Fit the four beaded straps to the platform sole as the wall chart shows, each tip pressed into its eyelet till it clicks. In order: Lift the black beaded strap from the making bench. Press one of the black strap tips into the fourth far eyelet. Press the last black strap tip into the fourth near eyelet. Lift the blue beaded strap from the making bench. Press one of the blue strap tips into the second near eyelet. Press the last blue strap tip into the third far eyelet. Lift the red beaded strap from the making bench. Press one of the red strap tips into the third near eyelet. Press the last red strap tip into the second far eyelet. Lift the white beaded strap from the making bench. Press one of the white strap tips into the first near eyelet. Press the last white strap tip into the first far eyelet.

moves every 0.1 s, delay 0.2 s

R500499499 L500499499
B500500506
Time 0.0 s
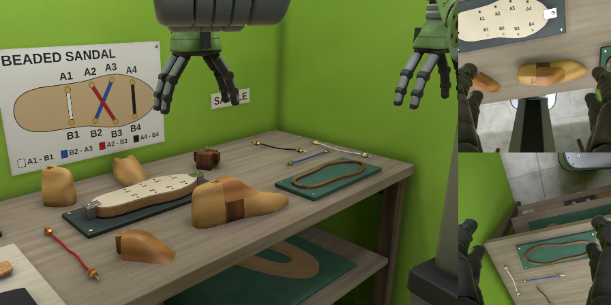C518 R601541465500600500414500450126t518426647i518574647m482574647r482426647e585505394 L484541457500600500586500550126t518574647i518426647m482426647r482574647e493494382

B500500521
R499499498 L499500498 B500500538
B500500550
B500500552
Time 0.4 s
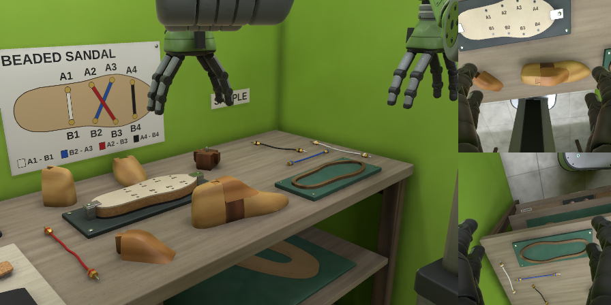C518 R596541468500600500416500446126t518426647i518574647m482574647r482426647e584504395 L480541455500600500584500554126t518574647i518426647m482426647r482574647e492494380

B500500544
B500500528
hold
hold
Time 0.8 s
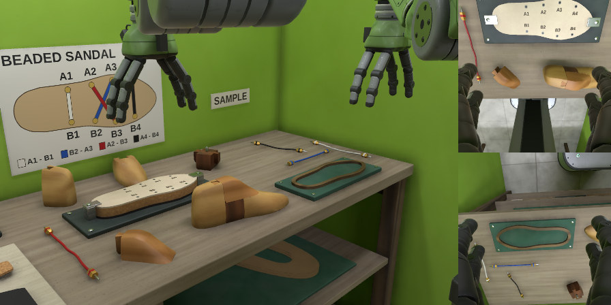C518 R577541472500600500424500435126t518426647i518574647m482574647r482426647e576504399 L464541443500600500576500565126t518574647i518426647m482426647r482574647e487494371

hold
hold
hold
hold
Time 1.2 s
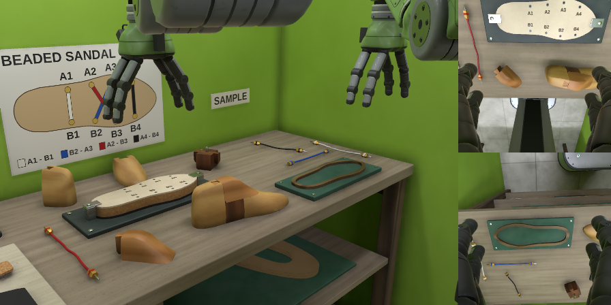C518 R577541473500600500425500434126t518426647i518574647m482574647r482426647e575504400 L464541443500600500575500566126t518574647i518426647m482426647r482574647e486494370

hold
L499501498500501501500
L497503498500502504500
L495506498499504508500
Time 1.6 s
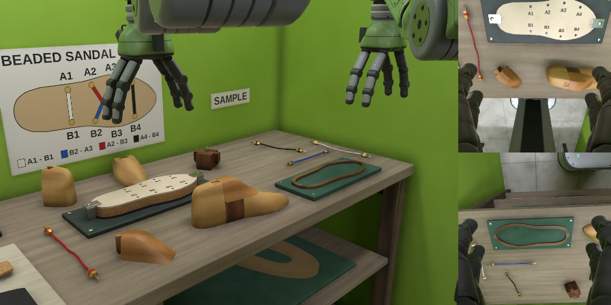C518 R577541473500600500425500434126t518426647i518574647m482574647r482426647e575504400 L463542442500600500576500565126t518574647i518426647m482426647r482574647e486494370

L492508498498506511500
L489510498498508514500
L486510498497510517500
Re500499501 L484509498496512521500e510514496
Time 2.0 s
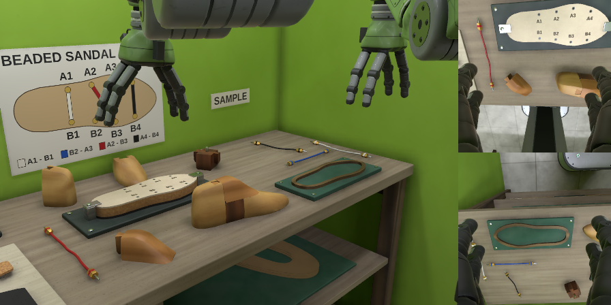C518 R577541473500600500424500434126t518426647i518574647m482574647r482426647e575504400 L460545442487599498579511560126t518574647i518426647m482426647r482574647e488495370

Re500498500 L483506499496514524500e512517494
L500499499500500500500e500500501
hold
hold
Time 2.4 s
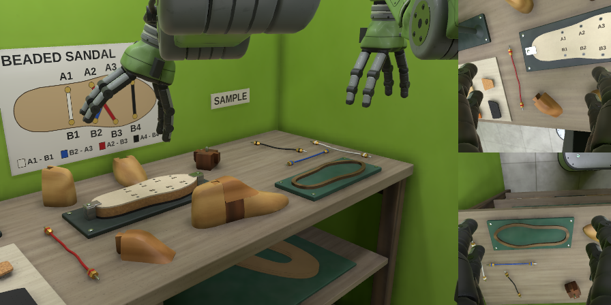C518 R577541473500600500424500434126t518426647i518574647m482574647r482426647e575504400 L453548442460592498582536545126t518574647i518426647m482426647r482574647e492501368

hold
hold
hold
hold
R501501499500499498500
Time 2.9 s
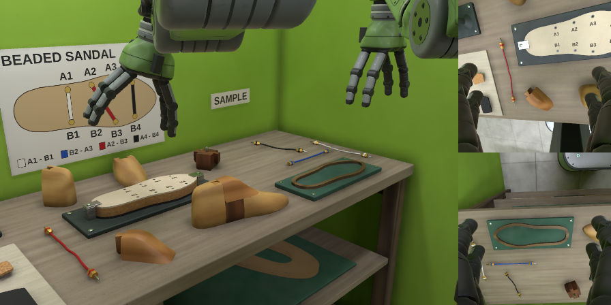C518 R577541473500600500425500434126t518426647i518574647m482574647r482426647e575504400 L455547442469595497582528550126t518574647i518426647m482426647r482574647e491499369

R503503499500498496500
R504505498500497494500
R505507499500496491500 L500500498
R507509499499495488500e498507500
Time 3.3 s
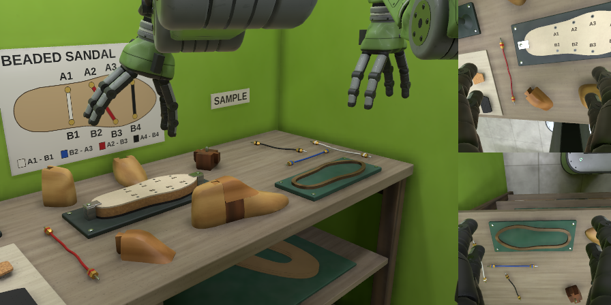C518 R578542473504600500426503433126t518426647i518574647m482574647r482426647e575504400 L455547442469595497582528550126t518574647i518426647m482426647r482574647e491499369

R509509500499493485500e498509500 Le500501501
R510509501500492482500
R511507503501490480500
R511504504501488477500
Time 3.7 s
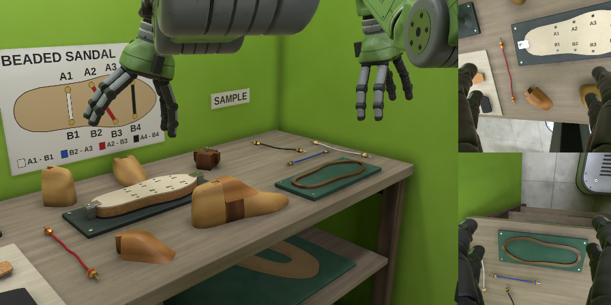C518 R582546473523597499434516426126t518426647i518574647m482574647r482426647e574507400 L455548442469595497582528550126t518574647i518426647m482426647r482574647e491499369

R510501507502486475500
R508496510503484473500
R503490513504482470500
R496483516505479468500
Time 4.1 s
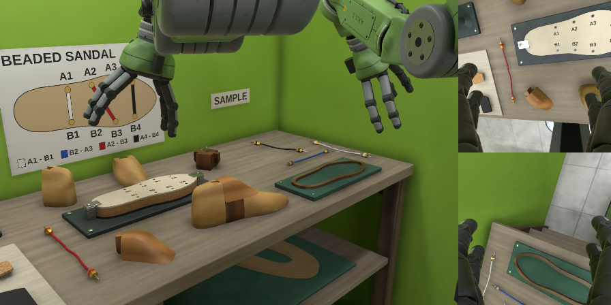C518 R588547477559580511463538415126t518426647i518574647m482574647r482426647e573511398 L455548442469595497582528550126t518574647i518426647m482426647r482574647e491499369

R487477519506477466500
R476470520508475464500
R461464519510472462500
R444459515511469460500
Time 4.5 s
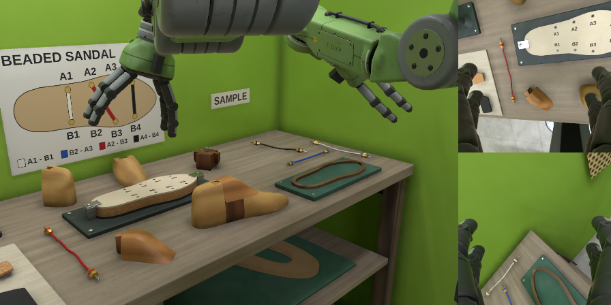C518 R585539485581547536509550414126t518426647i518574647m482574647r482426647e572513396 L455548442469595497582528550126t518574647i518426647m482426647r482574647e491499369

R426457508513467459500
R416462500512465459500
R426476497504468464500
R443490499496473471500
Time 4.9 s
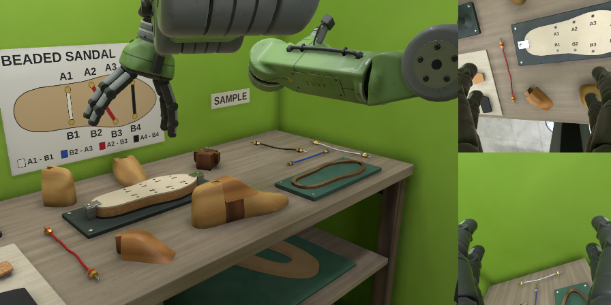C518 R558519493565491575572537441126t518426647i518574647m482574647r482426647e572516393 L455548442469595497582528550126t518574647i518426647m482426647r482574647e491499369

R451497499493474474500
R452502495494473474500
R450507489495472476500
R449512483495471478500 L500499499
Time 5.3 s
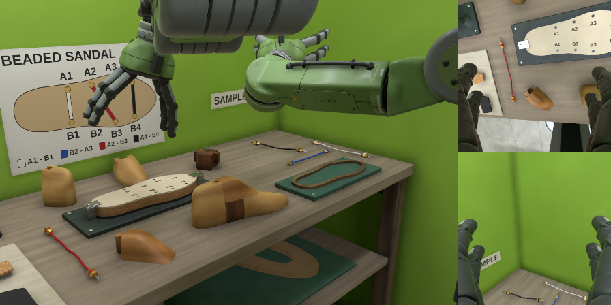C518 R530515493521476595597496477126t518426647i518574647m482574647r482426647e577516389 L455548442469595497582528550126t518574647i518426647m482426647r482574647e491499369

R449515476496470480500
R452517472496470484500
R459519477494471493500
R468521488488473505500
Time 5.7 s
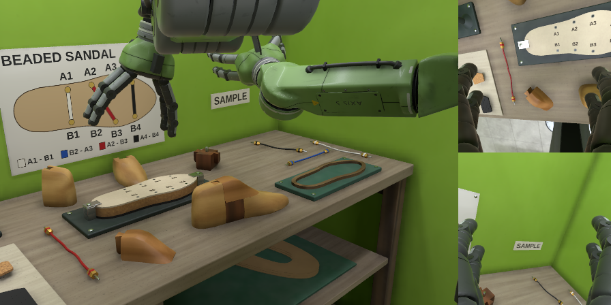C518 R506521485473483595592465520126t518426647i518574647m482574647r482426647e584514384 L455547442469595497582528550126t518574647i518426647m482426647r482574647e491499369

R476523497482476513500
R480522500479478516500
R484522498476479516500
R488520495474480516500e494526497
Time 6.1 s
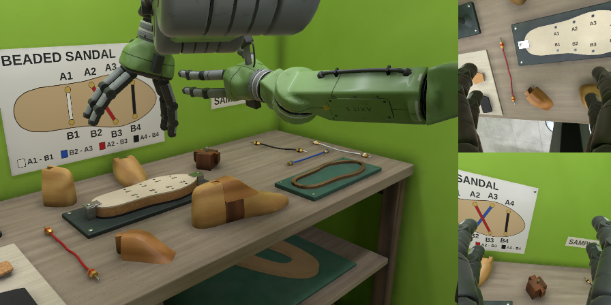C518 R491531480440495580579481558126t518426647i518574647m482574647r482426647e586516381 L455547442469595497582528550126t518574647i518426647m482426647r482574647e491499369

R491518492473481515500e491508500
R492516487471479517500e489504502
R495512488482480507500
R496509495510481487500
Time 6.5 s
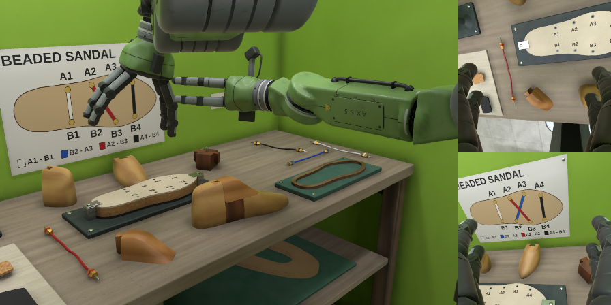C518 R485541477420505560559523577126t518426647i518574647m482574647r482426647e584526380 L455548442469595497582528550126t518574647i518426647m482426647r482574647e491499369

R494506502539481470500
R492502502555478462500
R493499496555474460500
R499498493548473460500
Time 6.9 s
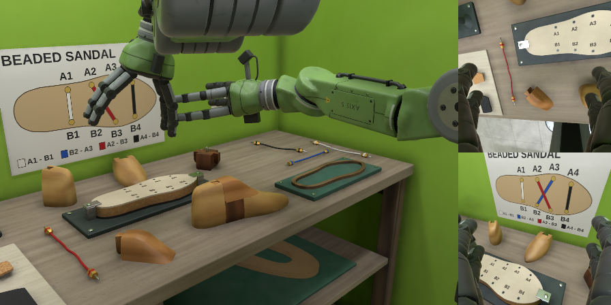C518 R482545475409517538536485592126t518426647i518574647m482574647r482426647e579528384 L455547442469595497582528550126t518574647i518426647m482426647r482574647e491499369

R509499496541474461500
R518500503537476461500
R527499510534479462500e491489515
R534495515530481462500
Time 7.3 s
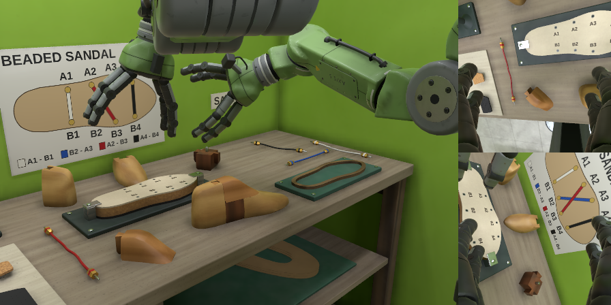C518 R484546473417549525473424559126t518426647i518574647m482574647r482426647e575527390 L455547442469595497582528550126t518574647i518426647m482426647r482574647e491499369

R539491518526483463500
R539487516524484464500
R529482509522480467500
R512482497518474472500
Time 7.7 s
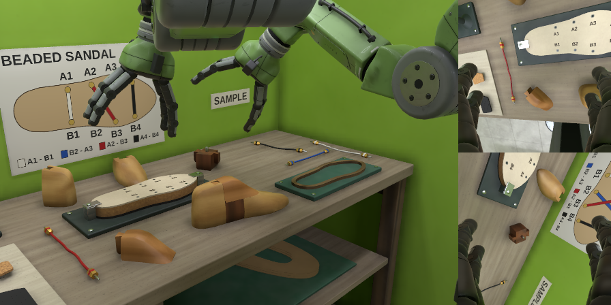C518 R500544480445577533422439511126t518426647i518574647m482574647r482426647e571523396 L455547442469595497582528550126t518574647i518426647m482426647r482574647e491498369

R496485488515471478500
R488488484512471482500
R487490484510473485500
R489491485509476487500
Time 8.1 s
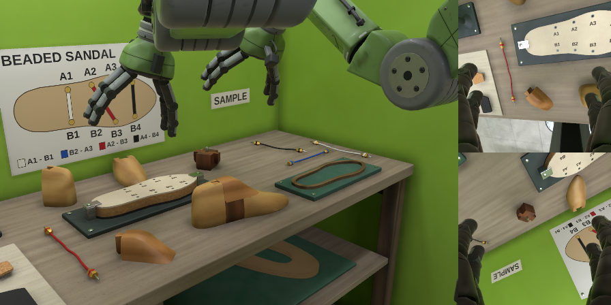C518 R504538479463585537410476464126t518426647i518574647m482574647r482426647e568521400 L455547442469595497582528550126t518574647i518426647m482426647r482574647e491498369

R491491487508478489500
R492492488507481490500
R493493490506484492500
R495494491505486493500
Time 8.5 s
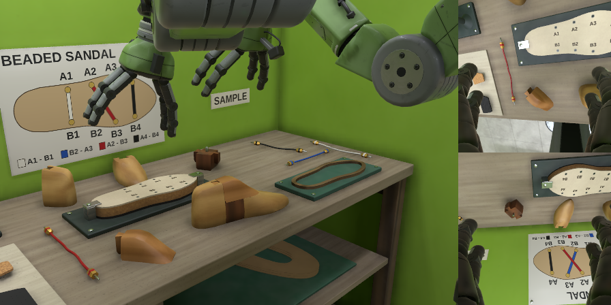C518 R500534473466587536426500432126t518426647i518574647m482574647r482426647e565519401 L455547442469595497582528550126t518574647i518426647m482426647r482574647e491498369

R496495493504489494500
R497496494503492496500
R499498496502495498500
Re500494498
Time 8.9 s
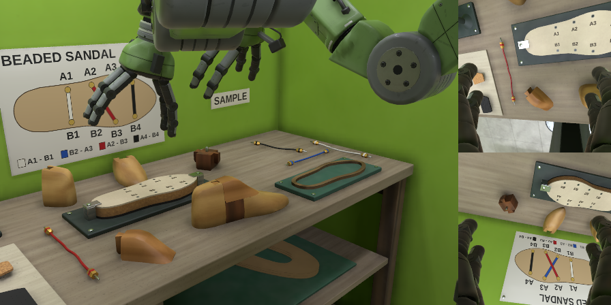C518 R497532470469588536441512420126t518426647i518574647m482574647r482426647e563519402 L455547442469595497582528550126t518574647i518426647m482426647r482574647e491498369

R500499499500499500500
hold
R500499499500500500500
hold
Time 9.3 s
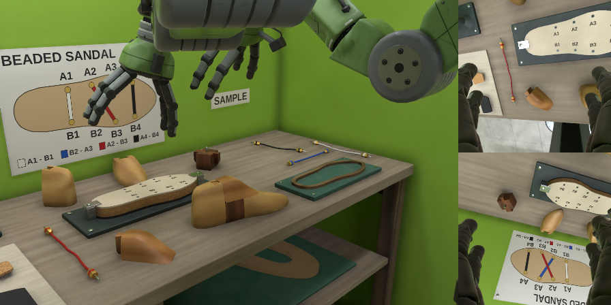C518 R497532470468588536444514418126t518426647i518574647m482574647r482426647e564518401 L455547442469595497582528550126t518574647i518426647m482426647r482574647e491498369

hold
L499500499500501501500
L497501498500502502500
L494503498500503504500
L492505497500504506500
L490507497500506508500
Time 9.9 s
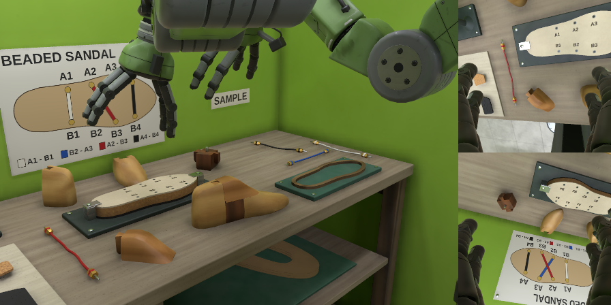C518 R497532470468588536444514418126t518426647i518574647m482574647r482426647e564518401 L454548442467594498582530549126t518574647i518426647m482426647r482574647e491499368

L487507497500507510500
L485506498501508512500
L485506498501510513500
L485506498500512515500
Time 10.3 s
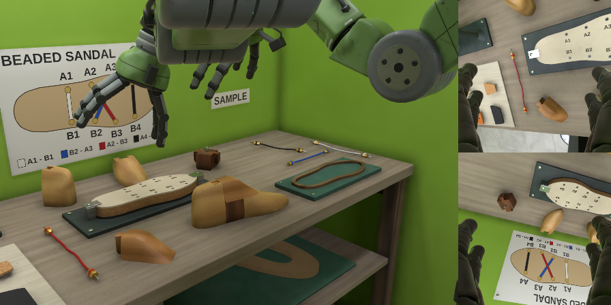C518 R497532470468588536444514418126t518426647i518574647m482574647r482426647e564518401 L448551441455589501582541541126t518574647i518426647m482426647r482574647e492503365

L485505499500514516500
L486504501500516518500
L489503502500517519500
L492501503500519520500
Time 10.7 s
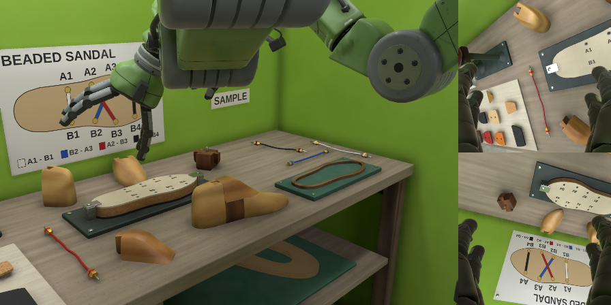C518 R497532470468588536444514418126t518426647i518574647m482574647r482426647e563518401 L441553442437577512577558526126t518574647i518426647m482426647r482574647e495509357

L497499504499521520500
L503498505499523521500
L509497505500525521500
L516497505500526521500
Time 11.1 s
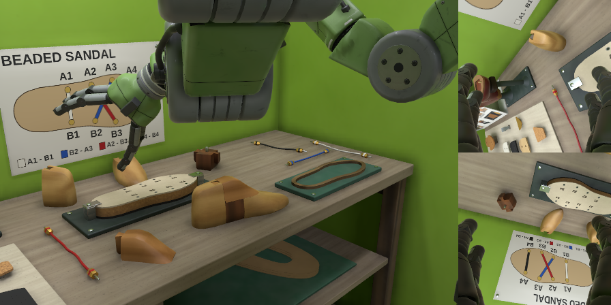C518 R497532470468588536444514418126t518426647i518574647m482574647r482426647e563518401 L438553444425560529564577507126t518574647i518426647m482426647r482574647e497514350

L525496505499528522500
L531494505499530522500
L527484509501529522500
L514470515503525523500
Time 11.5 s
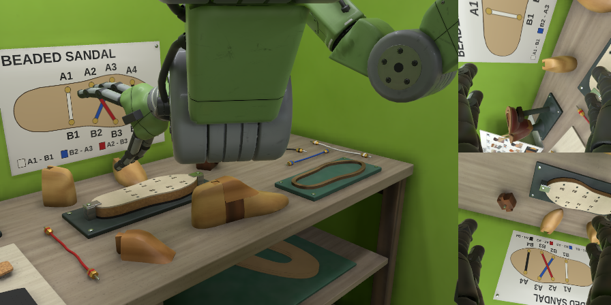C518 R497532470468588536444514418126t518426647i518574647m482574647r482426647e563518401 L447551448429533562530594484126t518574647i518426647m482426647r482574647e500520331

L503459520504522523500
L501457520503522524500
L504461516501521525500
L507468511498521524500
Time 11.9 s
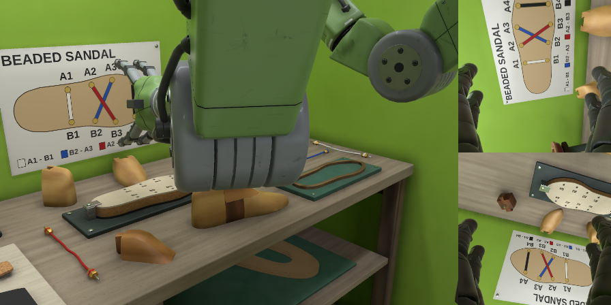C518 R497532470468588536444514418126t518426647i518574647m482574647r482426647e563518402 L452539455446513583496598482126t518574647i518426647m482426647r482574647e500520328

L509477507495521524500e498490503
L510486502493521524500e497494503
L509498497490521522500
L507505492487520521500
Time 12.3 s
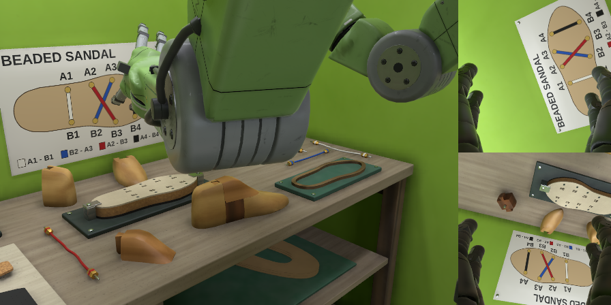C518 R497532470468588536444514418126t518426647i518574647m482574647r482426647e563518401 L456525461473500596456589488126t518574647i518426647m482426647r482574647e499517328

L504515486484519521500
L501520480483518520500
L501520478482518517500
L505513483484519515500
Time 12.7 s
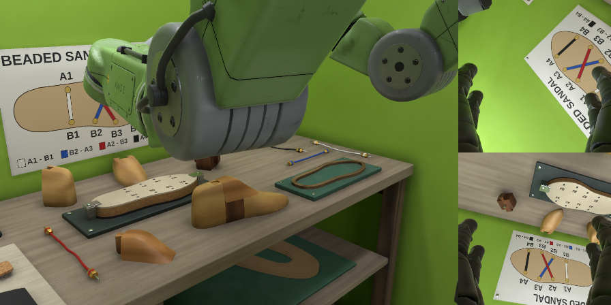C518 R497532470468588536444514418126t518426647i518574647m482574647r482426647e564518401 L460528458500514599426567491126t518574647i518426647m482426647r482574647e498514329

L509504490486521513500e488497515
R501499499 L509498492487521512500e485497518
L506497490488520513500e485495518
L502497487488519513500e485493517
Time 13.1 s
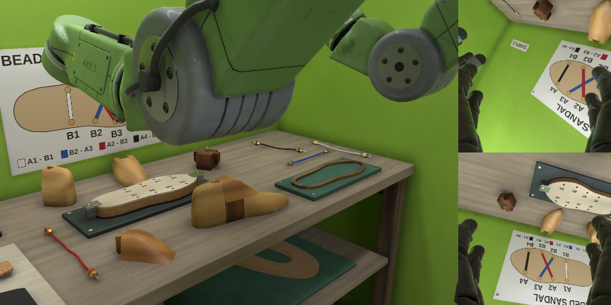C518 R497532470468588536444514418126t518426647i518574647m482574647r482426647e563518401 L463535450521539590411546501126t518574647i518426647m482426647r482574647e495512332

L498498484488518513500e485493517
L493497483488516513500e485492516
L489497482488514513500e486492515
Re501497499 L487497481488513513500e487494514
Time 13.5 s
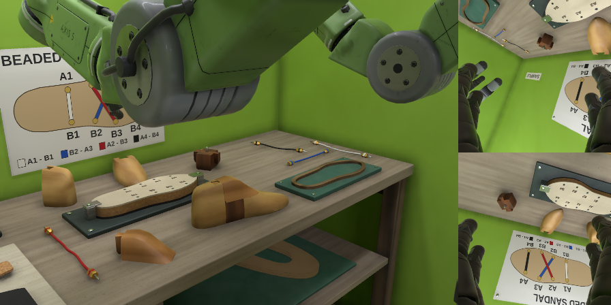C518 R497532470468588536444514418126t518426647i518574647m482574647r482426647e563518402 L464536443535561571407528522126t518574647i518426647m482426647r482574647e489509340

L485496480488512513500e488494513
L483495481489510512500e489493513
L482494482490508511500e490493511
L482494484491507510500e491493510
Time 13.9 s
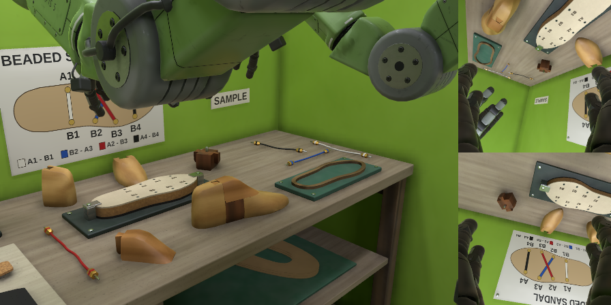C518 R497531470468588536444514418126t518426647i518574647m482574647r482426647e564517401 L458535435533577554407516534126t518574647i518426647m482426647r482574647e485507344

L483493485492507510500e492493508
L485493486493506509500e493494507
L486494488494504507500
L488495490495503506500
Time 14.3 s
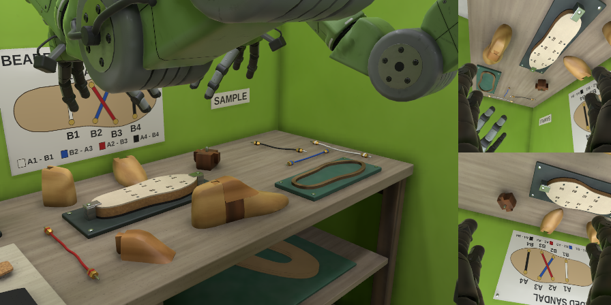C518 R497532470468588536444514418126t518426647i518574647m482574647r482426647e564518401 L449533427524589539410505544126t518574647i518426647m482426647r482574647e481504348

L491496492496503505500
L493496494497502504500
L496497496498501503500
L499498497
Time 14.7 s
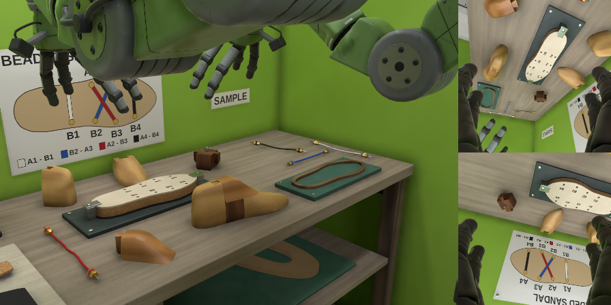C518 R497532470468588536444514418126t518426647i518574647m482574647r482426647e564518401 L443532423518593531412501548126t518574647i518426647m482426647r482574647e479502349

hold
hold
hold
hold
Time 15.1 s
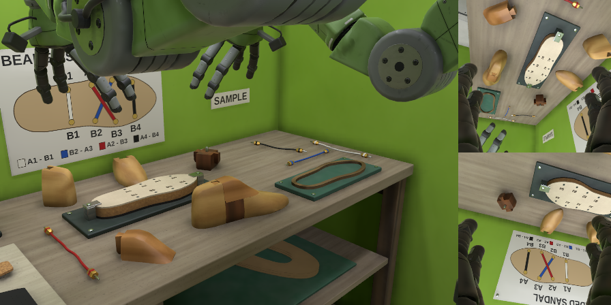C518 R497532470468588536444514418126t518426647i518574647m482574647r482426647e564518401 L442531422517594530412500548126t518574647i518426647m482426647r482574647e479501349

hold
L501499499
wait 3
B501494500
B504483500
B507472500
B509462500
B511453500
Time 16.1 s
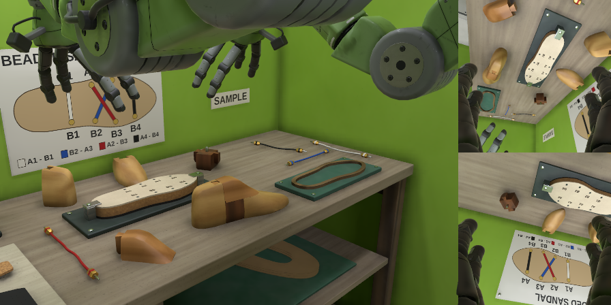C518 R500531474469588537444514418126t518426647i518574647m482574647r482426647e568518407 L445531426517594531412500548126t518574647i518426647m482426647r482574647e483501355

B513446501
B513443501
B513443500
L500499497 B513445500
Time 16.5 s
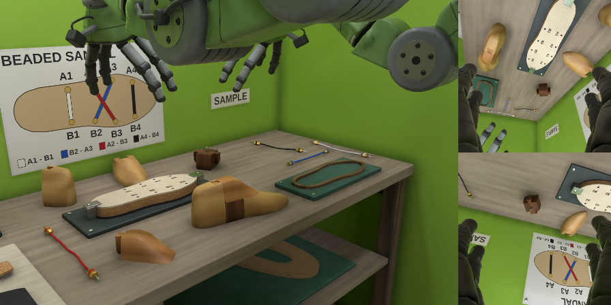C518 R513532492468588536444514418126t518426647i518574647m482574647r482426647e577518420 L458531444516594530412500548126t518574647i518426647m482426647r482574647e493501368

B512449500
B511455500
B509464500
B506474500
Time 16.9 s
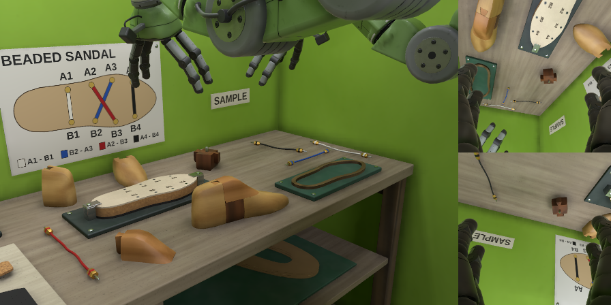C518 R527532511468588536444513418126t518426647i518574647m482574647r482426647e592518440 L472531463516594530412500548126t518574647i518426647m482426647r482574647e508501388

B503485500
hold
hold
hold
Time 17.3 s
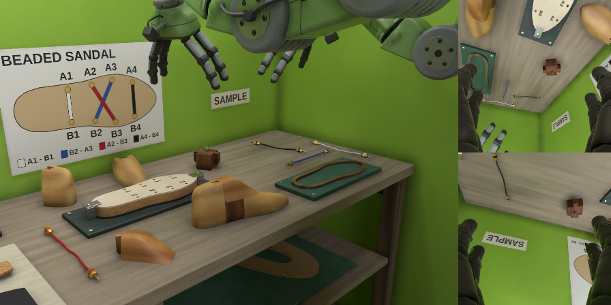C518 R533532520468588536444513418126t518426647i518574647m482574647r482426647e599518450 L478531472516594530412500548126t518574647i518426647m482426647r482574647e515501398

hold
hold
hold
hold
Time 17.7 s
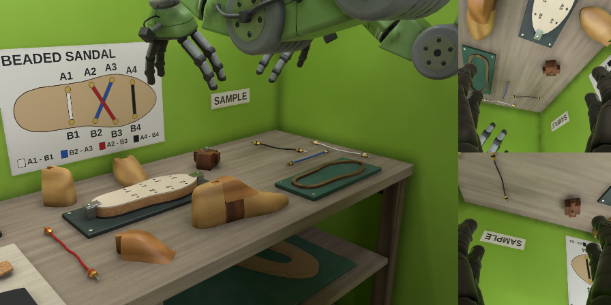C518 R532531518468588536444514418126t518426647i518574647m482574647r482426647e599518450 L477531470517594530412500548126t518574647i518426647m482426647r482574647e515501398

hold
hold
hold
hold
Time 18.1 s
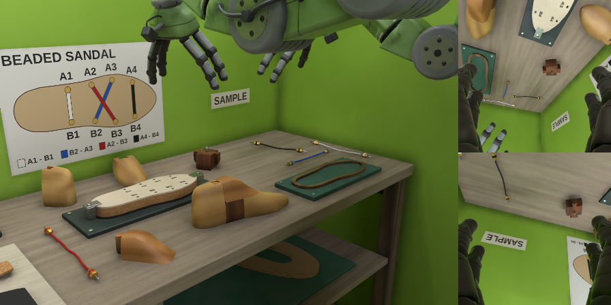C518 R532532519468588536444514418126t518426647i518574647m482574647r482426647e599518450 L478531471516594530412500548126t518574647i518426647m482426647r482574647e515501398

hold
hold
hold
hold
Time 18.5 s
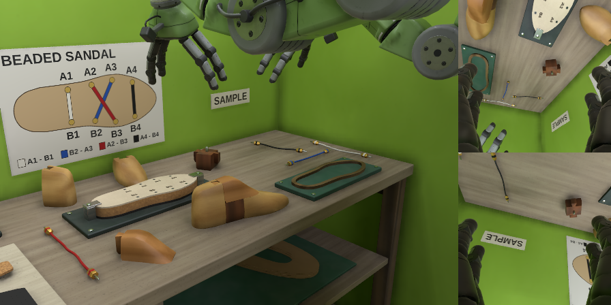C518 R532532519468588536444514418126t518426647i518574647m482574647r482426647e599518450 L478531471516594530412500548126t518574647i518426647m482426647r482574647e515501398

hold
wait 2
R503491506498500498500t500502500i500498500m500498500r500502500 L498505499501500500500t500498500i500502500m500502500r500498500
R506481514496500496500t500508500i500492500m500492500r500508500 L495512497502500499500t500492500i500508500m500508500r500492500
R510474525493500494500t500512500i500488500m500488500r500512500 L492520496504500498500t500488500i500512500m500512500r500488500
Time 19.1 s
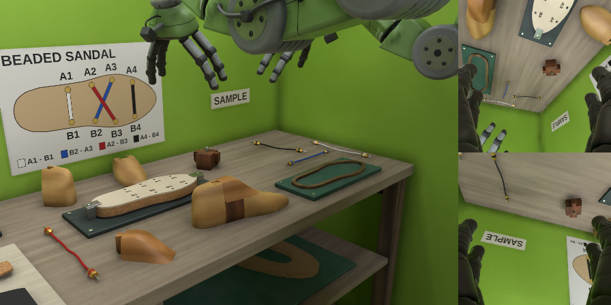C518 R532531519469588536445513418126t518426647i518574647m482574647r482426647e599518450 L478531471516594530412500548126t518574647i518426647m482426647r482574647e515501398

R514473534490500491500t500511500i500489500m500489500r500511500 L489525495505499497500t500489500i500511500m500511500r500489500
R517479541488500489500t500508500i500489500m500489500r500511500 L488527495505499497500t500492500i500511500m500511500r500489500
R519489544487500488500t500506500i500489500m500489500r500511500 L488527495505499498500t500494500i500511500m500511500r500489500
R518506539489500490500t500505500i500489500m500489500r500511500 L489527495505500498500t500495500i500511500m500511500r500489500
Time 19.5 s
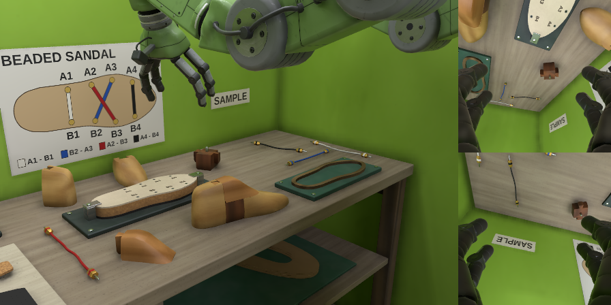C518 R538520533481596522446508416103t518440647i518559647m482559647r482441647e589502468 L473542469520591537412501548103t518560647i518441647m482441647r482559647e514508396

R515521530491501492500t500505500i500489500m500489500r500511500e493484527 L490527494506500498500t500495500i500511500m500511500r500489500
R510537520494501494500t500507500i500489496m500489496r500511496e497500516 L490526494506499498500t500493500i500511500m500511500r500489500e499508495
R506548511497500496500t500508500i500494498m500494498r500506498e498505506 L490523494505499498500t500492500i500504500m500504500r500496500e496510496
R505554507499500497500t500509500i500495496m500495496r500505496 L492518495503499499500t500491500i500504500m500504500r500496500
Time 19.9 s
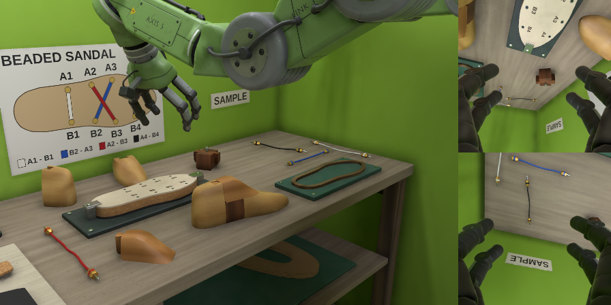C518 R545526547492599507446502416085t518446647i518547647m482547647r482453647e586493479 L468553468523587543412500547085t518554647i518453647m482453647r482547647e513512393

R504554507499500498500t500509495 L495511497502499500500t500491500i500503500m500503500r500497500
R504555508499500498500t500500499i500494499m500494499r500506499 L498506498t500501500i500506500m500506500r500494500
R504554509499500498500t500510500i500483496m500483496r500517496 L500502499501500500500t500491499i500521497m500521497r500479497
R504552507499500498500t500504499i500498500m500498500r500502500 Lt500497500i500501500m500501500r500499500
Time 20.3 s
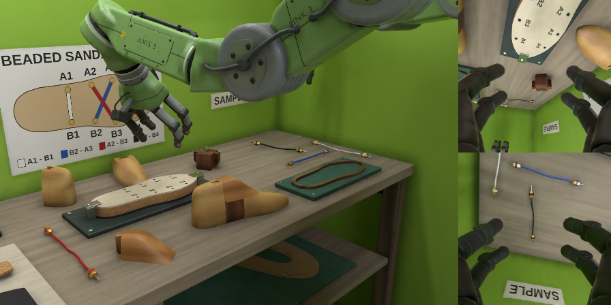C518 R547552551497600502447500415066t518457644i518539643m482539643r482461643e586499483 L465560467525585547411500546068t518543647i518459647m482459647r482541647e512516392

R503548505t500513496i500490498m500490498r500510498 Lt500487498i500511498m500511498r500489498
R502544502501500499500t500515494i500485496m500485496r500515496 Lt500501500i500490501m500490501r500510501
R501538500t500496500i500506500m500506500r500494500 Lt500503500
R500530499501500500500t500489500i500515501m500515501r500485501
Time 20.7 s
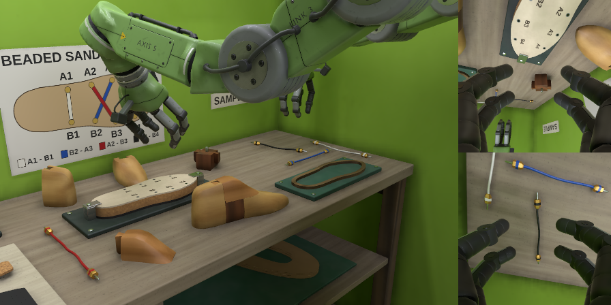C518 R548572554500600499446499416039t518470642i518526640m482526640r482474640e585504486 L465560467525585547412500547050t518535646i518469646m482469646r482531646e512516392

R500521498i500517502m500517502r500483502
R501511498
hold
hold
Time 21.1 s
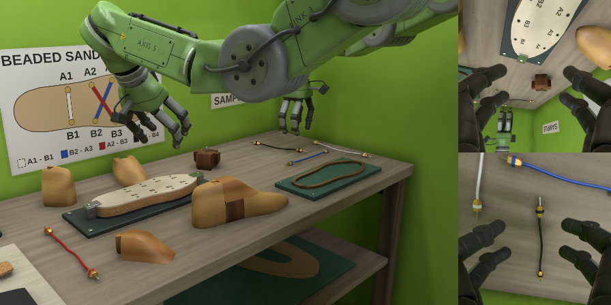C518 R548582554500600499446499416063t518460642i518539641m482539641r482461642e584506487 L465560467525585547412500547064t518540646i518460647m482460647r482540647e512516392

hold
R500500499
hold
R500501499t500505495i500495492m500495492r500505492
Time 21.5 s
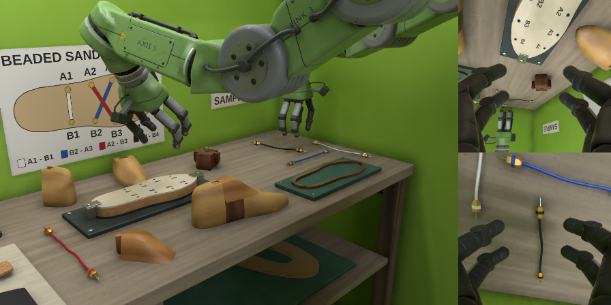C518 R548582554500600500446500416064t518459642i518540642m482540642r482460642e585507487 L465560467525585547412500547064t518540646i518460647m482460647r482540647e512516392

R500503498t500512489i500489489m500489489r500511489
R500505497t500512490i500489491m500489491r500512491
R499508497t500507494i500489496m500489496r500511496
R498510497i500491499m500491499r500509499
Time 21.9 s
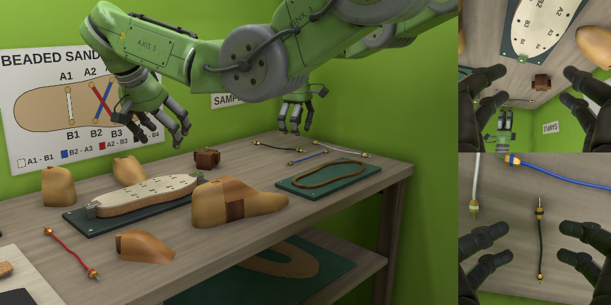C518 R548583554500600500446500416047t518468634i518532633m482532633r482468633e585507487 L465560467525585547412500547064t518540646i518460647m482460647r482540647e512516392

R498510496t500502499i500494499m500494499
R499511496t500503500i500495500m500495500r500504500
R500513497t500506500
R499514498t500503500i500497499m500497499r500503499
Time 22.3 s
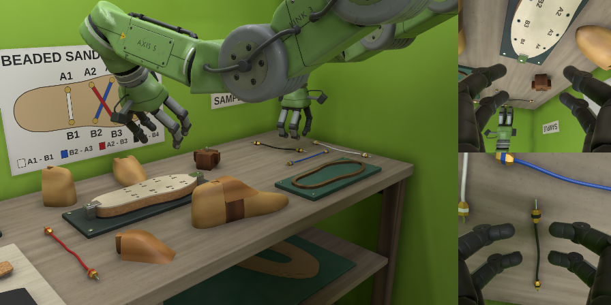C518 R547589553500600500446500416032t518474630i518522631m482522631r482479631e584508487 L465560467525585547412500547064t518540646i518460647m482460647r482540647e512516392

R500515499t500508497i500489495m500489495r500511495
R501513499t500503500i500501500m500501500r500500499
R500508499t500504499i500495498m500495498r500505498
R500504498t500499501i500505502m500505502r500495502
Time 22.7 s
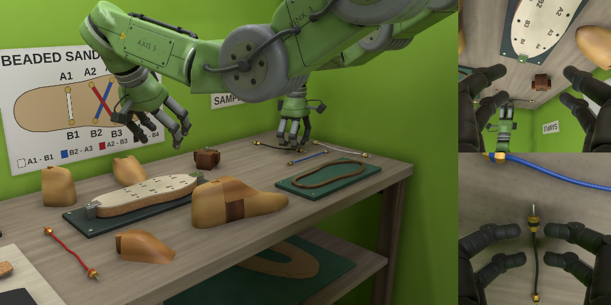C518 R547595553500600500446500416017t518481629i518515628m482515628r482485628e583508488 L465560467525585547412500547064t518540646i518460647m482460647r482540647e512516392

R501501499t500499501r500496502
hold
hold
hold
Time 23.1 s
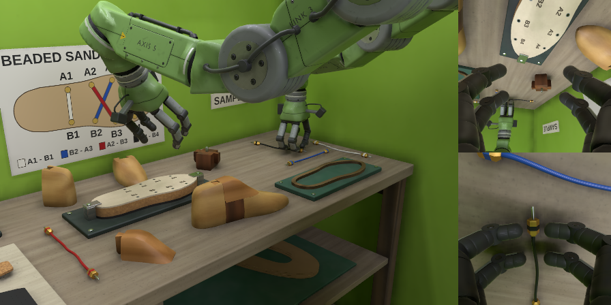C518 R547597552500600500446500416022t518481630i518518630m482518630r482481630e583508489 L465560467525585547412500547064t518540646i518460647m482460647r482540647e512516392

hold
hold
R501498498
hold
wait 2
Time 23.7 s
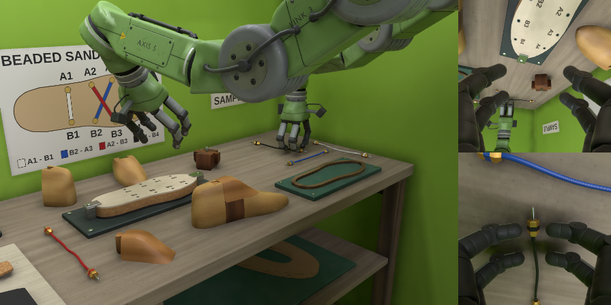C518 R547596552500600500446500416023t518480631i518519630m482519630r482480631e583509488 L465560467525585547412500547064t518540646i518460647m482460647r482540647e512516392

R501503500t500506500i500496500m500496500r500505500
R501506501
R501504500t500505500i500495500m500495500r500505500
Rt500503500i500495500m500495500r500505500
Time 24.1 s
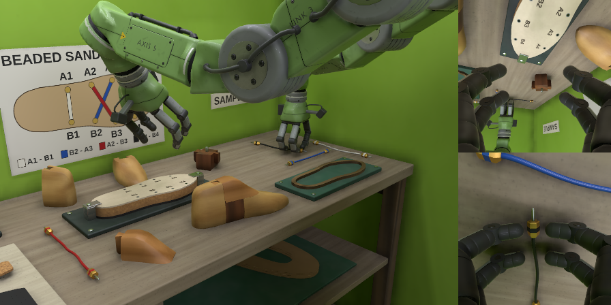C518 R547597552500600500446500416018t518483631i518518630m482518630r482482631e583509489 L465560467525585547412500547064t518540646i518460647m482460647r482540647e512516392

Rt500502500i500495500m500495500r500505500
Rt500503500i500495500m500495500r500505500
Rt500498500i500501500m500495500r500505500
Rm500495500r500505500
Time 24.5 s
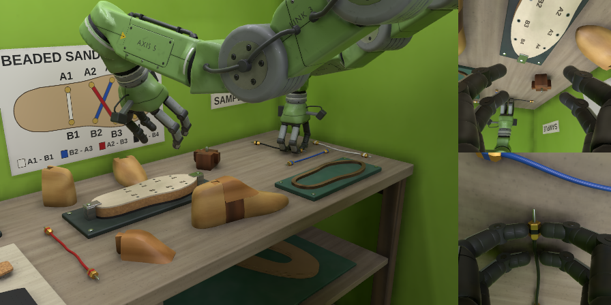C518 R547598553500600500446500416010t518487631i518513631m482512630r482488631e582508489 L465560467525585547412500547064t518540646i518460647m482460647r482540647e512516392

Rm500495500r500505500
Rm500495500r500505500
Rm500495500r500506500
Rt500502500i500499500m500498499r500502499
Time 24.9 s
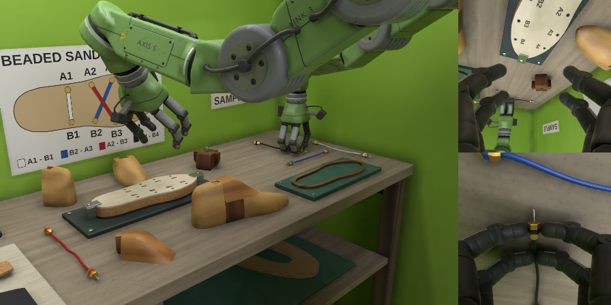C518 R547598553500600500446500416013t518485631i518514631m482508631r482492631e582508489 L465560467525585547412500547064t518540646i518460647m482460647r482540647e512516392

Rt500504498i500496498m500495496r500505496
Rt500506497i500492496m500492494r500508494 Lt500497500i500503500m500503500r500497500
Rm500491495r500509495 L502499501t500495500i500505500m500505500r500495500
Rt500503499i500495498m500493496r500507496 L503499502t500495500i500505500m500505500r500495500
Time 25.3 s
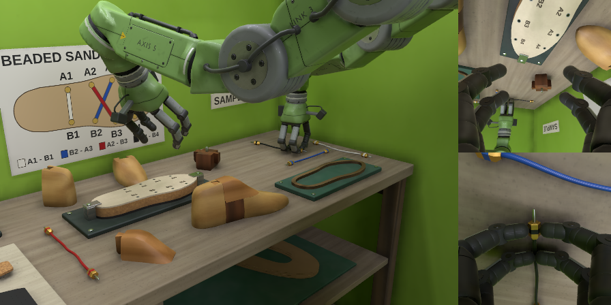C518 R547598553500600500446500416009t518487630i518513630m482508631r482492631e583508489 L465560467525585547412500547064t518540646i518460647m482460647r482540647e512516392

R501498499m500494497r500507497 L505499503t500495500i500505500m500505500r500495500
R501495499e500504499 L506499504t500493499i500510498m500510498r500490498e500499501
R499489501e500503499 L506499505t500498500i500502500m500502500r500498500e500499503
R497484502t500503499m500492496r500508496 L507500505e500499503
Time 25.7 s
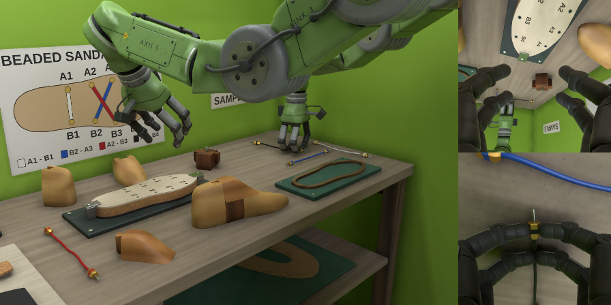C518 R547598553500600500446500416007t518489630i518511629m482507631r482493631e583508489 L466560468525585547412500547052t518534646i518466647m482466647r482534647e512516392

R493478504500499500500i500495497m500491495r500509495 L505499504e500499503
R489475505500497500500t500504498i500494497m500490495r500510495 L503499502500500500500r500501500e499500502
R485473508500494500500t500505498i500492497m500490494r500511494e489487510 L502500500e499500502
R481473510500491500500m500489494e486484513 Le499500501
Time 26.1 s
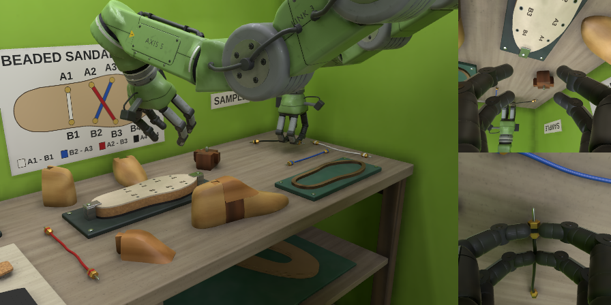C518 R545590554500600500447500415006t518489630i518511630m482507631r482493631e582508489 L469560470525585547412500547049t518532646i518467647m482467647r482533647e513515393

R480472507500488500500e486482512
R480471503500485500500e487483508
R481471497500483500500e489488503
R481470490500483500500e490493498
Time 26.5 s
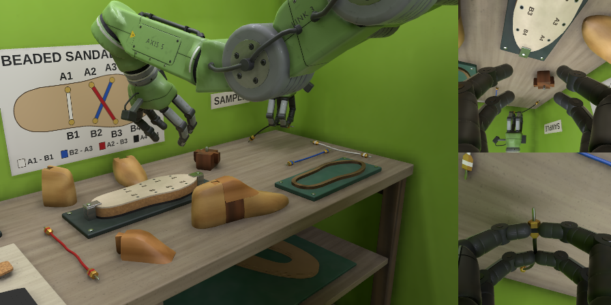C518 R537579558500600500461500408006t518489630i518511630m482507631r482493632e577502493 L469560471525585547412500547049t518532646i518467647m482467647r482533647e513515393

R484469484500483500500
R485469479499482500500
R485471474499482500500
R483475471499482500500
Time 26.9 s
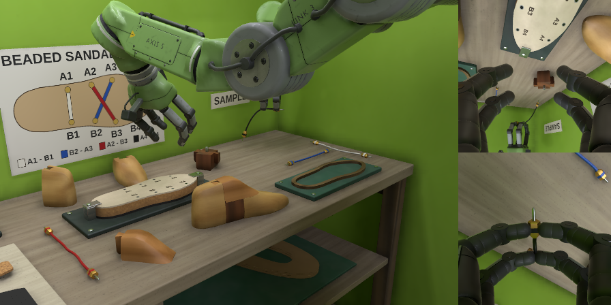C518 R528566554500600501486501401006t518489630i518511630m482507632r482493632e574499491 L469560471525585547412500547049t518532646i518467647m482467647r482533647e513515393

R481479468499482500500
R478482465500482500500
R476486461500483499500
R475489458499483499500
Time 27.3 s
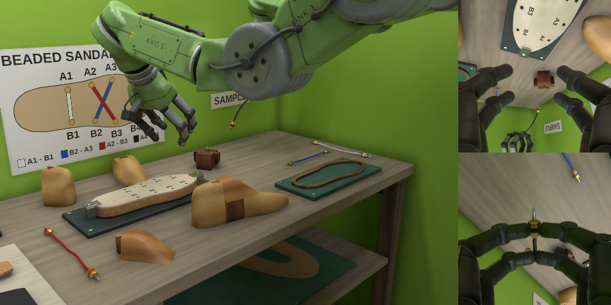C518 R519554539499600501518501402006t518489630i518511631m482507632r482493632e571499482 L469560471525585547412500547049t518532646i518467647m482467647r482533647e513515393

R474493457499483500500
R474495457499484500500
R474497458499485500500
R475499459499486500500
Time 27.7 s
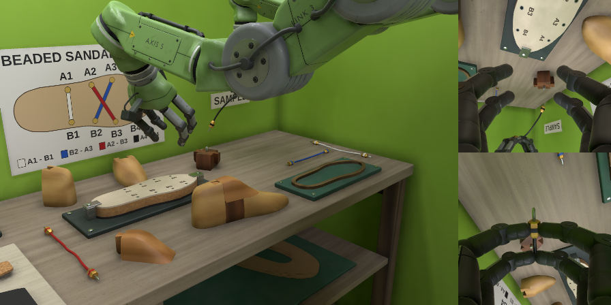C518 R508551523500600501539501408006t518489630i518511631m482507632r482493632e568500475 L469560470525585547412500547049t518532646i518467647m482467647r482533647e513515393

R476500460499488500500
R477499461499489501500
R481499467499490501500
R485500473500492500500
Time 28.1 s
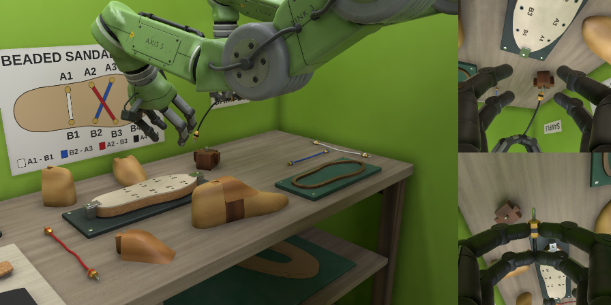C518 R497551506500600500557500418006t518489630i518511631m482507632r482493632e563499468 L469560470525585547412500547049t518532646i518467647m482467647r482533647e513515393

R489499481500495500500
R493499487499497501500
R497499493499498501500
hold
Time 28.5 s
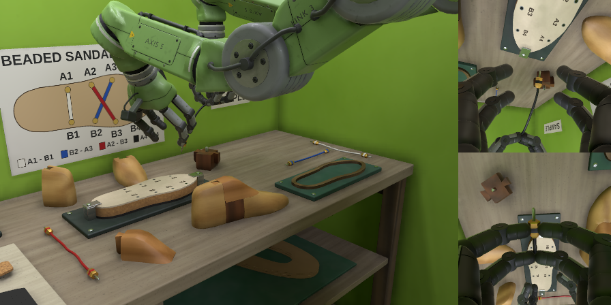C518 R490551495500600500565500424006t518489630i518511631m482507632r482493632e560499463 L469560470525585547412500547049t518532646i518467647m482467647r482533647e513515393

hold
hold
hold
hold
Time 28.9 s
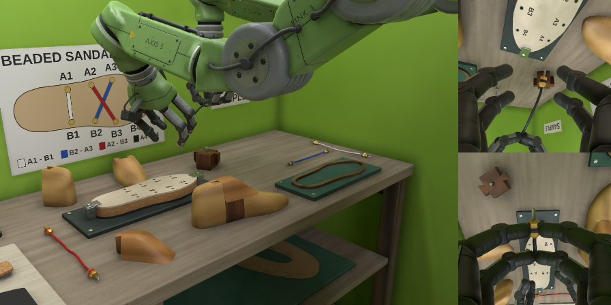C518 R489551494500600500566500425006t518489630i518511631m482507632r482493632e559499463 L469560470525585547412500547049t518532646i518467647m482467647r482533647e513515393

R502500500
hold
R502499500
hold
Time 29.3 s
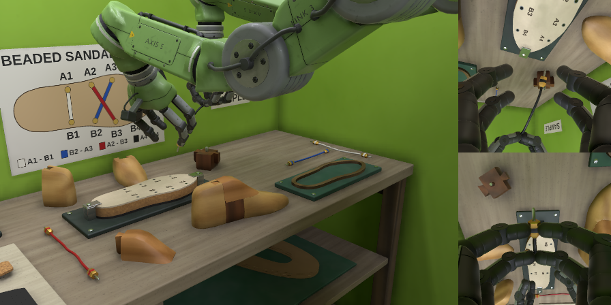C518 R489551494500600499566500425006t518489630i518511631m482507632r482493632e559499463 L469560470525585547412500547049t518532646i518467647m482467647r482533647e513515393

hold
hold
hold
hold
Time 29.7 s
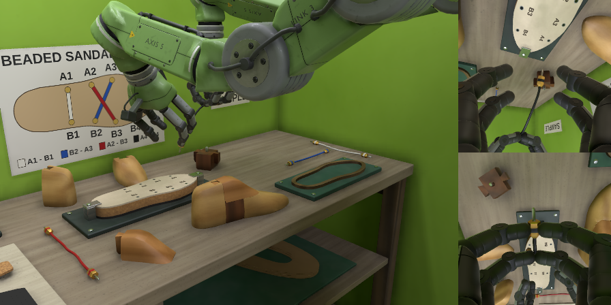C518 R489551494500600499566500425006t518489630i518511631m482507632r482493632e559499463 L469560470525585547412500547049t518532646i518467647m482467647r482533647e513515393

hold
hold
hold
L501501505499502503500t500499500i500502500m500502500r500498500
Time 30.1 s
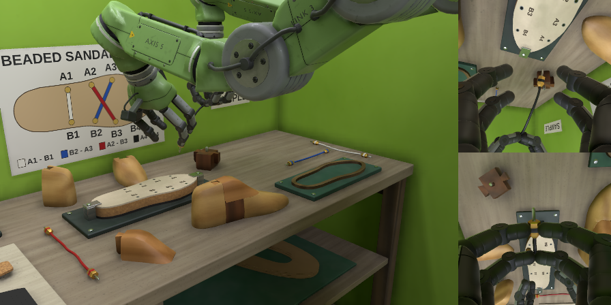C518 R489551494500600499566500425006t518489630i518511631m482507632r482493632e559499463 L469560470525585547412500547049t518532646i518467647m482467647r482533647e513515393

L502503510498504507500t500493500i500508500m500508500r500493500
L503505515497506509500t500488500i500512500m500512500r500488500
L504505519497506510500t500498499i500504499m500504499r500496499
L507506519498504507500t500489497i500517495m500517495r500483495
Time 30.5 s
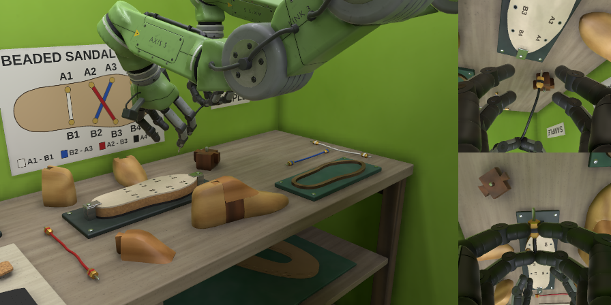C518 R489551494500600500566500425006t518489630i518511631m482507632r482493632e559499463 L469562474520588544415494552036t518526647i518473647m482473647r482527647e513515395

L509505518499502504500t500496500i500504500m500504500r500497500
L510504516500501502500t500498501r500498501
L510503514t500499500i500503500m500503500r500497500
L509503510t500487495i500519492m500519492r500481493
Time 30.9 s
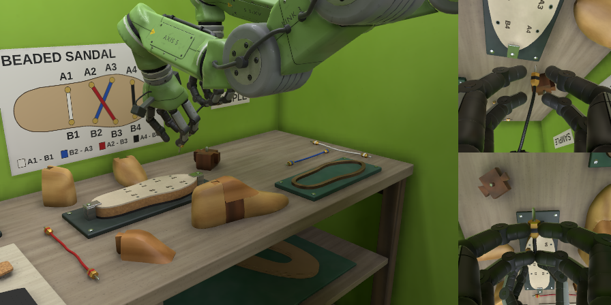C518 R489551494500600499566500425006t518489630i518511631m482507632r482493632e559499463 L471564482516590541418490556021t518519645i518482645m482482645r482518645e513515399

L506501507t500500501i500498501m500498501r500501501
Lt500504502
hold
Li500495501m500495501
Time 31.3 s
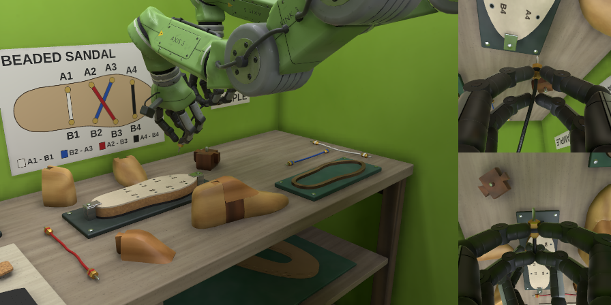C518 R489551494500600499566500425006t518489630i518511631m482507632r482493632e559499463 L474566486516590541418489556011t518515645i518488644m482488644r482512644e514516401

L501499500
Lr500501500
hold
hold
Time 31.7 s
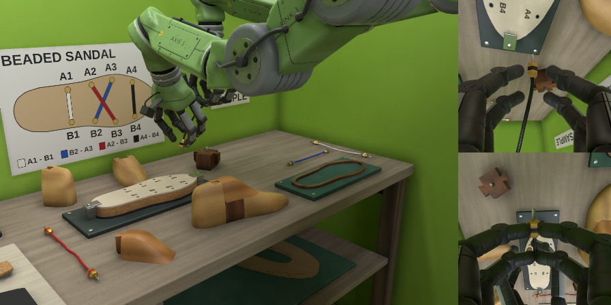C518 R489551494500600499566500425006t518489630i518511631m482507632r482493632e559499463 L474566486516590541418489556024t518520646i518480647m482480647r482519647e514515401

hold
hold
hold
hold
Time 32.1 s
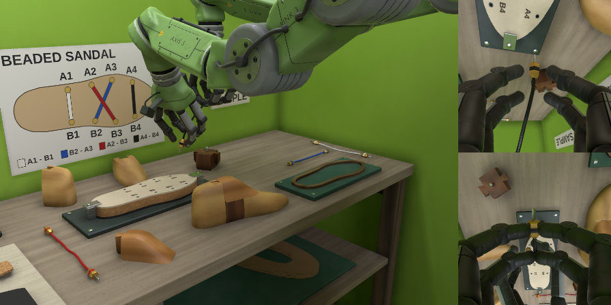C518 R489551494500600499566500425006t518489630i518511631m482507632r482493632e559499463 L474566486516590541418489556024t518520646i518480647m482480647r482520647e514515401

L503501502t500496500i500504500m500504500r500496500
L504502504t500495500i500505500m500505500r500495500
L504501503t500495500i500505500m500505500r500495500
Lt500495500i500505500m500505500r500495500
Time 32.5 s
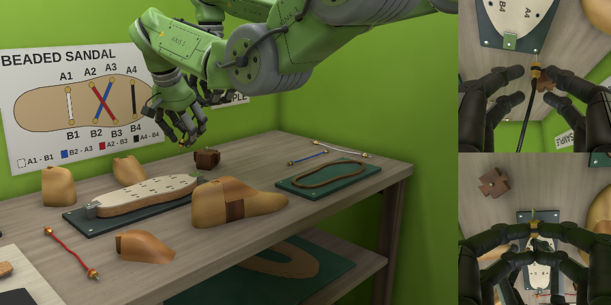C518 R489551494500600499566500425006t518489630i518511631m482507632r482493632e559499463 L475566487516590541418489556020t518518646i518481647m482481647r482518647e514516401

Lt500495500i500505500m500505500r500495500
Lt500495500i500505500m500505500r500495500
Lt500500501i500501500m500505500r500495500
Lt500501500m500505500r500495500
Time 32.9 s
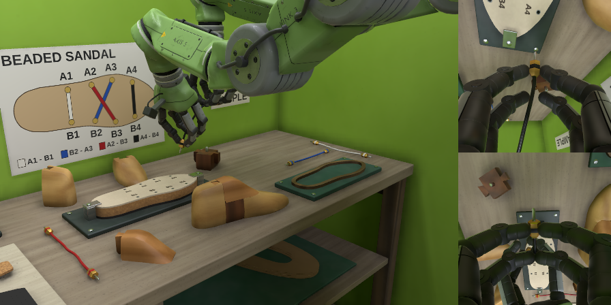C518 R489551494500600499566500425006t518489630i518511631m482507632r482493632e559499463 L475566487516590541418489556009t518512647i518487647m482487647r482512647e514516401

Li500500499m500505500r500495500
Lt500497499i500503499m500501500r500499500
Lt500487495i500517493m500514493r500486493
Lt500477489i500531484m500527483r500473483
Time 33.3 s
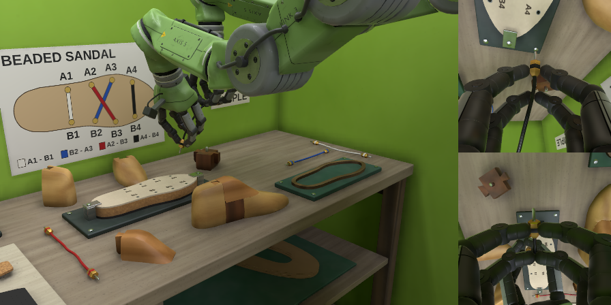C518 R489551494500600499566500425006t518489630i518511631m482507632r482493632e559499463 L475566487516590541418489556010t518513647i518487647m482493647r482507647e514516401

Ri500492496 Lt500472483i500539474m500535474r500465474
Rt500499504i500499504m500497502r500504502 Li500538475m500534475r500466475
Rt500480515i500520516m500520515r500480515 Lt500473484m500534476
Rt500455518i500547518m500544517r500456517
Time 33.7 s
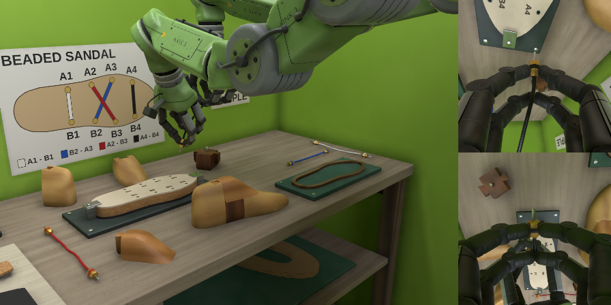C518 R489551494500600499566500425006t518489631i518511632m482507633r482493633e559499463 L475566487516590541418489556005t518509646i518489646m482495645r482505645e514516401

Rt500444511i500558510m500556512r500442511
Rt500461501m500544501r500456501
Ri500522496m500524497r500476496
Rt500492498m500514497r500487497
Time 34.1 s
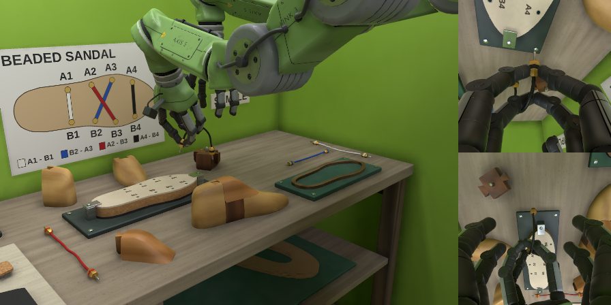C518 R489551494500600499566500425106t518439650i518561650m482554651r482445651e559499463 L475566487516590541418489556005t518509646i518489646m482495645r482505645e514516401

Ri500503499m500508498
Rt500498500r500496499
Rt500503500i500498500m500499500r500501500
R503500502t500513500i500492500m500493500r500507500e500505502 L501498499499500501500e499499501
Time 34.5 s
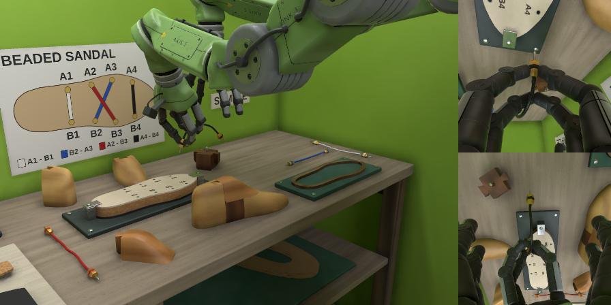C518 R489551494500600499566500425126t518426647i518574647m482574647r482426647e559499463 L475566487516590541418489556005t518509646i518489646m482495645r482505645e514516401

R506501504499499501500i500488500m500489500r500511500e499504502 L501496499498501501500e498500504
R508502506497498503500t500510499i500489499m500490499r500511499 L502494499496502502500
R509503507496497505500t500506499i500489499m500490499r500510499 L502492499495503503500
R509505507494496507500t500505500i500488500m500489500r500511500 L503490499493504504500
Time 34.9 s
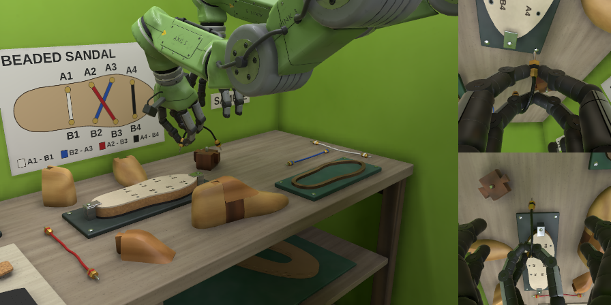C518 R491552496498600497567500426107t518439647i518562647m482563647r482437647e561501464 L475565487515591538418489557005t518509646i518489646m482495645r482505645e514515402

R509507508492495508500t500504500i500487500m500488500r500512500 L503489498492505504500
R508508507491494509500t500505500i500487500m500488500r500512500 L503489498492505504500
R505509505490493510500t500507500i500488500m500488500r500512500 L503489498492504504500
R504511504488492510500t500508500i500488500m500488500r500512500 L503489498491505504500
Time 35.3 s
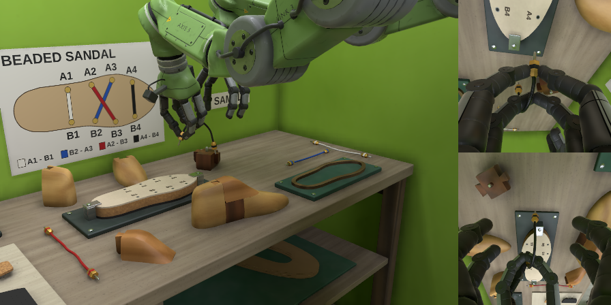C518 R494555499487598486573500431085t518446647i518547646m482549647r482451647e567504467 L476561486511596527423491563005t518509646i518489646m482495645r482505645e513512406

R504511504488492510500t500508500i500490500m500488500r500512500 L502488498491505504500
R504510504488493509500t500509500i500495500m500495500r500505500 L502488498491505504500
R503510504487493509500t500509500i500496500m500495500r500505500 L503489498492505504500
R503510504487493509500t500510500 L503490498492504504500
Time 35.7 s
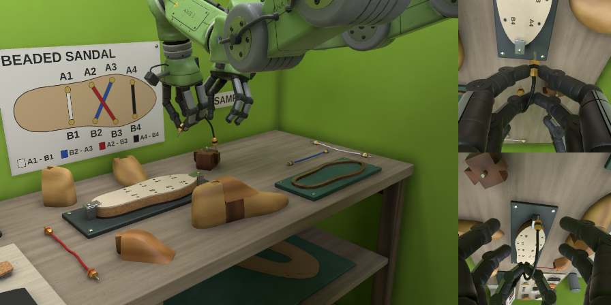C518 R495559500476591467580500440063t518456647i518535646m482536647r482464647e570506472 L476557485507599514428495570005t518509646i518489646m482495645r482505645e513508411

R503510504488493509500t500501500i500495500m500495500r500505500 L503491498492504504500
R503508503489494507500t500501500i500499500m500499500r500501500 L502492498494503503500
R503507502491495506500t500501500m500499500r500501500 L501493498496502502500
R502505502493497505500t500506499i500495499m500495499r500505499 L501496498497502502500
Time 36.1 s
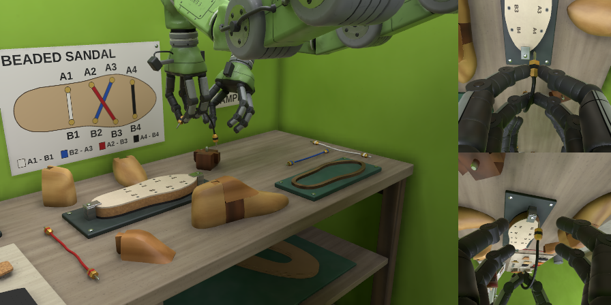C518 R495563502470581450586500449053t518462647i518532646m482533647r482467647e570506478 L477553484502600504432498574005t518509646i518489646m482495645r482505645e513505415

R502504501495498503500t500501500i500501500m500501500r500499500 L501497498
Rt500502500m500501500r500499500 L501498498499500500500
R501500499499499501500 L501499499
Rr500499500
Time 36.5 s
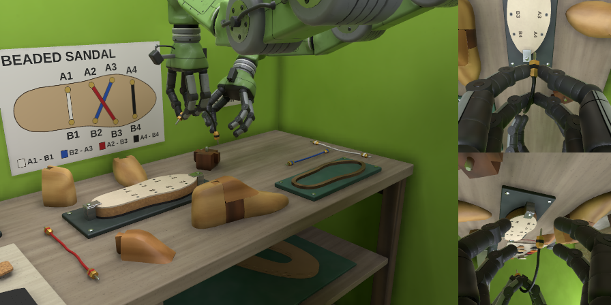C518 R496566502468574440588500453049t518466646i518531646m482531646r482469646e568503484 L477552484499600500434500575005t518509646i518489646m482495645r482505645e514503416

hold
hold
hold
R501499498
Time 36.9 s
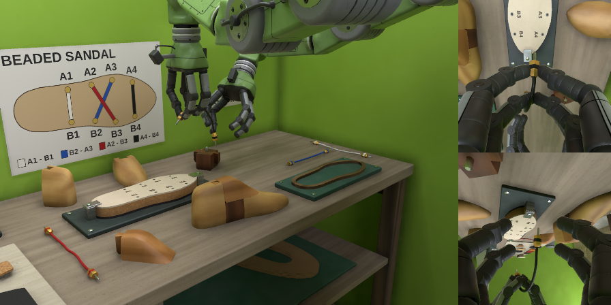C518 R496566502468573440588500453050t518467647i518533646m482533646r482467647e568502485 L477552484500600500434500575005t518509646i518489646m482495645r482505645e513503416

R501498497
hold
hold
hold
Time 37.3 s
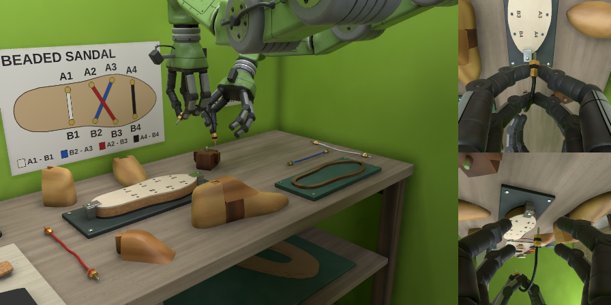C518 R496565502468573440588500453050t518467647i518533646m482533646r482467647e568503485 L477552484500600500434500575005t518509646i518489646m482495645r482505645e513503417

hold
hold
hold
hold
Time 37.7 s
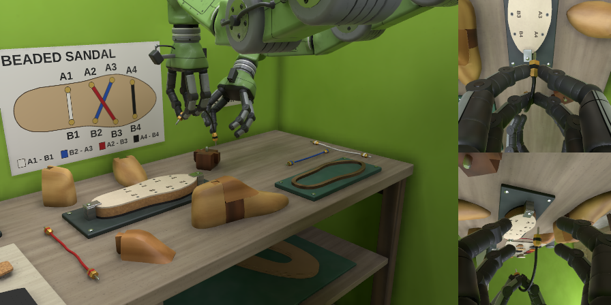C518 R496565502468573440588500453050t518467647i518533646m482533646r482467647e568503484 L477552484500600500434500575005t518509646i518489646m482495645r482505645e513503416

hold
hold
hold
R502499497501504499500t500503500i500497500m500497500r500503500
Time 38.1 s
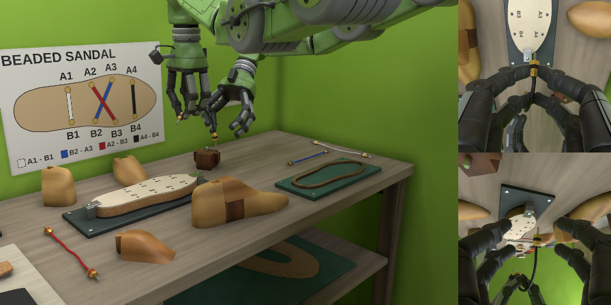C518 R496565502468573440588500453050t518467647i518533646m482533646r482467647e568503484 L477552484500600500434500575005t518509646i518489646m482495645r482505645e513503416

R503498495501509498500t500509500i500491500m500491500r500509500
R504498493502514498500t500512500i500488500m500488500r500512500
R504497492502517498500t500502500i500497500m500497500r500503500
R505497490501518498500t500505499i500492498m500492498r500508498
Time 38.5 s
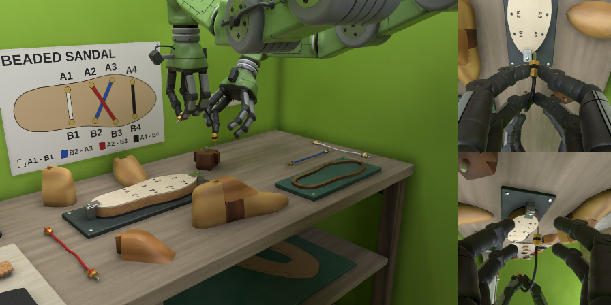C518 R496565501462575446582499443035t518475647i518526646m482525647r482475647e573508479 L477552484500600500434500575005t518509646i518489646m482495645r482505645e513503416

R505497490501518498500t500504500i500496500m500497500r500503500
R504497491502519497500t500504499i500496499m500496499r500504499
R503497491502519497500t500500501i500501501m500500501r500500501
R503498490501517498500t500501500i500499500m500498500r500502500
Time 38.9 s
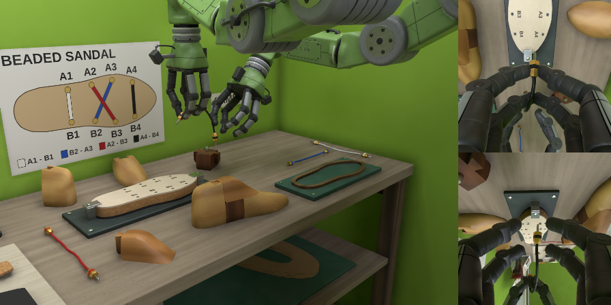C518 R498564498453578458566499424025t518479646i518520646m482520646r482480646e580514470 L477552484500600500434500575005t518509646i518489646m482495645r482505645e513503417

R501498490501516498500t500505499i500494499m500493499r500507499
R495498490501512498500t500501500i500499500m500499500r500501500
R489499490501508499500i500501501m500502501r500498501
R484501490501504500500
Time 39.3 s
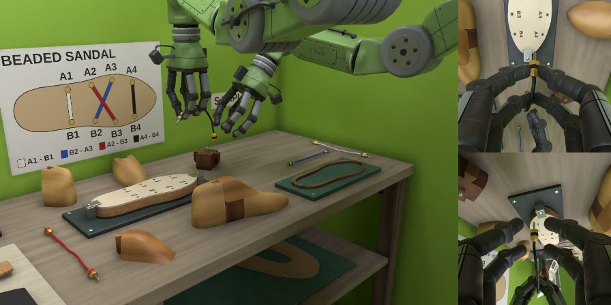C518 R498563494447580472544498410019t518482646i518517646m482517646r482483646e588518460 L477552484500600500434500575005t518509646i518489646m482495645r482505645e513503417

R482501491
R485500493r500499500
R491500494
hold
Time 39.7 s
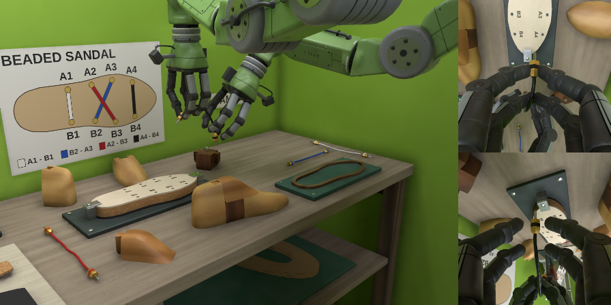C518 R491564491446581476539499408023t518480646i518519647m482520647r482480647e586518458 L477552484500600500434500575005t518509646i518489646m482495645r482505645e513503417

R500499498
hold
hold
hold
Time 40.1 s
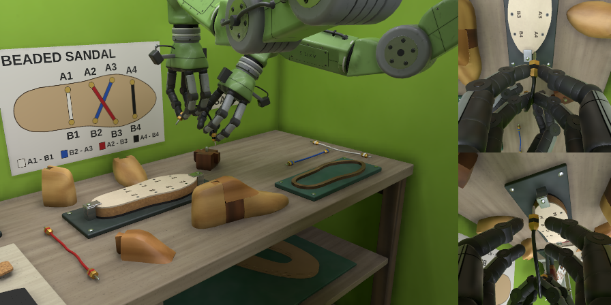C518 R489564490446581476539499408023t518480646i518519647m482520647r482480647e585518459 L477552484500600500434500575005t518509646i518489646m482495645r482505645e513503417

hold
R500500500
hold
R501499500
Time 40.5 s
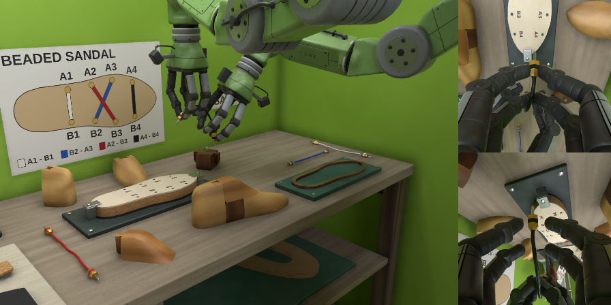C518 R489564490446581476539499408023t518480646i518519647m482520647r482480647e585518459 L477552484500600500434500575005t518509646i518489646m482495645r482505645e513503417

hold
hold
hold
hold
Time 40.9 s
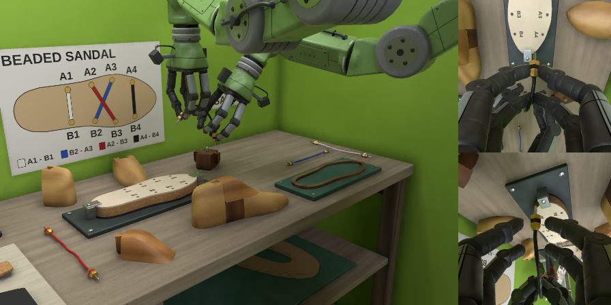C518 R489564490446581476539499408023t518480646i518519647m482520647r482480647e584518459 L477552484500600500434500575005t518509646i518489646m482495645r482505645e513503417

hold
hold
hold
hold
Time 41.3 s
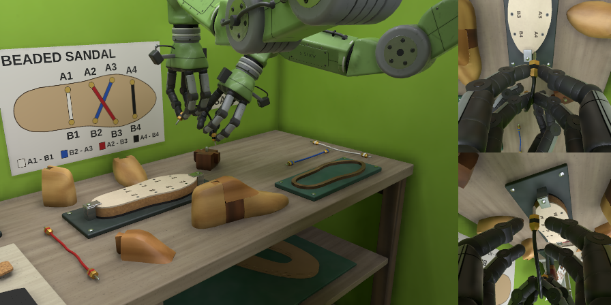C518 R489564490446581476539499408023t518480646i518519647m482520647r482480647e584518459 L477552484500600500434500575005t518509646i518489646m482495645r482505645e513503417

hold
hold
R498500498500502494500t500505500i500495500m500494500r500505500
R496500498501503490500
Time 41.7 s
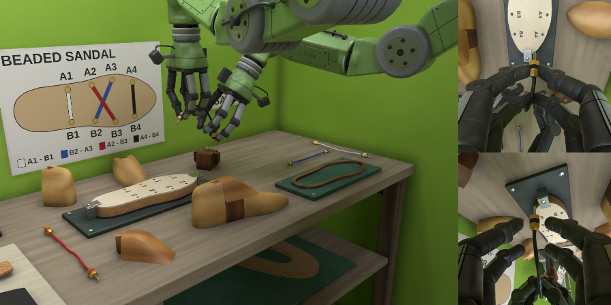C518 R489564490446581476539499408023t518480646i518519647m482520647r482480647e584518459 L477552484500600500434500575005t518509646i518489646m482495645r482505645e513503417

R497499498501502493500t500505500i500495500m500494500r500505500
Rt500505500i500495500m500494500r500505500
R501499499t500505500i500495500m500494500r500505500
Rt500505500i500495500m500494500r500505500
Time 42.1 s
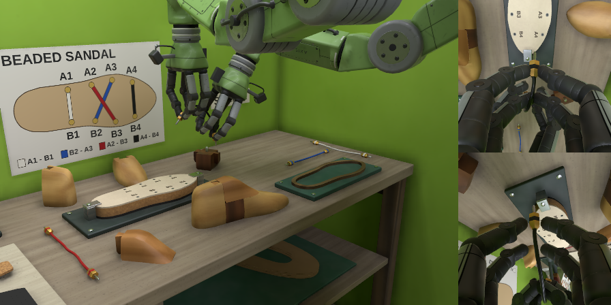C518 R488564490454586478536496407013t518486646i518515647m482514647r482485647e581516460 L477552484500600500434500575005t518509646i518489646m482495645r482505645e513503417

Rt500499500i500499500m500494500r500505500
Rt500499500m500495500r500505500
Rr500506500
Rt500507497i500490496m500492496r500507496
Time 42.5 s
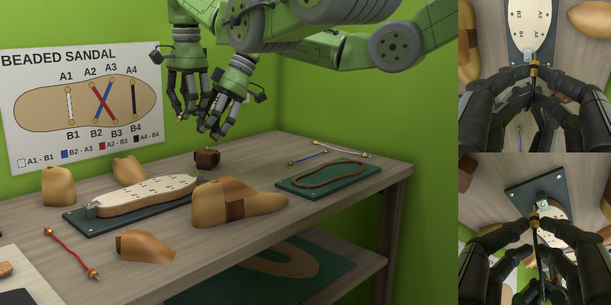C518 R488564490454586478536496407010t518487647i518513648m482507647r482491647e581516460 L477552484500600500434500575005t518509646i518489646m482495645r482505645e513503417

Rt500518492i500476488m500478487r500521488
Rt500526486i500464478m500466476r500532477
R501499499501500500500t500528484i500462474m500464473r500535475 L501499499501500500500
R501496500502500498500m500465474 L499499498503500497500
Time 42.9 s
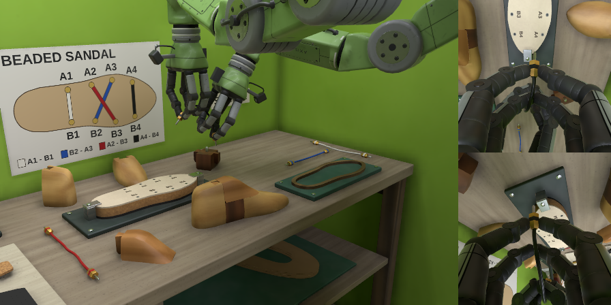C518 R488564490454586478536496407005t518490646i518511646m482504646r482494645e581516460 L477552484500600500434500575005t518509646i518489646m482495645r482505645e513503417

R502491501502500495500i500462475 L497500497505500494500
R501487502504500492500r500534476 L494501496508500491500
R500485502505500490500 L492503496511500488500
R498485501506500489500 L492505495512500487500
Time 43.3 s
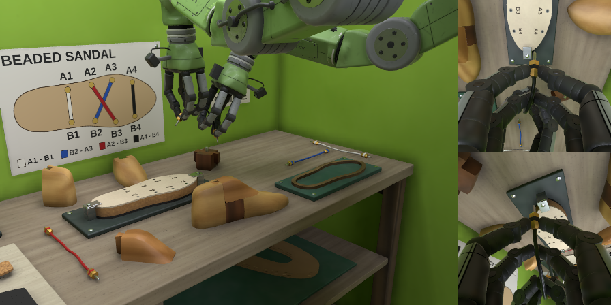C518 R488562490458589480536496407005t518490646i518511646m482504645r482494645e579514460 L476552483506600505434500575005t518509646i518489646m482495645r482505645e512503415

R497487500506500488500 L491507495512500487500
R495489498505499488500 L492509495512500487500
R492492497505499489500 L492511496512500487500
R488495494506500489500 L492515496512500487500
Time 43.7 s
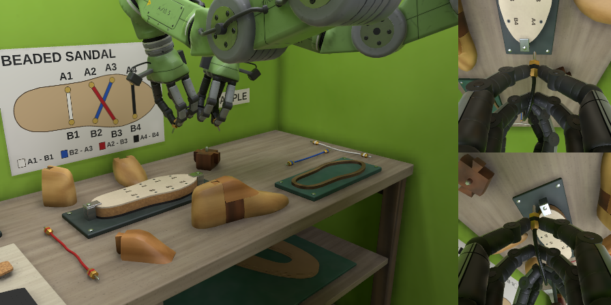C518 R488557491474596488536498407005t518490646i518511646m482504645r482494645e572509461 L473555482525594522434500575005t518509646i518489646m482495645r482505645e507505410

R485497493506500489500 L492517496512500487500
R484501492505500489500 L493519496512500488500
R485504492505500491500 L494521496511499489500
R489509493504500494500 L496523496508499492500
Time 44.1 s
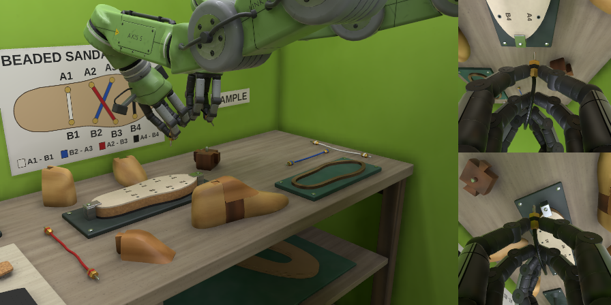C518 R481556489493600496536499407005t518490646i518511646m482504645r482494645e557499461 L469563481545580539434500575005t518509646i518489646m482495645r482505645e499509406

R494514495503500496500 L498523497505499495500
R499515497 L500518499
R501512499 L502513500501500500500
R502506500 L502506500
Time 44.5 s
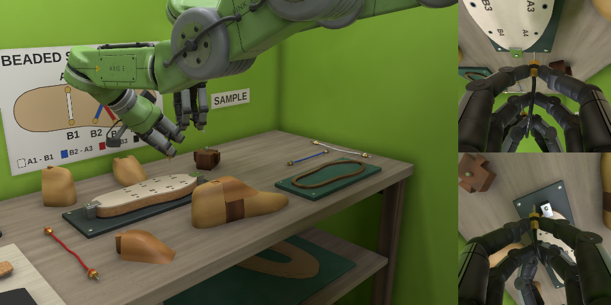C518 R477561487501600500536500407005t518490646i518511646m482504645r482494645e551496461 L467571480552572546434501575005t518509646i518489646m482495645r482505645e496510405

hold
L501499499
hold
hold
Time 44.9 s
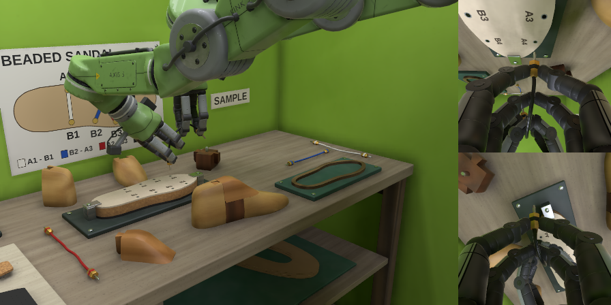C518 R477563487500600501536501407005t518490646i518511646m482504645r482494645e551497460 L467574480552572546434500575005t518509646i518489646m482495645r482505645e495511406

hold
R502499501 L502499501
R503499501
hold
L502499500
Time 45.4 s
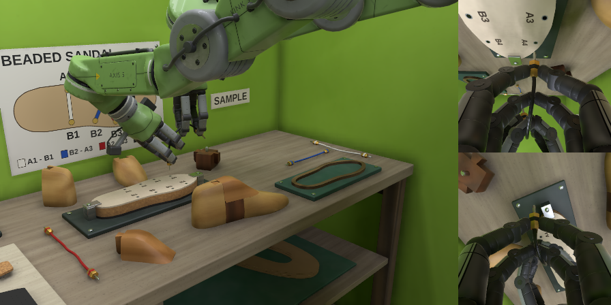C518 R477563487500600501536501407005t518490646i518511646m482504645r482494645e551497461 L467574480552572546434500575005t518509646i518489646m482495645r482505645e495511406

hold
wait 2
R501502500499500500500 L501502500501501499500
R501505501 L501505500502501497500
R501505501 L501505500
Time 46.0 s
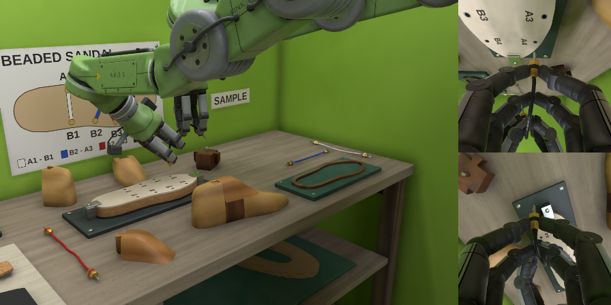C518 R478563487500600501536501407005t518490646i518511646m482504645r482494645e551497461 L468574481552572546434500575005t518509646i518489646m482495645r482505645e495511406

R501504500 L501504499501500500500
R501503499 L502503499
R502503499 L502503499
R502503500 L502502500
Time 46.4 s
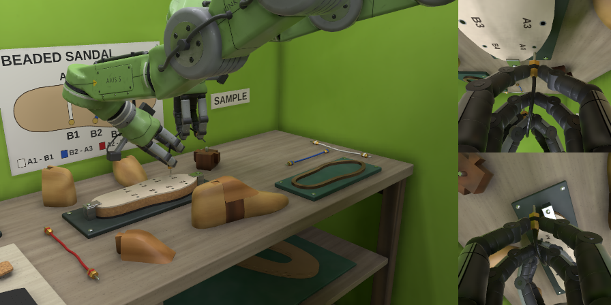C518 R477566487500600500536499407005t518490646i518511646m482504645r482494645e550497461 L467577481554569547434500576005t518509646i518489646m482495645r482505645e493511407

R502503500 L501503500
R502502500 L502503499
R501502500 L502504499
R501501500
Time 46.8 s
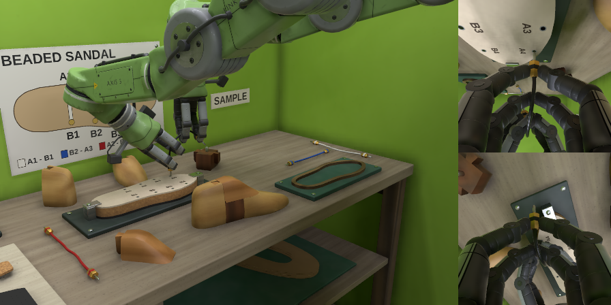C518 R478568487500600500536500407005t518490646i518511646m482504645r482494645e550497461 L467578481554569548434499575005t518509646i518489646m482495645r482505645e493510407

hold
hold
hold
hold
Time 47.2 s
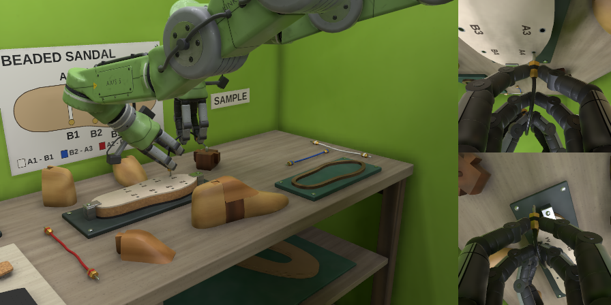C518 R478568487500600500536500407005t518490646i518511646m482504645r482494645e550497461 L467578481554570548434499575005t518509646i518489646m482495645r482505645e492510407

R501497500 L503501499
R501495500 L503499500
R501494500 L503497500
R502494500 L503496500
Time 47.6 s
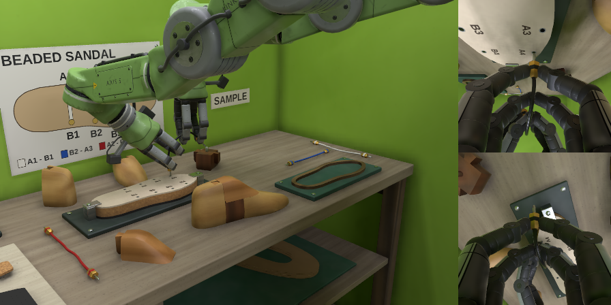C518 R477568487500600500536500407005t518490646i518511646m482504645r482494645e550497461 L467578481554570547434500575005t518509646i518489646m482495645r482505645e492510407

R504496501 L503496500
R504498502 L504497501
R503499501
R502501500 L502500501
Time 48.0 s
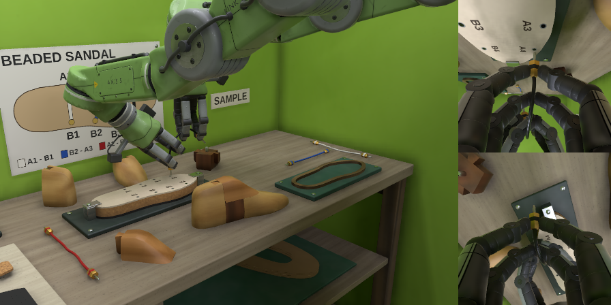C518 R478566488500600500536500407005t518490646i518511646m482504645r482494645e551497461 L468577481554570547434500575005t518509646i518489646m482495645r482505645e494511407

R502502500 L501502500
R502502500 L501502500
R502502500 L502502499
L502502499
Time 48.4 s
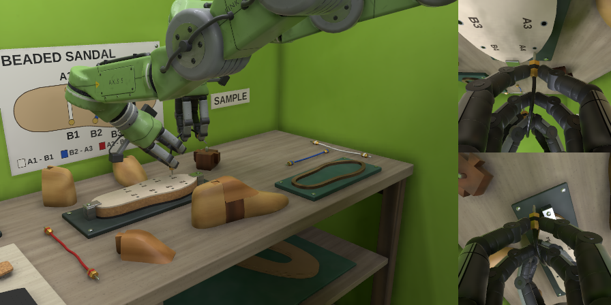C518 R478567488500600500536500407005t518490646i518511646m482504645r482494645e551497461 L468577481554569547434500575005t518509646i518489646m482495645r482505645e493511407

R501501500 L502503499
R501502500 L503504499
R501502500
hold
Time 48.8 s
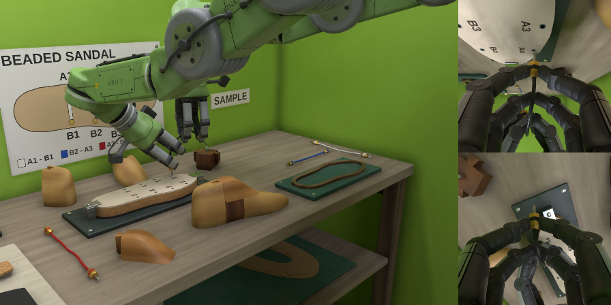C518 R478568488500600500536500407005t518490646i518511646m482504645r482494645e550498461 L468578481554569548434499575005t518509646i518489646m482495645r482505645e493510407

hold
hold
R501497500 L503501499
R501494500 L503499500
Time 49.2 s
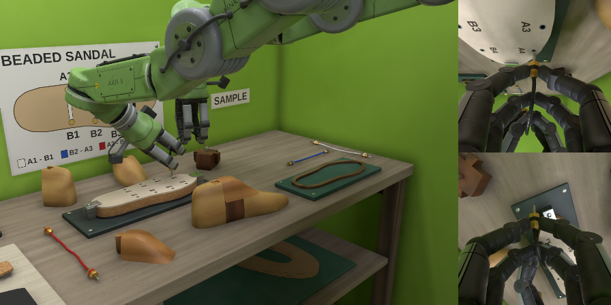C518 R478568488500600500536500407005t518490646i518511646m482504645r482494645e550498461 L468578481554570548434499575005t518509646i518489646m482495645r482505645e493511407

R502494500 L502497500
R502495499 L502496499
R499495497 L500496497
R497497496 L497497496
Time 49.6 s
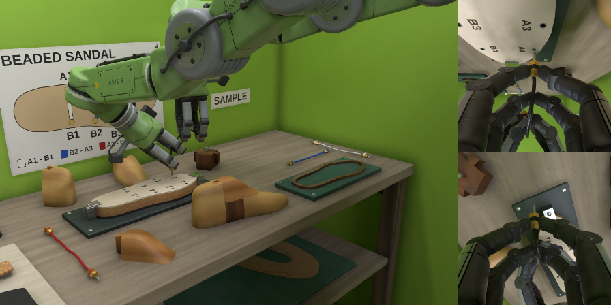C518 R478567488500600500536500407005t518490646i518511646m482504645r482494645e551497461 L468578482554570547434500575005t518509646i518489646m482495645r482505645e493511407

R499500497 L498499497
R501501499 L500501499
R502502500 L501502499
R502502500 L502501500
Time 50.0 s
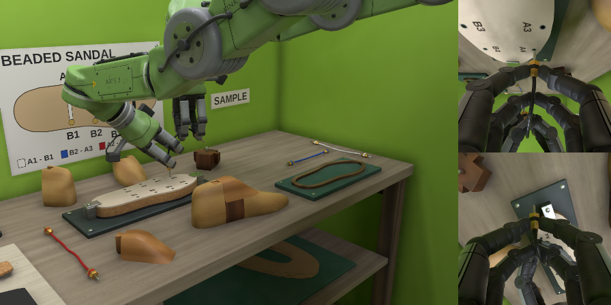C518 R477566487500600500536500407005t518490646i518511646m482504645r482494645e550496461 L467577480554569547434500575005t518509646i518489646m482495645r482505645e493510407

R502502500 L502502499
R501501500 L502502499
R501501500 L502502499
R501502499 L502502499
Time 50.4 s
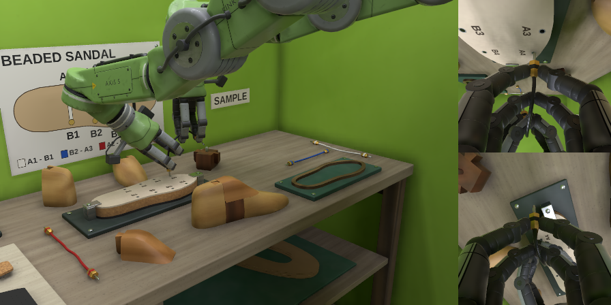C518 R477567487500600500536500407005t518490646i518511646m482504645r482494645e550497461 L467578480554569547434500575005t518509646i518489646m482495645r482505645e492510407

hold
R502500500
hold
hold
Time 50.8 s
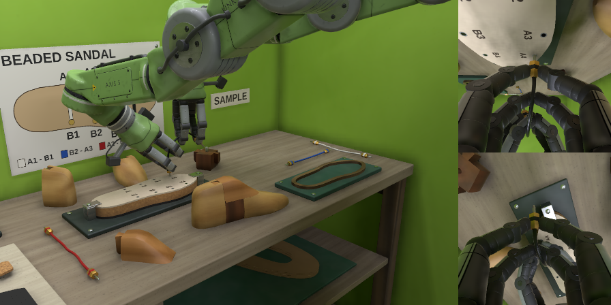C518 R477568487500600500536500407005t518490646i518511646m482504645r482494645e549497461 L467579480554569547434500575005t518509646i518489646m482495645r482505645e492510407

R501501500 L502503500
R501504500 L502506500
R501504500 L502508499
R501502500 L502509498
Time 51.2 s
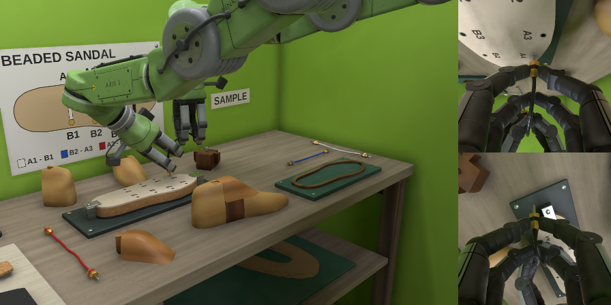C518 R477569487500600500536500407005t518490646i518511646m482504645r482494645e549497461 L467579480554569547434499575005t518509646i518489646m482495645r482505645e492510407

R501501500 L503510498
L503512498
L503513498
L503509498
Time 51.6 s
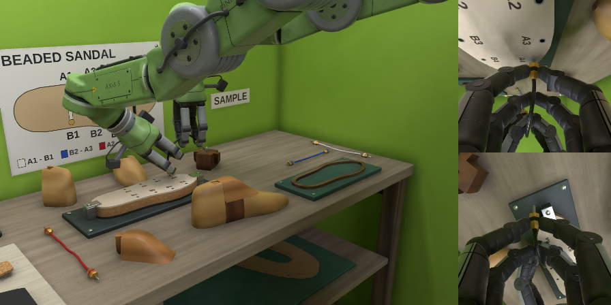C518 R477570487500600500536500407005t518490646i518511646m482504645r482494645e549497461 L467580480554570548434499575005t517509646i518488646m482495645r482505645e491510407

hold
hold
L503508498
hold
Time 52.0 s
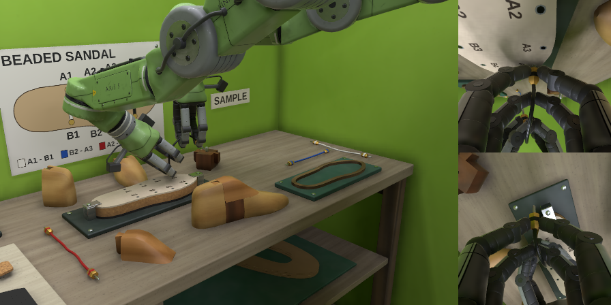C518 R477570487500600500536500407005t518490646i518511646m482504645r482494645e549497461 L467582480554570548434499575004t518509646i518489646m482495645r482505645e491510408

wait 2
R499500501
hold
R499500501
R499500500
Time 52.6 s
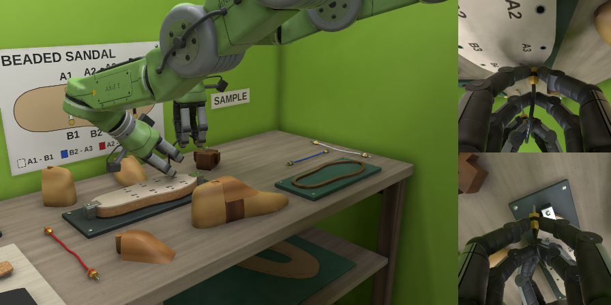C518 R477570487500600500536500407005t518490646i518511646m482504645r482494645e549497461 L467582480554570548434499575004t518509646i518489646m482495645r482505645e491510408

hold
hold
L503503499t500486493i500521490m500518490r500481490
L502498499t500499500i500501500m500501500r500499500
L502495500t500501500i500499500m500499500r500501500
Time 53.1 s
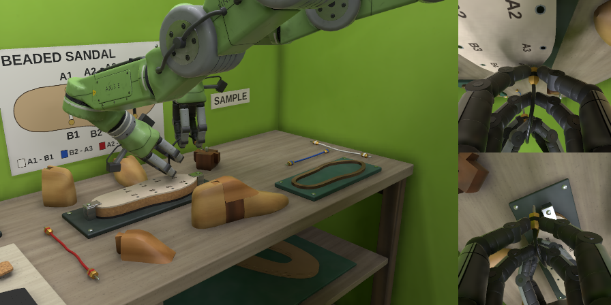C518 R477570487500600500536500407005t518490646i518511646m482504645r482494645e548497461 L467582480554569548434499575004t518509646i518489646m482495645r482505645e491510408

L501492500t500501500i500499500m500499500r500501500
L502490499t500501499i500499499m500499499r500501499
L502489499500500500500t500502499i500499499m500498499r500502499
Lt500505500i500496500m500493500r500507500
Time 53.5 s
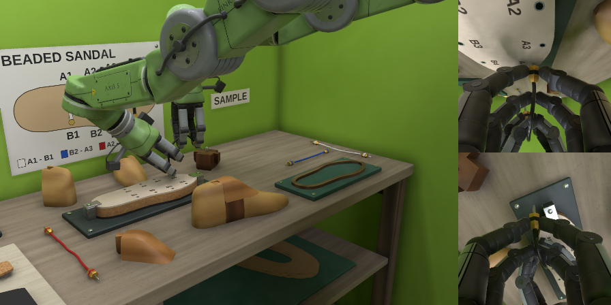C518 R476570487500600500536500407005t518490646i518511646m482504645r482494645e549497461 L466581480554570547434500575010t518511647i518486647m482493646r482507646e492511407

Lt501505500m500493501r500508501
Lt501503501i500499501m500494502
Lm500496501r500504501
Li500501500
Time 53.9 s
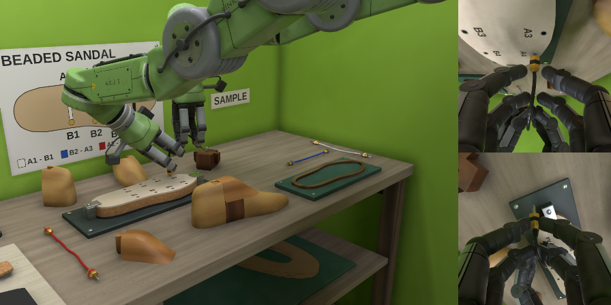C518 R476570487500600500536500407005t518490646i518511646m482504645r482494645e549497461 L467578480554570547434500575018t518517646i518483646m482487646r482513646e492510407

Lt500495500i500505500m500505500r500496501
Li500505500m500505500
Lt500495500i500505500m500505500r500495500
Lt500495500i500506500m500505500r500494500
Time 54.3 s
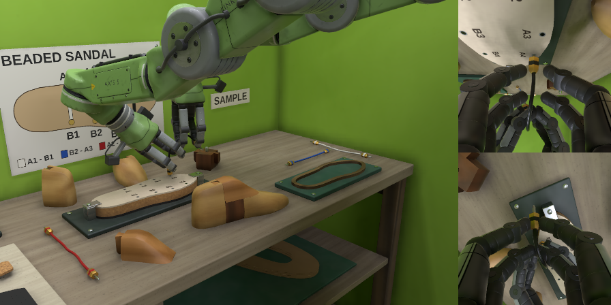C518 R476570487500600500536500407005t518490646i518511646m482504645r482494645e549497461 L467578480554570547434500575016t519516647i518484647m482485647r482515647e492510407

Lt500495500i500503500m500505500r500494500
Lt500500499i500501500m500505500r500494500
Lt500498499i500504498m500501499r500498499
Lt500488495i500519492m500514493r500485492
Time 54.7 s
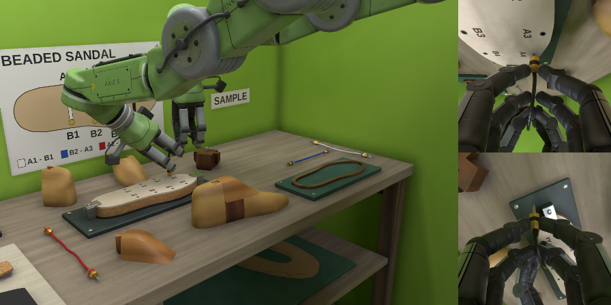C518 R476570487500600500536500407005t518490646i518511646m482504645r482494645e549497461 L467578480554570547434500575007t519510647i518488648m482492647r482507647e492510407

Lt500478489i500532482m500528483r500472482
Lt500472483i500540473m500535475r500464474
Lt500476485i500535477m500531479r500469478
Lt500481490i500529484m500525485r500474484
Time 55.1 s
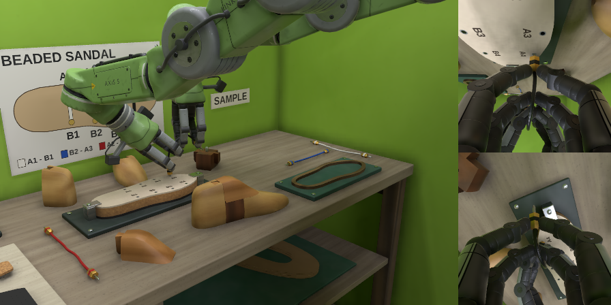C518 R476570487500600500536500407005t518490646i518511646m482504645r482494645e549497461 L467578480554570547434500575002t519508646i518490647m482494645r482505646e492510407

Lt500485492i500523488m500520489r500480488
Lt500489495i500517492m500514493r500486493
Lt500494498i500511496m500507497r500492497
L502502499t500495498i500509497m500506498r500494497
L502504499
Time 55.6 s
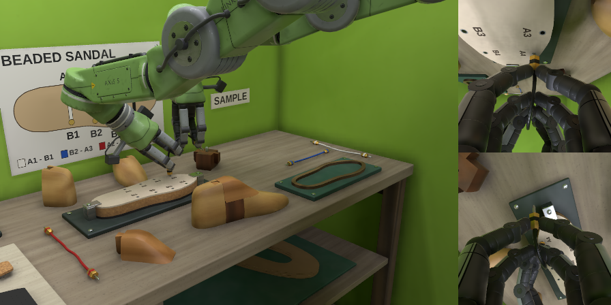C518 R476570487500600500536500407005t518490646i518511646m482504645r482494645e549497461 L467578480554570547434500575001t518508646i518491646m482494645r482505646e492510407

L503507498
L503509498
L504510498
L504512498
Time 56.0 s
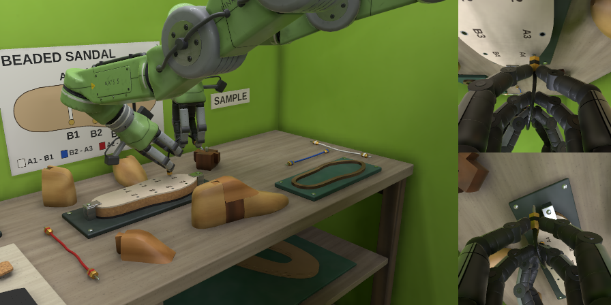C518 R476570487500600500536500407005t518490646i518511646m482504645r482494645e549497461 L466578480554570548434500575002t518508646i518490647m482494646r482506646e492510407

L504514498
L505514498
L505513499
hold
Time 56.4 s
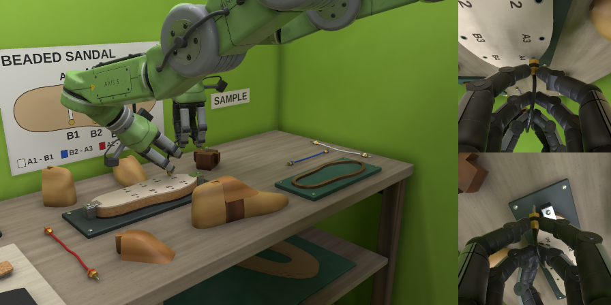C518 R477570487500600500536500407005t518490646i518511646m482504645r482494645e548497461 L466580479554570547434500575004t517509646i518489647m482494646r482506646e491510407

hold
hold
L505501501i500507497
Lm500506497r500493497
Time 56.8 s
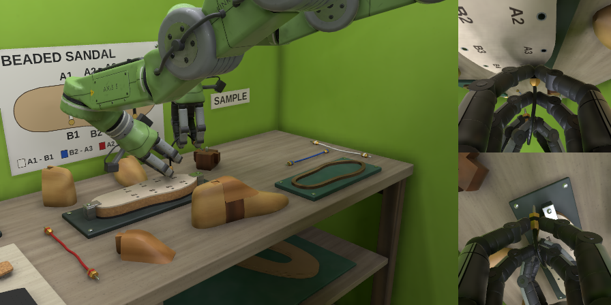C518 R476570487500600500536500407005t518490646i518511646m482504645r482494645e549497461 L466582479554570547434500575000t519507646i518492646m482494646r482506646e491510407

L503500501t500498499i500503499m500503499r500497499
L501498500t500501500i500500501m500500501r500501500
L501496500i500499500m500499500
R502499500 L501494500t500502500i500498500m500498500r500502500
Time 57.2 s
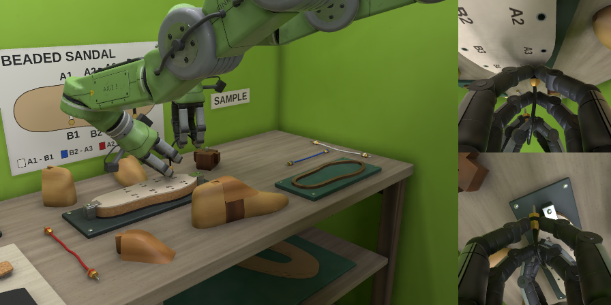C518 R476570487500600500536500407005t518490646i518511646m482504645r482494645e549497461 L466582479554570547434500575000t519507645i518492646m482493646r482506646e491510407

L502493500t500503500i500498499m500498499
L503494500t500504500i500497500m500497500r500503500
L503495501t500506501i500493500m500493500r500507500
L504496502t500505501i500493500m500493500r500507500
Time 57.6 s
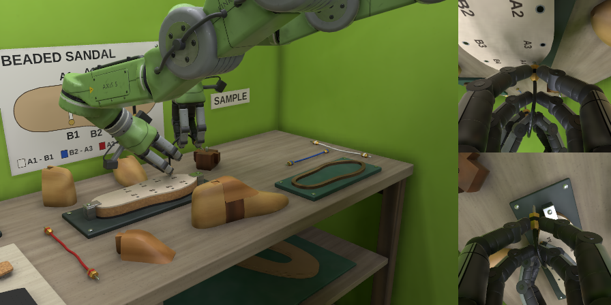C518 R476570487500600500536500407005t518490646i518511646m482504645r482494645e549497461 L466580479554570547434500575006t519510646i518489646m482491646r482509646e491510407

L505497502i500496500r500506500
L506498502t500502500
hold
Lt500501500
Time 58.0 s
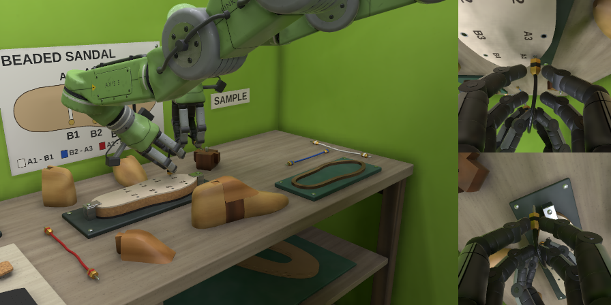C518 R476570487500600500536500407005t518490646i518511646m482504645r482494645e549497461 L467579480554570547434500575016t519515646i518483646m482485646r482516646e493511407

hold
hold
L501499501t500497500i500502500m500502500r500498500
Lt500496500i500504500m500504500r500496500
Lt500496500
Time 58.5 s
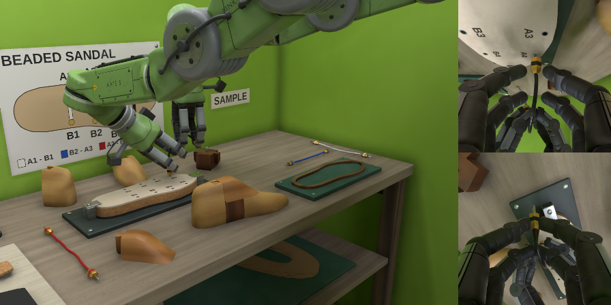C518 R476570487500600500536500407005t518490646i518511646m482504645r482494645e549497461 L467579480554570547434500575017t519516646i518483646m482484646r482516646e493511407

Lt500496500i500504500m500504500r500496500
L502499500t500496500i500504500m500504500r500496500
L502500500t500501500i500499500r500496500
L502502499t500501500m500504500r500496500
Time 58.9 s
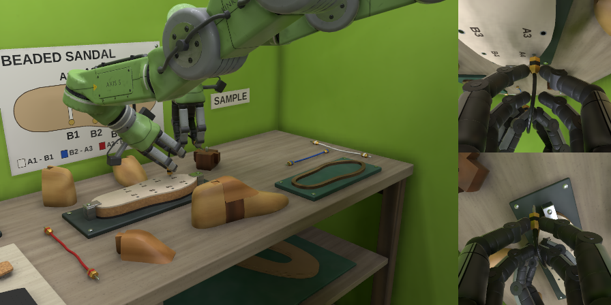C518 R476570487500600500536500407005t518490646i518511646m482504645r482494645e549497461 L467579481554570547434500575009t519512647i518487646m482489646r482512646e492510407

L502503499m500504501r500496501
L502503499m500504500r500496500
L503503499t500498500i500501500m500501500r500499500
L503504499t500488495i500516494m500515492r500485492
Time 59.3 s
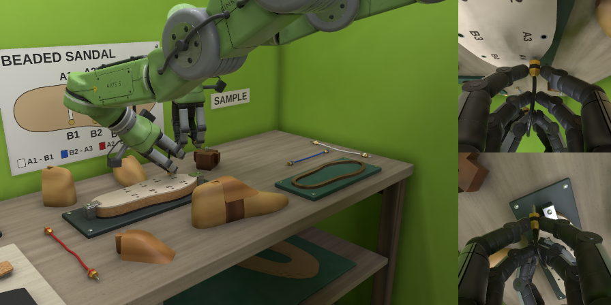C518 R476570487500600500536500407005t518490646i518511646m482504645r482494645e549497461 L467580481554570547434500575011t519513647i518486646m482493647r482508647e492510407

L503504499t500478489i500530485m500528482r500471482
L503503499t500473484i500536477m500535474r500464474
L503504499m500534475
Lm500534476
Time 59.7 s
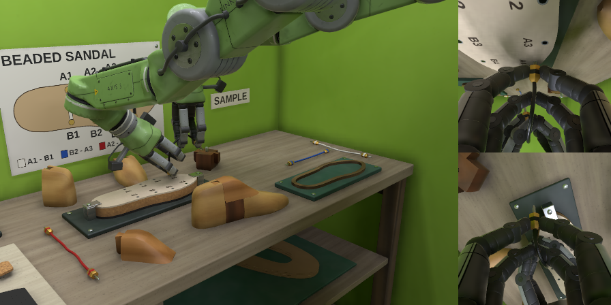C518 R476570487500600500536500407005t518490646i518511646m482504645r482494645e549497461 L468581481554569547434500575005t518510646i518489645m482495645r482505646e492511407

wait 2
L502501499t500486494i500519491m500519490r500481490
L502499500t500501500i500501500m500501500r500499500
L502498500i500499500m500499500r500501500
Lt500501500i500499500m500499500r500501500
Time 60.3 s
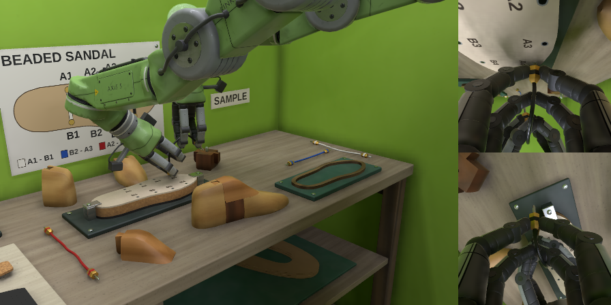C518 R476570487500600500536500407005t518490646i518511646m482504645r482494645e549497461 L468582481554570547434500575005t518510646i518489645m482495645r482505645e492511408

L502495499t500501499i500499499m500499499r500501499
L501492499t500502499i500498499m500498499r500502499
L501490500t500503500i500497500m500497500r500503500
L501490500t500503500
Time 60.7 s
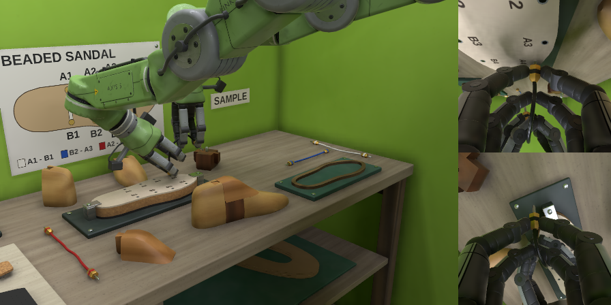C518 R476570487500600500536500407005t518490646i518511646m482504645r482494645e549497461 L468581481554570547434500575011t518513646i518486645m482493645r482508646e492511407

Lt500501501m500494501r500506501
L501498499t500501501i500500501m500494501r500506501
Li500500501m500495501
Lr500503500
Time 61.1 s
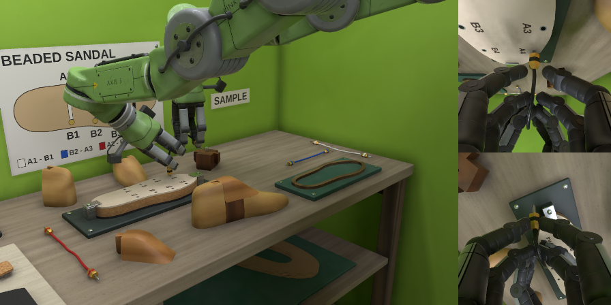C518 R476570487500600500536500407005t518490646i518511646m482504645r482494645e549497461 L467578481554570547434500575016t518516646i518484645m482489646r482511646e493511407

Lt500497500i500501500m500502500r500497500
Lt500495500i500504500m500505500r500495500
Lt500495500
Lt500495500i500504500m500505500r500495500
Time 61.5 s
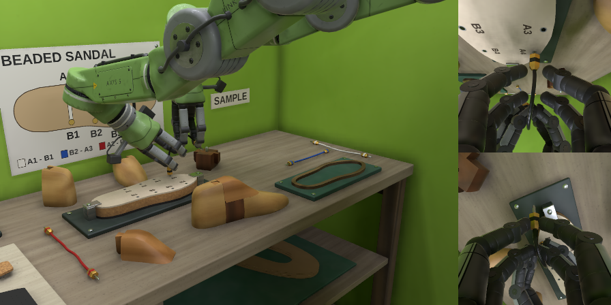C518 R476570487500600500536500407005t518490646i518511646m482504645r482494645e549497461 L467578481554570547434500575016t518515647i518484646m482485647r482515647e493511407

Lt500495500i500504500m500505500r500495500
Lt500495500i500504500m500505500r500495500
Lt500499500i500501500m500503500r500497500
Lt500492497i500510496m500509496r500491496
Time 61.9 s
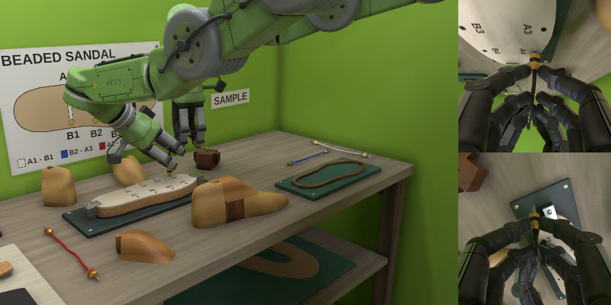C518 R476570487500600500536500407005t518490646i518511646m482504645r482494645e549497461 L467578481554570547434500575005t518509647i518488646m482491647r482509647e493511407

Li500511496m500509496r500490496
Lr500491496
hold
hold
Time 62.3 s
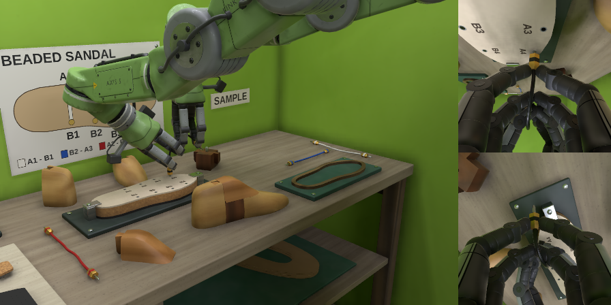C518 R476570487500600500536500407005t518490646i518511646m482504645r482494645e549497461 L467578481554570547434500575003t518508647i518489647m482494646r482506646e493511407

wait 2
L502501500
L502502499
L503504499
L503506499
L504507499
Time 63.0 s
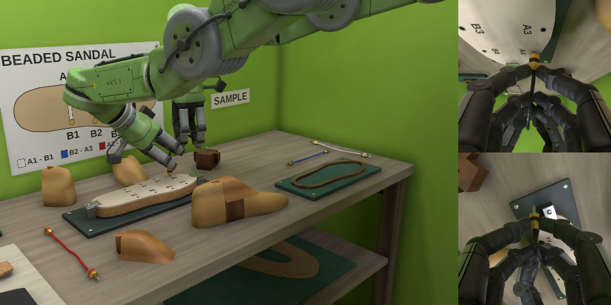C518 R476570487500600500536500407005t518490646i518511646m482504645r482494645e549497461 L467578481554570547434500575002t518508647i518489647m482494646r482506646e493510407

L504508498
L503509498
L503510499
hold
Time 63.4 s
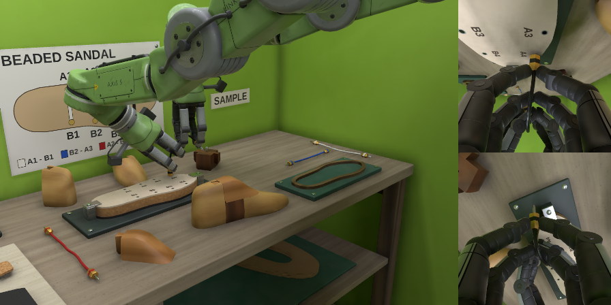C518 R476570487500600500536500407005t518490646i518511646m482504645r482494645e549497461 L468579481554570547434500575002t517508647i518489647m482494646r482506646e493511407

hold
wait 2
L504505498t501494497i500508497m500506497r500494497
L504503498t501502499i500501499m500498499r500502499
L504501499500500499500t501509499i500494500m500489500r500511500
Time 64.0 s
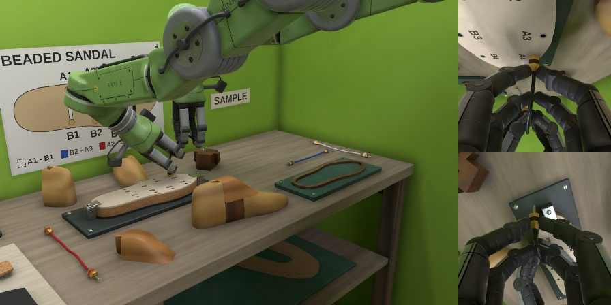C518 R476570487500600500536500407005t518490646i518511646m482504645r482494645e549497461 L467580481554570547434499575003t517508647i518489646m482494646r482506646e492510407

L503499499t501511500i500491501m500487501r500514501
L502498500t501510500i500490501m500489501r500511501
Lt501505500i500495500r500506500
hold
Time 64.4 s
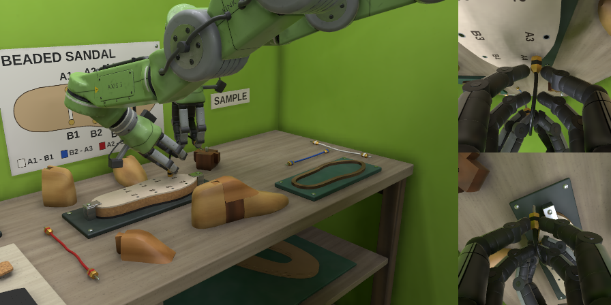C518 R476570487500600500536500407005t518490646i518511646m482504645r482494645e549497461 L468580481554569547434500575018t518518647i518483647m482484647r482516647e493511407

Lt500499500
hold
L501498499t500503500i500497500m500496500r500504500
L498494496t500506500i500494500m500494500r500506500
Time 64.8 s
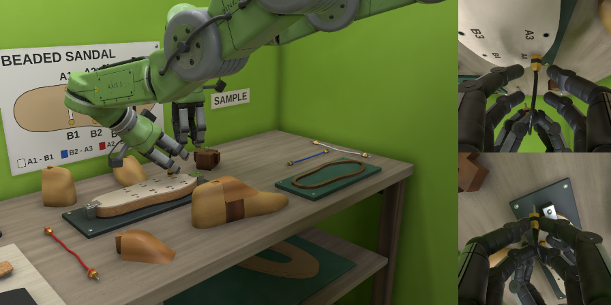C518 R476570487500600500536500407005t518490646i518511646m482504645r482494645e549497461 L468580481554569547434500575024t519520646i518480646m482480647r482520646e493511407

L494489493
L490483489
R502499499 L487479485
R502500496499501504500 L483479480498497502500
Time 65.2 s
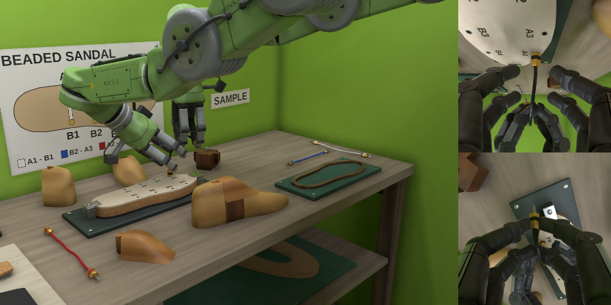C518 R476570487500600500536500407005t518490646i518511646m482504645r482494645e549497461 L466577479554569547434500575035t519526646i518475646m482475647r482525647e492511406

R501500492498502508500 L481481474496494503500
R501501487496503512500 L480484467494491505500
R500501484495504516500 L479486462493488506500
R501502483495505517500 L478488460491487507500
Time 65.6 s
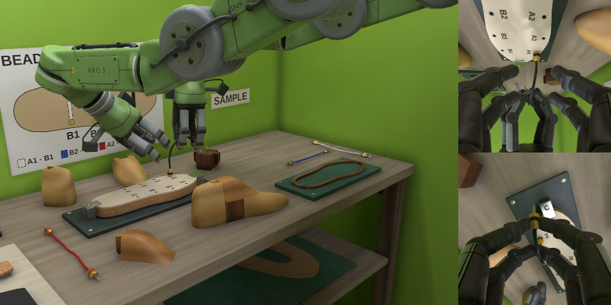C518 R475570484492600498534501406005t518490646i518511646m482504645r482494645e552500460 L457568469548573548429500571036t519526646i518474646m482474647r482526647e492510401

R501502482494505518500 L477488460490487507500
R500503482494504518500 L477489461491487506500
R500505482494504518500 L476489461490487505500
R500505482494505518500 L476489461489487505500
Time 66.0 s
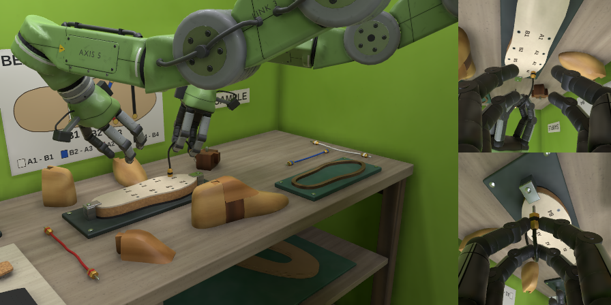C518 R474572476463593491527501404005t518490646i518511646m482504645r482494645e570514454 L444563449528584546415500553036t519526646i518474646m482474647r482526647e498511390

R500505483495505517500 L477489462490487505500
R501504486496503514500 L482491469491489504500
R501503489497502511500 L487492478493492503500
R501502494498501506500 L494496488
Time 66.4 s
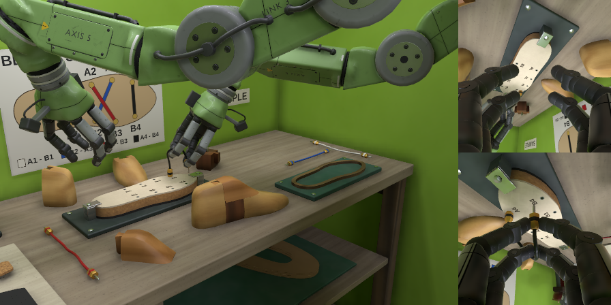C518 R473574469444582488520500402005t518490646i518511646m482504645r482494645e580520451 L435559435516591538407500537036t519526646i518474646m482474647r482526647e498510387

R501499497499500503500
R501498499
hold
R501498499
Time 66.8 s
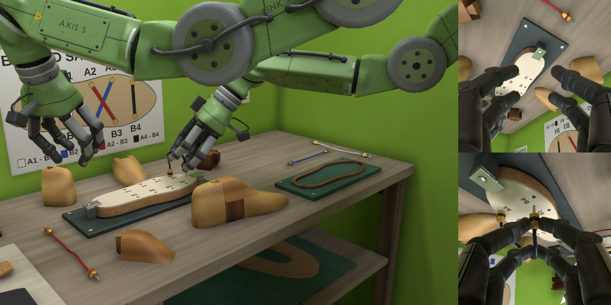C518 R473575467438577487519499402005t518490646i518511646m482503645r482494645e585523449 L432558430512593535405500533036t519526646i518474646m482474647r482526647e498509386

R502500499500500503500
R503502499500500505500
R502503499
R502504499500500501500
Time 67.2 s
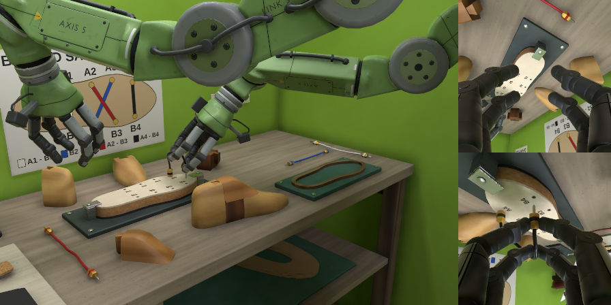C518 R473575467435575487518499402005t518490646i518511646m482503645r482494645e587524448 L432558430512593535406500533036t519526646i518474646m482474647r482526647e498509386

R501504499
R501504500
R501503500
R502503500
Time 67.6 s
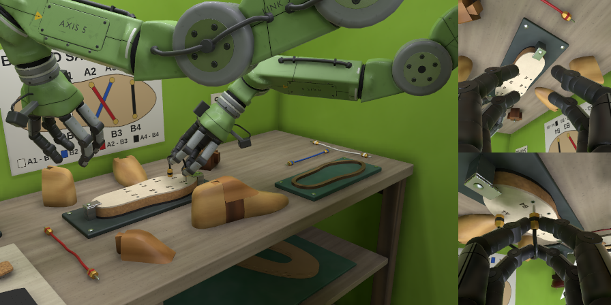C518 R473577467434574487518499402005t518490646i518511646m482503645r482494645e587524448 L432558430512593535406500533036t519526646i518474646m482474647r482526647e498509386

R502503500
R502503500
hold
L501499500500499500500
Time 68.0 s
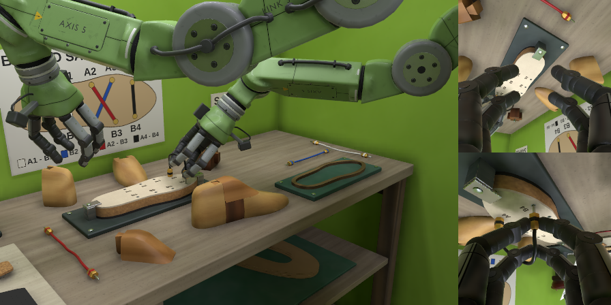C518 R473578467434574487518499402004t518490646i518511646m482504645r482494645e587524448 L432558430512593535406500533036t519526646i518474646m482474647r482526647e498509386

hold
hold
R501503499
R501506499
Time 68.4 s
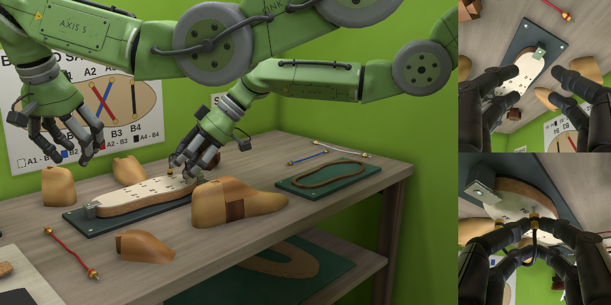C518 R474579467434574487518499402004t518490646i518511646m482504645r482494645e587524448 L432558430512593535405500532036t519526646i518474646m482474647r482526647e498509386

R502508499
R502509499
R503509499
R503510498
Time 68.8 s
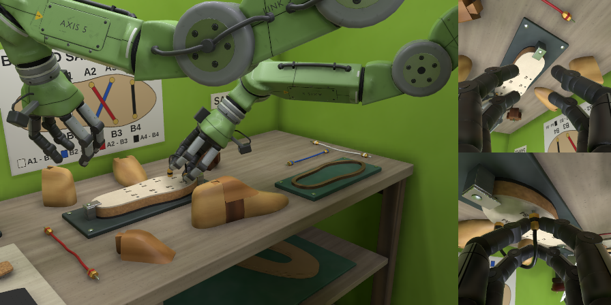C518 R473580467434574488518499402004t518490646i518511646m482504645r482494645e587524448 L432558430512593535405500532036t519526646i518474646m482474647r482526647e498509386

R503510498
hold
hold
R503510499
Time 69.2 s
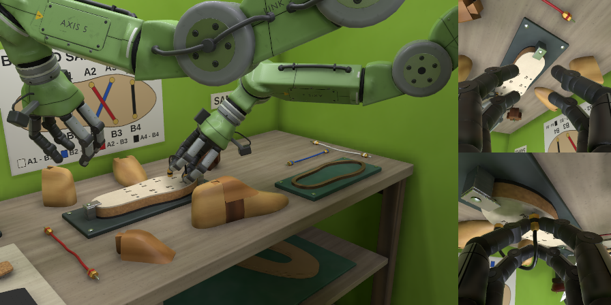C518 R473581467434574488518500402004t518490646i518511646m482504645r482494645e587525448 L432558430512593535405500532036t519526646i518474646m482474647r482526647e498509386

R503511499
R503509498
R504510498
L501499500
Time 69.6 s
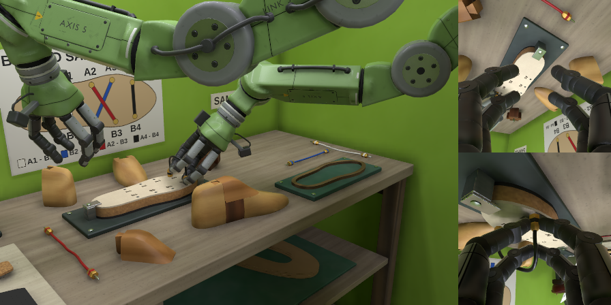C518 R473582467434574488518500402004t518490646i518511646m482504645r482494645e587525448 L432558430512593535405500532036t519526646i518474646m482474647r482526647e498509386

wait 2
R503507498t500514493i500479490m500481489r500519490
R503504498t500499500i500499500m500499500r500501500
R502501498i500501500m500501500r500499500
R501498499t500499500i500502500m500501500r500499500
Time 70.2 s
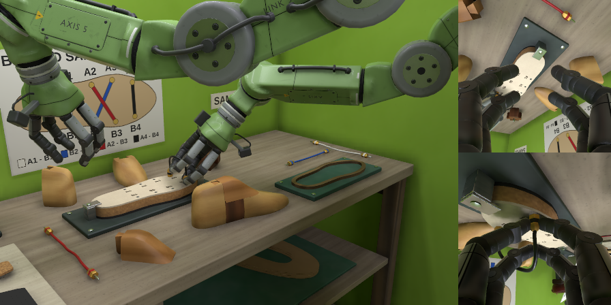C518 R473582467434574488518500402005t518490646i518511646m482504645r482494645e586525448 L432558430512593535405500532036t519526646i518474646m482474647r482526647e498509386

R501496500t500500499i500502500m500501499r500499499
R501495500t500499499i500502500m500502499r500498499
Rt501492500i500508500m500512500r500490500
Rt501490500i500507500m500512501r500490501
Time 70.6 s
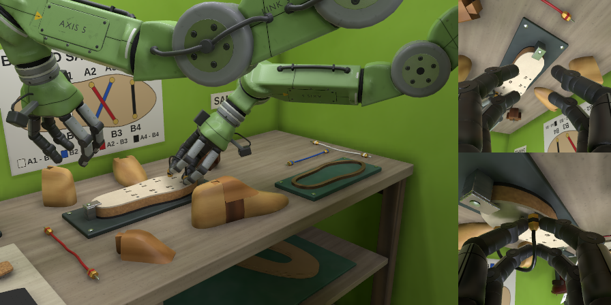C518 R473581467434574487518499402010t518486646i518513646m482507646r482492646e587525448 L432558430512593535405500532036t519526646i518474646m482474647r482526647e498509386

Rt501494500i500505500m500510501r500491501
Rt500499500i500502500m500506500
R504498501t500496500i500507500m500509500r500492500
R508497501i500506500r500493500
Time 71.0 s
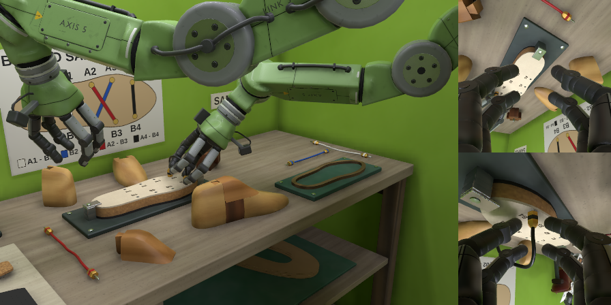C518 R474581467434574487518499402025t519478646i518519646m482517646r482482646e587525448 L432558430512593535405500532036t519526646i518474646m482474647r482526647e498509386

R513495502
R517493503t500498500i500503500m500503500r500496500
R522490504t500498500i500503500m500502500r500497500
R525487506t500497500i500504500m500503500r500496500
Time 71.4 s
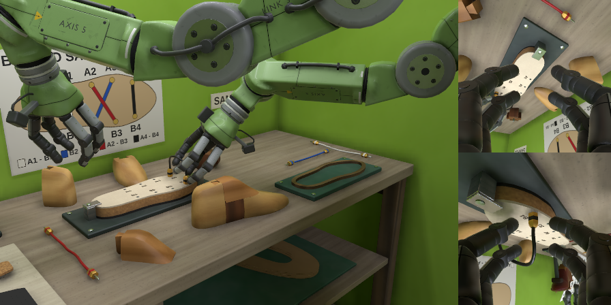C518 R477579468434574487518499402035t519474646i518525647m482526646r482475646e591525447 L432558430512593535405500532036t519526646i518474646m482474647r482526647e498509386

R527484509500500498500t500494500i500506500m500506500r500494500
R526480512501500496500i500505500
R522477518502499492500m500504500
R517476523502499488500
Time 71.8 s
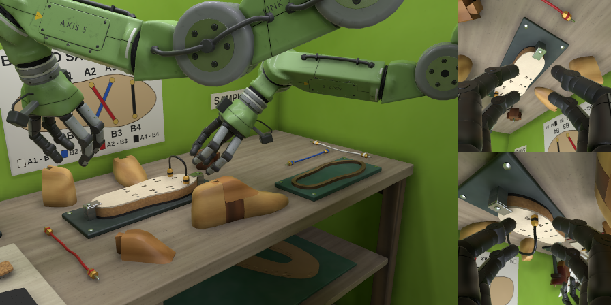C518 R487574470435575488518499402043t518471646i518529647m482529647r482470646e598525445 L432558430512593535405500532036t519526646i518474646m482474647r482526647e498509386

R512475527503499484500
R509474529504499483500
R506477525504500485500
R505484518503500489500
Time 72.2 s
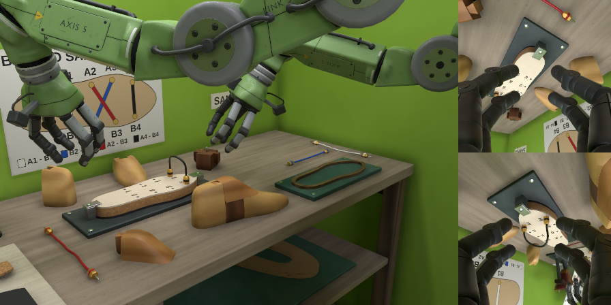C518 R495564479448585490519500402049t519467646i518533647m482533646r482467646e594521448 L432558430512593535405500532036t519526646i518474646m482474647r482526647e498509386

R504491509502500493500
R502496503
hold
R501499500
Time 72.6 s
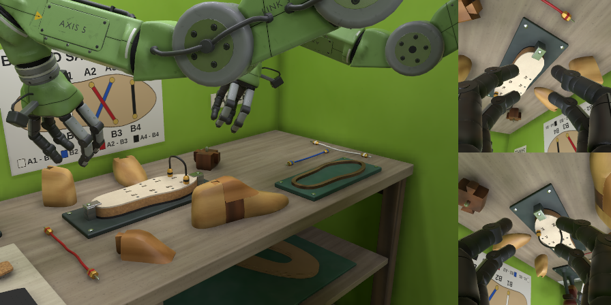C518 R497558488463593493519501402049t519467646i518533647m482533646r482467646e586516454 L432558430512593535405500532036t519526646i518474646m482474647r482526647e498509386

hold
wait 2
R502499499
hold
hold
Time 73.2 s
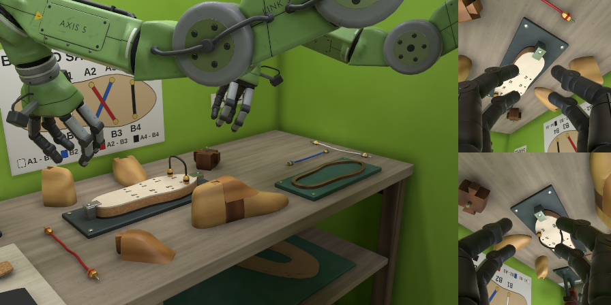C518 R497558488463593493519501402049t519467646i518533647m482533646r482467646e586515454 L432558430512593535405500532036t519526646i518474646m482474647r482526647e498509386

hold
Rt500498501i500503501m500502501r500498501
Rt500488504i500512503m500512503r500488503
Rt500476504i500527503m500526503r500473503
Rt500466500i500534500m500532500r500465500
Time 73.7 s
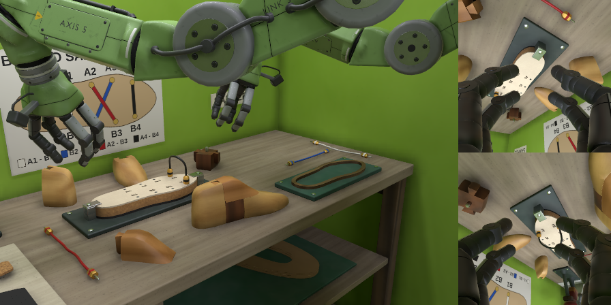C518 R497557487463593493519501402052t519466647i518534647m482534647r482466647e586516454 L432558430512593535405500532036t519526646i518474646m482474647r482526647e498509386

Rt500472497i500529497m500529497r500471497
hold
Rt500493498
hold
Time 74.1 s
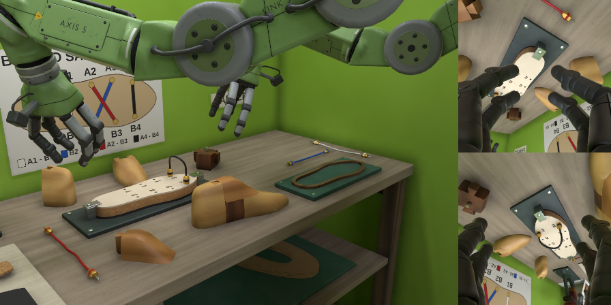C518 R497557487463593493519501402125t519430648i518570648m482569648r482430648e586516454 L432558430512593535405500532036t519526646i518474646m482474647r482526647e498509386

Rt500499500
R506500504500499500500t500511500i500495500m500495500r500505500 L504499502500501500500t500506500i500494500m500494500r500506500
R514502511500497499500t500513500i500489500m500489500r500511500 L508500507501501500500t500507500i500493500m500493500r500507500
R523503520501495497500i500489499m500489499r500511499 L513500513502501500500
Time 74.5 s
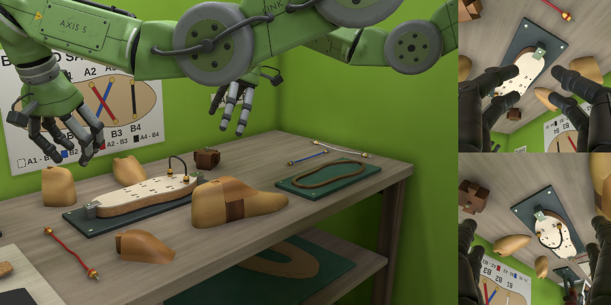C518 R497558488463593493519501402126t519426647i518574647m482573647r482426647e586516454 L432558430512593535405500532036t519526646i518474646m482474647r482526647e498509386

R532505527501493495500t500507499i500490499m500490499r500511499 L518500519502502499500
R538506532501492494500t500506500i500490500m500489500r500511500 L521500522503503499500
R539506534502492494500t500505500i500488500m500488500r500512500 L521501523503503499500r500501500
R539506534502492494500t500505500i500488500m500488500r500513500 L521501522503503499500
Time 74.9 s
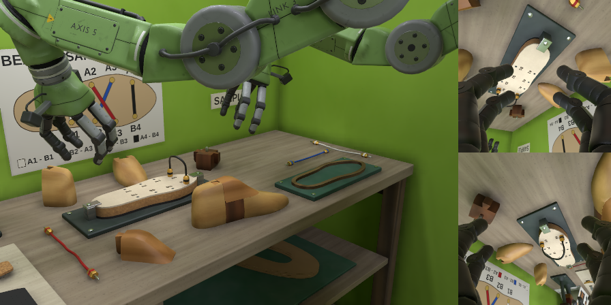C518 R509560497469595491528500404103t519441647i518559647m482559646r482441646e589515457 L438558437514592537406501535049t519533646i518467646m482468647r482532647e502511387

R539506533503492494500t500506500i500489499m500488497r500512497 L521501522504503499500
R538506532503492494500t500507500i500488493m500488492r500512492 L520501522504503499500
R538506533503492494500t500508500i500493495m500494496r500506495 L521501521503503499500
R539506533503492494500t500509497i500495493m500496495r500503495 L521501522503502498500
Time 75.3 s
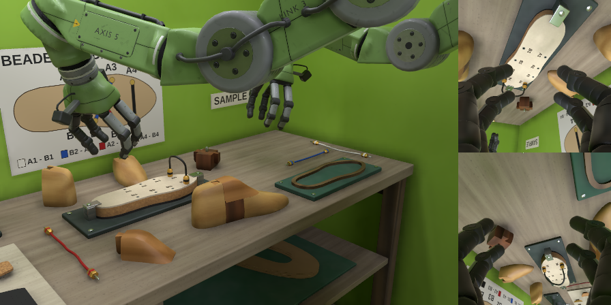C518 R526563512478597491540500408081t519448647i518545646m482544645r482457645e591515462 L447559447517590541408500539050t519533646i518467646m482467647r482533647e506512389

R539507533503492494500t500509493 L521502522503502498500
R539506533504492494500t500506496i500497498m500496498r500504498 L521502522503503499500
R538506533504492494500t500509502i500486496m500486496r500515496 L520501522504503499500
R538506532504492494500t500502497i500500499m500501499r500500499 L519500520504503498500
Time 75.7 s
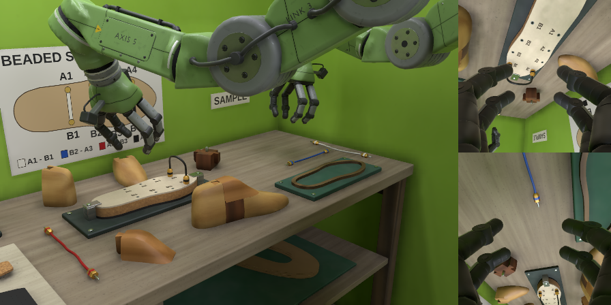C518 R541565524486599492549500413063t518458644i518538639m482537639r482462639e592515466 L455560456520588543409500542050t519533646i518467646m482467647r482533647e509513390

R538506532505491494500t500505498i500494499m500495499r500505499 L517501517
R535508529505492495500t500497496i500507501m500508501r500492501 L513501513502501499500
R529512524504494496500t500498498r500494501 L508500508
R520517517503496497500t500498498i500506501 L505499504501501500500
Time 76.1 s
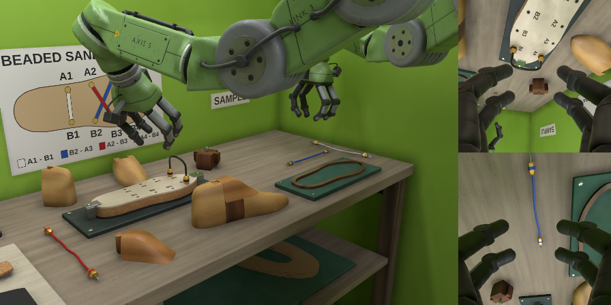C518 R558568539495600496560499420052t518464641i518532637m482532637r482468637e594515472 L463560465524586546411500545050t519533646i518467646m482467647r482533647e511514392

R511523509502498498500
R504524503
R501521499 L500500498
R499513499
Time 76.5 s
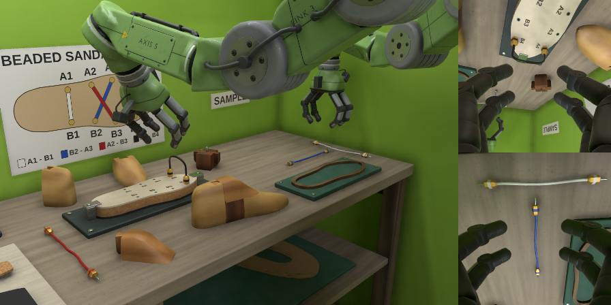C518 R568578547500600498566499424058t518463638i518537638m482537638r482463638e596517476 L465560467524585547411500546050t519533646i518467646m482467647r482533647e512515392

hold
R500500499
hold
hold
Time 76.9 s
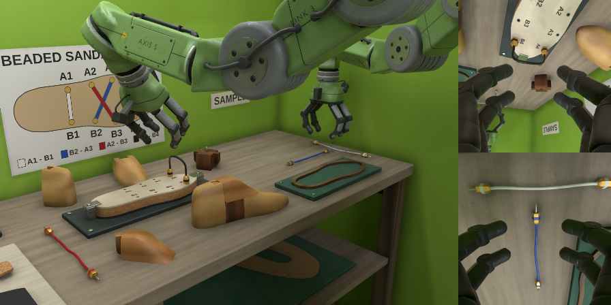C518 R568582547500600499565499424058t518463638i518537638m482538638r482463638e596518476 L465561467524585547411500546050t519533646i518467646m482467647r482533647e512515392

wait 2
R500499498 L500500499
L499500498
hold
L501499499
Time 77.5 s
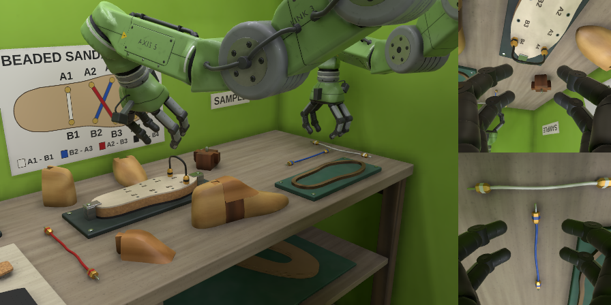C518 R568583547500600499565499424058t518463638i518537638m482538638r482463638e596518476 L465561467524585547411500546050t519533646i518467646m482467647r482533647e512515392

hold
Rt500502497i500498496m500497496r500503496
R500502499500499500500t500509493i500492493m500491493r500508493
R499506498t500512493i500488493m500488493r500512493
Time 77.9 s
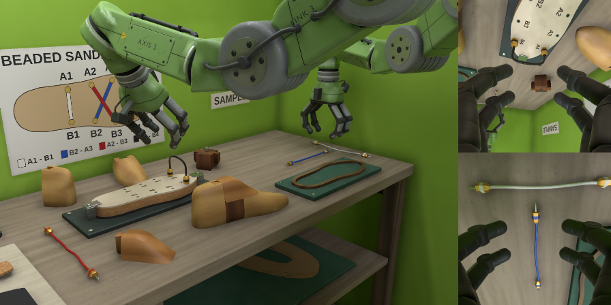C518 R568582547500600499565499424058t518463638i518537638m482537638r482463638e596518476 L465561467524585547411500546050t519533646i518467646m482467647r482533647e512515392

R499510496501499500500t500508495i500489496m500489496r500511496
R499513495i500491499m500494499r500506499
R499514495t500502500m500495500r500505500
R499514497t500503500i500496500m500496500r500504500
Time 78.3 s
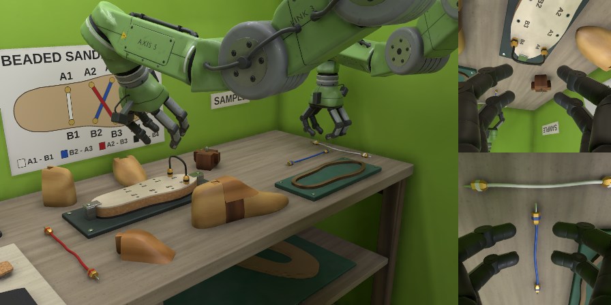C518 R567587546500600500566500425033t518474630i518524631m482524631r482476631e596520475 L465561467524585547411500546050t519533646i518467646m482467647r482533647e512515392

R500514498501499501500t500505500
R500514498t500506499i500495498m500496498r500504498
R500512498500500500500t500501500i500499500m500499500r500501500
R500509499t500500499i500496499m500496499r500504499
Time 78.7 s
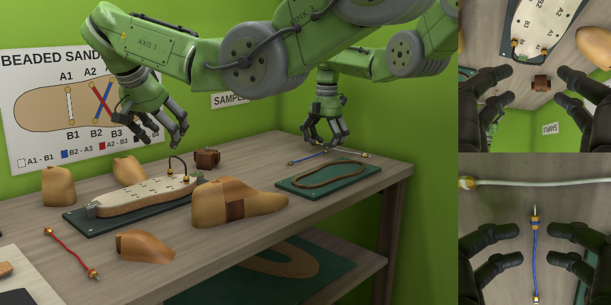C518 R567593545500600500567500426026t518478630i518520631m482521630r482479631e596521474 L465561467524585547411500546050t519533646i518467646m482467647r482533647e512515392

R500506499t500505498i500491496m500490496r500510496
R501504499t500501501i500502501m500501501r500499501
hold
Ri500506502
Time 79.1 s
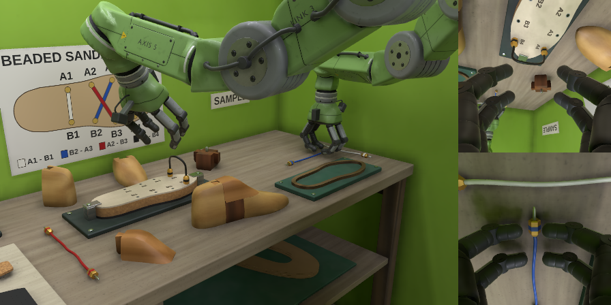C518 R566597545500600500567500426015t518483629i518514628m482514628r482486628e596521475 L465561467524585547411500546050t519533646i518467646m482467647r482533647e512515392

hold
R500499499i500501500r500499500
Rt500504500i500497500m500497500r500503500
R500502499t500506500i500495500m500495500r500505500
R501504499m500495500r500505500
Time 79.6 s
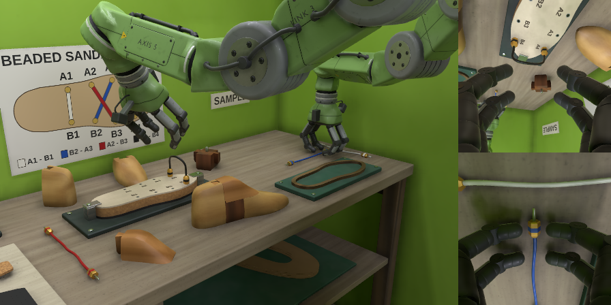C518 R566597545500600500567500426023t518480631i518520630m482520631r482480631e596521475 L465561467524585547411500546050t519533646i518467646m482467647r482533647e512515392

R501503500t500504500i500495500m500495500r500505500
Ri500495500m500495500r500505500
Rt500502500i500495500m500495500r500505500
Rt500498500i500501500m500495500r500505500
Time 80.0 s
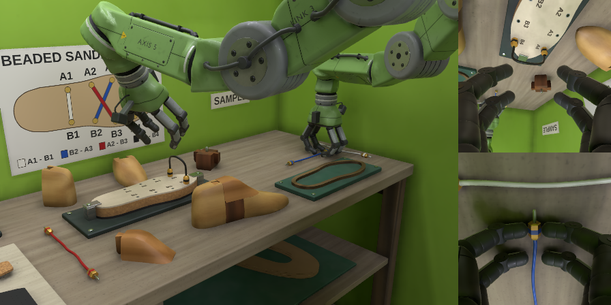C518 R567598545500600500567500426011t518487631i518514631m482514631r482486631e596521475 L465561467524585547411500546050t519533646i518467646m482467647r482533647e512515392

Rm500495500r500505500
R500500499m500495500r500505500
Rm500495500r500505500
Rm500494500r500506500
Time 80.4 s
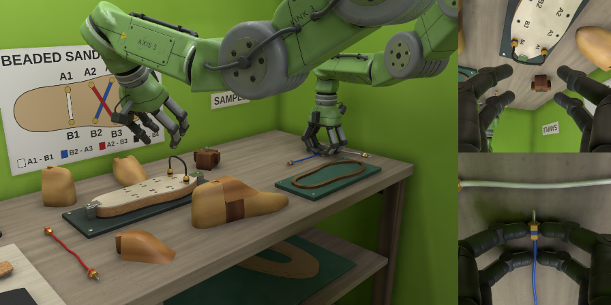C518 R567598545500600500567500426012t518486631i518514631m482509631r482491631e596521475 L465561467524585547411500546050t519533646i518467646m482467647r482533647e512515392

Rm500494499r500506499
Rt500503499i500497499m500496497r500504497
R501501499500501500500t500505498i500494497m500493495r500507495
R501500499t500507497i500491496m500490493r500510493 L501500501
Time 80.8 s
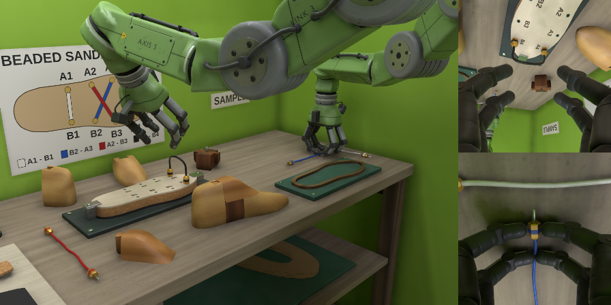C518 R566598545500600500567500426013t518485631i518514631m482507633r482492633e596521475 L465561467524585547411500546050t519533646i518467646m482467647r482533647e512515392

R500496499t500504498i500495497m500492495r500508495 L503499502
R499490498i500496499r500508496 L505499503
R497484496 L506499503
R493479492t500503499i500495498m500491495r500509495 L506499504
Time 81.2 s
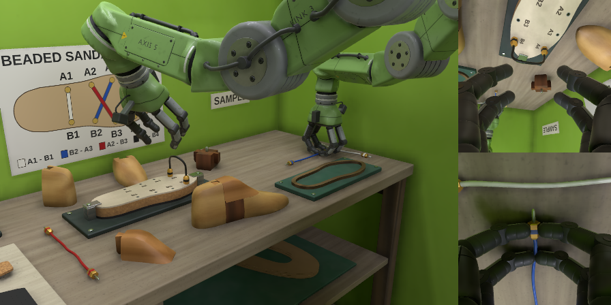C518 R567597545500600500566500425006t518489630i518511629m482507631r482492631e596521475 L465561468524585547411500546050t519533646i518467646m482467647r482533647e512515392

R489474490t500504498i500493497m500490494r500510494 L506499504
R484471486t500505498m500489494r500511494 L505499503501500499500
R479469482 L504499502
R476468480i500492496
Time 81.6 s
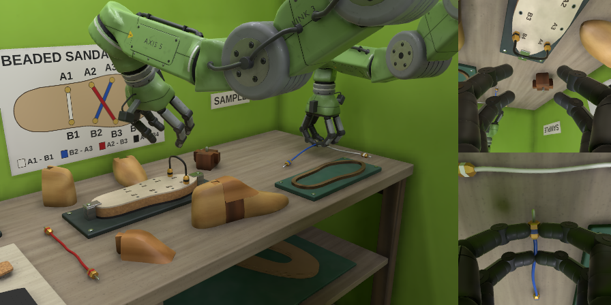C518 R563589543500600501566501425006t518489630i518511630m482507631r482493632e595521472 L468561470524585547411500546050t519533646i518467646m482467647r482533647e513515393

R474467479m500489494r500512494
R473466479
R472466479
R471465479
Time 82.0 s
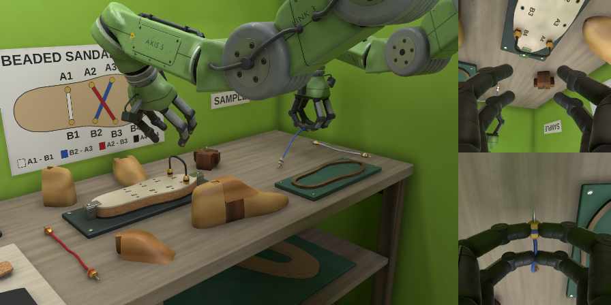C518 R552573534500600501566501425006t518489630i518511630m482507632r482493632e592517467 L469561470525585547411500546050t519533646i518467646m482467647r482533647e513515393

R471465480
R469469479
R466473478
R463478476
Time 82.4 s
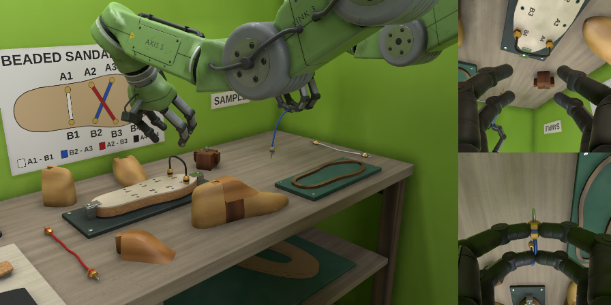C518 R541560526500600501566501425006t518489630i518511630m482507632r482493632e588513466 L469561470525584547411500546050t519533646i518467646m482467647r482533647e513515393

R462483475
R460488474
R460492473
R460495473
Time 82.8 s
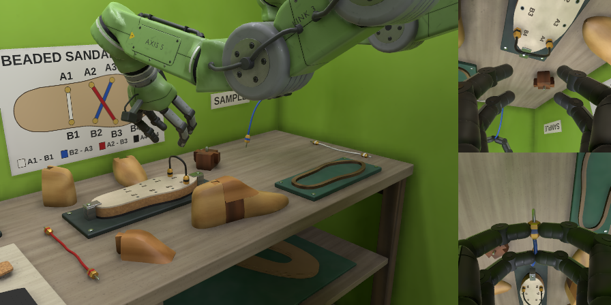C518 R522550515500600500566500425006t518489630i518511630m482507632r482493632e578505466 L469561470525585547411500546050t519533646i518467646m482467647r482533647e513515393

R461497474
R462498474
R464498475
R470499480
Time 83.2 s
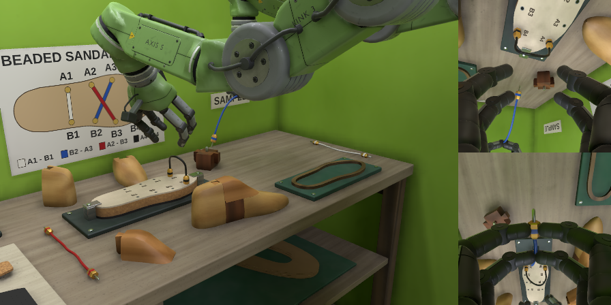C518 R506548505501600500566500425006t518489630i518511630m482507632r482493632e570502465 L469561470525585547411500546050t519533646i518467646m482467647r482533647e513515393

R476499484
R484499488
R489499491
R495499496
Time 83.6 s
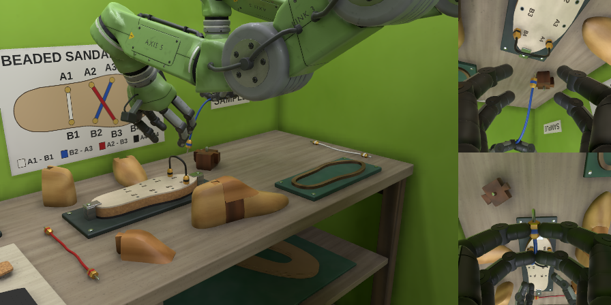C518 R492548496501600500566500425006t518489630i518511630m482507632r482493632e561498463 L469561470525584547411500546050t519533646i518467646m482467647r482533647e513515393

hold
R502499499
hold
hold
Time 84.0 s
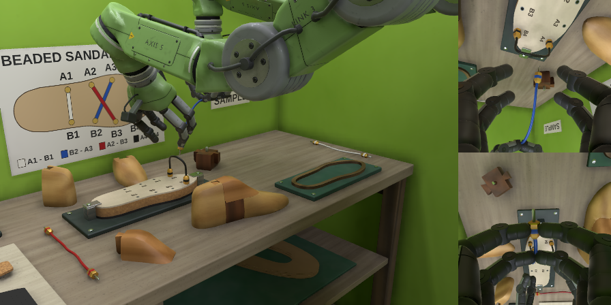C518 R488548494500600500566500425006t518489630i518511630m482507632r482493632e558497463 L469561470525584547411500546050t519533646i518467646m482467647r482533647e513515393

hold
hold
R502500501 L502499500
hold
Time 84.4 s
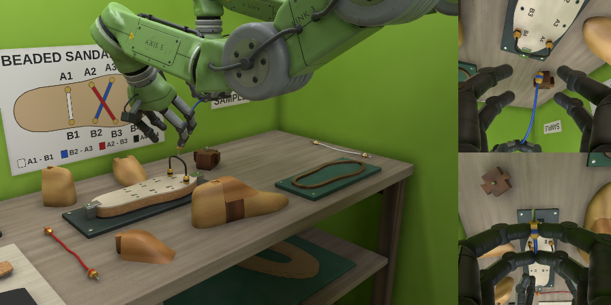C518 R489548494500600500566500425006t518489630i518511630m482507632r482493632e559497462 L469561470525584547411500546050t519533646i518467646m482467647r482533647e513515393

R502499500
L501499500
hold
hold
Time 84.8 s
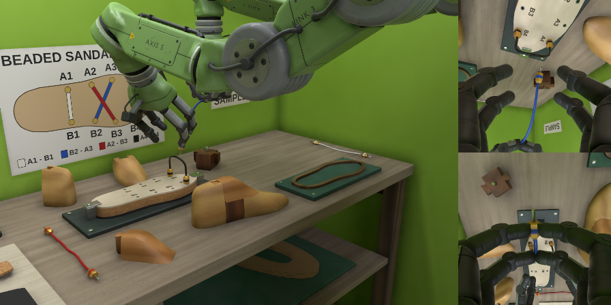C518 R489548494500600500566500425006t518489630i518511630m482507632r482493632e559497463 L469561470525584547411500546050t519533646i518467646m482467647r482533647e513515393

hold
hold
hold
hold
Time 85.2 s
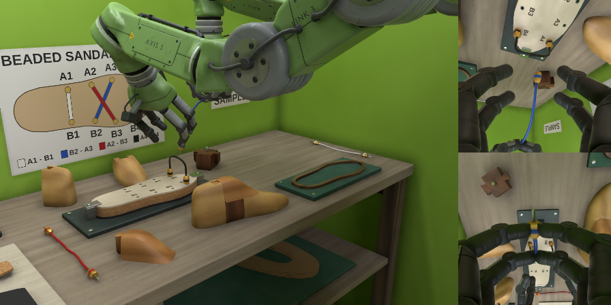C518 R489548494500600500566500425006t518489630i518511630m482507632r482493632e559497462 L469561470525584547411500546050t519533646i518467646m482467647r482533647e513515393

hold
hold
L502503503500499504500t500497500i500503500m500503500r500497500
L503506506501498508500t500492500i500508500m500509500r500492500
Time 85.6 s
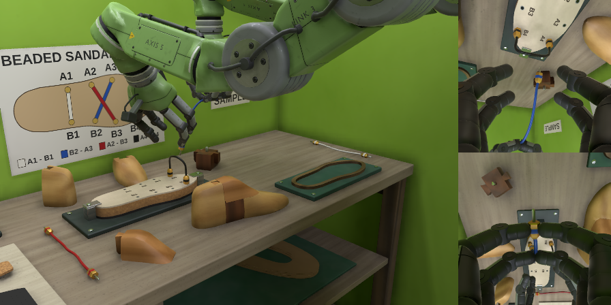C518 R489548494500600500566500425006t518489630i518511630m482507632r482493632e559497462 L469561470525584547411500546050t519533646i518467646m482467647r482533647e513515393

L506508510501497510500t500488500i500512500m500512500r500488500
L508508514501497509500t500497499i500505499m500505499r500495499
L508507516501498506500t500488496i500518494m500518494r500482494
L508504516t500497500i500503500m500503500r500497500
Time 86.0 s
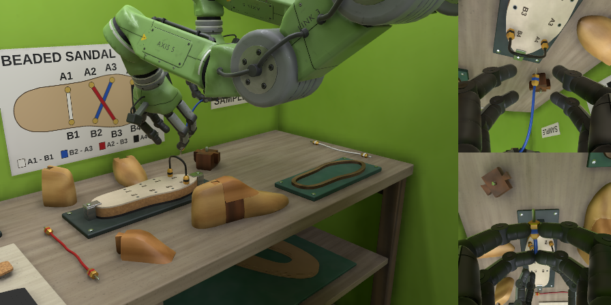C518 R489548494500600500566500425006t518489630i518511630m482507632r482493632e559497462 L469563473516586548411492544035t519525647i518474647m482475647r482526647e517517391

L508503516t500494499i500508498m500509498r500492498
L507502514t500486496i500519493m500520492r500481493
L506501510t500500501i500501500m500501500r500499500
L504500507t500506503i500491504m500490504r500509504
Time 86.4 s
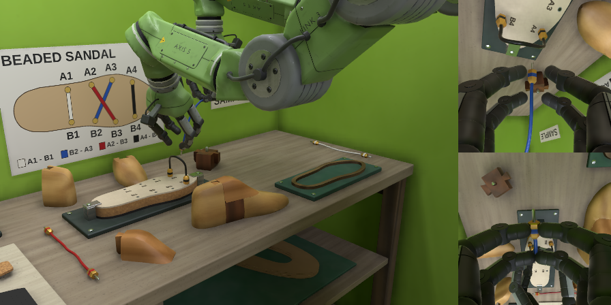C518 R489548494500600500566500425006t518489630i518511630m482507632r482493632e559497462 L473566481511586549410487542016t519517645i518485644m482486644r482515644e518519394

Lm500486505
hold
hold
hold
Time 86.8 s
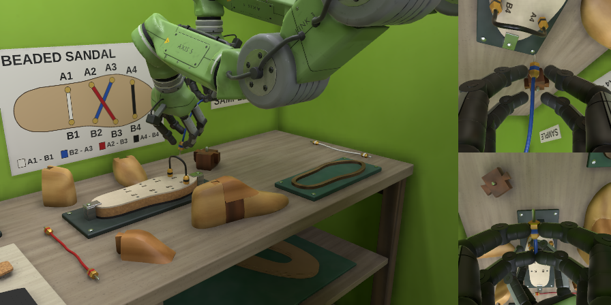C518 R489548494500600500566500425006t518489630i518511630m482507632r482493632e559497462 L474566484511586549410487542022t519519647i518482646m482482646r482519646e518518395

hold
hold
hold
hold
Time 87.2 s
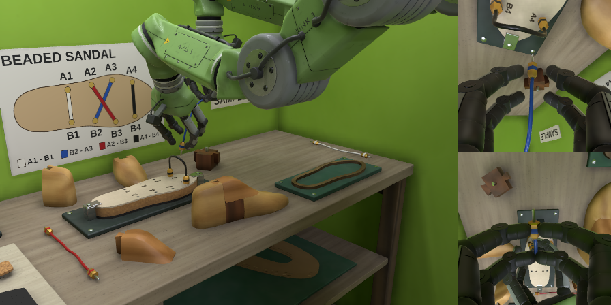C518 R489548494500600500566500425006t518489630i518511630m482507632r482493632e559497462 L474566484511586549410487542024t519520647i518480647m482480646r482520647e518518395

hold
hold
hold
L503501502t500494500i500505500m500505500r500495500
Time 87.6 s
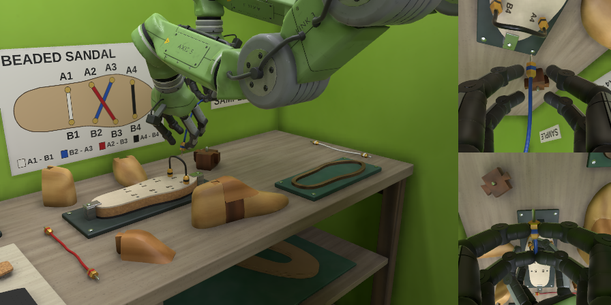C518 R489548494500600500566500425006t518489630i518511630m482507632r482493632e559497462 L474566484511586549410487542024t519520647i518480647m482480646r482520647e518518395

L505503504
L505502503t500494500i500505500m500505500r500495500
Lt500494500i500505500m500505500r500495500
Lt500494500i500505500m500505500r500495500
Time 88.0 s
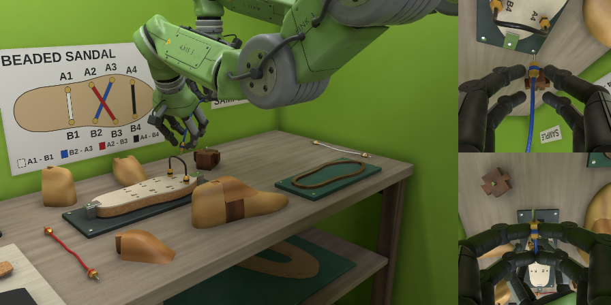C518 R489548494500600500566500425006t518489630i518511630m482507632r482493632e559497462 L475567485511586549410487542016t519516647i518483647m482483647r482517647e518519395

Lt500494500i500505500m500505500r500495500
Lt500500499i500500499m500505500r500494500
Lm500505500r500494500
Li500501499m500505500r500494500
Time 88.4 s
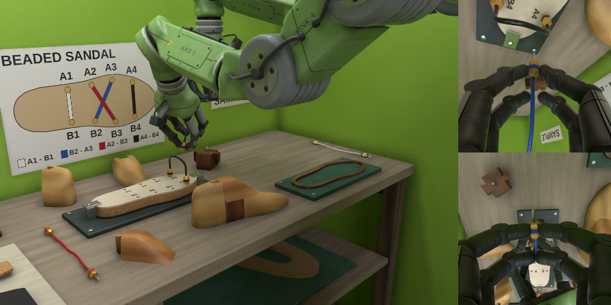C518 R489548494500600500566500425006t518489630i518511630m482507632r482493632e559497462 L475567485511586549410487542008t519510648i518486648m482489647r482511647e519519395

Lt500493498i500508497m500506497r500493497
Lt500483493i500523490m500520489r500480488
Lt500475486i500535480m500532478r500468477
Ri500492496m500488493 Lt500473484i500538476m500535475r500466475
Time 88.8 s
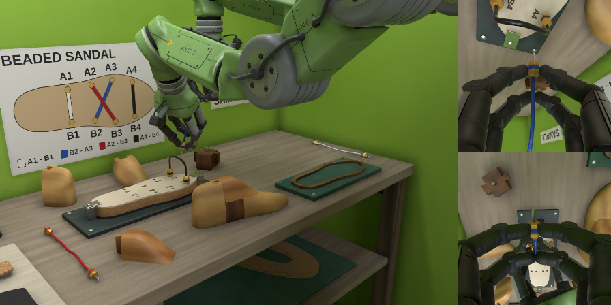C518 R489548494500600500566500425006t518489630i518511630m482507632r482493632e559497462 L475567485511586549410487542009t519511647i518486647m482493647r482506647e518519395

Rt500499504i500499504m500496502r500503502 Li500538476
Rt500480515i500520516m500520515r500480515
Rt500456518i500547518m500544517r500456517
Rt500444511i500558510m500558510r500444511
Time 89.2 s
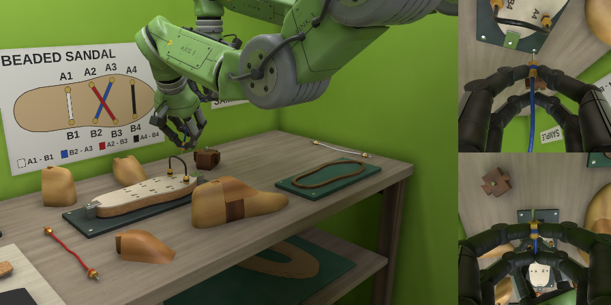C518 R489548494500600500566500425006t518489631i518511631m482507633r482493633e559497462 L475567485511586549410487542005t519508646i518488646m482495645r482504645e519519395

Rt500462502m500544501r500456501
Rt500482498i500521497m500524497r500475497
Rt500492498i500508498m500513497r500486496
Ri500503499
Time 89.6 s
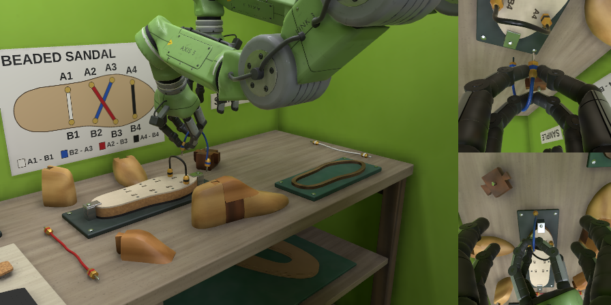C518 R489548494500600500566500425121t519432648i518569648m482565649r482436649e559497462 L475567485511586549410487542005t519508646i518488646m482495645r482504645e519519395

hold
Rt500501500i500499500m500500499r500500499
R503500501t500511500i500493500m500494500r500507500 L501498500
R506501504499500501500t500512500i500488500m500489500r500512500 L501496500498501501500
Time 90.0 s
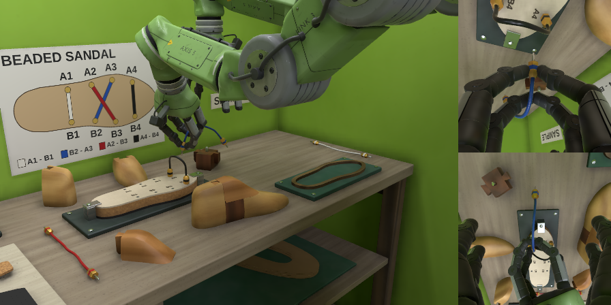C518 R489548494500600500566500425126t519426647i518574647m482574647r482426647e559497462 L475567485511586549410487542005t519508646i518488646m482495645r482504645e519519395

R508502506497499503500t500510499i500489500m500489500r500512500 L501494499497503501500
R508504507496497505500t500506499i500489499m500489499r500511499 L502492499496504502500
R509507507494496506500t500505500i500489500m500489500r500511500 L502490500494506502500
R510508508492495508500t500505500i500489500m500489500r500512500 L502488500493507502500
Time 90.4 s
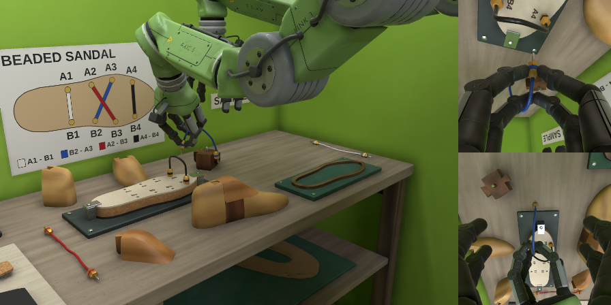C518 R491549496497600497567500426105t519439647i518561647m482561647r482440647e562499464 L475566485511588547412487545005t519508646i518488646m482495645r482504645e518517397

R508510507490494509500t500506500i500488500m500488500r500513500 L502487500492507502500
R506512506489493510500t500507500i500488500m500489500r500512500 L502488500492507502500
R504512505489493510500t500508500i500488500m500488500r500512500 L502488500493507503500
R503513504488492510500t500508500i500488500m500488500r500511500 L502488499492507503500
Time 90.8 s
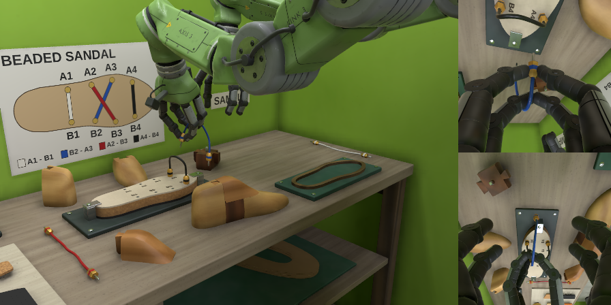C518 R494553499486598484573499432084t519447647i518547647m482547647r482454646e568503468 L476561484512593536417489555005t519508646i518488646m482495645r482504645e515513402

R503512504488492509500t500509500i500495500m500495500r500505500 L502487499492507502500
R504513504488493509500t500509500i500495500m500495500r500504500 L502487499492507502500
R503512504487494509500t500510500m500496500 L502488499492507502500
R504512504487493509500t500501500i500496500r500504500 L502488499493508502500
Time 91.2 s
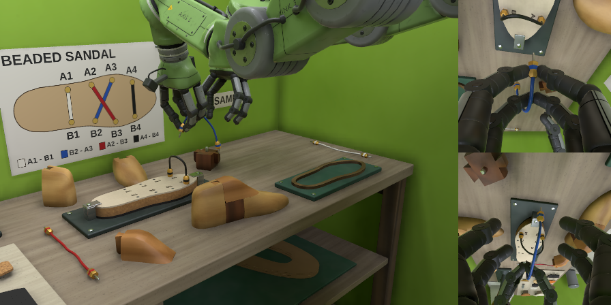C518 R494559500475590465581499441062t519457647i518536647m482537647r482465647e570505474 L476556484511596524424493564005t519508646i518488646m482495645r482504645e513508407

R503510504489494508500t500501500i500499500m500499500r500501500 L502489500494507502500
R503509503490495506500t500501500i500499500m500499500 L501490499494505502500
R503507501492496505500t500506499i500494499m500494499r500505499 L501492499495504502500
R502505500495497503500t500503500i500500499m500499500r500499500 L502494499497503501500
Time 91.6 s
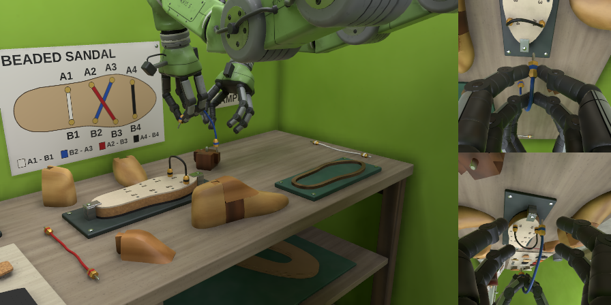C518 R495564502469579446586499450055t519462647i518533647m482533647r482467647e568503482 L477552484510599513431498573005t519508646i518488646m482495645r482504645e512504412

R501502500498499502500t500502500i500501500m500501500r500499500 L502496499498502501500
Rt500501500
R502499498500500500500
hold
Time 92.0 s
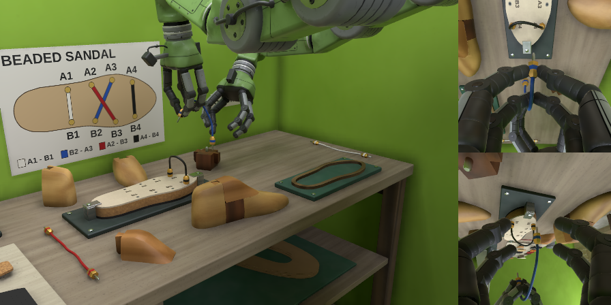C518 R495566502468573440588500453049t519466647i518531646m482531647r482468646e567501485 L477550484509599508434500575005t519508646i518488646m482495645r482504645e512502414

R501500499
L500500499
hold
hold
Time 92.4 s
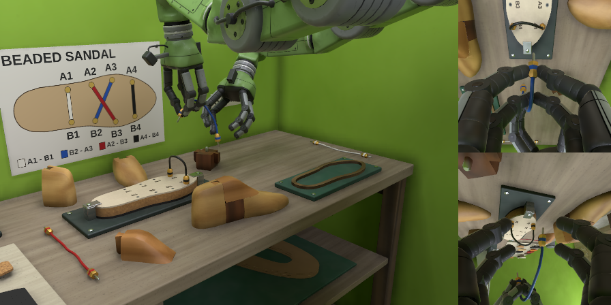C518 R496566502468573440588500453049t519467646i518532647m482533647r482467646e567501485 L477550484508599508434500575005t519508646i518488646m482495645r482504645e512502414

hold
hold
hold
hold
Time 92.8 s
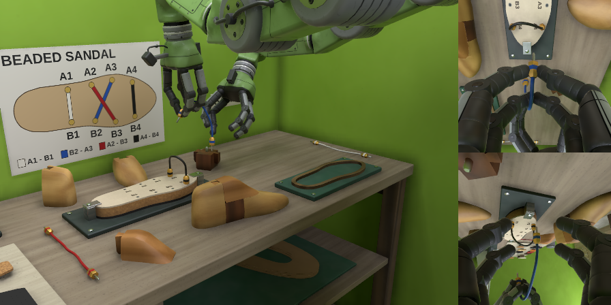C518 R496566502468573440588500453049t519467646i518532647m482533647r482467646e567501485 L477550484508599508434500575005t519508646i518488646m482495645r482504645e512502414

R499499495500497500500t500504500i500496500m500496500r500504500
R496498491500494501500t500510500i500490500m500490500r500510500
R494498486500493501500t500512500i500488500m500488500r500512500
R493499482499493500500t500502500i500497500m500497500r500503500
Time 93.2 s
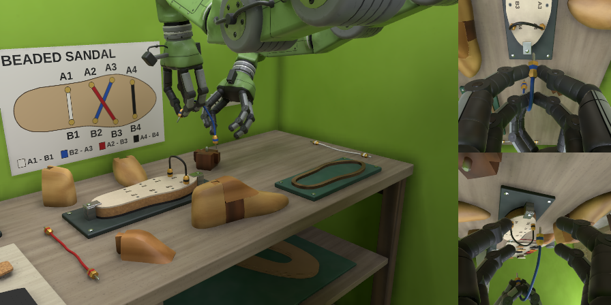C518 R495566502469573439589499454048t519468646i518532647m482532647r482468646e567501485 L477550484508599508434500575005t519508646i518488646m482495645r482504645e512502414

R493498481t500505499i500491498m500491498r500508498
R494497482t500503500i500497500m500497500r500503500
R496498482t500504499i500495499m500495499r500504499
R496498485500500501500t500500501i500501501m500500501r500499501
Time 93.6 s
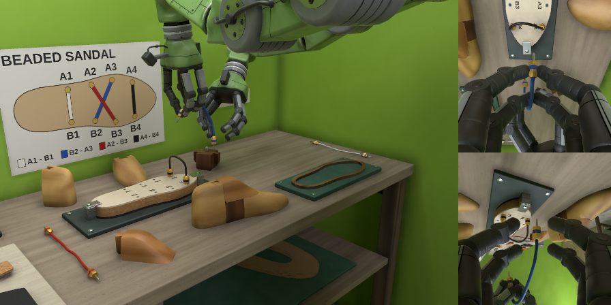C518 R492566495474572436593500463030t519476646i518522646m482523646r482477646e563499484 L477550484508599508434500575005t519508646i518488646m482495645r482504645e512502414

R497499488t500501500i500498500m500498500r500502500
R498498492t500505499i500493498m500493498r500507498
R499498495t500501500i500501500m500501500r500500501
Rt500499501r500498501
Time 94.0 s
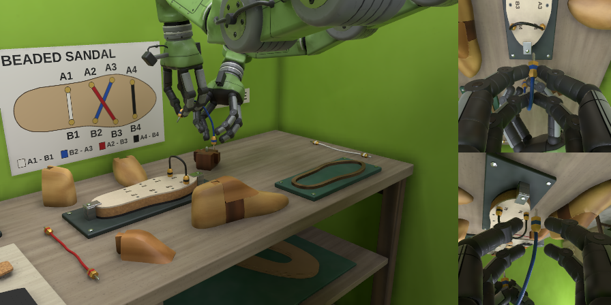C518 R490566489474572436593500463023t519480646i518519646m482519646r482480646e563502480 L477550483508599508434500575005t519508646i518488646m482495645r482504645e512502414

Rt500497501
hold
hold
hold
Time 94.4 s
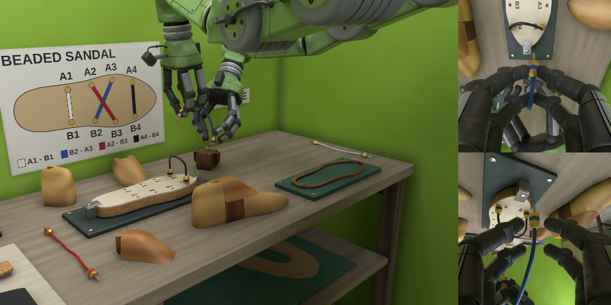C518 R489565488474572436593500463022t519481647i518519646m482519646r482481646e563502479 L477550484508599508434500575005t519508646i518488646m482495645r482504645e512502414

L501499499
hold
R501499498
hold
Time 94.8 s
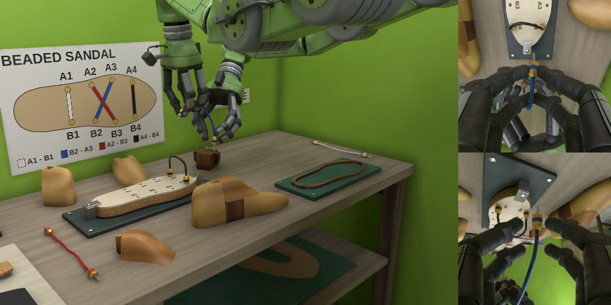C518 R489565488474572436593500463024t519480647i518520646m482520646r482480646e563502479 L477550484508599508434500575005t519508646i518488646m482495645r482504645e512502414

hold
hold
hold
hold
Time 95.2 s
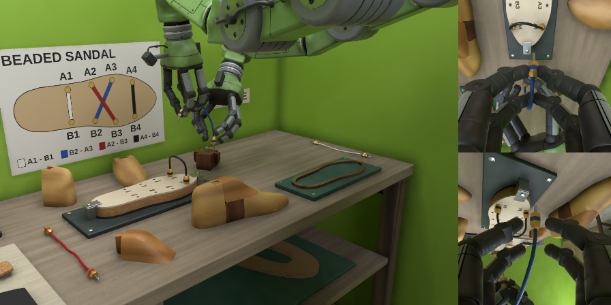C518 R489565488474572436593500463024t519480647i518520646m482520646r482480646e563502479 L477550483508599508434500575005t519508646i518488646m482495645r482504645e512502414

hold
hold
hold
hold
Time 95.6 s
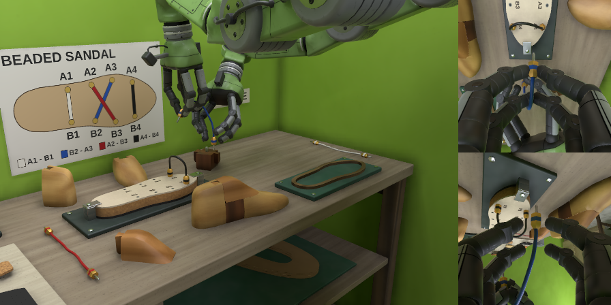C518 R489565488474572436593500463024t519480647i518520646m482520646r482480646e563502479 L477550483508599508434500575005t519508646i518488646m482495645r482504645e512502414

hold
R502500498t500504500i500497500m500497500r500504500
R503501498t500505500i500496500m500496500r500505500
R502500498t500505500m500496500
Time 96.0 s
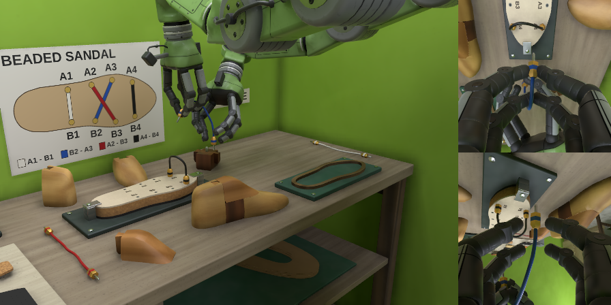C518 R489565488474572436593500463024t519480647i518520646m482520646r482480646e564503479 L477550483508599508434500575005t519508646i518488646m482495645r482504645e512502414

Rt500505500i500496500m500496500r500505500
Rt500505500i500496500m500496500r500505500
R501499499t500505500i500496500m500496500r500505500
Rt500505500i500496500m500496500r500505500
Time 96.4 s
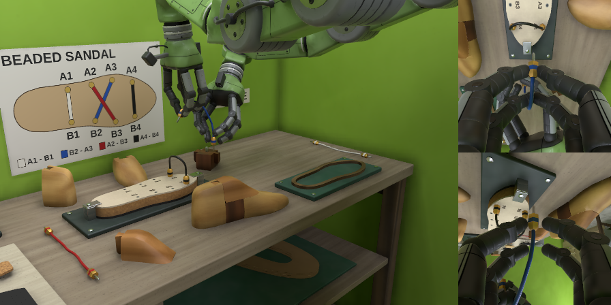C518 R490566487474572436593500463014t519486647i518516646m482516646r482485647e564503479 L477550483508599508434500575005t519508646i518488646m482495645r482504645e512502414

Rt500500499i500501500m500496500r500505500
Rt500499499m500496500r500505500
Rm500496500r500505500
Rm500496500
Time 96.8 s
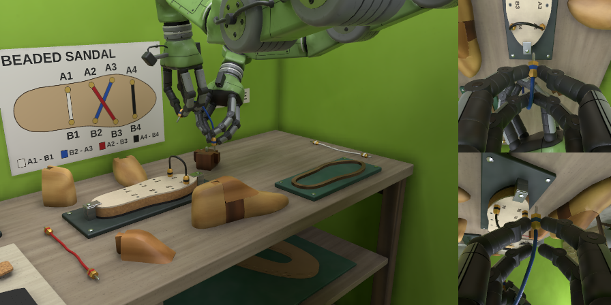C518 R490566487474572436593500463009t519489647i518514647m482511646r482491647e564503479 L477550484508599508434500575005t519508646i518488646m482495645r482504645e512502414

Rm500495500
Rt500509496i500485494m500486493r500514492
Rt500504500i500495500m500496499r500502499
Rt500503499i500495499m500493497r500507497
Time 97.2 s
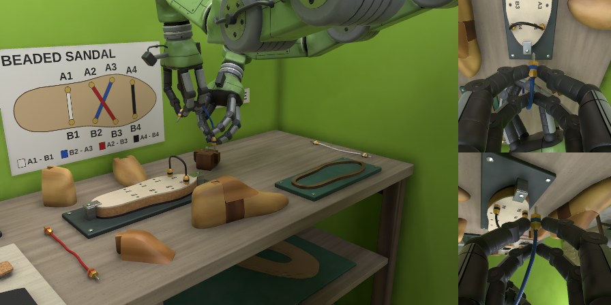C518 R490566487474572436593500463011t519488646i518515647m482508647r482494647e564503479 L477550483508599508434500575005t519508646i518488646m482495645r482504645e512502414

Rt500513494i500481491m500479489r500522488
Rt500522487i500467480m500466478r500535477
Rt500525485i500464476m500462473r500538472
Ri500464477
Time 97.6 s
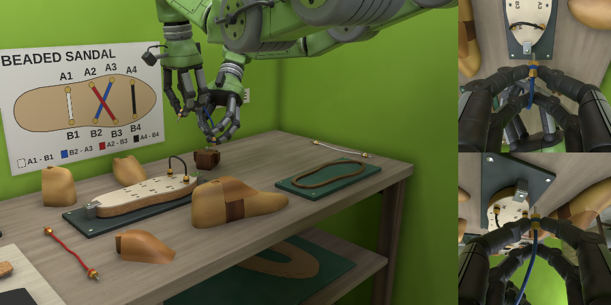C518 R490566487474572436593500463006t519490646i518512646m482506646r482496646e564503479 L477550483508599508434500575005t519508646i518488646m482495645r482504645e512502414

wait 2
R497495497500503500500 L497496497500499500500
R492491494501507500500 L493492495500498500500
R487488492501512500500 L489489493500497500500
R483485490500516500500 L486486491500496500500
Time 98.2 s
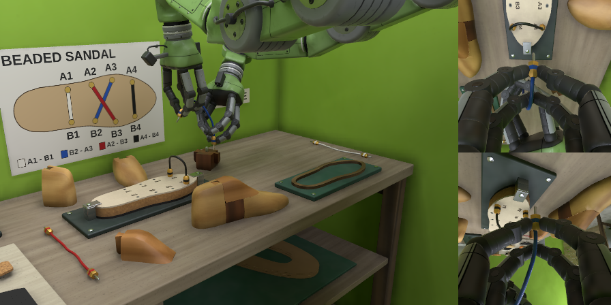C518 R489565487473572436592500461005t519491645i518512646m482505646r482496646e564503478 L476549483508599508434500575005t519508646i518488646m482495645r482504645e511502414

R482485490500517500500 L484487490500495500500
R482487490500517500500 L484489490500495500500
R481490491500517500500 L483493490500496500500
R481494490500517500500 L482495490500496500500
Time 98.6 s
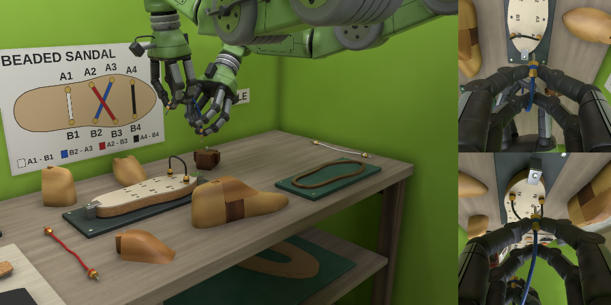C518 R481560484460573444582500442005t519491645i518512646m482505646r482496646e568507472 L470544480508599508429500571005t519508646i518488646m482495645r482504645e509499413

R482498490500517500500 L482499489500496500500
R482500490500517500500 L482503488500496500500
R481504490501517500500 L480506488500495500500
R481507491501517500500 L480509488500495501500
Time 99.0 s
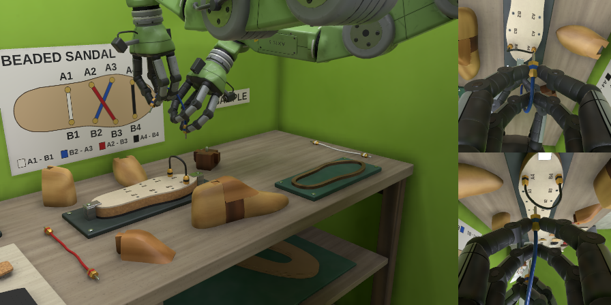C518 R472557480448573456564500423005t519491645i518512646m482505646r482496646e570510465 L462543476508599509425500566005t519508646i518488646m482495645r482504645e505498412

R482511491500517500500 L480512489500495501500
R482513491500517500500 L479515489500496500500
R483516491501516500500 L480517490500496500500
R485518492501514500500 L482519491500496501500
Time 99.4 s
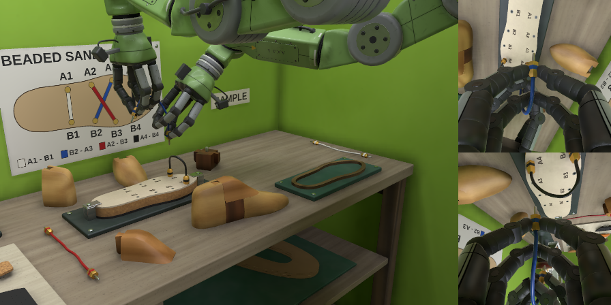C518 R463560477439574471543500410005t519491645i518512646m482505646r482496646e570512460 L452547471507599509420500560005t519508646i518488646m482495645r482504645e501499411

R490520494501511500500 L487521493500497501500
R494521496500508501500 L492521495
R499519498 L497517497
R501513500501501500500 L501512499
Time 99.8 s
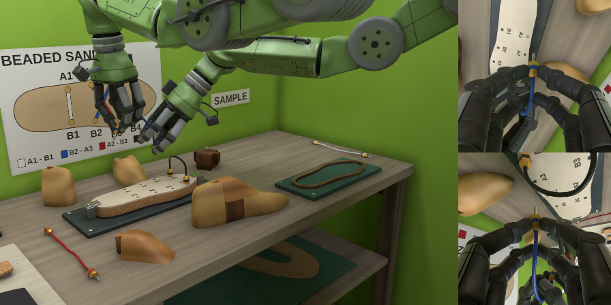C518 R456568474435575484523500403005t519491645i518512646m482505646r482496646e569514456 L444556468508599509417501556005t519508646i518488646m482495645r482504645e497502410

R502507500 L503506500
R502502499500500500500 L502501500
hold
hold
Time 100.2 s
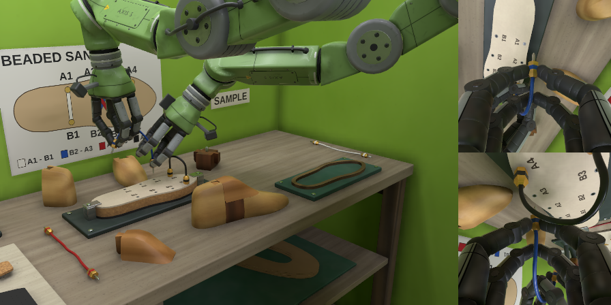C518 R455574474434574487520500402005t519491645i518512646m482505646r482496646e568515455 L443562467507599509417501556005t519508646i518488646m482495645r482504645e497504410

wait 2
R501501501 L503502500500499500500
R501504501500500501500 L503504501
R502505501 L502505500
R502504500 L502504500
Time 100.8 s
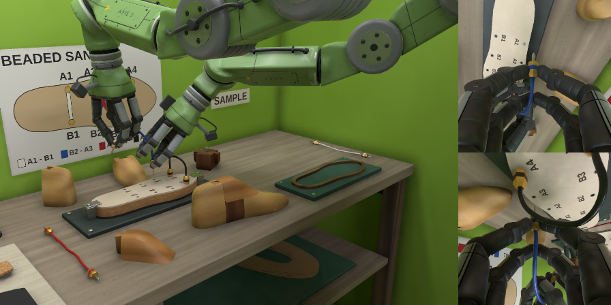C518 R455575474434574487520500402005t519491645i518512646m482505646r482496646e568515455 L443562467507599510417500556005t519508646i518488646m482495645r482504645e497504409

R501503500 L502503500
R501503500 L502503500
R502503500 L501503499
R502504499 L501503499
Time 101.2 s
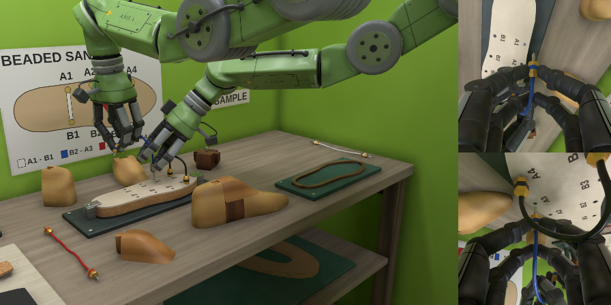C518 R455577474434574487520500402005t519491645i518512646m482505646r482496646e568516455 L443565467507599510417501555005t519508646i518488646m482495645r482504645e497505409

R502503499 L501502500
R502502500 L502502500
hold
hold
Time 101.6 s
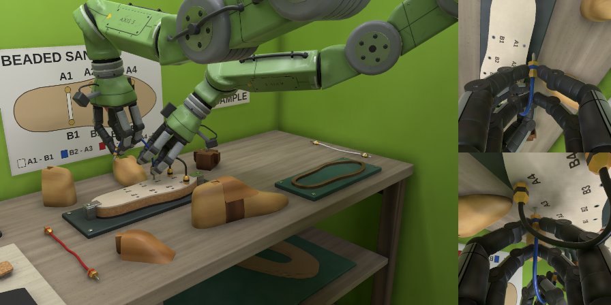C518 R455579474434574487520500402005t519491645i518512646m482505646r482496646e568516456 L443566467507599510417501555005t519508646i518488646m482495645r482504645e497505409

hold
R501504499 L501502500
R501507499 L501504500
R502509499 L501504500
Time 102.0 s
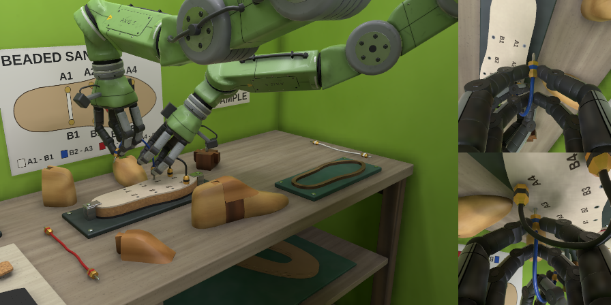C518 R455579474434574487520500402005t518491645i518512646m482505646r482496646e567516456 L443567467507599510417500555005t519508646i518488646m482495645r482504645e497506409

R503509499
R504510499
R504512499
R504513499 L500500500
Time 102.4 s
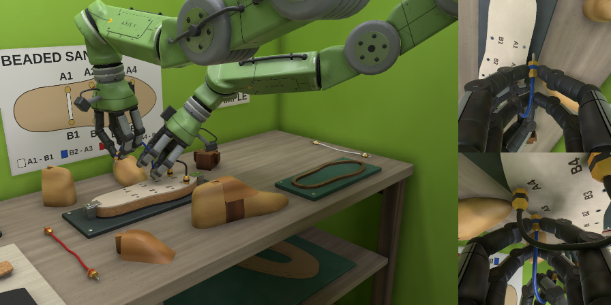C518 R455581474434574487520501402004t518492645i518512645m482505646r482496646e567516456 L444568467507599510417500555005t519508646i518488646m482495645r482504645e497506409

R504514499500500499500
hold
hold
hold
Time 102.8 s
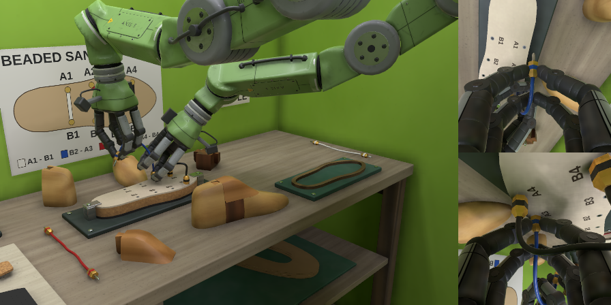C518 R455582474434574487519500402004t518492645i518512645m482505646r482496646e566516456 L444569467507599510417500555005t519508646i518488646m482495645r482504645e497506410

hold
hold
hold
L500500501
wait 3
R503507499t500521488i500468481m500467477r500533476
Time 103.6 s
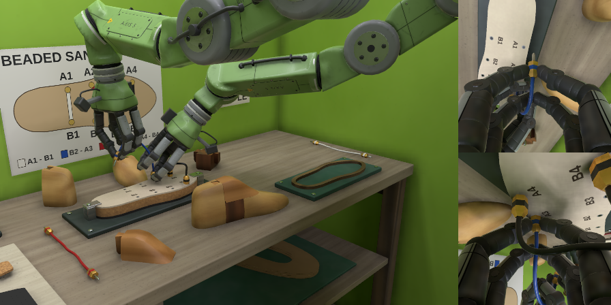C518 R455582474434574487519500402004t518492645i518512645m482505646r482496646e566516456 L443569467507599510417500555005t519508646i518488646m482495645r482504645e497506410

R503504499t500509495i500482491m500484489r500516489
R502501499t500494501i500501500m500506499r500493499
R502498500t501489502i500508502m500514501r500484501
R502497500t501488502i500509502
R501497500t500492501i500508501
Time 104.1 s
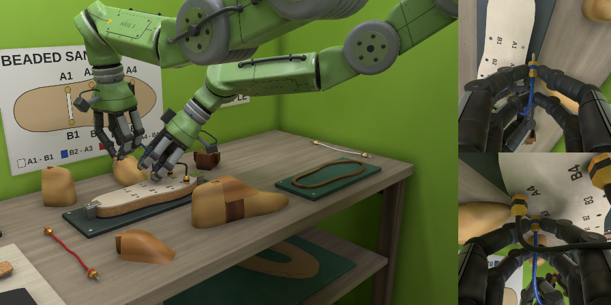C518 R455582474434574487519500402009t518488645i518513645m482508645r482493645e567516456 L443569467507599510417500555005t519508646i518488646m482495645r482504645e497506410

Rt500498500i500505500r500496500
Rt500501500i500503500m500502500
hold
R502499500t500498500i500504500m500504500r500496500
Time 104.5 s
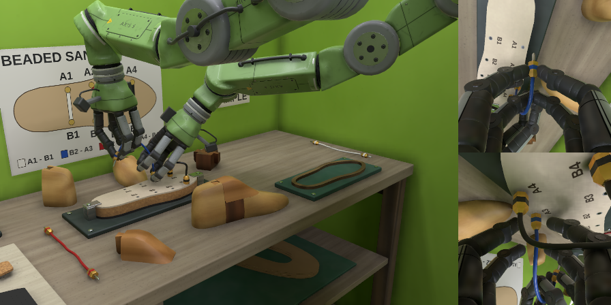C518 R455581474434574487520500402027t518479647i518523647m482520647r482480647e567516456 L443569467507599510417500555005t519508646i518488646m482495645r482504645e497506410

R505496500t500494500i500507500m500506500r500494500
R509491501
R514486503i500505499
R518482504i500500499 L502498499501500500500
R519478504i500497500r500499500 L505498497504499499500
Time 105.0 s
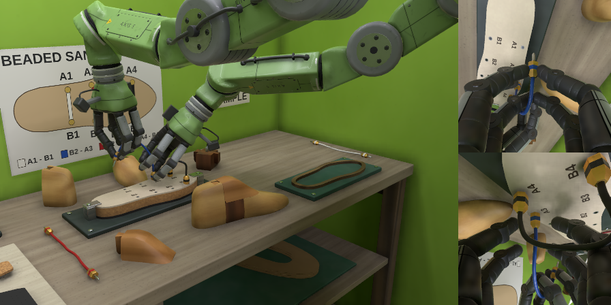C518 R457580474434574487520500402037t519475647i518528647m482524647r482476647e569517455 L443569467507599510417501555005t519508646i518488646m482495645r482504645e497506410

R519475504500500499500 L509499496507497497500
R520470505501500497500 L514500493511495495500
R521467506501500495500 L517499491514494493500
R523468508501500493500i500499500 L519501490516493492500
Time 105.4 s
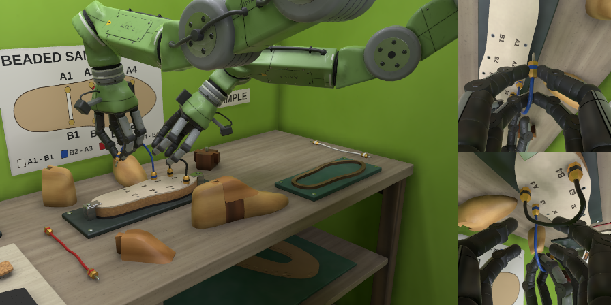C518 R465571476434574487519500402037t519474647i518527647m482526647r482474647e577518454 L445568467509598515416499554005t519508646i518488646m482495645r482504645e498508407

R526472510501499492500 L519502490516493492500
R531481513502499490500 L518504490516493493500
R536490514502500488500 L518506491516493493500
R539497515502500487500 L518510491515494492500
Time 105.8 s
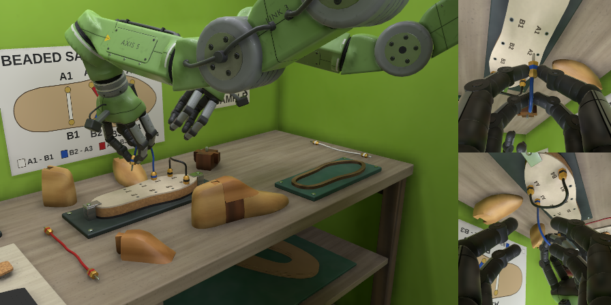C518 R475558479441580489519501402036t519474647i518526647m482526647r482474647e581516453 L452569463517591538410498544005t519508646i518488646m482495645r482504645e506514395

R539503515502500487500 L517512491514495493500
R532505512502500489500 L513511493511496495500
R523505509502500492500 L509508495507497497500
R513503505501500495500 L504504497504498498500
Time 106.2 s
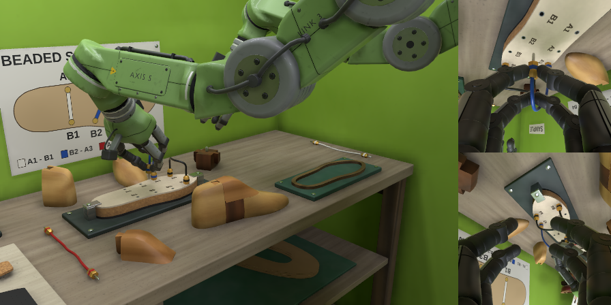C518 R493556486458590492519500402036t519474647i518526647m482526647r482474647e586514454 L460573459521577561406499535005t519508646i518488646m482495645r482504645e516521385

L502501499
hold
hold
hold
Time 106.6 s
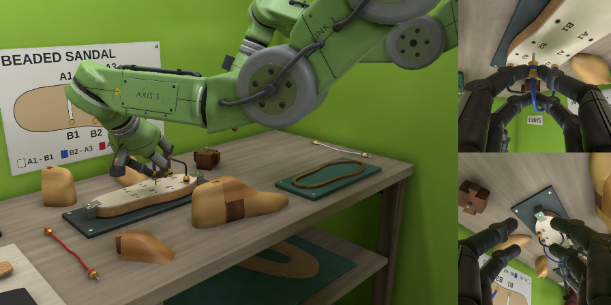C518 R498558488463593493519500402036t519474647i518526647m482526647r482474647e586513454 L462574459522573565405500532005t519508646i518488646m482495645r482504645e517522384

hold
L502499499
L502500499
hold
hold
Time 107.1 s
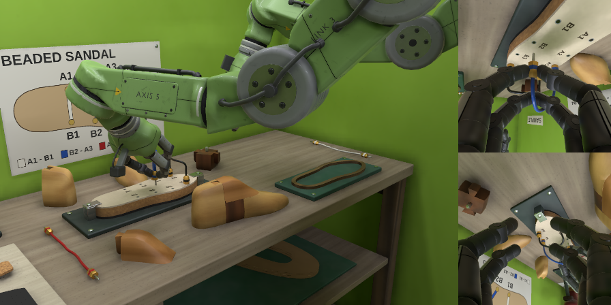C518 R498558488463593493519500402036t519474647i518526647m482526647r482474647e586513454 L462574459522573565405500532005t519508646i518488646m482495645r482504645e517522384

hold
L501501499499501500500
L500504499499501501500
L500505500
L501505500
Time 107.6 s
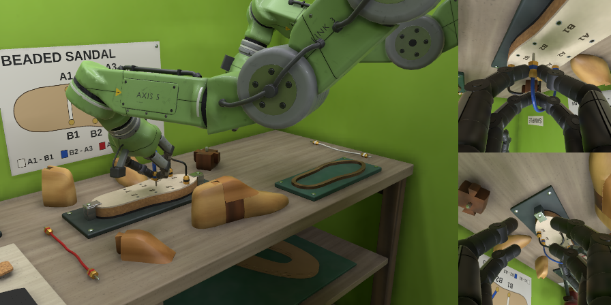C518 R497558488463593493519500402036t519474647i518526647m482526647r482474647e586513454 L462575458522573564406500533005t519508646i518488646m482495645r482504645e517522384

L501504500
L501503499
L501503499
L502503500
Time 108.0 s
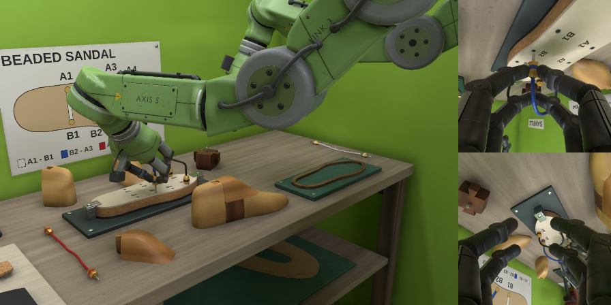C518 R497558488463593493519500402036t519474647i518526647m482526647r482474647e586513454 L462577458522574564406499533005t519508646i518488646m482495645r482504645e517522384

L502502500
L501502499499500500500
hold
L502501500
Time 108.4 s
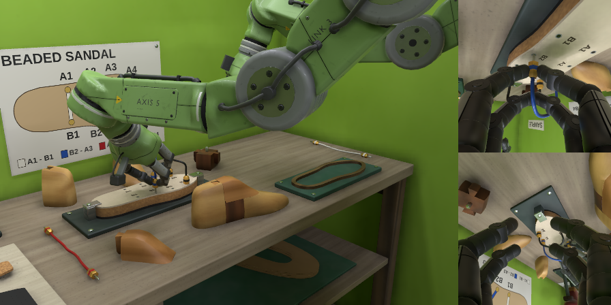C518 R497558488463593493519500402036t519474647i518526647m482526647r482474647e586513454 L462579458522574564406499533005t519508646i518488646m482495645r482504645e517522384

hold
hold
hold
L502504499
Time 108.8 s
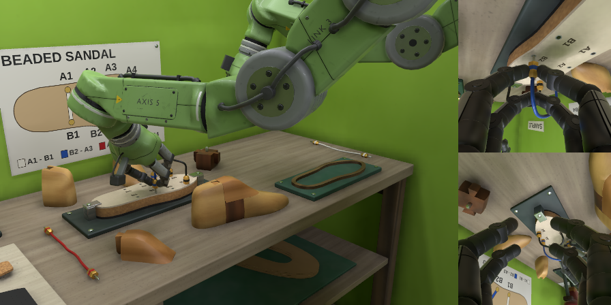C518 R498558488463593493519500402036t519474647i518526647m482526647r482474647e586513454 L462579458522574563406499533005t519508646i518488646m482495645r482504645e517522384

L502507499
L502508499
L503508499
L503510499
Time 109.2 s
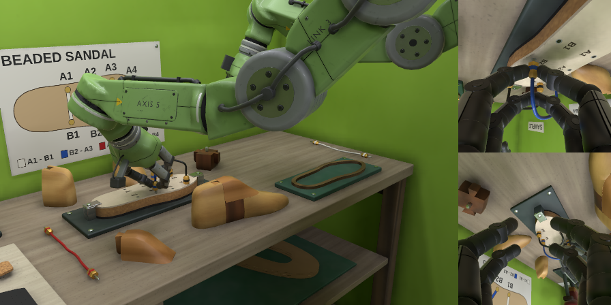C518 R498558488463593493519500402036t519474647i518526647m482526647r482474647e586513454 L462580458522574564406499533005t518508646i518488646m482495645r482504645e516523384

L503511499
L504512498
L503511498
hold
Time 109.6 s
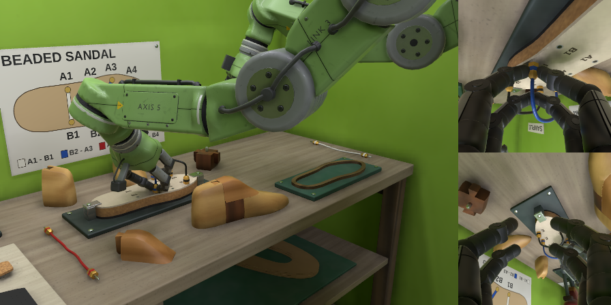C518 R498558488463593493519500402036t519474647i518526647m482526647r482474647e586513454 L462582458521574564406499533005t518508646i518488646m482495645r482504645e516523384

hold
hold
L503507499t500480489i500530484m500527483r500474483
L503504499t500493497i500511496m500510495r500490495
L502501499t500501500i500500501m500499500r500501500
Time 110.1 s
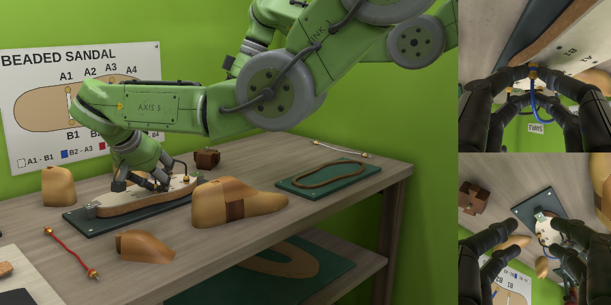C518 R498558488463593493519500402036t519474647i518526647m482526647r482474647e586513454 L462582458521574564406499533005t518508646i518488646m482495645r482504645e516523384

L501498500t500501500i500499500r500501500
L501497500t500501500i500499500m500499500r500501500
Lt500502499i500498499m500498499r500501499
Lt500505500i500495500m500493500r500506500
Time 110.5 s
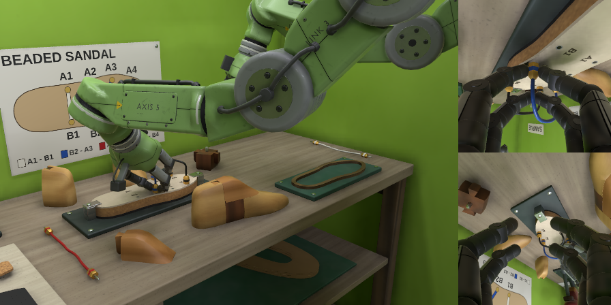C518 R497558488463593493519500402036t519474647i518526647m482526647r482474647e586513454 L462582458522574563406500533009t518510646i518486647m482493646r482506646e516523384

Lt501509500i500491499m500489500r500512500
Lt501507501i500494500m500490501r500511501
L501499499t501502500i500499500m500495501r500506501
L500499496t500505501i500496501m500493501r500508501
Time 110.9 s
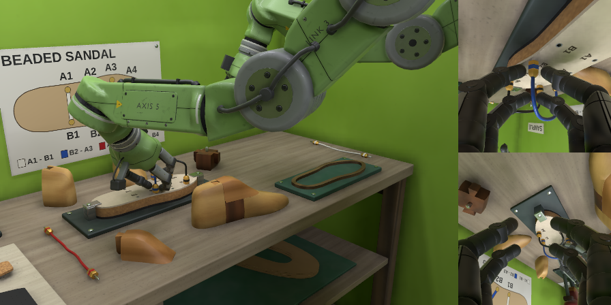C518 R498558488463593493519500402036t519474647i518526647m482526647r482474647e586513454 L462581458522574563406500533019t518516646i518481646m482487646r482512646e516523384

L499498492t500504500i500498500m500496500r500505500
L497497486t500508500i500492500m500491500r500509500
L495496481t500506500i500496500
L493495476
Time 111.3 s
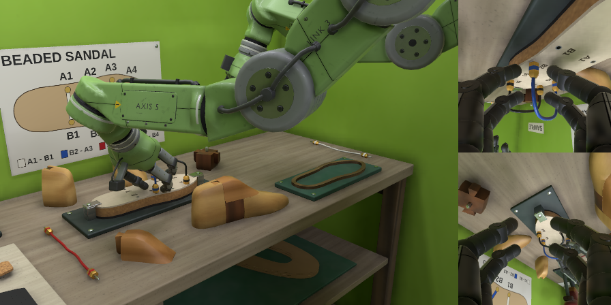C518 R497558488463593493519500402036t519474647i518526647m482526647r482474647e586513454 L461581457522574563406500533030t519522647i518476647m482478646r482522647e517523384

L490493472t500502500i500499500r500503500
L485488472497500501500t500506500i500495500m500494500r500506500
L480483474494500502500t500505500m500495500
L473475478490500503500i500496500
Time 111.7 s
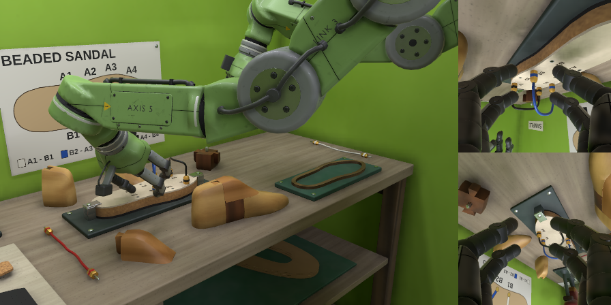C518 R498558488463593493519500402036t519474647i518526647m482526647r482474647e586513454 L457578445522574563406499533040t519528647i518472647m482472646r482528647e516522381

L467470481486500504500
L464468484484500505500
L465468486485500505500
L472473489487500504500
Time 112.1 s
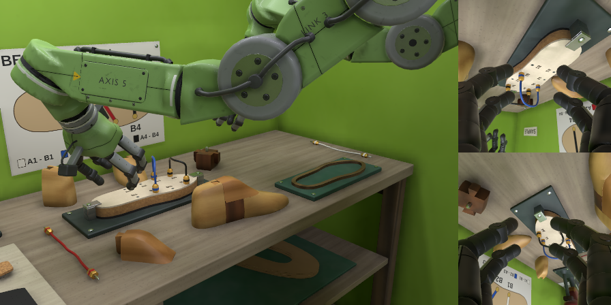C518 R497558488463593493519500402036t519474647i518526647m482526647r482474647e586513454 L444568435517585551405500533049t519533647i518468646m482467646r482533647e506515383

L480480492490500503500
L490488495
hold
hold
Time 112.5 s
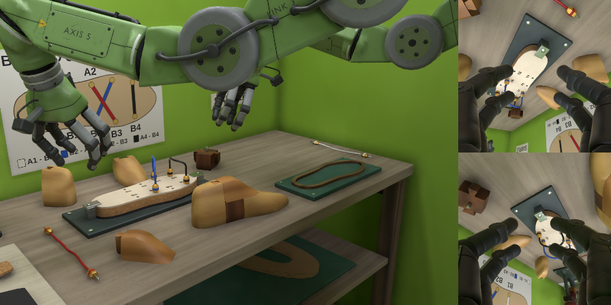C518 R497558488463593493519500402036t519474647i518526647m482526647r482474647e586513454 L432558431512593536405500533049t519533647i518467646m482467646r482533647e498509386

hold
hold
hold
L501499501
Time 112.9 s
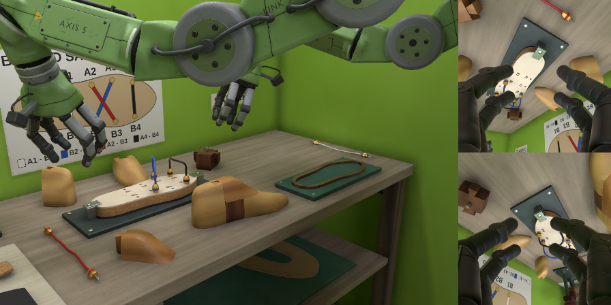C518 R497558488463593493519500402036t519474647i518526647m482526647r482474647e586513454 L432558430512593535405500533049t519533647i518467646m482467646r482533647e498509386

L501499501
hold
L501499500
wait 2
Lt500502501i500497501m500498501r500502501
Lt500512503i500488503m500488503r500512503
Lt500523503i500473503m500473503r500526503
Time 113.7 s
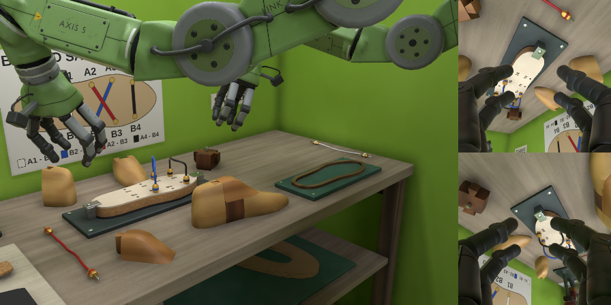C518 R497558488463593493519500402036t519474647i518526647m482526647r482474647e586513454 L432558431512593535405500533049t519533647i518467647m482467646r482533647e497509386

Lt500533500i500468500m500468500r500532500
Lt500527498i500471497m500471497r500529497
Lt500516497
Lt500509497
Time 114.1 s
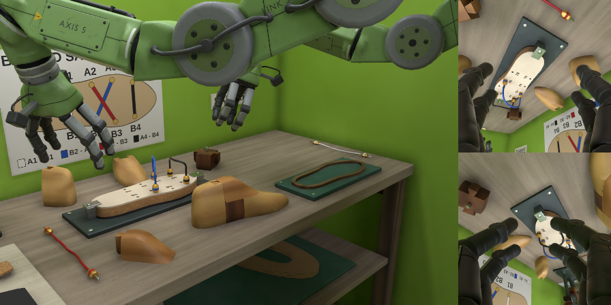C518 R497558488463593493519500402036t519474647i518526647m482526647r482474647e586513454 L432558431512593536405500533108t519562650i518438649m482438649r482562649e497509386

hold
Lt500502499
R504500502500499501500t500495500i500505500m500506500r500495500 L500501499498496500500t500488500i500505500m500505500r500495500
R510500507t500493500i500507500m500507500r500493500 L497503498496490501500t500486501i500511500m500511500r500489500
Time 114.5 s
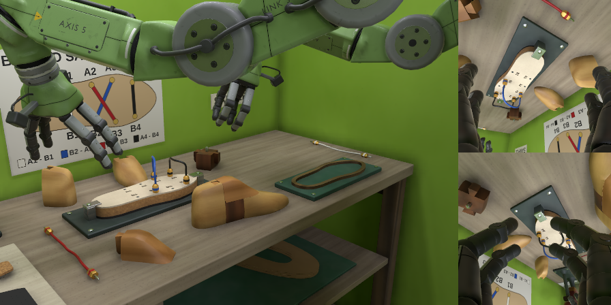C518 R497558488463593493519500402036t519474647i518526647m482526647r482474647e586513454 L432558431512593536405500533126t519575646i518426647m482426647r482574647e498509386

R517501513499498502500 L494506498493482501500t500488500i500511500m500511500r500489500
R523501518499497504500 L492509498490474501500t500493499i500510499m500510499r500490499
R527502521499497504500 L490511497488469501500t500495499i500510499m500510499r500490499
R528503522499497504500 L488511496488467500500t500496500i500511500m500511500r500489500
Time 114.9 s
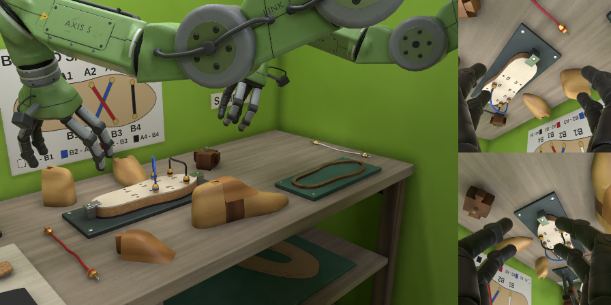C518 R504558493460591491522500403049t519467647i518533647m482532647r482468647e590515454 L428561430503596528400502507104t519559647i518439647m482439647r482561647e499510387

R528502522499496503500 L487511497488467498500t500495500i500505500m500505500r500495500
R527502522499496503500 L486512497488468497500t500494500i500505500m500505500r500495500
R526502522499497504500 L487514497490471497500t500499501i500504500m500504500r500496500
R527503521499497504500 L490517497492476497500t500492501i500520499m500520499r500480499
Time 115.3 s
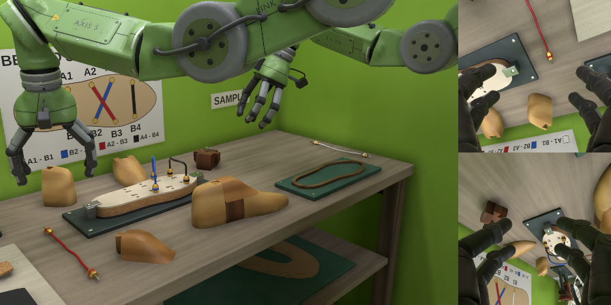C518 R515559503456589487527500404050t519467647i518533647m482533647r482467647e595516455 L422567428497600509409501458089t519553646i518448647m482448647r482552647e495508392

R528502521499497503500 L494520498494483497500t500499500i500501500m500501500r500499500
R528502521499496503500 L498524499497490499500t500499499i500501500m500501500r500499500
R524501519499497503500 L500524499499496500500t500500499i500492500m500492500r500508500
R519501515500498502500 L501520499t500499500
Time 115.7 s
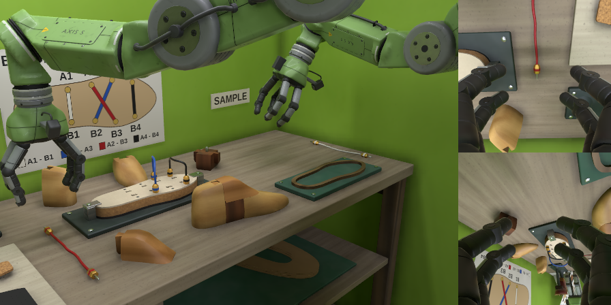C518 R525560511452586484532500405050t519467647i518533647m482533647r482467647e598516457 L419575427501600500423500436076t519549647i518457647m482457647r482543647e489506395

R513500509500499501500 L501513499
R506500503
hold
hold
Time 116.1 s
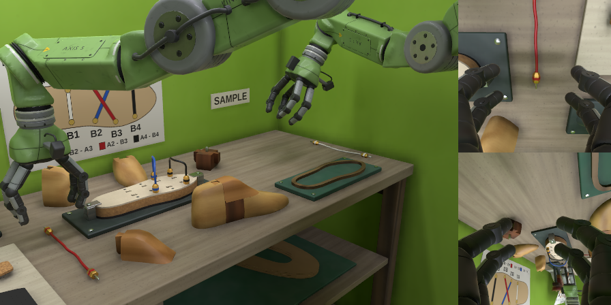C518 R532561516450585482534500406050t519467647i518533647m482533647r482467647e600516459 L419583427501600499424500435081t519549647i518452647m482452647r482548647e488507396

hold
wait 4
L500499499t500493498i500506498m500506498r500494498
L500501499t500489492i500511491m500511491r500489491
L501502498t500488488i500513487m500513487r500487487
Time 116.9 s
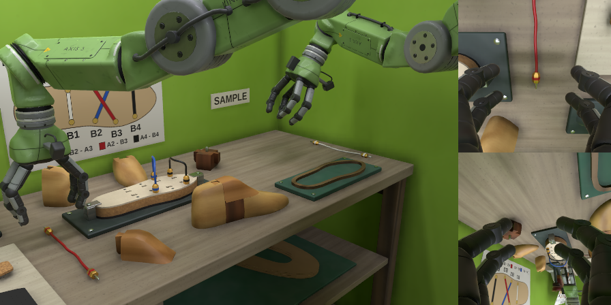C518 R532561516450585482534500406050t519467647i518533647m482533647r482467647e600516460 L418582427500600500424500435081t519549647i518452647m482452646r482548646e488507396

L502503498t500488487i500512487m500512487r500488487
L501504499t500490491i500511492m500511492r500489492
L501504499500499500500i500510496m500510496r500490496
L501504498i500509499m500509499r500491499
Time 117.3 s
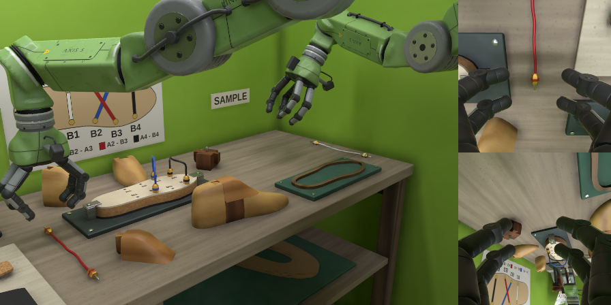C518 R532561516450585482534500406050t519467647i518533647m482533647r482467647e600516460 L418584426500600500424500435051t519534635i518467634m482467634r482533634e488507396

L501503498t500498500i500505500m500505500r500495500
L501503499t500495500i500505500m500505500r500495500
L501504499t500493500i500504500m500504500r500496500
L501504499t500495500
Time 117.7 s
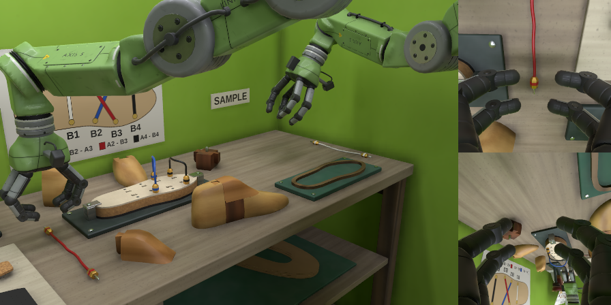C518 R532561516450585482534500406050t519467647i518533647m482533647r482467647e600516460 L418586426501600499425500434034t519528631i518478631m482478631r482522631e488508395

L501503499t500496500i500502500m500502500r500498500
L501503498t500497500
L501505498t500498499i500506498m500506498r500494498
L501508499t500499500i500501500m500501500r500499500
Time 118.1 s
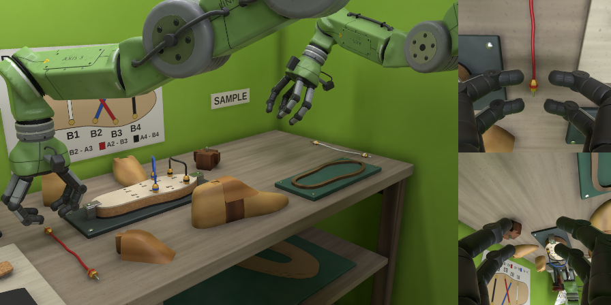C518 R532561516450585482534500406050t519467647i518533647m482533647r482467647e600516460 L418588425500600500425500434023t519520631i518481631m482482631r482519631e487508395

L501510499501500501500t500499500i500499500m500499500r500501500
L501512499
L501514499
L501510500
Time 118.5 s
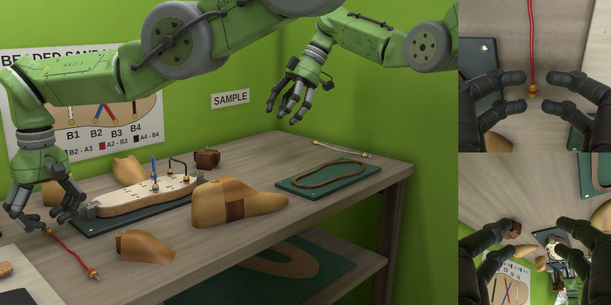C518 R532561516450585482534500406050t519467647i518533647m482533647r482467647e600516460 L418592425500600500425500434020t519519631i518483630m482483630r482517630e487509395

L501506500
hold
hold
hold
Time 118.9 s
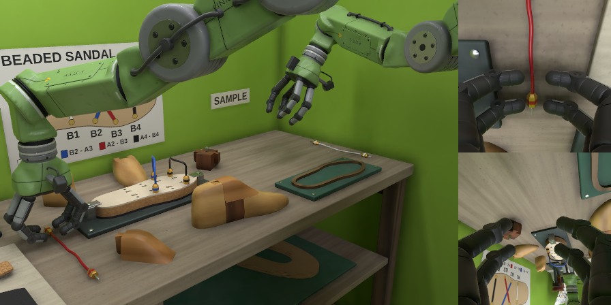C518 R532561516450585482534500406050t519467647i518533647m482533647r482467647e600516460 L418596425500600500425500434020t519518631i518482630m482482630r482518630e486509396

L502503500t500495500i500505500m500505500r500495500
L501507500499500500500
L501505500t500495500i500505500
Lt500497500i500505500m500505500r500495500
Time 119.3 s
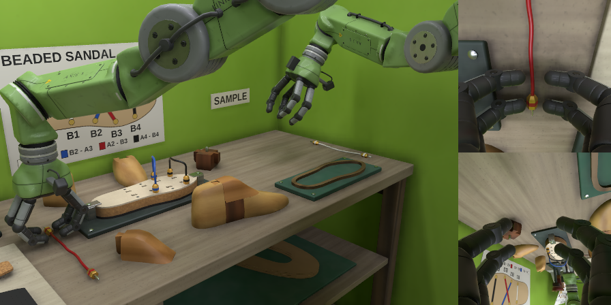C518 R532561516450585482534500406050t519467647i518533647m482533647r482467647e600516460 L418598425500600500425500434016t519516631i518484630m482484630r482516630e486510396

Lt500497500i500505500r500495500
Lt500497500i500505500m500499500r500501500
Lt500497500i500505500m500499500r500501500
Lt500496500i500505500
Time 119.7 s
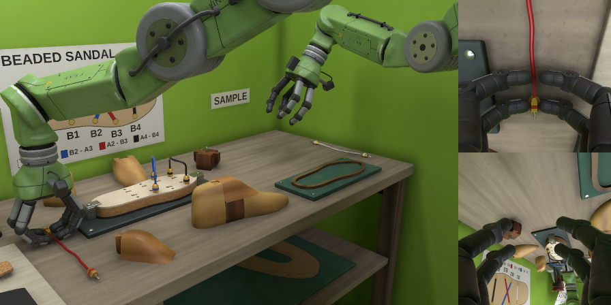C518 R532561516450585482534500406050t519467647i518533647m482533647r482467647e600516460 L418598425500600499425499434004t519511631i518490630m482487631r482513631e485509396

Lt500496500i500505500
Lt500496500i500505500
Lt500500499i500501499
Lt500498498i500505497m500504498r500496498
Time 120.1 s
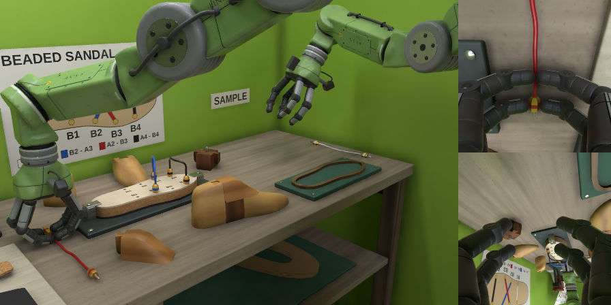C518 R533561516450585482534500406050t519467647i518533647m482533647r482467647e600516460 L418598425500600499425499434000t519508631i518493631m482486631r482514631e485509397

Lt500495496i500508495m500507496r500493496
R499500499 L502499499i500510495m500509496r500491496
R498500497 L502496499i500507496m500506497r500494497
R497499495 L502490498t500496498i500506497m500504499r500496499
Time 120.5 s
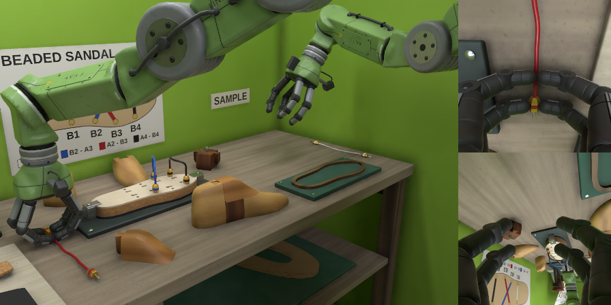C518 R532561516450585482534500406050t519467647i518533647m482533647r482467647e600516460 L418598425500600499425499434000t519509631i518494631m482489629r482511629e485509396

R496499494 L502482498r500495498
R495499494500499501500 L505476497500498500500t500495497i500507496m500505498
R495499495 L507471495500496500500t500494496i500509495m500506497r500494497
R497499496 L508466494500493500500m500507496r500493496
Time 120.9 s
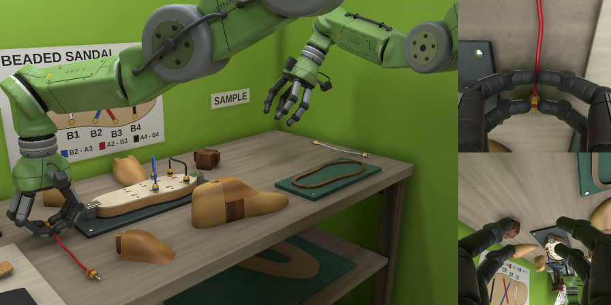C518 R530561514450585482535500406050t519467647i518533647m482533647r482467647e599516459 L419591424500600500426499433000t519509631i518494631m482489630r482511630e488510395

R498499497 L510463494500491499500e511499494
L512463495500488499500
L513463497500485499500r500493497
L515464502500483499500
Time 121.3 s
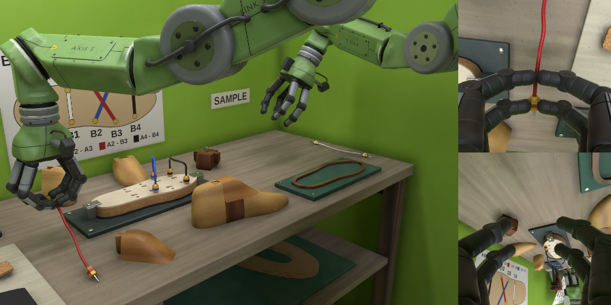C518 R529561513450585481535500406050t519467647i518533647m482533647r482467647e599516458 L422578422499600500433499425000t519509631i518494631m482489630r482511630e493510393

L517465506500482499500
L519467511500482499500
L521469516500482499500
L522472520499482499500
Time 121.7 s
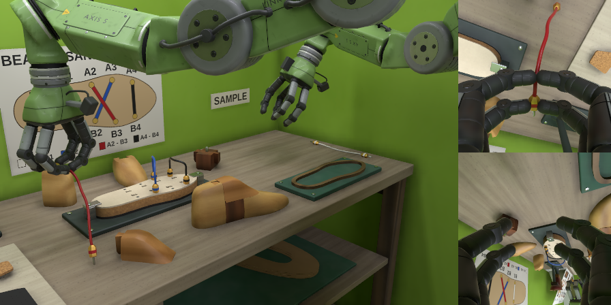C518 R528561513450584481535500406050t519467647i518533647m482533647r482467647e599516458 L429563424499600500454500411000t519509631i518494631m482489630r482511630e499507391

L523474521499481499500
L525478523500482499500
L527481525500482499500
L529484528500482499500
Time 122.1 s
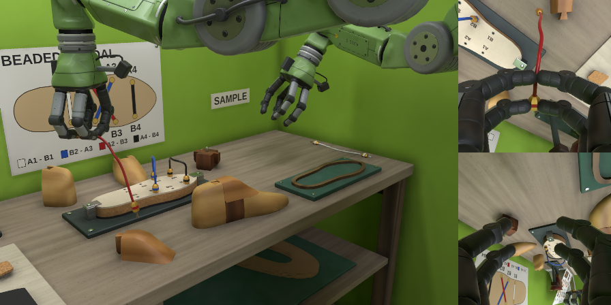C518 R529561513450584481535500406050t519467647i518533647m482533647r482467647e599516458 L440550434499600499483499401000t519509631i518494631m482489630r482511630e505500393

L531486531501483499500
L534488533501483499500
L536490534500484499500e510493511
L537493535500485499500e508497513
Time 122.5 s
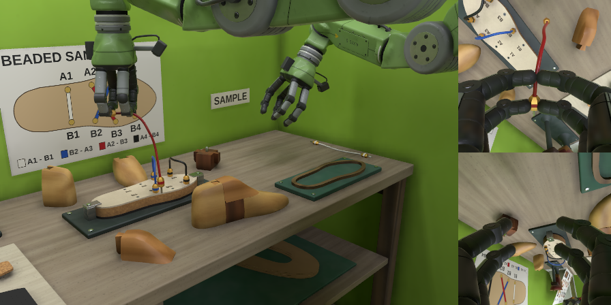C518 R529561513450584481535500406050t519467647i518533647m482533647r482467647e599516458 L451545445499600500506500400000t519508631i518494631m482489630r482511630e509496396

L537494537501485499500e508497514
L536495536501485499500e507498515
R501500499 L536497536500485500500e507498516
L536499535500486500500e507497517
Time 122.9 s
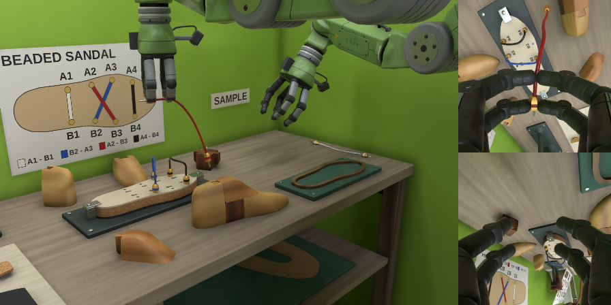C518 R529561513450584481535500406050t519467647i518533647m482533647r482467647e599516458 L467542461500600500529500404000t519509631i518494631m482489630r482511630e514494400

L535500534501487499500
L534499532501489499500
L533499532501490500500
L531499531501490500500
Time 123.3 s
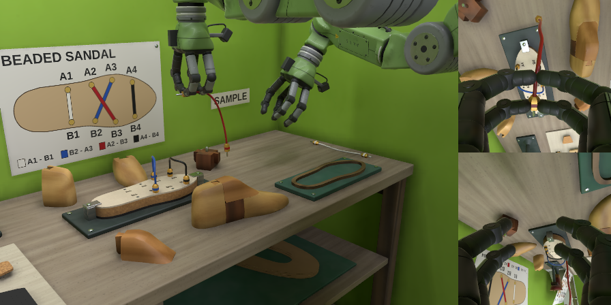C518 R529561513450584481535500406050t519467647i518533647m482533647r482467647e599517458 L483542476500600499548499413000t519509631i518494631m482489630r482511630e518492408

L530499529501490500500
L526499525501492499500
L521499521501494500500
L516499515501495500500
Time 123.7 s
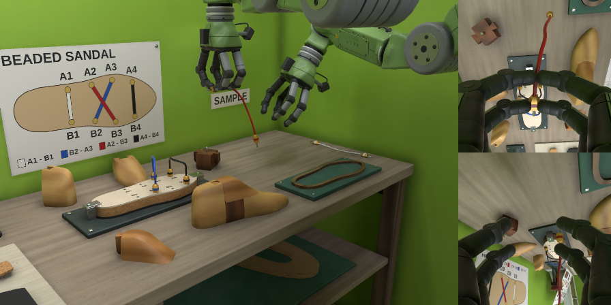C518 R529561513450584481535500406050t519467647i518533647m482533647r482467647e599517458 L496542490500600499561499421000t519509631i518494631m482489630r482511630e521488416

L511499510
L506499504501499500500
L502499500501499500500
L500499498
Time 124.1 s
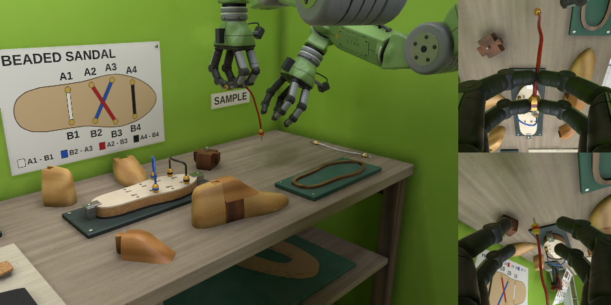C518 R529561513450584481535500406050t519467647i518533647m482533647r482467647e599517458 L503542496500600499566500425000t519509631i518494631m482489630r482511630e523486422

hold
hold
hold
R499499499
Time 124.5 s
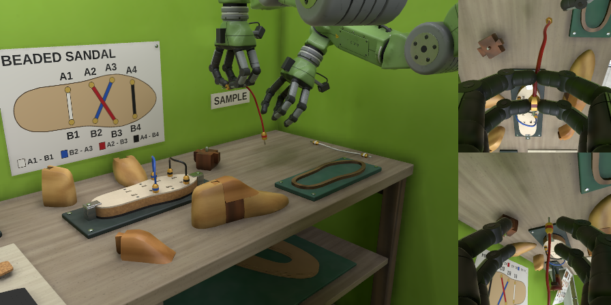C518 R529561513450584481535500406050t519467647i518533647m482533647r482467647e599517458 L503542496500600500566500425000t519509631i518494631m482489630r482511630e523486422

L499500498
hold
hold
hold
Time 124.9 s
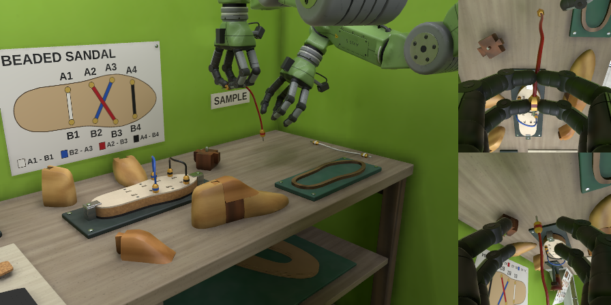C518 R529561513450584481535500406050t519467647i518533647m482533647r482467647e599517458 L503542496500600500566500425000t519509631i518494631m482489630r482511630e523486422

hold
hold
hold
hold
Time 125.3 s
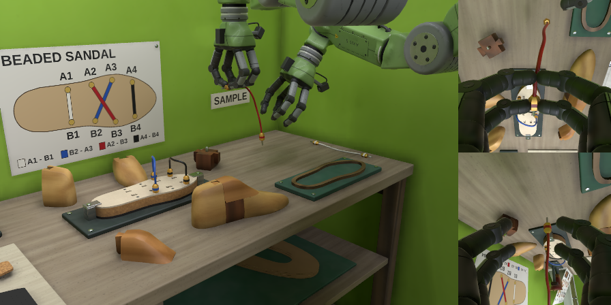C518 R529561513450584481535500406050t519467647i518533647m482533647r482467647e599517458 L503542496500600500566500425000t519509631i518494631m482489630r482511630e523486422

hold
hold
hold
hold
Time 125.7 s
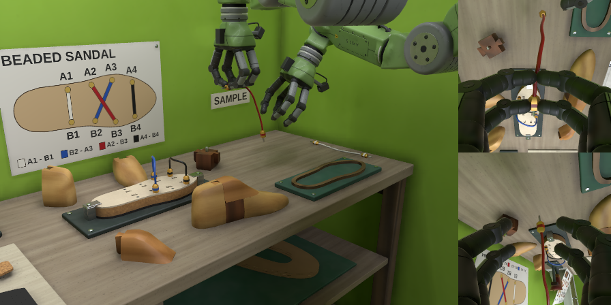C518 R529561513450584481535500406050t519467647i518533647m482533647r482467647e599517458 L503542496500600500566500425000t519509631i518494631m482489630r482511630e523486422

hold
hold
hold
hold
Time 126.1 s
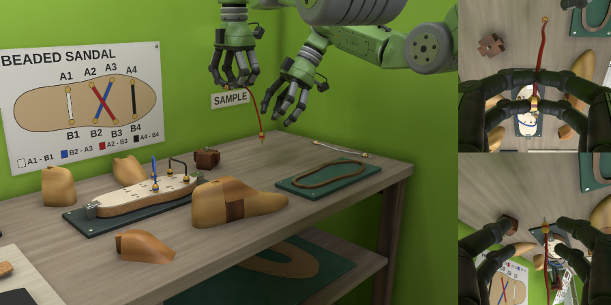C518 R529561513450584481535500406050t519467647i518533647m482533647r482467647e599517458 L503542496500600500566500425000t519509631i518494631m482489630r482511630e523486422

hold
hold
hold
hold
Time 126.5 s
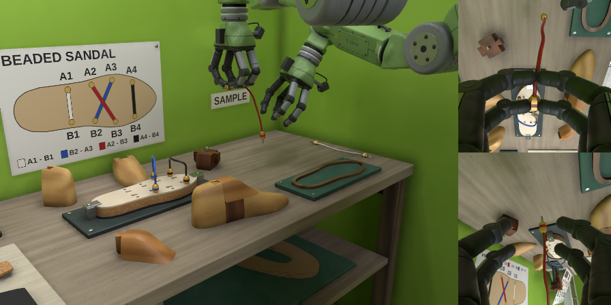C518 R529561513450584481535500406050t519467647i518533647m482533647r482467647e599517458 L503542496500600500566500425000t519509631i518494631m482489630r482511630e523486422

hold
hold
hold
hold
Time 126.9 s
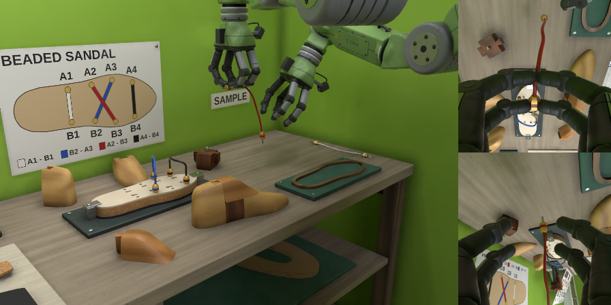C518 R529561513450584481535500406050t519467647i518533647m482533647r482467647e599517458 L503542496500600500566500425000t519509631i518494631m482489630r482511630e523486422

hold
hold
hold
hold
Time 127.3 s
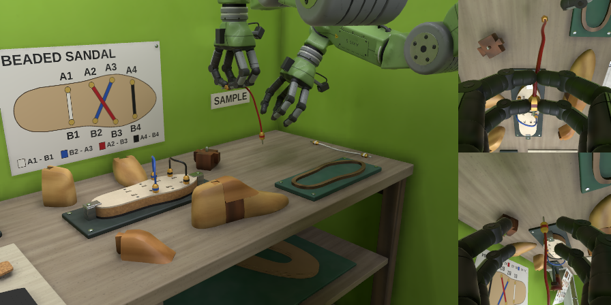C518 R529561513450584481535500406050t519467647i518533647m482533647r482467647e599517458 L503542496500600500566500425000t519509631i518494631m482489630r482511630e523486422

hold
hold
hold
hold
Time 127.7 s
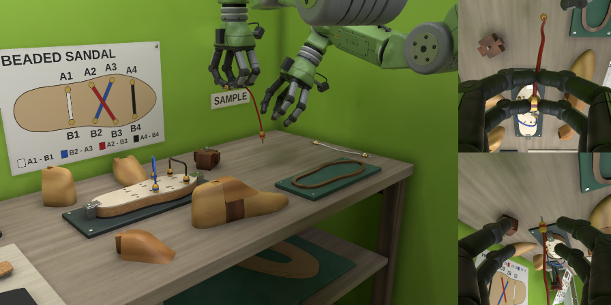C518 R529561513450584481535500406050t519467647i518533647m482533647r482467647e599517458 L503542496500600500566500425000t519509631i518494631m482489630r482511630e523486422

hold
hold
hold
hold
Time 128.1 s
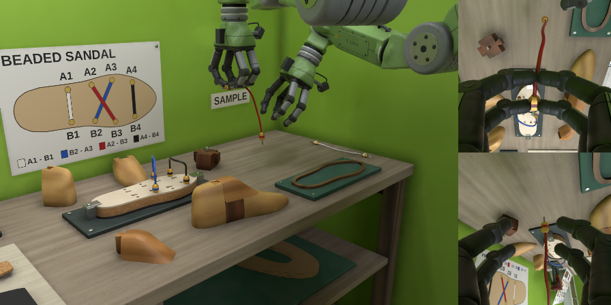C518 R529561513450584481535500406050t519467647i518533647m482533647r482467647e599517458 L503542496500600500566500425000t519509631i518494631m482489630r482511630e523486422

hold
hold
hold
hold
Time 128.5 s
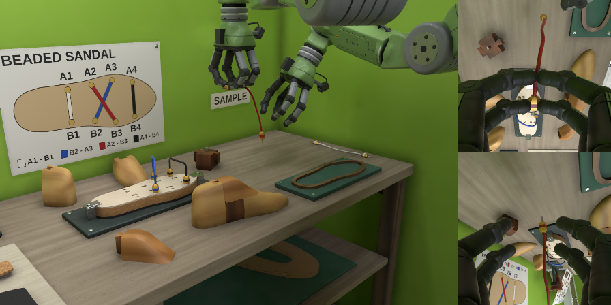C518 R529561513450584481535500406050t519467647i518533647m482533647r482467647e599517458 L503542496500600500566500425000t519509631i518494631m482489630r482511630e523486422

hold
R499501499500496499500t500503500i500498500m500497500r500502500
R497502499500491499500t500508500i500492500m500492500r500508500
R496504498500487499500t500512500i500488500m500488500r500512500
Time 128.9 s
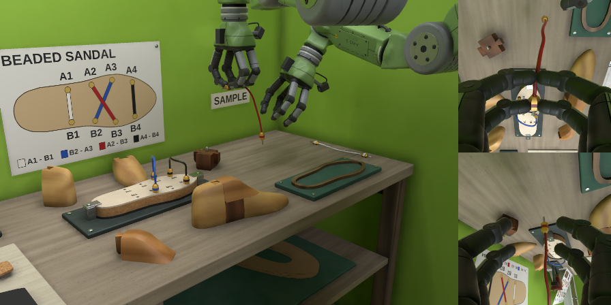C518 R528561513451585480537500407049t519467647i518533647m482532647r482467647e598516459 L503542496500600500566500425000t519509631i518494631m482489630r482511630e523486422

R495505499500483499500t500503499i500495499m500495499r500505499
R494505499500481499500t500512496i500482494m500482494r500518494
R494505498500481498500t500504500i500496500m500497500r500504500
R493505496501483498500t500507499i500491498m500491498r500509498
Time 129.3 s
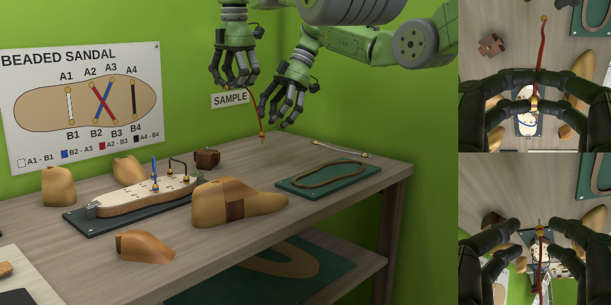C518 R527563513457585470555499417031t519476646i518524646m482523646r482477646e595515464 L503542496500600500566500425000t519509631i518494631m482489630r482511630e523486422

R492505494501485499500t500514495i500480492m500480492r500519492
R491505490500489499500t500498501i500503502m500504502r500497502
R489503487500494499500m500510504r500491504
R488503485500497500500
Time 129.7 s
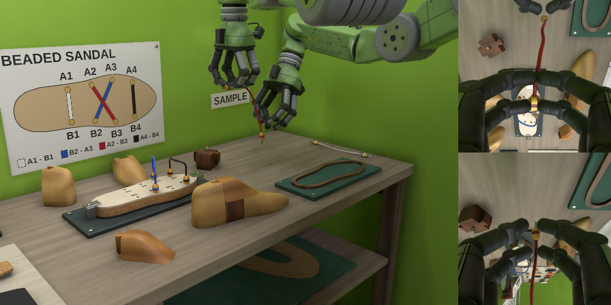C518 R523566511467586461574498433000t518490643i518506641m482506641r482493641e589512471 L503542496500600500566500425000t519509631i518494631m482489630r482511630e523486421

R488502484
R491502487
R495501491
R497500495r500499500
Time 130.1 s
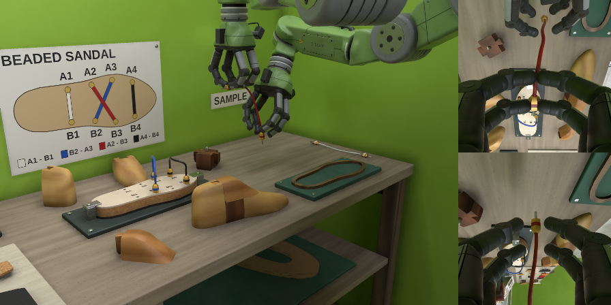C518 R518568505469586459577497436023t519480646i518519647m482520647r482481646e586513470 L503542496500600500566500425000t519509631i518494631m482489630r482511630e523486421

R499499498
hold
hold
hold
hold
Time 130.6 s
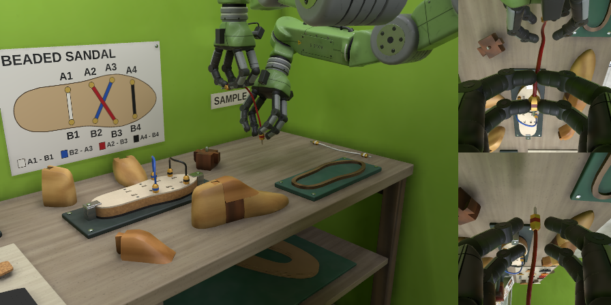C518 R517568504469586459577497436023t519480647i518519647m482520647r482480647e586513469 L503542496500600500566500425000t519509631i518494631m482489630r482511630e523486421

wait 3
R500500498t500505500i500494500m500494500r500505500
R500500497
Rt500505500i500494500m500494500r500505500
R500499498t500505500i500494500m500494500r500505500
Rt500505500i500494500m500494500r500505500
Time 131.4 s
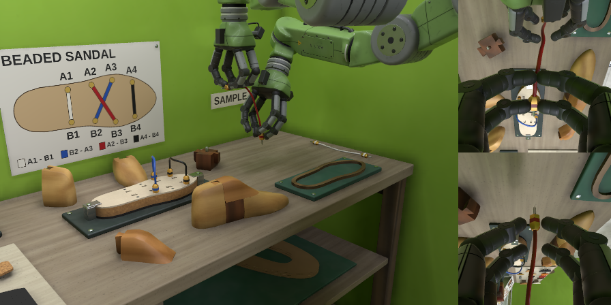C518 R517568503469586459577497436013t519485647i518514647m482515647r482484647e586513469 L503542496500600500566500425000t519509631i518494631m482489630r482511630e523486421

Rt500505500i500494500m500494500r500505500
Rt500499500i500499499m500494500r500505500
Rm500494499r500505500
Rr500505500
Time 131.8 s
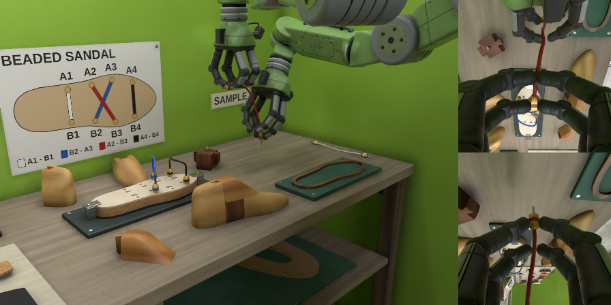C518 R517568503469586459577497436008t519488647i518512648m482509647r482489647e586513469 L503542496500600500566500425000t519509631i518494631m482489630r482511630e523486421

Rt500507498i500491497m500493497r500506498
Rt500518492i500477489m500479488r500520488
Rt500526486i500465479m500467477r500532478
Rt500528484i500461474m500464474r500535475 Lm500507497
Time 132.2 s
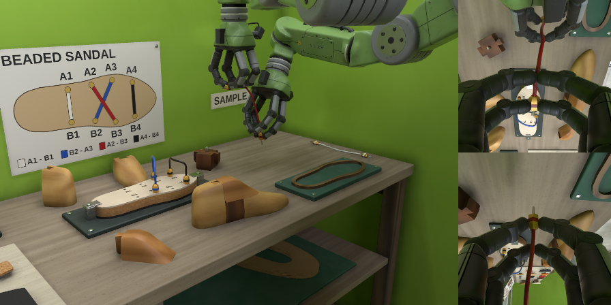C518 R517568503469586459577497436006t519488647i518510647m482505646r482493646e586513469 L503542496500600500566500425000t519509631i518494631m482489630r482511630e523486421

Lt500501504i500500503m500501503r500500503
Lt500521515i500478517m500479517r500521517
Lt500547518i500454519m500453519r500548519
Lt500554511i500443512m500442511r500558511
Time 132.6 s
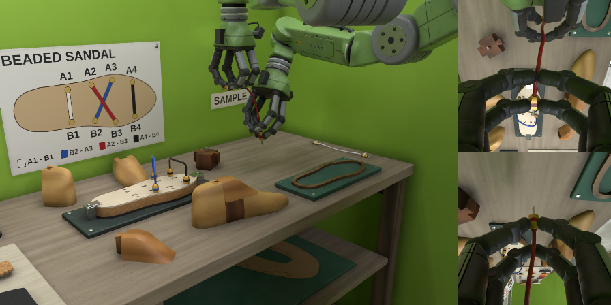C518 R517568503469586459577497436005t519489646i518510646m482504645r482494645e586513469 L503542496500600500566500425001t519510634i518493633m482488632r482512632e523486421

Lt500540501i500457501
Rm500466475r500534476 Li500475496m500479496r500521496
Lt500510498i500487497
Lt500505498i500493498
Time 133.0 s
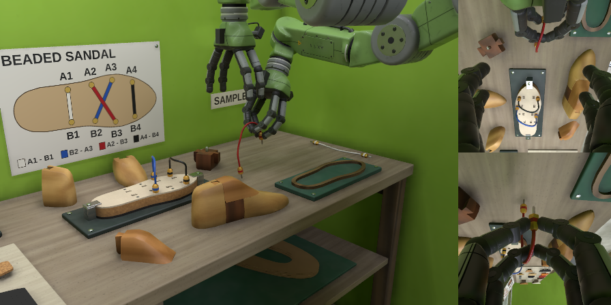C518 R517568503469586459577497436005t519489646i518510646m482504645r482494645e586513469 L503542496500600500566500425116t519567649i518436649m482430648r482570648e523486421

hold
hold
hold
R500497499501501500500 L498498496500502500500t500495500i500503500m500504500r500496500
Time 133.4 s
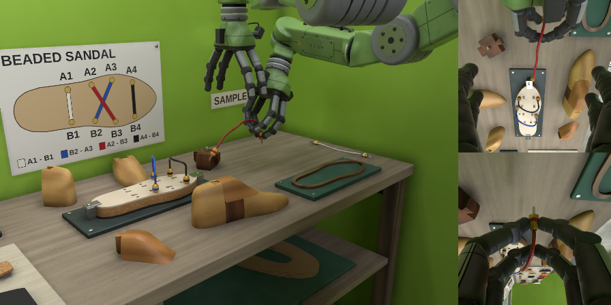C518 R517568503469586459577497436005t519489646i518510646m482504645r482494645e586513469 L503542496500600500566500425126t519574646i518427647m482426646r482574647e523486421

R500493500 L496496494500505501500t500490500i500508500m500510500r500491500
R500490500501502499500 L494494493499510502500t500487500i500511500m500512500r500488500
R500487500502503499500 L494493493499515503500t500490500i500511500m500512500r500489500
R499484501502503499500 L494489493499520504500t500493500i500511500m500512500r500489500e501504499
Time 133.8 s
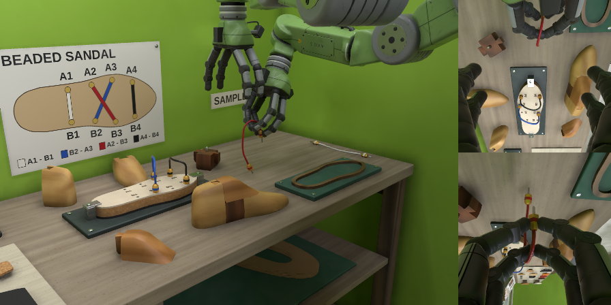C518 R517566503469586461576498435005t519489646i518510646m482504645r482494645e586513468 L501541495499600500562500421118t519566647i518433647m482434647r482567647e523486421

R499481502502503499500 L495487493498524506500t500496500i500511500m500512500r500489500
R499481502502503499500 L497486495498528506500t500496500i500510500m500512500r500489500
R499481502502503499500 L498485497498531507500t500495500i500510500m500512500r500489500
R498481502502504499500 L499485498498532507500t500493500i500511500m500512500r500489500
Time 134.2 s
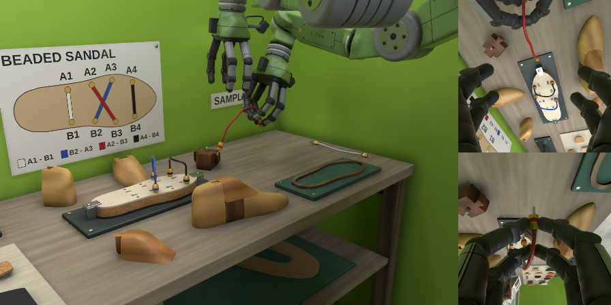C518 R517560504468588465573499431005t519489646i518510646m482504645r482494645e586511468 L498536492492600499533502406094t519557647i518447647m482449647r482553647e523488419

R498481502502504499500 L500488498499531507500t500491500i500511500m500512500r500488500
R499482502502503499500 L499491498501531507500t500491500i500511500m500505500r500488500
R499485501502503499500 L499493497502531506500t500491500i500505500m500505500r500495500
R499488500501502499500 L499496497502531506500t500491500i500505500m500504500r500495500
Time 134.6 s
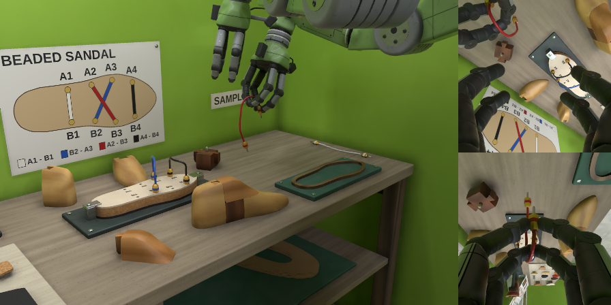C518 R516552506468590470568500427005t519489646i518510646m482504645r482494645e586508467 L498531492482598504486502401072t519547647i518459647m482463647r482540647e526490418

R499490500501502499500 L499499497503532506500t500490500i500504500
R500494500 L499500497504532506500t500498500i500507499m500505499r500493499
R500497500 L499499497504532506500t500499500i500502500m500501500r500499500
L498500497505531505500t500498500i500502500m500502500r500498500
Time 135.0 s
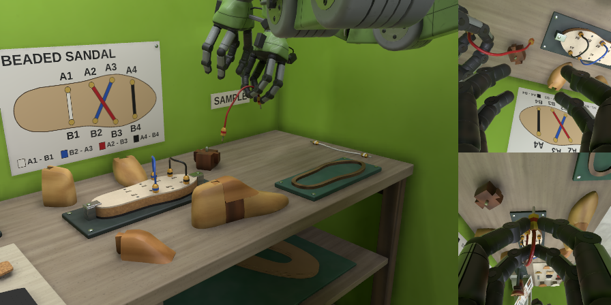C518 R515547507468591473566500425005t519489646i518510646m482504645r482494645e585506467 L497529492479596518441502419054t519536647i518465647m482467647r482533647e527497412

L498500497505531504500t500493499i500506499m500506499r500494499
L498500497506532503500t500499500i500500499m500499500r500501500
L498499497507532503500t500499500i500498500r500503500
L497500497507532502500
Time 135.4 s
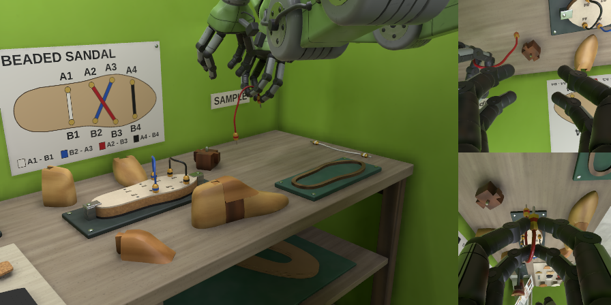C518 R515547507468591472566500425005t519489646i518510646m482504645r482494645e585506468 L496529491485593534410502455046t519532646i518470646m482471646r482529646e527504404

L497501497507532501500
L497504498507531500500
L497509498507531500500
L497516498507532499500
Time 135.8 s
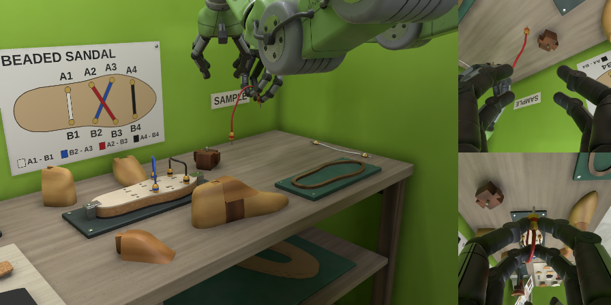C518 R515547507468591472566500425005t519489646i518510646m482504645r482494645e585506468 L495530491503588548400502503049t519533647i518467647m482467646r482533646e524509399

L497523498506532498500
R501499499 L497531498506532497500
L497537499506532496500
L497542499506531495500
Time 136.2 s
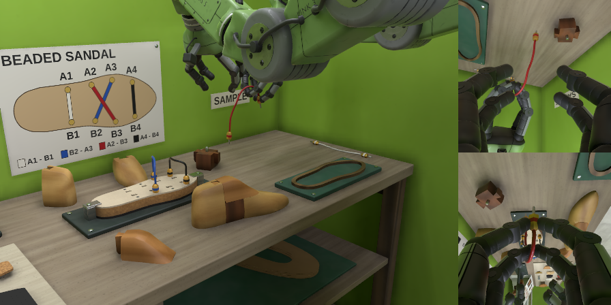C518 R515547507468591473566500425005t519489646i518510646m482504645r482494645e585506468 L495540491532582547416502554049t519533647i518467647m482467646r482533646e517511401

L497544499505530496500
L498539500504527497500
L499531500504522497500
L499523499503516498500
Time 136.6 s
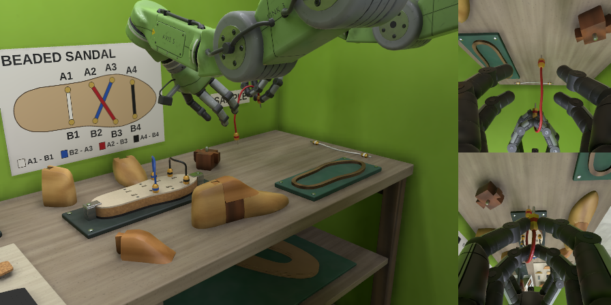C518 R515547507468591473566500425005t519489646i518510646m482504645r482494645e585506467 L494558491557576532449502586049t519533647i518467647m482467646r482533646e507511410

L500516498502511499500
L501507498502506500500
hold
L500499499500500501500
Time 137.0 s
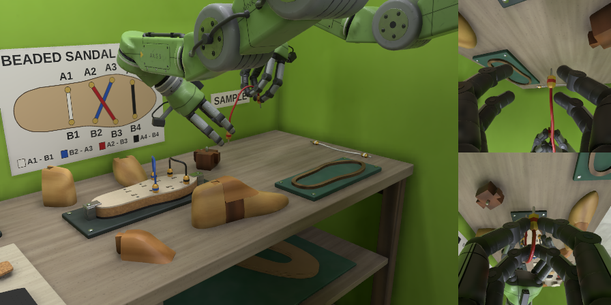C518 R515547507468591472566500425005t519489646i518510646m482504645r482494645e586506467 L494566490565573524466500594049t519533647i518467647m482467646r482533646e502509416

hold
hold
hold
hold
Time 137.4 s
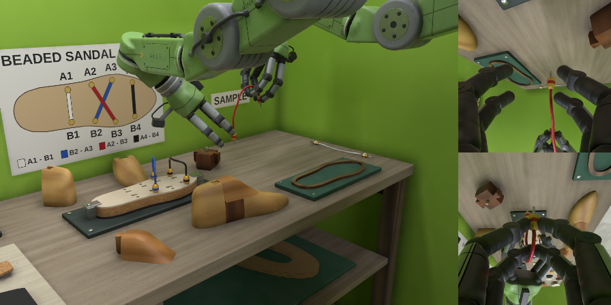C518 R515547507468591472566500425005t519489646i518510646m482504645r482494645e585506467 L494566490564573523466500594049t519533647i518467647m482467646r482533646e502509416

L501499499
L502499500
hold
hold
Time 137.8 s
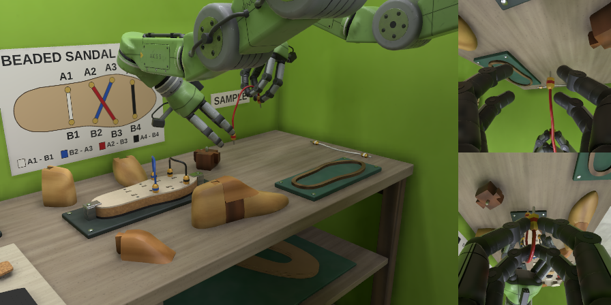C518 R515547507468591472566500425005t519489646i518510646m482504645r482494645e585506467 L494566490564573523466500594049t519533647i518467647m482467646r482533646e502509416

hold
hold
hold
hold
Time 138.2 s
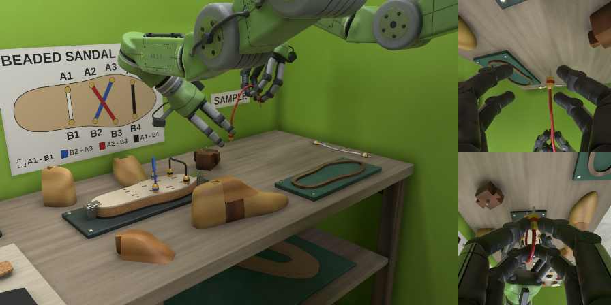C518 R515547507468591472566500425005t519489646i518510646m482504645r482494645e585506467 L494566491564573523466500594049t519533647i518467647m482467646r482533646e502509416

hold
hold
hold
hold
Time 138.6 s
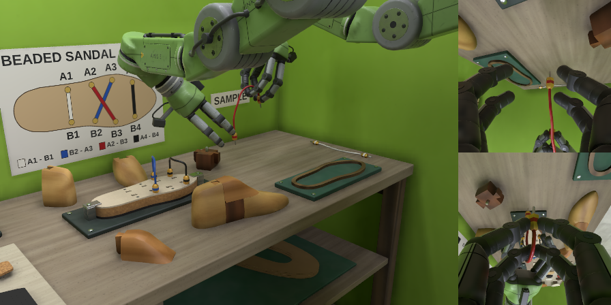C518 R515547507468591472566500425005t519489646i518510646m482504645r482494645e585506467 L494566491564573523466500594049t519533647i518467647m482467646r482533646e502509416

L499500504501500501500t500495500i500506500m500505500r500495500
L499500511t500489500i500511500m500511500r500489500
L502500515501500502500t500488500i500512500m500512500r500488500
L506499515502499502500t500497499i500504499m500504499r500496499
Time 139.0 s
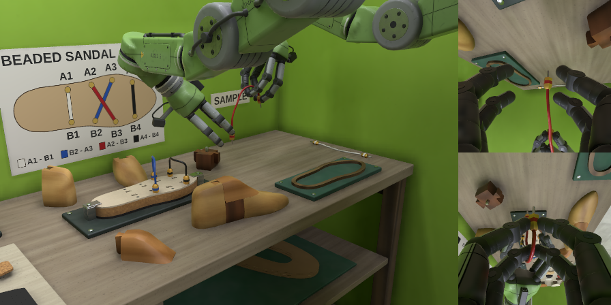C518 R515547507468591472566500425005t519489646i518510646m482504645r482494645e585506467 L493566492564573524466499594044t519530647i518470647m482469646r482530646e502509417

L512499511t500494498i500510497m500510497r500491497
L516498507t499500500i500501500m500499500r500501500
L517498505t500496500i500504500m500504500r500496500
L515498504t500495499i500507499m500507499r500493499
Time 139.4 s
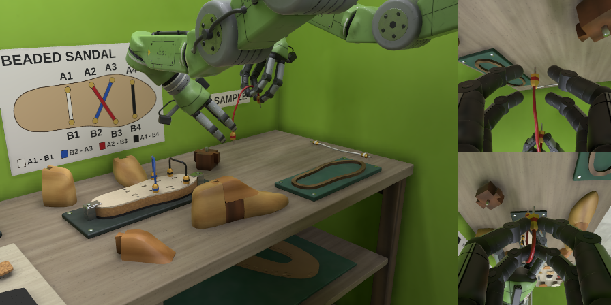C518 R515547507468591472566500425005t519489646i518510646m482504645r482494645e585506467 L497566498562574525465497594023t519520645i518481645m482481645r482520645e502508420

R500499499 L511499503t500500501i500499501m500500501r500500501
L508499502t500502501
hold
hold
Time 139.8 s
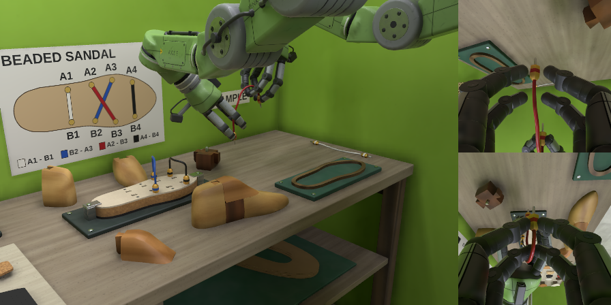C518 R515546507468591472566500425005t519489646i518510646m482504645r482494645e585506467 L502566500562574526465497594019t518518646i518483646m482483646r482517646e506509420

hold
hold
hold
hold
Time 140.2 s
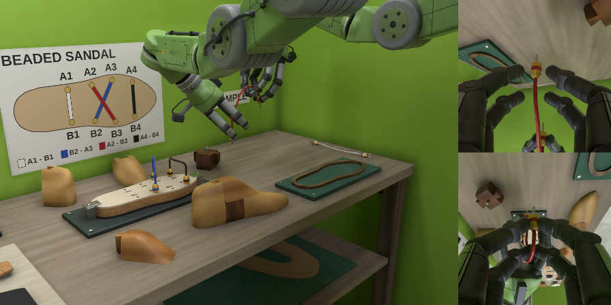C518 R515546507468591472566500425005t519489646i518510646m482504645r482494645e585506467 L503566500562574526465497594023t518520646i518480647m482480646r482520646e506509420

hold
hold
hold
hold
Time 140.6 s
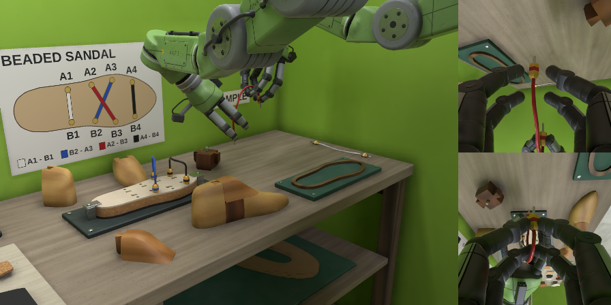C518 R515546507468591472566500425005t519489646i518510646m482504645r482494645e585506467 L503566500562574526465497594024t518520646i518480647m482480646r482520646e506509420

hold
hold
L502499500t500496500i500505500m500504500r500496500
L503499501t500495500m500505500r500495500
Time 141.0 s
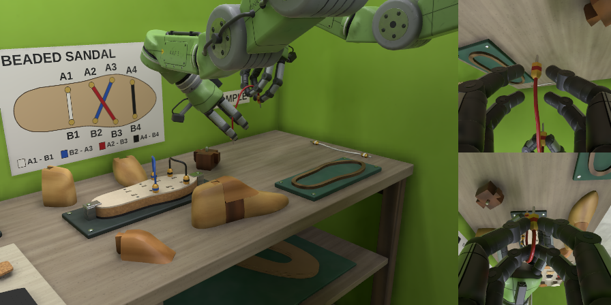C518 R515546507468591472566500425005t519489646i518510646m482504645r482494645e585506467 L503566500562574526465497594024t518520646i518480647m482480646r482520646e506509420

Lt500495500i500505500m500505500
Lt500495500i500505500m500505500r500495500
L501499499t500495500i500505500m500505500r500495500
Lt500495500i500505500m500505500r500495500
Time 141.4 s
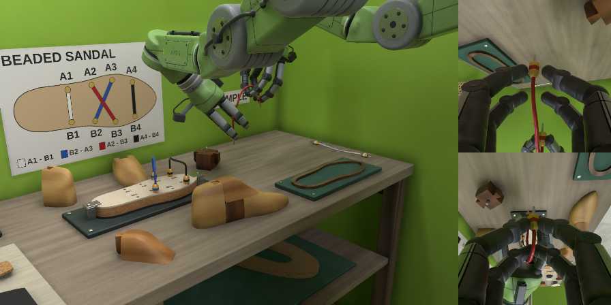C518 R515546507468591472566500425005t519489646i518510646m482504645r482494645e585506467 L504566501562574526465497594012t518514646i518486647m482485647r482515646e506509420

Lt500501500i500501500m500505500r500495500
Lt500501500m500505500r500495500
Li500501499m500505500r500495500
Lm500505500r500495500
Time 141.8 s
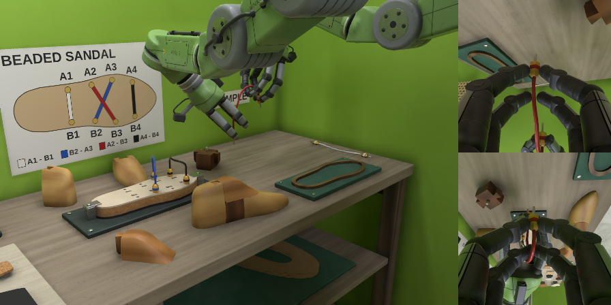C518 R515546507468591472566500425005t519489646i518510646m482504645r482494645e585506467 L504566501562574526465497594010t518513647i518487648m482491647r482510647e506509420

Lt500489495i500516493m500513493r500487493
Lt500479489i500530484m500526483r500474483
Lt500472484i500539475m500535474r500465474
Li500537475
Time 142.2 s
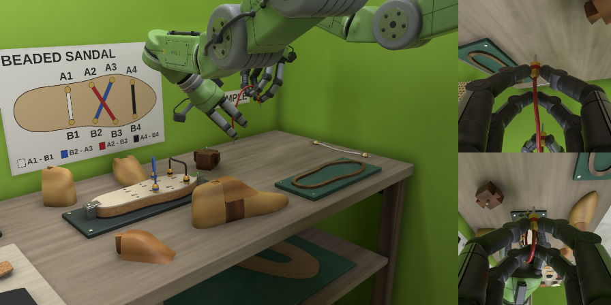C518 R515546507468591472566500425005t519489646i518510646m482504645r482494645e585506467 L504566501562574526465497594007t518512646i518489646m482495646r482506646e506509420

Lt500474485i500537476r500467476
hold
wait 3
R495500493500501501500 L493495492499499501500
R488501486499502501500 L485489483498497502500
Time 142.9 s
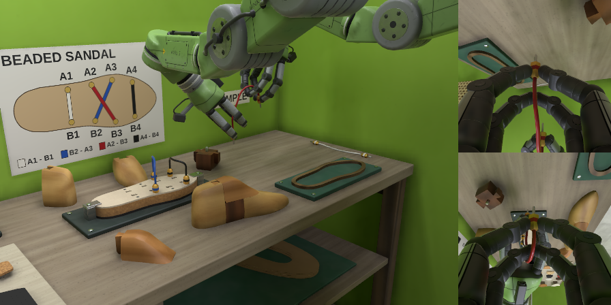C518 R515546507468591472566500425005t519489646i518510646m482504645r482494645e585506467 L504566501562574526465497594005t518511646i518490646m482495645r482505645e506509420

R481501478498503502500e497500498 L476484474497495503500e497506483
R475502472498504503500e496504491 L469481468497493503500
R472504468498504504500e496510489 L466480464496492504500
R470506467498505505500e495510489 L466481463496492504500
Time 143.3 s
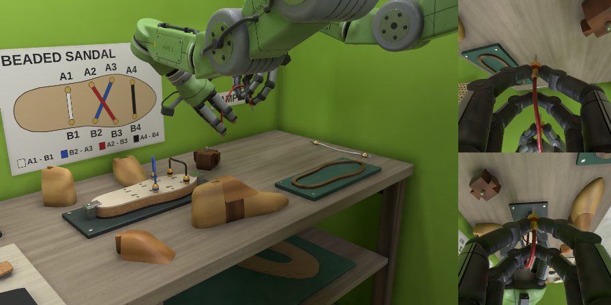C518 R509547501465589472563500423005t519489646i518510646m482504645r482494645e585506465 L495561493558577527460498591005t518511646i518490646m482495645r482505645e506511415

R469509467497505504500 L467483464496492504500
R469511467497505504500 L468484464495492504500
R468513466498505505500 L470486465495491504500
R468515465498505506500 L471487466495491505500
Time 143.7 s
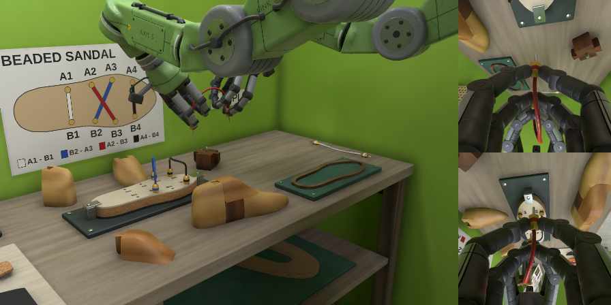C518 R495551486459586471558500418005t519489646i518510646m482504645r482494645e583510460 L480553478549582530448500585005t518511646i518490646m482495645r482505645e505510406

R468518465498505505500 L474490467495491505500
R469520466498506505500 L476492468496491505500
R470522468498506505500 L479496471496492505500
R473523471498505505500 L482500476496493504500
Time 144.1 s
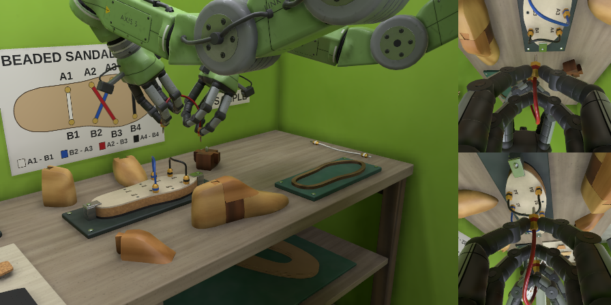C518 R478559470450582472551501414005t519489646i518510646m482504645r482494645e579514454 L466548462537587531435500576005t518511646i518490646m482495645r482505645e504508398

R480525477498503504500e497504496 L487507482497494503500e499509494
R488525485499502503500e495506496 L493513488498496503500e499508498
R495520493e498504498 L497515494e501510498
R500514499e499503500 L500512499e500505500
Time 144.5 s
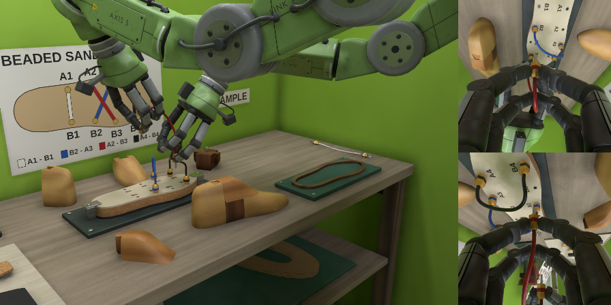C518 R468570460445579472546501411005t519489646i518510646m482504645r482494645e575517452 L459552453530590530428500570005t518511646i518490646m482495645r482505645e504510394

R502508500 L502506500
hold
hold
hold
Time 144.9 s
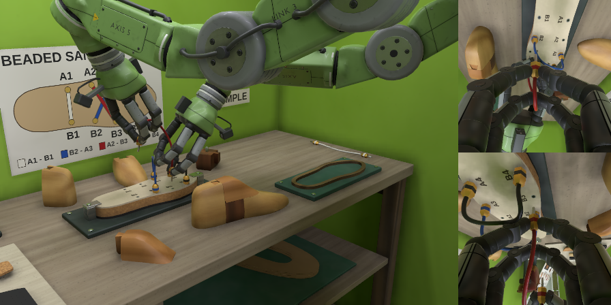C518 R467574459444578473546502411004t519489646i518510646m482504645r482494645e575517452 L458555453529591530428500570005t518511646i518490646m482495645r482505645e505512394

hold
hold
R502500501 L502499501
hold
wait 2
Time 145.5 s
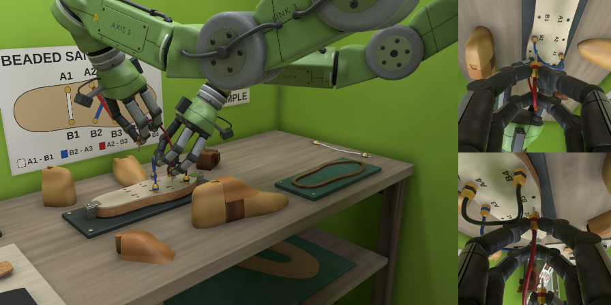C518 R467574459444578473546502411004t519489646i518510646m482504645r482494645e575518452 L459555453529591530428500570005t518511646i518490646m482495645r482505645e505512394

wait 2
R501502501500501500500 L502503500500499500500
R501505501499502499500 L501506501
R501506500 L501506500
R501505500 L501505500
R502505500 L501504500
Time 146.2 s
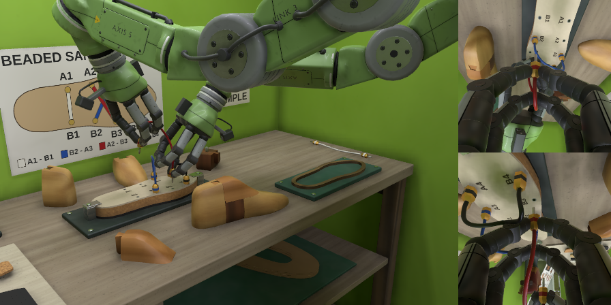C518 R467576460445579473544500410004t518489646i518510646m482504645r482494645e575518452 L459557453529591530428500569005t518511646i518490646m482495645r482505645e505513394

R502504500 L501503500500500500500
R502503500 L502503500
R502503500 L502503500
R502503500 L502502500
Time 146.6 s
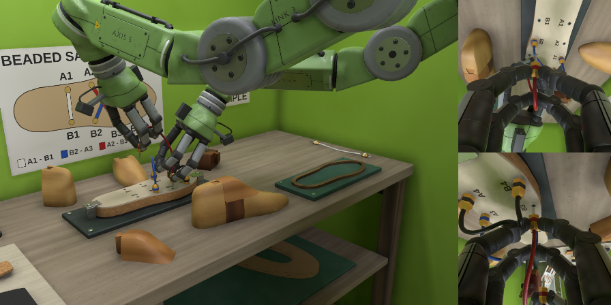C518 R467578460445579473544500410004t518489646i518510646m482504645r482494645e575518452 L458559453529591530428500569005t518511646i518490646m482495645r482505645e505513394

R501502500 L502501500
R502502500
L501500500
hold
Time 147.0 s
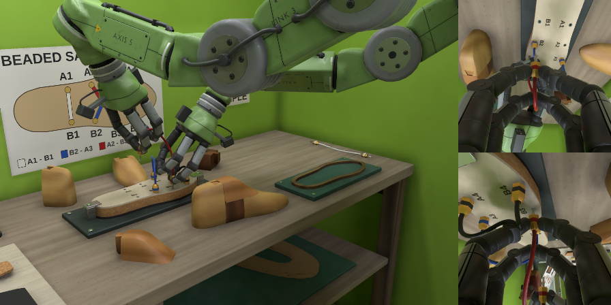C518 R467579460445579473544500410004t518489646i518510646m482504645r482494645e575518452 L459560453529591530428500569005t518511646i518490646m482495645r482505645e505514394

hold
R502504500 L502502500
R502507500 L502505500
R502509500 L501504500
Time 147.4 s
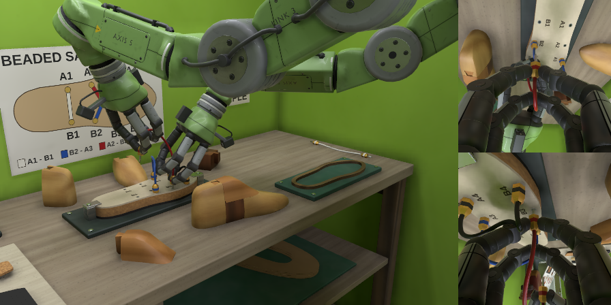C518 R468579460445579473544501410004t518489646i518510646m482504645r482494645e575518452 L459560453529591530428500569005t518511646i518490646m482495645r482505645e505514394

R502509500 L500502500
R503510499
R504512499
R504513499
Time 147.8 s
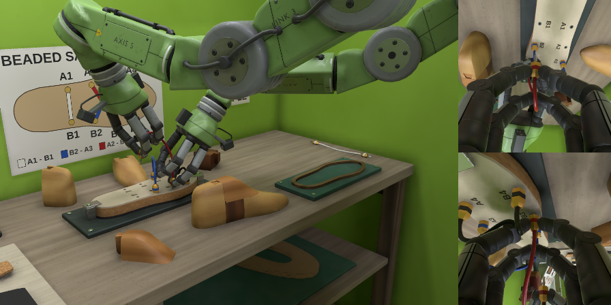C518 R467581460444579473544501410004t518490646i518510646m482504645r482494645e574518452 L459562453529591531428500569005t518511646i518490646m482495645r482505645e505515394

R504513500
R504510500
R504510499
hold
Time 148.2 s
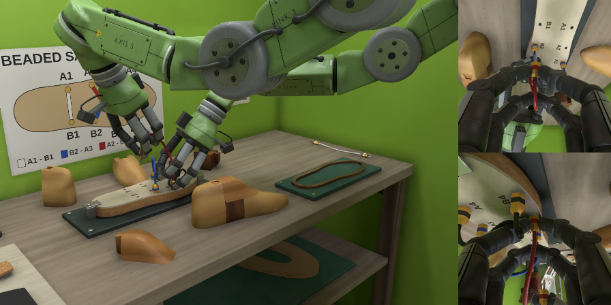C518 R467582460444578473544501410004t518490646i518510646m482504645r482494645e574519452 L459562453529591531428500569005t518511646i518490646m482495645r482505645e505515394

hold
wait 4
R504507500t500523487i500465478m500469478r500531479 L500500501
R503504500t500511494i500481490m500486491r500514491
R502501500t501496499i500502498m500508499r500494499
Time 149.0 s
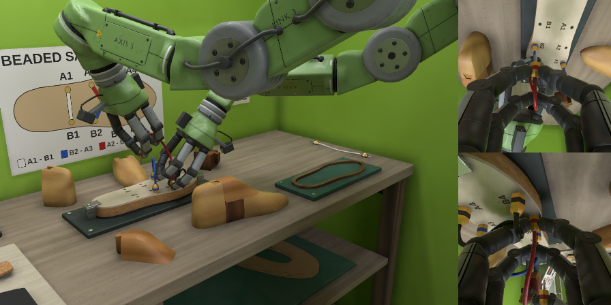C518 R467582460444578473544501410004t518490646i518510646m482504645r482494645e574519452 L459562453529591531428500569005t518511646i518490646m482495645r482505645e505515394

R502498500t501491501i500509500m500516501r500486501
Rt501490501i500511501
R501497500t500491501
Rt500494501i500503501
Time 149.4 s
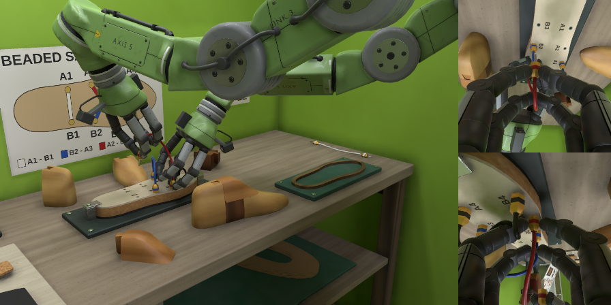C518 R468582460445579473544500410019t519483646i518517646m482516646r482484646e574519452 L458562454529591530428500569005t518511646i518490646m482495645r482505645e505515394

R501498500t500496501
Ri500499500
R501499501t500494500i500503499m500505500r500496500
R504496502t500492500i500506499m500507500r500494500
R508491504t500492500i500505500
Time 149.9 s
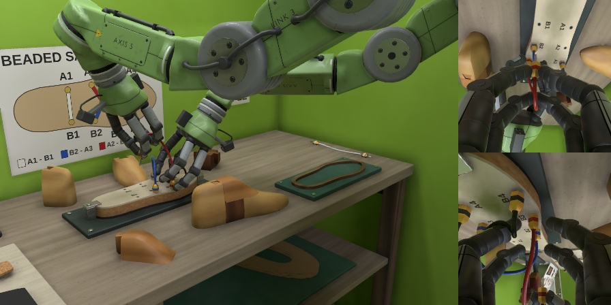C518 R468581460445579473544500410026t519478647i518520647m482519646r482480646e574519452 L458562454529591531428500569005t518511646i518490646m482495645r482505645e505515394

R513487506
R516483508 L501499500
R519482510500501499500 L499500505501498499500
R521481514501503497500t500501500 L497502512503496497500
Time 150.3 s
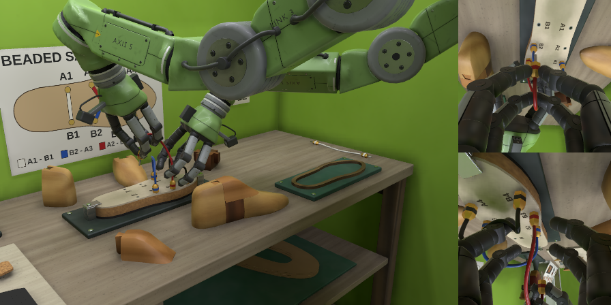C518 R470578461444579473544501410039t519470647i518525646m482526646r482475646e577519452 L458562454529591530428500569005t518511646i518490646m482495645r482505645e505515394

R523481519502505495500t500503500 L494505519506493496500
R524481523503506493500t500504500 L492509522507492495500
R525482527503508491500 L492512521506492495500
R526482529503509490500t500502500 L493516518506493496500
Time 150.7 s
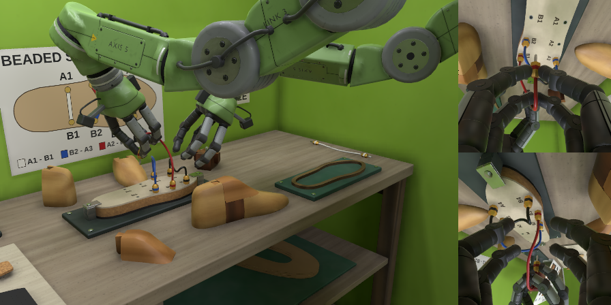C518 R479570467446581477540501408039t519470647i518526647m482526646r482474646e584518451 L457564459531588536424500565005t518511646i518490646m482495645r482505645e502515395

R527482530503510490500 L495517514505494497500
R526482529503510490500 L497516510504495498500
R522486524502508491500 L499513506
R516490517502505494500 L500509503501498500500
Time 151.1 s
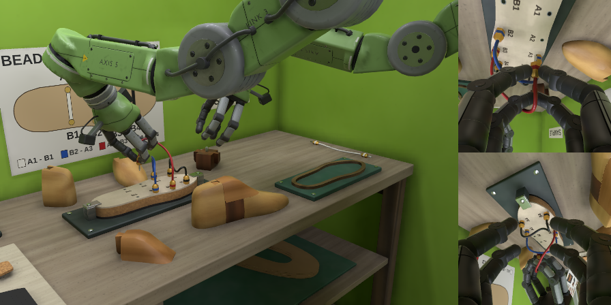C518 R490562480455588487528500404036t519474647i518526647m482526646r482474646e587515452 L453570467534582546418502557005t518511646i518490646m482495645r482505645e498515398

R509495509501503496500 L500504501
hold
L501500500
hold
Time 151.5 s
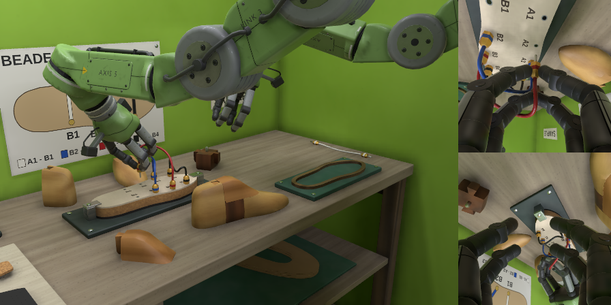C518 R498558488463592493519500402036t519474647i518526647m482526646r482474646e587513453 L453574469534581549416502555005t518511646i518490646m482495645r482505645e497516398

hold
hold
L502499499
hold
hold
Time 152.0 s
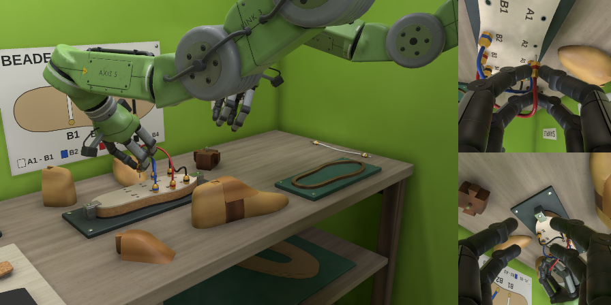C518 R498558488463593493519500402036t519474647i518526647m482526646r482474646e586513454 L453575469533581549416501555005t518511646i518490646m482495645r482505645e497516398

hold
Rt500498501i500503501m500502501r500497501
Rt500486504i500514504m500514504r500486504
Rt500469504i500531504m500531504r500469504
Rt500462500i500538500m500537500r500460500
Rt500469496i500534496m500534496r500466496
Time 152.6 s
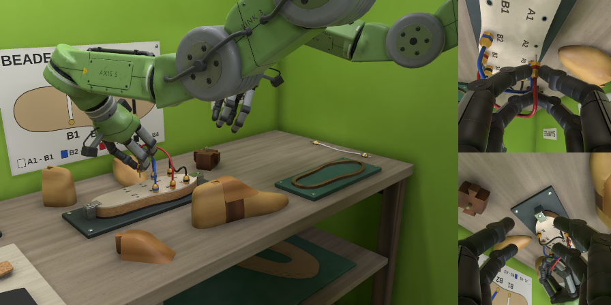C518 R497558488463593493519500402065t519458651i518540651m482540650r482460650e586513454 L453575469533581549416501555005t518511646i518490646m482495645r482505645e497516398

Rt500482496
Rt500491497
Rm500503499
hold
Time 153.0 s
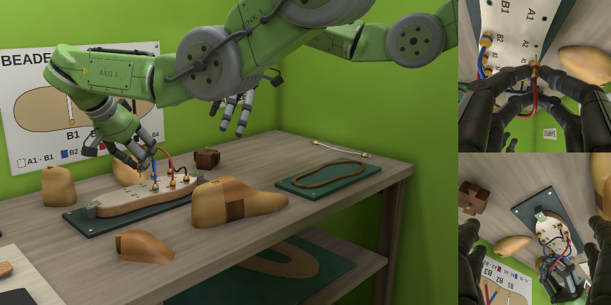C518 R497558488463593493519500402126t519427647i518573647m482573647r482427647e586513454 L453575469533581549416501555005t518511646i518490646m482495645r482505645e497516398

Rt500501500r500501500
Rt500504500i500499500m500498500 L502501500501500500500
Rt500512503i500487504m500486504r500513504 L501504499502499500500
Rt500503500i500498500m500498500r500502500 L501506499
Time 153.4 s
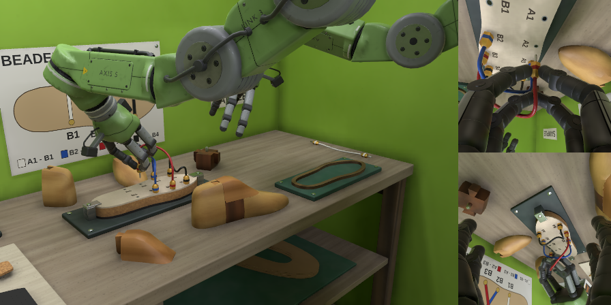C518 R497558488463593493519500402126t519426646i518574647m482574647r482427647e586513454 L453575469533581549416501555005t518511646i518490646m482495645r482505645e497516398

Rt500503500i500498499m500498499r500503499 L501506500
Ri500501498m500501498 L501505500500500500500
Rt500502500i500498499m500498499r500502499 L502504500
Rt500503499i500497499m500497499r500504499 L502504500
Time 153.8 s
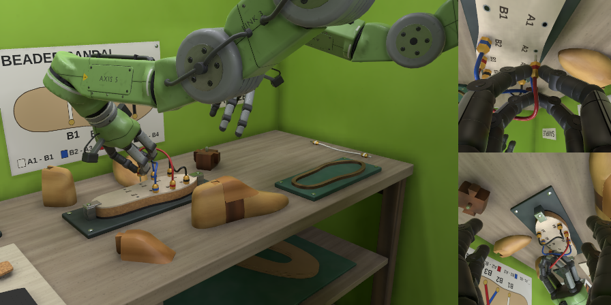C518 R498558488463593493519500402119t519433647i518568648m482568647r482433647e586513454 L453577469533580551416501554005t518511646i518490646m482496645r482505645e498517398

Rt500504500i500496500m500496500r500504500 L502504500
Rt500503500i500496500m500496500r500505500 L501504500
Rt500503500i500496500m500495500r500505500 L502505500
Ri500496500r500504500
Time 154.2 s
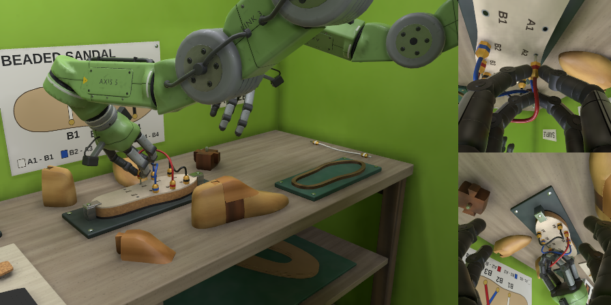C518 R498558488463593493519500402111t519437647i518564647m482564647r482437647e586513454 L453578469533579551416501554005t518511646i518490646m482496645r482505645e497517398

Rt500502500i500496500m500497500
Ri500498500m500497500r500503500
Rt500508501i500486501m500485501r500515501
Rt500501500i500499500m500499500r500501500
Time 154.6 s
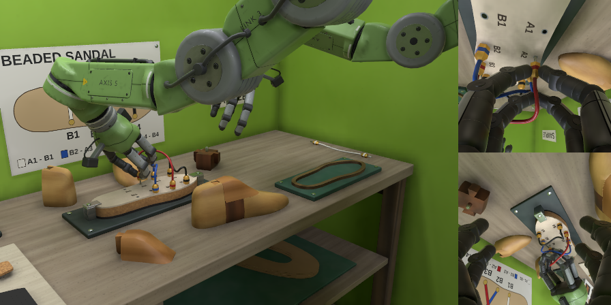C518 R498558488463593493519500402104t519440647i518559647m482559647r482441647e586513454 L452579469533579551416501554005t518511646i518490646m482496645r482505645e497517398

Rt500503500i500498500m500499500r500500499 L503504500
Rt500501499i500501499r500497499 L503507500
Rt500503499i500497499m500498499r500502499 L503509500
Rt500503500i500501500m500500499r500502501 L504511499
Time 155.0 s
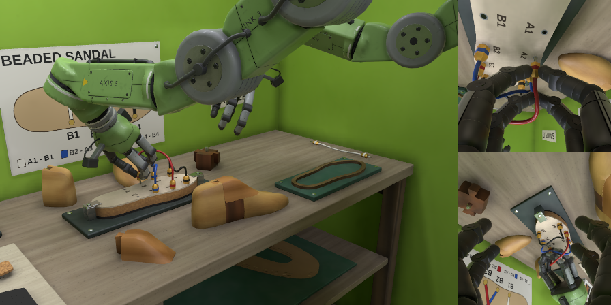C518 R498558488463593493519500402095t519444647i518555647m482554647r482446647e586513454 L452579469533579551416500554005t518510646i518490646m482496645r482505645e497517398

Rt500510500i500488500m500486500r500515500 L504510499
Rt500503500i500497500m500497500r500504500 L504512500
Rt500502500i500496500m500495500r500504500 L505513500
Rt500501500i500499500 L505514499
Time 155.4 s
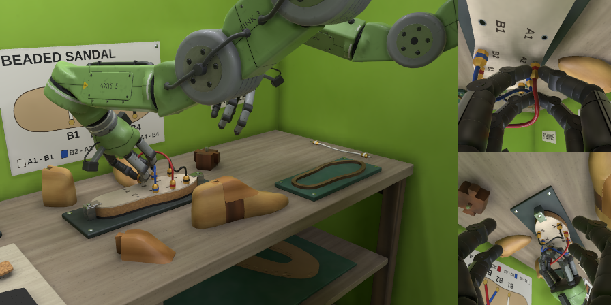C518 R498558488463593493519500402081t519451647i518548647m482547647r482454647e586513454 L452581469533579551416500554005t518510645i518490646m482496644r482505645e497517398

R500500501 L505514499
Rt500501500i500497500m500496500r500503500
Rt500507500i500488499m500487499r500512499
Rt500502500i500500499m500501500r500499500
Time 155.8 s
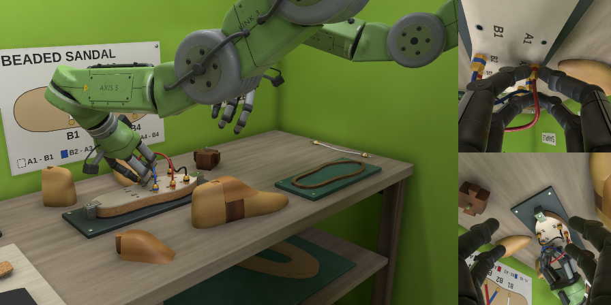C518 R498558488463593493519500402078t519452647i518547647m482546646r482454647e586513454 L452582469533579551416500554005t517510645i518489646m482496644r482506645e497517398

Ri500503500m500504500
hold
hold
R499500500
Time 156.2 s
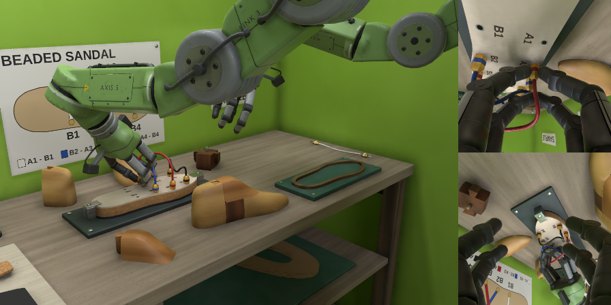C518 R498558488463593493519500402074t519455647i518545647m482544646r482456647e586513454 L452582469532580551416500554005t517510645i518489646m482496644r482506645e497517398

R498500500
R499500500
hold
hold
R507501508500503499500t500496500i500503500m500504500r500497500 L504507499t501476486i500537476m500531478r500467477
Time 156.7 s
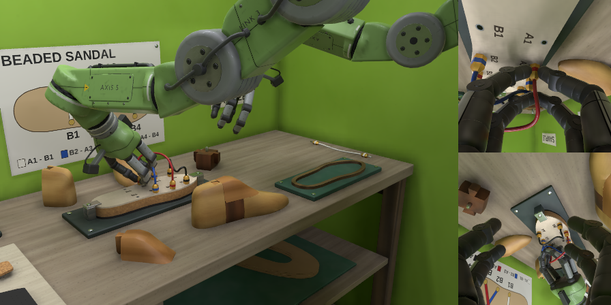C518 R497558488463593493519500402075t519454647i518546647m482546646r482454647e586512454 L452582469532580551416500554005t517510645i518489646m482496644r482506645e497517398

R515502517500507498500i500504500r500496500 L504504500t501484491i500526485m500520487r500478486
R523504527500510496500 L503501500t501499498i500506496m500499498r500499497
R530505534501513495500m500502500 L503499500t501509501i500492500m500485502r500513501
R533504536501515495500t500499500 L502498500t501510502i500490501m500483503r500514502
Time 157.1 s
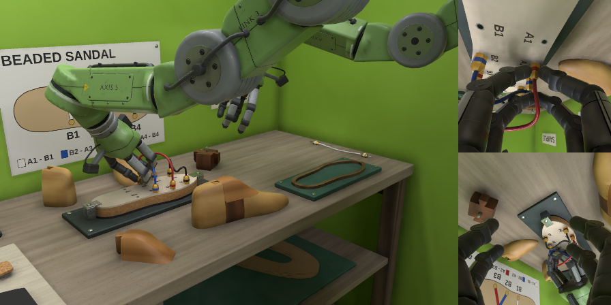C518 R503559495466594496510500400082t519451647i518549647m482549646r482451647e588513455 L452582469533580551416501554006t518511645i518489646m482496644r482506644e497517398

R534504536500515494500 L502497500t500509502i500489501m500481504
R534505536500515494500 L502497500t500503501i500495501m500485503
R533505537500515494500 L502497500m500488502
R533505537499515494500 L501496500i500501500m500491502
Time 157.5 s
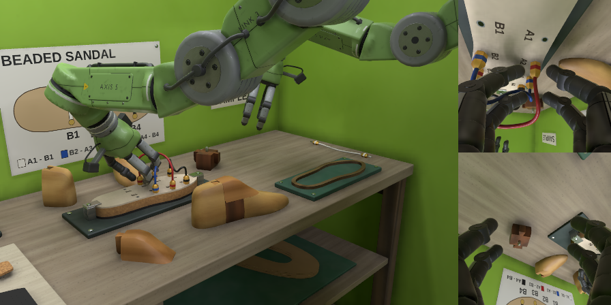C518 R518561511473596503487499401083t519450647i518550647m482550646r482450647e591512457 L453581469533580551416501554026t519521647i518479646m482480646r482519646e497518398

R532505537499515494500 L500496499t500503500i500498500m500493501r500504500
R533505537499515494500 L499495496t500505500i500495500m500498500r500506500
R532505537499515495500 L497495493t500503500i500497500m500504499r500503500
R532505537499514495500 L493495488t500505500i500495500m500501499r500505500
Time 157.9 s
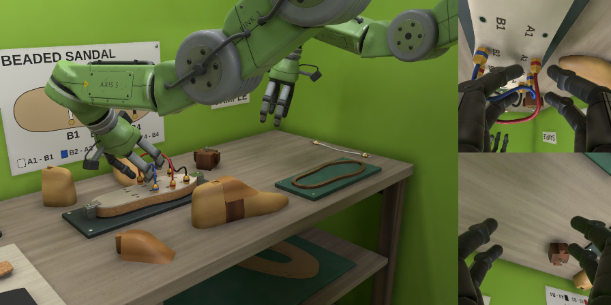C518 R532564528483598505465499406083t519450647i518550647m482550646r482450647e591510464 L452580469533580550416501554030t519523647i518477647m482471648r482523646e497517398

R533504537499514495500 L490495483i500496500
R533504537498515495500 L487494478
R532504537498515495500 L487493476i500498500m500497500r500502500
R532504537498515495500 L494489479t500505500i500494500m500492500r500506500
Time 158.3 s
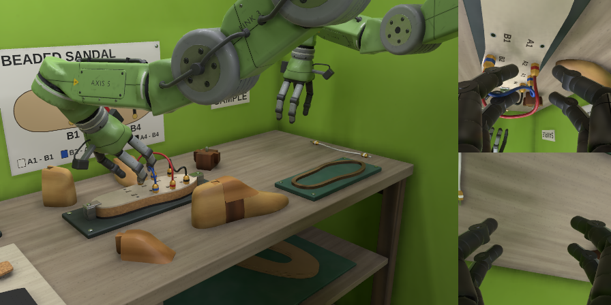C518 R547566544491599505445499416083t519450647i518550647m482550646r482450647e591508474 L448578462533580551416501554039t519528647i518473647m482473647r482527646e495517395

R532505536497515495500 L506486485499499501500i500495500
R528509531498512496500 L522481496498498502500m500496500
R522514524499509497500 L537478505497497502500
R513521513500506498500 L545476511496496502500
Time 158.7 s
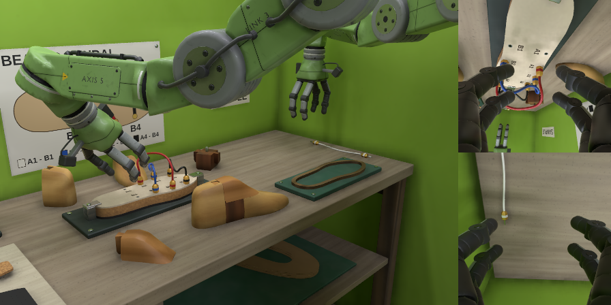C518 R559569558498600501430499429083t519450647i518550647m482550646r482450647e591504484 L448573456531581550415500553048t519532647i518468647m482467647r482532646e497517392

R506525505 L545477512496497502500
R502523501 L537481510498498501500
R499516499501500500500 L526486507499498500500
R498508498 L514493504
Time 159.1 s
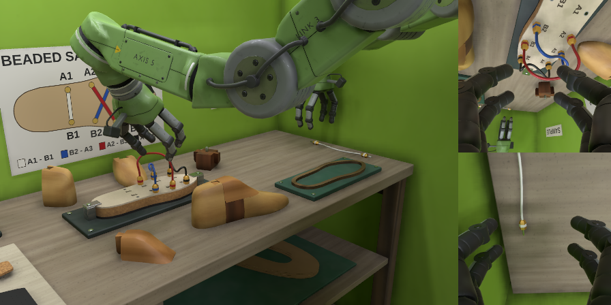C518 R565578563500600499425500434083t519450647i518550647m482550646r482450647e591503492 L466563460525585547412499548049t519533647i518467647m482467647r482533646e513520388

hold
hold
hold
hold
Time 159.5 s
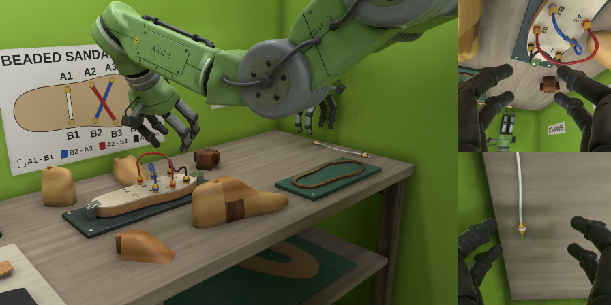C518 R564582563500600500425500434083t519450647i518550647m482550646r482450647e591504492 L471561461524585547411499546049t519533647i518467647m482467647r482533646e518520387

hold
hold
R501499498 L500499498
hold
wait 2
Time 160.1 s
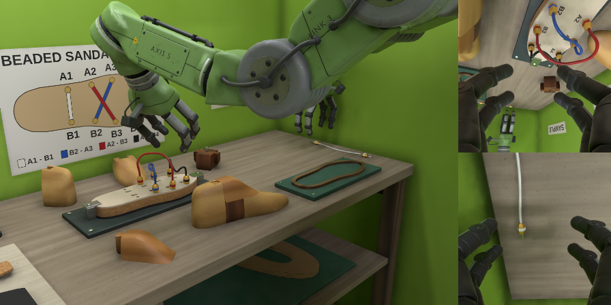C518 R564582563500600500425500434083t519450647i518550647m482550646r482450647e591504492 L471561461524585547412500547049t519533647i518467647m482467647r482533646e518520387

R500504497
R499511496
R498516495
R498518495
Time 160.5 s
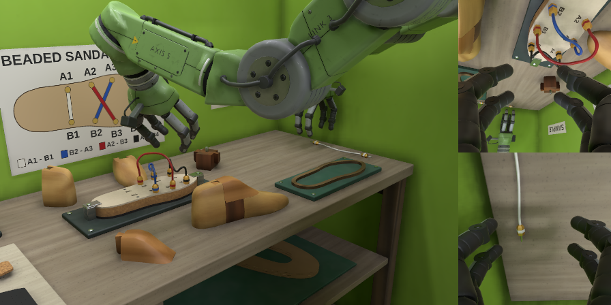C518 R564583562500600500425500434083t519450647i518550647m482550646r482450647e591505491 L471561461524585547412500547049t519533647i518467647m482467647r482533646e518520387

R499517495500499501500
R500513496
R500509497
R499506497
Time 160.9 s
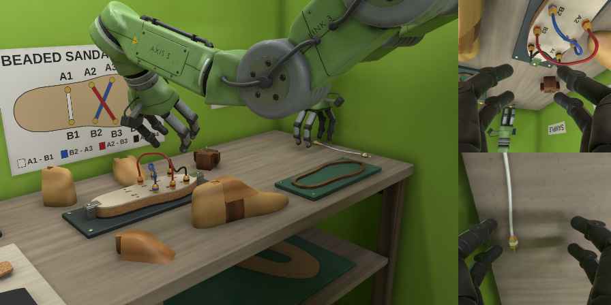C518 R563591561499600500426499433083t519450647i518550647m482550646r482450647e590507492 L471561461524585547412500547049t519533647i518467647m482467647r482533646e518520387

R496502496
R494500493
R493499491
R492499491
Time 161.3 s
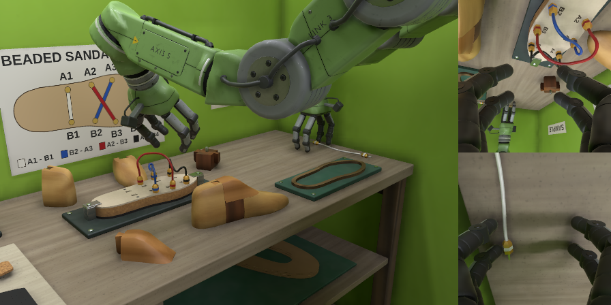C518 R562593560499600500426500433083t519450647i518550647m482550646r482450647e590507491 L471561461524585547412500547049t519533647i518467647m482467647r482533646e518520387

R492499491
R493498493t500503500i500498500m500497500r500502500
R496498496t500509496i500492497m500491496r500508497
R500498498500499500500t500512491i500488492m500488491r500512492
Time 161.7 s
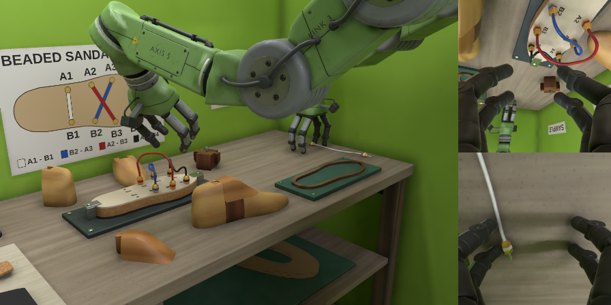C518 R558593556499600500426500433083t519451647i518549647m482549646r482450647e589509488 L471561461524585547412500547049t519533647i518467647m482467647r482533646e518520387

R503499501500497500500i500487488m500487487r500513488
R504499503500496500500t500508490i500488487m500488488r500512487
R505499503500497500500t500510491i500490491m500489492r500511491
R505499503500497500500t500508494i500490496m500490497r500510496
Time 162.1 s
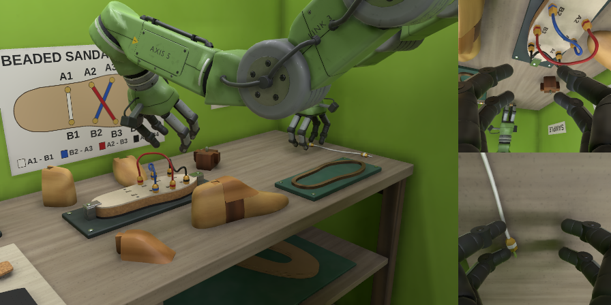C518 R558593556500600500428500431056t519463638i518535637m482535636r482465637e589509488 L471561461524585547412500547049t519533647i518467647m482467647r482533646e518520387

R505499503500496500500i500494499m500494499
R504499503500496500500t500503499i500495500m500495500r500505500
R504499503500497500500t500505500i500497500r500503500
R505499503501497500500t500506500
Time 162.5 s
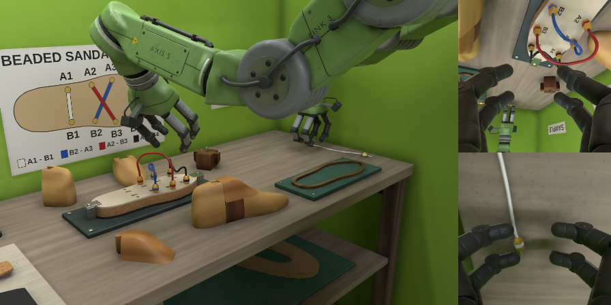C518 R560593558500600500432499427037t519472631i518524631m482524631r482476631e589508490 L471561461524585547412500547049t519533647i518467647m482467647r482533646e518520387

R505499503501496500500t500506499i500495498m500496498r500505498
R505499503500496500500t500501500i500499500m500499500r500501500
R504499503500497500500t500501499i500495499m500496499r500504499
R504500502500497500500t500500501i500501501m500501501r500498501
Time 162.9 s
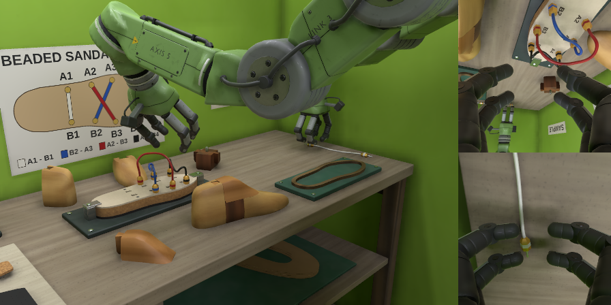C518 R562593560500600500436500423025t519479630i518520630m482520630r482480630e590508491 L471561461524585547412500547049t519533647i518467647m482467647r482533646e518520387

R505500502500497500500
R504499503500496500500
R503498502r500499500
R503499501500498500500i500501500m500501500
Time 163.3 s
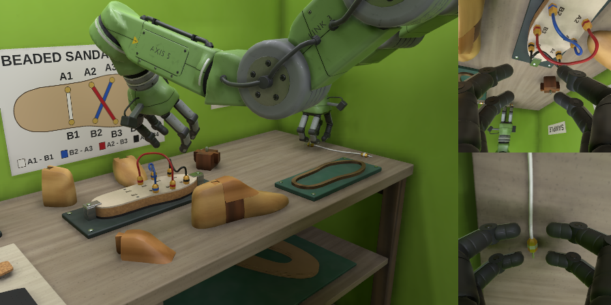C518 R564593562500600500439500421026t519479631i518520631m482520630r482479631e590507492 L471561461524585547412500547049t519533647i518467647m482467647r482533646e518520387

hold
Rt500500499
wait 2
R501501499501500500500t500502499i500498499m500498499r500502499
R501504498t500504499i500494498m500494498r500506498
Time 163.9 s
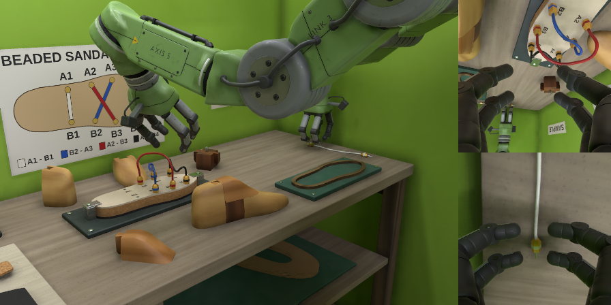C518 R565593562500600500442500419027t519479630i518521631m482521630r482478631e590507493 L471561461524585547412500547049t519533647i518467647m482467647r482533646e518520387

R501506497t500501500i500498499m500498499r500502499
R500506497500499500500t500503499i500494498m500495498r500506498
R500505498t500499501i500502501m500502501r500498501
R501503499
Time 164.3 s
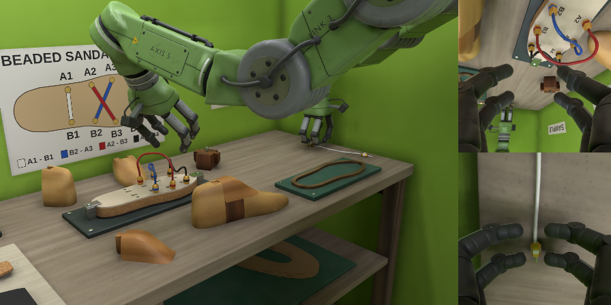C518 R565595562500600500442500419021t519481630i518518629m482518629r482482629e591508493 L471561461524585547412500547049t519533647i518467647m482467647r482533646e518520387

R501500500501500500500t500498501m500503502
hold
hold
R499502498t500504500i500497500m500497500r500502500
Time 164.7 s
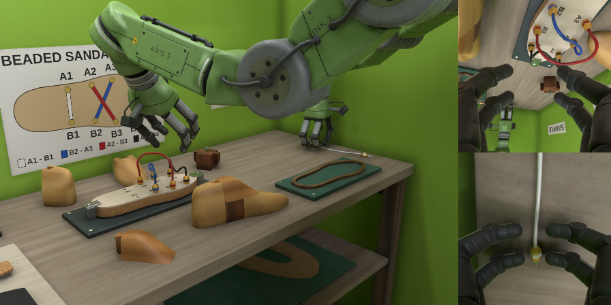C518 R565597562500600501442500418023t519480630i518519630m482520630r482480630e590508493 L471561461524585547412500547049t519533647i518467647m482467647r482533646e518520387

R499505498500501500500t500506500i500495500m500495500r500504500
Rt500506500m500495500r500504500
Ri500495500m500495500r500504500
Rt500502500i500495500m500495500r500504500
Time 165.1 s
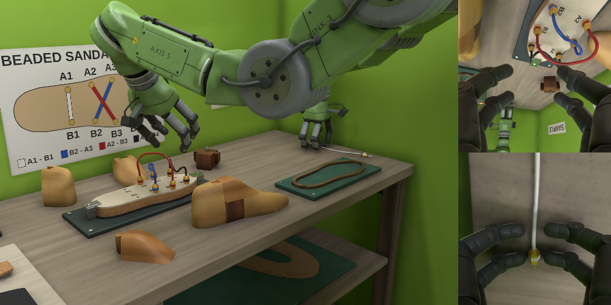C518 R565598562500600501442500419016t519485630i518516630m482516630r482483630e590508493 L471561461524585547412500547049t519533647i518467647m482467647r482533646e518520387

Rt500502500i500495500m500495500r500504500
Rt500503500i500495500m500495500r500504500
Rt500503500i500495500m500501500r500499500
Rt500504500i500495500m500501500r500499500
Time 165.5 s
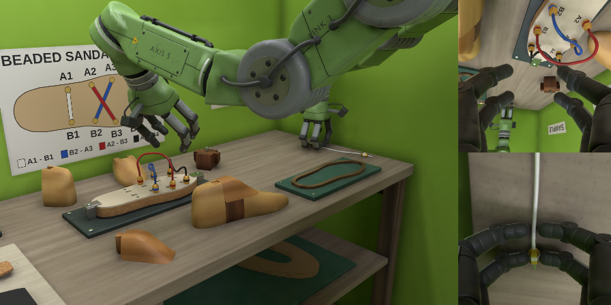C518 R565598562500600501442500419006t519488630i518510630m482512631r482486631e590508493 L471561461524585547412500547049t519533647i518467647m482467647r482533646e518520387

Rt500504500i500495500
Rt500504500i500495500
Rt500504500i500495500
Rt500500499i500498499m500499500r500501500
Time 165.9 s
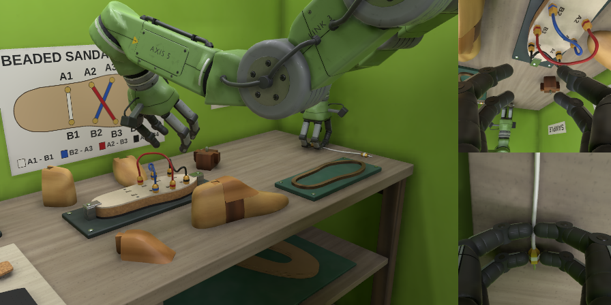C518 R565598562500600501442500419000t519491631i518507631m482513631r482485631e590508493 L471561461524585547412500547049t519533647i518467647m482467647r482533646e518520387

Rt500503498i500495497m500495498r500505498 L501500500
Rt500505496i500491494m500492496r500508496 L502500501
Rt500504497i500493496m500494497r500506497 L503500502
R501499499r500505498 L504499503
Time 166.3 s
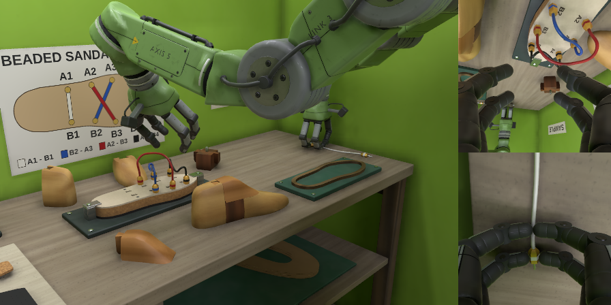C518 R565598562500600501442501419000t519491631i518506631m482511630r482487630e590508494 L471561461524585547412500547049t519533647i518467647m482467647r482533646e518520387

R501496499 L506499504
R501489499 L506499504
R500482498 L506500504
R500475499500502500500t500505497i500493496m500495498r500505498 L505499503500500500500
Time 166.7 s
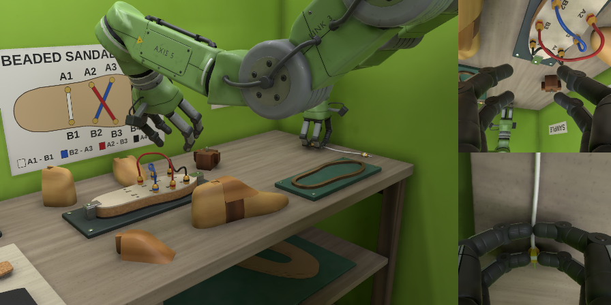C518 R565597562500600501442500419000t519491631i518506631m482510630r482488630e590508493 L473561463524585547412500547049t519533647i518467647m482467647r482533646e518520387

R500471499499504500500t500506497i500492495m500494497r500506497 L503499501
R499468499499507500500i500491495m500493497r500507497
R499467498500510500500t500506496m500493496r500507496
R498469496500514500500r500508496
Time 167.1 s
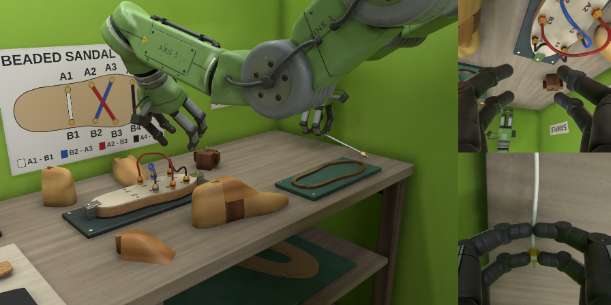C518 R565586562500600500438500421000t519491631i518506631m482510630r482488630e591507491 L474561464524585547412500547049t519533647i518467647m482467647r482533646e519520388

R496471495499517500500
R494471493499518500500
R492470491499518499500
R489471487499518499500
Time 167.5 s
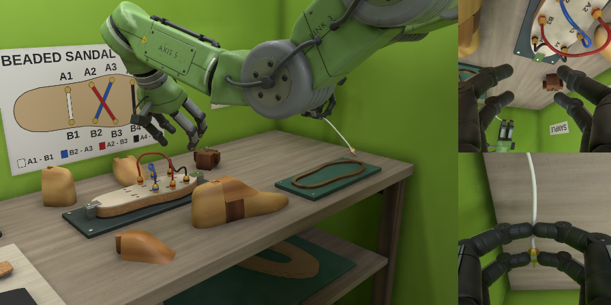C518 R563573560500600501422500437000t519492631i518506631m482510630r482488630e591504488 L474561464524585547412500547049t519533647i518467647m482467647r482533646e519520388

R486472485500519500500
R485474483500519500500
R484476481499519500500
R482479479499519500500
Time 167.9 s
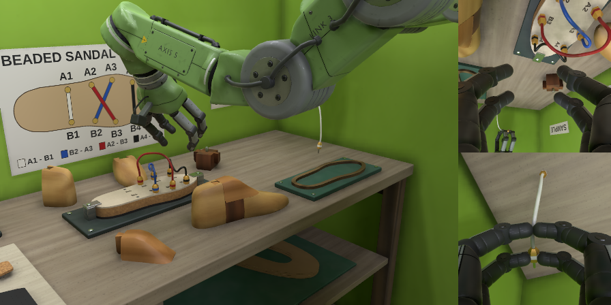C518 R558561555500600501408501461000t519492631i518506631m482510630r482488630e590499484 L474561464525585547412500547049t519533647i518467647m482467647r482533646e519520388

R481482478499519500500
R479484476499519500500
R477485473499519500500
R474486470499518500500
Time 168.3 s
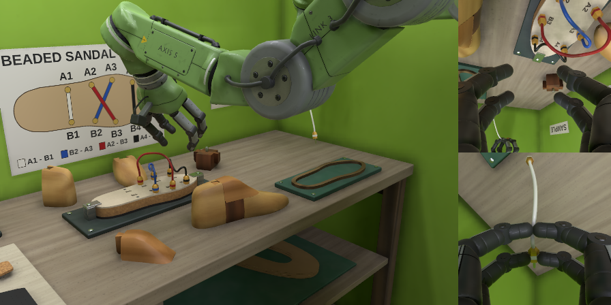C518 R550552546501600501401501488000t519492631i518506631m482510630r482488630e588495479 L474561464524585547412500547049t519533647i518467647m482467647r482533646e519520388

R472488468499518500500
R469490466499519501500
R468493463499519501500
R467495462500518500500
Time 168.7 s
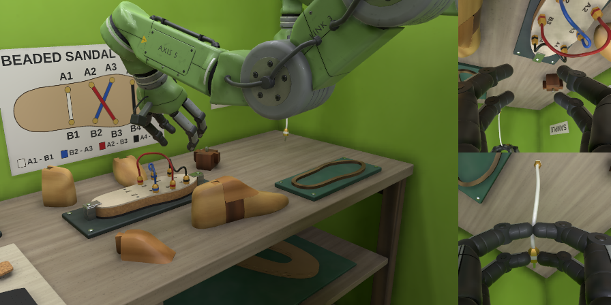C518 R538547533501600500401501517000t519492631i518506631m482510630r482488630e585490473 L474561464524585547412500547049t519533647i518467647m482467647r482533646e519520388

R466496461500518500500
R465497461499518500500
R465499462499517500500
R467499463499515501500
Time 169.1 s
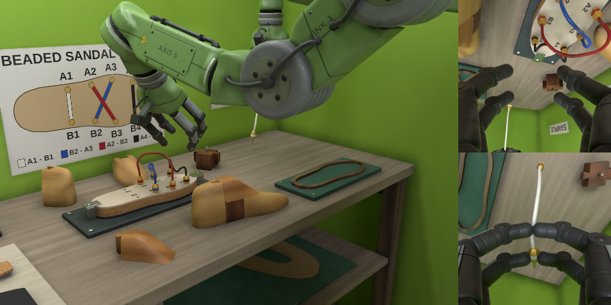C518 R523545517501600501410500543000t519492631i518506631m482510630r482488630e581487466 L474561464524585547412500547049t519533647i518467647m482467647r482533646e519520388

R468499464500514501500
R470499466500513501500
R470499467499512501500
R475499471499510501500
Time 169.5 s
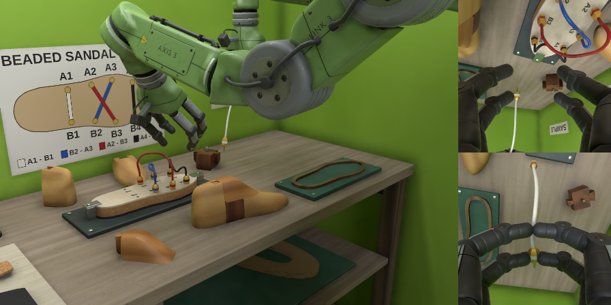C518 R507545501501600501422500563000t519492631i518506631m482510630r482488630e574484462 L474561464524585547412500547049t519533647i518467647m482467647r482533646e519520388

R479499477500509501500
R485500483500507500500
R490499488500504500500
R496499493500502501500
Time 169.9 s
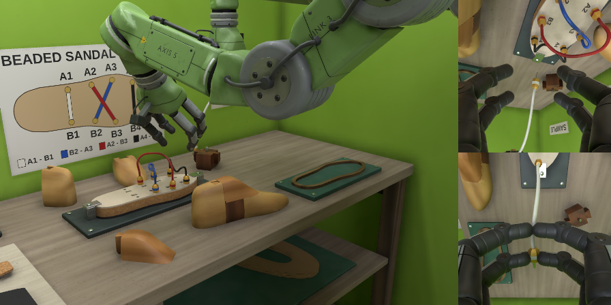C518 R496545489501600500433501575000t519492631i518506631m482510630r482488630e566481458 L474561464524585547412500547049t519533647i518467647m482467647r482533646e519520388

R500499498 L502499500
hold
hold
hold
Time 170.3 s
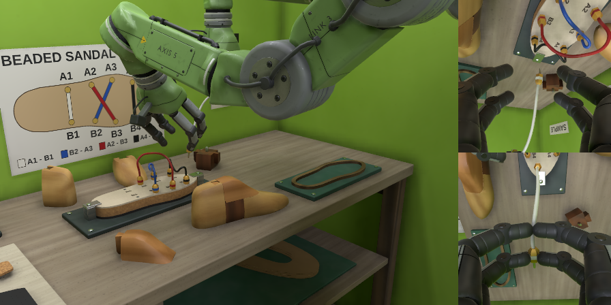C518 R494545488501600500435500576000t519492631i518506631m482510630r482488630e566481458 L474561464525585547412500547049t519533647i518467647m482467647r482533646e519520388

hold
R502500500
hold
hold
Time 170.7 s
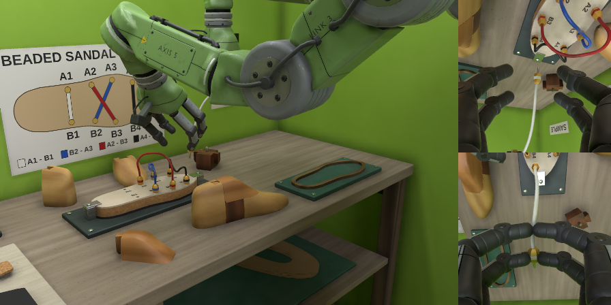C518 R494545488500600500435500576000t519492631i518506631m482510630r482488630e566481458 L474561464525585547412500547049t519533647i518467647m482467647r482533646e519520388

hold
hold
hold
hold
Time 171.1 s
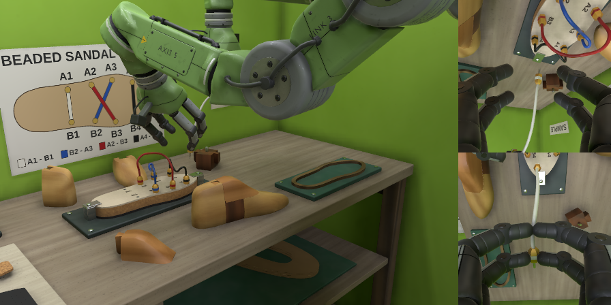C518 R494545488500600500435500576000t519492631i518506631m482510630r482488630e566481458 L474561464525585547412500547049t519533647i518467647m482467647r482533646e519520388

hold
L503503503500497502500t500494500i500506500m500506500r500495500
L504506506501494504500t500488500i500511500m500511500r500489500
L506508510502493506500t500488500i500512500m500512500r500488500
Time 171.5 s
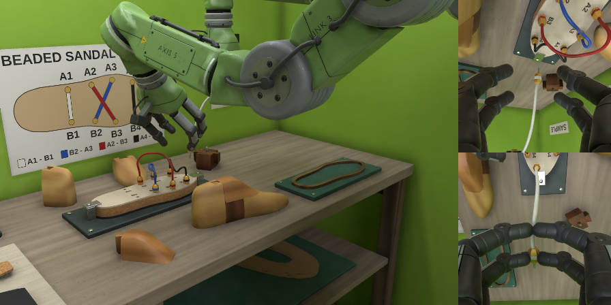C518 R494545488500600500435500576000t519492631i518506631m482510630r482488630e566481458 L474562465523585547411499545047t519532647i518468647m482468647r482532646e520521387

Ri500490494 L507508513502494506500t500495499i500507499m500506499r500494499
L508506515501496504500t500487495i500519494m500519494r500481494
L507503516t500498500i500501500m500501500r500499500
L507502516t500492498i500510497m500510497r500490497
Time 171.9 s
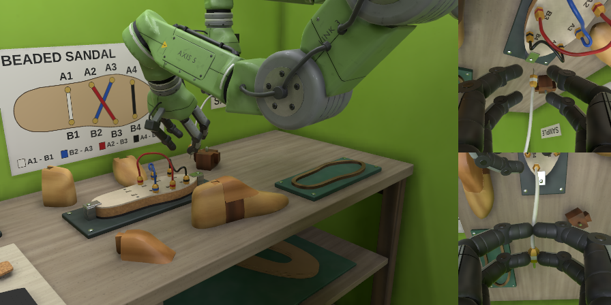C518 R494545488500600500435500576000t519492631i518506631m482510630r482488630e566481458 L476565469513585550408492538025t519521646i518479646m482478646r482522646e524523386

L506501514t500505502i500493503m500494503r500506503
R501499500 L505500510
L504500507
hold
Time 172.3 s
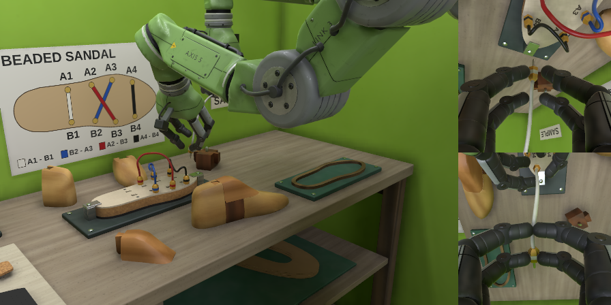C518 R494545488500600500435500576000t519492631i518506631m482510630r482488630e566481458 L478566476512585551408491537015t519516645i518485645m482484645r482516645e523523388

hold
hold
hold
hold
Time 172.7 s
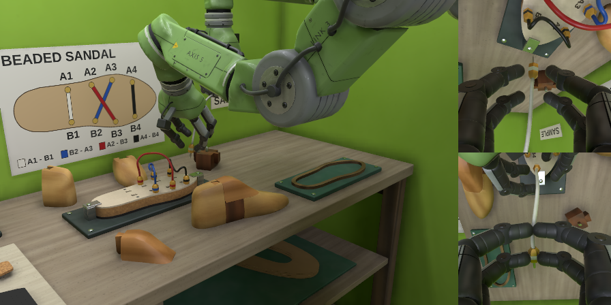C518 R494545488500600500435500576000t519492631i518506631m482510630r482488630e566481458 L479566477512585551408491537023t519519646i518480647m482480647r482519647e523523389

hold
hold
hold
hold
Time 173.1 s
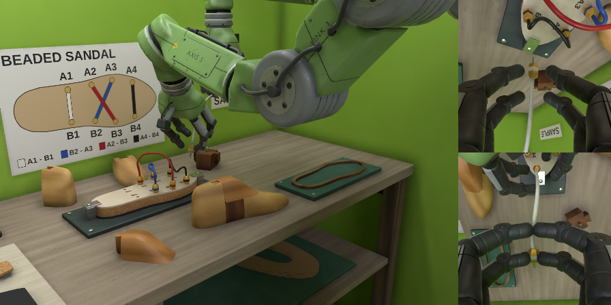C518 R494545488500600500435500576000t519492631i518506631m482510630r482488630e566481458 L479566477512585551408491537023t519519646i518480647m482480647r482519647e523523389

hold
hold
hold
hold
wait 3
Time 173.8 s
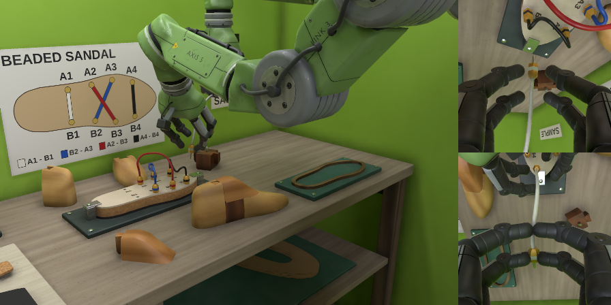C518 R494545488500600500435500576000t519492631i518506631m482510630r482488630e566481458 L479566477512585551408491537023t519519646i518480647m482480647r482519647e523523389

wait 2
L503500502t500497500i500504500m500504500r500497500
L505501504t500496500i500506500m500505500r500495500
L504501503t500496500m500505500r500495500
Lt500496500i500506500m500505500r500495500
Lt500496500i500506500m500505500r500495500
Lt500496500i500506500m500506500r500495500
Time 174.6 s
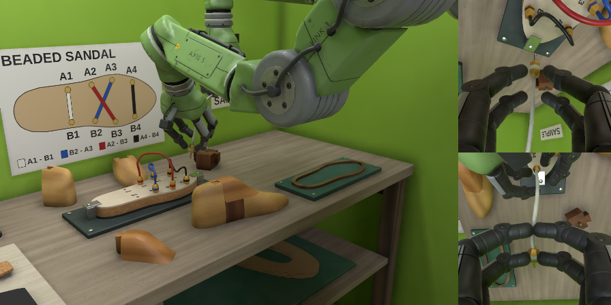C518 R494545488500600500435500576000t519492631i518506631m482510630r482488630e566481458 L480567479512585551408491537014t519515646i518486647m482485647r482515647e523523389

Lt500501500i500501499m500506500r500495500
Lt500501500m500506500r500495500
Lm500505500r500495500
Lt500494498i500508497m500507497r500493497
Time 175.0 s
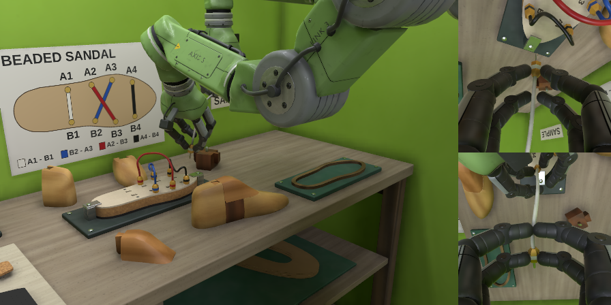C518 R494545488500600500435500576000t519492631i518506631m482510630r482488630e566481458 L480567479512585551408491537009t519514647i518488648m482491647r482510647e523523389

Lt500484493i500523489m500521488r500480488
Lt500475487i500535479m500532477r500468478
Lt500473485i500537476m500535474r500465475
Rt500505497i500491495m500493497r500507497
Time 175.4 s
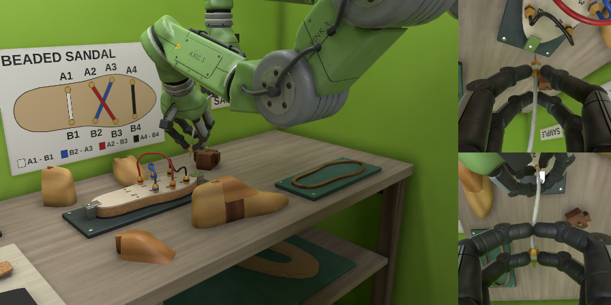C518 R494545488500600500435500576000t519492631i518506631m482510630r482488630e566481458 L480567479512585551408491537007t519513646i518490646m482495646r482506646e523523389

Rt500498505i500498503m500500504r500501504
Rt500478515i500521515m500521516r500480516
Rt500452518i500545517m500548518r500454518
Rt500447511i500556512m500559511r500443511
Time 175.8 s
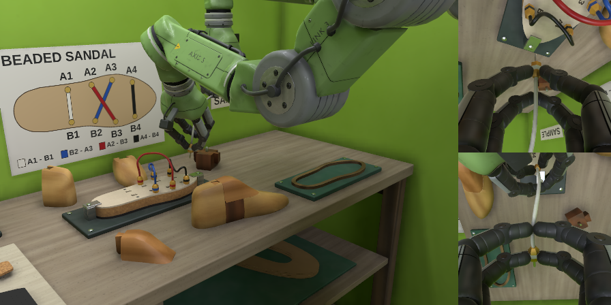C518 R494545488500600500435500576007t519486638i518510637m482514637r482484637e566481458 L480567479512585551408491537005t519512646i518491646m482496645r482505645e523523389

Rt500461501i500544502m500543501r500459501
Rt500481497i500524497m500522496r500479496
Rt500490498i500514497
Rt500495499i500508498r500497499
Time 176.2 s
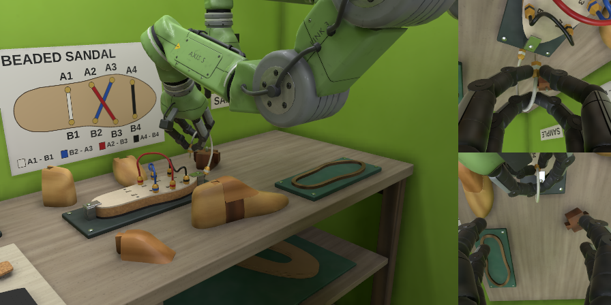C518 R494545488500600500435500576115t519433648i518564650m482570648r482430648e566481458 L480567479512585551408491537005t519512646i518491646m482496645r482505645e523523389

Rt500496499m500501500
hold
Rt499500500
R502499500500499500500t500505500i500496499m500496500r500504500 L501499500
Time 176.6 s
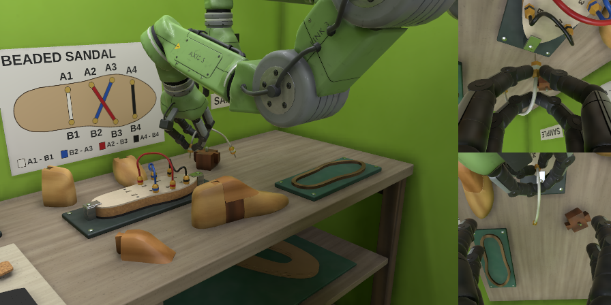C518 R494545488500600500435500576126t519425647i518574647m482574646r482426646e566481458 L480567479512585551408491537005t519512646i518491646m482496645r482505645e523523389

R504498502500497500500t500511500i500491500m500490500r500510500 L502496500499502500500
R506497504501494500500t500512500i500489500m500489500r500512500e502505501 L502493500498504500500
R508494505502490499500t500510500i500489500m500489500r500511500e503510500 L502489499497507501500e496498505
R508491506503485498500t500507500i500490500m500489500r500511500e502511500 L502486499496510501500e491491511
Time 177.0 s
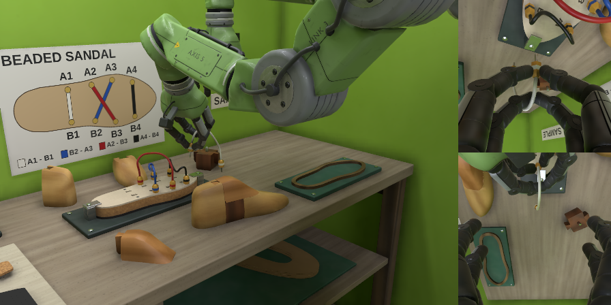C518 R495544489500600500432500573117t518433647i518567647m482567647r482433647e566481458 L480566479513586550408492539005t519512646i518491646m482496645r482505645e523523390

R507489506504479498500t500505500i500490500m500489500r500511500e502508499 L502483499495512500500
R507488505506474498500t500505500i500489500m500489500r500511500e502507497 L502481499494513500500
R505485502506471498500t500506500i500489500m500489500r500511500 L502480499494514501500
R503485500506469497500t500507500i500489500m500489500r500511500 L502481499494514501500
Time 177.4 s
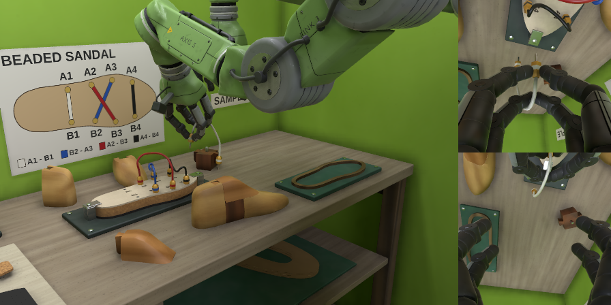C518 R498540492502600507412498548092t518444647i518552647m482552647r482449647e568486457 L481559478520589540417494555005t519512646i518491646m482496645r482505645e518518395

R502486500507469498500t500508500i500489500m500489500r500511500 L502482499494513501500
R502488500507469499500t500509500i500489500m500489500r500512500 L502484499495511501500
R503491500507469500500t500509500i500495500m500495500r500505500 L502488499496509500500
R503494501507469501500t500509500i500495500m500495500r500505500 L503491499497506500500
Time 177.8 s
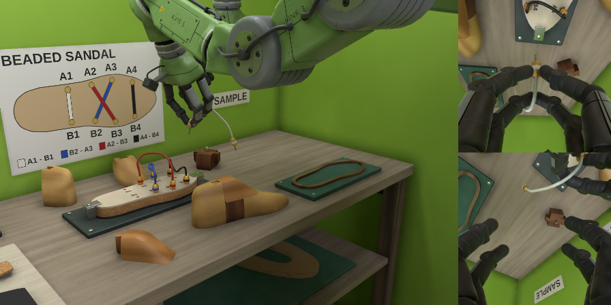C518 R499534492499598518400498503069t518454647i518539647m482539647r482462647e571488454 L482551477525593528429498570005t519512646i518491646m482496645r482505645e514512401

R503497501506468502500t500509500i500496500 L502494500499504500500
R503498500506468502500t500501499i500495499m500495499r500505499 L501497500499502500500
R504499501507468503500t500501500i500499500m500499500r500501500
R503500502506469504500t500501500i500499500m500499500r500501500
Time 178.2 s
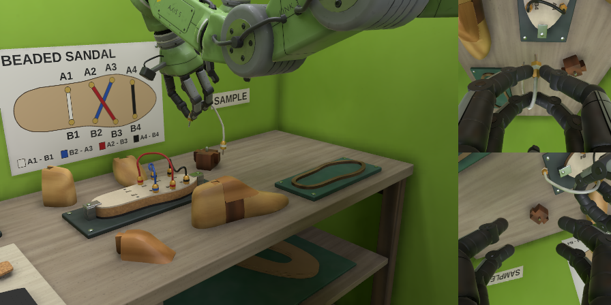C518 R499532493488597523408498461055t518463647i518534647m482534647r482466647e575493452 L482549477527593524434500575005t519512646i518491646m482496645r482505645e512510403

R503501501505469504500t500506500i500494499m500494499r500506499
R503500501505468505500t500503500i500500499m500499500r500499500
R503500502504468506500t500502500i500501500m500501500r500498500e514516502 Le499499501
R503500502503468506500
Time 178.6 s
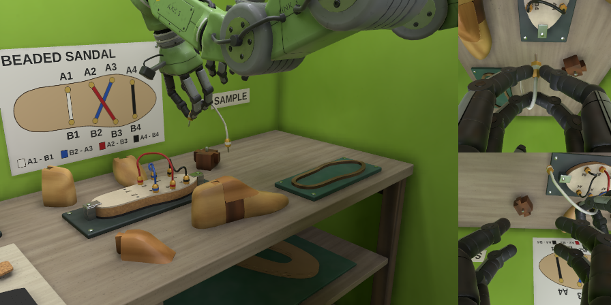C518 R500532493471593522436498423048t518466647i518530646m482530646r482470646e583500451 L482549477527593524434500575005t519512646i518491646m482496645r482505645e512509404

R503499502502469506500
R503501502501469507500 L501499499
R503505502501468507500
R503509503501468507500
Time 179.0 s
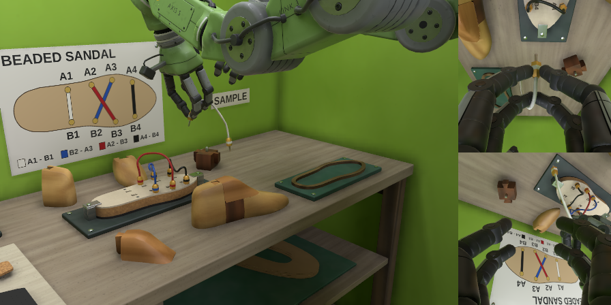C518 R500532494455589508479498402050t518467647i518533647m482533647r482467646e589506452 L482549477527593524434500575005t519512646i518491646m482496645r482505645e512509404

R502516503499468507500
R501522503498468506500
R502529503498468506500
R502536503497469506500
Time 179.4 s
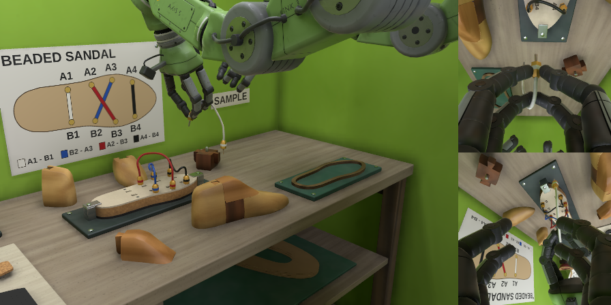C518 R501538495448584483528498404050t518467647i518533647m482533647r482467646e590508457 L482549477527593524434500575005t519512646i518491646m482496645r482505645e512509404

R501540503496469506500
R501539503496470506500
R501534502497474505500
R501528501498479504500
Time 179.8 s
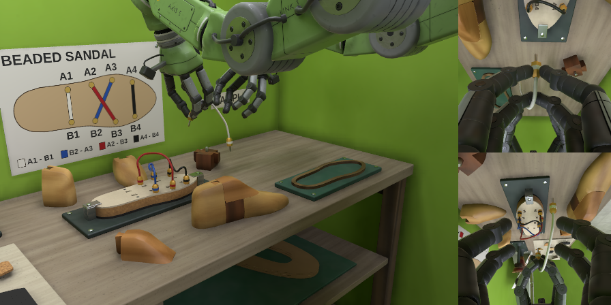C518 R501556496458577452573498432050t518467647i518533647m482533647r482467646e581509470 L482549477527593524434500575005t519512646i518491646m482496645r482505645e512509404

R501520501499485503500
R501513500499490502500
R502506499500495501500
hold
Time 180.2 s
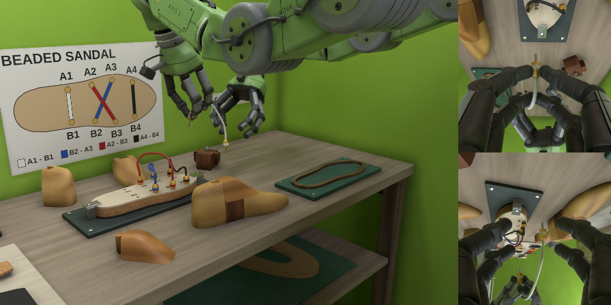C518 R501565496467573440587499451050t518467647i518533647m482533647r482467646e575508477 L482549477527593524434500575005t519512646i518491646m482496645r482505645e512509404

hold
hold
R500499499
hold
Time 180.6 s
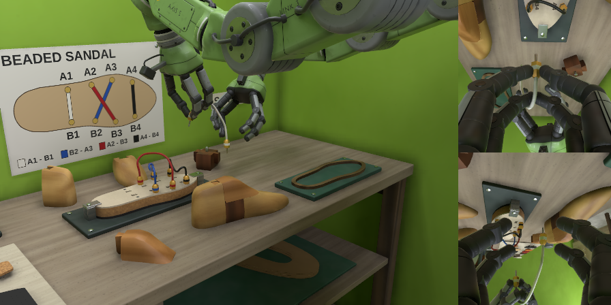C518 R502566496468573440588500453050t518467647i518533647m482533647r482467646e574507478 L482549477527593524434500575005t519512646i518491646m482496645r482505645e512509404

R500499499
R500499499
R500499499
hold
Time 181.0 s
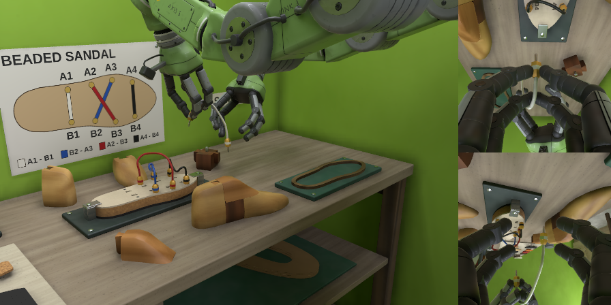C518 R501566496468573440588500453050t518467647i518533647m482533647r482467646e574507478 L482549477527593524434500575005t519512646i518491646m482496645r482505645e512509404

hold
hold
hold
hold
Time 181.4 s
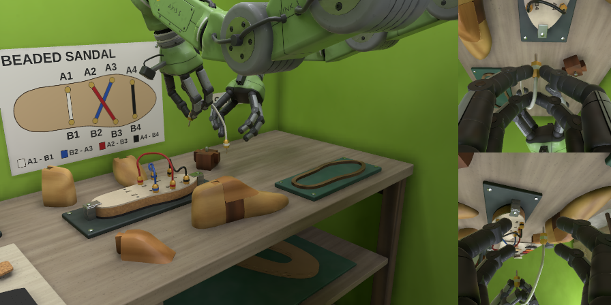C518 R501566496468573440588500453050t518467647i518533647m482533647r482467646e574507478 L482549477527593524434500575005t519512646i518491646m482496645r482505645e512509404

hold
hold
hold
R503499494500501499500t500505500i500495500m500495500r500505500
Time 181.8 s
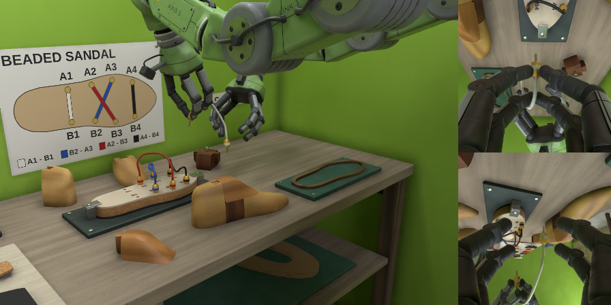C518 R501566496468573440588500453050t518467647i518533647m482533647r482467646e574507478 L482549477527593524434500575005t519512646i518491646m482496645r482505645e512509404

R504499488500503499500t500511500i500489500m500489500r500510500
R503499483499503499500t500512500i500488500m500488500r500512500
R501498480499503499500t500503499i500495499m500496499r500504499
R496498480t500506498i500490497m500490497r500510497
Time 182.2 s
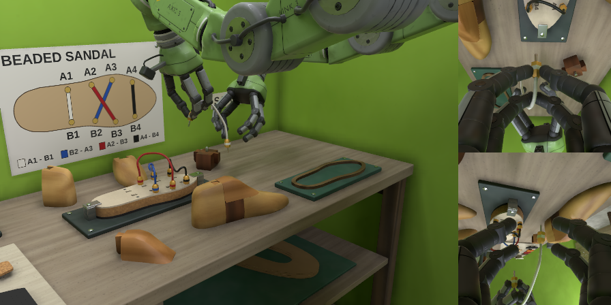C518 R502566493467574441587499451036t518474647i518526647m482526647r482473646e575509476 L482549477527593524434500575005t519512646i518491646m482496645r482505645e512509404

R493498482t500502500i500498500m500498500r500503500
R492499485t500503500i500497500m500496500r500503500
R493499487t500505499i500494499m500494499r500506499
R495499489t500500501i500500501m500500501r500500501
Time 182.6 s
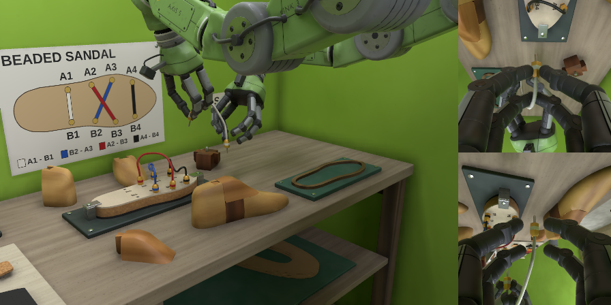C518 R499565484467574441586498449023t518480646i518519646m482519646r482481646e577511470 L482549477527593524434500575005t519512646i518491646m482496645r482505645e512509404

R497498492i500503501m500503501r500498501
R499499496
R500499498500500500500t500499500
hold
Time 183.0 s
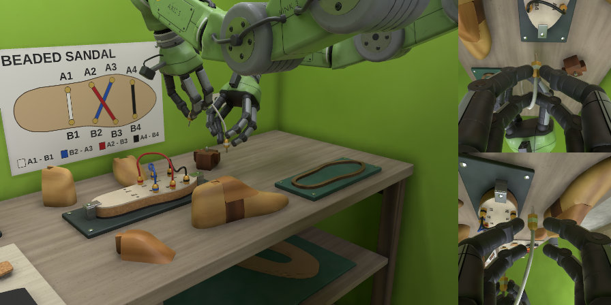C518 R497565481467573441586498449022t518481647i518518646m482518646r482481646e577511468 L482549477527593524434500575005t519512646i518491646m482496645r482505645e512509404

hold
hold
hold
R502499499
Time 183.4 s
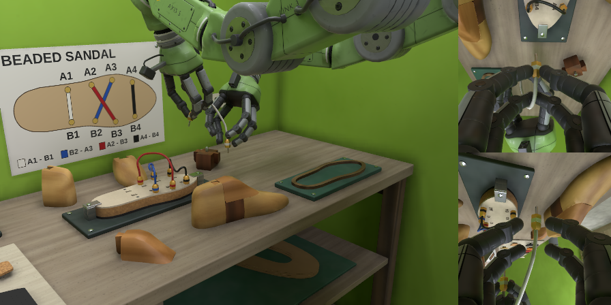C518 R497565481467573441586498449024t518480647i518520646m482520646r482480646e576511468 L482549477527593524434500575005t519512646i518491646m482496645r482505645e512509404

hold
R502499500
hold
hold
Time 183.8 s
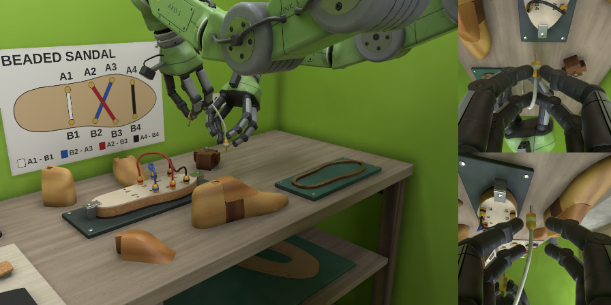C518 R497565481467573441586498449024t518480647i518520646m482520646r482480646e577511468 L482549477527593524434500575005t519512646i518491646m482496645r482505645e512509404

hold
hold
hold
hold
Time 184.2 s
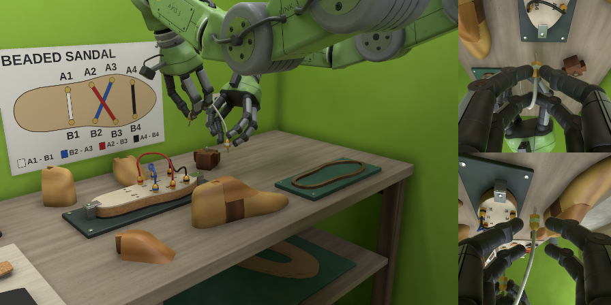C518 R497565481467573441586498449024t518480647i518520646m482520646r482480646e577511468 L482549477527593524434500575005t519512646i518491646m482496645r482505645e512509404

hold
hold
hold
hold
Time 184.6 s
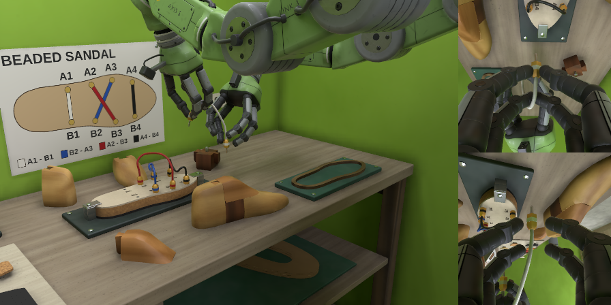C518 R497565481467573441586498449024t518480647i518520646m482520646r482480646e577511468 L482549477527593524434500575005t519512646i518491646m482496645r482505645e512509404

R499500498t500505500i500495500m500496500r500504500
R498501496
Rt500505500i500495500m500496500r500504500
R500500499t500505500i500495500m500495500r500504500
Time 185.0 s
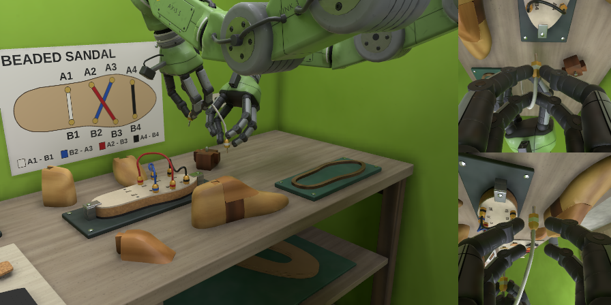C518 R497565481467573441586498449019t518483647i518518647m482518646r482482646e577511468 L482549477527593524434500575005t519512646i518491646m482496645r482505645e512509404

Rt500505500i500495500r500504500
Rt500505500i500495500m500495500r500504500
R501499499t500500499i500499500m500495500r500504500
Rt500499499i500500499m500495500r500504500
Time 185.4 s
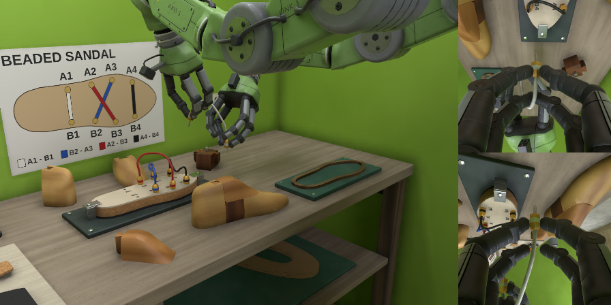C518 R496566480467573441586498449009t518488647i518513647m482513646r482487646e576512468 L482549477527593524434500575005t519512646i518491646m482496645r482505645e512509404

Ri500500499m500495500r500504500
Rm500495500r500504500
Rm500496500r500504500
Rm500499500r500502500
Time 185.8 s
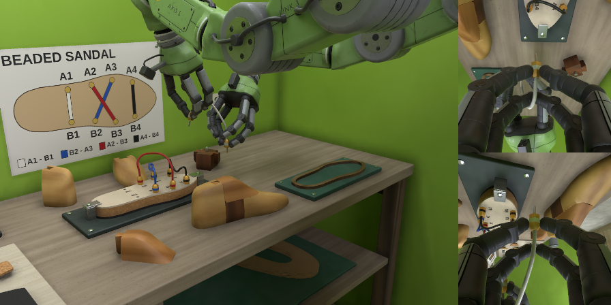C518 R497566480467573441586498449010t518487646i518514647m482507647r482492646e576512468 L482549477527593524434500575005t519512646i518491646m482496645r482505645e512509404

Rt500510496i500485494m500485492r500514493
Rt500520490i500471484m500472482r500528483
Rt500526485i500463476m500464473r500536474
Ri500464477m500465474r500535475
Ri500465478m500465475
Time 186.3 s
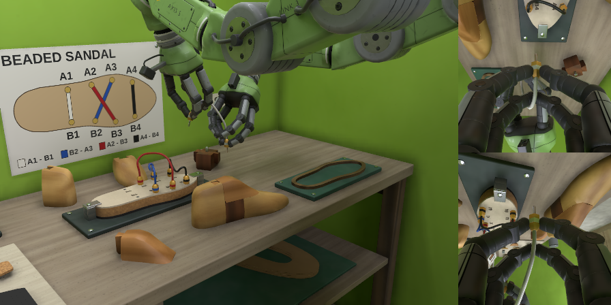C518 R497566480467573441586498449005t518489645i518511645m482504645r482494645e576512468 L482549477527593524434500575005t519512646i518491646m482496645r482505645e512509404

Rr500534476
Rt500524486
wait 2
R493493496500504500500 L494494497501501500500
R484487492500508500500 L486488494
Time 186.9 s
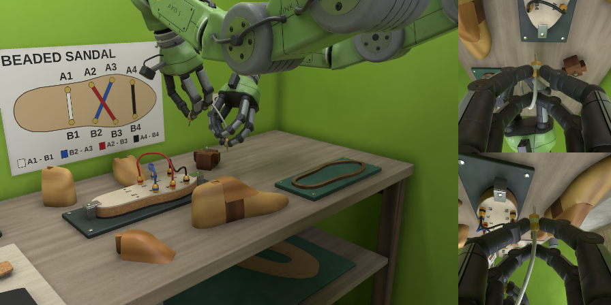C518 R497566480467573441586498449005t518490645i518511645m482504645r482495645e576512468 L482549477527593524434500575005t519512646i518491646m482496645r482505645e512509404

R474483487501513501500 L477483490501502499500
R466480484501516501500 L470480488501504499500
R463480483500517501500 L467480487501504499500
R462482483500517501500 L467483486501504499500
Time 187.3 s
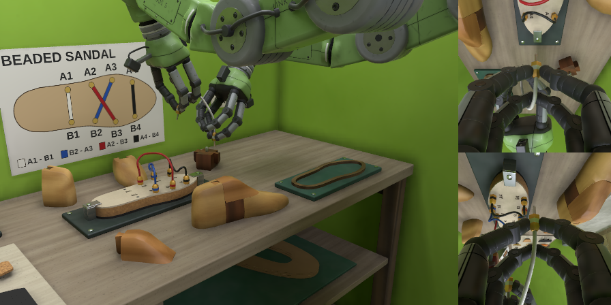C518 R485559476457574448576498435005t518490645i518511645m482504645r482495645e576512464 L472542474529593524437499577005t519512646i518491646m482496645r482505645e506504405

R462487483500517501500 L467487485501504499500
R462491483501518501500 L468492485501503500500
R463497483501518501500 L468498484501503500500e477486500
R464502483501518502500 L467502483501503499500e477485500
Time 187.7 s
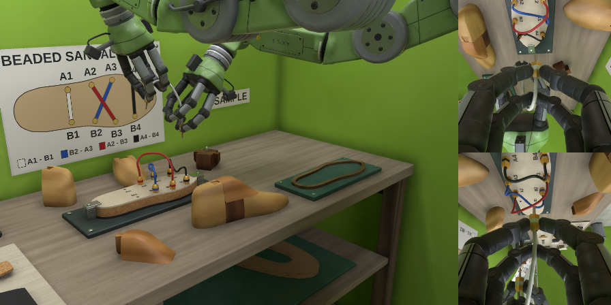C518 R470554470446574459559499420005t518490645i518511645m482504645r482495645e573511460 L459537469532592524441500581005t519512646i518491646m482496645r482505645e499498406

R463507483501518502500 L466506482500503499500
R464511483501517501500 L467510483500504500500
R468513486501515501500 L471513485501503500500
R475518489501513501500 L477517487501502500500
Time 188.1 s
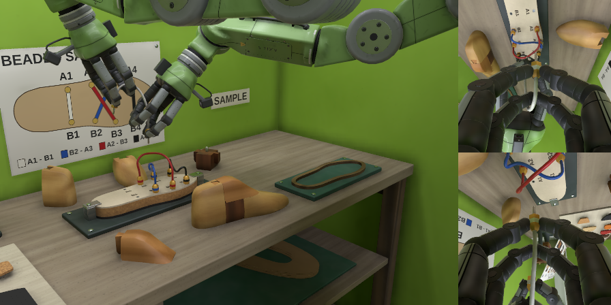C518 R453555463437573475537500407005t518490645i518511645m482504645r482495645e567511455 L444539461535591523445500584005t519512646i518491646m482496645r482505645e488493406

R485521492501509501500 L486521491
R494522496501505501500 L494522496500501501500
R499524499 L499523499
R502524500500501500500 L501523500
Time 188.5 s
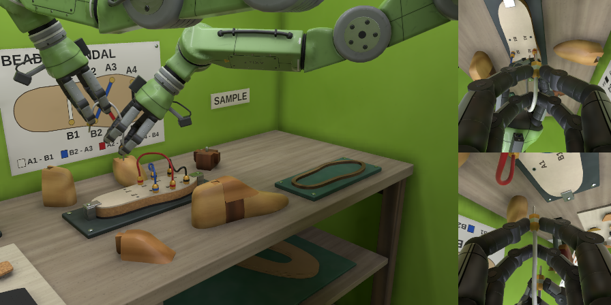C518 R442565459433573487521501402005t518490645i518511645m482504645r482495645e559510451 L434549457537590523448500586005t519512646i518491646m482496645r482505645e479494405

R502519500 L502520500
R502514500 L502514499
L502506499
R502501500
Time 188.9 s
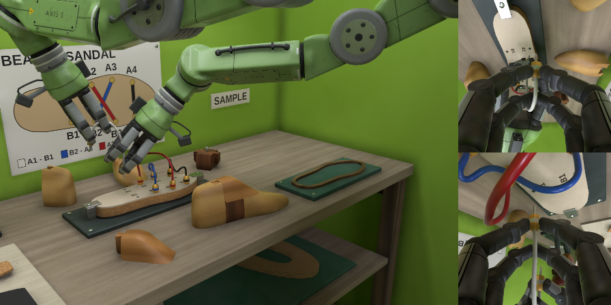C518 R442573459433573487520501402005t518490645i518511645m482504645r482495645e558511451 L434557457537590522448500586005t519512646i518491646m482496645r482505645e479497406

hold
R502499500 L503499500
hold
hold
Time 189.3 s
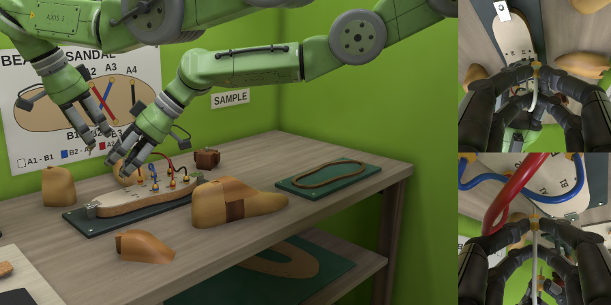C518 R442574459433573487520501402005t518490645i518511645m482504645r482495645e558511451 L434558457536590522448500586005t519512646i518491646m482496645r482505645e479499405

hold
L502498500
hold
L503499500
hold
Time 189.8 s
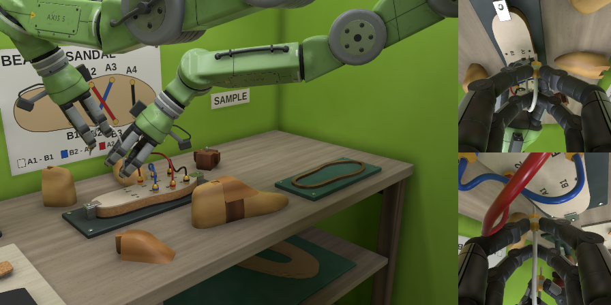C518 R442575459433573487520501402005t518490645i518511645m482504645r482495645e558511451 L434558457536590522448500586005t519512646i518491646m482496645r482505645e480499405

hold
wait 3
R502502500500500501500 L501501500
R502505501499500502500 L501504500499500500500
R502506501 L502505499
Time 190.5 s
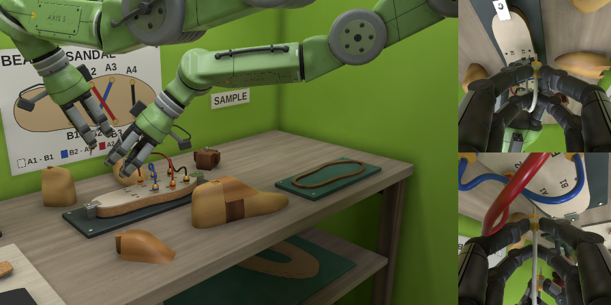C518 R442575459433573487520501402005t518490645i518511645m482504645r482495645e558511451 L434558457536590522448500586005t519512646i518491646m482496645r482505645e480499405

R501505500 L502503500
R501503499 L502503499
R502503499 L501503499500500501500
R503503499 L502503499
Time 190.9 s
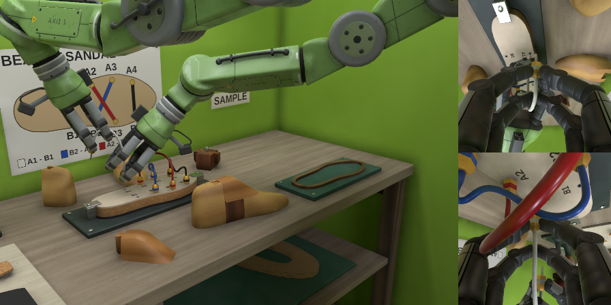C518 R442577460432572487520501402005t518490645i518511645m482504645r482495645e557511451 L434561457537591522448501586005t519512646i518491646m482496645r482505645e479499406

R502503500 L502502500
R502503500 L502502500
R502502500 L502502500
hold
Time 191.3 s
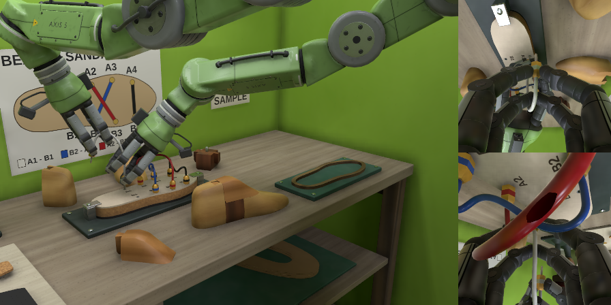C518 R442579460432572487520501402005t518490645i518511645m482504645r482495645e557511451 L434562457536591522448500586005t519512646i518491646m482496645r482505645e479500406

hold
hold
R502504499 L501502500
R502507499 L502504500
R503509499 L502503499
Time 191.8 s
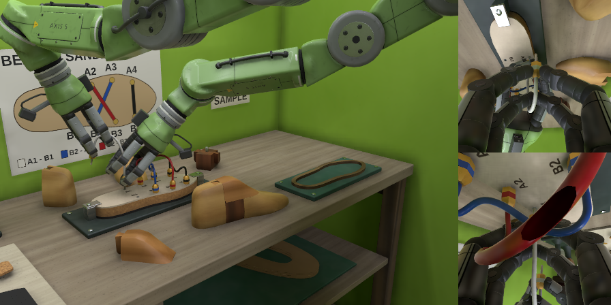C518 R442579459432572487520501402005t518490645i518511645m482504645r482495645e557511451 L434563457536591522448500586005t519512646i518491646m482496645r482505645e479500406

R504510499 L501502499
R504510499
R504512499
R504513499
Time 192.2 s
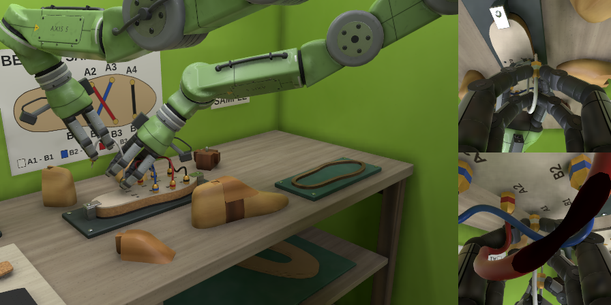C518 R442581459431572487520501402005t518490645i518511645m482504645r482495645e556511452 L434565457536591522448500586005t519512646i518491646m482496645r482505645e479500406

R505513499
hold
R505510499
hold
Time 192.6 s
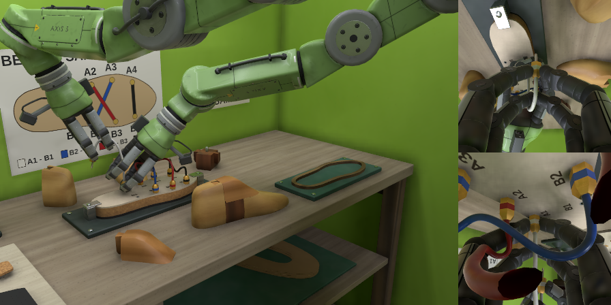C518 R442582459431571487520501402004t518490645i518511645m482504645r482495645e556511452 L434565456536591522448500586005t519512646i518491646m482496645r482505645e479500406

hold
hold
hold
L500500501
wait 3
R504507499t500521489i500468481m500469479r500531480
R504504499t500509495i500483491m500486491r500514491
R503501500t500495501i500502500m500508500r500493500
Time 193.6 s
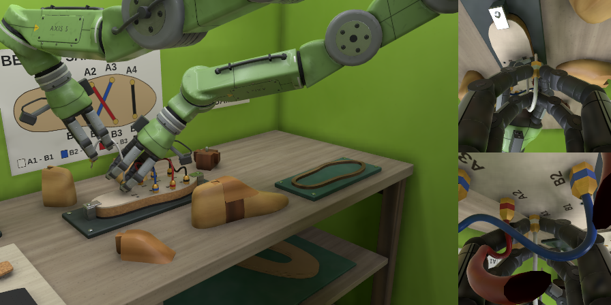C518 R442582459431571487520501402004t518490645i518511645m482504645r482495645e556511452 L434565457536591522448500586005t519512646i518491646m482496645r482505645e479500406

R503498500t501490501i500509501m500516501r500486501
R502497500t501490502i500510502
Rt501492502i500510502
Rt500495501i500504501
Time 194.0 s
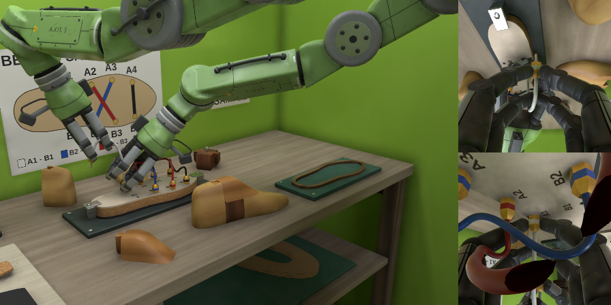C518 R442582460432572487520501402016t518483646i518515646m482513646r482486646e556512452 L434565457536591521448500586005t519512646i518491646m482496645r482505645e479500406

Ri500501500
Rt500499500i500499500
R502498500t500497500i500503500m500504500r500495500
R506495501t500495500i500505500m500506500r500494500
R510491501
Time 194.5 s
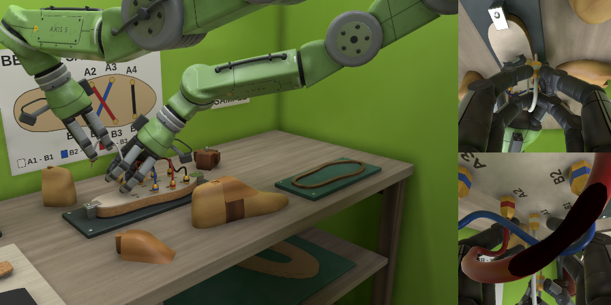C518 R442582459432572487520501402029t519476647i518521647m482520646r482480646e557512452 L434565457536591522448500586005t519512646i518491646m482496645r482505645e479500406

R516485502t500499499r500497500
R521479504t500502499 L503498499
R526479508500500499500 L507498498502499498500
R531480513501500496500 L513499497503498497500
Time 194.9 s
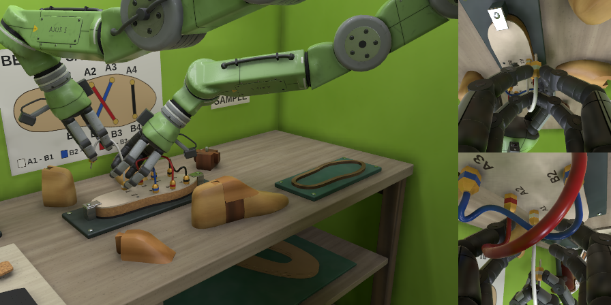C518 R445578460432572487520501402038t519472647i518526647m482526646r482475646e562514451 L434565457536591522448500586005t519512646i518491646m482496645r482505645e479500406

R536482518501500493500t500503500 L520501494504496495500e511515489
R539484521501500491500t500501500e509499503 L524502493506495493500e514518486
R541486524502500490500 L525505492507495492500
R543487525502500490500 L525508493507495492500
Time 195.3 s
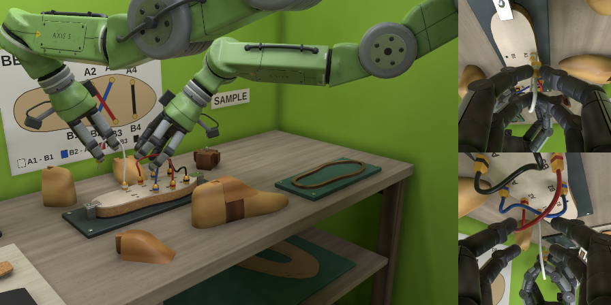C518 R459569465436576488520501402036t519474646i518526647m482526646r482474646e573516451 L439565456539588526445499584005t519512646i518491646m482496645r482505645e482504403

R543487526502500490500 L523510494506496493500
R543487526502500489500 L520511494505497493500
R543487526502500489500 L517511495504497494500
R541487525502500489500 L514511496503498496500
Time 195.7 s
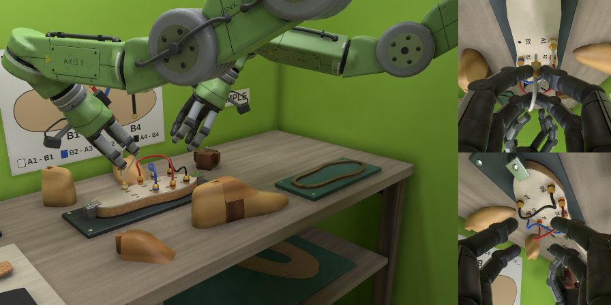C518 R477564476447584490519501402036t519474646i518526647m482526646r482474646e581516452 L449568453546580538439498579005t519512646i518491646m482496645r482505645e490511396

R534489520501500490500 L510509497503498497500
R525493514501500493500 L506507498
R514497508 L504503499
hold
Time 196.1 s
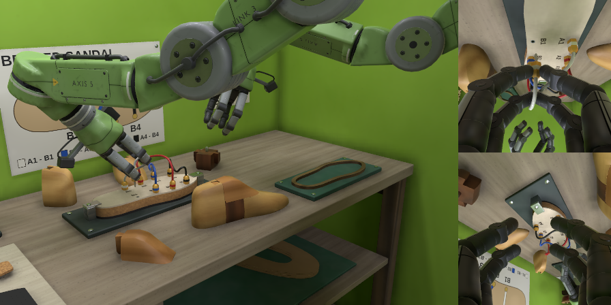C518 R495558487461592492519500402036t519474646i518526647m482526646r482474646e587513453 L454573451550574544436498577005t519512646i518491646m482496645r482505645e493515393

R501499500500500499500
hold
hold
hold
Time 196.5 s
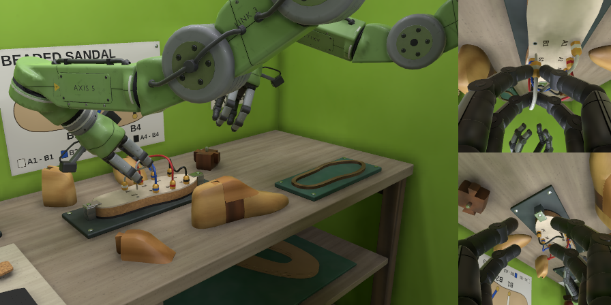C518 R497558488463592493519500402036t519474646i518526647m482526646r482474646e587513453 L455574451550574544436498577005t519512646i518491646m482496645r482505645e494516393

hold
L502499499
L503499499
hold
hold
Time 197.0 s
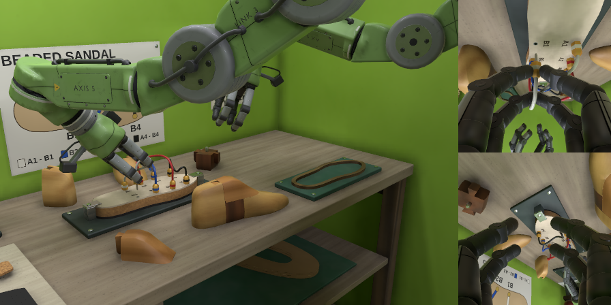C518 R497558488463593493519500402036t519474646i518526647m482526646r482474646e586513454 L455574451550574544436498577005t519512646i518491646m482496645r482505645e494516393

hold
L501502500500499499500
L500505500500499498500
L500506500
L500504500
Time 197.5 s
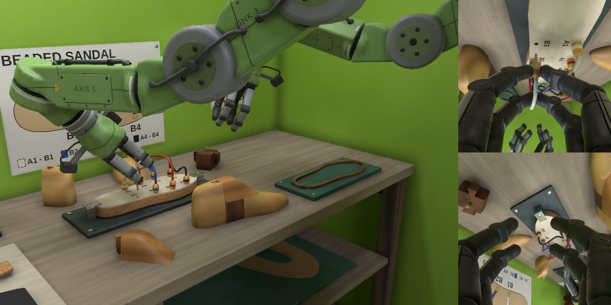C518 R497558488463593493519500402036t519474646i518526647m482526646r482474646e586513454 L455575451550574544435499576005t519512646i518491646m482496645r482505645e494516393

L502504500
L501503500
L501503500
L502503499
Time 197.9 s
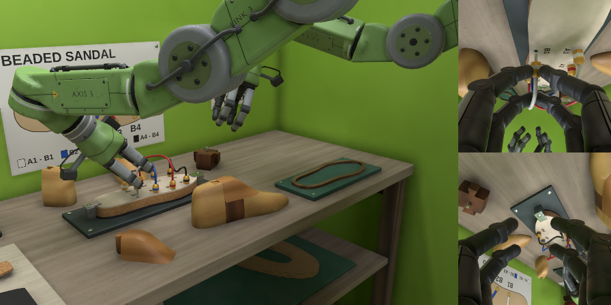C518 R497558488463593493519500402036t519474646i518526647m482526646r482474646e586513454 L455577451551573544435499576005t519512646i518491646m482496645r482505645e492516393

L502502499
L502502500
hold
L502501500
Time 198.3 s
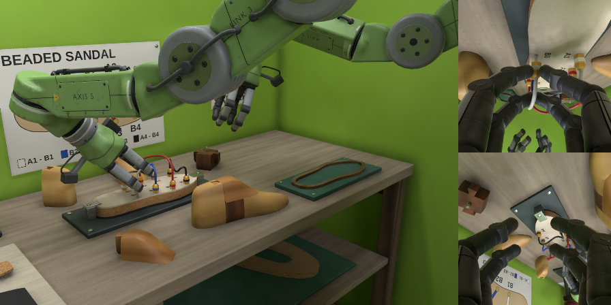C518 R497558488463593493519500402036t519474646i518526647m482526646r482474646e586513454 L455579451551574544435499576005t519512646i518491646m482496645r482505645e492516393

hold
hold
R501500500 L502503500
L502506499
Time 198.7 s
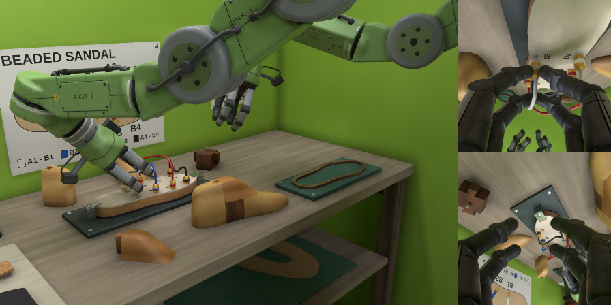C518 R497558488463593493519500402036t519474646i518526647m482526646r482474646e586513454 L455579451551574544435499576005t519512646i518491646m482496645r482505645e492516393

L503508499
L503508499
L504509499
L504511499
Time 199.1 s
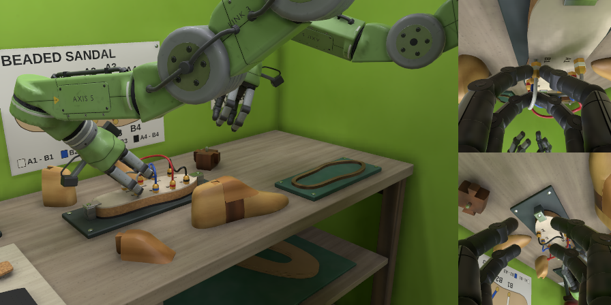C518 R498558488463593493519500402036t519474646i518526647m482526646r482474646e586513454 L455580451551574545435499576005t518512646i518491646m482496645r482505645e492516393

L504512499500500499500
L503510499
hold
hold
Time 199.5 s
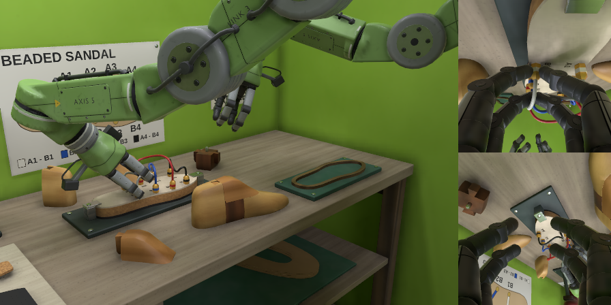C518 R498558488463593493519500402036t519474646i518526647m482526646r482474646e586513454 L455582451551574545435498576005t518511645i518491646m482496645r482505645e491516394

hold
L503506499m500533476r500467477
L503503499t501482491i500527485m500524485r500476485
L502500500t501497497i500507496m500502496r500497496
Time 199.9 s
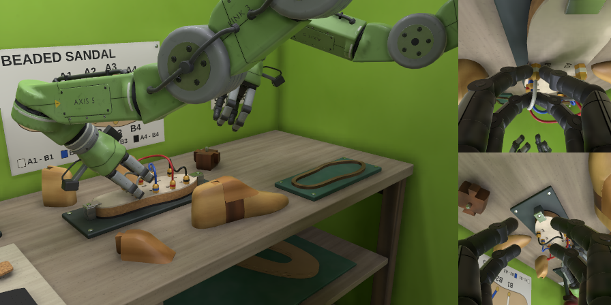C518 R498558488463593493519500402036t519474646i518526647m482526646r482474646e586513454 L455582451550574545435498576005t518511646i518491646m482496645r482505645e491516394

L502497500t500507501i500491501m500486501r500513501
L502497500t500509501i500489501m500485501r500516502
L501497500t500508502i500488501r500517503
Lt500504501i500494501r500513502
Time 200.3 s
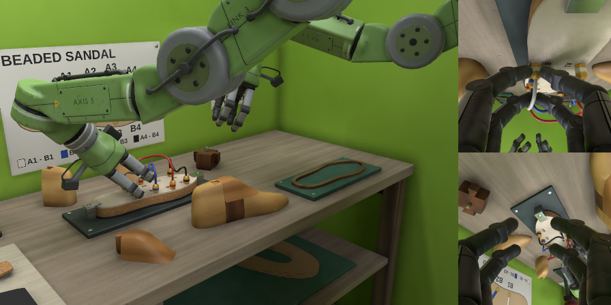C518 R497558488463593493519500402036t519474646i518526647m482526646r482474646e586513454 L455582451551573545435499576012t518515646i518487646m482490645r482510644e492516393

Lt500501500i500499500r500509501
Lt500499500
L500499500t500502500i500498500m500496501r500508501
L498498498t500505500i500495500m500494500r500510500
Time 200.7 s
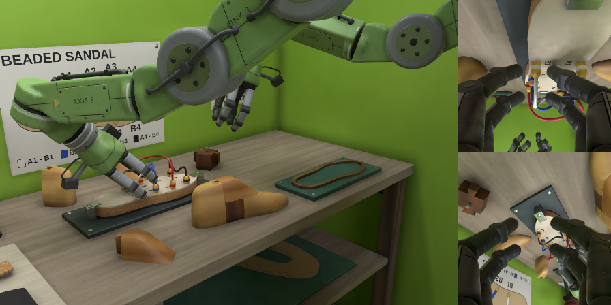C518 R497558488463593493519500402036t519474646i518526647m482526646r482474646e586513454 L455581451551573545435499576026t518521647i518479647m482480646r482522646e492516393

L495498494t500503500i500497500m500497500r500507500
L491497490t500505500i500495500m500495500r500509500
L487496487i500496500
L483495484r500505500
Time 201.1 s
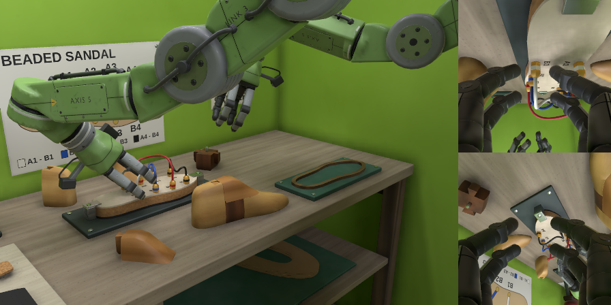C518 R497558488463593493519500402036t519474646i518526647m482526646r482474646e586513454 L453581449551573545435499576033t518524647i518476647m482476646r482529646e490515393

L481494481t500503500i500497500m500497500r500499500
L481491481498497501500t500505500i500494500m500494500r500499500
L482487482497494503500i500495500
R502499500 L486484485496492505500r500499500
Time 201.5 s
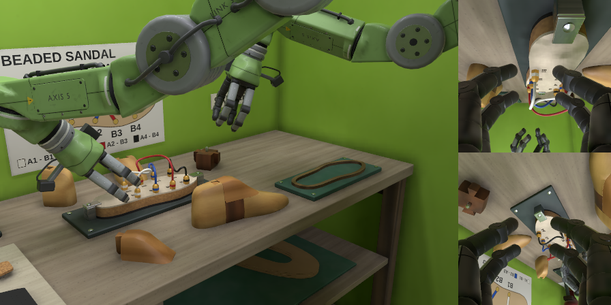C518 R497558488463593493519500402036t519474646i518526647m482526646r482474646e586513454 L446579443551573545435499576040t518528647i518472647m482472647r482535647e485512392

L491482488494489505500
L494480491492487506500
L494480492492486506500
L494480493492485505500
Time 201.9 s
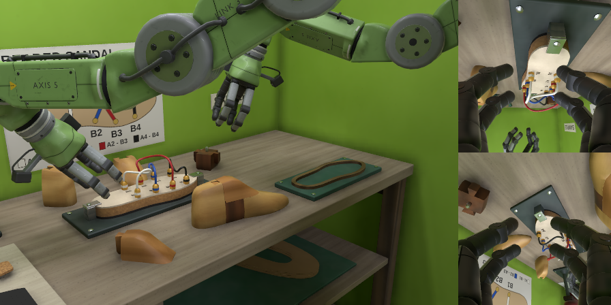C518 R497558488463593493519500402036t519474646i518526647m482526646r482474646e586513454 L439573437541579546426499567049t518532647i518467647m482467647r482533647e487513388

L494480493492485505500
L494480493491486504500
L494481493491486504500
L496484495493489503500
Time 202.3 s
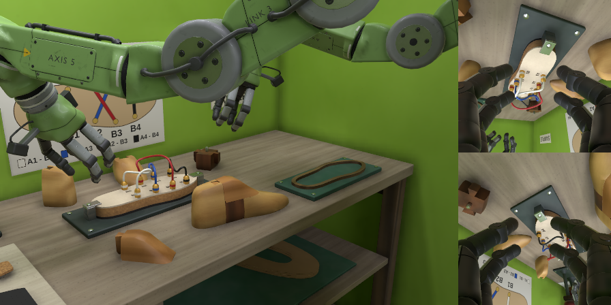C518 R497558488463593493519500402036t519474646i518526647m482526646r482474646e586513454 L435565433523587543413499549049t518532647i518467647m482467647r482533647e495514386

L498489496495492502500
L499494498497496501500
hold
hold
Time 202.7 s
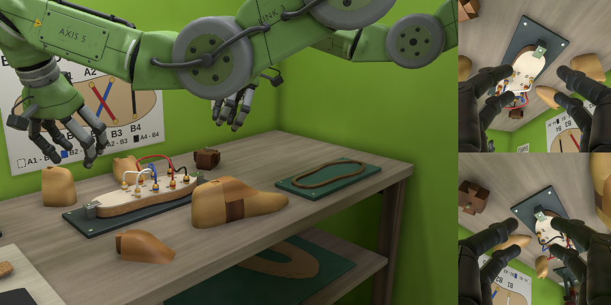C518 R497558488463593493519500402036t519474646i518526647m482526646r482474646e586513454 L432558431512593536405499532049t518532647i518467647m482467647r482533647e498513386

hold
hold
hold
hold
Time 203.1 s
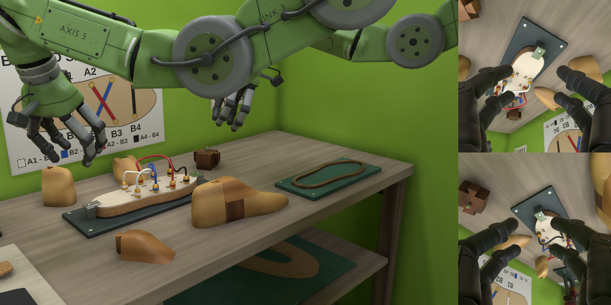C518 R497558488463593493519500402036t519474646i518526647m482526646r482474646e586513454 L432558431512593536405500532049t518532647i518467647m482467647r482533647e497513386

hold
hold
hold
hold
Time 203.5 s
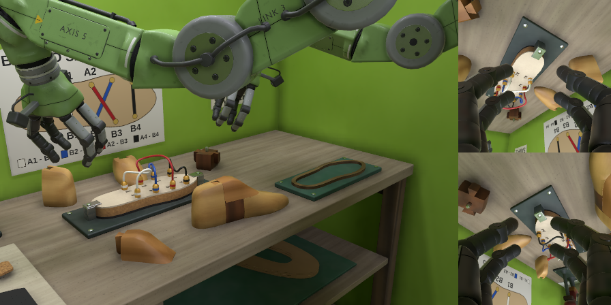C518 R497558488463593493519500402036t519474646i518526647m482526646r482474646e586513454 L432558431512593536405500532049t518532647i518467647m482467647r482533647e497513386

hold
hold
hold
hold
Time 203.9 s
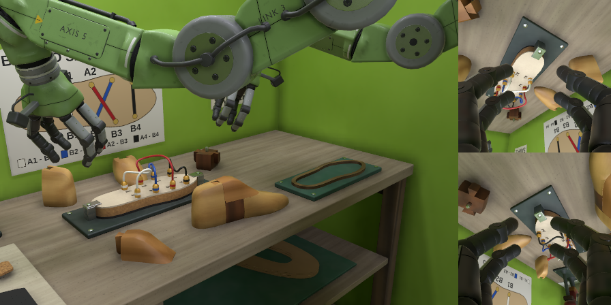C518 R497558488463593493519500402036t519474646i518526647m482526646r482474646e586513454 L432558431512593536405500532049t518532647i518467647m482467647r482533647e497513386

done
